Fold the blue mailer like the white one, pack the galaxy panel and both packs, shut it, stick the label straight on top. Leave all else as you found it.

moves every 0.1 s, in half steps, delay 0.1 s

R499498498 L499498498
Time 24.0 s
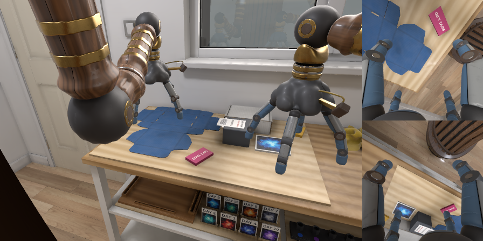C526 R564577365500600500419500558196t500390679i609500679m500609679r391500679e617513275 L470575432500600500581500442196t500610679i610500679m500390679r390500679e459536333

B500503501
B502509504
R499500498 B504518508
B505527512
B506536516
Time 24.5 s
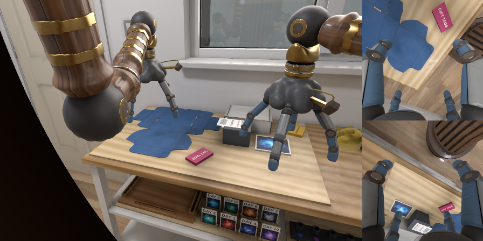C526 R560577370499600500418499557196t500390679i609500679m500609679r391500679e614513280 L464575435499600500582501443196t500610679i610500679m500390679r390500679e455536335

B508543519
B509549521
B509554524
B509557526
B510559526
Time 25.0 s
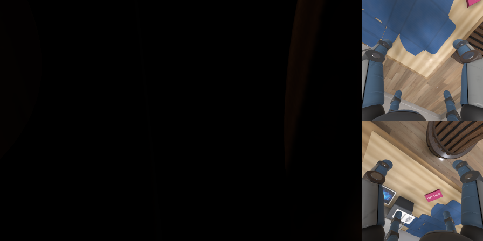C526 R531577394500600500413500550196t500390679i609500679m500609679r391500679e594513306 L431575451500600500587500450196t500610679i610500679m500390679r390500679e432536350

B510560526
B510560527
B509559527
B509555525
B509550522
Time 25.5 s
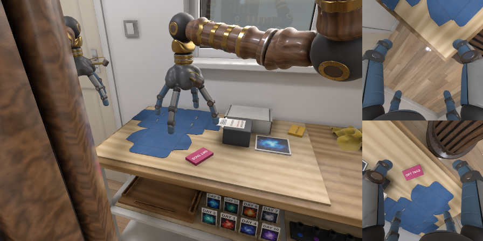C526 R493577420500600500409500541196t500390679i609500679m500609679r391500679e565513339 L387575467500600500591500459196t500610679i610500679m500390679r390500679e399536366

B508544520
B507538517
B505530513
B504522509
B502513506
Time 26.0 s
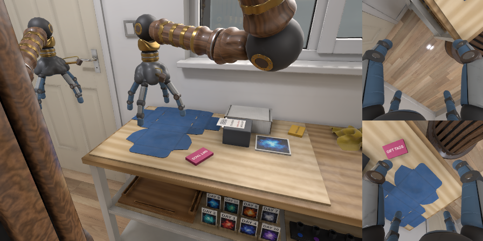C526 R467577435500600500406500535196t500390679i609500679m500609679r391500679e543513361 L359575475500600500594499465196t500610679i610500679m500390679r390500679e375536375

hold
hold
hold
hold
hold
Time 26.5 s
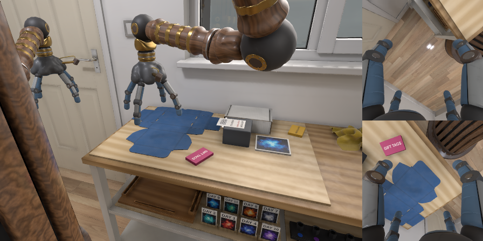C526 R466577436500600500406500534196t500390679i609500679m500609679r391500679e540513363 L357575475500600500594500466196t500610679i610500679m500390679r390500679e372536376

hold
hold
hold
hold
hold
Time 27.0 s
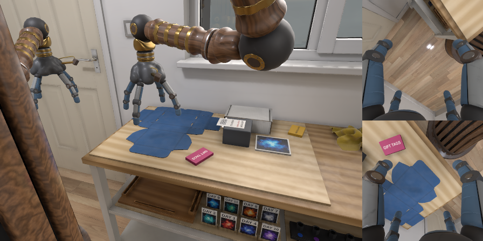C526 R465577436500600500406500534196t500390679i609500679m500609679r391500679e539513364 L356575475500600500594500466196t500610679i610500679m500390679r390500679e372536377

Lt500490504i494500503m500506503r506500503
Lt500451512i478498508m500522508r522499508
Lt500413507i451496512m499549512r549497512
Lt500388485i427495507m499573507r573497507
Lt500407469i447496504m499553504r553497504
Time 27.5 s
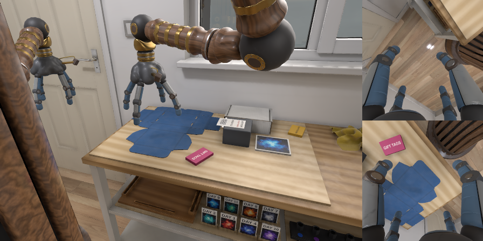C526 R465577436500600500406500534196t500390679i609500679m500609679r391500679e539513364 L356575475500600500594500466107t500546691i580497689m500420689r420498689e372536377

Lt500445472i468498499m500532500r532499500
Lt500479486i492500500m500507500r507499500
Lt500498498i495501498m500505498r505500498
Lt500508506i490502488m500509488r509501488
Lt500520514i491504465m501514465r513503466
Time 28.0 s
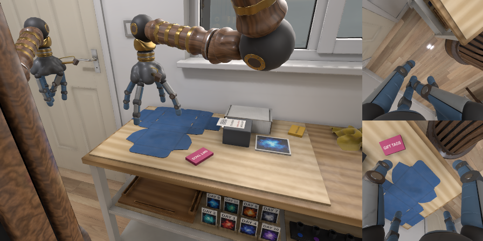C526 R465577436500600500406500534196t500390679i609500679m500609679r391500679e539513364 L356575475500600500594500466000t500473661i535495690m499464690r464496690e372536377

Lt500520513i500504449m501500448r500503448
Lt500520513i508503455m501495453r494502458
Lt500520512i506502476m501502465r489501478
Lt500509504i506501495m500495490
Lt500503501i504500497m500498497r495500496
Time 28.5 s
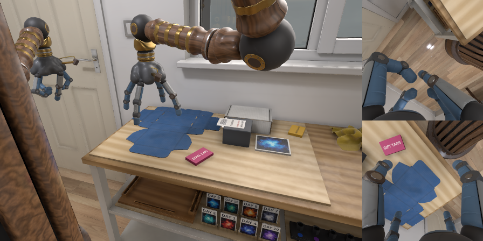C526 R465577436500600500406500534196t500390679i609500679m500609679r391500679e539513364 L356575475500600500594500466010t500498677i530500634m500468634r469500637e372536377

Lr497500496
Rt500497499i503500499m500503499r497500499 Lr498500496
Rt500489493i511500494m500511494r489500494
Rt500480487i521500488m500521488r479500488
Rt500476483i525500485m500525485r475500485
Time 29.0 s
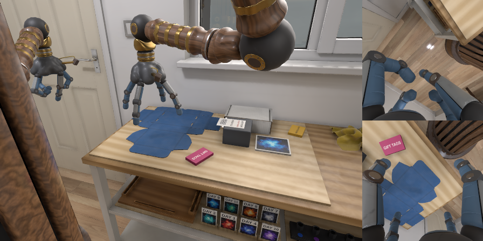C526 R465577436500600500406500534196t500384675i615500676m500615676r385500676e539513364 L356575475500600500594500466014t500500679i534500632m500466632r466500632e372536377

Rt500483487i519500487m500519487r481500487
Rt500491492i511500492m500511492r489500492
hold
Rt500500499
hold
R501490504500502500500 L521480508510514505500
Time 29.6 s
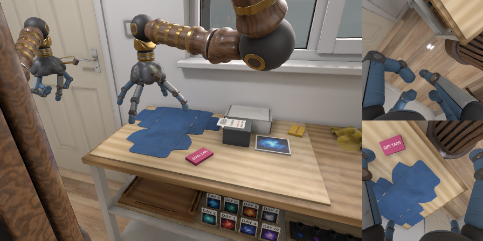C526 R465577436500600500406500534196t500363659i638500662m500638662r362500662e539513364 L356575475500600500594500466014t500500679i534500632m500466632r465500632e372536377

R504476511500506500500 L550458523525536511500
R507468515500508500500 L565446531530546515500
R508468516500506500500 L570442532532548515500
R506470517500506500500 L568444532532550515500
R506470517500508500500 L566446533534548514500
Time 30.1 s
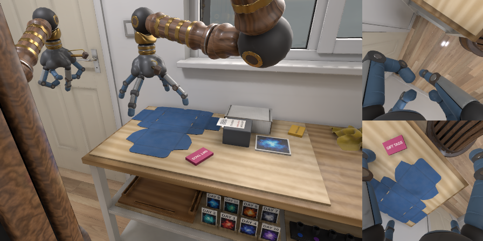C526 R466571440500600499408500538196t500363659i638500662m500638662r362500662e539512367 L368565482494597521578518440014t500500679i534500632m500466632r465500632e374537371

R505468515502508499500 L566446533534548514500
R505468515502508499500 L565444531534548514500
R506468517500506500500 L564444534534548514500
R506470517500506500500e509476528 L564446534534548514500
R506470517500508500500e521464533 L564446534534548514500
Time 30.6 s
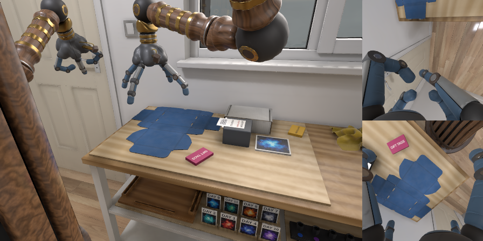C526 R468562445500600500411500545196t500363659i638500662m500638662r362500662e539509371 L387549493498585553540549423014t500500679i534500632m500466632r465500632e374537364

R506468519501508502500e519466532 L562446534534548514500
R506470519501508502500e514466529 L562448534534548514500
R504472520500508500500e517460532 L559448533534550512500
R508474523500510500500e513464532 L549454528528552509500
R509480527500512500500 L537464523523554507500
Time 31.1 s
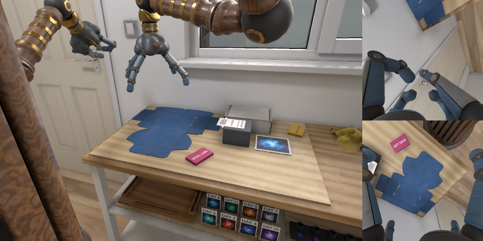C526 R469554451500600500415500552196t500363659i638500662m500638662r362500662e544499380 L405534504517566573496575433014t500500679i534500632m500466632r465500632e374537363

R508484529500512500500 L523476518518558503500
R508490531502512499500 L510486511513560500500
R511494532502512499500 L500494506508560497500
R508498531500512500500 L495496504503560497500
R511502532500514500500 L492498503501562497500
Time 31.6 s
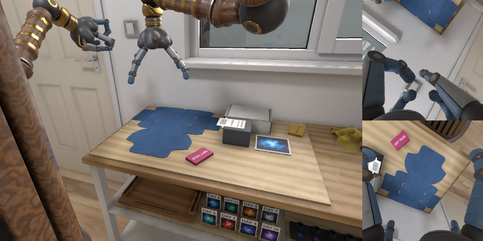C526 R472551460500600500421500562196t500363659i638500662m500638662r362500662e543496385 L413528508553556563463583457014t500500679i534500632m500466632r465500632e374537371

R511506532502514499500 L493498504499562498500
R510504530503514501500 L495498504497562499500
R510504530503512501500 L496498501498562501500
R510506530502512499500 L496496501499562503500
R510506530500514500500e490486520 L497496503497560505500
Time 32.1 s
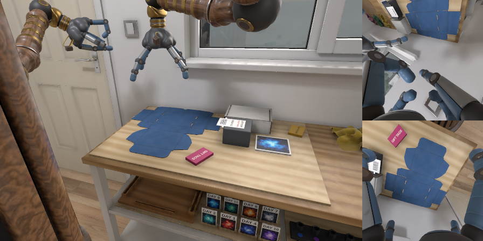C526 R475552469500600500430500571196t500363659i638500662m500638662r362500662e540495388 L413528509580555524447583485014t500500679i534500632m500466632r465500632e372531397

R511504526500512500500 L497494503498552507500e480450597
R509500520502508499500 L500494500499540509500e472458575
R505500515502508499500 L499496498500532513500e456462559
R507500515502508499500 L498496494501530515500e441462549
R508502518502508499500 L486504484504526520500e430468532
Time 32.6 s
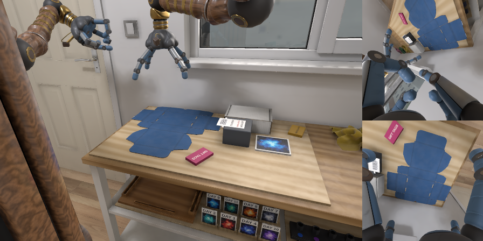C526 R477554477500600500438501578196t500363659i638500662m500638662r362500662e537492392 L413528509578561487440579511014t500500679i534500632m500466632r465500632e364520419

R507504521500508500500 L475512470506522525500e429476513
R508504523501510502500 L465518459507516527500e431488496
R511504526503512501500 L452526444508508523500e435504469
R511504528502512499500 L442532435506502519500e439514449
R509502528502512499500 L442532433506500519500e443514443
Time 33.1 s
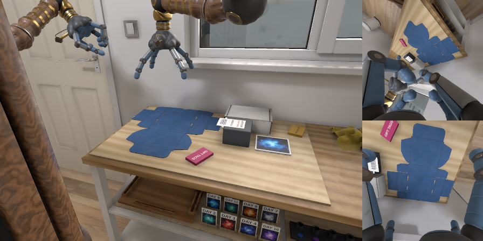C526 R479556484500600500445500584196t500363659i638500662m500638662r362500662e535490395 L403533500560577479427564526014t500500679i534500632m500466632r465500632e345516418

R511502528502512499500 L442532433506500519500e448512444
R511504528500512500500 L442532435504502518500e451510442
R511506526500512500500 L448532439504502518500e457508447
R508502516502508499500 L468520460e472502467
L489504485499500504500e487498494
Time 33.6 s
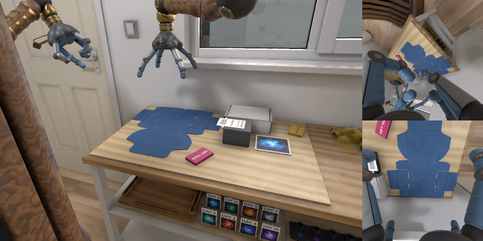C526 R481557492500600499456501590196t500363659i638500662m500638662r362500662e531487400 L387543482546587484418548530014t500500679i534500632m500466632r465500632e332521400

hold
hold
L501498497
hold
hold
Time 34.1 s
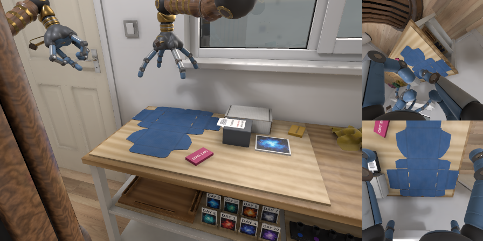C526 R482557493500600500457500590196t500363659i638500662m500638662r362500662e531487400 L385544481544588484417547530014t500500679i534500632m500466632r465500632e331521398

R500496494 L500496494
hold
hold
hold
R501502497 L501500497
R501508497e495506504 L501508497e495506504
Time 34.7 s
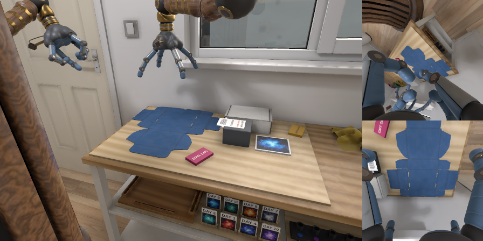C526 R481557493500600500457500590196t500363659i638500662m500638662r362500662e531487400 L385544480544588484417547530014t500500679i534500632m500466632r465500632e331521398

R501518496e496520506 L501520496e495518504
R501530496e496532506 L501530497e496530506
R501540497e495538504 L501540497e499538504
R501550497e493542504 L501548497e503542501
R501548497e493540504 L501546497e501542502
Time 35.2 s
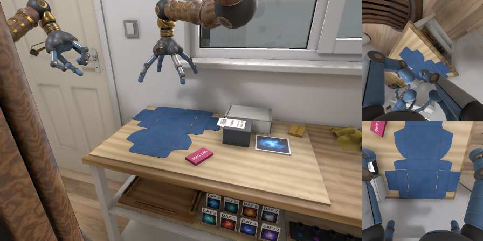C526 R481564493500600500457500590196t500363659i638500662m500638662r362500662e531494400 L385551480544588484417547530014t500500679i534500632m500466632r465500632e330528398

R501544497e495540504 L501544497e499540503
R501540497e495540504 L501540496e499538504
R501536496e495538504 L501536496e497538505
R501536496e497536505 L501536497e498536507
R501538497e495538504 L501538497e500538506
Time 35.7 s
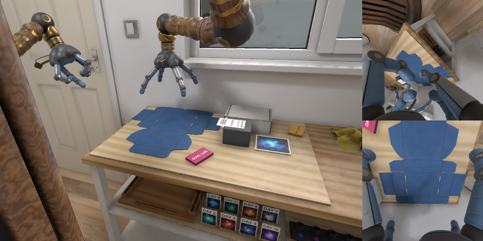C526 R481577493500600500457500590196t500363659i638500662m500638662r362500662e530506400 L385563480544588484417547530014t500500679i534500632m500466632r465500632e331540397

R501536497e495538504 L501536497e498538507
R501536497e497538505 L501536497e497538505
R501540497e495538504 L501538497e499538504
R501540497e495538504 L501538497e499538504
R501538497e495538504 L501538497e497538505
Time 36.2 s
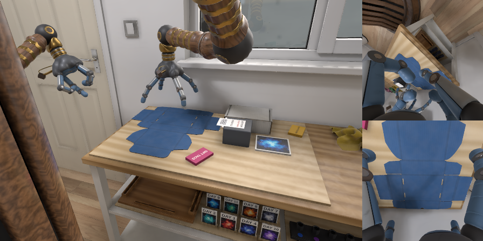C526 R481588493500600500457500590196t500363659i638500662m500638662r362500662e530517400 L385575480544588484417547530014t500500679i534500632m500466632r465500632e331551397

R501536497e497538505 L501538497e497538505
R501538497e497538503 L501538497e499538504
R501538497e497538503 L501536497e499538504
R501532497e497536505 L501530497e496536508
R501520497e500528506 L501520497e494528508
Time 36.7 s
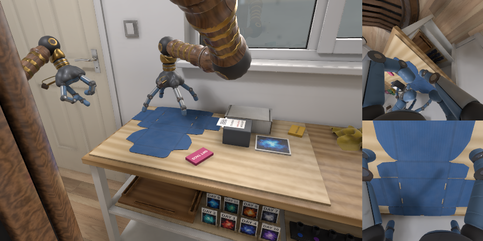C526 R481599493500600500457500590196t500363659i638500662m500638662r362500662e530528400 L385586480544588484417547530014t500500679i534500632m500466632r465500632e331562397

L501508497e496514508
hold
R501498496
hold
hold
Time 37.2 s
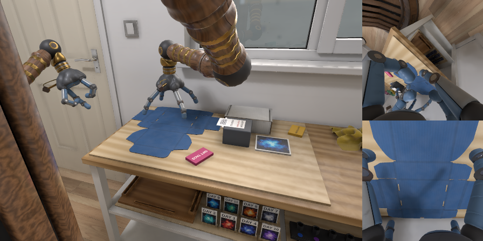C526 R481602493500600500457500590196t500363659i638500662m500638662r362500662e531532400 L385588480544588484417547530014t500500679i534500632m500466632r465500632e330566398

R504524513
R509548527
R510556530501502502500
R510554530
R510554530
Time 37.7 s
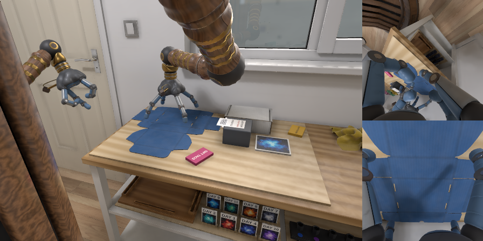C526 R483610497500600499457500590196t500363659i638500662m500638662r362500662e526532403 L385589480544588484417547530014t500500679i534500632m500466632r465500632e330566398

R509550528502502499500
R508530516
hold
hold
hold
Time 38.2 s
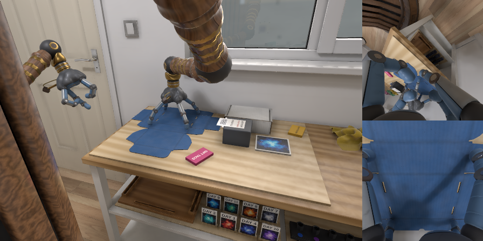C526 R485621504500600499458500591196t500363659i638500662m500638662r362500662e519531406 L385589480544588484417547530014t500500679i534500632m500466632r465500632e330566398

hold
R499504498
R499508498
R499508498
R501508497
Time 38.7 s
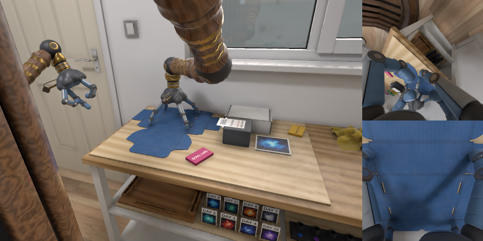C526 R485622504500600500458500591196t500363659i638500662m500638662r362500662e519532406 L385589480544588484417547530014t500500679i534500632m500466632r465500632e330566398

R501510497
R501510497
R501496496
R501496496
hold
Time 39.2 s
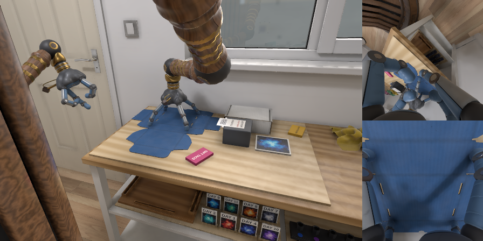C526 R484622504500600500458499591196t500363659i638500662m500638662r362500662e518532406 L385589480544588484417547530014t500500679i534500632m500466632r465500632e330566398

hold
hold
hold
R501502497
R498506494
R486506477
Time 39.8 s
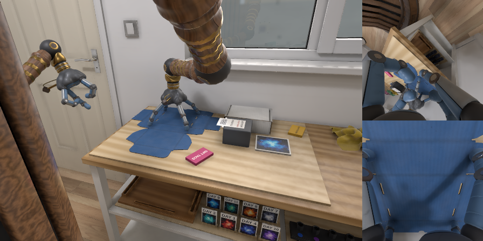C526 R484623504500600500458500591196t500363659i638500662m500638662r362500662e518532406 L385589480544588484417547530014t500500679i534500632m500466632r465500632e330566398

R473504458
R468504449
R468504447
R468504447
R468504449e506520479
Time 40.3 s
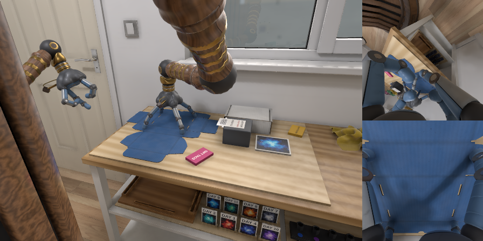C526 R478623495500600501458499591196t500363659i638500662m500638662r361500661e522539400 L385589480544588484417547530014t500500679i534500632m500466632r465500632e330566398

R467504450e506518481
R466504448
R468504447r501499501
R468504449
R468504449
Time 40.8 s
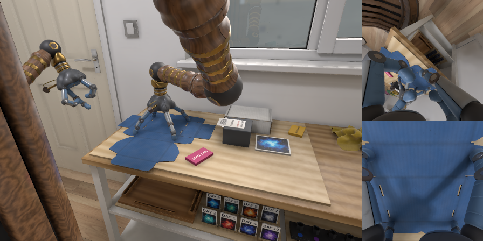C526 R469623482500600501458499591196t500363659i638501662m500638662r361500661e524545393 L385589480544588484417547530014t500500679i534500632m500466632r465500632e330566398

R468504449i501499500
R466504448r503500502
R469504451e497514484
R481504468i499499501r504500502
Ri498499501
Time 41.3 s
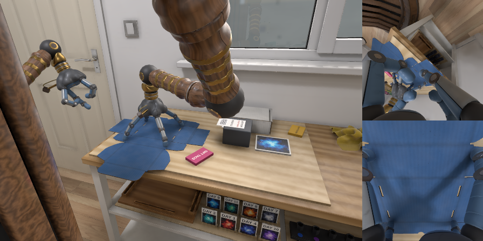C526 R460623470500600501458499591196t500363659i640500661m500638662r361500661e524551386 L385589480544588484417547530014t500500679i534500632m500466632r465500632e330566398

R498504494498500501500t500500499
Ri497499501m501500500
hold
hold
R497504491t500500501i498500501
R494504487
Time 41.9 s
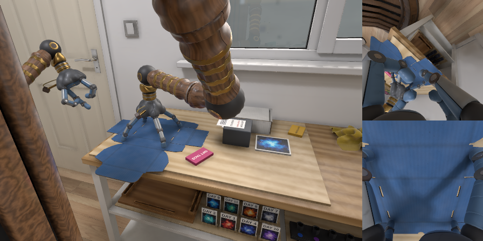C526 R459623468500600501458499591196t500363658i638500662m500638661r362500662e524551386 L385589480544588484417547530014t500500679i534500632m500466632r465500632e330566398

R491504486r502499501
R491498484
R497460484500496500500i501499500
R511420484501490502500i501499499m499500500
R539412470504476505500i501500499r499500499e555486482
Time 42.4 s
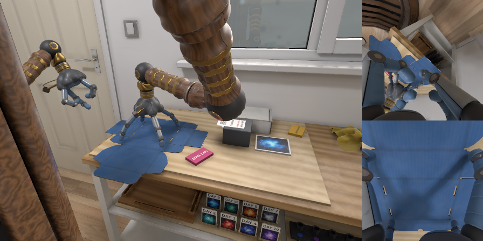C526 R458617465499600501456499590196t500363659i637499662m501638661r364500663e525552385 L385589480544588484417547530014t500500679i534500632m500466632r465500632e330566398

R560426453507462508500r498500499e576492456
R574438444508454510500e585496438
R577444441508450510500e585492432
R578448438508450510500e582486430
R578448438507450508500
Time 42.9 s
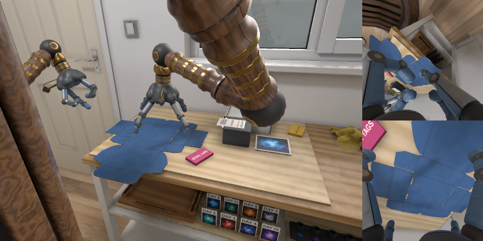C526 R475598452490599507426488566196t500363659i636500662m500638661r362500662e545551371 L385589480544588484417547530014t500500679i534500632m500466632r465500632e330566398

R578446438505448509500
R571450442505452509500
R546470466502472506500
R516490486499490503500
hold
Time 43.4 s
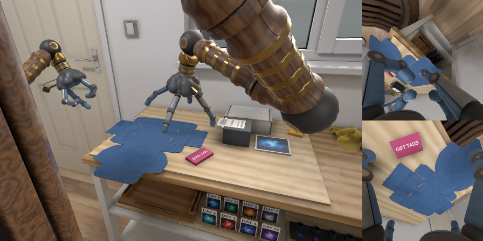C526 R491587440480598508408479533196t500363659i636500662m500638661r362499662e562546353 L385588480544588484417547530014t500500679i534500632m500466632r465500632e330566398

hold
hold
hold
R503498497
hold
hold
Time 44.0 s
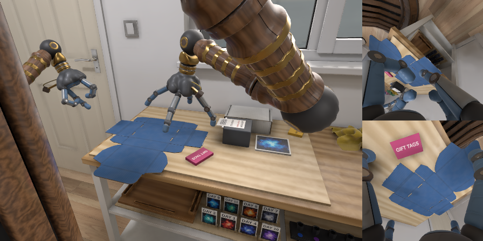C526 R491587440480598507408479533196t500363659i636500662m500638661r362499662e563545353 L385589480544588484417547530014t500500679i534500632m500466632r465500632e330566398

hold
Rt500507506i497501503m500495504r504501504
Rt500538523i477502516m500475517r524501516
Rt500577531i435504528m500433529r567503529
Rt500609518i411504525m499412525r588503525
Rt500621485i420504513m499420513r580503513
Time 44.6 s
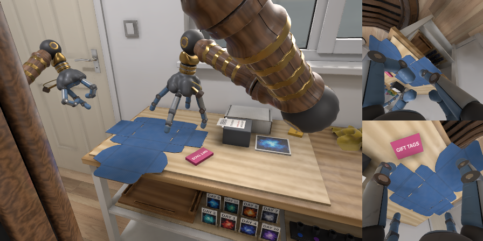C526 R491587440480598507408479533166t500416688i601502684m500601684r399501684e563545353 L385589480544588484417547530014t500500679i534500632m500466632r465500632e330566398

Rt500591471i452502502m500452502r548502502
Rm500479499
Rt500516489i492500498m500492498r508500498
Rt500497502i484498489m500484489r516498489
Rt500483512i491496470m501490470r510497470
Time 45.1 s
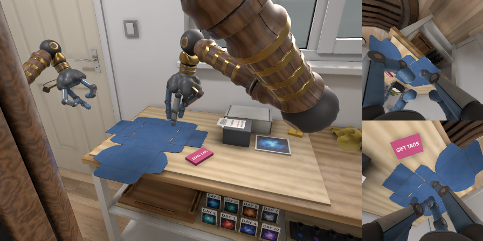C526 R491587440480598507408479533000t500525663i536505690m499536690r464504690e563545353 L385589480544588484417547530014t500500679i534500632m500466632r465500632e330566398

Rt500475516i495496451m501495451r505497451
Rt500481512i506497455m501506452r494498455
Rt500487507i511498475m501501467r489499475
Rt500497501m500507487
Rt500497501i506500497m500504496r494500497
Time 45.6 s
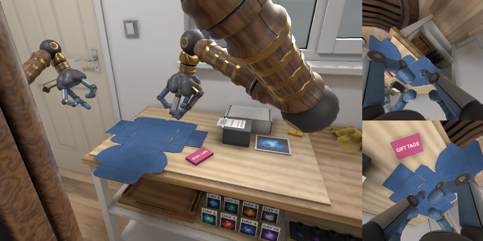C526 R491587440480598507408479533009t500503677i530500636m500531636r470500636e563545353 L385589480544588484417547530014t500500679i534500632m500466632r465500632e330566398

Ri503500496m500502497r496500496
R508514493502500506500r498500496 L515510489e494500496
R522540482508500516500i501500498 L541532472499500498500e485500480
R529558473511502526500 L558546458e476500472
R530560469511502528500 L563548454501500497500e470494474
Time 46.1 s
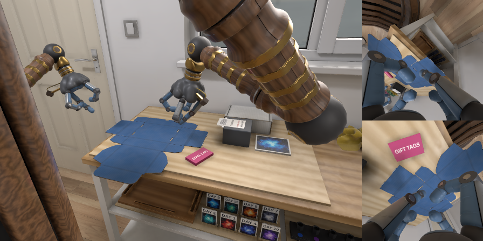C526 R494593438472596510410471533014t500500679i534500632m500534632r466500632e563549345 L391594477545588483417548530014t500500679i534500632m500466632r465500632e329566396

R527562472511500526500 L561550456501500496500e465488482
R523566480509500522500 L558556460499500496500e478494484
R512568485506500517500 L548564467e506510479
R502568493 L535574478
R497552497501500502500 L522562484
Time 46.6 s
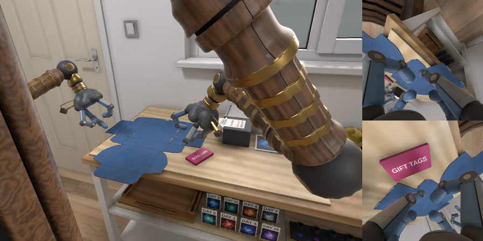C526 R498611433453587517419450530015t500500679i534500632m500534632r466500632e556559320 L406610466546587483418549530014t500500679i534500632m500466632r465500632e324566389

R497524499 L508530493
hold
hold
hold
hold
hold
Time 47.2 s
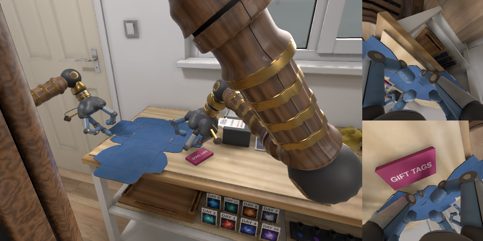C526 R498616433453587517419450530015t500500679i534500632m500534632r466500632e554560319 L408616465546587483418549530014t500500679i534500632m500466632r465500632e326568386

R498498501 L502498499
hold
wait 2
R499504498 L499504498
R499512498 L499512498
R499514498 L501514497
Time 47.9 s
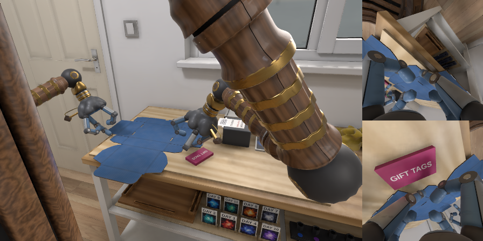C526 R498617433453587517419450530015t500500679i534500632m500534632r466500632e554560319 L409617466546587483418549530014t500500679i534500632m500466632r465500632e327568386

R497512499 L503512497
R492508503 L507508496
R487502504 L513502494
R484500503t500497502 L516502492
R484500503 L516500492t500503502
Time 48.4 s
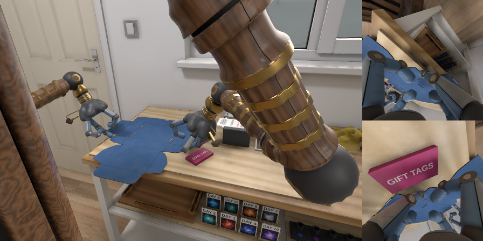C526 R496619434453586517419450530013t500502677i534500632m500534632r466500632e553561320 L410619465547587483418549530013t500498678i534500632m500466632r465500632e328569386

R486494503 L515492493
R486486503t500498501 L515486493
R488482502 L511482494
R490476501 L508478493
R488474502t500506497 L510474492
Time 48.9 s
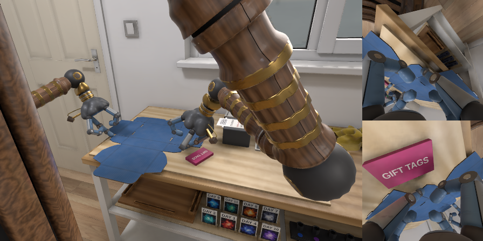C526 R494617435454587517418451530021t500494682i534500632m500534632r466500632e553561321 L412616464546587483418549530020t500506682i534500632m500466632r465500632e328569387

R485476501t500508496 L512474492t500494497
R484476501t500510495 L515478493t500492496
R480476504t500511494 L518478492t500491495
R469468508t500512493 L531468485t500490495
R454462513t500513493 L546462480498502494500t500488494
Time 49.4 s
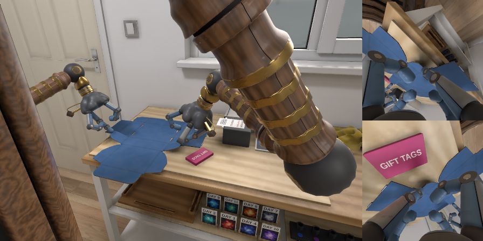C526 R493610435454587517418451530022t500493682i534500632m500534632r466500632e554560324 L414610464545588484418548530022t500508683i534500632m500466632r465500632e328568388

R439474518503498509500t500512493 L559474476497502491500t500486493
R435492521504500513500t500505497 L567494473496500487500t500491495
R441506520505500515500 L561508475495500485500t500497498
R446518516508500516500 L556520477494500483500t500502501
R454534513507500515500 L546536480495500485500t500505503
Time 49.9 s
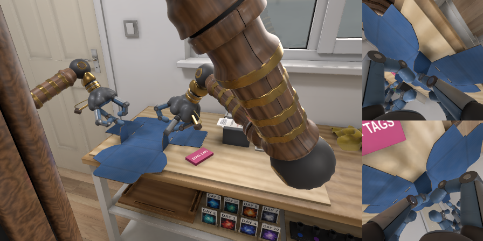C526 R479604440448583519422444529002t500512671i534500632m500534632r466500632e549563330 L427604459552583481422555529001t500487671i534500632m500466632r465500632e334571389

R461548511504500511500t500494504 L535546484496500489500t500508505
R472556509t500493505 L526556489t500510506
R479554507t500492505 L520554491499500498500t500508505
R490540501t500491506 L508540493t500510505
R499518498t500490506 L499518498t500509505
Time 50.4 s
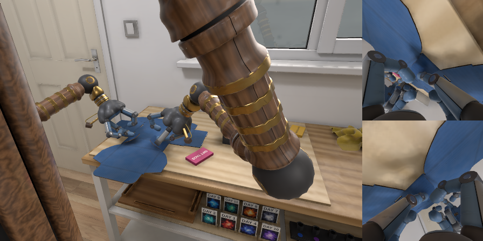C526 R469617444441578521427437527008t500507674i534500632m500534632r466500632e541568329 L437617455559578478427563527008t500494675i534500632m500466632r465500632e340575383

R507480496t500489506 L492480501t500510505
R513448494t500487507 L486448503t500511507
R520432491499500496500t500491505 L480432504502500506500
R528432489497500492500 L473432509503500509500t500505503
R537440490496500489500t500504498 L465440516504500511500t500497499
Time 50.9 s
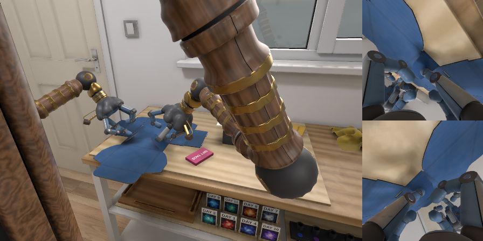C526 R472610443442579521426438527021t500494682i534500632m500534632r466500632e544566329 L435610456558579479426561527019t500505681i534500632m500466632r465500632e338574385

R544446494496500487500 L461446523504500511500t500495497
R553456501496500487500t500506497 L461456534504500513500t500494497
R555468507496500487500t500503498 L463468542504500513500t500497498
R534482506 L480482528
R511494501 L494492508503500501500
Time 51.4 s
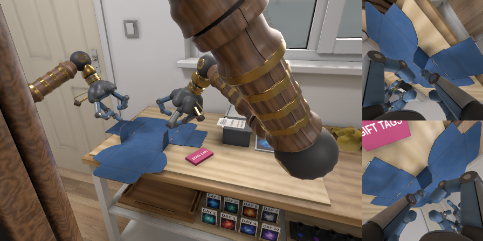C526 R485597442452586518419449529016t500499679i534500632m500534632r466500632e554559334 L424597464547586482419551529015t500500679i534500632m500466632r465500632e331567397

R501498497 L499498496
R499498498499500498500
hold
hold
R501500497
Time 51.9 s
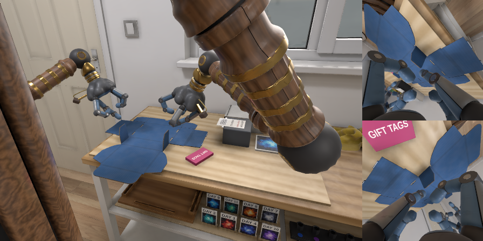C526 R487596443453587517419450530015t500500679i534500632m500534632r466500632e555558335 L423596465547587483419550530015t500500679i534500632m500466632r465500632e330566398

hold
hold
L499500496
hold
hold
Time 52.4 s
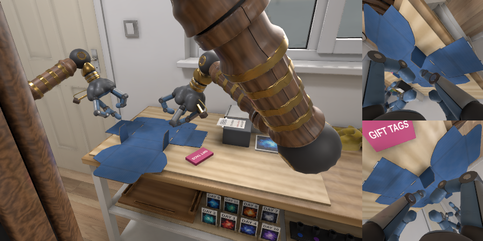C526 R487596442453587518419450530015t500500679i534500632m500534632r466500632e555558335 L423596465547587483419550530015t500500679i534500632m500466632r465500632e330566398

hold
R527508531496500501500 L501508542
R553518565494500502500 L501518584
R564522580493500504500 L502522601
R564522580493500504500 L504522600500500500500
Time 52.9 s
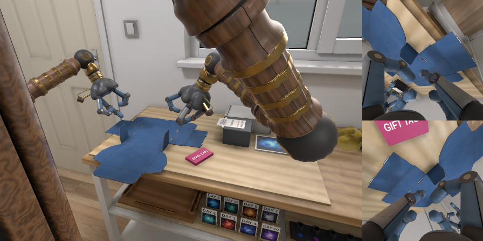C526 R494599451452587514419450531015t500500679i534500632m500534632r466500632e557555341 L423599477547587483419550530015t500500679i534500632m500466632r465500632e331563405

R563520576494500502500e513460571 L502520596
R563518574496502501500e511458572 L501518597
R563520574496502501500e504458575 L501520597
R559528571496502501500e492460578 L503528592
R540552556496502501500e480476566 L508550567
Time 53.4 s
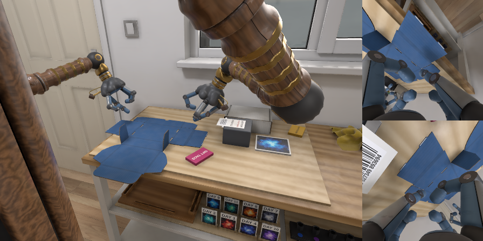C526 R511605473449586508421450534015t500500679i534500632m500534632r466500632e560544361 L424605504547587481419550530015t500500679i534500632m500466632r465500632e335551427

R518570534 L511568539
R503548516 L507548515
R501514502
L499498496
hold
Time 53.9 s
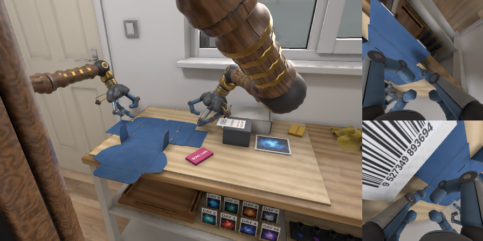C526 R515616480449586507421450536015t500500679i534500632m500534632r466500632e555542371 L426616512547587482419550530015t500500679i534500632m500466632r465500632e342548433

hold
hold
R499500498 L500500500
R499500498 L500498500
hold
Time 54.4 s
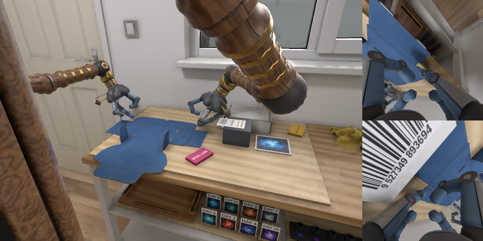C526 R515616480449586508421450536015t500500679i534500632m500534632r466500632e555542370 L426617512547587483419550530015t500500679i534500632m500466632r465500632e342549433

hold
hold
R501504496 L501504497
R501510496 L501512497
R499514496 L501514497
R497512497 L503512497
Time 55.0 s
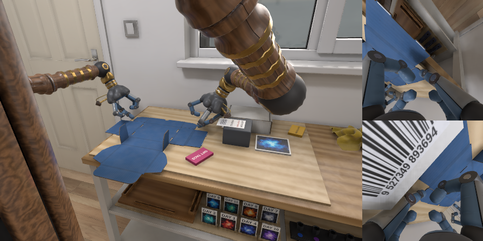C526 R515618480449586508421450536015t500500679i534500632m500534632r466500632e555542370 L426618512547587483419550530015t500500679i534500632m500466632r465500632e343549433

R493506498 L509506495
R485502501 L514502491
R482502504 L518502490
R482500504t500497502 L516500492t500503502
R486492503 L515492493e503492509
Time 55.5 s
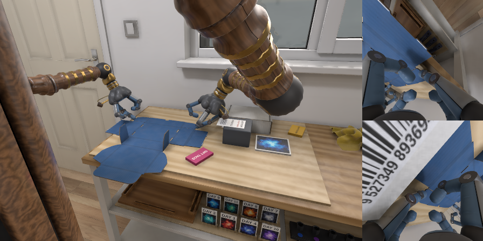C526 R513619480449586508421450536013t500501678i534500632m500534632r466500632e553543371 L428619512547587483418550530013t500499678i534500632m500466632r465500632e344549433

R486484503t500498502 L512486492t500502501
R488480502 L510482492
R489476499 L510476492
R489474499500500500500t500503498 L510472492t500494497
R488474502t500505498 L512474492t500492496
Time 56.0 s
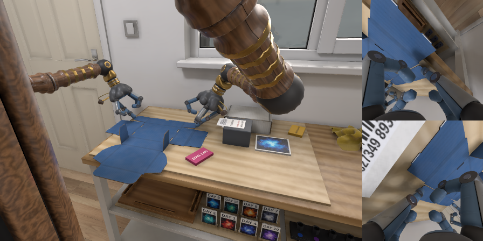C526 R511615481450586508421451536022t500493683i534500632m500534632r466500632e554543371 L430615511546587483418549530021t500507682i534500632m500466632r465500632e343548433

R486476503 L515476493t500491495
R480476504t500508496e501488515 L518476492499502498500t500490495
R469468508t500510495e501484521 L530468488t500490494
R454462513501498504500t500513493 L544462481t500490494
R439472518503498508500t500515492 L559474474497500492500t500491495
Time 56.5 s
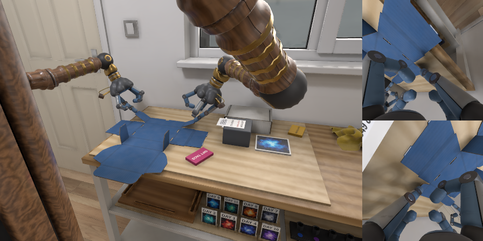C526 R509606482451587508420452537025t500490684i534500632m500534632r466500632e556539373 L433606510546587483418549530013t500499678i534500632m500466632r465500632e342547435

R433490520504500513500t500514492 L563492475496500487500t500497499
R437508521506502517500t500506496 L558508477495500485500t500502502
R443522519506502517500t500502499 L554520478495500485500
R452536514507502515500 L544536481493500485500t500506504e528514495
R461548511506502511500t500494504 L535548484496500489500t500508506e526512496
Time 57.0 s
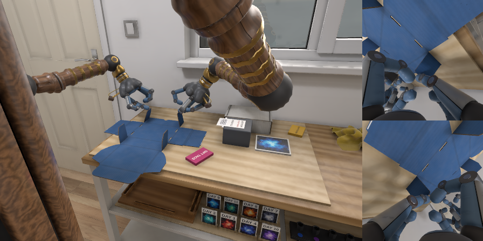C526 R492606488441580511427441535000t500516668i534500632m500534632r466500632e550542377 L449606504556581480425559528000t500486670i534500632m500466632r465500632e348550433

R473558507t500489508 L527556487498500494500t500510506e525512494
R478554505501500502500t500492505 L522552489t500508504e526508496
R490538501t500490506 L510538492t500507504e519504500
R499516498t500490506 L499516498t500510505
R507480496t500492505 L494482500
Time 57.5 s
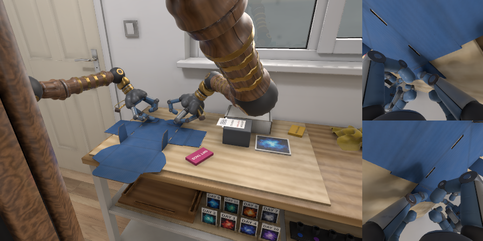C526 R487619490438577512430438534009t500506675i534500632m500534632r466500632e542547379 L455619502559578478427563527007t500493675i534500632m500466632r465500632e354553432

R511448494t500492505 L488450502t500511505
R520432491499500496500t500493504e531478498 L478434505501500504500t500509504
R527432487497498491500e536470501 L471432508505500509500
R535438480496498489500t500501500e534470501 L464436506506500511500t500498499
R537444473494498489500t500504498e533472497 L457444504504500513500t500494498
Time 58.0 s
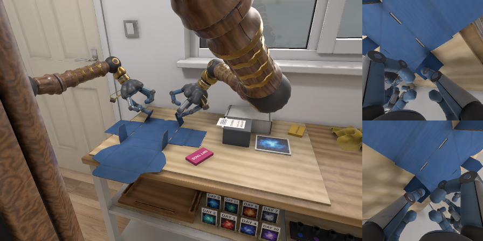C526 R492605488441580512427442534019t500495681i534500632m500534632r466500632e549543376 L449605504555581480424559528021t500507682i534500632m500466632r465500632e349551433

R540454461494498487500 L446456497503500514500t500494497
R538468456494498487500 L444466491503502514500
R522482470495498491500 L463482491503502508500
L488494496
R499502498500498500500
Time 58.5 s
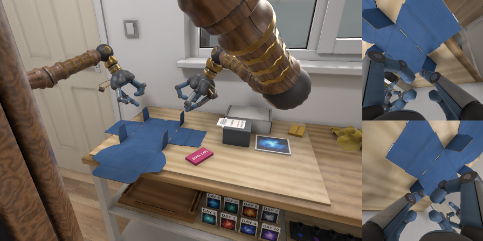C526 R501596479450586508421451536015t500500679i534500632m500534632r466500632e557539371 L437596503547587483419550530015t500501679i534500632m500466632r465500632e341548433

hold
hold
hold
hold
R499496496 L499498496
L499496496e498492507
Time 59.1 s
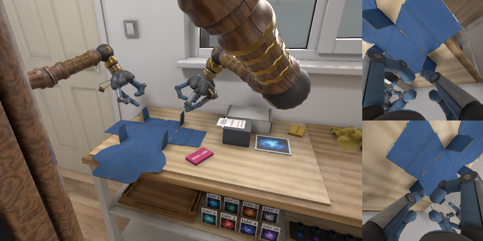C526 R501596480449586508421450536015t500500679i534500632m500534632r466500632e557539372 L437596503547586483419550530015t500501679i534500632m500466632r465500632e341548433

hold
hold
hold
Rt500490504i495500502m500495502r505500502
hold
Rt500490503i496500502m500497502r504500502
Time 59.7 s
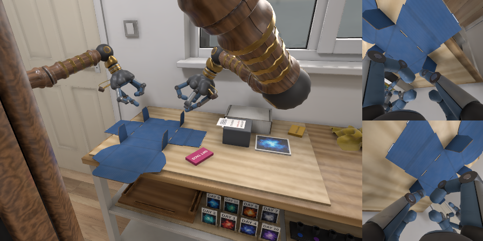C526 R501596479449586508421450536016t500498680i533500633m500533633r467500633e557539371 L437596503547586483419550530015t500501679i534500632m500466632r465500632e340548433

Rt500490503i499500503m500499503r501500503
Rt500490503i501500504m500501504r499500504
Rt500490503i501500504r499500504
Rt500490502i501500504m500501504r499500504
Rt500490502i501500504m500501504r499500504
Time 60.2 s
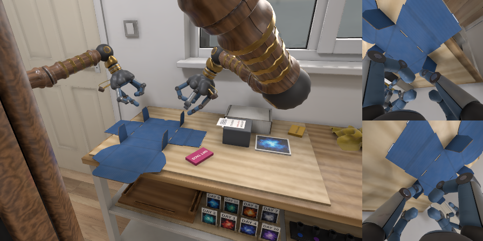C526 R501596479449586508421450536031t500481685i530500638m500530638r470500638e557539371 L437596503547586483419550530015t500501679i534500632m500466632r465500632e340548433

Rt500490502i501500504r499500504
Rt500490501i501500504m500501504r499500504
Rt500490501i501500504m500501504r499500504
Rt500490501i501500504r499500504
R497498497499498498500t500490500i501500504m500501504r499500504 L502498499
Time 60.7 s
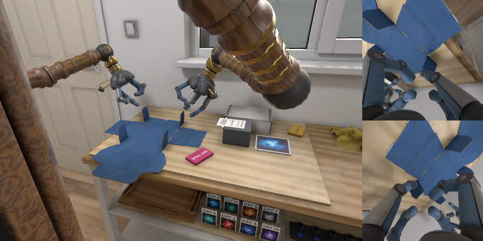C526 R501596479449586508421450536048t500465688i532500644m500532644r468500644e557539371 L437596503547586483419550530015t500501679i534500632m500466632r465500632e340548433

R473496494503484489500t500490500i502500504m500501504r498500504 L512500511497500491500
R446494490506470479500t500490500i502500504m500502504r498500504 L523500524494500481500
R434494490507464477500t500490500i502500504m500502504r498500504 L525500530490500476500
R433494489506464475500t500490499i502500504m500502504r498500504e482466554 L525500530492498475500
R433492489506464475500t500490499i502500504r498500504e479462558 L527500529492498475500
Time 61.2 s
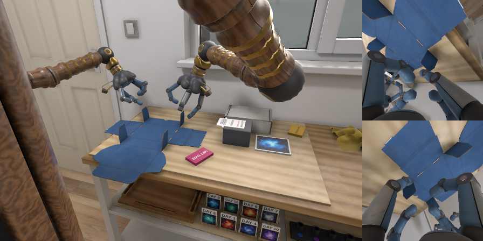C526 R491596478460592502410460518065t500450688i535500650m500534649r465500650e555536378 L442596508557579478426561528015t500501679i534500632m500466632r465500632e344547435

R433492489507462477500t500490499i502500503m500502504r498500503e473466558 L528500528492498475500
R435494488507462477500t500490498i502500503m500502503r498500503e466470558 L527502529492500477500
R435494488507464477500t500492497i502500503m500502503r498500503e463468559 L526506527494500477500
R435496488506464475500t500493497i502500503m500502503r498500503 L525516525494498477500
R437502487507464477500t500494497i502500503m500502503r498500503 L522526522494498481500
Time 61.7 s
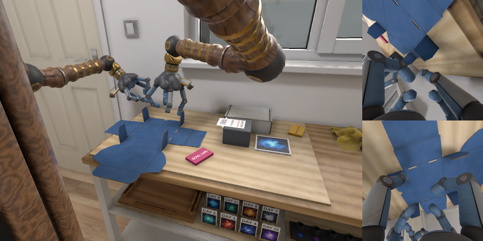C526 R474595475483598498403483482083t500435686i537500655m500537655r463500655e549526393 L449597516573562472442578522015t500501679i534500632m500466632r465500632e354544441

R443524487506470479500t500496497i502500503m500502503r498500503 L513536513496498489500
R456552489503476484500t500500497i502500503m500502503r498500503 L503544503498498494500
R477572493501486491500t500504497i503500503m500502503r498500503 L499550496
R494576496t500506497i503500503m500503503r497500503 L498544494
R503548497i503500503m500503503r497500503 L500526494
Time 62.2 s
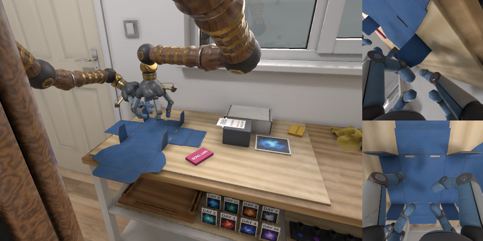C526 R461605473501600499409500458090t500431681i541500660m500540659r459500660e536525402 L452607520580553470451585518015t500501679i534500632m500466632r465500632e364542445

R503514497i502500503m500503503r497500503
Ri502500503m500502503r497500503
Ri502500503m500502503r498500503
Ri503500503m500502503r497500503
Ri503500503m500503503r497500503
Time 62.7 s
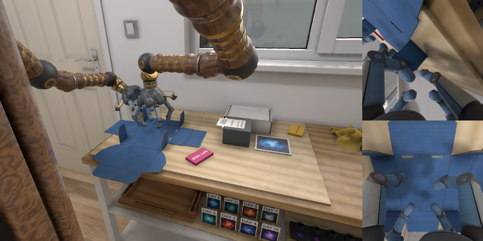C526 R461611473500600500409500458090t500436679i545500665m500544665r455500665e535528401 L452611519580553471450585518015t500501679i534500632m500466632r465500632e365542444

Ri503500503m500503503r497500503
Ri503500503m500503503r497500503
Ri503500503m500503503r497500503
Ri503500503m500503503r497500503
Ri503500503m500503503r497500503
Ri504500502m500504503r497500502
Ri504500502m500504502r496500502
Ri504500502m500504502r496500502
Ri503500502m500504502r497500502
R502498499i503500502m500503502r497500502
Ri503500502m500503502r497500502
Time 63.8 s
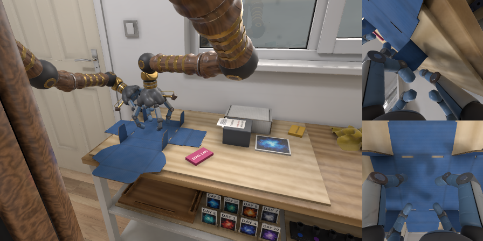C526 R461612473500600500409500458100t500436679i556500674m500555673r444500674e535528401 L452611519579553471450585518015t500501679i534500632m500466632r465500632e365542444

Ri503500502m500503502r497500502
Ri503500502m500503502r497500502
Ri503500502m500503502r497500502
Ri503500502m500503502r497500502
R501504497i503500502m500503502r497500502e499498503 L501498496
R501516497i503500501m500504502r497500502e496502501 L500498494
R501524497i502500501e493508498 L499498492
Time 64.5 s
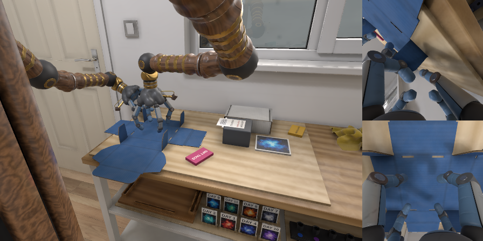C526 R461612473500600500409500458107t500436679i563500678m500562678r437500678e535528401 L452611519579553471450585518015t500501679i534500632m500466632r465500632e365542444

R501526496e492510496 L497496492
R501518496 L497496492
hold
R502500499
hold
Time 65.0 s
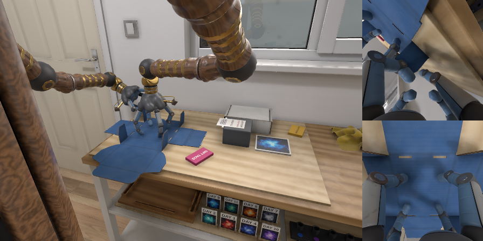C526 R461617473500600500409500458110t500436679i565500679m500565679r436500679e534530400 L452611518579553471450585518015t500501679i534500632m500466632r465500632e364544443

Rr500499500
R501502497r499499499
R501508497r498498499
R503512497m499500500
R503516497 L501498497
R501518497r498498501
Rr499498502
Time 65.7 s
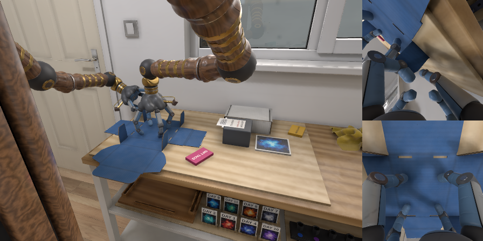C526 R461618473500600499409499458110t500436679i565500678m500565678r435500678e534530400 L452611518580553471450585518015t500501679i534500632m500466632r465500632e364543443

R501518497502500499500t500499501i501500501m499500501r501498502
Rm499500502r502499502
R503518497
R503520497i499500501m499500500r499500500 L500498494
R503522497t500500499r498501500 L498498488
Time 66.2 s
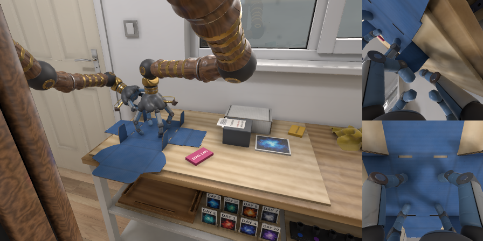C526 R461618473499600500409499458110t500435679i565500679m500565679r436500679e534530400 L452611518580553471450585518015t500501679i534500632m500466632r465500632e364543444

Rt500499499r497501500 L494496483
Ri498499501m498500500 L494490481
Ri498499502m498499500r496500501 L496486480
R501522496i498498502r497500502 L499480484t500499500e480506492
L498480482e482504491
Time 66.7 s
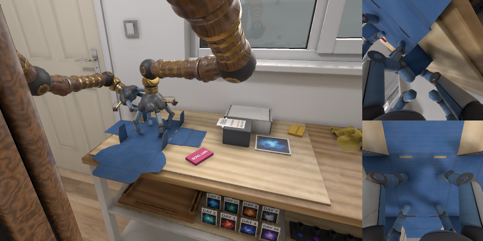C526 R461618473500600499409499458111t500435678i565501678m500565678r435500678e534530400 L450609515579553471450585518015t500501679i534500632m500466632r465500632e360547439

L496480480e485508488
Rt500501501i500499500m501500501r500499502 L496482480
Rm502500501 L497482480
Rm502500502 L495482472
Ri498499501m502500502 L489482461
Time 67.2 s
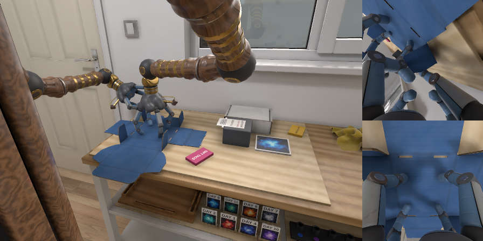C526 R461618473500600500409500458110t500435679i566500678m500565678r436500678e534530400 L449604510579553471450585518014t500500679i534500632m500466632r465500632e354550435

Ri497499501r498498502 L485484454
Ri496499502r497498501 L484490451t500503502
L485498450t500504503
L485504450t500506503e483524461
Ri499501500m500501499r498500500 L486510452t500508504
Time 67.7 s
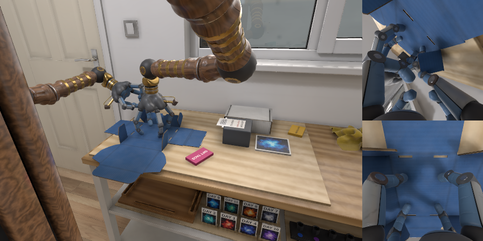C526 R461618473499600500409499458110t500435679i565500679m500564680r436500679e534530400 L445600499580554472450584519010t500495677i534500632m500466632r465500632e348558423

Rt500500499i498501499m501502498r497500500 L485518454t500511505
Rm501503498r496500500 L485524456t500507504
Rr495500500 L488530458t500508504
Ri497501501r495500502 L495518478t500509505
Ri495500502m502502502r497499502 L506490511t500509504
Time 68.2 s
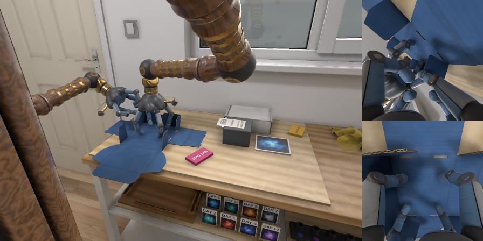C526 R461618473500600500409500458111t500436678i565500677m500565677r436500678e534530400 L441604487580553471450585518010t500496677i534500632m500466632r465500632e346566411

R501522497 L509468533t500511505
R501524497t500500501i499499502m501497502r500499502 L507456534
Ri498499502m501496502r501498502 L501450529
R503524495i496498502m500495502r502498502 L500446525t500505503e488474534
R503524495i495498502 L492458496496502501500t500497499
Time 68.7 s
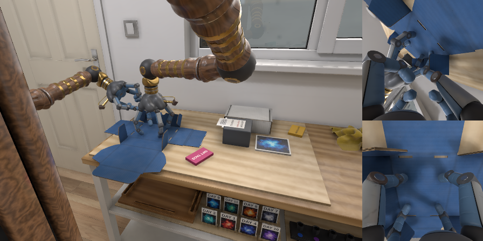C526 R461618473500600500409499458111t500435679i566500678m501565679r436500678e534530400 L442596493579553471450585518021t500506681i534500632m500466632r465500632e345561418

R503524495m499496501r500498502 L484480444489506504500t500493497
Ri494499501m498496500r499499502 L476496409483508506500
R503524495i499501499m499501499r498501500 L475500399481508506500t500496498e492530444
R503522497m499503498r497502499 L475502399484508508500e495530441
Ri499502498m500505498r497502499 L473508399485508507500e503534434
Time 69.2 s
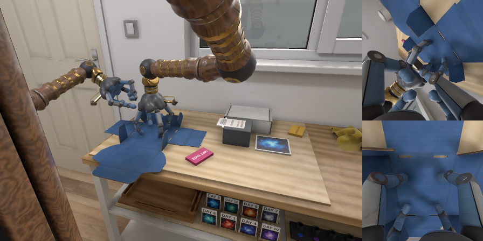C526 R461618473499600500409499458109t500435679i565499679m500564680r436499679e534530400 L437590478576553462447584511015t500501679i534500632m500466632r465500632e342565410

R501522497t500499500m500504498r496502500 L470512403489506504500e513538424
R501522496t500497500i498500501m500502500r496500501 L470516411
Rt500496501i497499502m499501502r497499502 L473518420
L482516445
R501524497t500499501i499499502m500498502r500499502 L490514470500504500500
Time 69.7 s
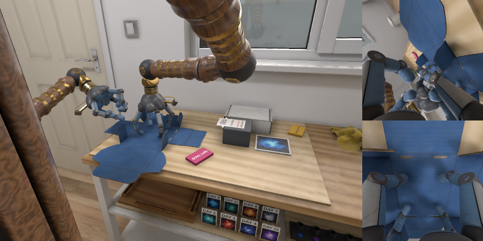C526 R462618473500600500409500458111t500436679i565501677m500566677r435501678e534530400 L429593453574552457445583507015t500500679i534500632m500466632r465500632e349577386

R501524497i499498502m501496502r501498502 L493514479
Ri498498502m501495502r502498502 L496514480503502501500
Ri497497502m501495502r501497502 L493514479503500501500e520508472
Rt500501499 L494512481502500499500e516506473
Rt500502499i496499501m500497501r499498502 L494510481502500499500e511506475
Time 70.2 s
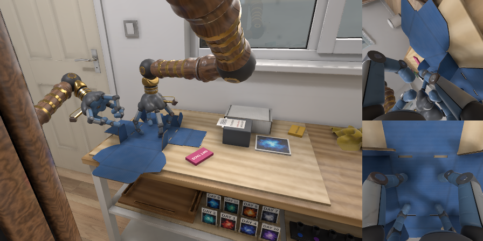C526 R461618473499600500409499458110t500434679i565500679m500564679r436500679e534530400 L426597447574553457445583509015t500500679i534500632m500466632r465500632e356580376

R503524497 L496510480502500499500e501504477
Rt500499500i499502499m499503498r498502499 L496512489506500500500e458496489
Rt500499500m499505498r496502499 L499514498508498499500e400480504
Ri498502499m499505498r495502498 L497518497506498498500e371468511
Rt500498501m499503499r495501500 L496520493503496497500e401470506
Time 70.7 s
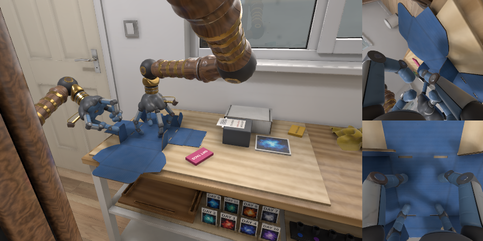C526 R462618473499600500409499458110t500436678i565501678m500565678r436501678e534530400 L425601444574554461446583512015t500500679i534500632m500466632r465500632e349579372

Ri497500502r495500502 L496518495505496496500e448484496
Rt500496502i495498502m499500502r499499502 L499516498507496496500e472490492
L502516499507496496500e467488496
R501522496t500498500i499498502m501495502r501498502 L500518500508496497500e458482501
Ri500498502m501495502r502498502 L498518501506498498500e455480504
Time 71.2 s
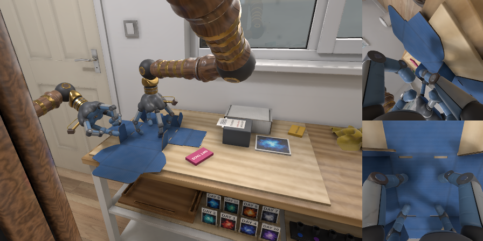C526 R461618473500600500409500458111t500436679i565501678m499566678r435500678e533530401 L425606443577553465448584515015t500500679i534500632m500466632r465500632e332574371

R503524497t500499499i500498502m502495502r503498502 L498518501505498496500e461482504
Rt500500499r502500502 L499518498507496496500e466484501
Rt500501500i498500501m501497501 L499514498506496498500e472486497
Ri497500501m500498500r499501502 L499506498e487494500
R504524494 L502502499e498498501
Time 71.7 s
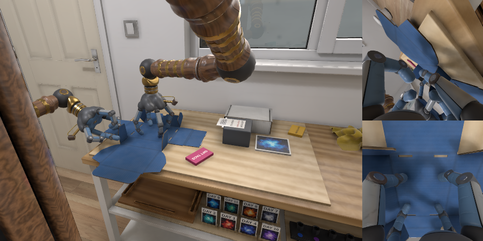C526 R461618473499600499409499458110t500434678i566499679m501564680r437499679e534530401 L424611443579553470450585518015t500500679i534500632m500466632r465500632e321569371

hold
Ri499500500m499501499r498500499
Ri499500499m499501498r497500499
Rm499502498r496500498
Ri499500500r496499500 L502500499
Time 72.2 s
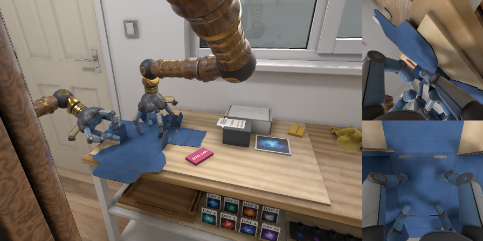C526 R461618473499600500409499458110t500435679i565500678m500565679r436500678e534530400 L424611444580553471450585518015t500500679i534500632m500466632r465500632e321569372

Ri498499501
Rt500499501i497499502m500500502r498498502 L502500499
R501522497
hold
hold
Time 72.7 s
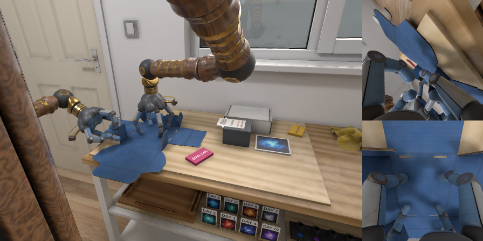C526 R461618473500600500409500458110t500435679i565500678m500565678r435500678e533530401 L425611444579553471450585518015t500500679i534500632m500466632r465500632e321569372

L504500507e497498511
L508500516e493494523
L509494520e491492530
L509486520e489490531
L510482518e480482534
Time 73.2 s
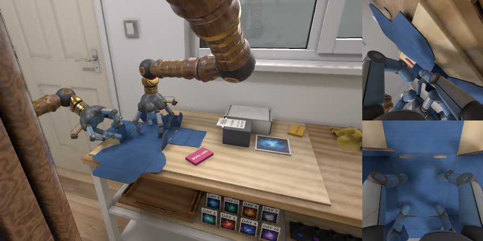C526 R461618473500600500409500458110t500435679i565500679m500565678r436500678e534530401 L426610447579553470450585518015t500500679i534500632m500466632r465500632e320567376

L511478520e473474539
L511478522498500501500e484478546
L512480523492502503500
R503522497 L513482527483506506500
L513484532476510510500
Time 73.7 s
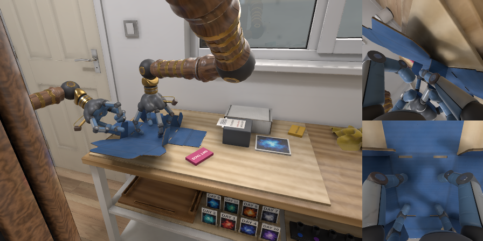C526 R461618473500600500409500458110t500435679i565500679m500565678r435500678e533530401 L428605452578553466449584515015t500500679i534500632m500466632r465500632e316562388

L513486534472510511500
L514490535472508511500
L515494533473508513500
L513496532471506514500t500501500
L513500532470504512500
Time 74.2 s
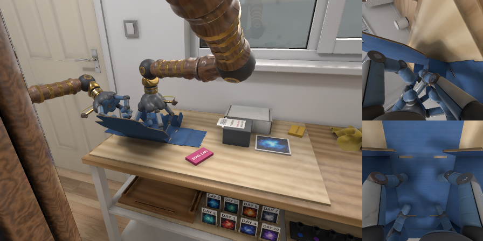C526 R461618473500600500409500458110t500435679i565500679m500565678r435500678e534530401 L432602461568550446440580498013t500499678i534500632m500466632r465500632e323555412

L513504534470502510500
L513508534468500513500e550470568
L515510531469500515500
L512512530472502516500
L511516528472502518500t500502502
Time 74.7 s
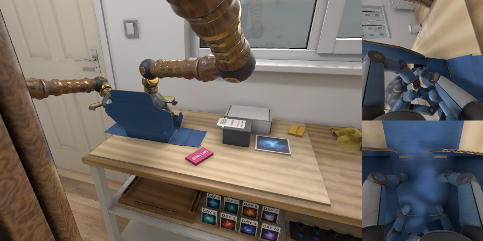C526 R461618473500600500409500458110t500435679i565500679m500565678r435500678e534530401 L435602469561539431431568477013t500498677i534500632m500466632r465500632e336547431

L512520530476502516500
L515524531484504514500t500503502
L506510511497502505500t500503502
L494488483515498493500t500504502
L483474468525496485500t500504502e408524446
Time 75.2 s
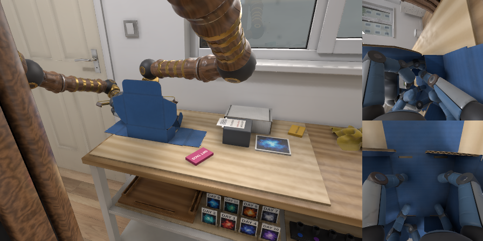C526 R461618473500600500409500458110t500436679i565501679m500565678r436501678e534530401 L437605475556535425424558470012t500498678i534500632m500466632r465500632e353541443

L482466470534494482500t500507503e405522441
L484462476540494480500t500505502
L485460482544496479500t500503501e436532429
L489462485544496479500t500500499e450536426
L487462487542496482500t500497499
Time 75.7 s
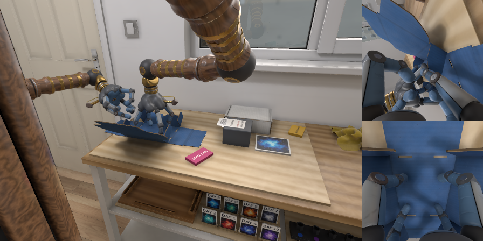C526 R461618473500600500409500458110t500435679i565500679m500565678r435500678e534530400 L433596469567548443437577492018t500504680i534500632m500466632r465500632e329549426

L490466489535496484500t500497499
L496482493518498490500
hold
Ri500499500m501500501r500500501
Rt500500499
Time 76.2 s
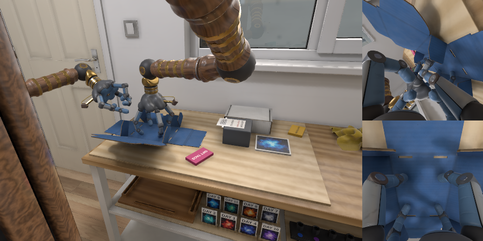C526 R461618473500600500409500458110t500435679i565500679m500565678r435500678e534530401 L432591468573552455445583507015t500501679i534500632m500466632r465500632e322554413

Rm502500501r500500502
Ri500499501m501500502r500499502
Ri499498502r501499502 L499500496
Ri497498502r500499502
hold
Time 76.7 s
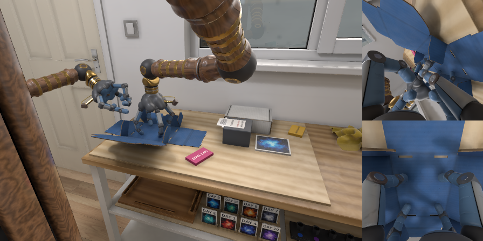C526 R461618473499600500409499458110t500435678i566500678m501565679r437500679e534530400 L431591468573552455445583507015t500501679i534500632m500466632r465500632e322554413

L502500499
hold
Li495500502m500505502r505500502
hold
Li497500503r503500502
Li506500505m500505502r494500505
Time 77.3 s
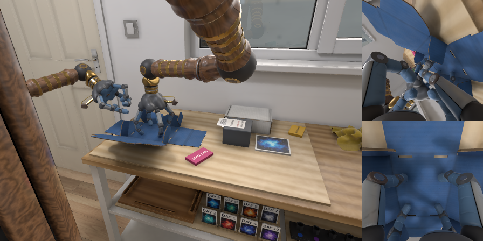C526 R461618473499600500409499458110t500435678i565500679m500564680r437500679e534530400 L431591468573552455445583507011t500501679i530500634m500470634r469500634e322554413

Li506500506m500505501r494500505
Li507500505m500505501r493500505
Li507500505m500505501r493500505
Li507500505m500505501r493500505
Li507500505m500505501r493500505
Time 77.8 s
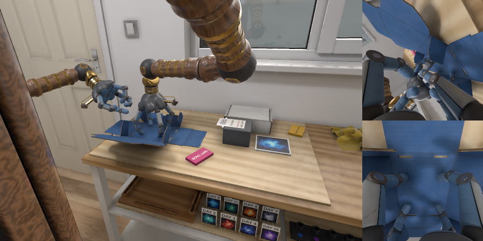C526 R461618473499600500409499458110t500435678i565500679m500564680r437500679e534530400 L431591468573552455445583507005t500501679i539500641m500477636r461500641e322554413

Li508500504m500505501r492500504
Li508500504m500505501r492500504
Li508500504m500505501r492500504
Li508500504m500505501r492500504
Li509500503m500505501r491500503
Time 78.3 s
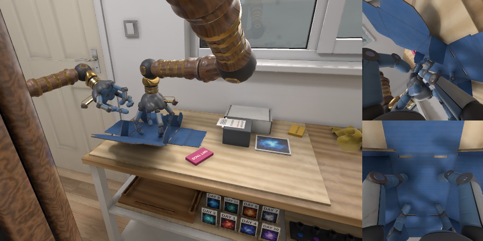C526 R461618473499600500409499458110t500435678i565500679m500564680r437500679e534530400 L431591468573552455445583507000t500501679i550500648m500484638r449500648e322554413

L499500504503500501500i509500503m500505500r491500503
L497500511504498501500i509500503m500505500r491500503
L494502515506498500500i509500503m500505500r491500503
L494502515506498500500i508500502m500505501r493500502
L497502516504498501500i507500502m500503502r494500502
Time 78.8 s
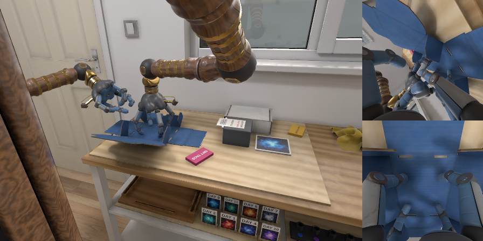C526 R461618473499600500409499458110t500435678i565500679m500564680r436500679e534530400 L430591470573554457445583509000t500501679i563500653m500491639r436500652e322554413

L497502516504498501500i505500502m500501503r496500502
L497500516506498500500i504500503m500500503r496500503
L494500515506498498500m500500504
L494502515506498498500i503500502m500500504r497500502
L496502514506498500500i503500502m500499504r497500502
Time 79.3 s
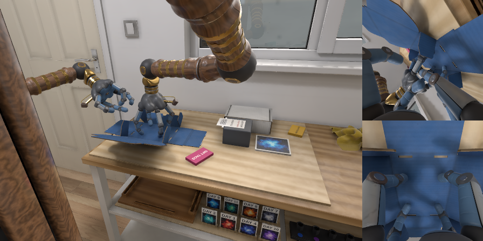C526 R461618473499600500409499458110t500435678i565500679m500564680r436500679e534530400 L429592475574555461445583512000t500501679i570500656m500493644r430500656e322553414

L496502514506498500500i503500502m500499504r497500502
L496502514504498501500i503500502m500499504r497500502
L494502515504498501500i503500502m500499504r497500502e497490509
L495502516506498500500i503500502m500498504r497500502
L495502516506498500500i503500502m500498504r497500502
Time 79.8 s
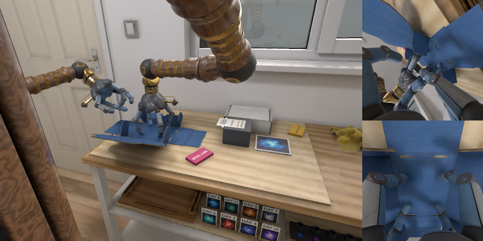C526 R461618473499600500409499458110t500435678i565500679m500564680r437500679e534530400 L427593480575557465445582516000t500501679i575500659m500491650r426500659e321552415

L496504514504498501500i503500502m500498504r497500502
L494504513504498501500i503500502m500499504r497500502
L494504513506498500500i504500502m500499504r496500502
L494506513i504500502m500498504r496500502
L494508513504498499500i504500502m500498504r496500502
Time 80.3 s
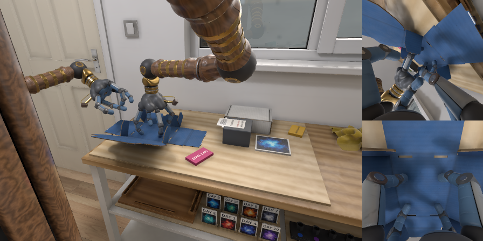C526 R461618473499600500409499458110t500435678i565500679m500564680r436500679e534530400 L425594484575558469445581519000t500501679i580500662m500489656r421500662e321552415

L493508511i504500502m500498504r496500502
L494510508504500501500i504500502m500498504r496500502
L494512508i504500502m500498504r496500502
L494512506i504500501m500498504r496500501
L493514504i504500501m500497504r496500501
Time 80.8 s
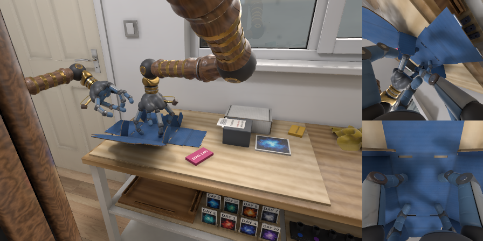C526 R461618473499600500409499458110t500435678i565500679m500564680r436500679e534530400 L423597487576559471445581521000t500501679i586500665m500485662r414500665e321552415

L492514503i504500501m500497504r496500501
L494514502i504500501m500497504r496500501
L494516502i504500501m500497503r496500501
L496516501i504500501m500497503r496500501
L497516499i504500501m500497503r496500501
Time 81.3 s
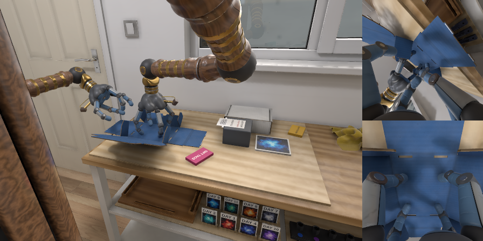C526 R461618473499600500409499458110t500435678i565500679m500564680r436500679e534530400 L421601488576559471445581521000t500501679i592500667m500481668r409500667e322552415

L501518497i504500501m500497503r496500501e501500502
L504518499i504500501m500497503r496500501
L504516499i504500501m500497503r496500501
L503516497i504500501m500498503r496500501
L503510497i504500501m500497503r496500501
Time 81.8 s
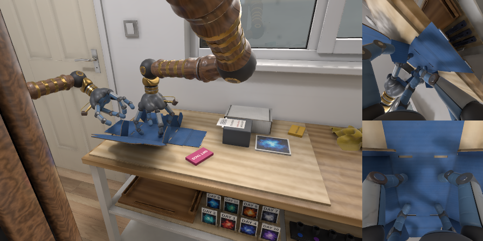C526 R461618473499600500409499458110t500435678i565500679m500564680r437500679e534530400 L421606488576559471445581521004t500501679i598500669m500477673r403500668e323553415

Li504500500m500497503r496500500
Li505500500m500497503r496500500
Li505500500m500497503r496500500
Lm500497503r496500500
Li504500500m500497502r496500500
Li504500500r496500500
L503500501i504500500r496500500
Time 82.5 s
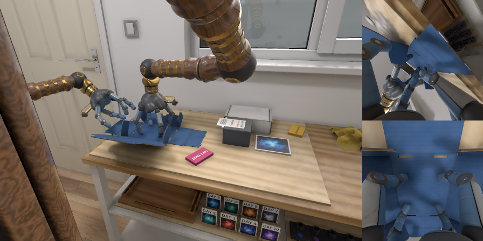C526 R461618473499600500409499458110t500435678i565500679m500564680r436500679e534530400 L421607488576559471445581521010t500501679i607500669m500471679r395500669e323554415

Li504500500r496500500
L502498499i504500500r496500500
Li504500500r496500500
Li504500500r496500500
Lt500504501i504500499r496500500
Lt500496496i505500499r496500500
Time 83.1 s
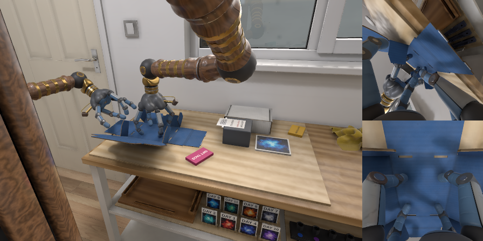C526 R461618473499600500409499458110t500435678i565500679m500564680r436500679e534530400 L421607488576559471445581521011t500501679i615500669m500470679r388500669e323553415

Lt500485490i505500499r496500499
Lt500480486r495500499
Lt500483486i504500499r495500499
Lt500490490i504500499
Lt500493491i504500499r496500499
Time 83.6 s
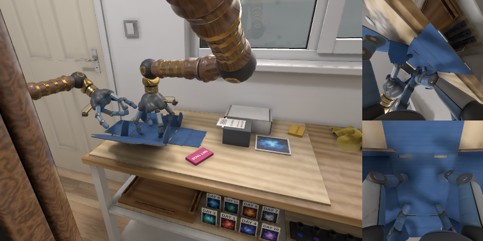C526 R461618473499600500409499458110t500435678i565500679m500564680r436500679e534530400 L421607488576559471445581521000t500483666i621500668m500470679r381500668e323553415

Lt500493490i504500499r496500499
Lt500494490i504500499r496500499
Lt500494490i504500499r496500499
Lt500495489i504500499r496500499
Lt500496489i504500498r496500499
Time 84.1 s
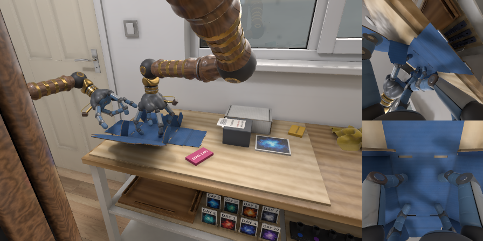C526 R461618473499600500409499458110t500435678i565500679m500564680r436500679e534530400 L421607488576559471445581521000t500472650i627500666m500470679r375500667e323553415

Lt500497490i504500498r496500499
L501502497t500498489i504500498r496500498
L503508497t500499491r496500498
L504512499t500499493i504500498r496500498
L506514498t500499495i504500498r496500498
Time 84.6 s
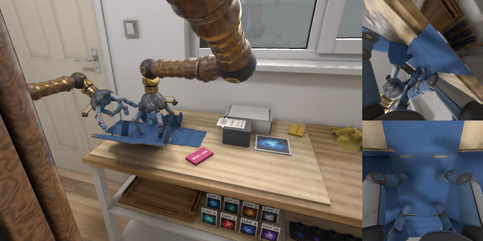C526 R461618473499600500409499458110t500435678i565500679m500564680r436500679e534530400 L422608488576559471445581521000t500467633i632500664m500470679r369500665e324554415

L506514498t500499496r496500498
L505514496t500500496i504500498r496500498
L504512499t500500497i504500498r496500498
Lt500500497r496500498
Lt500500496r497500498
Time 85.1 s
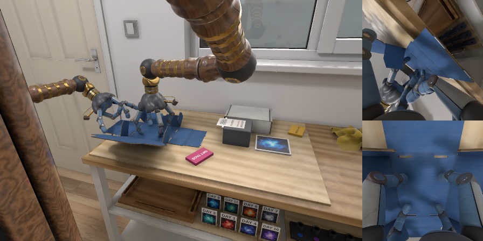C526 R461618473499600500409499458110t500435678i565500679m500564680r436500679e534530400 L423612488576559471445581521000t500466627i638500662m500470679r364500663e325555415

L501500497
Lt500500496
Lt500500497
hold
L507506496
L515518493500498500500t500500499
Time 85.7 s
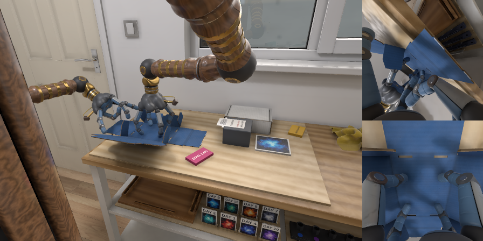C526 R461618473499600500409499458110t500435678i565500679m500564680r436500679e534530400 L423612488576559471445581521000t500466620i639500661m500470679r362500662e325555415

L522522491
L526518489e511504503
L526514489
L526510489
L530508488
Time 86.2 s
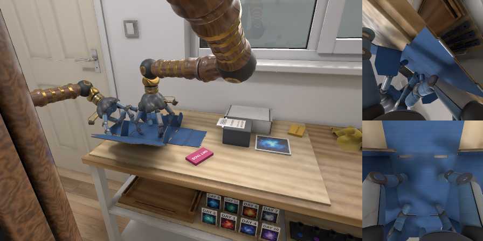C526 R461618473499600500409499458110t500435678i565500679m500564680r437500679e534530400 L429617485576559472445581520000t500466620i639500661m500470679r362500662e328557414

L532504487
L532500487
L532498487
L530500488
L530500488e508502504
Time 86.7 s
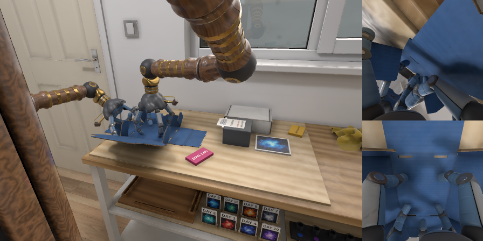C526 R461618473499600500409499458110t500435678i565500679m500564680r436500679e534530400 L437618482576559472445581520000t500466620i639500661m500470679r362500662e332559413

L520498491
Li501499500
Lr497500498
Li501498499
R503522495 Li499498500r502500502
Li500499499r509500507
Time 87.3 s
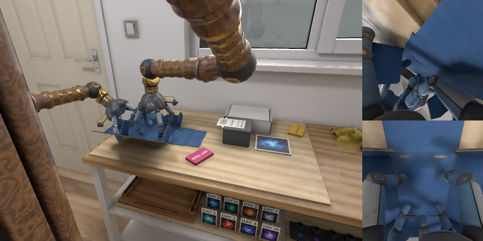C526 R461618473499600500409499458110t500435678i565500679m501564680r437500679e534530400 L440618481576559472445581521000t500466620i640501661m500470679r361500661e332559414

Lr511500508
Li495500504r512500507
Li491500506r512499507
Lr512499507
Lr512498506
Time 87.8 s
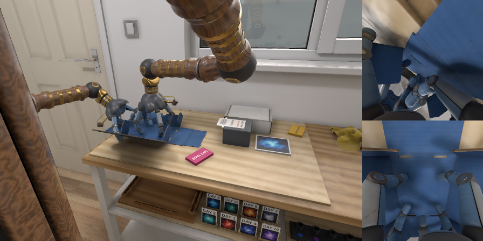C526 R461618473499600500409499458110t500435678i565500679m500564680r436500679e534530400 L440618481576559472445581520000t500466620i637501663m500470679r372501668e332559413

Lr512497506
Lr513497506
Lr513497505
hold
hold
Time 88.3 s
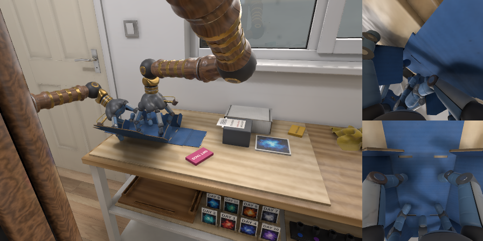C526 R461618473499600500409499458110t500435678i565500679m500564680r436500679e534530400 L440618481576559472445581520000t500466620i632501666m500470679r384499675e332559413

hold
hold
L505494496
L505486496
L503482497
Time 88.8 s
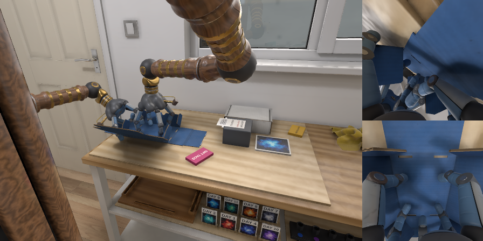C526 R461618473499600500409499458110t500435678i565500679m500564680r436500679e534530400 L440617481576559472445581520000t500466620i632501666m500470679r388499676e332559413

L503482497
L503482497
L503482497
L503486497i502497499r502497501
Li504496498r501498500
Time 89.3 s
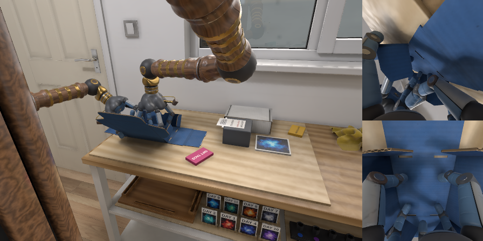C526 R461618473499600500409499458110t500435678i565500679m501564680r437500679e534530400 L440614481576559472445581520000t500466620i627504669m500470679r390500676e331559413

Li505496497
Lr500497500
L503494497i493495505r509499503
Li489495506r513499504
hold
Li493495503r507498502
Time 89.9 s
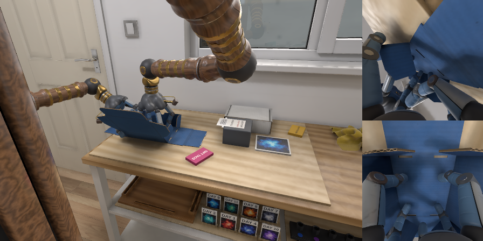C526 R461618473499600500409499458110t500435678i565500679m501564680r437500679e534530400 L440613481576559472445581521000t500466620i623504672m500470679r395501678e331559413

Li496495502r503497501
Li497495502r502496501
Li497495502
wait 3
Li488498505r513501503
hold
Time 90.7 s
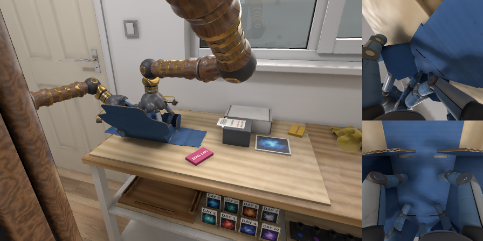C526 R461618473499600500409499458110t500435678i565500679m501564680r437500679e534530400 L440613481576559471445581521000t500466620i622502673m500470679r396499678e331559414

Lr512500503
Li494497503r507498502
Li495496502r505497502
Li495496502r505496501
Li494497502
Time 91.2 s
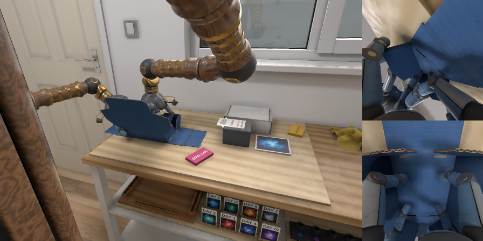C526 R461618473499600500409499458110t500435678i565500679m500564680r437500679e534530400 L440613481576559472445581520000t500466620i615501676m500470679r401500680e331559414

hold
hold
hold
Li489499504r513501502
Li487499504
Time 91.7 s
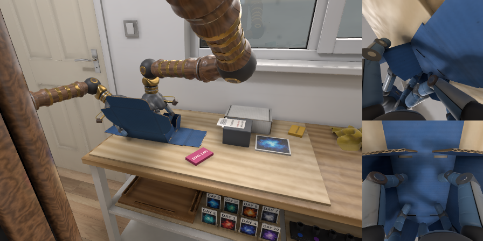C526 R461618473499600500409499458110t500435678i565500679m500564680r437500679e534530400 L440613481576559472445581520000t500466620i613501676m500470679r402499680e331559414

Li488499504
Li492499503r510499502
Li496498502r510499502
hold
hold
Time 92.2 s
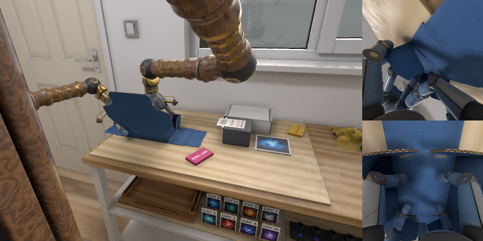C526 R461618473499600500409499458110t500435678i565500679m500564680r437500679e534530400 L440613481576559472445581520000t500466620i607500678m500470679r406500680e331559414

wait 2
Li488500503r513500502
Li487500504
hold
Li493499502
Li496498501r512500502
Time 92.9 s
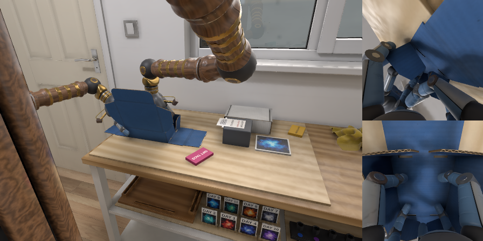C526 R461618473499600500409499458110t500435678i565500679m500564680r436500679e534530400 L440612481576559472445581520000t500466620i601501680m500470679r407500681e331559414

Li497497501
hold
hold
hold
R501482497
R501464497
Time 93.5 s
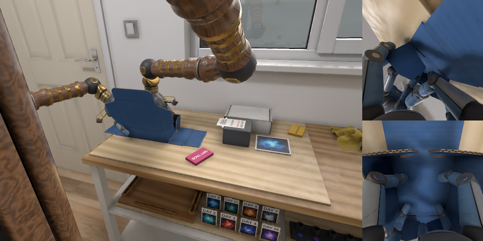C526 R461617473499600500409499458110t500435678i565499680m501564680r436500680e534530400 L440613481576559472445581521000t500466619i602499680m500470679r409499681e331559414

R499446498t500500501i501501499m499500499r499500499
R499436496
R501444496
R501474497
hold
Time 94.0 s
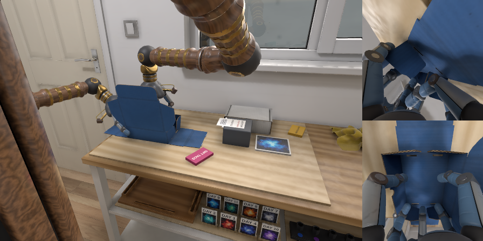C526 R461604473500600500409500458110t500435679i565500679m500565679r435500679e537526401 L441613481576559472445581520000t500466619i602498680m500470679r412500682e331559413

hold
hold
R501498497 L501498497
R501488497
R499462498 L499498496
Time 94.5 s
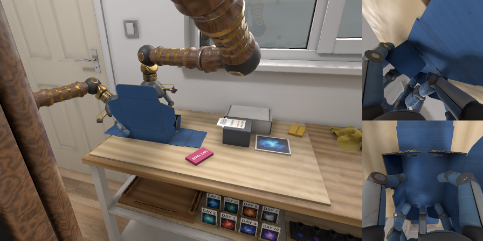C526 R461604473500600500409500458110t500435679i565500679m500565679r435500679e537525402 L441613481576559472445581520000t500466619i602498680m500470679r412500682e331559413

R499448498 L496498495
R501464497
hold
hold
hold
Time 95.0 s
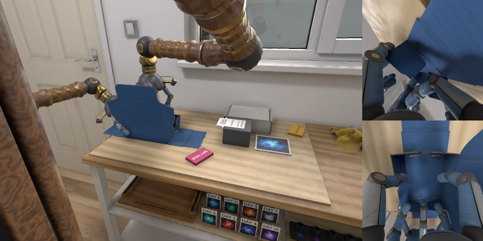C526 R461596473500600500409500458110t500435679i565500679m500565679r435500679e538522403 L440613481576559472445581520000t500466620i602498680m500470679r412500682e331559413

hold
hold
hold
hold
Rt500514500i492500501m500491500r508500500 L501498496
Rt500507504
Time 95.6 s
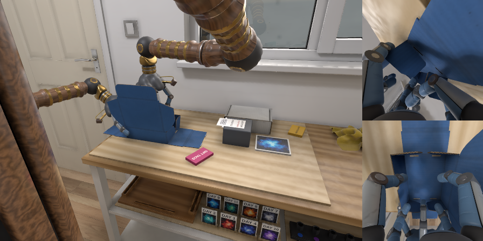C526 R461596474500600500409500458110t500436679i565500679m500565679r435500679e538522403 L440613481576559472445581520000t500466620i602498680m500470679r412500682e331559413

Rt500509502i492500501m500491500r508500500
Rt500513500i491500500m500492500r508500500
Rt500523494i491500499m500492500r508500500
Rt500522494i491500499m500492500r508500500
Rt500519493i492500499m500492500r508500500
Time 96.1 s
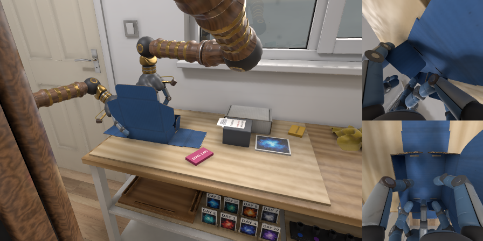C526 R461596474500600500409500458071t500461678i551500679m500551679r448500679e538522403 L440613480576559472445581520000t500466619i602498680m500470679r412500682e331559412

Rt500516494
Rt500515495
Rt500514495
Rt500513495
Rt500513494
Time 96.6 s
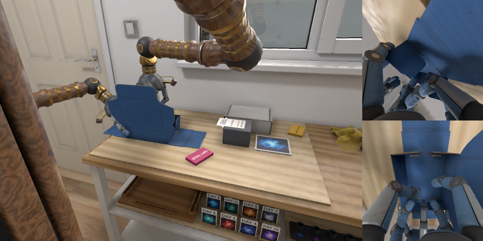C526 R461596474500600500409500458040t500485670i545500679m500545679r455500679e538522403 L440613480576559472445581520000t500466619i602498680m500470679r412500682e331559412

R507498496501502502500t500513493
R542492482502502512500t500513493
R582486467504500524500t500512492e588522422
R601484460505500528500t500514487
R602484460505500528500t500514486
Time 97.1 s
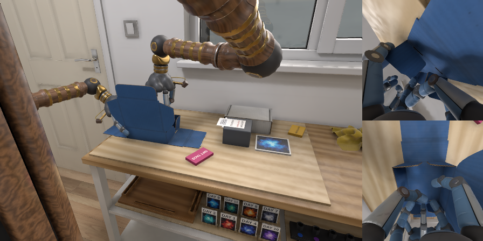C526 R473594469489599502410491458020t500506659i545500679m500545679r455500679e549525394 L440613481576559472445581520000t500466620i602498680m500470679r412500682e331559413

R599484461505502528500t500514487
R597486461505502528500t500513486
R599490461508500529500t500512485e551528386
R599492461512500530500t500511485e540530379
R601496460517500532500t500508487e523538374
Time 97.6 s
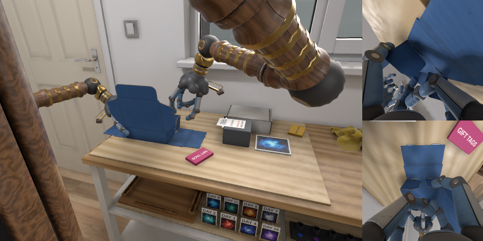C526 R499590459462592510415470457000t500527636i545500679m500545679r455500679e568534362 L440613480576559472445581520000t500466620i602498680m500470679r412500682e331559412

R594498465520500529500t500505491
R558500479512502517500t500502494
R516500492504500505500t500501495
Rt500501496
hold
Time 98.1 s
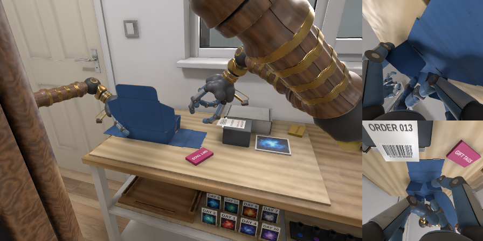C526 R515590454447582520421461453000t500534623i545500679m500544679r455500679e571542337 L440613480576559472445581520000t500466619i602498680m500470679r412500682e331559413

hold
hold
Rt500500501
hold
R497500499
hold
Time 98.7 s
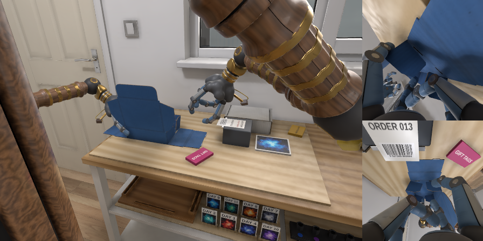C526 R514590454448583520421461454000t500535622i545500679m500544679r455500679e571542338 L440613480576559472445581520000t500466619i602498680m500470679r412500682e331559413

hold
hold
Lt500499503i490502502r513500501
Lt500499502i487502503
hold
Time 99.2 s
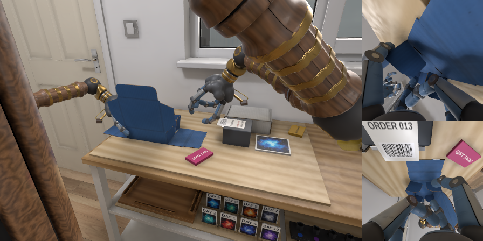C526 R514590454448583520421461454000t500534622i545500679m500544679r455500679e571542338 L440613480576559472445581520000t500466620i602498680m500470679r413500682e331559413

hold
hold
Rt500500501 Li491501502
Lt500500502
Rt500500499
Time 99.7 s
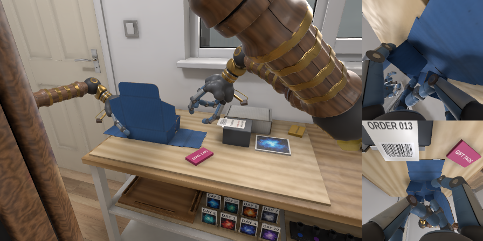C526 R514590454448583520421461454000t500534622i545500679m500544679r455500679e571542338 L440613480576559472445581520000t500465622i599499681m500470679r415500682e331559413

Rt500500499
hold
hold
hold
Rt500500501
L497498499
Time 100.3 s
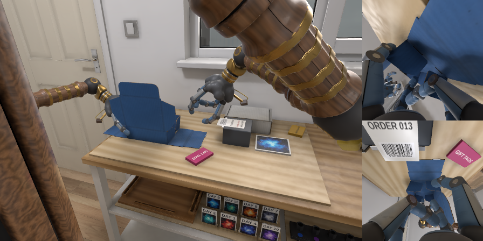C526 R514590454448583520421461454000t500535622i545500679m500544679r455500679e571542338 L440613480576559472445581520000t500465623i599499681m500470679r415500682e331559413

Rt500500499
Rt500500499
hold
hold
Lt500501498i488501502r513500501
Rt500500502 Lt500501499i487501503
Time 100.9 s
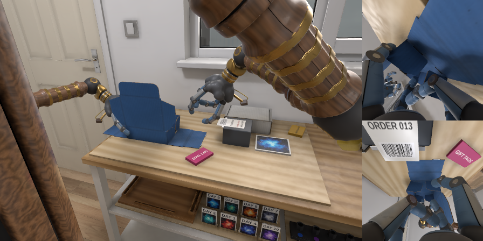C526 R514590454448583520421461454000t500535622i545500679m500544679r455500679e571542338 L440612480576559472445581520000t500465623i599499681m500470679r415500682e331559413

Rt500500501
Rt500500499 L499500498
Rt500500499
Lt500500499
Li490502502
hold
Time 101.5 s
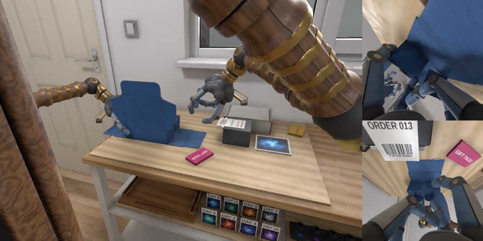C526 R514590454448583520421461454000t500535622i545500679m500544679r455500679e571542338 L440613481576559472445581520000t500466622i596498681m500470679r417500682e331559413

Rt500500501
hold
Rt500500499
Rt500500499
R497500497500502500500 L498500501
R488508489501506502500 L492500509502506499500
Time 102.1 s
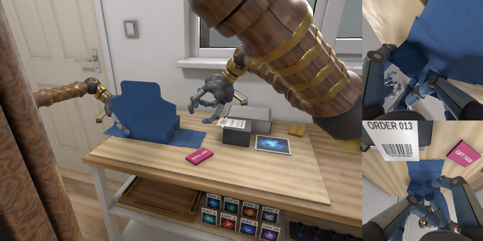C526 R514590454448583520420461454000t500535622i545500679m500544679r455500679e571542338 L440613481576559472445581520000t500466621i597498681m500470679r417499683e331559413

R478516484501510504500 L485500518502510499500
R473520482501512504500t500500502 L480500523500512500500
R472520480501512504500t500500501 L479498526500512500500
R472522480502510506500t500500499 L479498526502512499500
R473520482504510505500t500500499 L480498523502514499500
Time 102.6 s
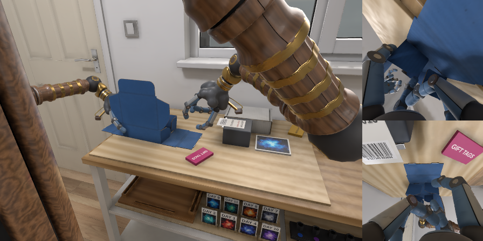C526 R508595450447581526418458461000t500535623i545500679m500544679r455500679e567548331 L436613486573559464447581525000t500466621i597498681m500470679r418499683e332554421

R473520482503512503500 L480498523503514501500
R475518481501512504500 L482500521503512501500
R484510489 L489498512
Rt500500501 L496498501500502500500
hold
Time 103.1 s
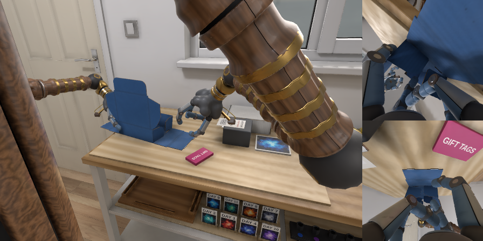C526 R502599447447579532416456468000t500535622i545500679m500544679r455500679e560556322 L432612491569559458449581530000t500466621i597498681m500470679r418500683e336549430

R499500498t500500499 L499500498
Rt500500499
hold
R499502498 L500498500499500503500
R499510498 L503494503491500505500
R499516498t500500501 L504490505487500506500
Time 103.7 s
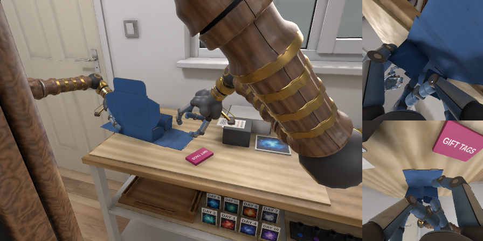C526 R502600447447579531416456467000t500535622i545500679m500544679r455500679e560556323 L432612491568559457448581529000t500466621i597500681m500470679r418499683e336548430

R499516498 L506488504486502509500
R499514498t500500499 L506488504484500509500e523472539
R499514498t500500499 L504490505484500509500
R499516498 L504490505486500509500
R501516497 L504490507486500509500
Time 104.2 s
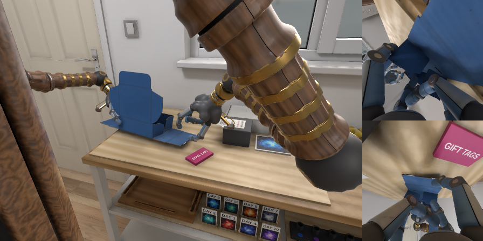C526 R502605447447579531416456467000t500535621i545500679m500544679r455500679e558557322 L433610493564558449442580517000t500466621i597501681m500470679r418499683e341543438

R499516498 L504490507484500509500
R499516498t500500502 L506490506484500509500
R499516498t500500501 L506492504486500509500
R499516498t500500499 L504492505486500509500
R491512503t500500499 L504492505487500506500
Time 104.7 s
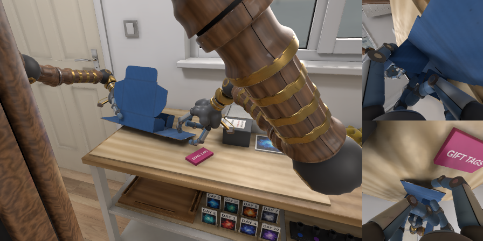C526 R502610447447579531416456467000t500535623i545500679m500544679r455500679e557558321 L434608495559555441435576506000t500466621i597501681m500470679r418499683e349537445

R477504512
R468500517
R466498518
R466498518t500500501
R466498518
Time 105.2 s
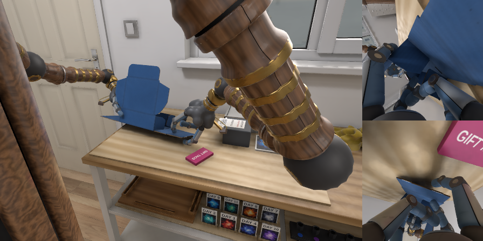C526 R495611451447579531416456467000t500535622i545500679m500544679r455500679e555560326 L434607496558553438434575503000t500466621i597501681m500470679r418499683e354535448

R475500513t500500499 L498500494504500499500
R487500504t500500499 L495504491513500494500
L494506487518500490500
L493506485518500490500
Ri499501500 L494506487518500490500e469516477
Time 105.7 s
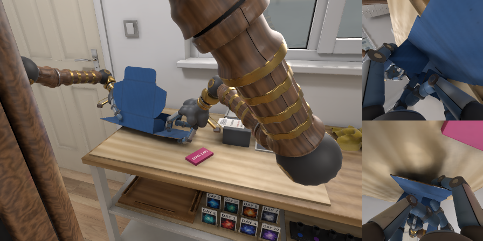C526 R491611453447579531416456467000t500535622i545500679m500544679r455500679e553560330 L433608494561556444438578511000t500466621i597501681m500470679r418499683e348539444

R502498499500498500500t500500502i499501501 L496508487518500490500
Rt500500501i499502501 L494508489518500490500
Rt500500499 L494510489518500490500
Rt500500499 L496512489518500490500
Ri498499499 L496510489517500488500
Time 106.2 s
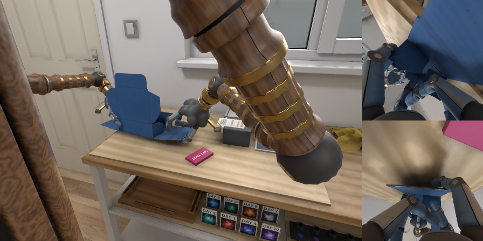C526 R491611453446579531417456467000t500535622i545501680m500544679r455500679e553560330 L432611492566559454446580524000t500466621i596500681m500470679r418499683e338545435

R499486498497500503500i499498498 L497508491512500492500
R499466503492500507500i500497498 L498504494
R494454506491500509500t500500501e517482532
R486450509496500508500i502499499e513486525
R480452511502502506500t500500499i501502500e504494518 L501500497502500499500
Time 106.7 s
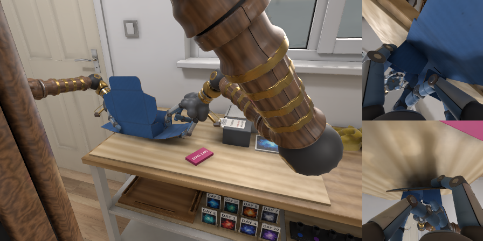C526 R490604454443577527419451469000t500535623i545498678m500544679r455500679e555558334 L431613491569559458449581530000t500466621i597498681m500470679r419499683e336549430

R473456513504500507500i500504501
R470460516504500507500i496507501
R466466518504502507500i495508501
R460472520504502507500t500499503i494509501 L501500497
R457476523504500507500t500499505i492509500
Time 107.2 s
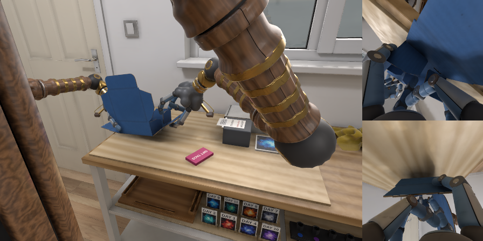C526 R482593459439573530421447468000t500535621i548499680m500544679r455500679e555557338 L431613491569559458450581530000t500466621i597499681m500470679r418500683e336549430

R455482523t500499505i489508497
R453488524502502506500t500498505
R452496527t500498502i489505497
R452502527t500498500i489503497
R456506525t500500497i494496497
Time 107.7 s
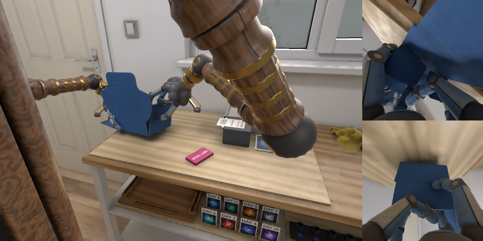C526 R469590466437571531423446467000t500533626i542506679m500544679r455500679e551557347 L431613491569559458450581530000t500466621i596500681m500470679r418501683e336549430

R457512523t500501497i500491498
R466512518t500501499i502491498e487500525
R482508510t500501499i501491498 Lt500500501i493498502r512495501
Rt500500498i494497498
Rt500500498i491503499
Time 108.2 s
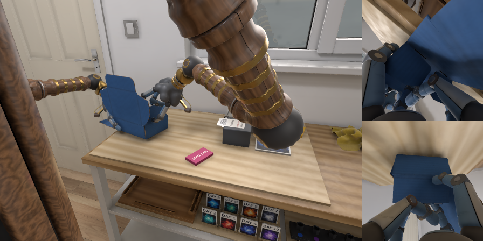C526 R462592471437571530423445467000t500534623i553493678m500544679r455500679e548557355 L431613492570559459449581530000t500466622i595503682m500470679r416504682e335549429

Ri492509500
R514494491i493509501 Lt500500502
R539486477i493509501 Lt500499502
R560486465t500500501i493509500
R568492458i491506499
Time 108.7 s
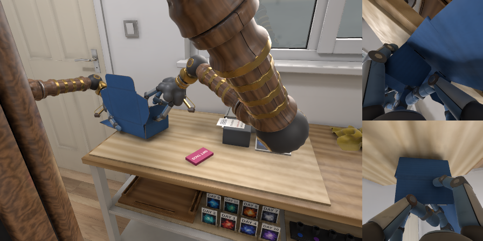C526 R467590468437571531423445467000t500534622i548502680m500544679r455500679e550557351 L431613491570559458450581530000t500465624i595500682m500470679r418500682e335549429

R570498456501500502500t500501500i489501498 Lt500502497
R568500458501500502500t500500499i490494497e520498445 Lt500503495
R568502458i497492498 Lt500504496
R570502458i504495500 Lt500502500
R568504458500498500500i507499501 Lt500500504
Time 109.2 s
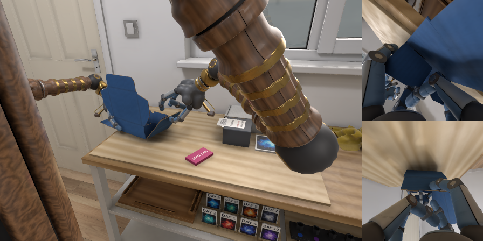C526 R485590457436570532423445467000t500534621i538500677m500544679r455500679e554558335 L432613491569559459450581530000t500468618i595501682m500470679r418500683e336549429

R568504458t500500502 Lt500497499
R561518461t500500501
R547540463498500501500i502500501
R527542474t500500499 Lt500499500
R511522488 Lt500500501
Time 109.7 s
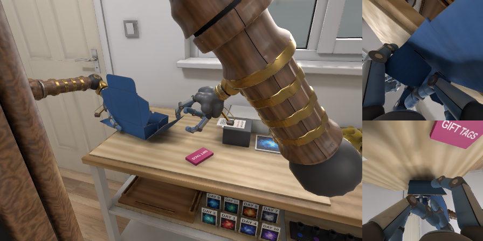C526 R501596447435569532424444467000t500534622i544500679m500544679r455500679e556559321 L432613491569559459450581531000t500465618i595501682m500470679r418499683e336549429

hold
hold
Rt500500501 Li493498502
hold
Rt500500499
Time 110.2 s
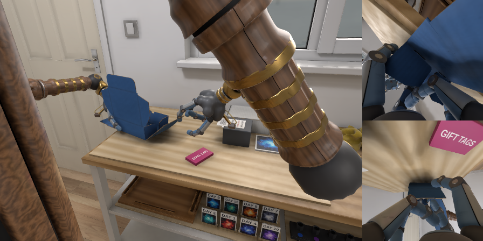C526 R502598446435569532424444467000t500534622i545500679m500544679r455500679e555560320 L432613491569559459450581531000t500465618i595501682m500470679r418499683e336549430

R498500494500502500500t500500499
R480514479500510500500e481516468
R463530464500518500500e458530444
R463546470502516499500e454530452
R471552489502510499500t500500502
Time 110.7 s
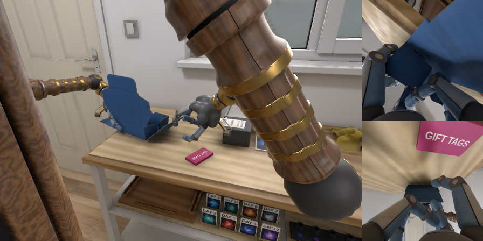C526 R497602442439569538421444474000t500534621i545500679m500544679r455500679e550563313 L432613491569559459450581531000t500465619i595500682m500470679r418499683e336549430

R470538510t500500501 Lt500499499i493500502
R463514523498500501500
R461498528t500500499
R460490526503500501500
R464482525503502503500
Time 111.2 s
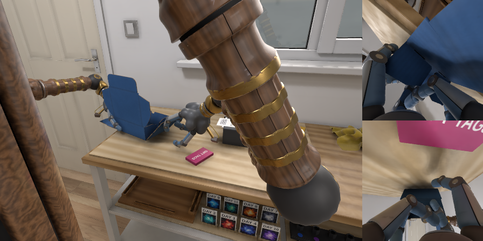C526 R487609447439569539421444476000t500534622i545500679m500544679r455500679e544567315 L432613491569559459450581530000t500464618i596500682m500470679r418499683e336549430

R466476524504502505500
R464478525506500504500t500500501m500501499
R462482525506500504500
R463484527t500500499m500502499
R461488528503502503500t500500499
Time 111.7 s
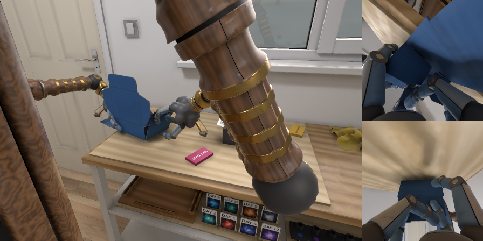C526 R477603454437565542423442474000t500534623i545500679m500544678r455499679e540569322 L432613491569559458450581531000t500464617i595501683m500470679r418499683e336549430

R461490528r501501500
R461494528m499502501r501502499
R461500528m499501502
R458506527t500500501m496499502r497505500
R472506516m494500502r494504502
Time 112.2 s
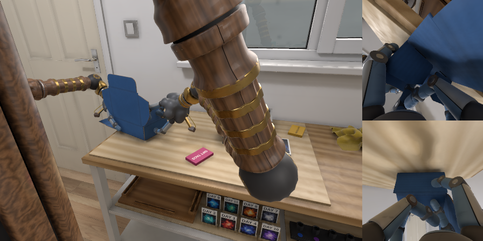C526 R467602462436564543424441474000t500534622i545500679m501543678r458500677e536571331 L431613492570559459450581530000t500464617i595502683m500470679r418501683e335549430

Rm494502502r492503503 Li493497502
Rt500500499m496504502r493499502
R501500497500500500500m500506501r496496502
hold
Rm506499499r506496499
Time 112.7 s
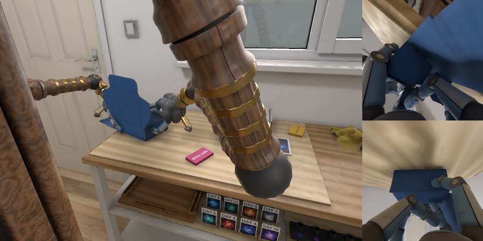C526 R464603464436564543424441474000t500534621i545500679m496547680r451502680e534571333 L431613491570559459450581531000t500464618i595501683m500470679r418501683e335549429

Rt500500502m504497499r510495497
R499500498499500498500t500500501i500501499r512493497
R496504501492500490500i499501499r512493496
R491508505485498482500t500500499i498501498
R489508506482498478500i497501499r505497498
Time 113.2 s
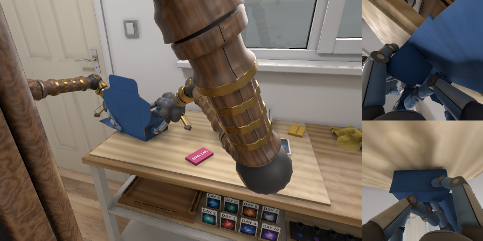C526 R464603464439568540421444476000t500534622i546500679m500545679r459498678e535570335 L431613491570559459450581531000t500464617i595502683m500470679r418500683e335549429

R489510506482498477500i496501499r499500500 Lr511500501
R491510505482498477500i495501501r494503502 Li494497501
R493508504482498478500 Lr511501501
R493508504484498478500
R492510503484498476500
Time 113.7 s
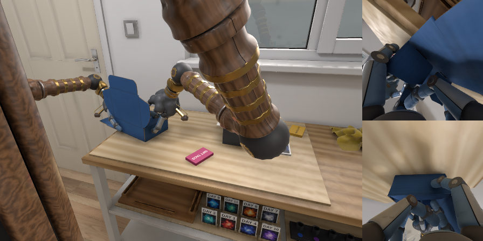C526 R462606466454585526411458482000t500534622i543500679m500545679r457500678e541562353 L431613491570559459450581531000t500464618i594502683m500470679r418499683e335549429

R493512504484500476500
R493510504482500478500i503500500
R494512502482498478500i506500499r499498501
R494510502484498478500i505500499r500497502
R498506501489500487500t500500501i504501499r500496502
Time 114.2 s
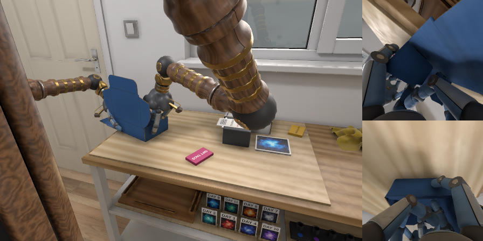C526 R461609466474596511404475485000t500534622i546500679m500545679r454501679e540553372 L431613491570559459450581531000t500464618i594501683m500470679r418499683e335549429

R501502497496500495500i500501500r501495501
Rt500500499i498500500r502495500
Rt500500499r502496498
Ri497500501r502498498
R501498497500500500500i496500501r500500498 L501498497
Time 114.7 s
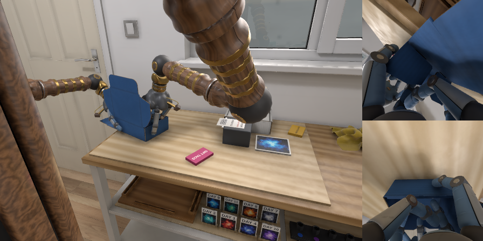C526 R461610466478597509403479486000t500534621i547500678m500545679r455498680e539551377 L432613491570559459450581531000t500464618i594500683m500470679r418499683e335549429

Ri494500501r501501498
Rt500500502i494500500r502502498
R500500500t500500501i493501499r504502499
Ri494502497m500500499r505502500
Rt500500499i498502498m500499499r505501501
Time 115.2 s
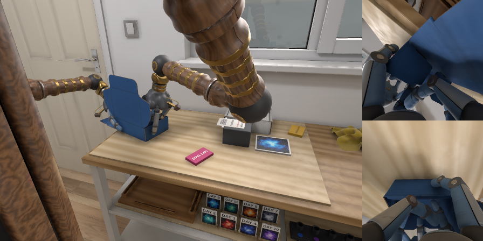C526 R461610466478597508403479485000t500534623i544499680m500545679r455501678e539551377 L432613491570559459450581531000t500464618i594500683m500470679r418499683e335549429

R502500499i501501499r500498501
Ri501501499r499496501
Ri500501498r497494501
Rt500500501i499502498r496493501
Ri498502498r496494500
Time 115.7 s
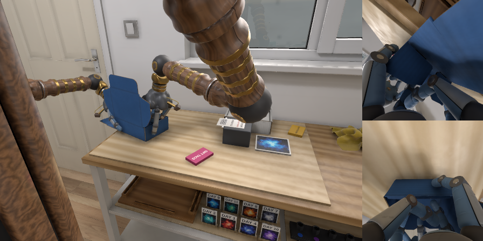C526 R461610467478597509403479485000t500534622i546500678m500544678r455499679e539551377 L432613491570559459450581530000t500464618i594500683m500470679r418500683e335549429

Rt500500499i497503500r498496500
Rt500500499i495503501r501499499
R501502497496500493500
R501506497489500487500
R503508497486500484500
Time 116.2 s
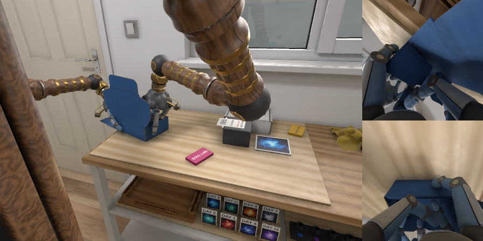C526 R461610466481598506403482485000t500534622i544501679m500544678r452497679e538550378 L432613491570559459450581531000t500464618i594500683m500470679r418499683e336549429

R504510494486500484500
R508510491488500483500t500500501i502498500r503503500
R513508487489498487500t500499500i503497500r505505500
R511506490493498492500t500500499r507507500
Ri501499500m501500501r507506500
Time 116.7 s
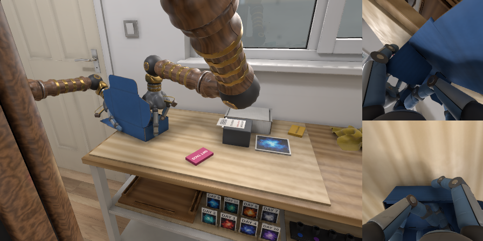C526 R463613465495600495401494486000t500534622i544500679m499545679r454501679e534545387 L432613491570559459450581531000t500464618i594500683m500470679r418499683e335549429

R503498497r506502500
Rt500500501m502499501r503497499
Rt500500502m503499501r499491499
R501500497m503498500r495491499
Rt500500499i495500501m501495501r503493500
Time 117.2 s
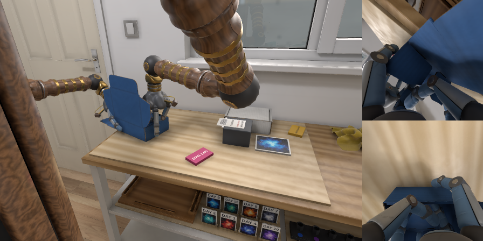C526 R464613464495600495401495486000t500534623i545500679m501545680r458502679e534544388 L432613491570559459450581531000t500464617i594500683m500470679r418499683e335549429

Rt500500499m499495501r505498501
Ri488500496m498495501r505501501
Ri488500496
Ri488500496m499497500
Rt500500501i489500495r502499500
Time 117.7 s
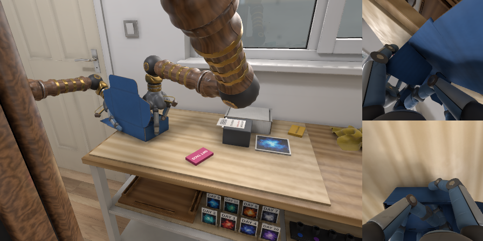C526 R464613464496600495401495486000t500534622i533500676m500541681r459500680e534544388 L432613491569559459450581531000t500464618i594500683m500470679r418499683e335549429

Ri489500495m500497500
Rt500500499i489500495m500498500
Rt500500499i491500496m501499501
Ri491501496
hold
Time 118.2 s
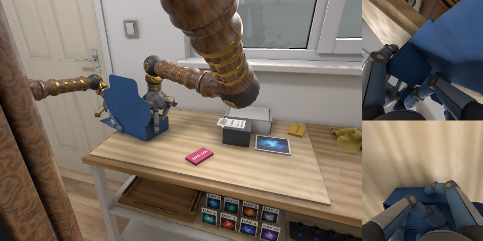C526 R464613464496600495401495486000t500534621i521499672m499540682r459500681e534545388 L432613491570559459450581531000t500464618i594500683m500470679r418499683e335549429

hold
hold
hold
R502498499
hold
hold
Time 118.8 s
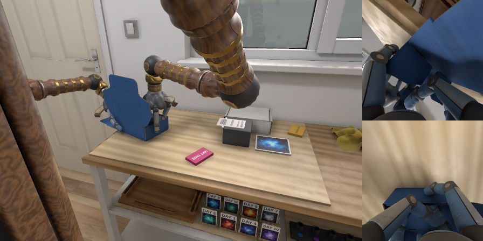C526 R464613464496600495401495486000t500534621i519499671m499539682r459500681e534545388 L432613491570559459450581530000t500464618i594500683m500470679r418500683e335549429

hold
hold
Rt500500502i495501500m501494500r505501501
Rt500500501
Rm501495500
Rt500500499i494502498m501497500r503499500
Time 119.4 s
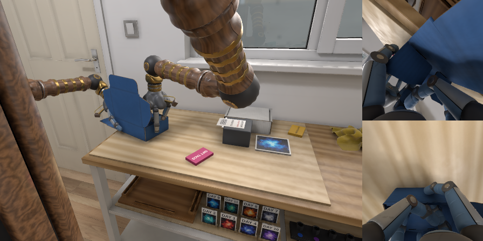C526 R464613465495600495401495486000t500534623i519499673m499538683r461500682e534544388 L432613491570559459450581530000t500464618i594500683m500470679r418500683e335549429

Rm502498500r501498500
hold
Rr500498500
hold
hold
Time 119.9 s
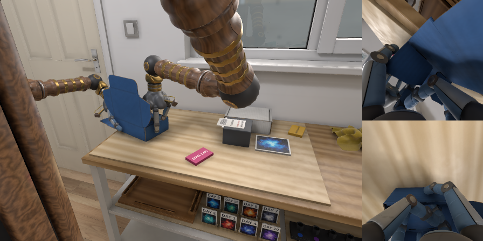C526 R464613464495600495401495486000t500534622i519499673m499538684r461500682e534544388 L432613491570559459450581531000t500464618i594500683m500470679r418499683e335549429

hold
Ri495501500m501498498r509500497
Ri493501498m501494500r505500501
hold
Ri493502497m501495501r502498501
Rt500500501i493503496
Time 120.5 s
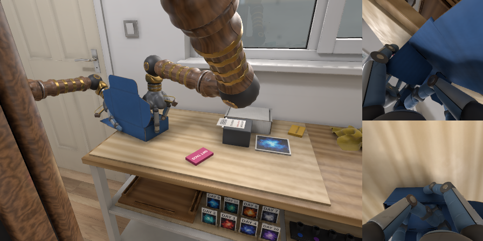C526 R464613465495600495401495486000t500534622i518498675m499537685r463501683e534544388 L432613491570559459450581531000t500464618i594500683m500470679r418499683e335549429

Rm501497499
Rt500500499m502497499
hold
hold
hold
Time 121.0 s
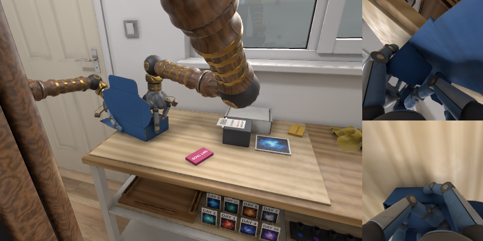C526 R464613465495600495401495486000t500534621i518498675m499537685r463501684e534544388 L432613491570559459450581531000t500464618i594500683m500470679r418499683e335549429

Ri495502500m501497498r508499497
Rt500500502i491502496m501490498r505499500
hold
Rt500500501i490503494
Rt500500499m502493498r504498500
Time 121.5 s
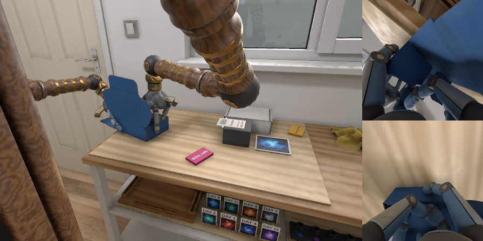C526 R464613465495600495401495486000t500534623i518496675m499535685r464501684e534544388 L432613491570559459450581531000t500464618i594500683m500470679r418499683e335549429

hold
Ri491505495m502494498
hold
hold
hold
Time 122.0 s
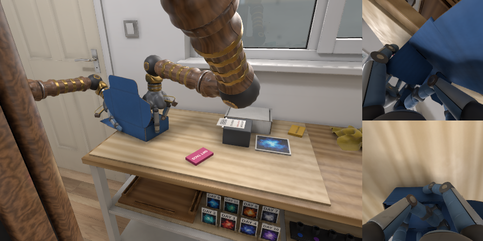C526 R464613465495600495401494486000t500534622i518496675m499535685r464501685e534544388 L432613491570559459450581531000t500464618i594500683m500470679r418499683e335549429

R519502506499494498500 L511498494500494500500
R536502513499486498500 L520496491500486500500
R543500515499482498500 L526496489498482501500
R543500515500482500500 L526498489499482503500
R543502515500482500500 L526500489499482503500
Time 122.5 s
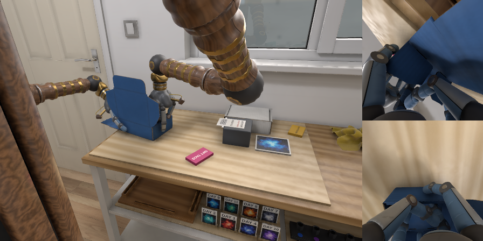C526 R471613468496600494403495475000t500534622i518496675m499535685r464501685e537542388 L436613490574559467447581525000t500464618i594500683m500470679r418500683e334553424

R541502516499482498500 L526500489500482500500
R541500516499482498500 L526498489500482500500
R539500515499482498500 L524496490498482501500e499514477
R526500508 L516498492
R509500501500496500500 Li493499501
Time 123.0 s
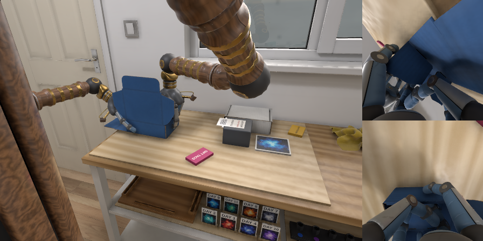C526 R481613472497600494409495459000t500534622i518496675m499535685r464501685e541538389 L443613489579559480443581515000t500464618i594500683m500470679r418499683e333559414

L499498498500500500500i492500501
hold
R501502497499502498500
hold
R501500497
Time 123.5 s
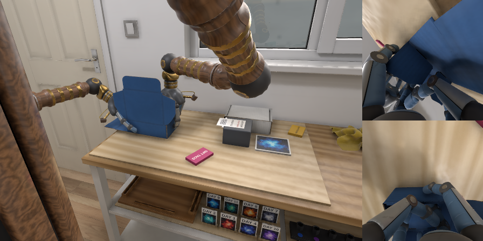C526 R482613472497600494409495459000t500534622i518496675m499535685r464501685e541538389 L443613489579559481444581515000t500464618i593500683m500470679r418499683e333560414

Li504500500r493500500
Lr490500499
Lr488500498
Li504500500r489500498
Li504499500r498500500
Li505499499r503500501
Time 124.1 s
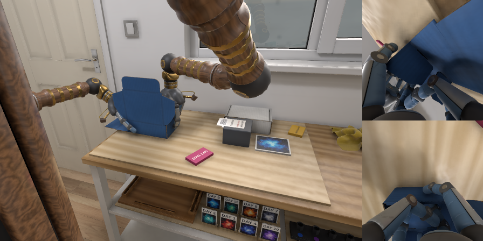C526 R482613472497600494409495459000t500534622i518496675m499535685r464501685e541538389 L443613489579558480444581515000t500464618i598501683m500470679r406499682e333560414

Li505498499
Lr504500501
Li502498499
Li499499499
Li500500499
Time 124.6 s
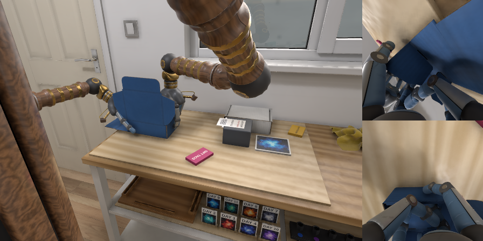C526 R482613472497600494409495459000t500534622i518496675m499535685r464501685e541538389 L443613489579558480444581515000t500464618i604499682m500470679r410499683e333560414

Li497501500
Li495502501
Li492502502
Li493501503
Li495499503
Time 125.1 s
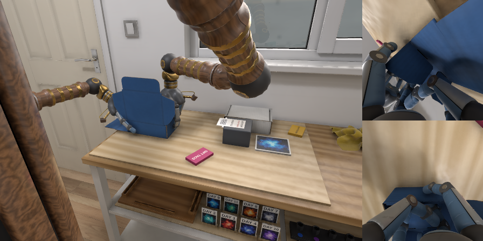C526 R482613472497600494409495459000t500534622i518496675m499535685r464501685e541538389 L443613489579558480444581515000t500464618i598502682m500470679r410499683e333560414

L503496497i497497502
Li502496500
Li507495498
Li510496497r501500500
Li508497497
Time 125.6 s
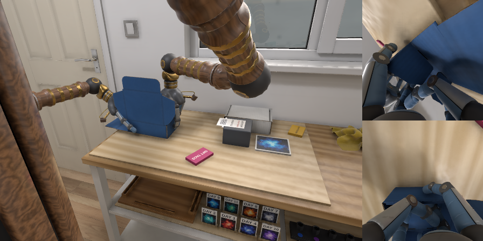C526 R482613472497600494409495459000t500534622i518496675m498534685r464501685e541538389 L443613489579558480444581516000t500464618i600498683m500470679r410499683e333559414

Li505500497
L490496501i504503498
R501502497 L471492508i500506499
R501504497 L456488515i495507501
R501506497 L453486516i493504502r499500499
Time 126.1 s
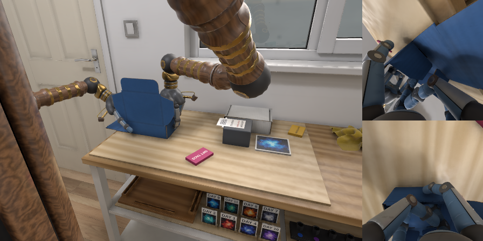C526 R482614472497600494409495459000t500534622i517496675m498534685r464501685e541538389 L439612490579558480444581515000t500464618i606502680m500470679r410499683e332559414

R501504497 L453484516i497499500r498500498
R501506497 L456480515i500496499r497500498e479482513
R501508497 L460476513501502502500i503496498r497501498
R501510497 L458474514501504504500i502498498r498501498
R501510497 L458474514500506506500i500499499
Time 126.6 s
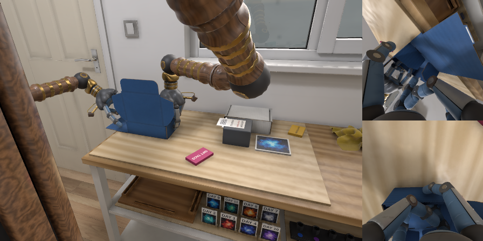C526 R482614472497600494409495459000t500534622i517496675m498534685r464501685e541538389 L426607495578559480443580516000t500464618i603501680m500470679r408500681e326556415

R501512497 L460476513501508510500r500500499
R501514497 L460474513504510511500r500500499
R501514497 L458474514504512511500
R501514497 L470480510501508508500
L486490503499504504500e493482517
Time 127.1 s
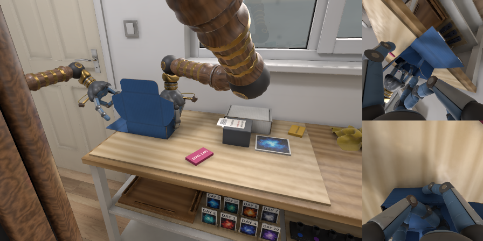C526 R482615472497600494409495459000t500534622i517496674m497534685r464502685e541538389 L414601499570567475438575523000t500464618i602500680m500470679r408500679e321548421

Re496496508 Le497490509
hold
Li500500499
hold
Lt500502504i496500500m500495499r511500501
Rt500499503 Li487500503r513500501
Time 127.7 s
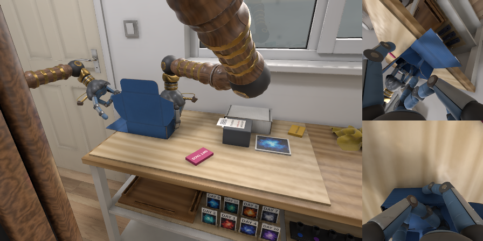C526 R482615472497600494409494459000t500535620i517496674m497534685r464503685e541538389 L413600499569567474437574523000t500464618i602500679m500470679r408500679e320546422

Rt500498504 Li487500503m500495499r513500501
Li487500502m500494499r513500501
Li487500502m500494500r513500500
Li487500501m500493500r513500500
Li487500501m500492501r513500499
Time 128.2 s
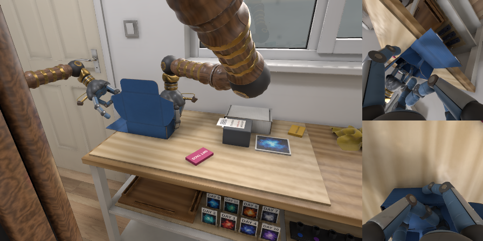C526 R482615472497600494409495459000t500534623i517495674m497534685r464503685e541538390 L413600499570567474437574523000t500466622i586500682m500462677r426500680e320546422

Rt500501500 Li487500500m500491501r510500499
Rt500501501 Li487500500m500491501
Li487500499m500491501
Rt500500501 Li487500499m500491500
Li487500499m500491500
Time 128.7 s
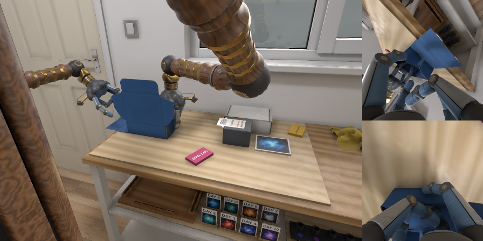C526 R482615472497600494409494459000t500535622i517496674m497534685r464503685e541538390 L413600499570567474437574523000t500466622i566500682m500450679r440500679e320546422

Lt500500502i487500498m500492500
L500498500502502499500t500500501i487500498m500495500
Rt500499500 L496498501510510499500t500500499i490500498
Rt500498501 L490496501516516499500t500500499
Rt500497501 L486496503521520499500
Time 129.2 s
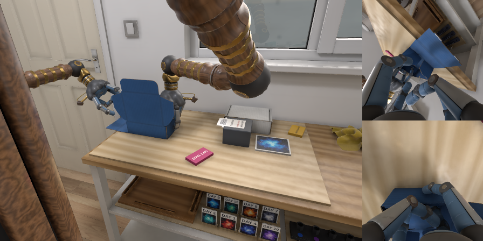C526 R482615472497600494409494459000t500535621i517496674m497534685r464503685e541538390 L413600499569568474438574528006t500466622i547500680m500441679r440500679e320546423

Rt500498502 L486496503521522499500
Rt500499502 L487496504521522499500
Rt500501502 L487496504521520499500t500500501
L487496504521520499500
Rt500502501 L486496503521522499500t500500499
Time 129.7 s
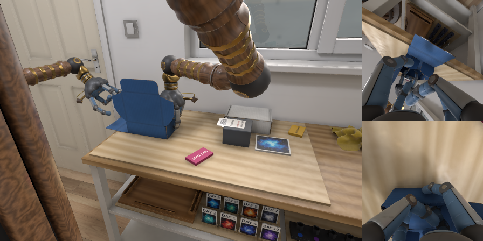C526 R482615472497600494409495459000t500534621i517496674m497534685r464503685e541538389 L409600500565572475447566553006t500466622i545500679m500440679r440500679e318544424

Rt500501502 L488496502521522499500t500500499e492486509
L488496502521520499500
Rt500499501 L486496503521520499500
Rt500499500 L486496503521522499500
L487496504521522499500t500500501
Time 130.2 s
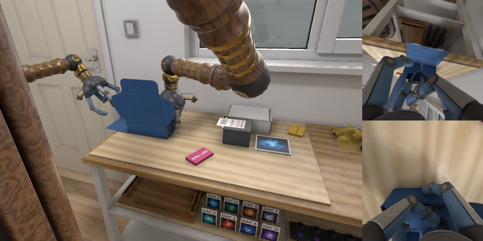C526 R482615472497600494409494459000t500535623i517496674m497534685r464503685e541538389 L404599502560576477461554575006t500466622i545500679m500440679r440500679e316541424

L489496504519518500500
Rt500499500 L494498500511510501500t500500499
Rt500498501 L497498499t500500499
Rt500498502
Rt500498503 L501498497500500500500
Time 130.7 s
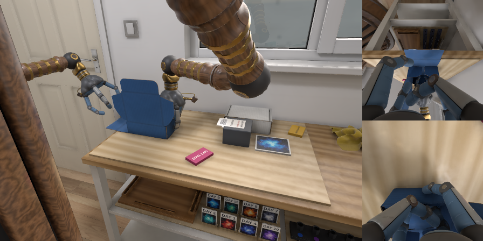C526 R482615472497600494409494459000t500534621i517496674m497534685r464503685e541538389 L402599503558579479472543586006t500466621i545500679m500440679r440500679e314540424

Rt500499503 L503500497
R503510497501500504500t500501502 L504510499t500500502
R505510496503500509500 L504520501500502500500t500500501
R506510494506500513500t500501501 L504524501t500500499
R506510494506500513500 L504524501t500500499
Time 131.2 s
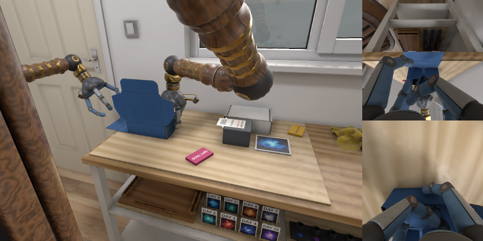C526 R482615472492600495410491459000t500536621i516496674m497534685r464503685e542539388 L402602503558579478473544586006t500466623i545500679m500440679r440500679e316541424

R508508493506500513500t500498504 L504524501e511500507
R507506496507500515500t500496506i494505497 L504524501
R507506496505500515500t500494509 L504522501
R507508496504500513500t500493511m504494498r504498499 L508522499500502500500t500500501
L517514494
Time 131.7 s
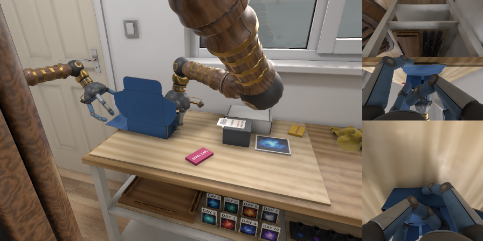C526 R483615472479598500411481458000t500535618i516496674m497534685r464501685e546543380 L403609504558579478473544586006t500466622i545500679m500440679r440500679e318542425

R503508497501502504500 L532504487t500500499
L537500484t500500499
L539498483
L537498484e510504505
L535500486e508502506
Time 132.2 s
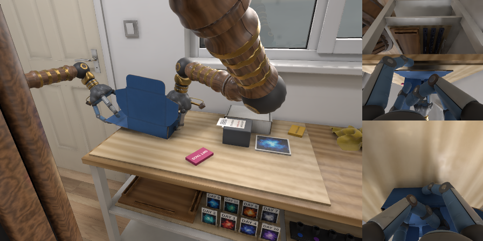C526 R483615472477597502412480458000t500534618i516496674m497533684r464501685e547544377 L412611501557579478474544586006t500466622i545500679m500440679r440500679e321544425

R497510499496500493500 L520500491t500500501
R496512499492500484500 L507498496i500500499
R494512500492500482500 Lt500500499
R494512502492500482500 Lt500500499i500499498
R496512501491500480500
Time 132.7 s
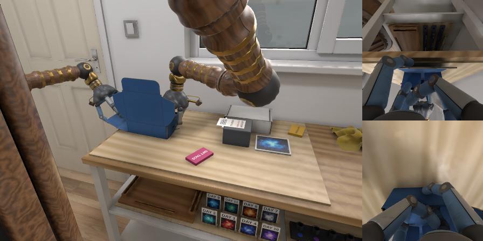C526 R482615472487599498410487459000t500534618i516496674m497533684r465502685e545542383 L415611499557579478474544586006t500466622i545500679m500440679r440500679e322545425

R496512499494500481500 L502494499
R496512499496500489500t500501503 L504476501492500503500i499498501
Rt500503502 L508454499486500503500t500500502i498498502
Rt500504502 L514448497489500499500t500500501i495498501
R501510496t500503502 L520452491494500496500i494498501
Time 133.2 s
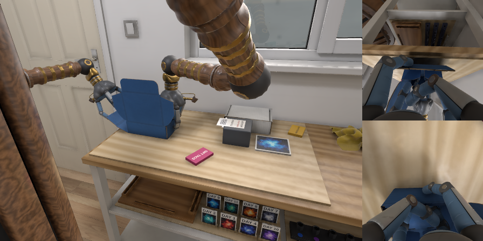C526 R482615473497600494409495459000t500535622i517496674m498533684r466502685e541538389 L416605499557578473473549583006t500466623i546500680m500440679r440500679e323543428

L525454487498500494500t500500499i493499499
Rt500498498r502497500 L531456485498500494500i494499498e503492508
L537462484496498493500i498500498e508494510
L539468485496498493500i503501498
L544474481497500492500t500500501i505501499
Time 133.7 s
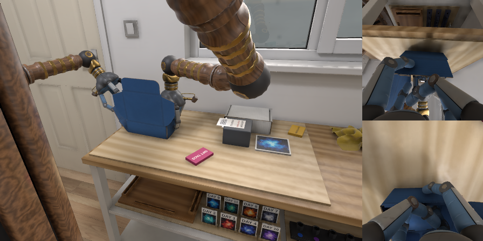C526 R482615473497600494409495459000t500536620i517495674m497532684r465502685e541538389 L424593496561574471475553581006t500466622i542500679m500440679r440500679e323541430

L546480480498500494500i505501499
Rt500498503 L548486480499500496500t500500499i504499499
R501508497499500498500t500497505 L550490479499500496500t500500499i501497500
Rt500496506 L550498479i497494501e520504508
Rt500494506 L550504479i495493501
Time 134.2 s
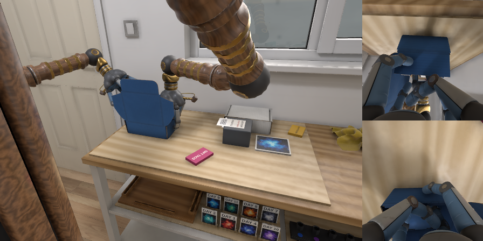C526 R482615473497600494409495459000t500535618i517495674m497533684r465502685e541538389 L437589491564571470477555581006t500466621i549501678m500440679r440500679e327544430

L548510480i495494501
Rt500494506r503497499 L542512482t500500502i494495501
L499500498t500500501i494499501
L453488516t500500499i496503500
L427488527t500500499i500509500e469486496
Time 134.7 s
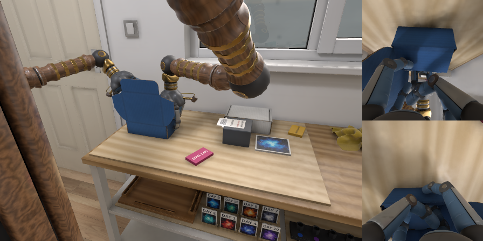C526 R482615473498600494409495459000t500532617i517494674m498532684r465502685e541538390 L443590489564571470477555581006t500466623i541495679m500440679r440500679e331545431

L423496528i505509499e470484497
L425500529499500498500i505509499e476486497
L427502528i505504499e481488500
L427502527t500500501i503498500e482486502
L425502527500500500500i501494500e482484504
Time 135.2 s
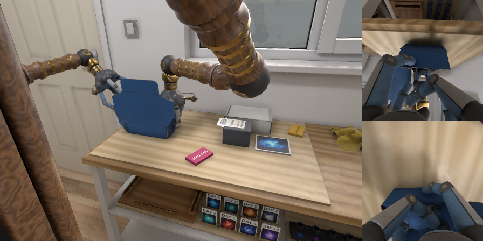C526 R482615473498600494409496459000t500531616i517495675m498532684r465502685e541538390 L422590497565570470478555580006t500466622i546507678m500440679r440500679e323542429

Rt500504502 L427506527t500500499i499495500e485484505
L430514525t500500499i499497500e491488505
Rt500505502 L442536517e499496503
Rt500503503 L457552510500500500500e505502503
Rt500501505 L477538501
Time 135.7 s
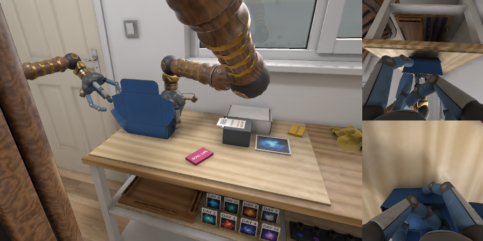C526 R482615473497600494409495459000t500536618i517495674m498532684r465502685e541538389 L403596504566569470478556580006t500466622i545501679m500440679r440500679e318539428

R499508496t500499504 Lt500500501
L501498497
Rt500496501 Lt500500499
Rt500494506 L502502499t500500499
Rt500494506 L501520497
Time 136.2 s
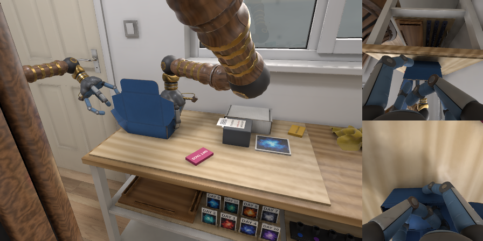C526 R482615473497600494409495459000t500536618i517495674m498532684r465502685e541538389 L401599504566569470478556580006t500466622i545500679m500440679r440500679e319540428

Rt500494506 L501540497500498500500
Rt500494506m503497499 L505550496
Rt500494505r503499499 L511546494t500500502
L528526489t500500501
L542506482e513506502
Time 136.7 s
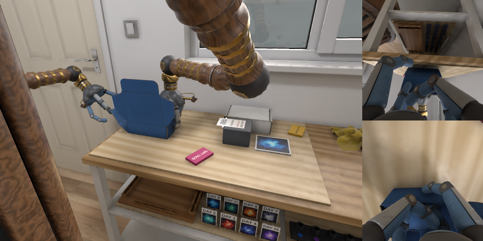C526 R482615473498600494409496459000t500531616i517494674m498531684r465501685e541538390 L403610503566569470478556580006t500466623i545500679m500440679r440500679e322543427

L548488480499500498500t500500499e509504501
L544476481498500494500
L544476481498500494500
Rt500504504 L546478480498500494500
Rt500506503r504498499 L550484479498498494500t500500501m499500500
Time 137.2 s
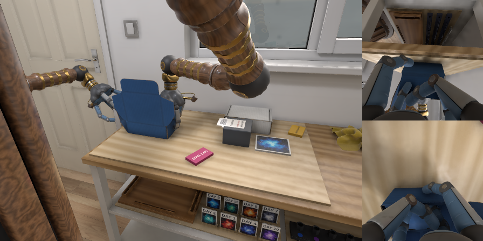C526 R482615473498600494409496459000t500530615i517495675m498532684r465502685e541538390 L415606499568566469480558579006t500466622i545500679m500440679r440500679e325546426

Rt500506503r504498500 L551486481499498496500m499500501
Rt500504504 L550490479t500500499e514504504
Rt500500505 L550494479499500498500t500500499r499499500e515502506
Rt500498505 L550500479r498499500
L546506480m500500499r497498500
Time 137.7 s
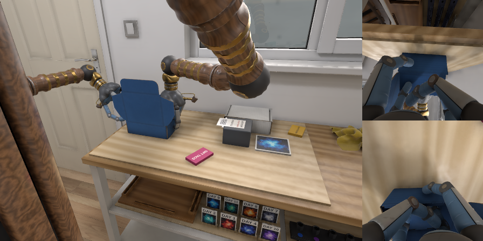C526 R482615473497600494409495459000t500537621i517495674m498532684r466503686e541538389 L429604494570564469481559578006t500465621i545500679m500440679r441501679e328549425

Rt500496501 L529504486r496497500
Rt500495502 Lt500500502r494497501
Rt500494506 Lt500500501r494498502
Rt500494506 Lt500500499r496500502
Rt500494506 L503500497501502502500t500500499r499502502
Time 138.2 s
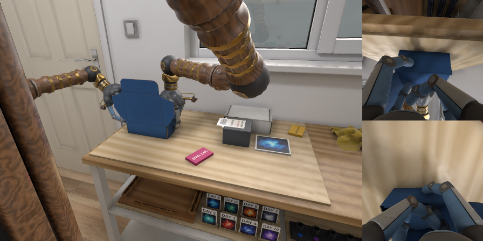C526 R482615473498600494409495459000t500534617i517494674m498532684r466502686e540538390 L434605492571564469481559578006t500466623i545500679m500440679r438498679e330550424

Rt500494505 L507502496504502511500r502504501
L509506495508502523500r506506500
L511506494509502528500r508507498
L509506495509502528500t500500501r508507498e498472532
L507506496509502528500r508506498e501470535
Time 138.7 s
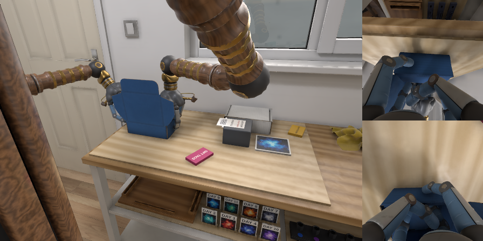C526 R482615473498600494409496459000t500530616i517494674m498531684r466502686e540538390 L435606491559576472473551582006t500466622i545500679m500440679r440502679e330548427

L505506496509502528500t500500499r507502498e507470534
L507506496509502528500t500500499r505498498
Rt500504504 L507506496511502526500r502493499
Rt500506504r504498499 L507506496511502526500r498491501
Rt500507503 L507508496509502528500r495491502
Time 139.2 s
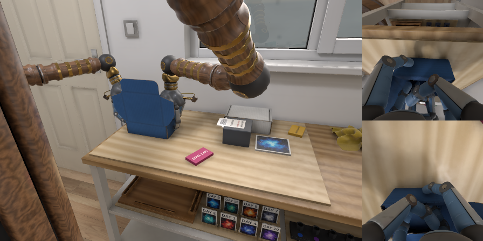C526 R482615473498600494409495459000t500532615i517496675m498533684r466503686e541538390 L436608491538590480464534587006t500465622i545500679m500440679r444500677e331541435

Rt500504504m503495499 L507508496509502528500t500500502r495495502
Rt500501505 L507508496508502525500t500500501r494502502
Rt500498505m503496499 L503506497506502517500t500500499r496509502
L501502497t500500499r498509501
Rt500496501 Lr502509500
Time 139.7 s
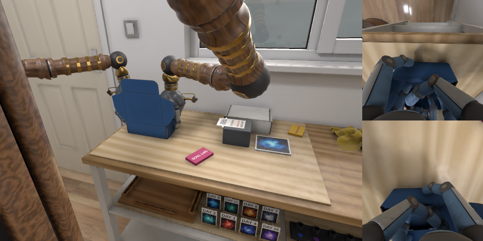C526 R482615473497600494409495459000t500537621i517495674m497532684r466503686e541538389 L437610491519597487460520589006t500465622i545500679m500440679r436496680e336535442

Rt500494503 Lr506509498
Rt500494506 L500500500499498503500r507509498
Rt500494506 L500500500501500510500t500500501r509508498
R501508496t500494506m503497499 L500500500506500519500r510505498
R501506497r504499499 L498500501509500522500t500500499r511502498e527472531
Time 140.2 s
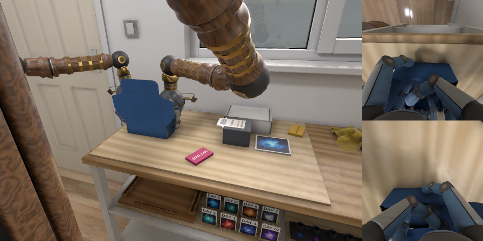C526 R482615473498600494409496459000t500533617i517494674m497531684r466502686e540538390 L436610491514598487460518590006t500466623i545500679m500440679r439503679e337534444

L494500500508502523500t500500499r510498498
R501504496 L488500502506502519500r508494499
L486504503504500513500r504492500
R501502496 L484508503503500508500r500493501
L484510503t500500501r496497501
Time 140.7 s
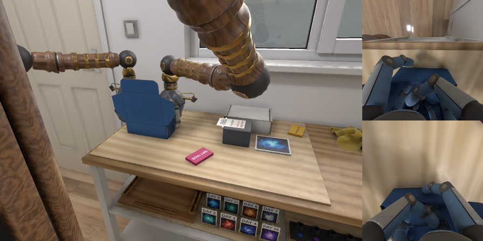C526 R482615472498600494409496459000t500531618i517494674m497532684r465502686e541538390 L433611492499600493459505591006t500465622i545500679m500440679r444496678e342529449

R501500497 L486514503r493504501
L490516501t500500499m501500501r491509501
R501502496 L492518501t500500499m503502501r492509501
R501500496 L492518501m505503501r497509500
R507500496 L490514501m508507500r504509499
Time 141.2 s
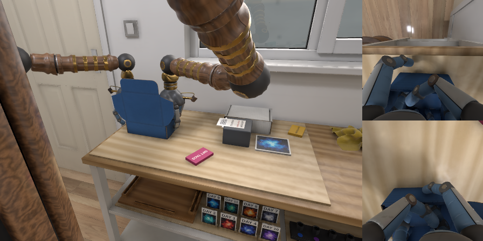C526 R482615472498600494409495459000t500530618i517495675m497532684r466503686e541538390 L431615493498600493459506591009t500465621i545500679m498437679r433498680e341530448

R511500494t500505501 L489508504m509510499r512509498
R513502494t500507499i494503497m504494498 L485508505t500500502m509512498
R515502495t500508500i496501498m506493498r506496498 L483508506
R517498494t500503502i498500500 L481504506
R517498494t500499503i500499501 L481500506
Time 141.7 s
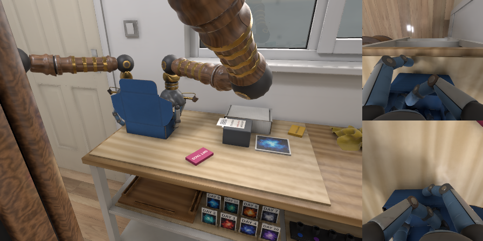C526 R482614472497600494409495459000t500538619i512499673m493537685r462507687e542538388 L430616493500600493459507591009t500465623i545500679m499437679r433499679e340530448

R515496495t500497502i495502498 L483496506
R515494495 L485492505
R516494492 L485492505
R516496492
R517498494 L489494504
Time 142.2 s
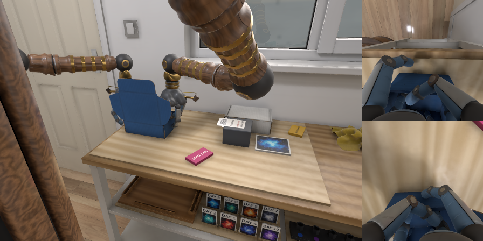C526 R483613471496600494409494459000t500535622i508501671m491538686r461508687e542538388 L428615494499600493459506591009t500465624i545500679m499437679r433499679e339530448

R517498494
L489494504
R515498493
L491496503
R513500496
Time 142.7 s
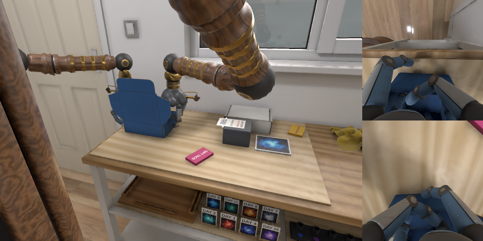C526 R484613471497600494409494459000t500535622i507501671m492538686r461507687e543538387 L428614494499600493459506591008t500465623i545500679m500438679r434500679e339530448

hold
hold
R515506495 L493506504
R516510492 L492514503
R516506492
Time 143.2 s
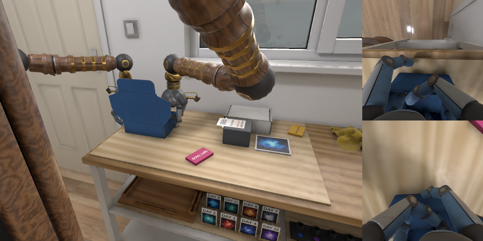C526 R484614471497600494409494459000t500535622i507501671m492538686r461508687e543538387 L429615494499600493459506591008t500465623i545500679m500438679r434500679e339530448

R515498495 L489498504t500501498m500503500r508499500
R515494495 L487496504t500500499m501505499r511499499
R513492496 L487492504t500500501m501508498r512500499
R511490496 L489490504t500500501m505513498r513505499
R511490496 L489490504t500500499m508513498r513509499
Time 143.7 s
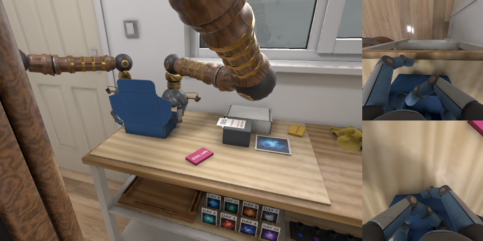C526 R485613471497600494409494459000t500535622i507501671m492538686r461508687e544539387 L428615494499600493459506591013t500465623i545500679m497433679r433495679e339530447

Re504488507 L491492503
hold
hold
hold
R515502495 L491502505
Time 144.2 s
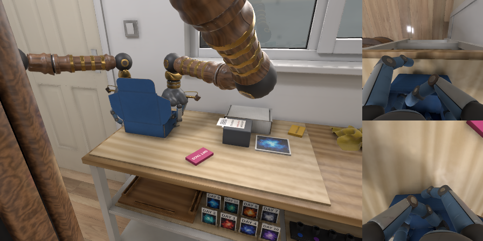C526 R485613471497600494409495459000t500535622i507501671m492538686r461508687e544537387 L428614494499600493459506591012t500465621i545500679m498434679r434496680e339530447

R515508495 L493508504
R515510495 L496510501
R513508496 L496508501
R513502496 L492504503
R513496496 L489498504
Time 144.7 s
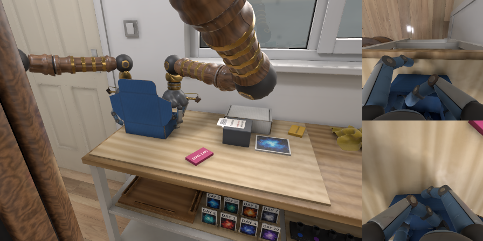C526 R485614471497600494409494459000t500535622i507501671m492538685r461508687e544538387 L428616494499600493459506591011t500465621i545500679m500435679r436498680e339530447

R513492496 L487494504
R513490496 L487492504
R513490496 L487488504
R511490496 L487486504
R511492496
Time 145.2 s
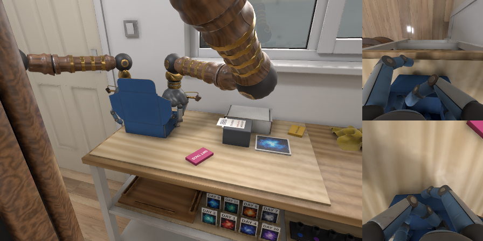C526 R485613471497600494409494459000t500535622i507501671m492538686r461508687e544538387 L428614494499600493459506591011t500465622i545500679m499435679r435498680e339530447

hold
R513498496
hold
hold
hold
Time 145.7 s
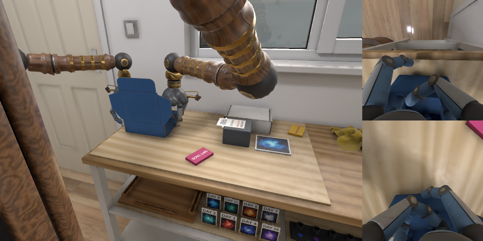C526 R485612471497600494409494459000t500535622i507501671m492538686r461508687e544537387 L427614494498600493459506591011t500465622i545500679m499435679r435498680e338530447

R513504496 L492502503
R513510496 L496508501
R515512495 L498512501
R513510496 L496510501
R513502496 L492502503
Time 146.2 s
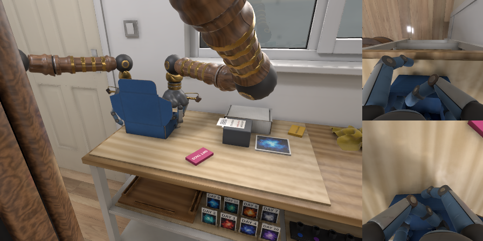C526 R486614471497600494409494459000t500535622i507501671m492538685r461508687e544538387 L428616494499600493459506591010t500465621i545500679m500436679r436499680e339530447

R511494496 L491498503
R511492496 L489492504
R511488496 L487488504
R513488496 L485486505e496486508
R513488496 L485486505
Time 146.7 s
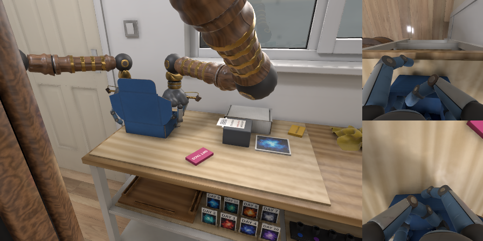C526 R485613471497600494409494459000t500535622i507501671m492538685r461508687e544538387 L428614494499600493459506591011t500465622i545500679m500435679r436499680e339530447

hold
hold
hold
L487496506
L484496508
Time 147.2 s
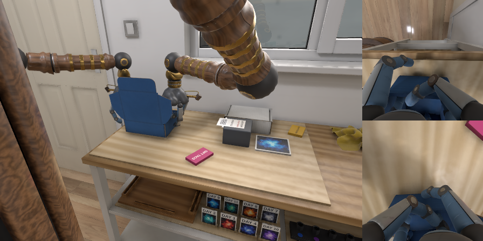C526 R486612471497600494409494459000t500535622i507501671m492538686r461508687e545537387 L427613494498600493459506591011t500466622i545500679m499435679r436499680e338529448

L483496506
R513498496 L485496505
R515498495 L485496505
hold
hold
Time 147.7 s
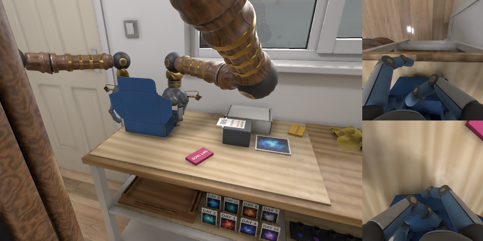C526 R486612471496600494409494459000t500535622i507501671m491539686r460508687e545537387 L426613495499600493459506591012t500465621i545500679m498434679r436498680e337528448

hold
R513506496 L489504506
R513512496 L489510506
R511514494 L491512503
R511514496 L491510503
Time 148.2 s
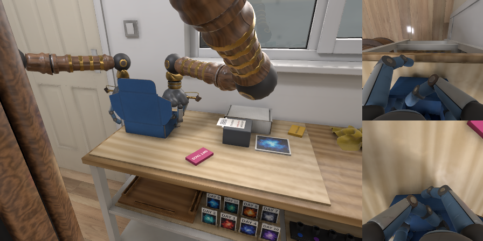C526 R485614471496600494409494459000t500535622i507501671m491539686r461508687e544538387 L426615495498600493459506591012t500465621i545500679m498434679r436498680e337529447

R511516496 L491510503
R509516497 L492512503
R506516498 L497512503
R502512499t500499500 L501508502
R500510500 L504504499
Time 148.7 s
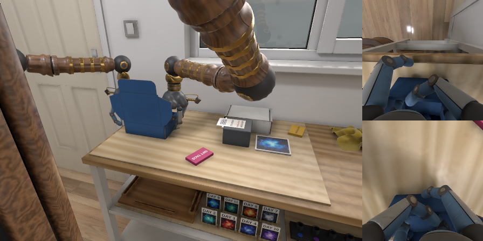C526 R485616471496600495409494459000t500535622i507501671m495537685r464507686e543539387 L426617495499600493459506591010t500465622i545500679m500436679r438499679e338530447

R496510499 L505504496m499505500r502501500
Rt500497501 Lt500501503m497507500r502501499
R497510499t500496502r504495499 L502504499t500501506m495507501r501499499
Lt500501506m496507501r501498499
Lm499504501r501497500
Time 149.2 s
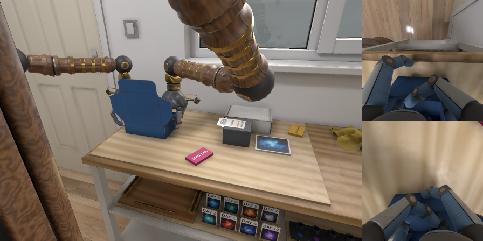C526 R484616471496600495409494459000t500532619i507501671m497535685r466505685e542539387 L427617494498600493459505591003t500465619i545500679m498442679r440500678e339531447

Lt500503509m503501500
Rt500504505i506499504m504505500r496500500
Rt500504504i505499500m507505500r495498500 Lt500502503m505496498r500502501
Rt500503503i505499500m509505499r495495500 Lt500503505m507495498
Rt500500502i505500500m509505499r495493500 Lt500504510m509495498
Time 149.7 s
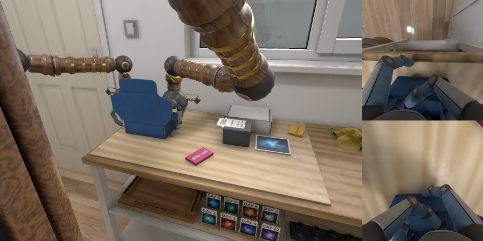C526 R484616472496600495409494459000t500536618i511500672m498540685r463506685e542539387 L427617494498600493459506591004t500465619i545500679m499441679r441498678e339530447

Rt500497502i507500502m509505499r495491500 Lt500503509m507495498r497504501
Rt500495504i508500503m507505499r495491499 Lt500503508m504498499r496505501
Rt500494506i508500502m503505499r496491499 Lt500503509m499502500r496505500
hold
Rt500502506i508500502m493502499r504504501
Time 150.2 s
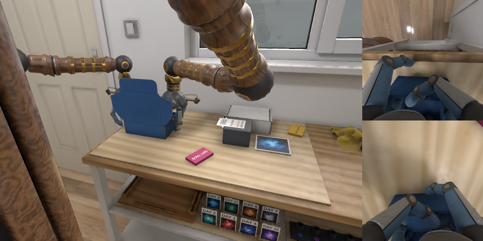C526 R484616471496600494409494459000t500532618i521500674m506548684r459499683e542539387 L427617494498600493459506591010t500466620i545500679m504436678r439502679e339530447

Rt500505505i509500503m494500499r505509500 Lt500500502m495505502r502497499
Rt500507501i509500503m495498498 Lt500500504m493505502r504495499
Rt500505499i509500502m499497498r505509500 Lt500499503m491505502r505493499
Rt500502501i508500502m500497498r505506500 Lm499502500r505495500
Rt500498508i508500501m500497498r505503500 Lt500502506m503500499r503499500
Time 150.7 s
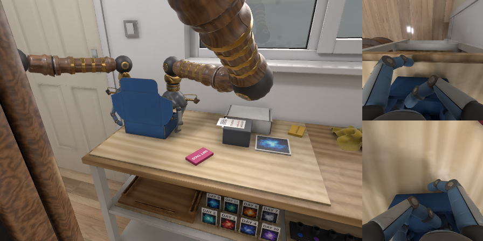C526 R484616472497600495409495459000t500539620i533500677m500546682r464506683e542539388 L427617495498600493459505591003t500464619i545500679m495442680r441496678e339530447

R498504494t500494512i508500501m500497498r501500501 L502500493t500504509m505499499r501504501
R489498499497498499500t500492509m500497498r497494501 L509492489501498502500
R484490503t500492504i504500501r493491501 L515482487t500502503m503499500r497505500
R488482508t500493501r495494500 L513474489t500500503r496504500
R494470508499498498500t500496500r497498499 L510464492t500499499r497501500
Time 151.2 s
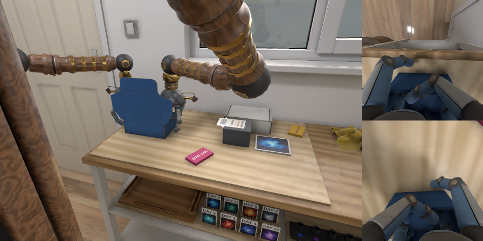C526 R482614473497600494409495458000t500533625i542500679m500542679r463502685e541538389 L429614493498600493458505591007t500467625i545500679m500441679r441500679e340530448

R497450505t500501499r495500499e506474519 L506448494t500499498r500499500
R500460500t500503498r495500499 L503460495t500500497m499500500
Rt500504497r495499499
Rr495499499 Lt500500499
R501498497r496499499 L499498498
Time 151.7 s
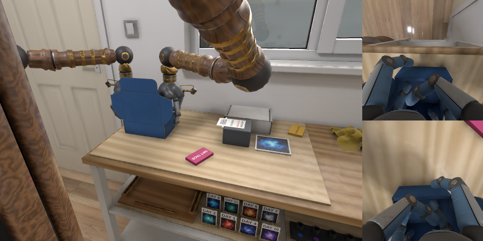C526 R481607474498600493409496458000t500534622i542500679m500542679r457501683e542534392 L430607493498600494458505591006t500466622i545500679m500440679r440500679e339527449

R511468494501500504500r498500499 L492468501499500498500t500500501
R523428488503500508500r500500498 L480430504498498494500t500500501
R540420482503500509500t500500501r501500498 L465424509497498491500t500500499
R554440478504502511500r502500498 L453440516496500489500t500500499
R559456476504502513500t500500499r503500498 L447454518494500487500
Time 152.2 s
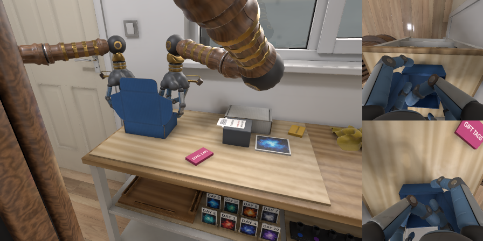C526 R487594472493600496410492458000t500534622i542500679m500542679r455500681e548532389 L424594494503600492458508590006t500466622i545500679m500440679r440500679e333524449

R559458476504500513500t500500499 L447456518494498487500
R541470484501500510500r501500499e531494473 L462468513497498491500
R516488492 L484488503499500496500t500500501
Le504492507
Rt500500502 L500500500t500500499
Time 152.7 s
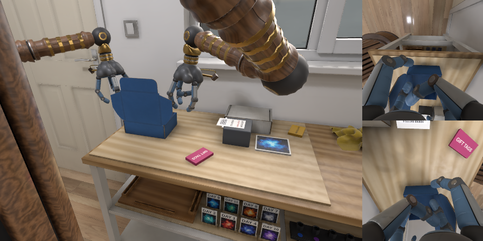C526 R497586468484599498410485458000t500535621i542500679m500542679r458500679e558533378 L415586498511599489458515590006t500466622i545500679m500440679r440500679e322523444

R501500497t500500501 Lt500500499
hold
Rt500500499
Ri507500500m500495501r493500500 L501498497
Ri510500501r488500503 Lt500500502
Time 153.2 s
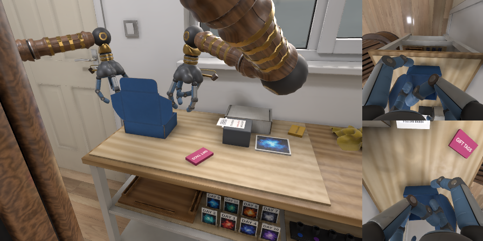C526 R497586468484599498410485458000t500535622i542500679m500542679r458500679e558532379 L415586498511599489458515590006t500466621i545500679m500440679r440500679e322522444

Ri510500501m500488496r488500503 Lt500500501
Rt500500501i510500501m500488496r487500502
Ri510500501m500488495r487500502 Lt500500499
Rt500500499i510500501m500489495r487500501
Rt500500499i510500500m500489494r487500501
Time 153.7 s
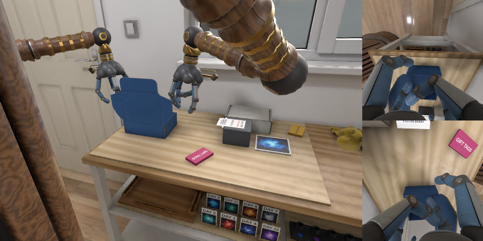C526 R497586468485599498410485458000t500535623i557500680m500527675r439500682e558532379 L415586498511599489458515590006t500466622i545500679m500440679r440500679e322522445

Ri509500500m500489494r487500500
Ri508500499m500489494r487500500 Lt500500501
Ri508500499m500490493r487500499
Rt500500502i508500499m500490493r487500499 Lt500500499
Rt500500501i509500499m500490493r487500498 Lt500500499
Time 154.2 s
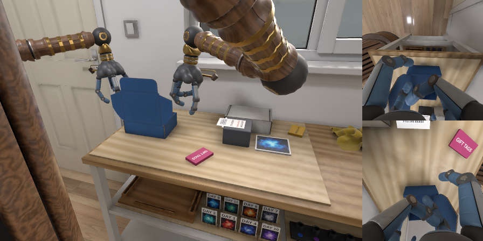C526 R497586468485599498410485458000t500535622i570500680m500511666r420500682e558532379 L415586498511599489458515590006t500466623i545500679m500440679r440500679e322522445

Rt500500499m500492495r487500498
R514500491500504500500t500500499m500492495r490500499
R558502472499514498500m500492495r493500499
R596504453499524496500m500492495r494500500 Lt500500501
R612506444498530494500r495500499
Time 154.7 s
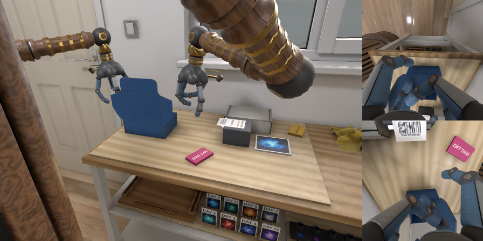C526 R506587464486599499407486465000t500534621i577500679m500503661r404500681e560534374 L414587498511599489458515590006t500466622i545500679m500440679r440500679e322522445

R612508444498530494500t500500502m500493495r495500500e537510427 Lt500500499
R611508446498528494500m500493495r495500499e535504429 Lt500500499
R609506449497528492500t500500501m500493495
R609506447497528492500m500493495r496500499
R609506447497528492500m500493495r496500500
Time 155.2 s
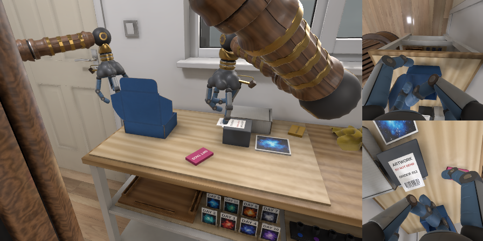C526 R537589450491600501401491492000t500534621i577500679m500501659r397500680e571537352 L415586498511599489458515590006t500466621i545500679m500440679r440500679e322522445

R609506447497528492500t500501501m500493495r497500500 Lt500500502
R609508447496528495500r497500500 Lt500500501
R609508447496530495500t500501502m500493495r497500499e516492448
R609506449497530492500 Lt500500499
R609506447497528492500
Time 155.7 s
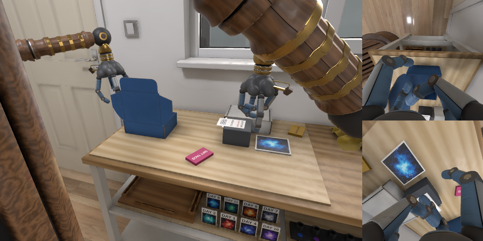C526 R568592436496600501402496521000t500534621i577500679m500501659r392500679e575538333 L415586498511599489458515590006t500466622i545500679m500440679r440500679e322522445

R594506454498524494500t500500499r499500500
R553502474499514496500t500500498
Lt500500501
Rm500493496
Rm500493496 Lt500500499
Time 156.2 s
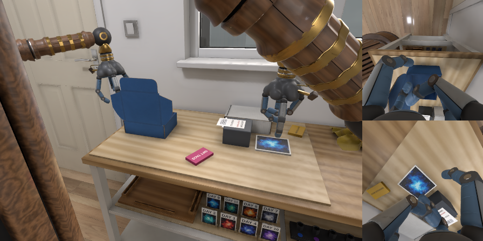C526 R584593428499600500406499534000t500533620i577500679m500499657r390500679e577537325 L415586498511599489458515590006t500466622i545500679m500440679r440500679e322522445

R497496499t500501499m500493495 Lt500500499
Rm500493495
hold
R497496499t500501499m500493495
Lt500500502
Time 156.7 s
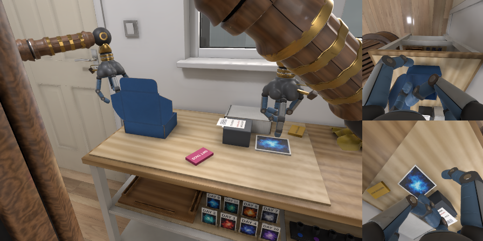C526 R584593428500600500406500534000t500532620i577500679m500498657r390500679e577537325 L415586498511599489458515590006t500466621i545500679m500440679r440500679e322522445

R497498499m500493495 Lt500500501
Rm500493495 Lt500500499
Lt500500499
R497518499m500493495
R498544501
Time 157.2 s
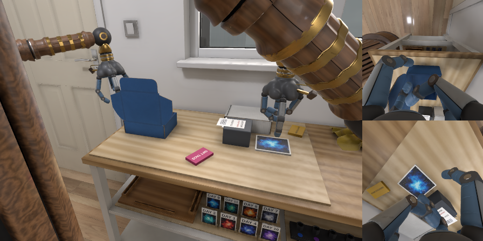C526 R584593428500600500406500534000t500532619i577500679m500497656r390500679e577537325 L415586498511599489458515590006t500466622i545500679m500440679r440500679e322522445

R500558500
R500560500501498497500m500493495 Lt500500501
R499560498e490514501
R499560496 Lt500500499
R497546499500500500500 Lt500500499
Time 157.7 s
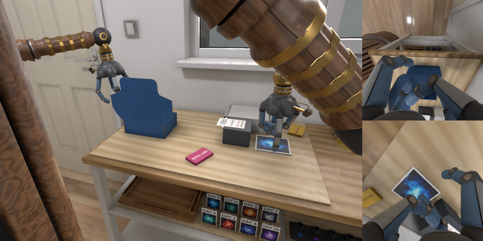C526 R584609428500600500406500533000t500532619i577500679m500497656r390500679e573542324 L415586498511599489458515590006t500466623i545500679m500440679r440500679e322522445

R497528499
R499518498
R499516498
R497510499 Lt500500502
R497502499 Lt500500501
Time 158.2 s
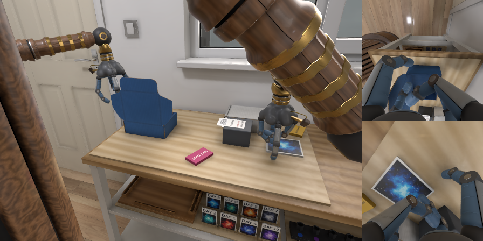C526 R584617428500600500406500533000t500532619i577500679m500496656r390500679e571545325 L415586498511599489458515590006t500466622i545500679m500440679r440500679e322522445

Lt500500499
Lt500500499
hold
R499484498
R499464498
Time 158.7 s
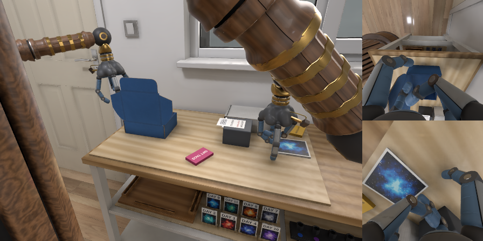C526 R583617428500600500406500533000t500532619i577500679m500496656r390500679e571545325 L415586498511599489458515590006t500465622i545500679m500440679r440500679e322522445

R499468498 Lt500500501
R499486498
Lt500500499
Lt500500499
hold
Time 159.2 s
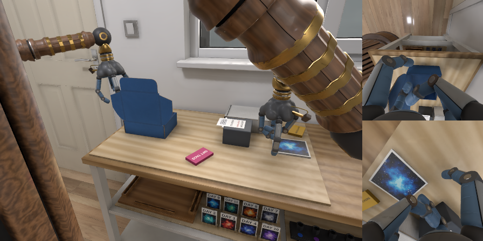C526 R584612428500600500406500533000t500532619i577500679m500496656r390500679e572543324 L415586498511599489458515590006t500465622i545500679m500440679r440500679e322522445

hold
hold
R497500499 Lt500500501
hold
Lt500500499
Lt500500499
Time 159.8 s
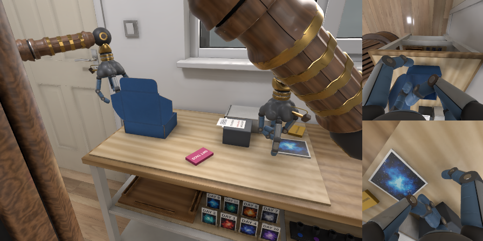C526 R583612428500600500406500533000t500532619i577500679m500496656r390500679e572543324 L415586498511599489458515590006t500465623i545500679m500440679r440500679e322522445

hold
Rr501500499
Rr507500502
Rr507500502 Lt500500502
Rr509500502 Lt500500501
hold
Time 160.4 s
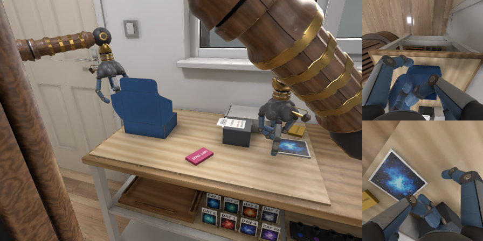C526 R583612428500600500406500533000t500532619i577500679m500496656r395500680e572543324 L415586498511599489458515590006t500466622i545500679m500440679r440500679e322522445

Rr505500501 Lt500500499
Rr505500500
Rr505500500
Rr504500500
Rt500502501m500493495r505500500 Lt500500501
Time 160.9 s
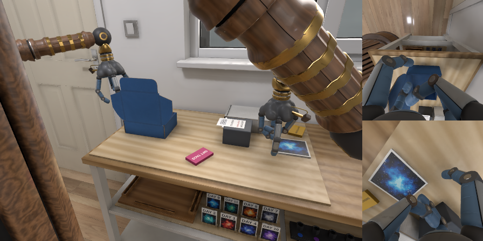C526 R583612428500600500406500533000t500532619i577500679m500496656r405500681e572543324 L415586498511599489458515590006t500465622i545500679m500440679r440500679e322522445

Rr505500500
Rt500502502r505500500 Lt500500499
Rt500502503r505500500 Lt500500499
Rr505500500
hold
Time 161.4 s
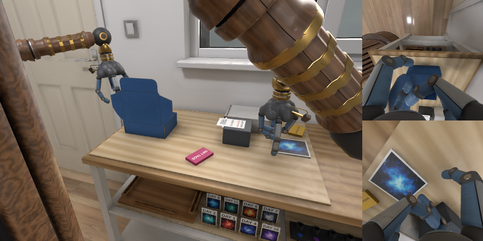C526 R583612428500600500406500533000t500533618i577500679m500496656r411500681e572543324 L415586498511599489458515590006t500465622i545500679m500440679r440500679e322522445

Rr504500499
Rr503500499 Lt500500502
Rr503500499 Lt500500501
Rr504500499 Lt500500499
Rr504500499 Lt500500499
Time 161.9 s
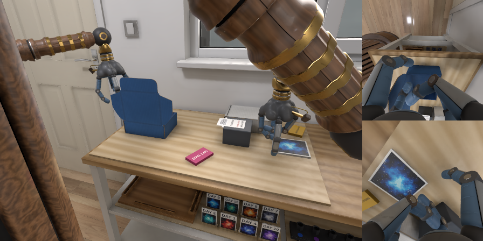C526 R583612428500600500406500533000t500534618i577500679m500497657r417500680e572543324 L415586498511599489458515590006t500465623i545500679m500440679r440500679e322522445

R509498501r504500499
R534500506
R556502511
R566502514502502499500r501500500 Lt500500501
R558504510
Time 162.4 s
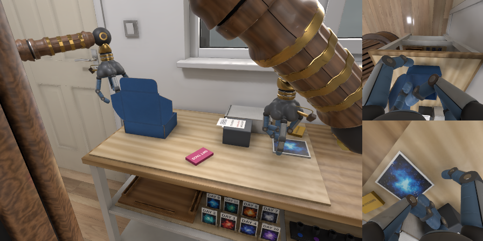C526 R590613430500600499406500533000t500534617i577500679m500497657r422500679e574541327 L415586498511599489458515590006t500465622i545500679m500440679r440500679e322522445

R531510504 Lt500500499
R508514499 Lt500500499
R497516499
R497514499500500500500
hold
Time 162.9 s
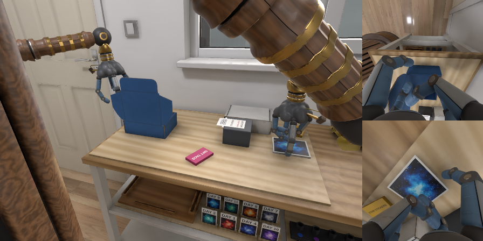C526 R598616432500600500406500534000t500534618i577500679m500497657r423500679e574540330 L415586498511599489458515590006t500465622i545500679m500440679r440500679e322522445

Lt500500502
Lt500500501
Lt500500499
R503498497 Lt500500499
R518498492
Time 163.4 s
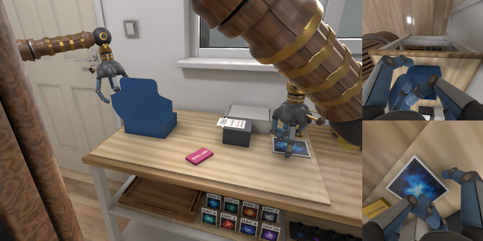C526 R598618432500600500406500534000t500534618i577500679m500497657r423500679e574540330 L415586498511599489458515590005t500465622i545500679m500440679r440500679e322522445

R526498489e509486503
R516498492t500500504
R505498496 Lt500500501
hold
Lt500500499
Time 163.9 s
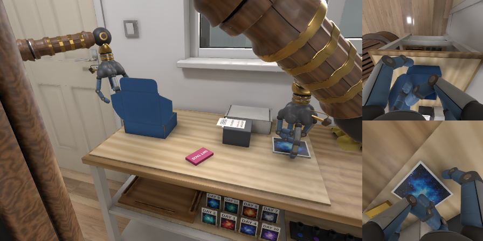C526 R603618430500600500406500534000t500534617i577500679m500497657r423500679e576538329 L415586498511599489458515590006t500465622i545500679m500440679r440500679e322522445

Ri487500500r513500500
hold
Ri488500500r512500500
Ri490500500r510500500
Ri489500499r511500499 Lt500500502
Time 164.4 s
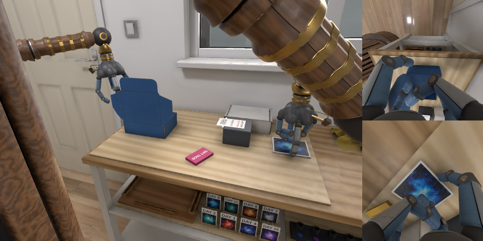C526 R603618430500600500406500534000t500534617i566500679m500497657r433500679e575538329 L415586498511599489458515590005t500465621i545500679m500440679r440500679e322522445

hold
Ri492500499r508500499 Lt500501500
Ri498500500r501500500 Lt500500499
Ri499500500
Ri500500501r499500501
hold
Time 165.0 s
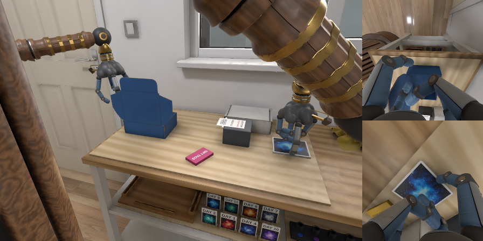C526 R603617430500600500406500534000t500534617i560500679m500497657r440500679e576538329 L415586498511599489458515590006t500466622i545500679m500440679r440500679e322522445

Lt500500501
hold
R497500499 Lt500500499
R497486499 Lt500500499
R499472498
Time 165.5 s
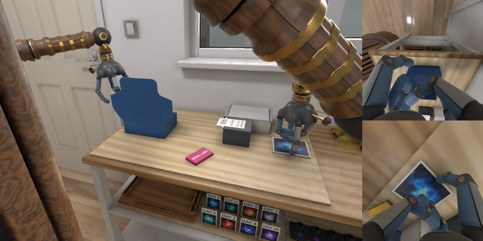C526 R602617430500600500406500534000t500534618i560500679m500497657r440500679e576538329 L415586498511599489458515590005t500465622i545500679m500440679r440500679e322522445

R499458498i499500500
R497454499
R499464498r501500500 Lt500500502
Lt500500501
Lt500500499
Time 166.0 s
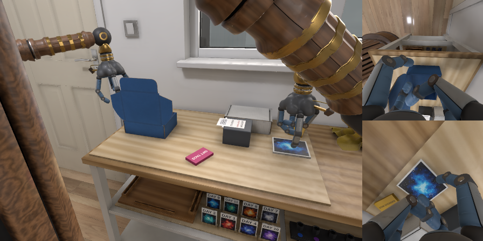C526 R602608430500600500406500534000t500534617i560500680m500497657r439500679e578536328 L415586498511599489458515590006t500465622i545500679m500440679r440500679e322522445

Lt500500499
hold
Ri509500500r491500500
hold
Ri509500500r491500500 Lt500500501
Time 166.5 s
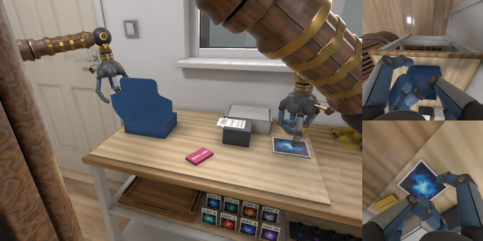C526 R603608430500600500406500534000t500534617i561500680m500497657r438500680e578536329 L415586498511599489458515590005t500465622i545500679m500440679r440500679e322522445

Ri507500499r494500499
Lt500500499
hold
hold
hold
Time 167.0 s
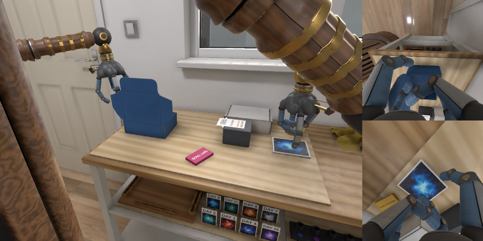C526 R603608430500600500406500534000t500534618i572500679m500497657r428500679e578536329 L415586498511599489458515590005t500465622i545500679m500440679r440500679e322522445

hold
Lt500500502
hold
Lt500501500
Lt500500499
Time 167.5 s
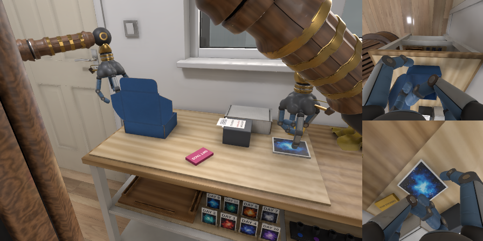C526 R603608430500600500406500534000t500534617i572500679m500497657r428500679e578536329 L415586498511599489458515590006t500465623i545500679m500440679r440500679e322522445

R497508499
R497532499
R497546497
R497538499 Lt500500501
R497522499
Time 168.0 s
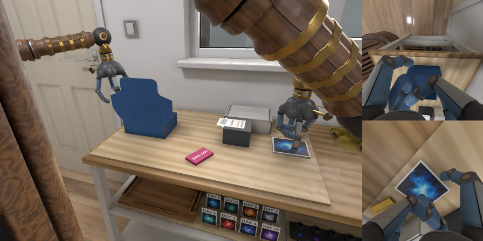C526 R602614430499600500406500534000t500534617i572500679m500497657r428500679e576538329 L415586498511599489458515590005t500465622i545500679m500440679r440500679e322522445

R497508499 Lt500500499
Lt500500499
hold
hold
Ri490500500r510500500
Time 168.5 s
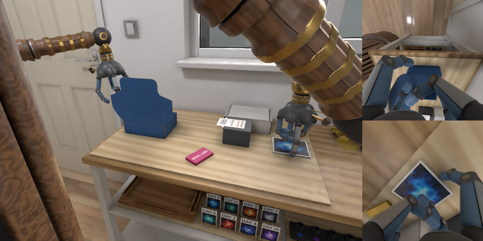C526 R602617430500600500406500534000t500534617i572500679m500496657r428500679e575539329 L415586498511599489458515590005t500465622i545500679m500440679r440500679e322522445

Lt500500502
Ri490500500r510500500 Lt500500501
Ri491500500r509500500 Lt500500499
Ri491500500r509500500 Lt500500499
Ri491500500r509500500
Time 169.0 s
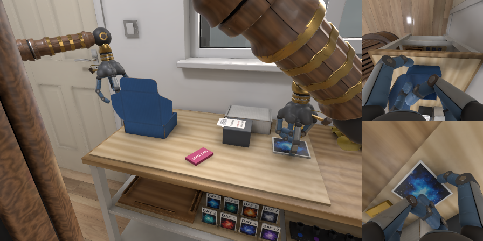C526 R602617430500600500406500534000t500534618i562500679m500496656r438500679e575539329 L415586498511599489458515590005t500465622i545500679m500440679r440500679e322522445

Ri491500500r509500500
Ri490500499r510500499
Ri488500498r512500498 Lt500500501
hold
Lt500500499
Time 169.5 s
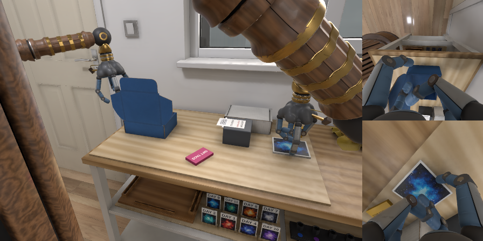C526 R602617430500600500406500534000t500534617i560500680m500496656r440500680e575539329 L415586498511599489458515590006t500465622i545500679m500440679r440500679e322522445

hold
R497500499
R497488499
R497476499
R499462498 Lt500500502
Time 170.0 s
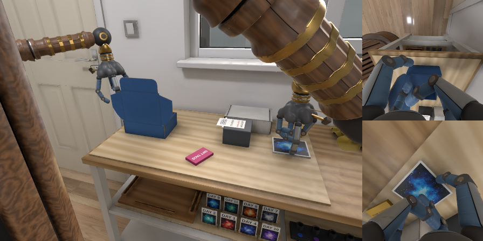C526 R602616430500600500406500534000t500534617i560500680m500496656r440500680e575539329 L415586498511599489458515590005t500465621i545500679m500440679r440500679e322522445

R499454498
R499450498 Lt500501500
R497456499 Lt500500499
R497472499
hold
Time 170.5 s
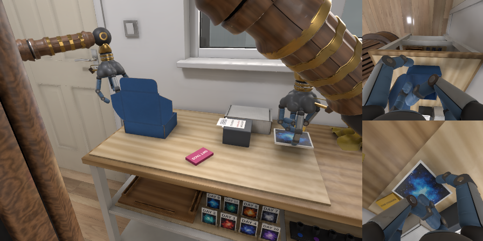C526 R602605430500600500406500534000t500534617i560500680m500496656r440500680e578536328 L415586498511599489458515590006t500466622i545500679m500440679r440500679e322522445

hold
Lt500500501
R496492499
R477466508500492500500e509484509 Lt500500499
R454440520500484500500e514476516 Lt500500499
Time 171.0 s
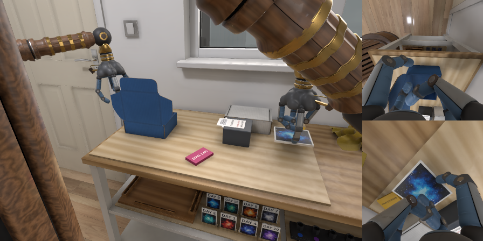C526 R602603430500600500406500534000t500534617i560500680m500496656r440500680e578535328 L415586498511599489458515590006t500465623i545500679m500440679r440500679e322522445

R427452533500474500500e506484530
R406482540500468500500e497496541
R395498545500464500500
R395500545500464500500 Lt500500502
R395498545501464502500 Lt500500501
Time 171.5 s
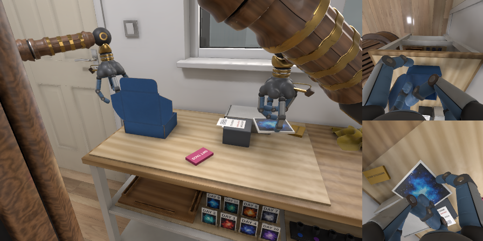C526 R582595440500600500400500510000t500534617i560500680m500496656r440500680e579533335 L415586498511599489458515590005t500465622i545500679m500440679r440500679e322522445

R394498544501464502500 Lt500500499
R396498543500464500500e487492563 Lt500500499
R397498545500464500500e484490566
R397498545501464502500e478492568
R397498545501464502500e475492571
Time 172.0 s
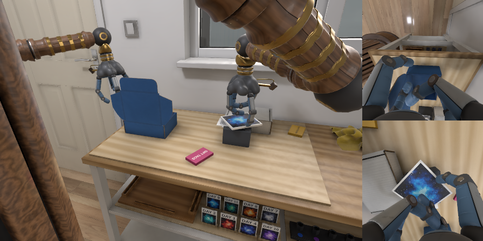C526 R553595452500600500403500475000t500534617i560500680m500496656r440500680e575532351 L415586498511599489458515590005t500465622i545500679m500440679r440500679e322522445

R399498544500464500500e472490573 Lt500500501
R398498542501464502500e468490574
R396498543501464502500e463488573 Lt500500499
R396498543503464501500e459488575
R399496544502464499500e456484576
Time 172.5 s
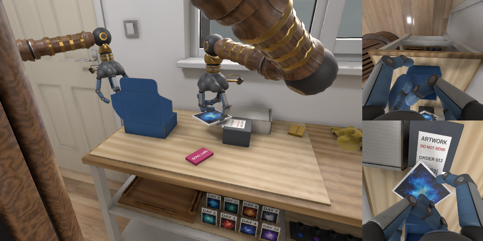C526 R524595465500600499418499443000t500534617i559500680m500496656r440500680e567529370 L415586498511599489458515590005t500465623i545500679m500440679r440500679e322522445

R398498542502466499500e449486576
R395498539501468502500e446488571
R395500533501470502500e442488566 Lt500500502
R393500527503472501500e441488562
R391500520503474501500 Lt500501500
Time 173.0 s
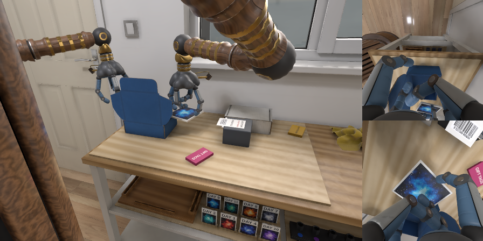C526 R495595477500600499440499420000t500534617i559500680m500496656r440500680e553525390 L415586498511599489458515590005t500465622i545500679m500440679r440500679e322522445

R392500517503476501500 Lt500500499
R392500517503478501500
R390502518501478502500
R398502515500478500500
R439500508502486499500 Lt500500501
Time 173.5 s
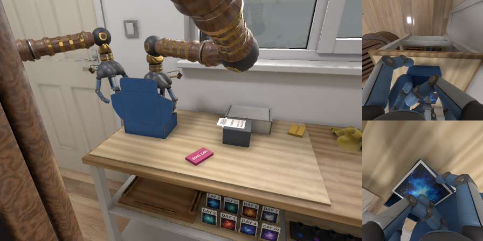C526 R464596483500600499461499408000t500534617i559500680m500496656r440500680e534523405 L415586498511599489458515590005t500465622i545500679m500440679r440500679e322522445

R484496501503496501500
Lt500501500
R505498496 Lt500500499
hold
hold
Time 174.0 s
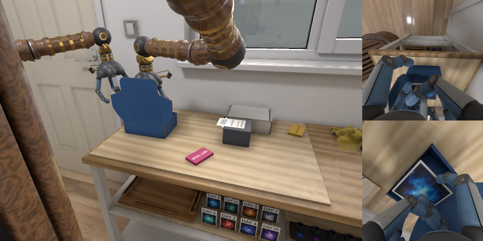C526 R457596484500600500466500406000t500534617i559500680m500496656r440500680e528522408 L415586498511599489458515590006t500466622i545500679m500440679r440500679e322522445

R502518493e499502498
R504538486502498499500 Lt500500501
R503546489
R499546492 Lt500501500
R500548494 Lt500500499
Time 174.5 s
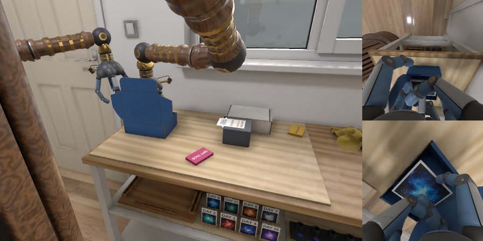C526 R457603483500600500467500406000t500534617i559500680m500496656r440500680e528524407 L415586498511599489458515590006t500465623i545500679m500440679r440500679e322522445

R500546494
R500538494501500502500
R501528496
R501512497 Lt500500502
Lt500500501
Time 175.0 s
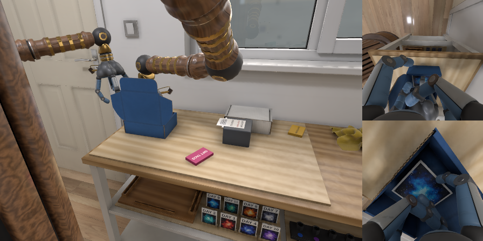C526 R456615482500600500467500406000t500534617i559500680m500496656r440500680e526530405 L415586498511599489458515590005t500465622i545500679m500440679r440500679e322522445

R501498497 Lt500501500
Lt500500499
hold
hold
R503498497
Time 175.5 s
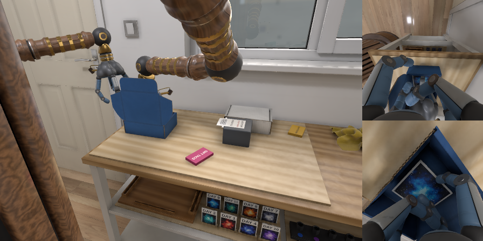C526 R456616482500600500467500406000t500534617i559500680m500496656r440500680e526530405 L415586498511599489458515590006t500465622i545500679m500440679r440500679e322522445

Lt500500501
hold
Lt500500499
Lt500500499
hold
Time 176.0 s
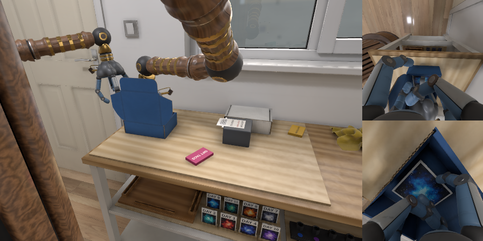C526 R457616482500600500467500406000t500534617i559500680m500496656r440500680e526530405 L415586498511599489458515590005t500465622i545500679m500440679r440500679e322522445

Ri505500500r495500500
Ri507500500r493500500
Ri509500500r491500500 Lt500500502
Ri506500500r497500500 Lt500500501
Ri502500500r502500500 Lt500500499
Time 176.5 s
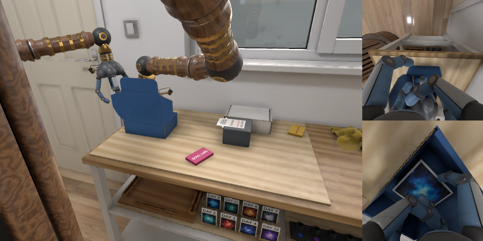C526 R456616482500600500467500406000t500534617i565500680m500496656r433500680e526530405 L415586498511599489458515590006t500465623i545500679m500440679r440500679e322522445

Ri498500500r505500500 Lt500500499
Ri494500500r508500500
Ri496500500r503500500
Ri499500499r499500499
Ri502500499 Lt500500501
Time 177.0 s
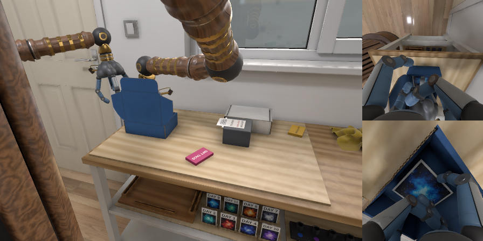C526 R457616482500600500467500406000t500534617i562500680m500496656r440500680e526530404 L415586498511599489458515590005t500465622i545500679m500440679r440500679e322522445

Rr497500499
Rr498500500 Lt500500499
hold
R503470501r499500500
R505422509e509464520
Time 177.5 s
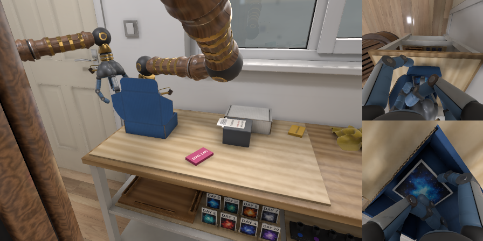C526 R457615482500600500467500406000t500534617i564500679m500496656r436500679e526530404 L415586498511599489458515590005t500465621i545500679m500440679r440500679e322522445

R524400509e527454516
R554410497500502500500e546464499 Lt500500502
R583440483500504500500e562482477
R604470472498506501500e573496459 Lt500501500
R617490465498506501500e575504448 Lt500500499
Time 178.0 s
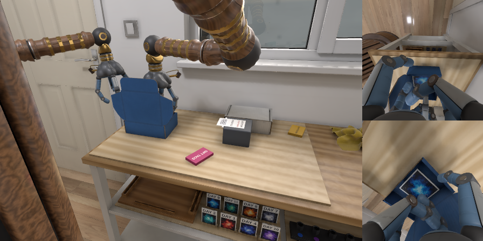C526 R470595481500600501465501406000t500534617i564500679m500496656r436500679e538522404 L415586498511599489458515590005t500465623i545500679m500440679r440500679e322522445

R619496465497506499500e572504444
R617496465497506499500e566500444
R615496466500506500500e563500441
R610496457500508500500 Lt500500501
R600496439497512499500
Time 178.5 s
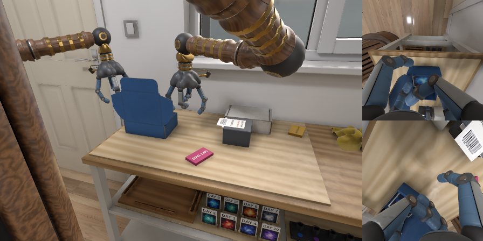C526 R502594472499600501460501409000t500534616i564500679m500496656r436500679e559523386 L415586498511599489458515590005t500465622i545500679m500440679r440500679e322522445

R572496417497518499500 Lt500500499
R533496396499524498500 Lt500500499
R501498382500526500500
R487498378498528501500e518534416
R481500380496530499500
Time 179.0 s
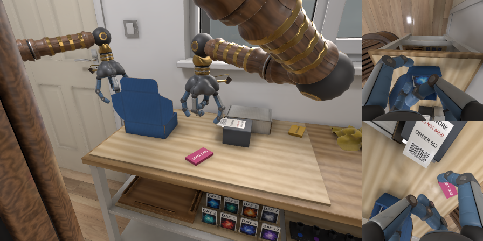C526 R514593446499600502442501419000t500534617i564500679m500496656r436500679e572530361 L415586498511599489458515590005t500465622i545500679m500440679r440500679e322522445

R479502380496528499500e523506429 Lt500500502
R482526396497524499500e522500438 Lt500500501
R488562426498518501500 Lt500500499
R492566456496510501500 Lt500500499
R496534482
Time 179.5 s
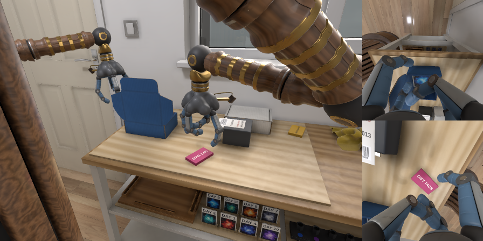C526 R510602420500600501426501433000t500534617i564500679m500496656r436500679e576535340 L415586498511599489458515590005t500465622i545500679m500440679r440500679e322522445

hold
R499498498500500500500
Lt500500501
hold
Ri492500500r509500500 Lt500500499
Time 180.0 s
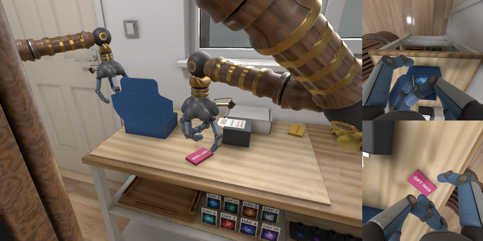C526 R510604419500600500425500434000t500534617i564500679m500496656r436500679e575537338 L415586498511599489458515590006t500465623i545500679m500440679r440500679e322522445

hold
Ri492500500r509500500
Ri492500500r508500500
Ri492500500r508500500
Ri492500500r507500500 Lt500500502
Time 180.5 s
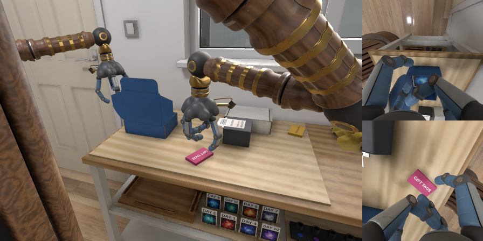C526 R510604419500600500425500434000t500534617i554500679m500496656r447500679e575537338 L415586498511599489458515590005t500465621i545500679m500440679r440500679e322522445

Rr505500500
Lt500501500
Lt500500499
Ri499500500
hold
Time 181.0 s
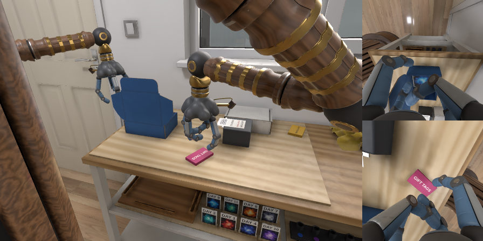C526 R510604419500600500425500434000t500534618i548500679m500496656r453500679e575537338 L415586498511599489458515590006t500466622i545500679m500440679r440500679e322522445

Rt500500501
Lt500500501
R499520498
R502554499m500493494 Lt500500499
R502564499t500501502m500493494 Lt500500499
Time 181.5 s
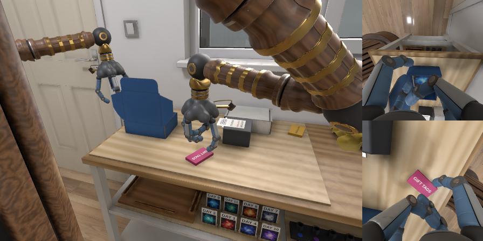C526 R510607419500600500425500434000t500533617i547500679m500495656r453500679e575537337 L415586498511599489458515590005t500465623i545500679m500440679r440500679e322522445

R502544499t500501503
R499524498t500501504
R499520498t500501505
R499516498 Lt500500502
Rt500500501 Lt500500501
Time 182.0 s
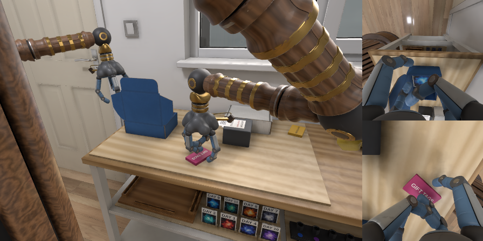C526 R510618419500600500425500434000t500533618i547500679m500495655r453500679e573540336 L415586498511599489458515590005t500465622i545500679m500440679r440500679e322522445

Rm500493495 Lt500500499
Lt500500499
Rt500501502m500493495
Ri495500501r505500501
Rt500501503
Rt500501504 Lt500500501
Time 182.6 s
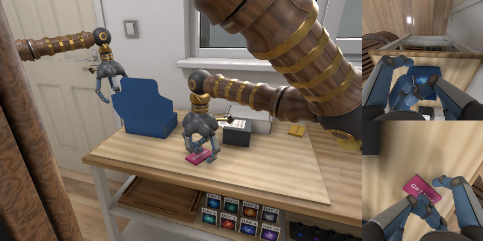C526 R510618419500600500425500434000t500533617i546500679m500495655r454500680e573541336 L415586498511599489458515590005t500465622i545500679m500440679r440500679e322522445

Rt500501505i499500501r501500501
Ri502500501r498500501 Lt500500499
Rt500501501i503500501r496500501
hold
hold
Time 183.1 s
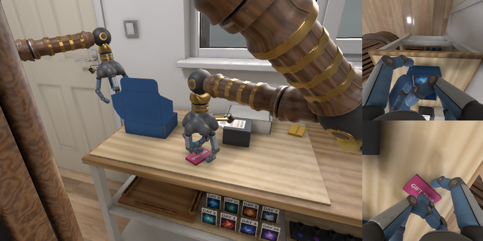C526 R510618419500600500425500434000t500533618i544500680m500495656r456500680e573541336 L415586498511599489458515590005t500465621i545500679m500440679r440500679e322522445

hold
Lt500500502
hold
Lt500501500
Lt500500499
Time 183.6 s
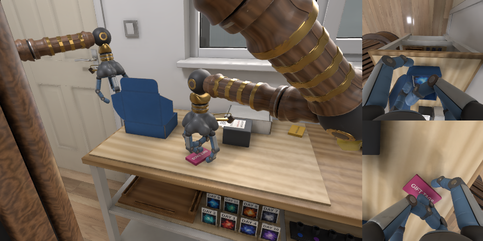C526 R510618419500600500425500434000t500533617i544500680m500495655r456500680e573541336 L415586498511599489458515590005t500465623i545500679m500440679r440500679e322522445

hold
R501500497
R501498497
Lt500500501
Ri500500501
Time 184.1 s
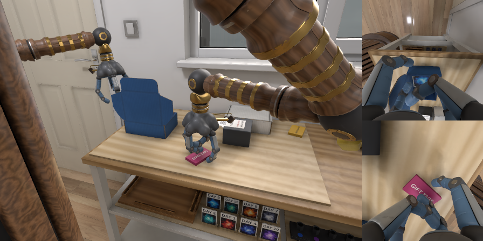C526 R510618419500600500425500434000t500533617i545500681m500495655r454500681e573540336 L415586498511599489458515590005t500465622i545500679m500440679r440500679e322522445

Rt500501502i498500501r500500501 Lt500500499
Rt500501503r501500501 Lt500500499
Rt500501504i497500498m500493494r506500500
Rt500501505i493500500r505500501
Rr505500501
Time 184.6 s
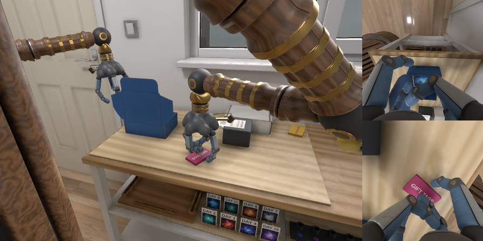C526 R510618419500600500425500434000t500533617i543500680m500495655r456500681e573540336 L415586498511599489458515590005t500465622i545500679m500440679r440500679e322522445

Rt500501501i494500501r505500501 Lt500500502
Ri492500499r507500500 Lt500500501
Ri491500498r507500499 Lt500500499
Rt500501502i491500498m500493495
Ri490500497
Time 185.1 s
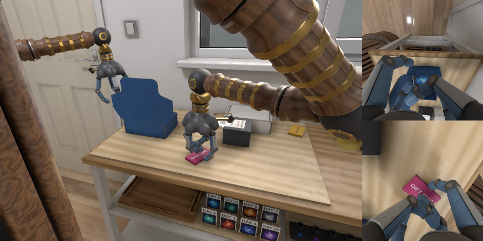C526 R510617420499600501425500434000t500533617i533500681m500495655r461500683e573540336 L415586498511599489458515590005t500465622i545500679m500440679r440500679e322522445

Rt500501503i490500497
Rt500501504i488499495
R499502498t500501505i488499495 Lt500500502
hold
Rt500501501i488500495 Lt500501500
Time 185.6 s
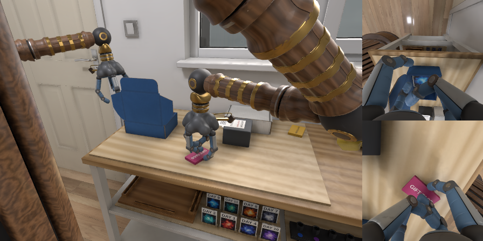C526 R510617419500600501425500434000t500533618i530499680m500495656r460500683e573540335 L415586498511599489458515590005t500465622i545500679m500440679r440500679e322522445

R499494498t500500501i488501495 Lt500500499
R499480498
R500464500
R499456498
R499454496 Lt500500501
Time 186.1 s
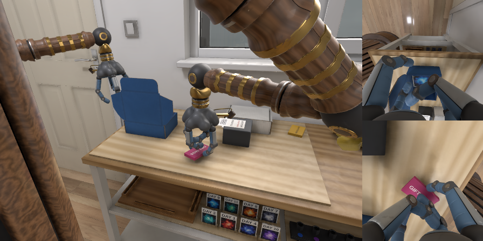C526 R510612420500600501425500434000t500532617i527500679m500494655r456500684e574539336 L415586498511599489458515590005t500465622i545500679m500440679r440500679e322522445

R499454498
R501464497 Lt500501500
Lt500500499
R499496498
hold
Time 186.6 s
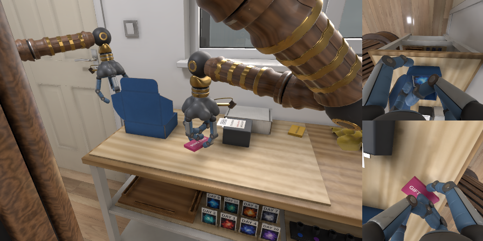C526 R510604419500600500425500434000t500532617i527500679m500494655r456500684e576536338 L415586498511599489458515590006t500466622i545500679m500440679r440500679e322522445

hold
R499500498 Lt500500502
Lt500500501
R497500499 Lt500501500
Lt500500499
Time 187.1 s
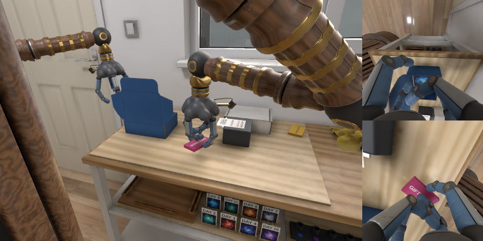C526 R510604419500600500425500434000t500532617i527500679m500494655r456500684e576536338 L415586498511599489458515590005t500465623i545500679m500440679r440500679e322522445

R499500498
hold
hold
R503466522500496500500e501492527 Lt500500501
R508438550500488500500e503476554
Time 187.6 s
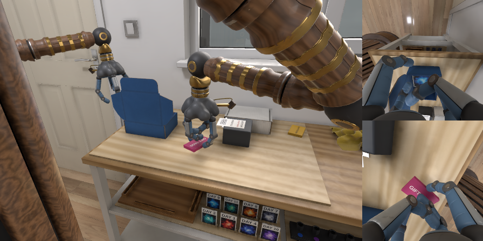C526 R510603420500600500425500433000t500532617i527500679m500494655r456500684e576536338 L415586498511599489458515590005t500465622i545500679m500440679r440500679e322522445

R512452580500480500500 Lt500500499
R514482601500476500500
R513496609500474500500
R516498611502472499500
R512498612502472499500
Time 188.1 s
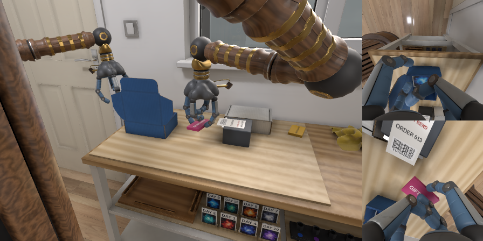C526 R513595445500600499441499419000t500532617i527500679m500494655r456500684e574528358 L415586498511599489458515590005t500465621i545500679m500440679r440500679e322522445

R504498608504474501500 Lt500500502
R470498592504478501500
R434498575504484499500 Lt500501500
R408500554504490499500e440490579 Lt500500499
R397500539502494499500
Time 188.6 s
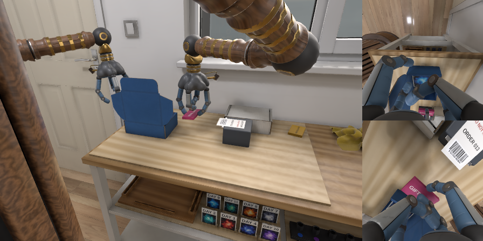C526 R505595471500600499458499409000t500532617i527500679m500494655r456500684e564521382 L415586498511599489458515590006t500466622i545500679m500440679r440500679e322522445

R392500532502494499500
R390502530503494501500
R392502530503494501500 Lt500500501
R392500530e423492559
R392500530502496499500 Lt500500499
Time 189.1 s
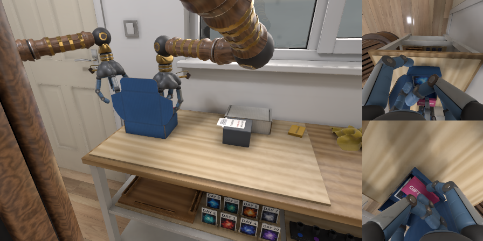C526 R475596481500600499463499407000t500532617i527500679m500494655r456500684e545520400 L415586498511599489458515590006t500465622i545500679m500440679r440500679e322521445

R402500528502494499500 Lt500500499
R440498516503496501500
hold
hold
Lt500500502
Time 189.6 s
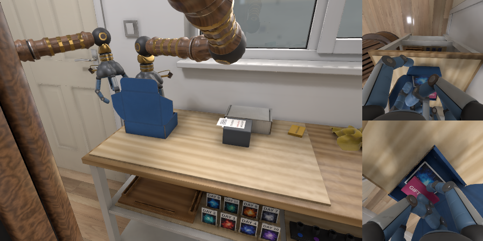C526 R458596486500600500466500406000t500532617i527500679m500494655r456500684e529518410 L414586498511599489458515590005t500465622i545500679m500440679r440500679e322522445

R501500497 Lt500500501
Lt500500499
R501508496 Lt500500499
R501526491500498500500
R503540489
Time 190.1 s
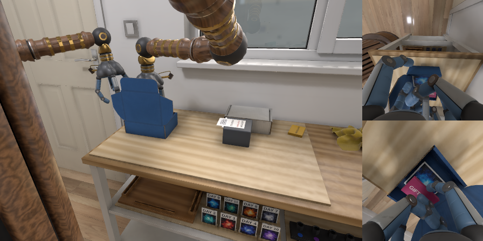C526 R458598485500600500466500406000t500532617i527500679m500494655r456500684e530519409 L414586498511599489458515590005t500465622i545500679m500440679r440500679e322522445

R501544489
R499546492 Lt500500501
R500546494e487514498
R500540494 Lt500500499
R500530494
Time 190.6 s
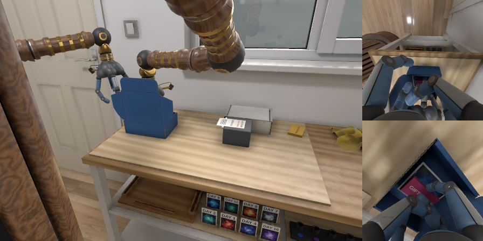C526 R458611484500600500467500406000t500532617i527500679m500494655r456500684e528524407 L415586498511599489458515590005t500465623i545500679m500440679r440500679e322522445

R501520496
hold
Rt500501502i501500500m500493494
Rt500502503i501499500 Lt500500502
Rt500502504
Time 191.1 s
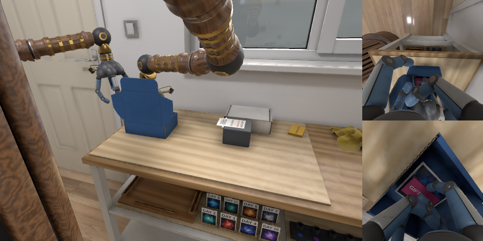C526 R457615483499600500467500406000t500533617i529500679m499494655r457500683e527526407 L415586498511599489458515590005t500465621i545500679m500440679r440500679e322522445

Rt500502505i505500499r495500499 Lt500501500
Rt500501505i505501499r495499499 Lt500500499
Ri505501499m501493494
Rt500500502i505501499m501493494r495499499
Rt500500501i507500500r495499499
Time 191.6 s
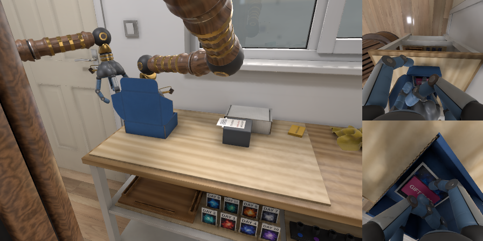C526 R458615483500600500467500406000t500533618i535500679m500495656r456500681e527526407 L415586498511599489458515590006t500465622i545500679m500440679r440500679e322522445

Ri507500501m500493495r495500499 Lt500500501
R501498497i506500501m500493495r499500498
Rt500501503i504500501r503501498 Lt500501500
Lt500500499
Rt500501504i502499500
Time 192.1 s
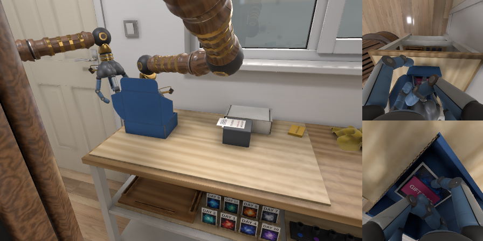C526 R458615483500600500467500406000t500533617i543501679m500494655r453500679e527526407 L415586498511599489458515590006t500466622i545500679m500440679r440500679e322522445

Rt500501505
Rr501500500
Rt500501501 Lt500500501
hold
Lt500501500
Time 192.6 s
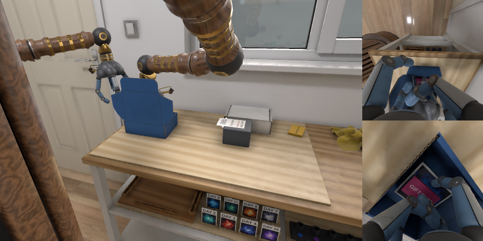C526 R458615483500600500467500406000t500533617i544500679m500495655r455500679e527526407 L415586498511599489458515590006t500465623i545500679m500440679r440500679e322522445

R501496497t500501502 Lt500500499
hold
Rt500501503
Rt500501504
Rt500501505 Lt500500502
R501490497 Lt500500501
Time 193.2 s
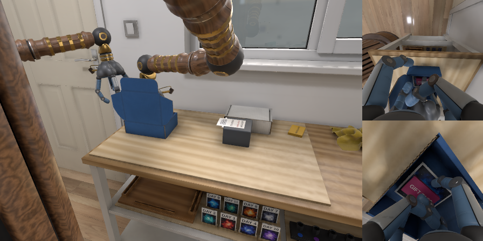C526 R458615483500600500467500406000t500533617i544500679m500495655r455500679e527526407 L415586498511599489458515590005t500465622i545500679m500440679r440500679e322522445

R503444501t500501501 Lt500501500
R511400501t500500501 Lt500500499
R545402496500510500500
R582432487500520500500e563476481
R609462480498528501500t500501503e572488463
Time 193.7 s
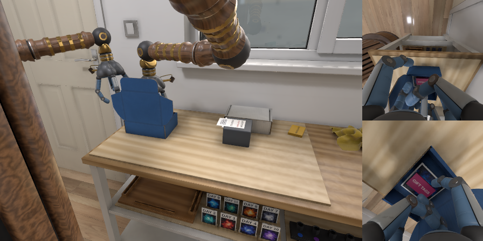C526 R462599484500600501464501407000t500533617i544500679m499495655r455500679e533521407 L414586498511599489458515590006t500466622i545500679m500440679r440500679e322522445

R623482476498530501500m501493494e572502451 Lt500500501
R627492475498532501500t500502504e568508446
R624496473497534499500t500502505e563508443 Lt500500499
R622496474499536498500t500501505e557508443 Lt500500499
R623496476500538500500m500493495e553508442
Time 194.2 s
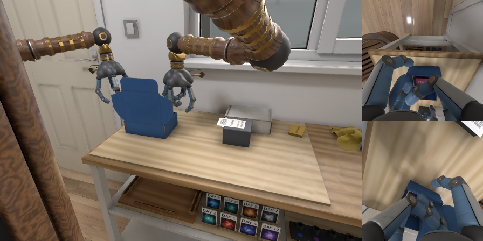C526 R494593478500600500439500421000t500534617i544500679m500495655r455500679e554521392 L415586498511599489458515590005t500465623i545500679m500440679r440500679e322522445

R625496475500540500500t500500502m500493495e546508442
R627498475499542498500t500500501e541504446
R625498475499544498500e536502450 Lt500500502
R623498476500544500500m500493494e531502454 Lt500500501
R623498476500544500500t500501503 Lt500500499
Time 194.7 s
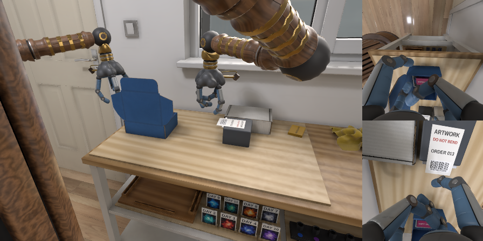C526 R529593472500600501413500451000t500533617i544500679m500495655r455500679e568523374 L415586498511599489458515590006t500465622i545500679m500440679r440500679e322522445

R623498476499544498500m500493494 Lt500500499
R623498476499544498500t500501504
R623496478500544500500t500501505
R623498478500544500500e520488477
R623498476499542498500t500501501 Lt500500501
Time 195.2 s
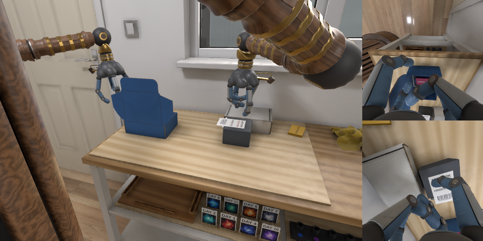C526 R563593466499600500400499491000t500533617i544500679m499495655r455500679e575524361 L415586498511599489458515590005t500465622i545500679m500440679r440500679e322522444

R623496476499542498500m501493495
R623496476499544498500 Lt500500499
R621496477501544497500t500501502
R621498479501544497500t500501503e511476507
R621506483499542498500e505470522
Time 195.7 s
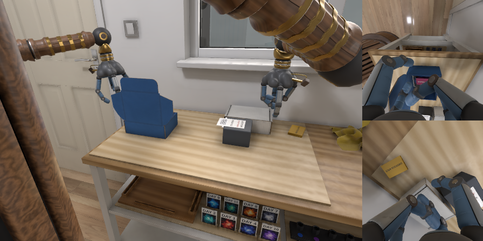C526 R597592460499600500406499533000t500533617i544500679m500495655r455500679e579521356 L415586498511599489458515590005t500465622i545500679m500440679r440500679e322522445

R613516490501538497500t500501504e498474539
R576538506501526497500t500501505 Lt500500502
R541554522501512497500
R521560531501504496500t500501501m500493494 Lt500501500
R509538522501502496500t500500501m500493494 Lt500500499
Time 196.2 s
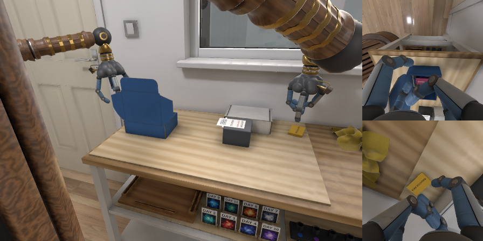C526 R623601460498600500419499559000t500533618i544500679m500495656r455500679e577515367 L415586498511599489458514590005t500465623i545500679m500440679r440500679e322522445

hold
R497498499
R497498497t500501503m500493495
Ri507500500m500495499r492500500 Lt500500501
Rt500501504m500493495
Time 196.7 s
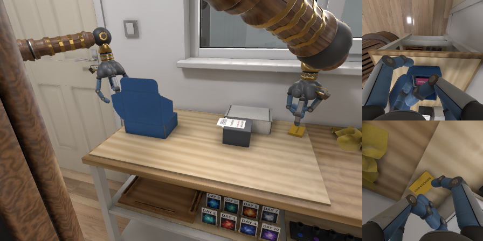C526 R625606462500600500420500560000t500533617i545500679m500494655r455500679e574515372 L415586498511599489458515590005t500465622i545500679m500440679r440500679e322522445

Rt500501505i507500500r492500500 Lt500500499
Ri508500500r491500500 Lt500500499
Rt500501501i508500500r491500500
Ri508500500r491500500
Ri508500500r493500500
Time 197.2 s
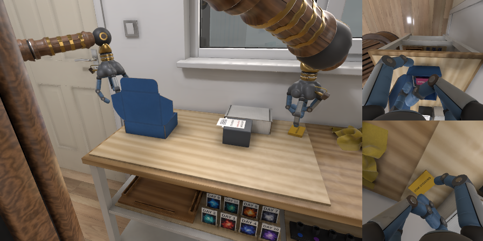C526 R625606463500600500420500560000t500533618i555500679m499495656r443500679e574515372 L415586498511599489458515590005t500465622i545500679m500440679r440500679e322522445

Ri507500500r495500500 Lt500500502
Rt500501503 Lt500500501
Lt500500499
Rt500501504 Lt500500499
Rt500501505
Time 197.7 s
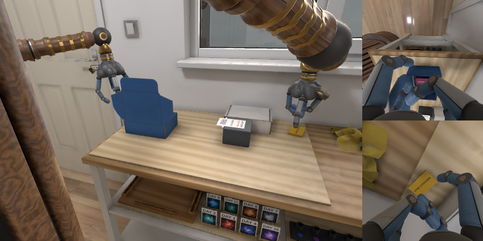C526 R625606463500600500420500559000t500533617i564500679m499495655r436500679e574515372 L415586498511599489458515590005t500465623i545500679m500440679r440500679e322522445

hold
Rt500501505
Lt500500501
R497496497
R495496497m501493494 Lt500500499
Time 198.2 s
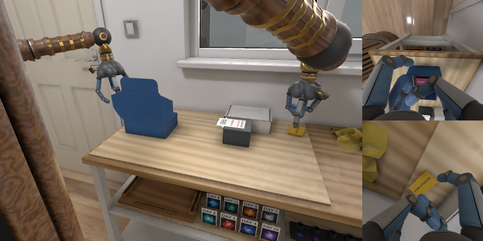C526 R625606463500600500420500559000t500534616i564500679m499495656r436500679e574515372 L415586498511599489458515590005t500465622i545500679m500440679r440500679e322522445

hold
hold
hold
R499526496500494500500
R500552494500490500500 Lt500500502
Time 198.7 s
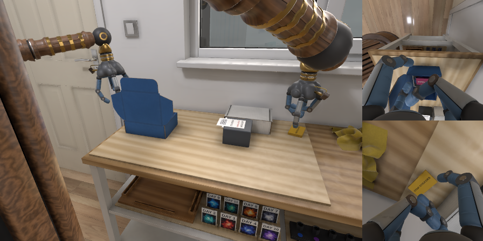C526 R624606463500600500420500560000t500534617i564500679m500495656r436500679e574515372 L415586498511599489458515590005t500465621i545500679m500440679r440500679e322522445

R499548496t500500505
R499526498 Lt500501500
R499518496 Lt500500499
R496516495
R495508497
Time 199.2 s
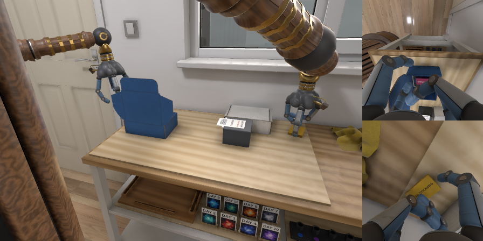C526 R625617462500600500417500556000t500534617i564500679m500495656r436500679e569517378 L415586498511599489458515590006t500466622i545500679m500440679r440500679e322522445

hold
R499498496t500500505 Lt500500501
Rt500500505i501501499
Ri500500499r508500500 Lt500500499
Ri490500500 Lt500500499
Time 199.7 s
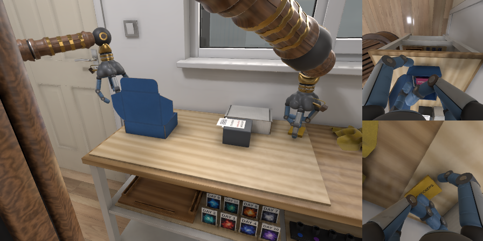C526 R625618462500600500417500556000t500534617i565500679m500495656r436500679e568517379 L415586498511599489458515590005t500465623i545500679m500440679r440500679e322522445

Ri492500501r508500500
Ri492500501m500493495r508500500
Ri492500500r508500500
Rt500500505i491499500r508500500 Lt500500502
Rt500500504r504500500 Lt500500501
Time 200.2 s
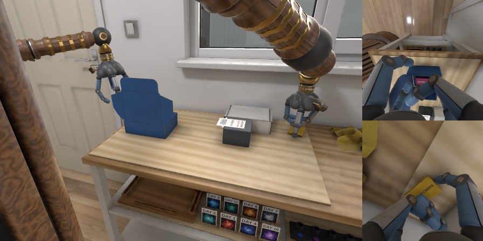C526 R625618462500600500417500556000t500534616i557500679m500495656r446500679e568517379 L415586498511599489458515590005t500465622i545500679m500440679r440500679e322522445

R497498497t500500505r504500500 Lt500500499
Rr506500499 Lt500500499
Rr508500498
Rr510500498
Rr511500497
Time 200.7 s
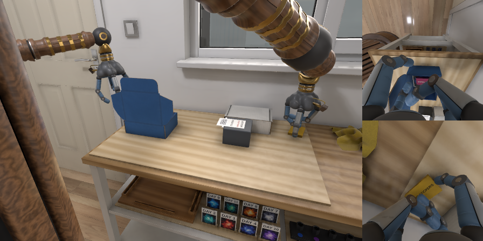C526 R625618462500600500417500556000t500534617i554500680m500496656r449500679e568517379 L415586498511599489458515590005t500465622i545500679m500440679r440500679e322522445

Rr511500497 Lt500500501
R497496497
R497482497 Lt500500499
R497464497
R498444494r498500500
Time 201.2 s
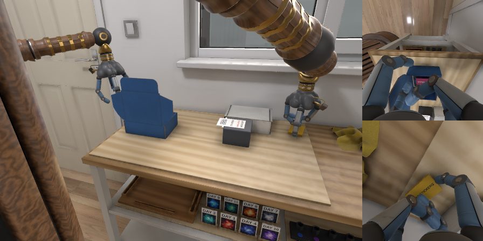C526 R625616463500600500417500556000t500534617i556499681m500496656r451500679e569517378 L415586498511599489458515590005t500465622i545500679m500440679r440500679e322522445

R496438495r497500501
R497458497r496500501
R497484499e500484513 Lt500500502
Ri495500499r504500499
Ri494500499r508500498 Lt500501500
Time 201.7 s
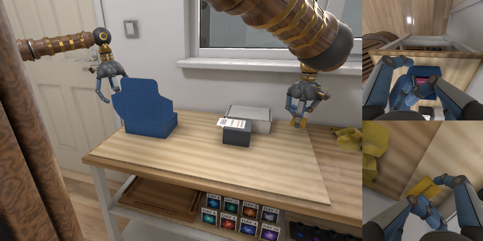C526 R624606462501600500417500556000t500534617i553499680m500496656r446500680e574516372 L415586498511599489458515590005t500465622i545500679m500440679r440500679e322522445

Ri493501499r509500499 Lt500500499
Ri489501497r511500498
Ri488502497r511500498
Rr512500497
Ri488501497 Lt500500501
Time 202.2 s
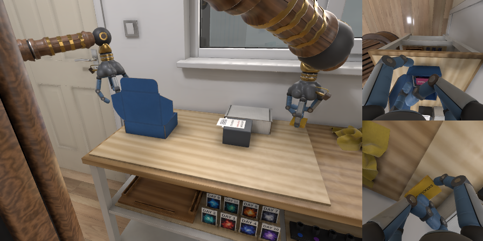C526 R624606462500600500417500556000t500534617i552501680m500496656r447500680e575515372 L415586498511599489458515590005t500465622i545500679m500440679r440500679e322522445

Ri488499497
Lt500500499
Lt500500499
hold
hold
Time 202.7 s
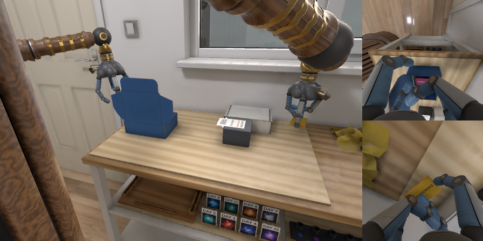C526 R624606462500600500417500556000t500534617i552500680m500496656r448500680e575515372 L415586498511599489458515590005t500465622i545500679m500440679r440500679e322522445

R485470482500498500500
R472444467500496500500 Lt500500502
R458440463500490500500 Lt500500501
R427460482500478500500 Lt500500499
R398480502498466501500e499516484
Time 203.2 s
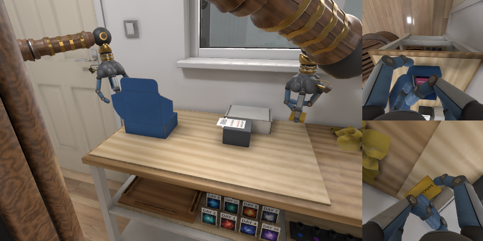C526 R617596457501600501414501551000t500534617i552500680m500496656r448500680e580518360 L415586498511599489458515590005t500465623i545500679m500440679r440500679e322522445

R385494515498462501500e492514501
R384498518498462501500e488514508
R384500518499460503500e486514515
R386498517499460503500e485512520 Lt500500502
R386498517499462503500e483510525
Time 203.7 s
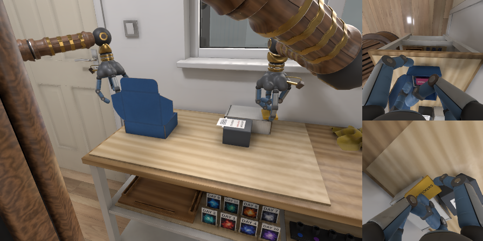C526 R586595461501600500401501517000t500534617i552500680m500496656r448500680e579522356 L415586498511599489458515590005t500465621i545500679m500440679r440500679e322522445

R384500518499462503500e482508529 Lt500501500
R384500518498460501500e480506534
R387498516500462500500e478504537 Lt500500499
R387498516501462502500e478502541
R387500516501462502500e475500546
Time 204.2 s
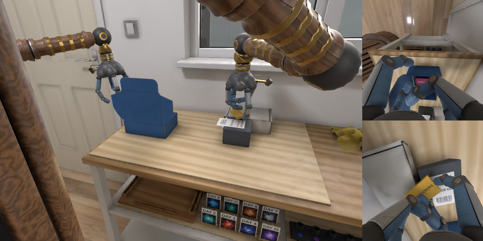C526 R555595467501600500402501480000t500534617i552500680m500496656r448500680e574525362 L415586498511599489458515590006t500466622i545500679m500440679r440500679e322521445

R388500518501462502500 Lt500500501
R386498519501462502500
R387498516498462501500 Lt500500499
R387498516500462500500 Lt500500499
R388498518500462500500e460492558
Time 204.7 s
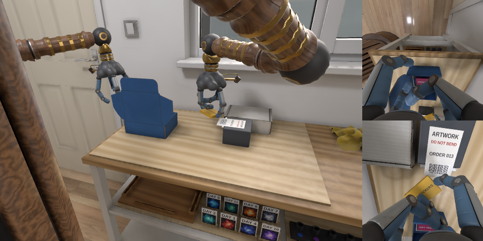C526 R524595472501600500416501446000t500534617i552500680m500496656r448500680e567525375 L415586498511599489458515590006t500465622i545500679m500440679r440500679e322522445

R388500518501462502500e457488561
R388500518501464502500
R388500518501466502500 Lt500500502
R389500520500470500500 Lt500500501
R392500523500472500500 Lt500500499
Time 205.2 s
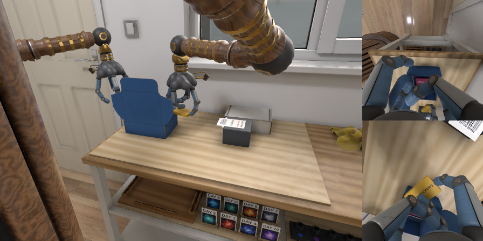C526 R492596478501600500440500420000t500534617i552500680m500496656r448500680e554523391 L415586498511599489458515590006t500465623i545500679m500440679r440500679e322522445

R392502523501472502500e431488559 Lt500500499
R391502521503472501500e428488556
R389502522503472501500e421488554
R403500520501476502500e427488546
R448498509 Lt500500501
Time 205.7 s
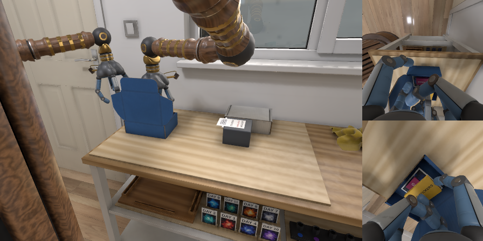C526 R461597485501600500463500407000t500534617i552500680m500496656r448500680e534519407 L415586498511599489458515590006t500465622i545500679m500440679r440500679e322522445

R487498500503496501500
Lt500500499
Lt500500499
hold
hold
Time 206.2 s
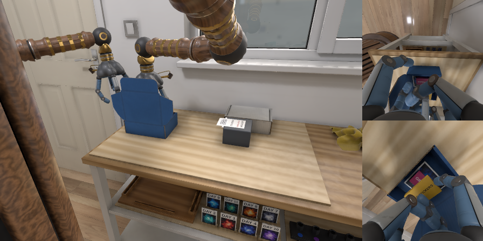C526 R458597485501600500467500406000t500534617i552500680m500496656r448500680e529519410 L415586498511599489458515590006t500465622i545500679m500440679r440500679e322522445

R504500499
Lt500500502
Lt500500501
Lt500500499
Lt500500499
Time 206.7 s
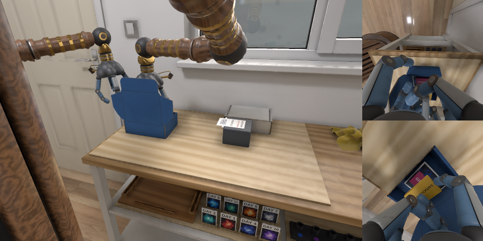C526 R458597486500600500466501406000t500534617i552500680m500496656r448500680e530519410 L415586498511599489458515590006t500465623i545500679m500440679r440500679e322522445

hold
R500514494
R500534487
R500548487 Lt500500501
R499550490
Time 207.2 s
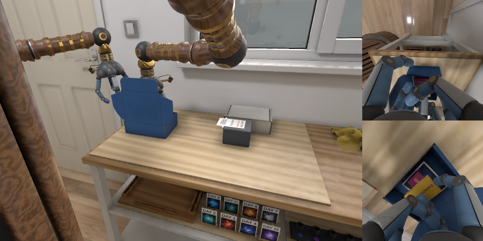C526 R458603484501600500466500406000t500534617i552500680m500496656r448500680e529521409 L415586498511599489458515590006t500465622i545500679m500440679r440500679e322522445

R497542492 Lt500500499
R500530494 Lt500500499
R503518495
hold
hold
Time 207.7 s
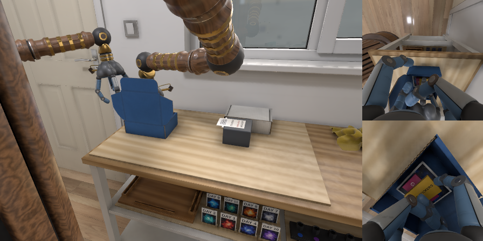C526 R457612483501600500466500406000t500534617i552500680m500496656r448500680e527526407 L415586498511599489458515590005t500465622i545500679m500440679r440500679e322522445

Lt500500502
Lt500500501
Lt500500499
Ri508500500r492500500
hold
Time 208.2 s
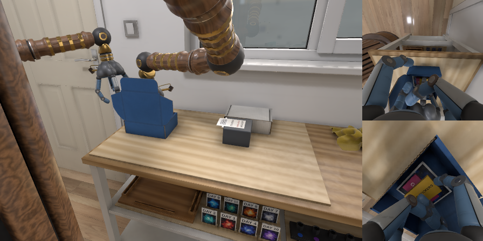C526 R457612483501600500466501406000t500534617i552500680m500496656r447500680e527526407 L415586498511599489458515590005t500465622i545500679m500440679r440500679e322522445

Ri508500500r491500500
Ri507500500
Ri502500499r499500499 Lt500500502
Rr501500499
Ri499500499 Lt500501500
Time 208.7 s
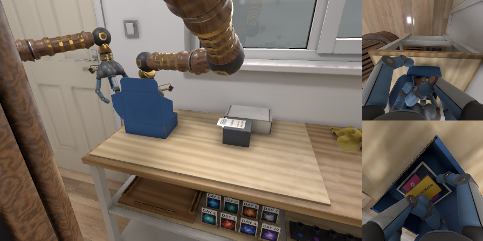C526 R457612483501600500466501406000t500534617i561500679m500496656r439500679e527526407 L415586498511599489458515590006t500465622i545500679m500440679r440500679e322522445

Ri499500500 Lt500500499
hold
hold
R499476498
R499458498 Lt500500501
R501468497
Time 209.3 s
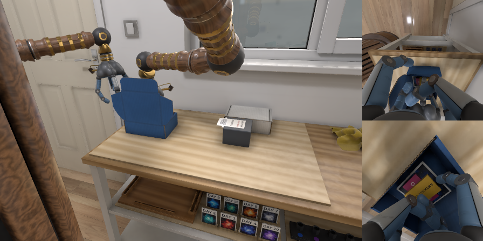C526 R457610483500600500466501406000t500534617i560500679m500496656r440500679e528525407 L415586498511599489458515590005t500465622i545500679m500440679r440500679e322522445

R501490496498500501500 Lt500500499
Lt500500499
hold
Rt500496515i492500500m500495499r508500500
Rt500491522i495500502m500509508r505500502
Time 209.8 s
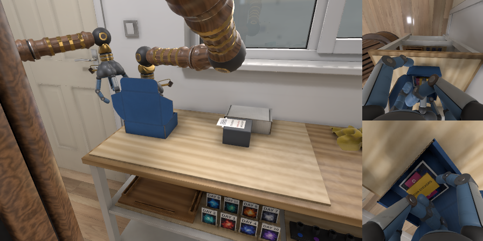C526 R457606483500600500466500406000t500534616i560500679m500496656r440500679e528524408 L415586498511599489458515590005t500465622i545500679m500440679r440500679e322522445

Rt500491522i495500502m500509508r505500502 Lt500500502
Rt500491521i494500501m500510508r505500502 Lt500500501
Rt500491518i492500500m500510507r507500500 Lt500500499
Rt500490517i492500500m501511507r508500500 Lt500500499
Rt500489516i492500499m501511506r509500499
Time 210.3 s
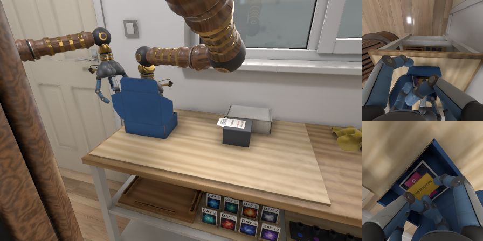C526 R457606483500600500466500406000t500526635i551500681m499511669r448500681e528524408 L415586498511599489458515590005t500465622i545500679m500440679r440500679e322522445

Rt500488515i491500499m500511505r509500499
Rt500486514i491500499m500510504r509500499
Rt500487512i492500499m500509503r509500499 Lt500500501
Rt500490506i494500499m500509503
Rt500491504m500509502r504500499 Lt500500499
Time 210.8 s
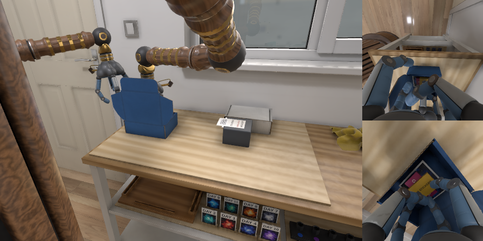C526 R457606483500600500466500406000t500507659i538500680m500526676r461500680e528524408 L415586498511599489458515590006t500465622i545500679m500440679r440500679e322522445

Rt500491503m500509502 Lt500500499
R501498497t500492503m500509502
Rt500492503m500510502 Lt500502505i497500500m500502500r503500500
Rt500492502 Lt500510522i495500501m500505502r505500502
Rt500492502m500503501 Lt500511522i495500501r505500502
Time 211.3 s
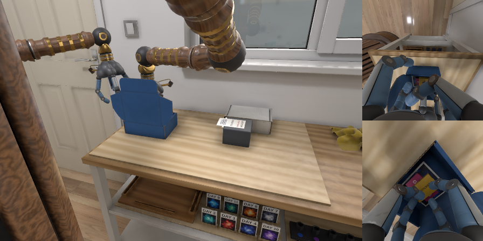C526 R457606483500600500466500406025t500493665i535500679m500538680r465500679e528524408 L415586498511599489458515590006t500466623i545500679m500441679r441500679e322522445

Rt500492502m500496500 Lt500512522i494500501m500506502r505500502
Rt500492502m500491498 Lt500509509i493500500m500508500r508500500
Rt500490503 Lt500509507m500509500r509500500
Rt500484509m500496499 Lt500509506m500509499r509500499
Rt500487509 Lt500511509m500509499r509500499
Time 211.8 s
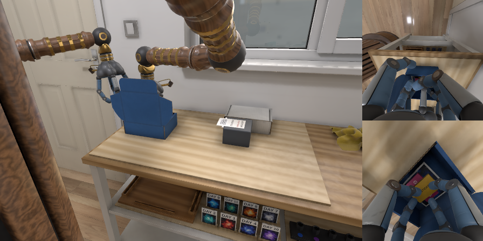C526 R457606483500600500466500406035t500481669i535500679m500535679r465500679e528524408 L415586498511599489458515590012t500481649i536500680m500450681r450500681e322522445

Rt500490507m500501500 Lt500512510m500509499r509500499
Rt500495503 Lt500512509m500509499r509500499
Lt500510505m500507499r508500499
Lt500509503r505500499
Lt500508503
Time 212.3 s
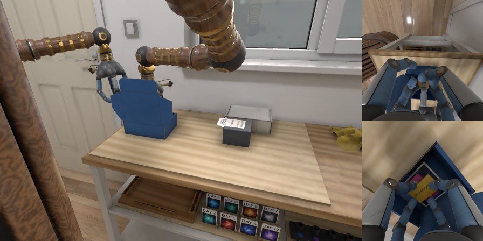C526 R457606483500600500466500406049t500466678i535500679m500534679r465500679e528524408 L415586498511599489458515590016t500499662i535500679m500463680r463500680e322522445

Lt500508503
R508472499e506482506 L496496495499494498500t500508503
R522432501e522464509 L489494493497486497500t500508502
R550428498 L487492492495480497500t500508502
R583458485 L487492492495480497500t500508502
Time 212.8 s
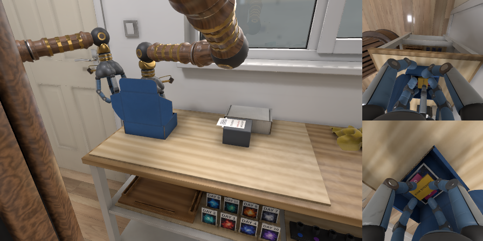C526 R459599484500600500466500406050t500466678i535500679m500534679r465500679e531520408 L413586498513599488454516587027t500511666i535500679m500465679r465500679e321523443

R604482478 L489492491495480497500t500509501
R610492476 L486492490495480497500t500517509
R606494477e563496456 L486492490496480495500t500514509
R604492476500502500500e561494454 L483492493496478495500
R590488472497516503500e552500453 L483492493495478497500t500505504
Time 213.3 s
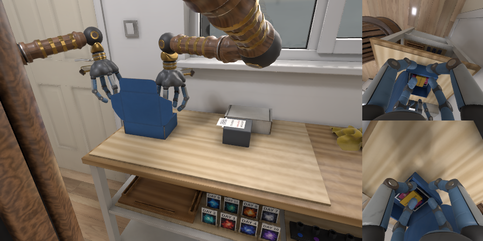C526 R486593479500600500466500406050t500466678i535500679m500534679r465500679e551519397 L410584496519597487438522576046t500530675i535500679m500465679r465500679e317526438

R569486467494536508500e541512453 L484492491495480497500t500503502
R543484465493550511500e528522457 L486492490495480497500
R522482465494556513500e518528460 L487494492495480497500
R513482468494556513500e512530460 L487492492494480496500
R510484467494556513500e510530461 L486492490494480496500
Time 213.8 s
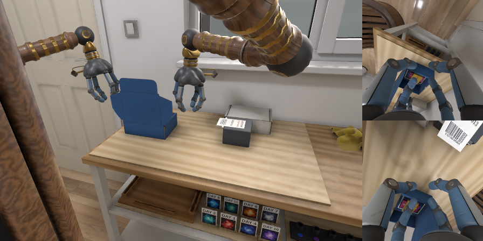C526 R502589471491600498436493423050t500466678i535500679m500534679r465500679e562523383 L405583494524596487425527560051t500535679i535500679m500465679r465500679e313530433

R510484467494556513500 L484492489495480497500
R512484466494556513500 L484492484495480497500
R513484468492556515500 L485490480497480497500
R510484467492556515500 L484490472497482497500
R510484467494556513500 L484490465497486497500
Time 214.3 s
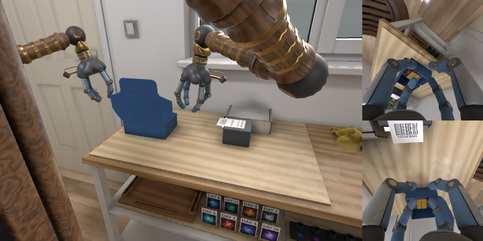C526 R504585463478598501407480468050t500466678i535500679m500534679r465500679e565533369 L401581491530595488416532543051t500535679i535500679m500465679r465500679e309534425

R510484467494556513500 L489490461497492499500
R504482456494554513500e496538442 L495490460e488502483
R496480442494550513500e493542435 L497492461
R474480435497536509500e486540446 L504494463
R446484438 L517494469
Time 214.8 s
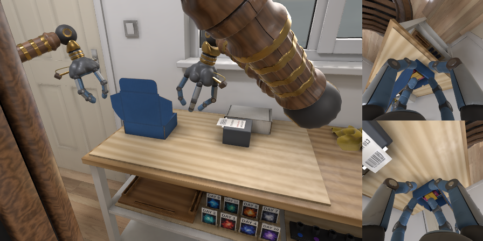C526 R505580452469594510408467520050t500466678i535500679m500534679r465500679e564545352 L398578481532594489413534537051t500535679i535500679m500465679r465500679e304537417

R449490456498502501500 L516496480
R475496481
hold
L502498499
hold
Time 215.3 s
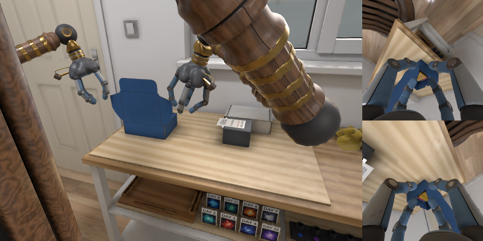C526 R496578443468594512410466527050t500466678i535500679m500534679r465500679e561550347 L401578477532594489413534537051t500535679i535500679m500465679r465500679e304538416

R494498494 L505498490
R480498492 L512498479
R468500498 L524498477
R462500506 L535498480
R460500511 L542498482
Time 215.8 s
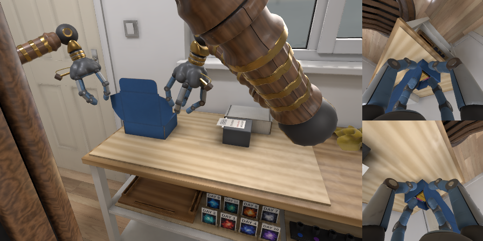C526 R492578442468594512410466526050t500466678i535500679m500534679r465500679e560551348 L404578474532594489413534537051t500535679i535500679m500465679r465500679e305539416

R458500514 L543498484
R458498514 L543498484499500498500
R458498512 L542496482
R458498512 L542496482
R458498512 L542498482
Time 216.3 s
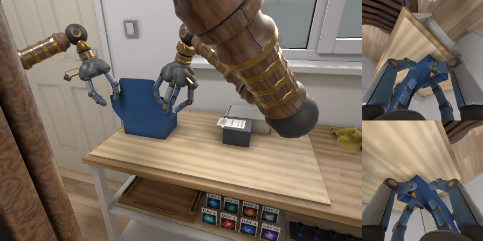C526 R481578446468594511410466527050t500466678i535500679m500534679r465500679e555551357 L416578470532594488414535537051t500535679i535500679m500465679r465500679e311541420

R458498512 L542500482e524500522
R460498513 L542498482
R472498509 L532498487
R488498502 L515498493
hold
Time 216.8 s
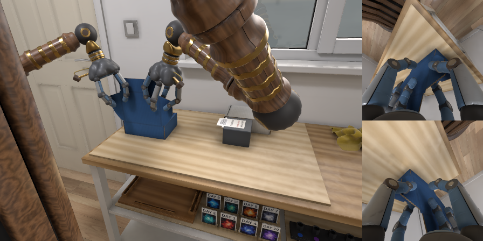C526 R470578450468594511410466527050t500466678i535500679m500534679r465500679e551550365 L426578466532594488414534537051t500535679i535500679m500465679r465500679e317542424

hold
hold
hold
R501500496506484498500 L499498498506518498500
R503500495511466496500e520480504 L499498498511534496500
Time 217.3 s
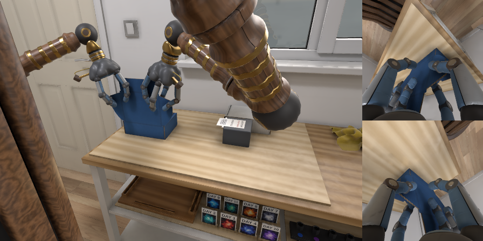C526 R469578450468594512410466526050t500466678i535500679m500534679r465500679e550550365 L427578465533594488414535537051t500535679i535500679m500465679r465500679e317542424

R503498495515460495500 L497500499515540495500
R504498494515460495500 L495500497515540495500
R507498496513460496500t500499501 L494498500513540496500
R512498498513460496500r502501500 L493496504513540496500
R513498500513460496500r503502499 L494496508513540496500r503498499
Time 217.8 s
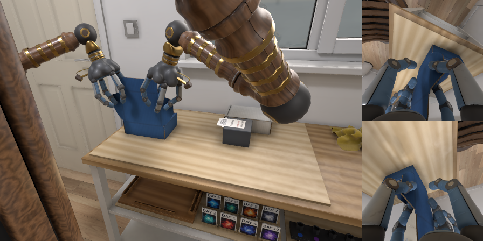C526 R470578450468594512406469489050t500465679i535500679m500534679r464499679e556545365 L425578466532594488434531569051t500535679i535500679m500465679r464501679e314538426

R511498501513460496500t500500501r505503499 L492498509515540495500r505496498
R511498503513460494500r508504498 L494498508515540495500r508495497
R511498503513460494500r510505497 L496498508513540496500r510495496
R508498504513460496500 L499498509513540496500
R509498508515460495500 L501498508515540495500
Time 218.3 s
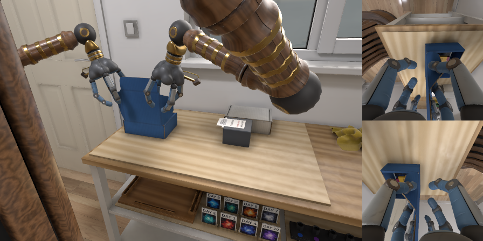C526 R473578451468594512416478451049t500466680i535500679m500534679r464501680e561540366 L424578469532594488467523592050t500533678i535500679m500465679r464499679e312534428

R507498508515460495500 L503498509515542495500
R504498507513460496500 L505496509515542495500
R501498510513460496500 L507496508513540494500e502480518
R497498511513460496500 L513498506513538494500e506482519
R488498515513468500500 L522498503512532492500
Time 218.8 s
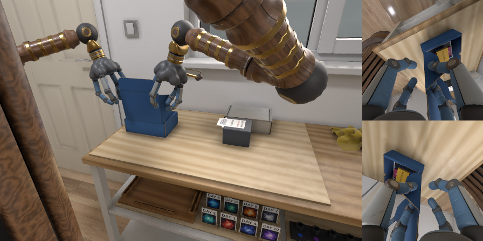C526 R475578454468594512440489421048t500467679i535500679m500534679r468501678e564534369 L425578472532594488505511599049t500533678i535500679m500465679r469499677e311529432

R478498516513478506500 L528498497507522489500t500503501r493502503
R470498512510490511500t500497499r491497502 L534498487499510485500t500504502r488505504
R472496505506500511500t500497498r490493503 L528494482496500487500r488505504
R503486491498506501500t500498497r490495503e505492503 L496484495498494501500r497501501
R534470480492510488500t500500498r497499501 L465472508503490514500t500499500r502499500
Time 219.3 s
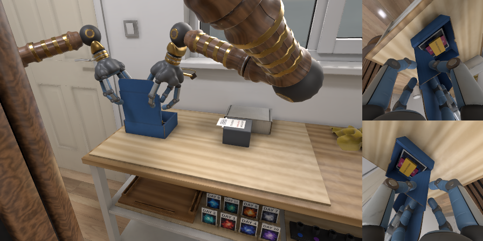C526 R469578458462591514454494411052t500464679i535500679m500534679r467500678e563535370 L432577471539591486522506597053t500537680i535500679m500465679r462502680e313531432

R535452478489522491500t500503499r501502500 L461454504497480516500t500497498r504498499
R520442479487532500500t500505501r502502499 L473442494491470509500t500494497
R518440479490526501500t500507502 L478438497491474505500t500493496
R528444482494514500500t500503502 L472442503495486504500t500497498
R546458480t500499501 L456460513t500501501e476472497
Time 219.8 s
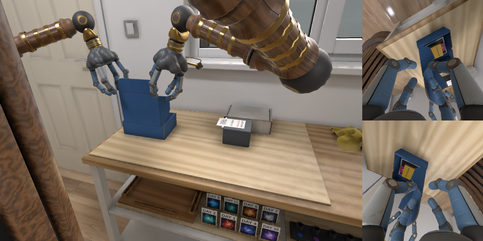C526 R476565452468594513437489423048t500468678i535500679m500534679r465499679e567528371 L423565472533594489502511599048t500532677i535500679m500465679r464500679e310524434

R559476476t500496500 L441476520t500504502e468478485
R565482474 L435482521e466484480
R561484475 L441484520t500502501e471488482
R537490484498500501500 L463490510e487492492
R513498494 Le498496501
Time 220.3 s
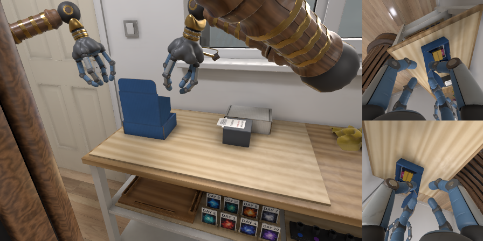C526 R491558447468594512436488424050t500465679i535500679m500534679r465499679e575526361 L408558477533594488500512599050t500534678i535500679m500465679r465500679e301518430

L500500500
R499500498
R501498496500504500500 L501498502
R513500494499522496500 L495500523504508507500
R527504493496542493500 L490504546509518514500
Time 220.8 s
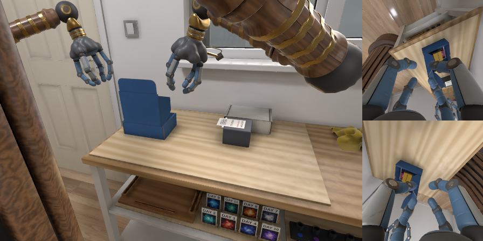C526 R493557446468594512435487425050t500465679i535500679m500534679r465499679e575526360 L406557478532594488501512599051t500535679i535500679m500465679r465500679e300518430

R535506492496550493500 L490506558510522518500
R535506492496552493500 L489506561510522518500
R534506493496552493500e502502493 L488504559510522518500
R531506492495552491500e504494499 L486504559512522517500
R534504493495552491500e515472501 L486504559512522517500
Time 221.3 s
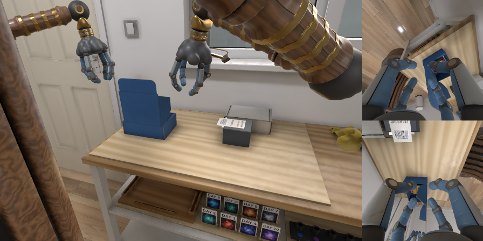C526 R501559445482596519408490462050t500465679i535500679m500534679r465499679e576528356 L403560494516598491519506598051t500535679i535500679m500465679r465500679e307508441

R534504493494552494500e519462506 L485504558512520517500
R534504493494552494500e522454509 L487506557512520517500
R534506493495552491500e519458513 L488506559512522517500
R534504493495550491500e518452517 L488506559512522517500
R530504494496548493500e519444519 L486506553512520517500
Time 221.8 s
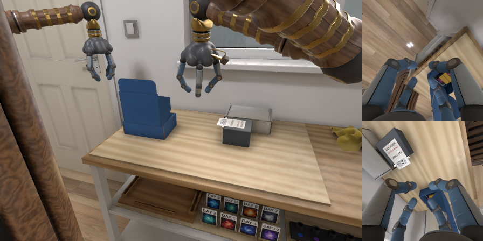C526 R511561444499598519401497512050t500465679i535500679m500534679r465499679e581518356 L398562511499600499539501592051t500535679i535500679m500465679r465500679e315498450

R518502496497530497500e511458515 L491500530508512510500
R505500496 L498498507
hold
hold
Li501500500
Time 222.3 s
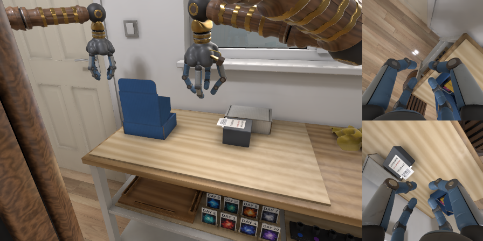C526 R516562443506598516406500535050t500465679i535500679m500534679r465500679e584510358 L396563519491600504547500588051t500535679i535500679m500465679r465500679e318494454

Lt500511504i517500505m500490503r484500504
Lt500533507i554500506m500466506r446500506
Lt500557504i583500494m500443503r417500495
Lt500553499i582500482m500439497r418500483
Lt500541494i562500473m500455494r445500479
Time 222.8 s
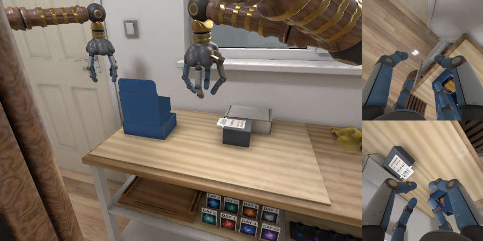C526 R516562443506598516406500534050t500465679i535500679m500534679r465500679e584510358 L396563519491600505547500588112t500566686i581500686m500436685r419500686e318494453

Lt500523494m500476494r472500485
Li516500489r484500489
Lt500506498i508500494r488500490
hold
Rm500501500 Lt500500499
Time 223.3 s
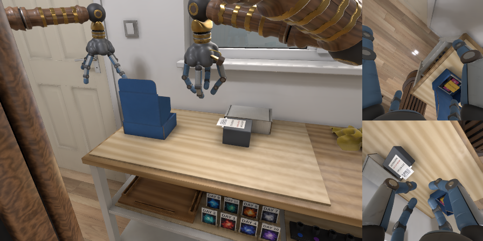C526 R516562443506598516406500534050t500465679i535500679m500534679r465500679e584510358 L396563519491600505547500588196t500610679i644500659m500391679r359500662e318494453

Rt500489504i515500505m500511504r485500505 Lt500499500
Rt500470506i550500506m500535507r450500507
Rt500442504i579500497m500559504r421501497
Rt500446499i586500480m500562497r414501480
Rt500458494i559500479m500545493r441500478
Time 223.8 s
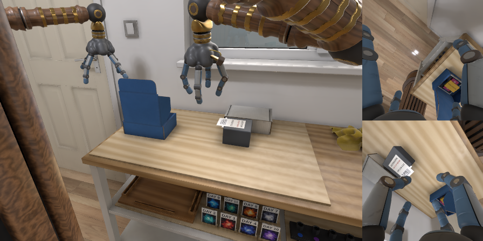C526 R516562443506598516406500534111t500435685i578500686m500565686r422500687e584510358 L396563519491600505547500588196t500610679i646500658m500391679r354500657e318494453

Rt500477494i529500485r470500484
Ri516500489r484500489
Rt500493498i512500491r488500491
hold
Rt500489495m500509496
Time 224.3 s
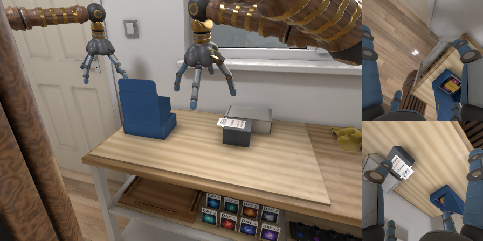C526 R516562443506598516406500534196t500390679i642500661m500609679r358500661e584510358 L396563519491600505547500588196t500610679i646500658m500391679r354500657e318494453

Rt500486492
Rt500489493m500509495
Rm500508496
Rm500508496
Rm500506497
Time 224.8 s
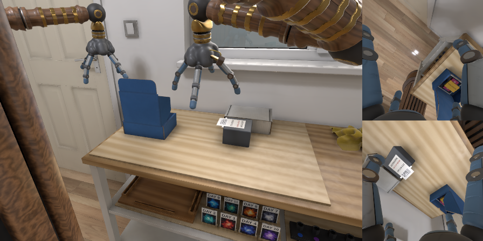C526 R516562443506598516406500534196t500376671i644500659m500619674r354500658e584510358 L396563519491600505547500588196t500610679i646500658m500391679r354500657e318494453

Rm500503498
hold
hold
hold
R467502484506500498500
R436506471511500496500
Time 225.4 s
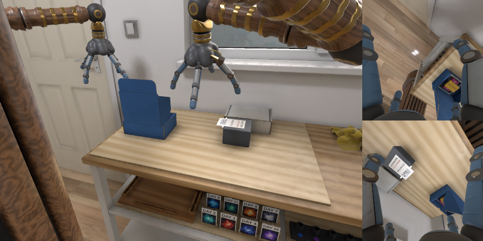C526 R515562443506598517406500535196t500375670i644500659m500625671r354500658e584510358 L396563519491600505547500588196t500610679i646500658m500391679r354500657e318494453

R421508465513498494500
R420508468511498496500e482496540
R422510473511498496500e482474554
R422508482513500496500e472490560
R420508495513500496500e456512565
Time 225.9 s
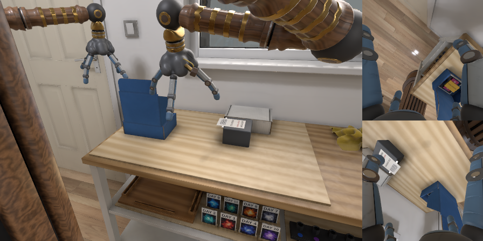C526 R494565436511595528406501534196t500375671i644500659m500625671r354500658e579511367 L396563519491600505547500588196t500610679i646500658m500391679r354500657e318494453

R420508508515498495500e447512570
R419508516515498495500e447484583
R420508518515500495500e442476587
R422506520517500494500e435492576
R422508518517498494500
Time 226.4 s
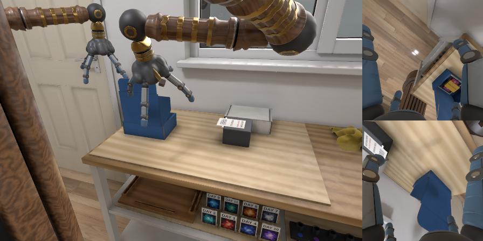C526 R471567440516589542406501534196t500375671i644500659m500625671r354500658e564510389 L396563519491600505547500588196t500610679i646500658m500391679r354500657e318494453

R422510518522498495500
R424514519525500492500
R427516522525500492500
R431520527525498492500e420508545
R457526542519498494500e449500530
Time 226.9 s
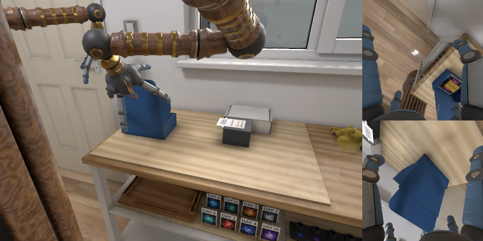C526 R450570447522578559406501534196t500375671i644500659m500625671r354500658e541514406 L396563519491600505547500588196t500610679i646500658m500391679r354500657e318494453

R487528551514500497500e481496513
R503518535506500500500e499498503
R506506511
hold
hold
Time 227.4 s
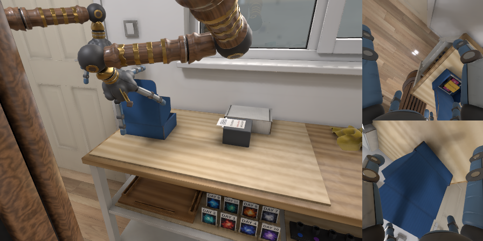C526 R447575456524572565406500534196t500375671i644500659m500625671r354500658e533514410 L396563519491600505547500588196t500610679i646500658m500391679r354500657e318494454

hold
hold
hold
hold
R503498497
hold
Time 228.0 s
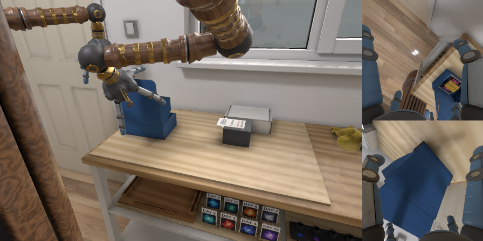C526 R447575456523572565406500534196t500375671i644500659m500625671r354500658e533514410 L396563519491600505547500588196t500610679i646500658m500391679r354500657e318494454

hold
hold
R505500509
R508500518
R509500522
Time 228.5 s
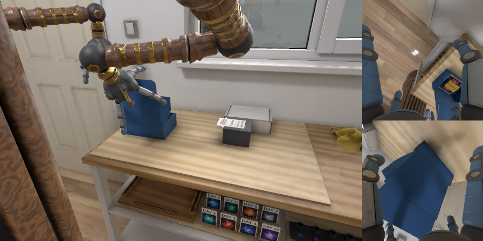C526 R447575458524572565406500534196t500375671i644500659m500625671r354500658e534514410 L396563519491600505547500588196t500610679i646500658m500391679r354500657e318494454

R509502522
R509502522
R509500520
R508498510
hold
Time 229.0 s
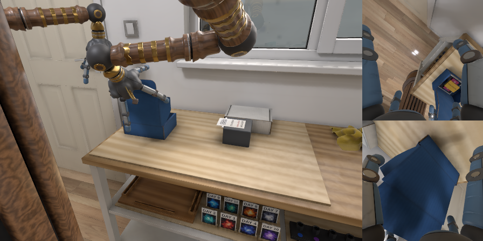C526 R450576464524572565406500534196t500375671i644500659m500625671r354500658e536513410 L396563519491600505547500588196t500610679i646500658m500391679r354500657e318494454

hold
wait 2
Rt500518509m500482508
R499500498t500523509m500476508
Rt500521507m500480507
R502498499t500508503i500500499m500489504r501500501
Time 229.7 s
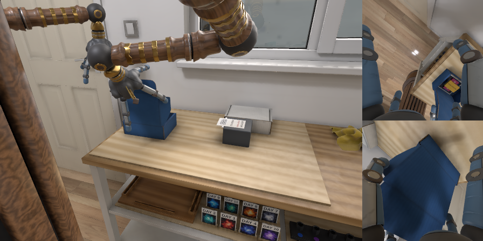C526 R450576464524572565406500534196t500389677i644500659m500612677r354500658e536513410 L396563519491600505547500588196t500610679i646500658m500391679r354500657e318494454

Rt500509504i497500502m500483506r504500504
Rt500514505i494500505m500473507r508500507
Rt500515504i493500505r509500507
Rt500512501i494500504m500480502r508500507
Rt500508500i496500503m500488500r508500506
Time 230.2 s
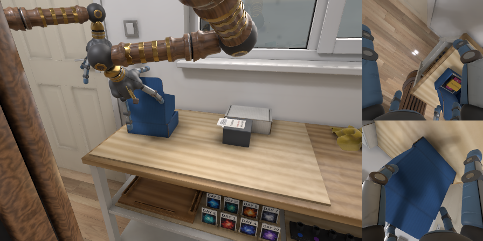C526 R450576464523572565406500534159t500408684i635500667m500586684r361500663e536513410 L396563519491600505547500588196t500610679i646500658m500391679r354500657e318494454

Rt500507499i499500500m500490499r508500505
R502498499t500508498i502500499m500490498r508500505
Rt500487496i517500486m500524494r486500489
R502498499t500484496r485500489
Rm500523496r486500489
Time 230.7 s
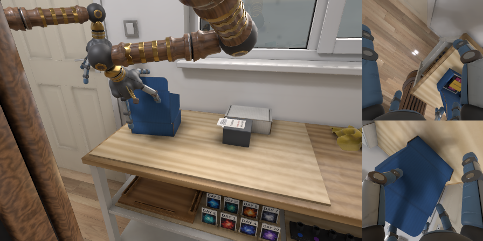C526 R450576465523572565406500534139t500417682i632500669m500575683r369500669e536512410 L396563519491600505547500588196t500610679i646500658m500391679r354500657e318494454

R502500499r494500495
hold
R502498499r496500497
Rr498500498
hold
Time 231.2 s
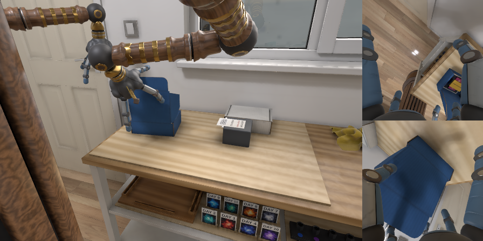C526 R450576465523572565406500534176t500402679i646500657m500597679r355500658e536512410 L396563519491600505547500588196t500610679i646500658m500391679r354500657e318494454

hold
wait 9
Rr497500497
Ri494500505
Rr497500497
Rr498500498
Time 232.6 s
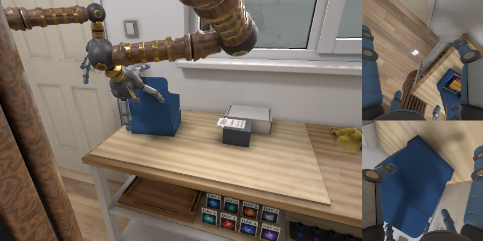C526 R450576465523572565406500534176t500402679i643500659m500598679r352500655e536512410 L396563519491600505547500588196t500610679i646500658m500391679r354500657e318494454

Ri496500503
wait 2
Ri498500501
Ri498500501
Ri498500501
Ri497500502
Ri497500502
R502500499
R505502509i498500501
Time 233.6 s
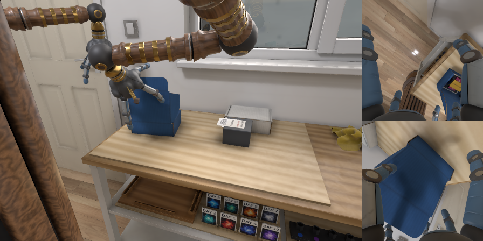C526 R450576465523572565406500534176t500402679i635500665m500598679r351500654e536512410 L396563519491600505547500588196t500610679i646500658m500391679r354500657e318494454

R509504520i498500501e503492501
R511506526e503490501
R511508526i498500501e504494501
R512510523
R512510523i499500500
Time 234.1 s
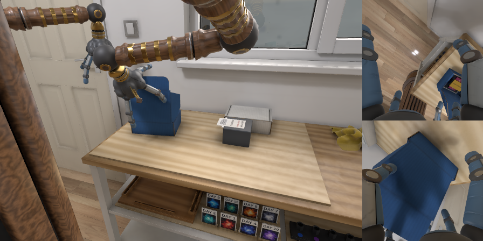C526 R452578471524572565406500534176t500402679i632500667m500598679r351500654e537511410 L396563519491600505547500588196t500610679i646500658m500391679r354500657e318494454

R512512523
R509514522
R509516520
R509518520
R509520520
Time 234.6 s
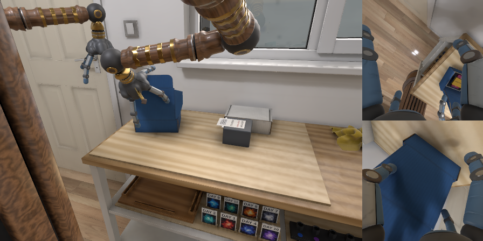C526 R455582478524572565406500534177t500402679i631500667m500598679r350500653e538512409 L396563519491600505547500588196t500610679i646500658m500391679r354500657e318494454

R510528518 L504500499
R513534519493500504500 L519510500
R513542519485500507500r503498502e506506494 L534522501
R513540515484498509500e507502496 L541526503
R511534509484500509500r503496502 L542524501
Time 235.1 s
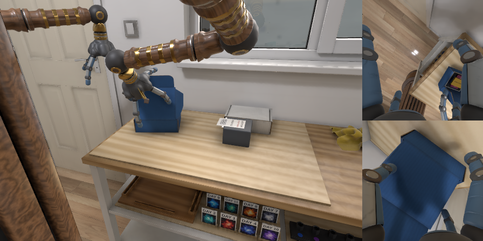C526 R456586484524576561406502534177t500402679i631500667m500598679r349501652e537512409 L399565519491600505547500588196t500610679i646500658m500391679r354500657e321496455

R513536506480500511500r503496502 L540522499
R513542508478500511500r503496502 L537522503
R515544506482502510500r503497502 L527516504
Rr503497502 Le508498504
Rr503498502 L503500501
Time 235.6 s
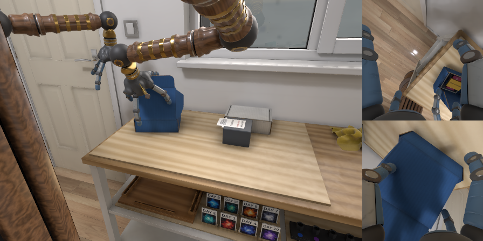C526 R456586486521582554406502534178t500400678i631500667m500598679r357499658e536510411 L408571520491600505547500588196t500610679i646500658m500391679r354500657e329499458

R515548499r503499502
Rr503500502
Rr503500502
L505500503
hold
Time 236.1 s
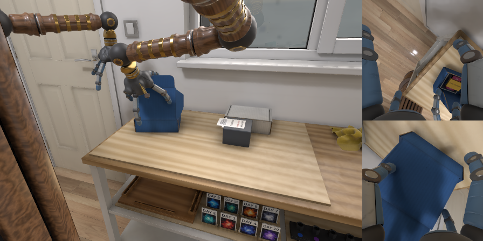C526 R456586487522582553406502535180t500400678i631500667m501599679r360501661e536510411 L409571520491600505547500588196t500610679i646500658m500391679r354500657e329498458

hold
L503498501
hold
hold
R511524494
R506500487
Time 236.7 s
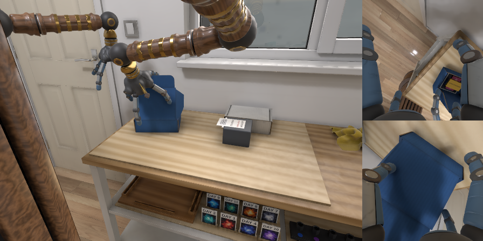C526 R456586487522582553406502535180t500400678i631500667m501599678r361502661e536510411 L409571520491600505547500588196t500610679i646500658m500391679r354500657e330498458

R504478482r498497499
R504458473r497497498e523482494
R503446463499498504500r497497498
R503450457501496502500r499500500
R510462454506490500500r501502500
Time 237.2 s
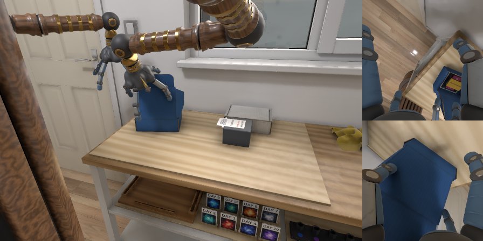C526 R457578482519584550406501534177t500402679i631500667m500598679r359498660e541506410 L410571521491600505547500588196t500610679i646500658m500391679r354500657e329498458

R513478462510488499500
R508492480
R503500495500498500500
Rr498500499
hold
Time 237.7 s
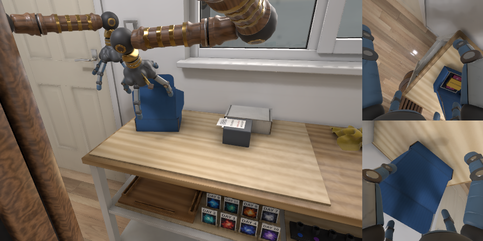C526 R458573475515582556404499527177t500402679i631500667m500598679r362500662e547504406 L409571520491600505547500588196t500610679i646500658m500391679r354500657e329498458

hold
R513492475510488499500 L501498496
R522484453520476496500 L498498494
R525484448522474495500 L500498494501498502500
R521486455518476496500
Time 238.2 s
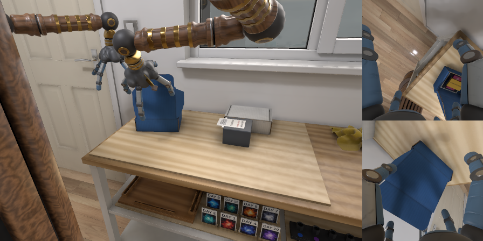C526 R460571470511578562402500518177t500402679i631500667m500598679r360500660e553503403 L409572520491600505547500588196t500610679i646500658m500391679r354500657e329498458

R512494473510486499500
hold
hold
hold
R501498497
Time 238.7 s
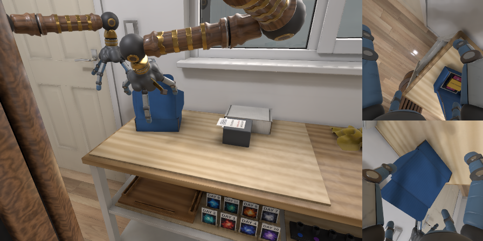C526 R463569465505572570400500507177t500402679i631500667m500598679r360500660e560501397 L409572520491599505546500589196t500610679i646500658m500391679r354500657e329498458

hold
L500496494
R501498497
R501498497 L500498494
hold
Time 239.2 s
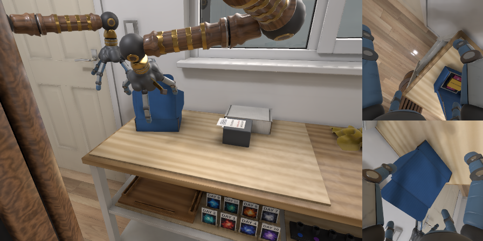C526 R463569465505572569400500507177t500402679i631500667m500598679r360500660e560501397 L409571520491599505546500589196t500610679i646500658m500391679r354500657e328498458

hold
Rt500499501m500502501 L501498497
Rt500490497m500510497
Rt500489497m500510497
Rt500490497m500510497
Rt500494499m500509497
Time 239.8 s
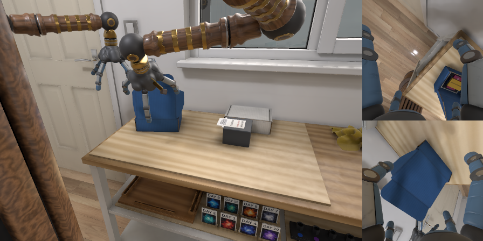C526 R463569465505572569400500507195t500393676i631500667m500607677r360500660e560501397 L408571520491599505546500589196t500610679i646500658m500391679r354500657e328498458

Rt500495499m500508498
Rt500495498m500507497
Rt500494497m500506498
Rt500493497m500505498
Rt500493498
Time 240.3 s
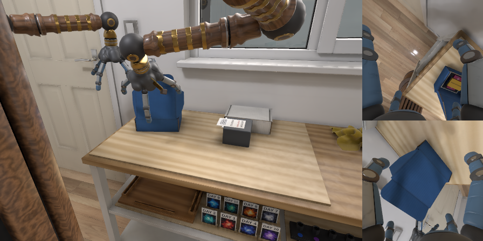C526 R463569465505572569400500507196t500384674i631500667m500617673r360500660e560501397 L408571520491599505546500589196t500610679i646500658m500391679r354500657e328498458

Rt500495498m500503499
Rt500495498m500503499
Rm500503499
Rm500503499
Rm500503499
Rm500503499
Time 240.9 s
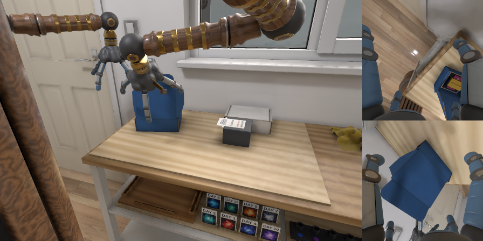C526 R463569465505572569400500507196t500375670i631500667m500624671r360500660e560501397 L408571520491599505546500589196t500610679i646500658m500391679r354500657e328498458

R499500498t500499500
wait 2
Rt500498499
R503502503 L512490492502506499500
R503508516t500498499 L532478481502516499500
R504514524 L547482472500518500500
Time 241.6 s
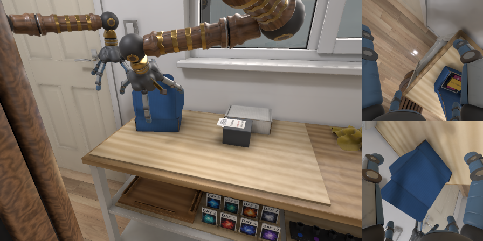C526 R463570465505572569400500507196t500373670i631500667m500625671r360500660e560501397 L409571519491599505548500588196t500610679i646500658m500391679r354500657e328498458

R506514525t500499499e495500504 L557504468
R504514526500502500500t500499499e496500506 L561520469
R504514526e492502507 L561524469
R504512524 L549516469
R504510524 L525506475
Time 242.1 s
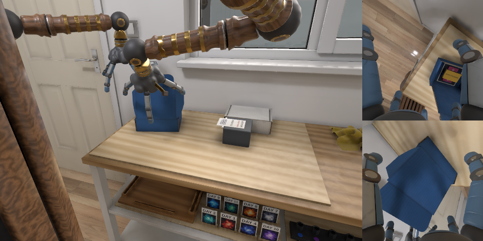C526 R464574473506572569400500509196t500371668i631500667m500625671r360500660e558502399 L424573512491599506555500584196t500610679i646500658m500391679r354500657e337500461

R503508522 L508498480
R503506520 L504496482
R503506520 L507498483
R503508522 L507500483
R501506516 L506498485
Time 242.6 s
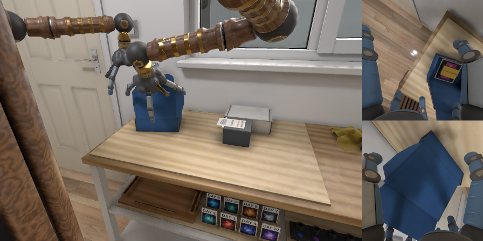C526 R465577480506572569400500509196t500371668i631500667m500625671r360500660e557502400 L428573506491599506555500584196t500610679i646500658m500391679r354500657e338502461

hold
L501498496
R501498497
hold
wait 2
L499498498
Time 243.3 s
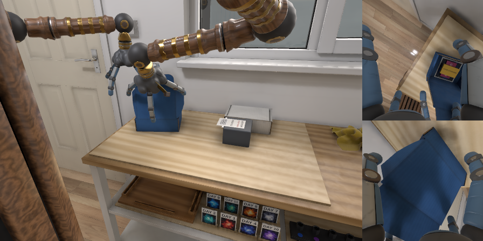C526 R465578483506572569400500509196t500371668i631500667m500625671r360500660e556503400 L429574505491599506555500584196t500610679i646500658m500391679r354500657e338502461

hold
hold
hold
Rt500525510i515500490m500478508r494500497
Rt500530510m500473508
Rt500519509i512500492m500483508
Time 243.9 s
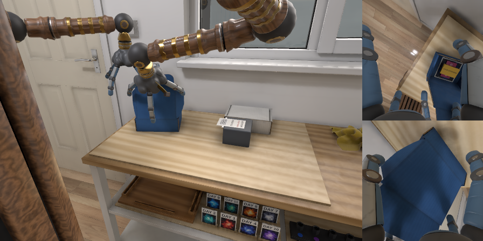C526 R465578483506572569400500509196t500384674i638500663m500616675r355500658e556503400 L429574505492599506555500584196t500610679i646500658m500391679r354500657e338502461

Rt500508504i501500500m500488505r504500504
Ri497500503m500490505
Rt500506502i494500505m500487504r506500505 Lr500499500
Rt500507502i492500506m500488503r505500504
Rt500508502i492500506m501488503r504500503 Lr500499501
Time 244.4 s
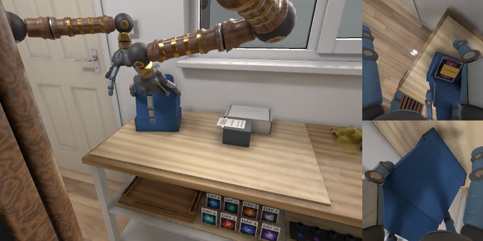C526 R465578483506572569400500509189t500395680i641500661m500604680r359500662e556503400 L429574505491599506554500584196t500610679i646500658m500391679r354500658e338502461

Rt500508502i493500505m501487503r506500504 L501498497
Rt500509502i494500505m501486503r507500505
Rt500509502i493500505m501484503r508500505 Lr500499500
Rt500510502i492500505m501483503r508500505 L501498497
Rt500511502i495500503m501481503r507500504
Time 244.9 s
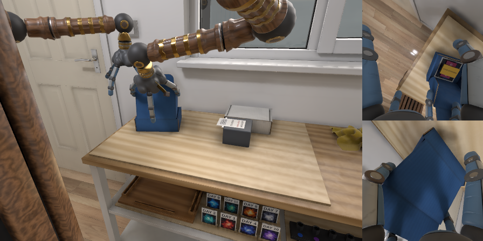C526 R465578483506572569400500509183t500399680i631500669m500601680r368500668e556503400 L429574505491599506554500584196t500610679i646500658m500391679r355500658e338502461

Rt500512502i495500503m501480503r507500504 Lr499500499
Rt500513502i495500503m501478503r506500504
Rt500514502i495500503m501477503r506500503
Rt500515502i495500502m501476503r505500503
Rt500516502i496500502m501476503r505500502
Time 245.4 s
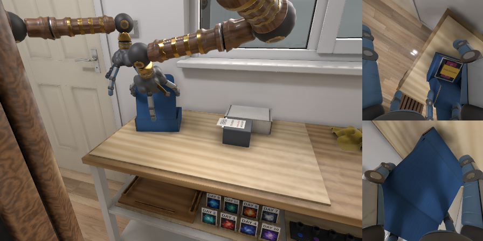C526 R465578483506572569400500508179t500400680i623500674m500598680r378500674e556503400 L429574505491599506555500584196t500610679i646500658m500391679r354500657e338502461

Ri496500502r504500502
Ri496500502r504500502
hold
Ri503500497r497500497
Ri503500497r496500497
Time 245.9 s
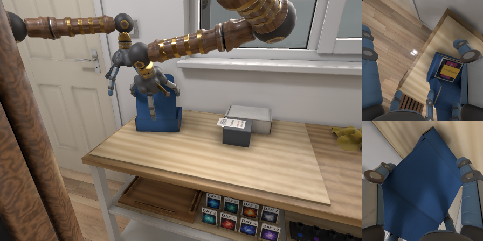C526 R465578483506572569400500508177t500401680i617500677m500598680r383500677e556503400 L429574505492599506555500584196t500610679i646500658m500391679r354500657e338502461

Rr494500497
Ri506500496r491500495
Ri508500496r492500495
Ri508500495
Ri507500495r494500496
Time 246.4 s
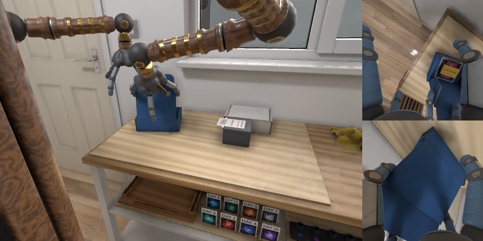C526 R465578483506572569400500508177t500401680i625500671m500598680r373500670e556503400 L429574505491599506555500584196t500610679i646500658m500391679r354500657e338502461

Rr493500495
hold
hold
L485494524
R500500500 L467490547e495482504
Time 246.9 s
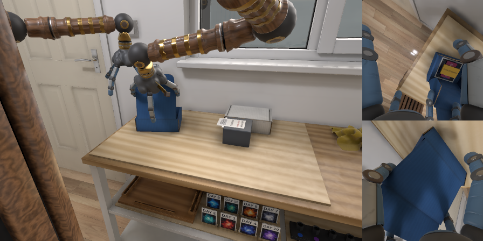C526 R465578483506572569400500509179t500400679i631500667m500598680r366500665e556503400 L429574506491599506555500584196t500610679i646500658m500391679r354500657e338502461

R501500502 L452482546
R501500502 L444478535
R501500502 L440474528
L439474525
R503502501 L439474527
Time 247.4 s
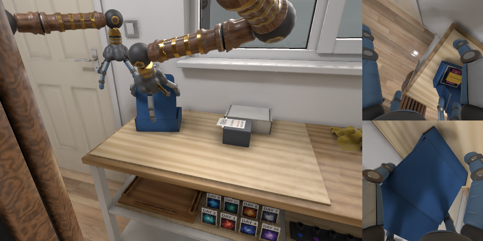C526 R465578484506572569400500509179t500400679i631500667m500598680r366500665e556503400 L414569517492600506555500584196t500610679i646500658m500391679r354500657e331498459

R503502503 L442476523
R503506509 L459482509501490502500e484486495
R504512518 L479490494501480502500
R503516522 L487494487500478500500
R503518522e490504508 L487494485500478500500
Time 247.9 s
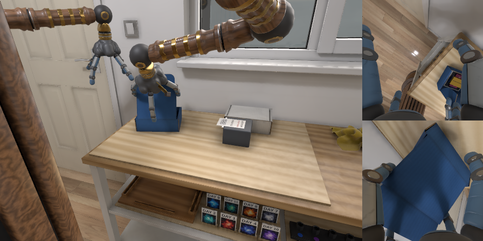C526 R465579487506572569400500508179t500400679i631500667m500598680r366500665e555503401 L402564520491599505546500589196t500610679i646500658m500391679r354500657e324494457

R503520520e490504508 L485494486500478500500
R504522520 L485494488500478500500
R504522518 L485494488500478500500
R503524516 L491496486500480500500
R501528516494500502500 L509506491501488502500
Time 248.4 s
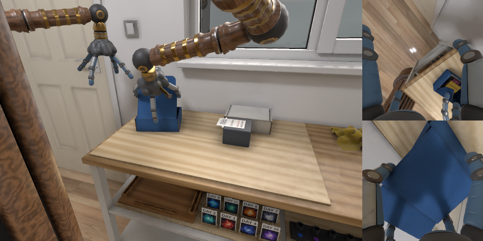C526 R466584494506572569400501508178t500400679i631500667m498598680r366500665e553504402 L398563517491600503526499596196t500610679i646500658m500391679r354500657e320496454

R502528518486500503500 L530520496
R503524516482502504500 L540528499498500501500
R504520511482502502500 L540528499
R503516508482500502500 L539526497
R503514508484500503500 L535524497e534510512
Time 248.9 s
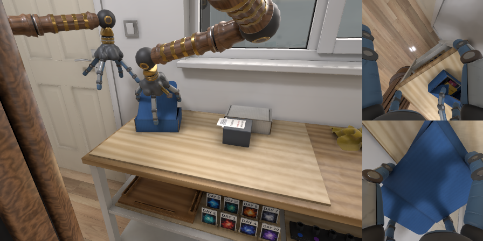C526 R466591498505581558400500509178t500400679i631500666m498598680r366500665e549503406 L406570517490599502523500597196t500610679i646500658m500391679r354500657e326500456

L522514497e522502509
R501502497498500501500
L503496497502500499500
hold
hold
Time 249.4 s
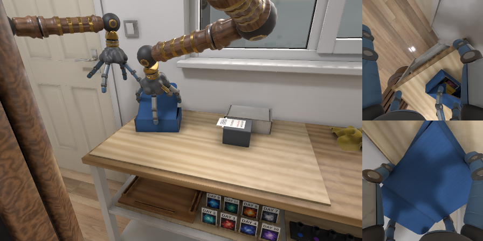C526 R466592499505585553400500509178t500400679i631500666m499597680r366500665e547502407 L410573517490599503523500597196t500610679i646500658m500391679r354500657e330501458

L513500500
L526504502
L532506502
L528506503
L518508511
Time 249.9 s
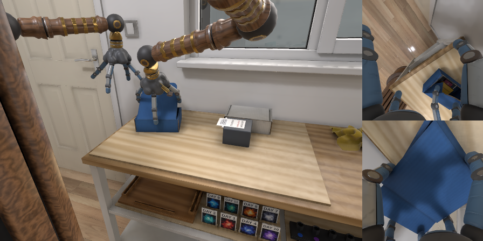C526 R466592499505585553400500509178t500400679i631500666m499597680r366500665e547502407 L415574518490599503523500597196t500610679i646500658m500391679r354500657e334501459

L506514519
L501518521
L502522518r501501501
L503524516r502502502
L503526514r502503502
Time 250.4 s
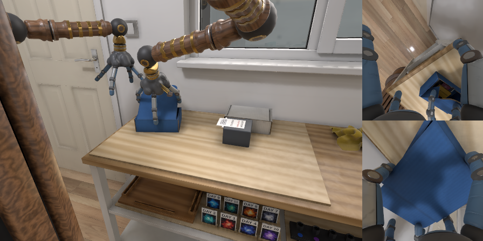C526 R466592499505585553400500509178t500400679i632500666m499597680r366500665e547502407 L417579523490600502524500597196t500610679i646500658m500391679r352498656e338503461

L501528508r503503503
L501530504r504504503
Ri498500502r494500495 L501532497r505504505
Ri497500503m501486503 L501532491
Rr495500496 L499532485r506504506
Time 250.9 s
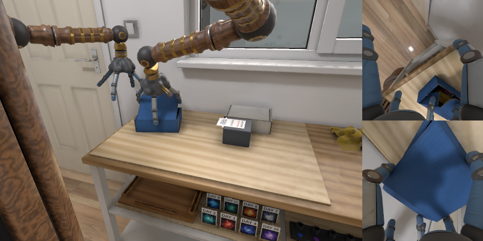C526 R466593499505585552400500510178t500400679i633500666m499597680r363500663e547502407 L417587525492600502524500597196t500610679i646500658m500391679r351499654e340507460

Ri495499504 L500530481r507503506e510510499
Ri493499504 L498528475r507502506e508508499
Ri492499505m499483503 L499524471
L497522467r506499506
L498516469
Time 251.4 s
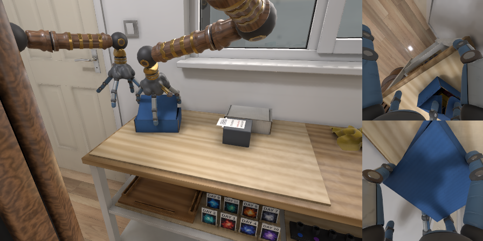C526 R466593499505585552400500509179t500401680i633500666m501600680r361500661e547502407 L417594520493600502523499597196t500610679i646500658m500391679r353504656e338510458

L499510477r506498506
Lr505497505
Lr506496505
Lr507495506
Lr505495504
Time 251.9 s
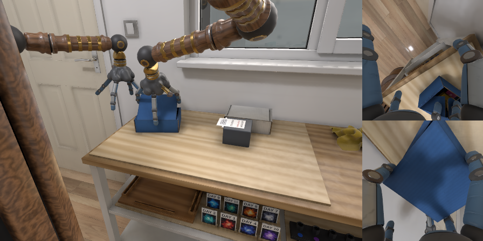C526 R466592499504585553400500508179t500402680i633500667m501600680r361500661e547502407 L416595517492600503522499598196t500610679i646500658m500391679r356504659e337512456

Lr503494502
Lr503494502
Lr501494500
hold
hold
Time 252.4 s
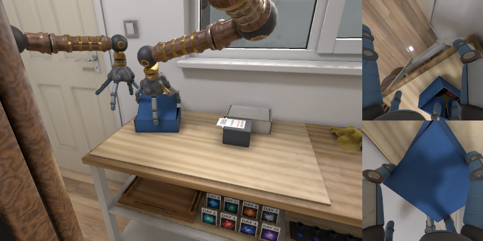C526 R466592499504585553400500508179t500402680i632500667m501600680r361500661e547502407 L416595517491600503521499598196t500610679i646500658m500391679r357500660e337512457

Lr500496500
hold
R503504503496500499500 L499502490501502502500r500497500
R504512507492500501500 L497506486
R505516509488500502500e482494515 L496510487
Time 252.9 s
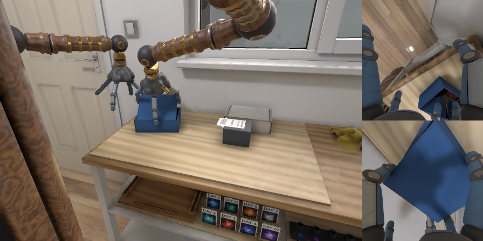C526 R466593499504586551400500507179t500402680i632500667m500600680r361500661e547502408 L416596517490600503520499598196t500610679i646500658m500391679r356499659e337512456

R504518507485502501500 L496512489498502501500r499497500
R504518507487502500500 L499512492
R504518507487502500500 L501512496
R504518507485502501500 L502508499500506500500
R504518507486502503500 L501506504r502496501
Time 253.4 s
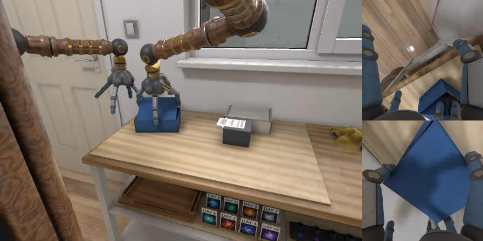C526 R466597501503592538400500507179t500403680i632500667m500601679r361500661e542500411 L415600516490599502519500598196t500610679i646500658m500391679r356500660e337514456

R504518505488502502500 L503502508
R504518505487502500500 L503498509r500496500
R503512503490502501500 L504496505r495497496
R504506501 Lr493497494
L503496495r493497494
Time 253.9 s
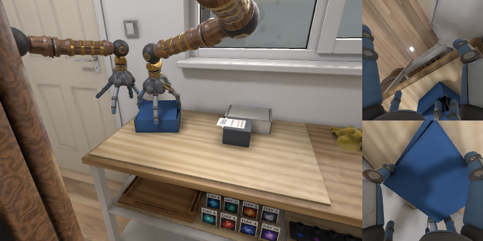C526 R466601502502596527400500507179t500403680i631500668m501601679r361500661e537501414 L415601519489599502520500598196t500610679i646500658m500391679r360500663e339514456

Lr494497494
Lr494497494
L504486501499508498500
L506472511499514498500r492498492
L508464512500516500500
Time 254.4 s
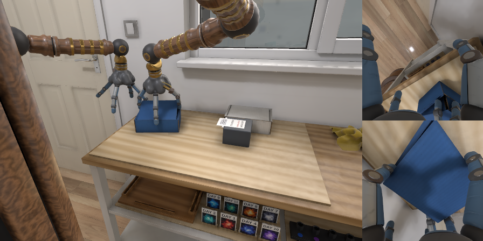C526 R466601502502596527400500507179t500403680i631500668m500601679r361500661e537501413 L416600520490599503522500598196t500610679i646500658m500391679r356499659e339514457

L508462506500514500500r494499494
L509466491r494499494
L513470477r497498497e499486504
R501502497 L509486472r501501501
L503506472r503502503
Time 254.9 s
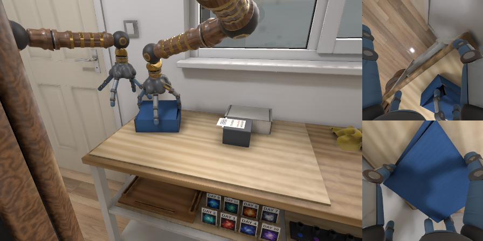C526 R467601502502596527400500507179t500403680i631500668m499601679r361500661e537501414 L418591519490599504529499596196t500610679i646500658m500391679r351498654e339509458

L501512478
hold
hold
Rt500512502i500500499m500483503
Rt500505501m500493502
Rt500499500i500500501m500500501r500501500
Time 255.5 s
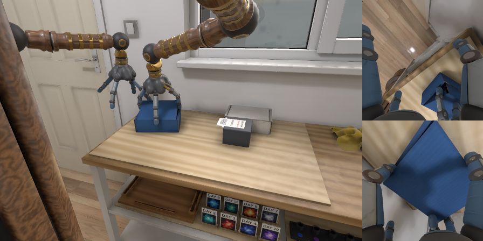C526 R467601502502596527400500507179t500403680i631500667m499601679r361500661e537501414 L418593516490599503530500596196t500610679i646500658m500391679r354500657e338510457

Rt500499500i499500501m500501500r500501500
Rt500499500i499500501m500501500r500499500
Rt500499501m500500501r500499500
Rt500498501m500502501
Rt500491500i506500496m500504501r498500499
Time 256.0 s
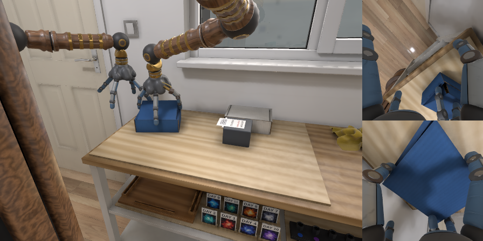C526 R467601502502596527400500508187t500399680i632500667m500605679r361500661e537501413 L418593516490599503530500596196t500610679i646500658m500391679r354500657e338510458

Ri512500493m500504500r496500498
Ri511500493r499500500
Ri507500495r500500501
Ri502500498r500500501
R501496497r499500500
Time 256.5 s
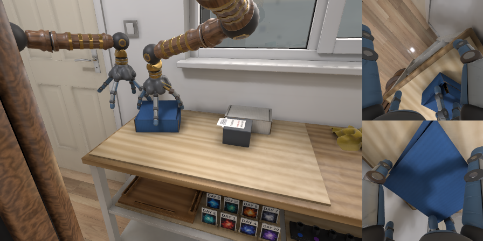C526 R467601502502596527400500508196t500390679i641500662m500610679r358500660e537501413 L418593516490599503530500596196t500610679i646500658m500391679r354500657e338510458

Ri505500496r497500498
Rr497500498
Ri504500496
R501496496
R499482490i501500499
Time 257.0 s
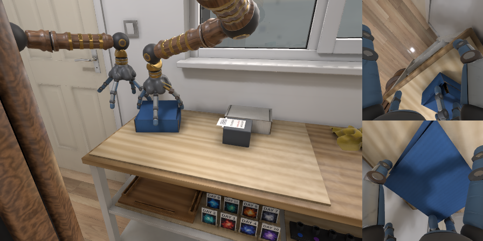C526 R467601502502596527400500508196t500390679i645500658m500610679r354500658e537501413 L418593516490599503530500596196t500610679i646500658m500391679r354500657e338510458

R499462484502498499500e511478501
R497448478e515468501
R496446476502498499500
R494450477
R497450478
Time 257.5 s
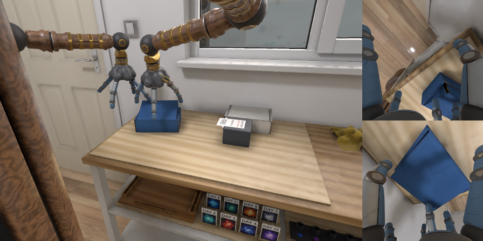C526 R465590497502596529400500506196t500390679i646500657m500610679r354500658e542495413 L418593516490599503530500596196t500610679i646500658m500391679r354500657e338510458

R506450481 L500504500
R520450485498500501500e521472493 L500508500
R536464482494500502500e529474486 L502510499
R552480479490500501500 L503510501
R559490476490500501500 L503512501r502500502
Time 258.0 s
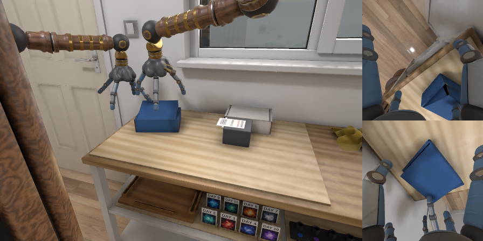C526 R471578492502596527400500506196t500390679i646500657m500610679r354500658e548488410 L418595517491600503530500596196t500610679i646500658m500391679r353500656e338511457

R561492473490500501500 L503514501r502501502
R561492473487500500500 L501512502r502501503
R559490476487500500500e528492478 L500512500
R559490476490500501500e528488478 L500512500
R561492475490500501500e530492475 L502512499
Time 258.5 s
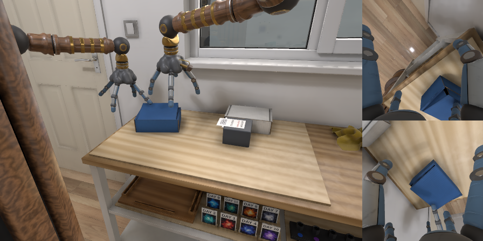C526 R487576486501599517400500506196t500390679i646500657m500610679r354500658e559486403 L418599518491600503530500595196t500610679i646500658m500391679r354500657e339513457

R561492473489500499500e526496477 L500512500r504501503
R559492474489500499500e523492480 L501512502
R559492476489500499500 L499512503r504500504
R559492476489500499500 L500512500r503500502
R557490475490500501500 L500512500r501500501
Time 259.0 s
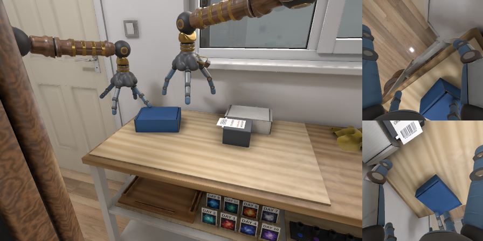C526 R504575479500600507400500506196t500390679i646500657m500610679r354500658e567483395 L419602518491600503530500595196t500610679i646500658m500391679r358500662e340514457

R559492474488500502500 L499512498r498500498
R542494482e509492491 L499508498r496500496
Re499494503 Lr497500497
R501498497499500498500 L499502498r496500496
hold
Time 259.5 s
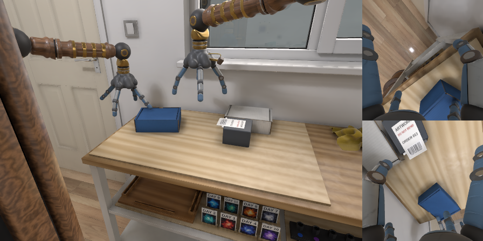C526 R514573475499600501400499506196t500390679i646500657m500610679r354500658e573481390 L419604518491600503530500596196t500610679i646500658m500391679r357500660e341515456

Lr495501495
L499478492
L496450487r495501495
L489434478r494500494
L483434468r495499496e471472501
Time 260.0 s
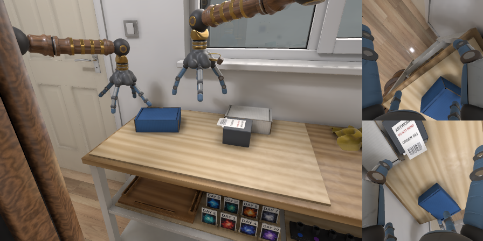C526 R514573475500600500400500506196t500390679i646500657m500610679r354500658e572481390 L418598517491599504530499596196t500610679i646500658m500391679r356501660e339514456

L479440461e468474498
L477444461r498499498e469478496
L484460472r501500501
Lr501500501
hold
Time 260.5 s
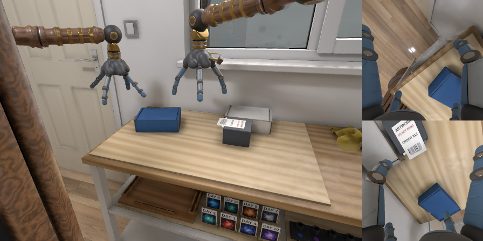C526 R514573474500600501400500506196t500390679i646500657m500610679r354500658e572481390 L413584508491599504530499596196t500610679i646500658m500391679r353500657e328508455

hold
hold
Li497500502r503500502
Li488500509r513500509
Li477500515r525500516
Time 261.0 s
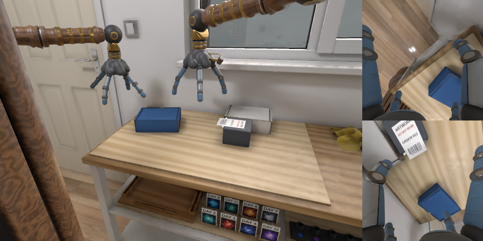C526 R514573475500600501400500506196t500390679i646500657m500610679r354500658e572481390 L413585509490599503530500596196t500610679i644500660m500391679r356500659e329507455

Li470500517r530500517
Li475500513r525500513
hold
Lr506500503
hold
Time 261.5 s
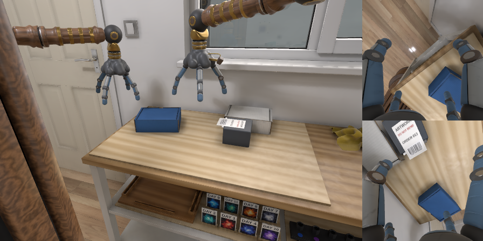C526 R514573475500600501400500506196t500390679i646500657m500610679r354500658e572481390 L413585509490599503530500596196t500610679i611500678m500391679r389500678e329507455

R501498497 L501498496t500498500i498500500m500502500r502500500
R516498484500496500500 L523496488493488498500t500493500i492500500m500507500r508500500
R538498468500488500500 L556494477482468497500t500488500i488500500m500512500r512500500
R552500460500484500500 L577494470476458497500t500489500i488500500m500512500r512500500
R555500456500482500500e530498458 L582494467474456498500t500491500i489500500m500512500r512500500
R551500458500482500500e528496459 L580494467474456498500t500494500i489500500m500512500r512500500
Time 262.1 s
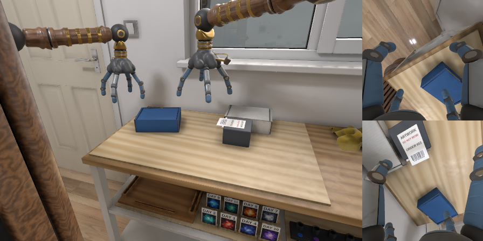C526 R521573469500600501400500498196t500390679i646500657m500610679r354500658e577481383 L423584504493599490510511599177t500599679i599500679m500402679r402500679e338511458

R549498458500484500500e528496457 L576494468473456496500t500495500i488500500m500512500r512500500
R549498458500484500500e526494458 L574494469475458496500t500494500i488500500m500512500r512500500
R549498458500484500500e524492458 L574494469475458496500t500493500i488500500m500512500r512500500
R549500458498484501500 L575496467475456496500t500492500i488500500m500512500r512500500
R549498458498484501500 L575496467475456496500t500491500i488500500m500512500r512500500e547522497
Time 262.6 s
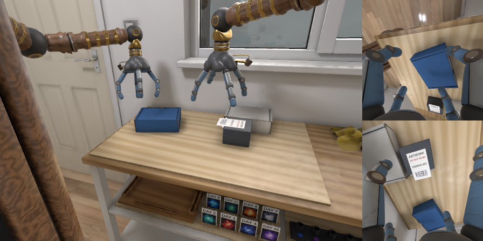C526 R535574458500600501402500482196t500390679i646500657m500610679r354500658e586478369 L445582495505594465470535589150t500589679i582500679m500420679r419500679e356517460

R549498458500484500500 L573496467475456494500t500491500i488500500m500512500r512500500e543522496
R549498458500482500500 L572496470475456494500t500491500i488500500m500512500r512500500e537526490
R547500459499482498500 L573496467475456496500t500490500i488500500m500512500r512500500e534530487
R547500459499484498500 L573494467475456496500t500491500i488500500m500512500r512500500e528534484
R547498459500484500500 L571496466475456494500t500489500i488500500m500512500r512500500e523538482
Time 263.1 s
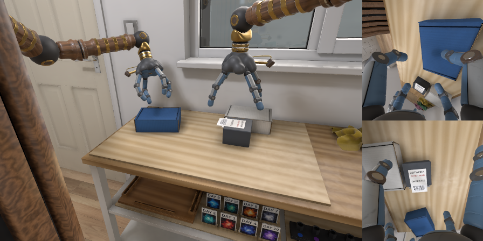C526 R549574447500600501406500465196t500390679i646500657m500610679r354500658e593476355 L467581486526582450439555558118t500575679i564500679m500437679r437500679e365524457

R550496460500484500500 L571496466475456494500t500488500i488500500m500512500r512500500e518540477
R550498460500484500500 L573496465475456494500t500488500i488500500m500512500r512500500e517540475
R547498459500484500500 L573496465475456494500t500488500i488500500m500512500r512500500e514544472
R547498459499484498500 L573496465475456496500t500488500i487500500m500512500r512500500e511546469
R547498459499484498500 L571496466475456496500t500487500i487500500m500512500r513500500e510548465
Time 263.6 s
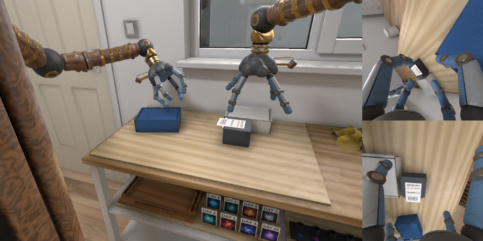C526 R563574436499600501413500451196t500390679i646500657m500610679r354500658e597474340 L489580477551568448426566513083t500557679i546500679m500455679r454500679e369535451

R547498459498484501500 L571496466475454494500t500487500i487500500m500512500r512500500e508548461
R547500459498484501500 L573496465475454494500t500487500i494500500m500506500r506500500e508548460
R547500459499484498500 L573500465475456494500t500487500i495500500m500505500r505500500
R547498459499484498500 L572506463475456496500t500496499i497500499m500503499r503500499
R550496460500484500500 L558532470482464496500t500495497i487500495m500512495r512500495
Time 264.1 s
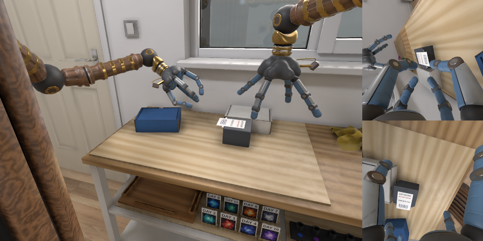C526 R577574425500600500422500437196t500390679i646500657m500610679r354500658e599472327 L511579468573554459432565466049t500537679i532500679m500468679r468500679e371548440

R550498460500484500500e501494460 L539566479488476496500t500496500i499500500m500501500r501500500
R547498459500482500500e501492466 L533586485495486497500t500495499i495500498m500505498r505500498
R546498461499484498500 L531590485t500490496i488500494m500512494r512500494e535516480
R533498472499490498500 L522564491t500499500i503500501m500497501r497500501e528504491
R511498488500496500500 L507526496t500499500i499500500m500501500r501500500
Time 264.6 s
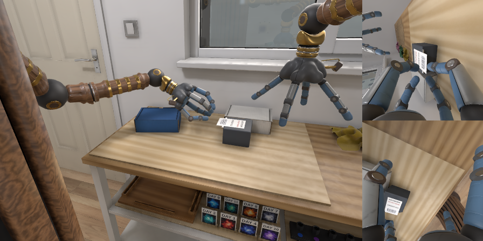C526 R592574414500600500434500425196t500390679i646500657m500610679r354500658e599470315 L524597463582549468442561446033t500529677i523500676m500477676r477500676e378558430

Lt500506504i510500505m500490505r490500505
Lt500502502
hold
hold
L497498499
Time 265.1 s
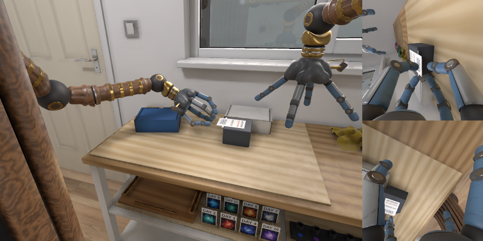C526 R593574413500600500435500424196t500390679i646500657m500610679r354500658e599470313 L526600462582549469443562446040t500530679i529500679m500471679r471500679e379558429

R496498499 L496498499
hold
hold
hold
L504502494
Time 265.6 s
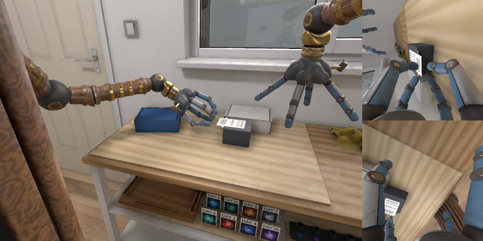C526 R593574413500600500435500424196t500390679i646500657m500610679r354500658e599470313 L525600462582549469443562447040t500530679i529500679m500471679r471500679e379558429

L510508492
L512512492499500498500
L512512492
L518506490
L522500489
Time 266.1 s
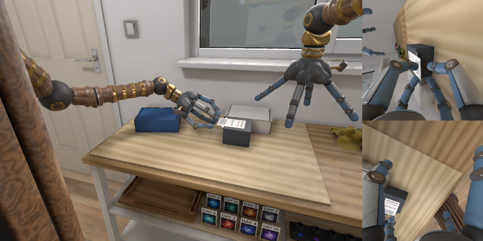C526 R593574413500600500435500424196t500390679i646500657m500610679r354500658e599470313 L529603461582548469443562446040t500530679i529500679m500471679r471500679e382558429

L523498488
L522498489
L513496494
hold
hold
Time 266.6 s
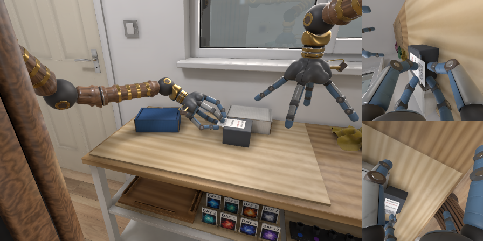C526 R593574413500600500435500424196t500390679i646500657m500610679r354500658e599470313 L535603458582548469443562446040t500530679i529500679m500471679r471500679e386557429

hold
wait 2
Lt500495500i494500500m500505500r505500500
hold
Lt500495500m500506500r506500500
Lt500495500i494500500m500506500r506500500
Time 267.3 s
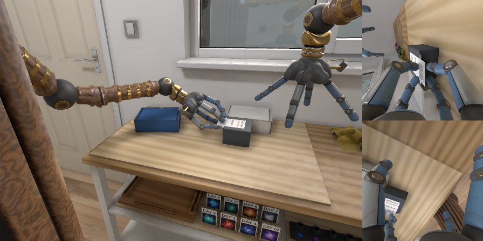C526 R593574413500600500435500424196t500390679i646500657m500610679r354500658e599470313 L535603459582548469443562446033t500527679i526500679m500474679r474500679e386557429

Lt500495500i494500500m500506500r506500500
Lt500495500i494500500m500506500r506500500
Lt500495499i493500499m500506499r506500499
Lt500495499i494500499m500506499r506500499
Lt500495500i494500500m500506500r506500500
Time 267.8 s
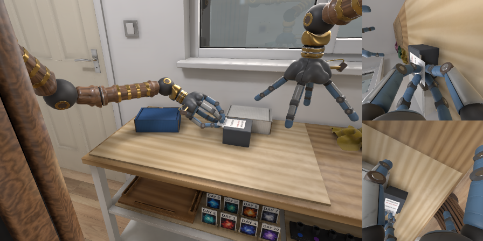C526 R593574413500600500435500424196t500390679i646500657m500610679r354500658e599470313 L535603459582548469443562446018t500519679i518500679m500482679r482500679e386557429

Li499500500m500505500r505500500
Lt500501500i498500499m500501499r502500499
Lt500497497i491500495m500507495r507500495
Lt500492495i485500491m500514491r513500491
Lt500489493i481501488m499517489r517500489
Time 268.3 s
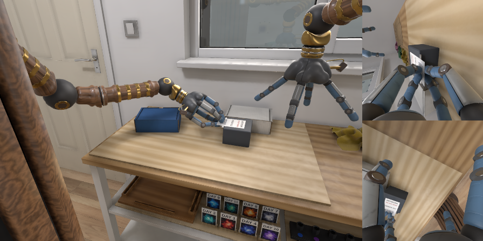C526 R593574413500600500435500424196t500390679i646500657m500610679r354500658e599470313 L534603459582548469443562446011t500516678i515499679m501486679r486500679e386557429

Lt500491495i482501489
hold
hold
hold
L503486497
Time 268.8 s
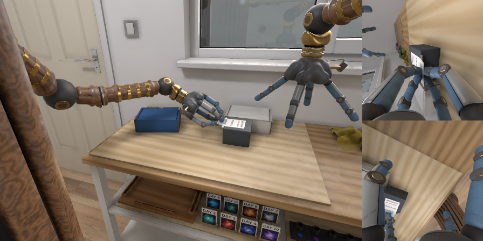C526 R593574413500600500435500424196t500390679i646500657m500610679r354500658e599470313 L535602458582547469444563446005t500512676i512498678m501488677r489500677e386557429

L509468497501502502500e511480522
L515458495i485501491m500514492e513476525
L516456492i486500491
L520458489r513499492
L520458489t500495497i489500493m500510494r510500494
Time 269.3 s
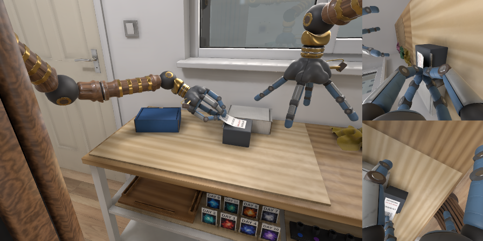C526 R593574413500600500435500424196t500390679i646500657m500610679r354500658e599470314 L538595458582548468443562447003t500512676i510500677m500490676r490500676e387554433

L518458490t500497499i491500495m500508496r508499496
L516456491
L515458493t500497498m500508495
L515458493
L514456491e515478520
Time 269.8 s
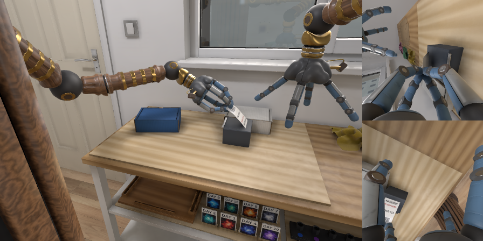C526 R593574413500600500435500424196t500390679i646500657m500610679r354500658e599470313 L543584455582548468442562447004t500512677i511500677m500489677r489501677e390551436

L514456491
L514458491
R492498503 L508460493
R474502523499496498500 L476476510499498498500
R453508547499492498500 L441494526499494498500
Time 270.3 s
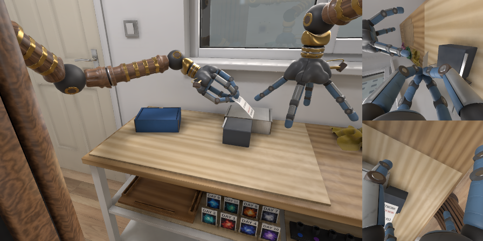C526 R593574413500600500435500424196t500390679i646500657m500610679r354500658e599470314 L548573453582548468442562447004t500513676i511500677m500489677r489501677e392546440

R439510558499490496500 L423502534500492500500t500496498i490500494m500509495r509498495e441520492
R439510558499490496500 L422502532500492500500e441516492
R441510556499490496500 L423504530500494500500t500495497i488500493m500511494r510498494e445516487
R444510554499490498500 L425502529500494500500t500493496i486500491m500513492r512498492e450516483
R442510555499490498500 L426502531498492501500r513498492e452516482
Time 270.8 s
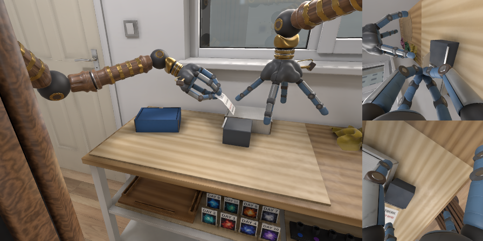C526 R578577428502600499442500419196t500390679i646500657m500610679r354500658e598473332 L529573462584548474447562443004t500512676i511500677m500489677r489501677e376552436

R442512555499490498500 L426504531498492501500m500513492e454514482
R441512558499490498500 L426504531500494500500i486500491e454514484
R441510558501490496500 L424502532500494500500e456512483
R441508558501490496500 L425502533500492500500
R441508556499490498500 L426502531500492500500
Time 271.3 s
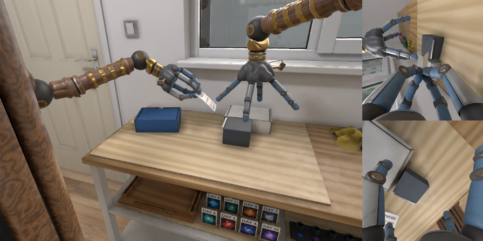C526 R563581444505600498450500413196t500390679i646500657m500610679r354500658e594477352 L509574472586548480451562439003t500512676i510500677m500490676r490501676e362557430

R442512555499490498500e466516577 L428504530501494502500
R442512555499490498500e463512578 L426502531501494502500
R443510557501490497500e460512577 L426502531500492500500
R443510557501490496500e457518573 L424502532498492501500t500497498i491500495m500508495r507498496
R442508555499490496500e453518573 L426500531500494500500t500496498i489500494m500510494r509498495
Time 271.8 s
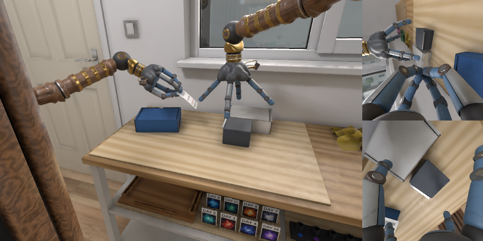C526 R547585460507600497459500409196t500390679i646500657m500610679r354500658e585480372 L489575481587548487456562435003t500512676i510500677m500490676r490501676e351561422

R441510556499490498500e450514571 L426502531500494500500i490500494m500509495r508498495
R441512556501490497500e450514565 L426504531500492500500
R447510551501492497500e447516564 L432504529500492500500t500497498i491500494m500508495r507498496
R468504532 L460500518
R490500508502498499500 L487498504
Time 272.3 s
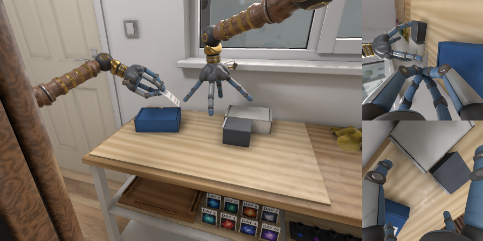C526 R532588476510599496467500406196t500390679i646500657m500610679r354500658e571484390 L469576490588548494461562432004t500512676i511500677m500489677r489501677e342563415

hold
hold
Lr507497496
hold
R496502499 L496508499
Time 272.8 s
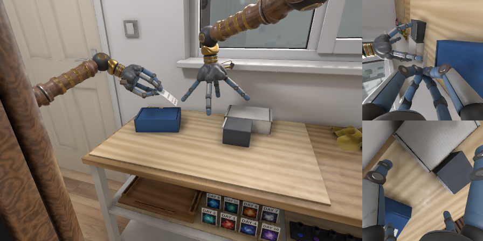C526 R531588477510599497468500405196t500390679i646500657m500610679r354500658e570484391 L467576491588548494461562432004t500512676i511500677m500489676r489501676e342563415

R493506498 L489520499
R491508499 L485530499498500501500
R489508499 L485532499e498502494
R481508500 L485528499e497502497
R468506500 L485522499e499502496
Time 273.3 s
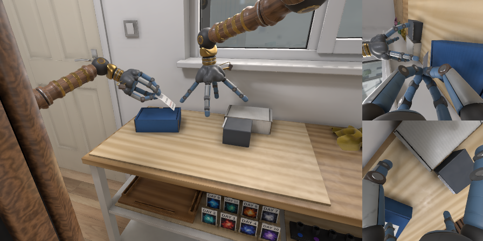C526 R529590477510599497468500405196t500390679i646500657m500610679r354500658e569485392 L465582491588548494461562431004t500512676i511500677m500489676r489501676e341564413

R460504501 L485518499
R458504501 L483516499
R458504501 L483516499
R458502501 L483516499
R460502501e476504523 L485516499
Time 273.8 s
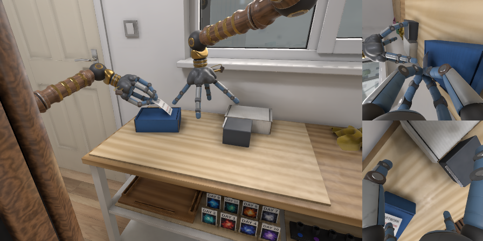C526 R519592478510599497468500405196t500390679i646500657m500610679r354500658e565487396 L460588492588548493461562431004t500512676i511500677m500489676r489501676e341565410

R460504501 L485516499
R460504501 L487516498
R460504501 L487518498
R458504501 L489520499
R460506501 L489520499
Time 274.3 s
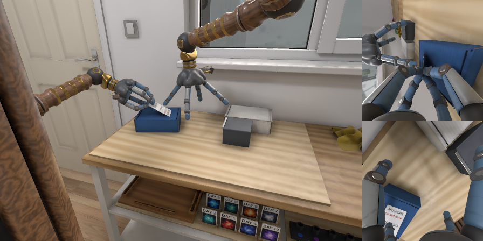C526 R508593479510599497468500405196t500390679i646500657m500610679r354500658e560489401 L456593492588548493461562431004t500512676i511500677m500489676r489501676e341567407

R464512499 L491520499
R470522499e474516517 L491520499
R480522498e479514513 L495516497
R491510499e488508508
R499500498 Lt500496498m500509495r507496496
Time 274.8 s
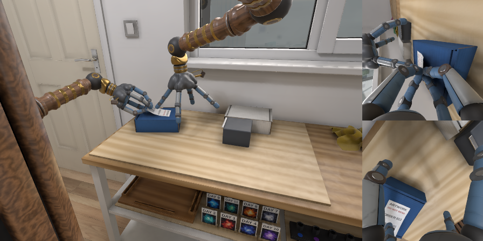C526 R499598479510599497468500405196t500390679i646500657m500610679r354500658e554492405 L454599492588548493461562431004t500512676i511500677m500489676r489501676e341568405

hold
hold
L499498498
hold
R503498497
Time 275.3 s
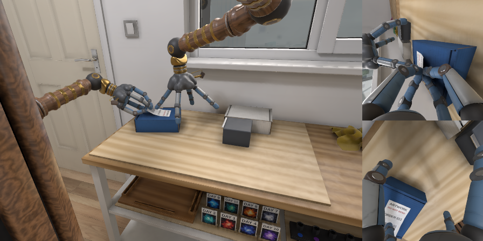C526 R498598479510599497468500405196t500390679i646500657m500610679r354500658e554492405 L454599492587548493461561431004t500512676i511500677m500489677r489500677e341568405

hold
hold
hold
R499510498 L505498496t500498499i495500497m500505497r503498498
R499522498 L508496497t500501500i499500500m500501500r501500500
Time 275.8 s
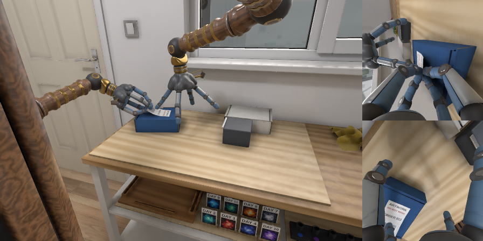C526 R499598479510599497468500405196t500390679i646500657m500610679r354500658e554492405 L454599492587548493461561431004t500512676i511500677m500489677r489500677e341568405

R501526497 L509496497i501500500m500499500r499500500e499492511
R501524497 L508496497t500502500i502500500m500498500r498500500
R503522497r501500501 L505496496t500502500m500498500r497499500
R505522496r501500501 Lt500503500i502500500m500498500r497498500
R506522498499502498500r502500502 Lt500501499i502500499m499498499r497497500
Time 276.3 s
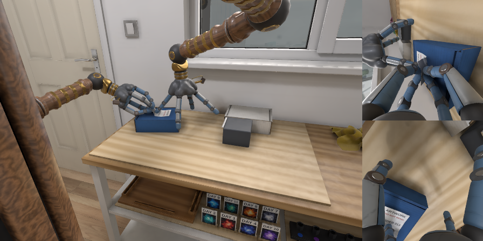C526 R499605479509600497468500405196t500390679i646500657m500610679r351500655e553496405 L456598492587548493461561431010t500515677i514500678m501486677r487504677e341567406

R506524498 Lm499498499r498495500
R505516496r506498505 Lr498494500
Rr508498507 Li501501499r501494499
R501508497r510498509 Lm499500499r502494498
Rr507498507 Lt500499500r502493498
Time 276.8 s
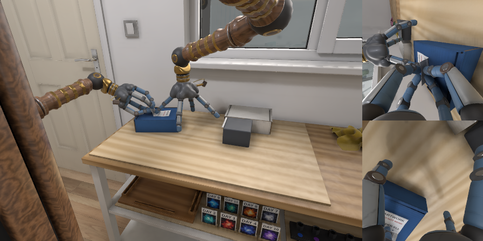C526 R499608479506600498468500405196t500390679i646500657m500610679r348501651e554498403 L456598492587548493461561431013t500516676i516500677m500483677r482503677e341567406

Rr507498507 L500496500i499501500m499501499r503493498
Rr509498508 L500488500
Rr511498510 L499478498r504493498
Rr512498511 L497472499m500502500r506493497
Rr513499511 L496472499r510492495
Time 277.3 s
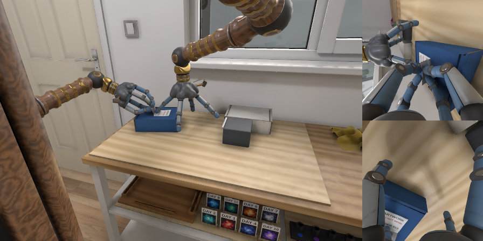C526 R499608480505600499467500405196t500390679i646500657m500610679r348499651e554499403 L456596492587548493461561431012t500516676i516501677m499484676r480500679e341567407

Rr513500511 L495476497t500502501i502500501m501498501r500501500
Rr513500512 L497476497t500504502i504499501m500497501r496503502
Rr513500512 L497476499i504499502m500496502r494504503
Rr514501512 L497478499t500503502m500497502
Rr517501515 L497476499t500502501i502500501
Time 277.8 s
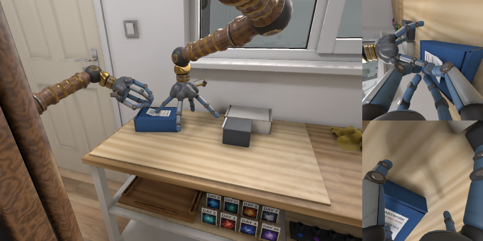C526 R499608480505600499467500406196t500390679i646500657m500610679r348499652e554499403 L455589492587548494461561431018t500519678i519500678m500481678r481499678e340566407

Rr520501516 L497476499m500498501e491492511
Rr520500516 L499486498m500499500e493492511
Rr521500517
Rr519501516
hold
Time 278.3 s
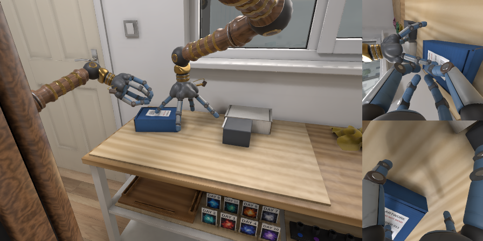C526 R499607480505600499467501406196t500390679i646500657m500610679r350500653e554499403 L454586492587548493461561431021t500520678i521500679m500480679r480499678e338565408

Rr520501517 L501498497
Rr523501518
L501498497
Rr525500519 L503498497
hold
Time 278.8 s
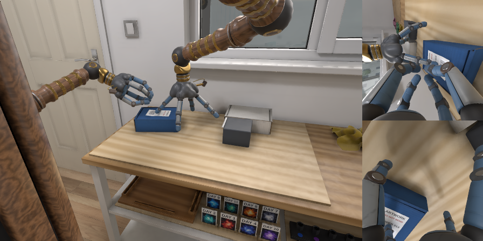C526 R499607480505600499467501406196t500390679i646500657m500610679r351500655e554499403 L454586492587548493461561431021t500520678i521500679m500479679r480499678e338565408

Rr525500518
Rr525500518
Rr525500518
R506506494r525500518 L481492500t500506500i506500500m500494500r493501500
R504494494 L444480502t500512500i512500500m500488500r488501500
R501484497496498487500 L417470502t500516500i516500500m500483500r483500500
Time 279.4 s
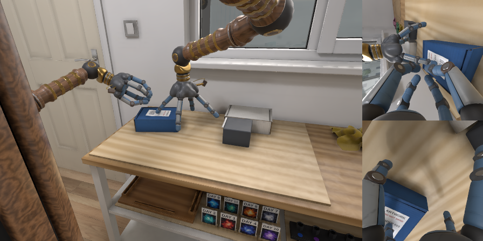C526 R499606480504600499467501406196t500390679i646500657m500610679r355500658e555499403 L451585492587548494461561431027t500523678i523500679m500477678r478500678e337565408

R499480498r521500515e475478525 L408468503t500518501i519500501m500481501r481500501e460488488
R497478499 L410468502t500514501i515500501m500485501r485500501e458484493
R498474501r509501506 L411470504t500508500e460484494
R488478502r503501502 L431476502i504500500m500496500e470486499
R467484503499498496500r491500494 L468486498
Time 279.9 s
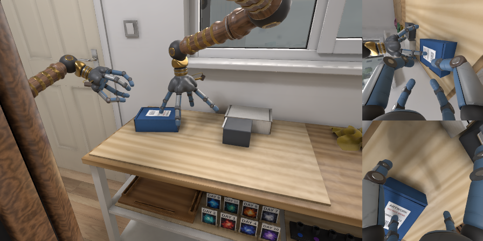C526 R498600480509600498468501405196t500390679i646500657m500610679r375500673e554494405 L427577494588548494462562431069t500544679i544500679m500456679r456500679e327563403

R458500499r482500487
R464518499r482500486
R478524499
R493520498r493500494
R499516498
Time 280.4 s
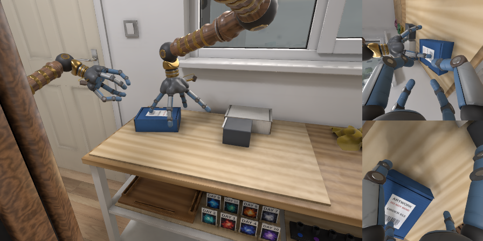C526 R490603481510599497469500405196t500390679i646500657m500610679r357500659e547495409 L424576494587548493461561431070t500545679i545500679m500455679r456500679e325562403

R501514497r499500500
R501498496r500500501e495498504
R501470496e498480507
R516462497e507476502
R545476496e522488489
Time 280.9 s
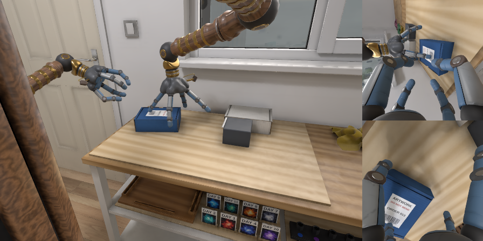C526 R490601481509600498469501405196t500390679i646500657m500610679r354500658e548495409 L425576494587548493461561431070t500545679i545500679m500455679r456500679e325562403

R568490494e530494482
R573494492e534496476
R565504493e525502481
R551520494
R532526496
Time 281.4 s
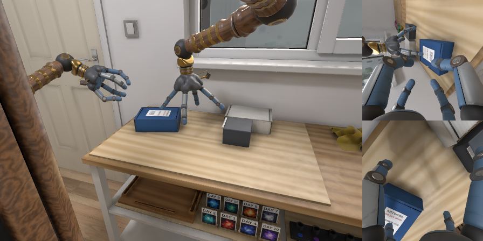C526 R507600480510599497469501405196t500390679i646500657m500610679r354500657e556492403 L425576494587548493461561431070t500545679i545500679m500455679r456500679e325562403

R516520497
R504514499
R499514498
R499496498
R501466496
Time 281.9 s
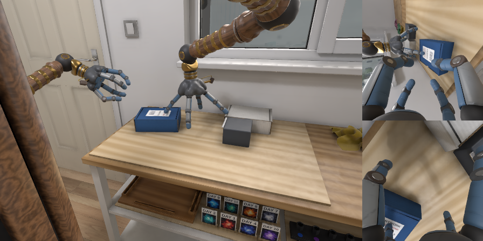C526 R510605480509600498469501405196t500390679i646500657m500610679r353500656e558495401 L424576494587548493461561431070t500545679i545500679m500455679r456500679e325562403

R505438496e504464507
R512424498e513454500 L501498497
R528428495e522460489
R552442493e526470483
R568452494e528472478
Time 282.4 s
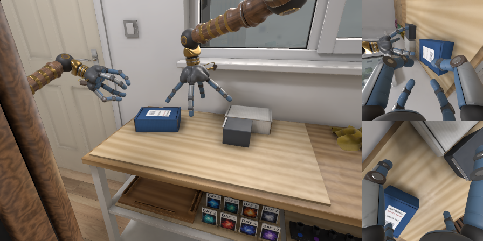C526 R514589480510599498469501405196t500390679i646500657m500610679r354500657e562486400 L424576494588548493461561431070t500545679i545500679m500455679r456500679e325562403

R572458495
R557468494
R525486494
hold
R497498499
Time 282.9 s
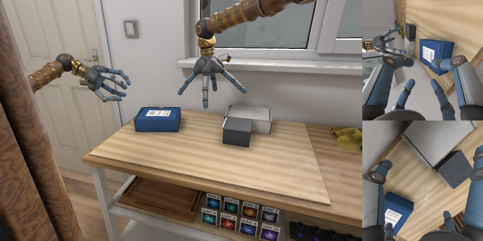C526 R527581479510600497469501405196t500390679i646500657m500610679r354500657e570480393 L425576494587548493461561431070t500545679i545500679m500455679r456500679e325562403

hold
hold
hold
hold
hold
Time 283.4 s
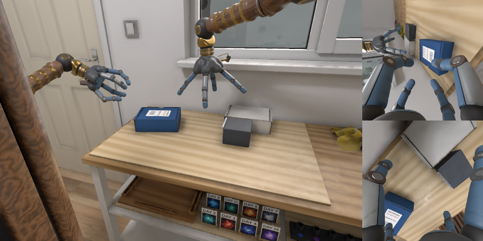C526 R527581479510599497469501405196t500390679i646500657m500610679r354500657e569480393 L425576494587548493461561431070t500545679i545500679m500455679r456500679e325562403

hold
hold
hold
hold
hold
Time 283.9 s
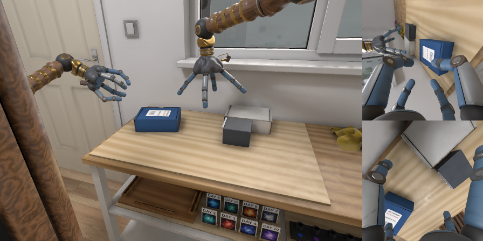C526 R527581479510599497469501405196t500390679i646500657m500610679r354500657e569480393 L425576494587548493461561431070t500545679i545500679m500455679r456500679e325562403

done
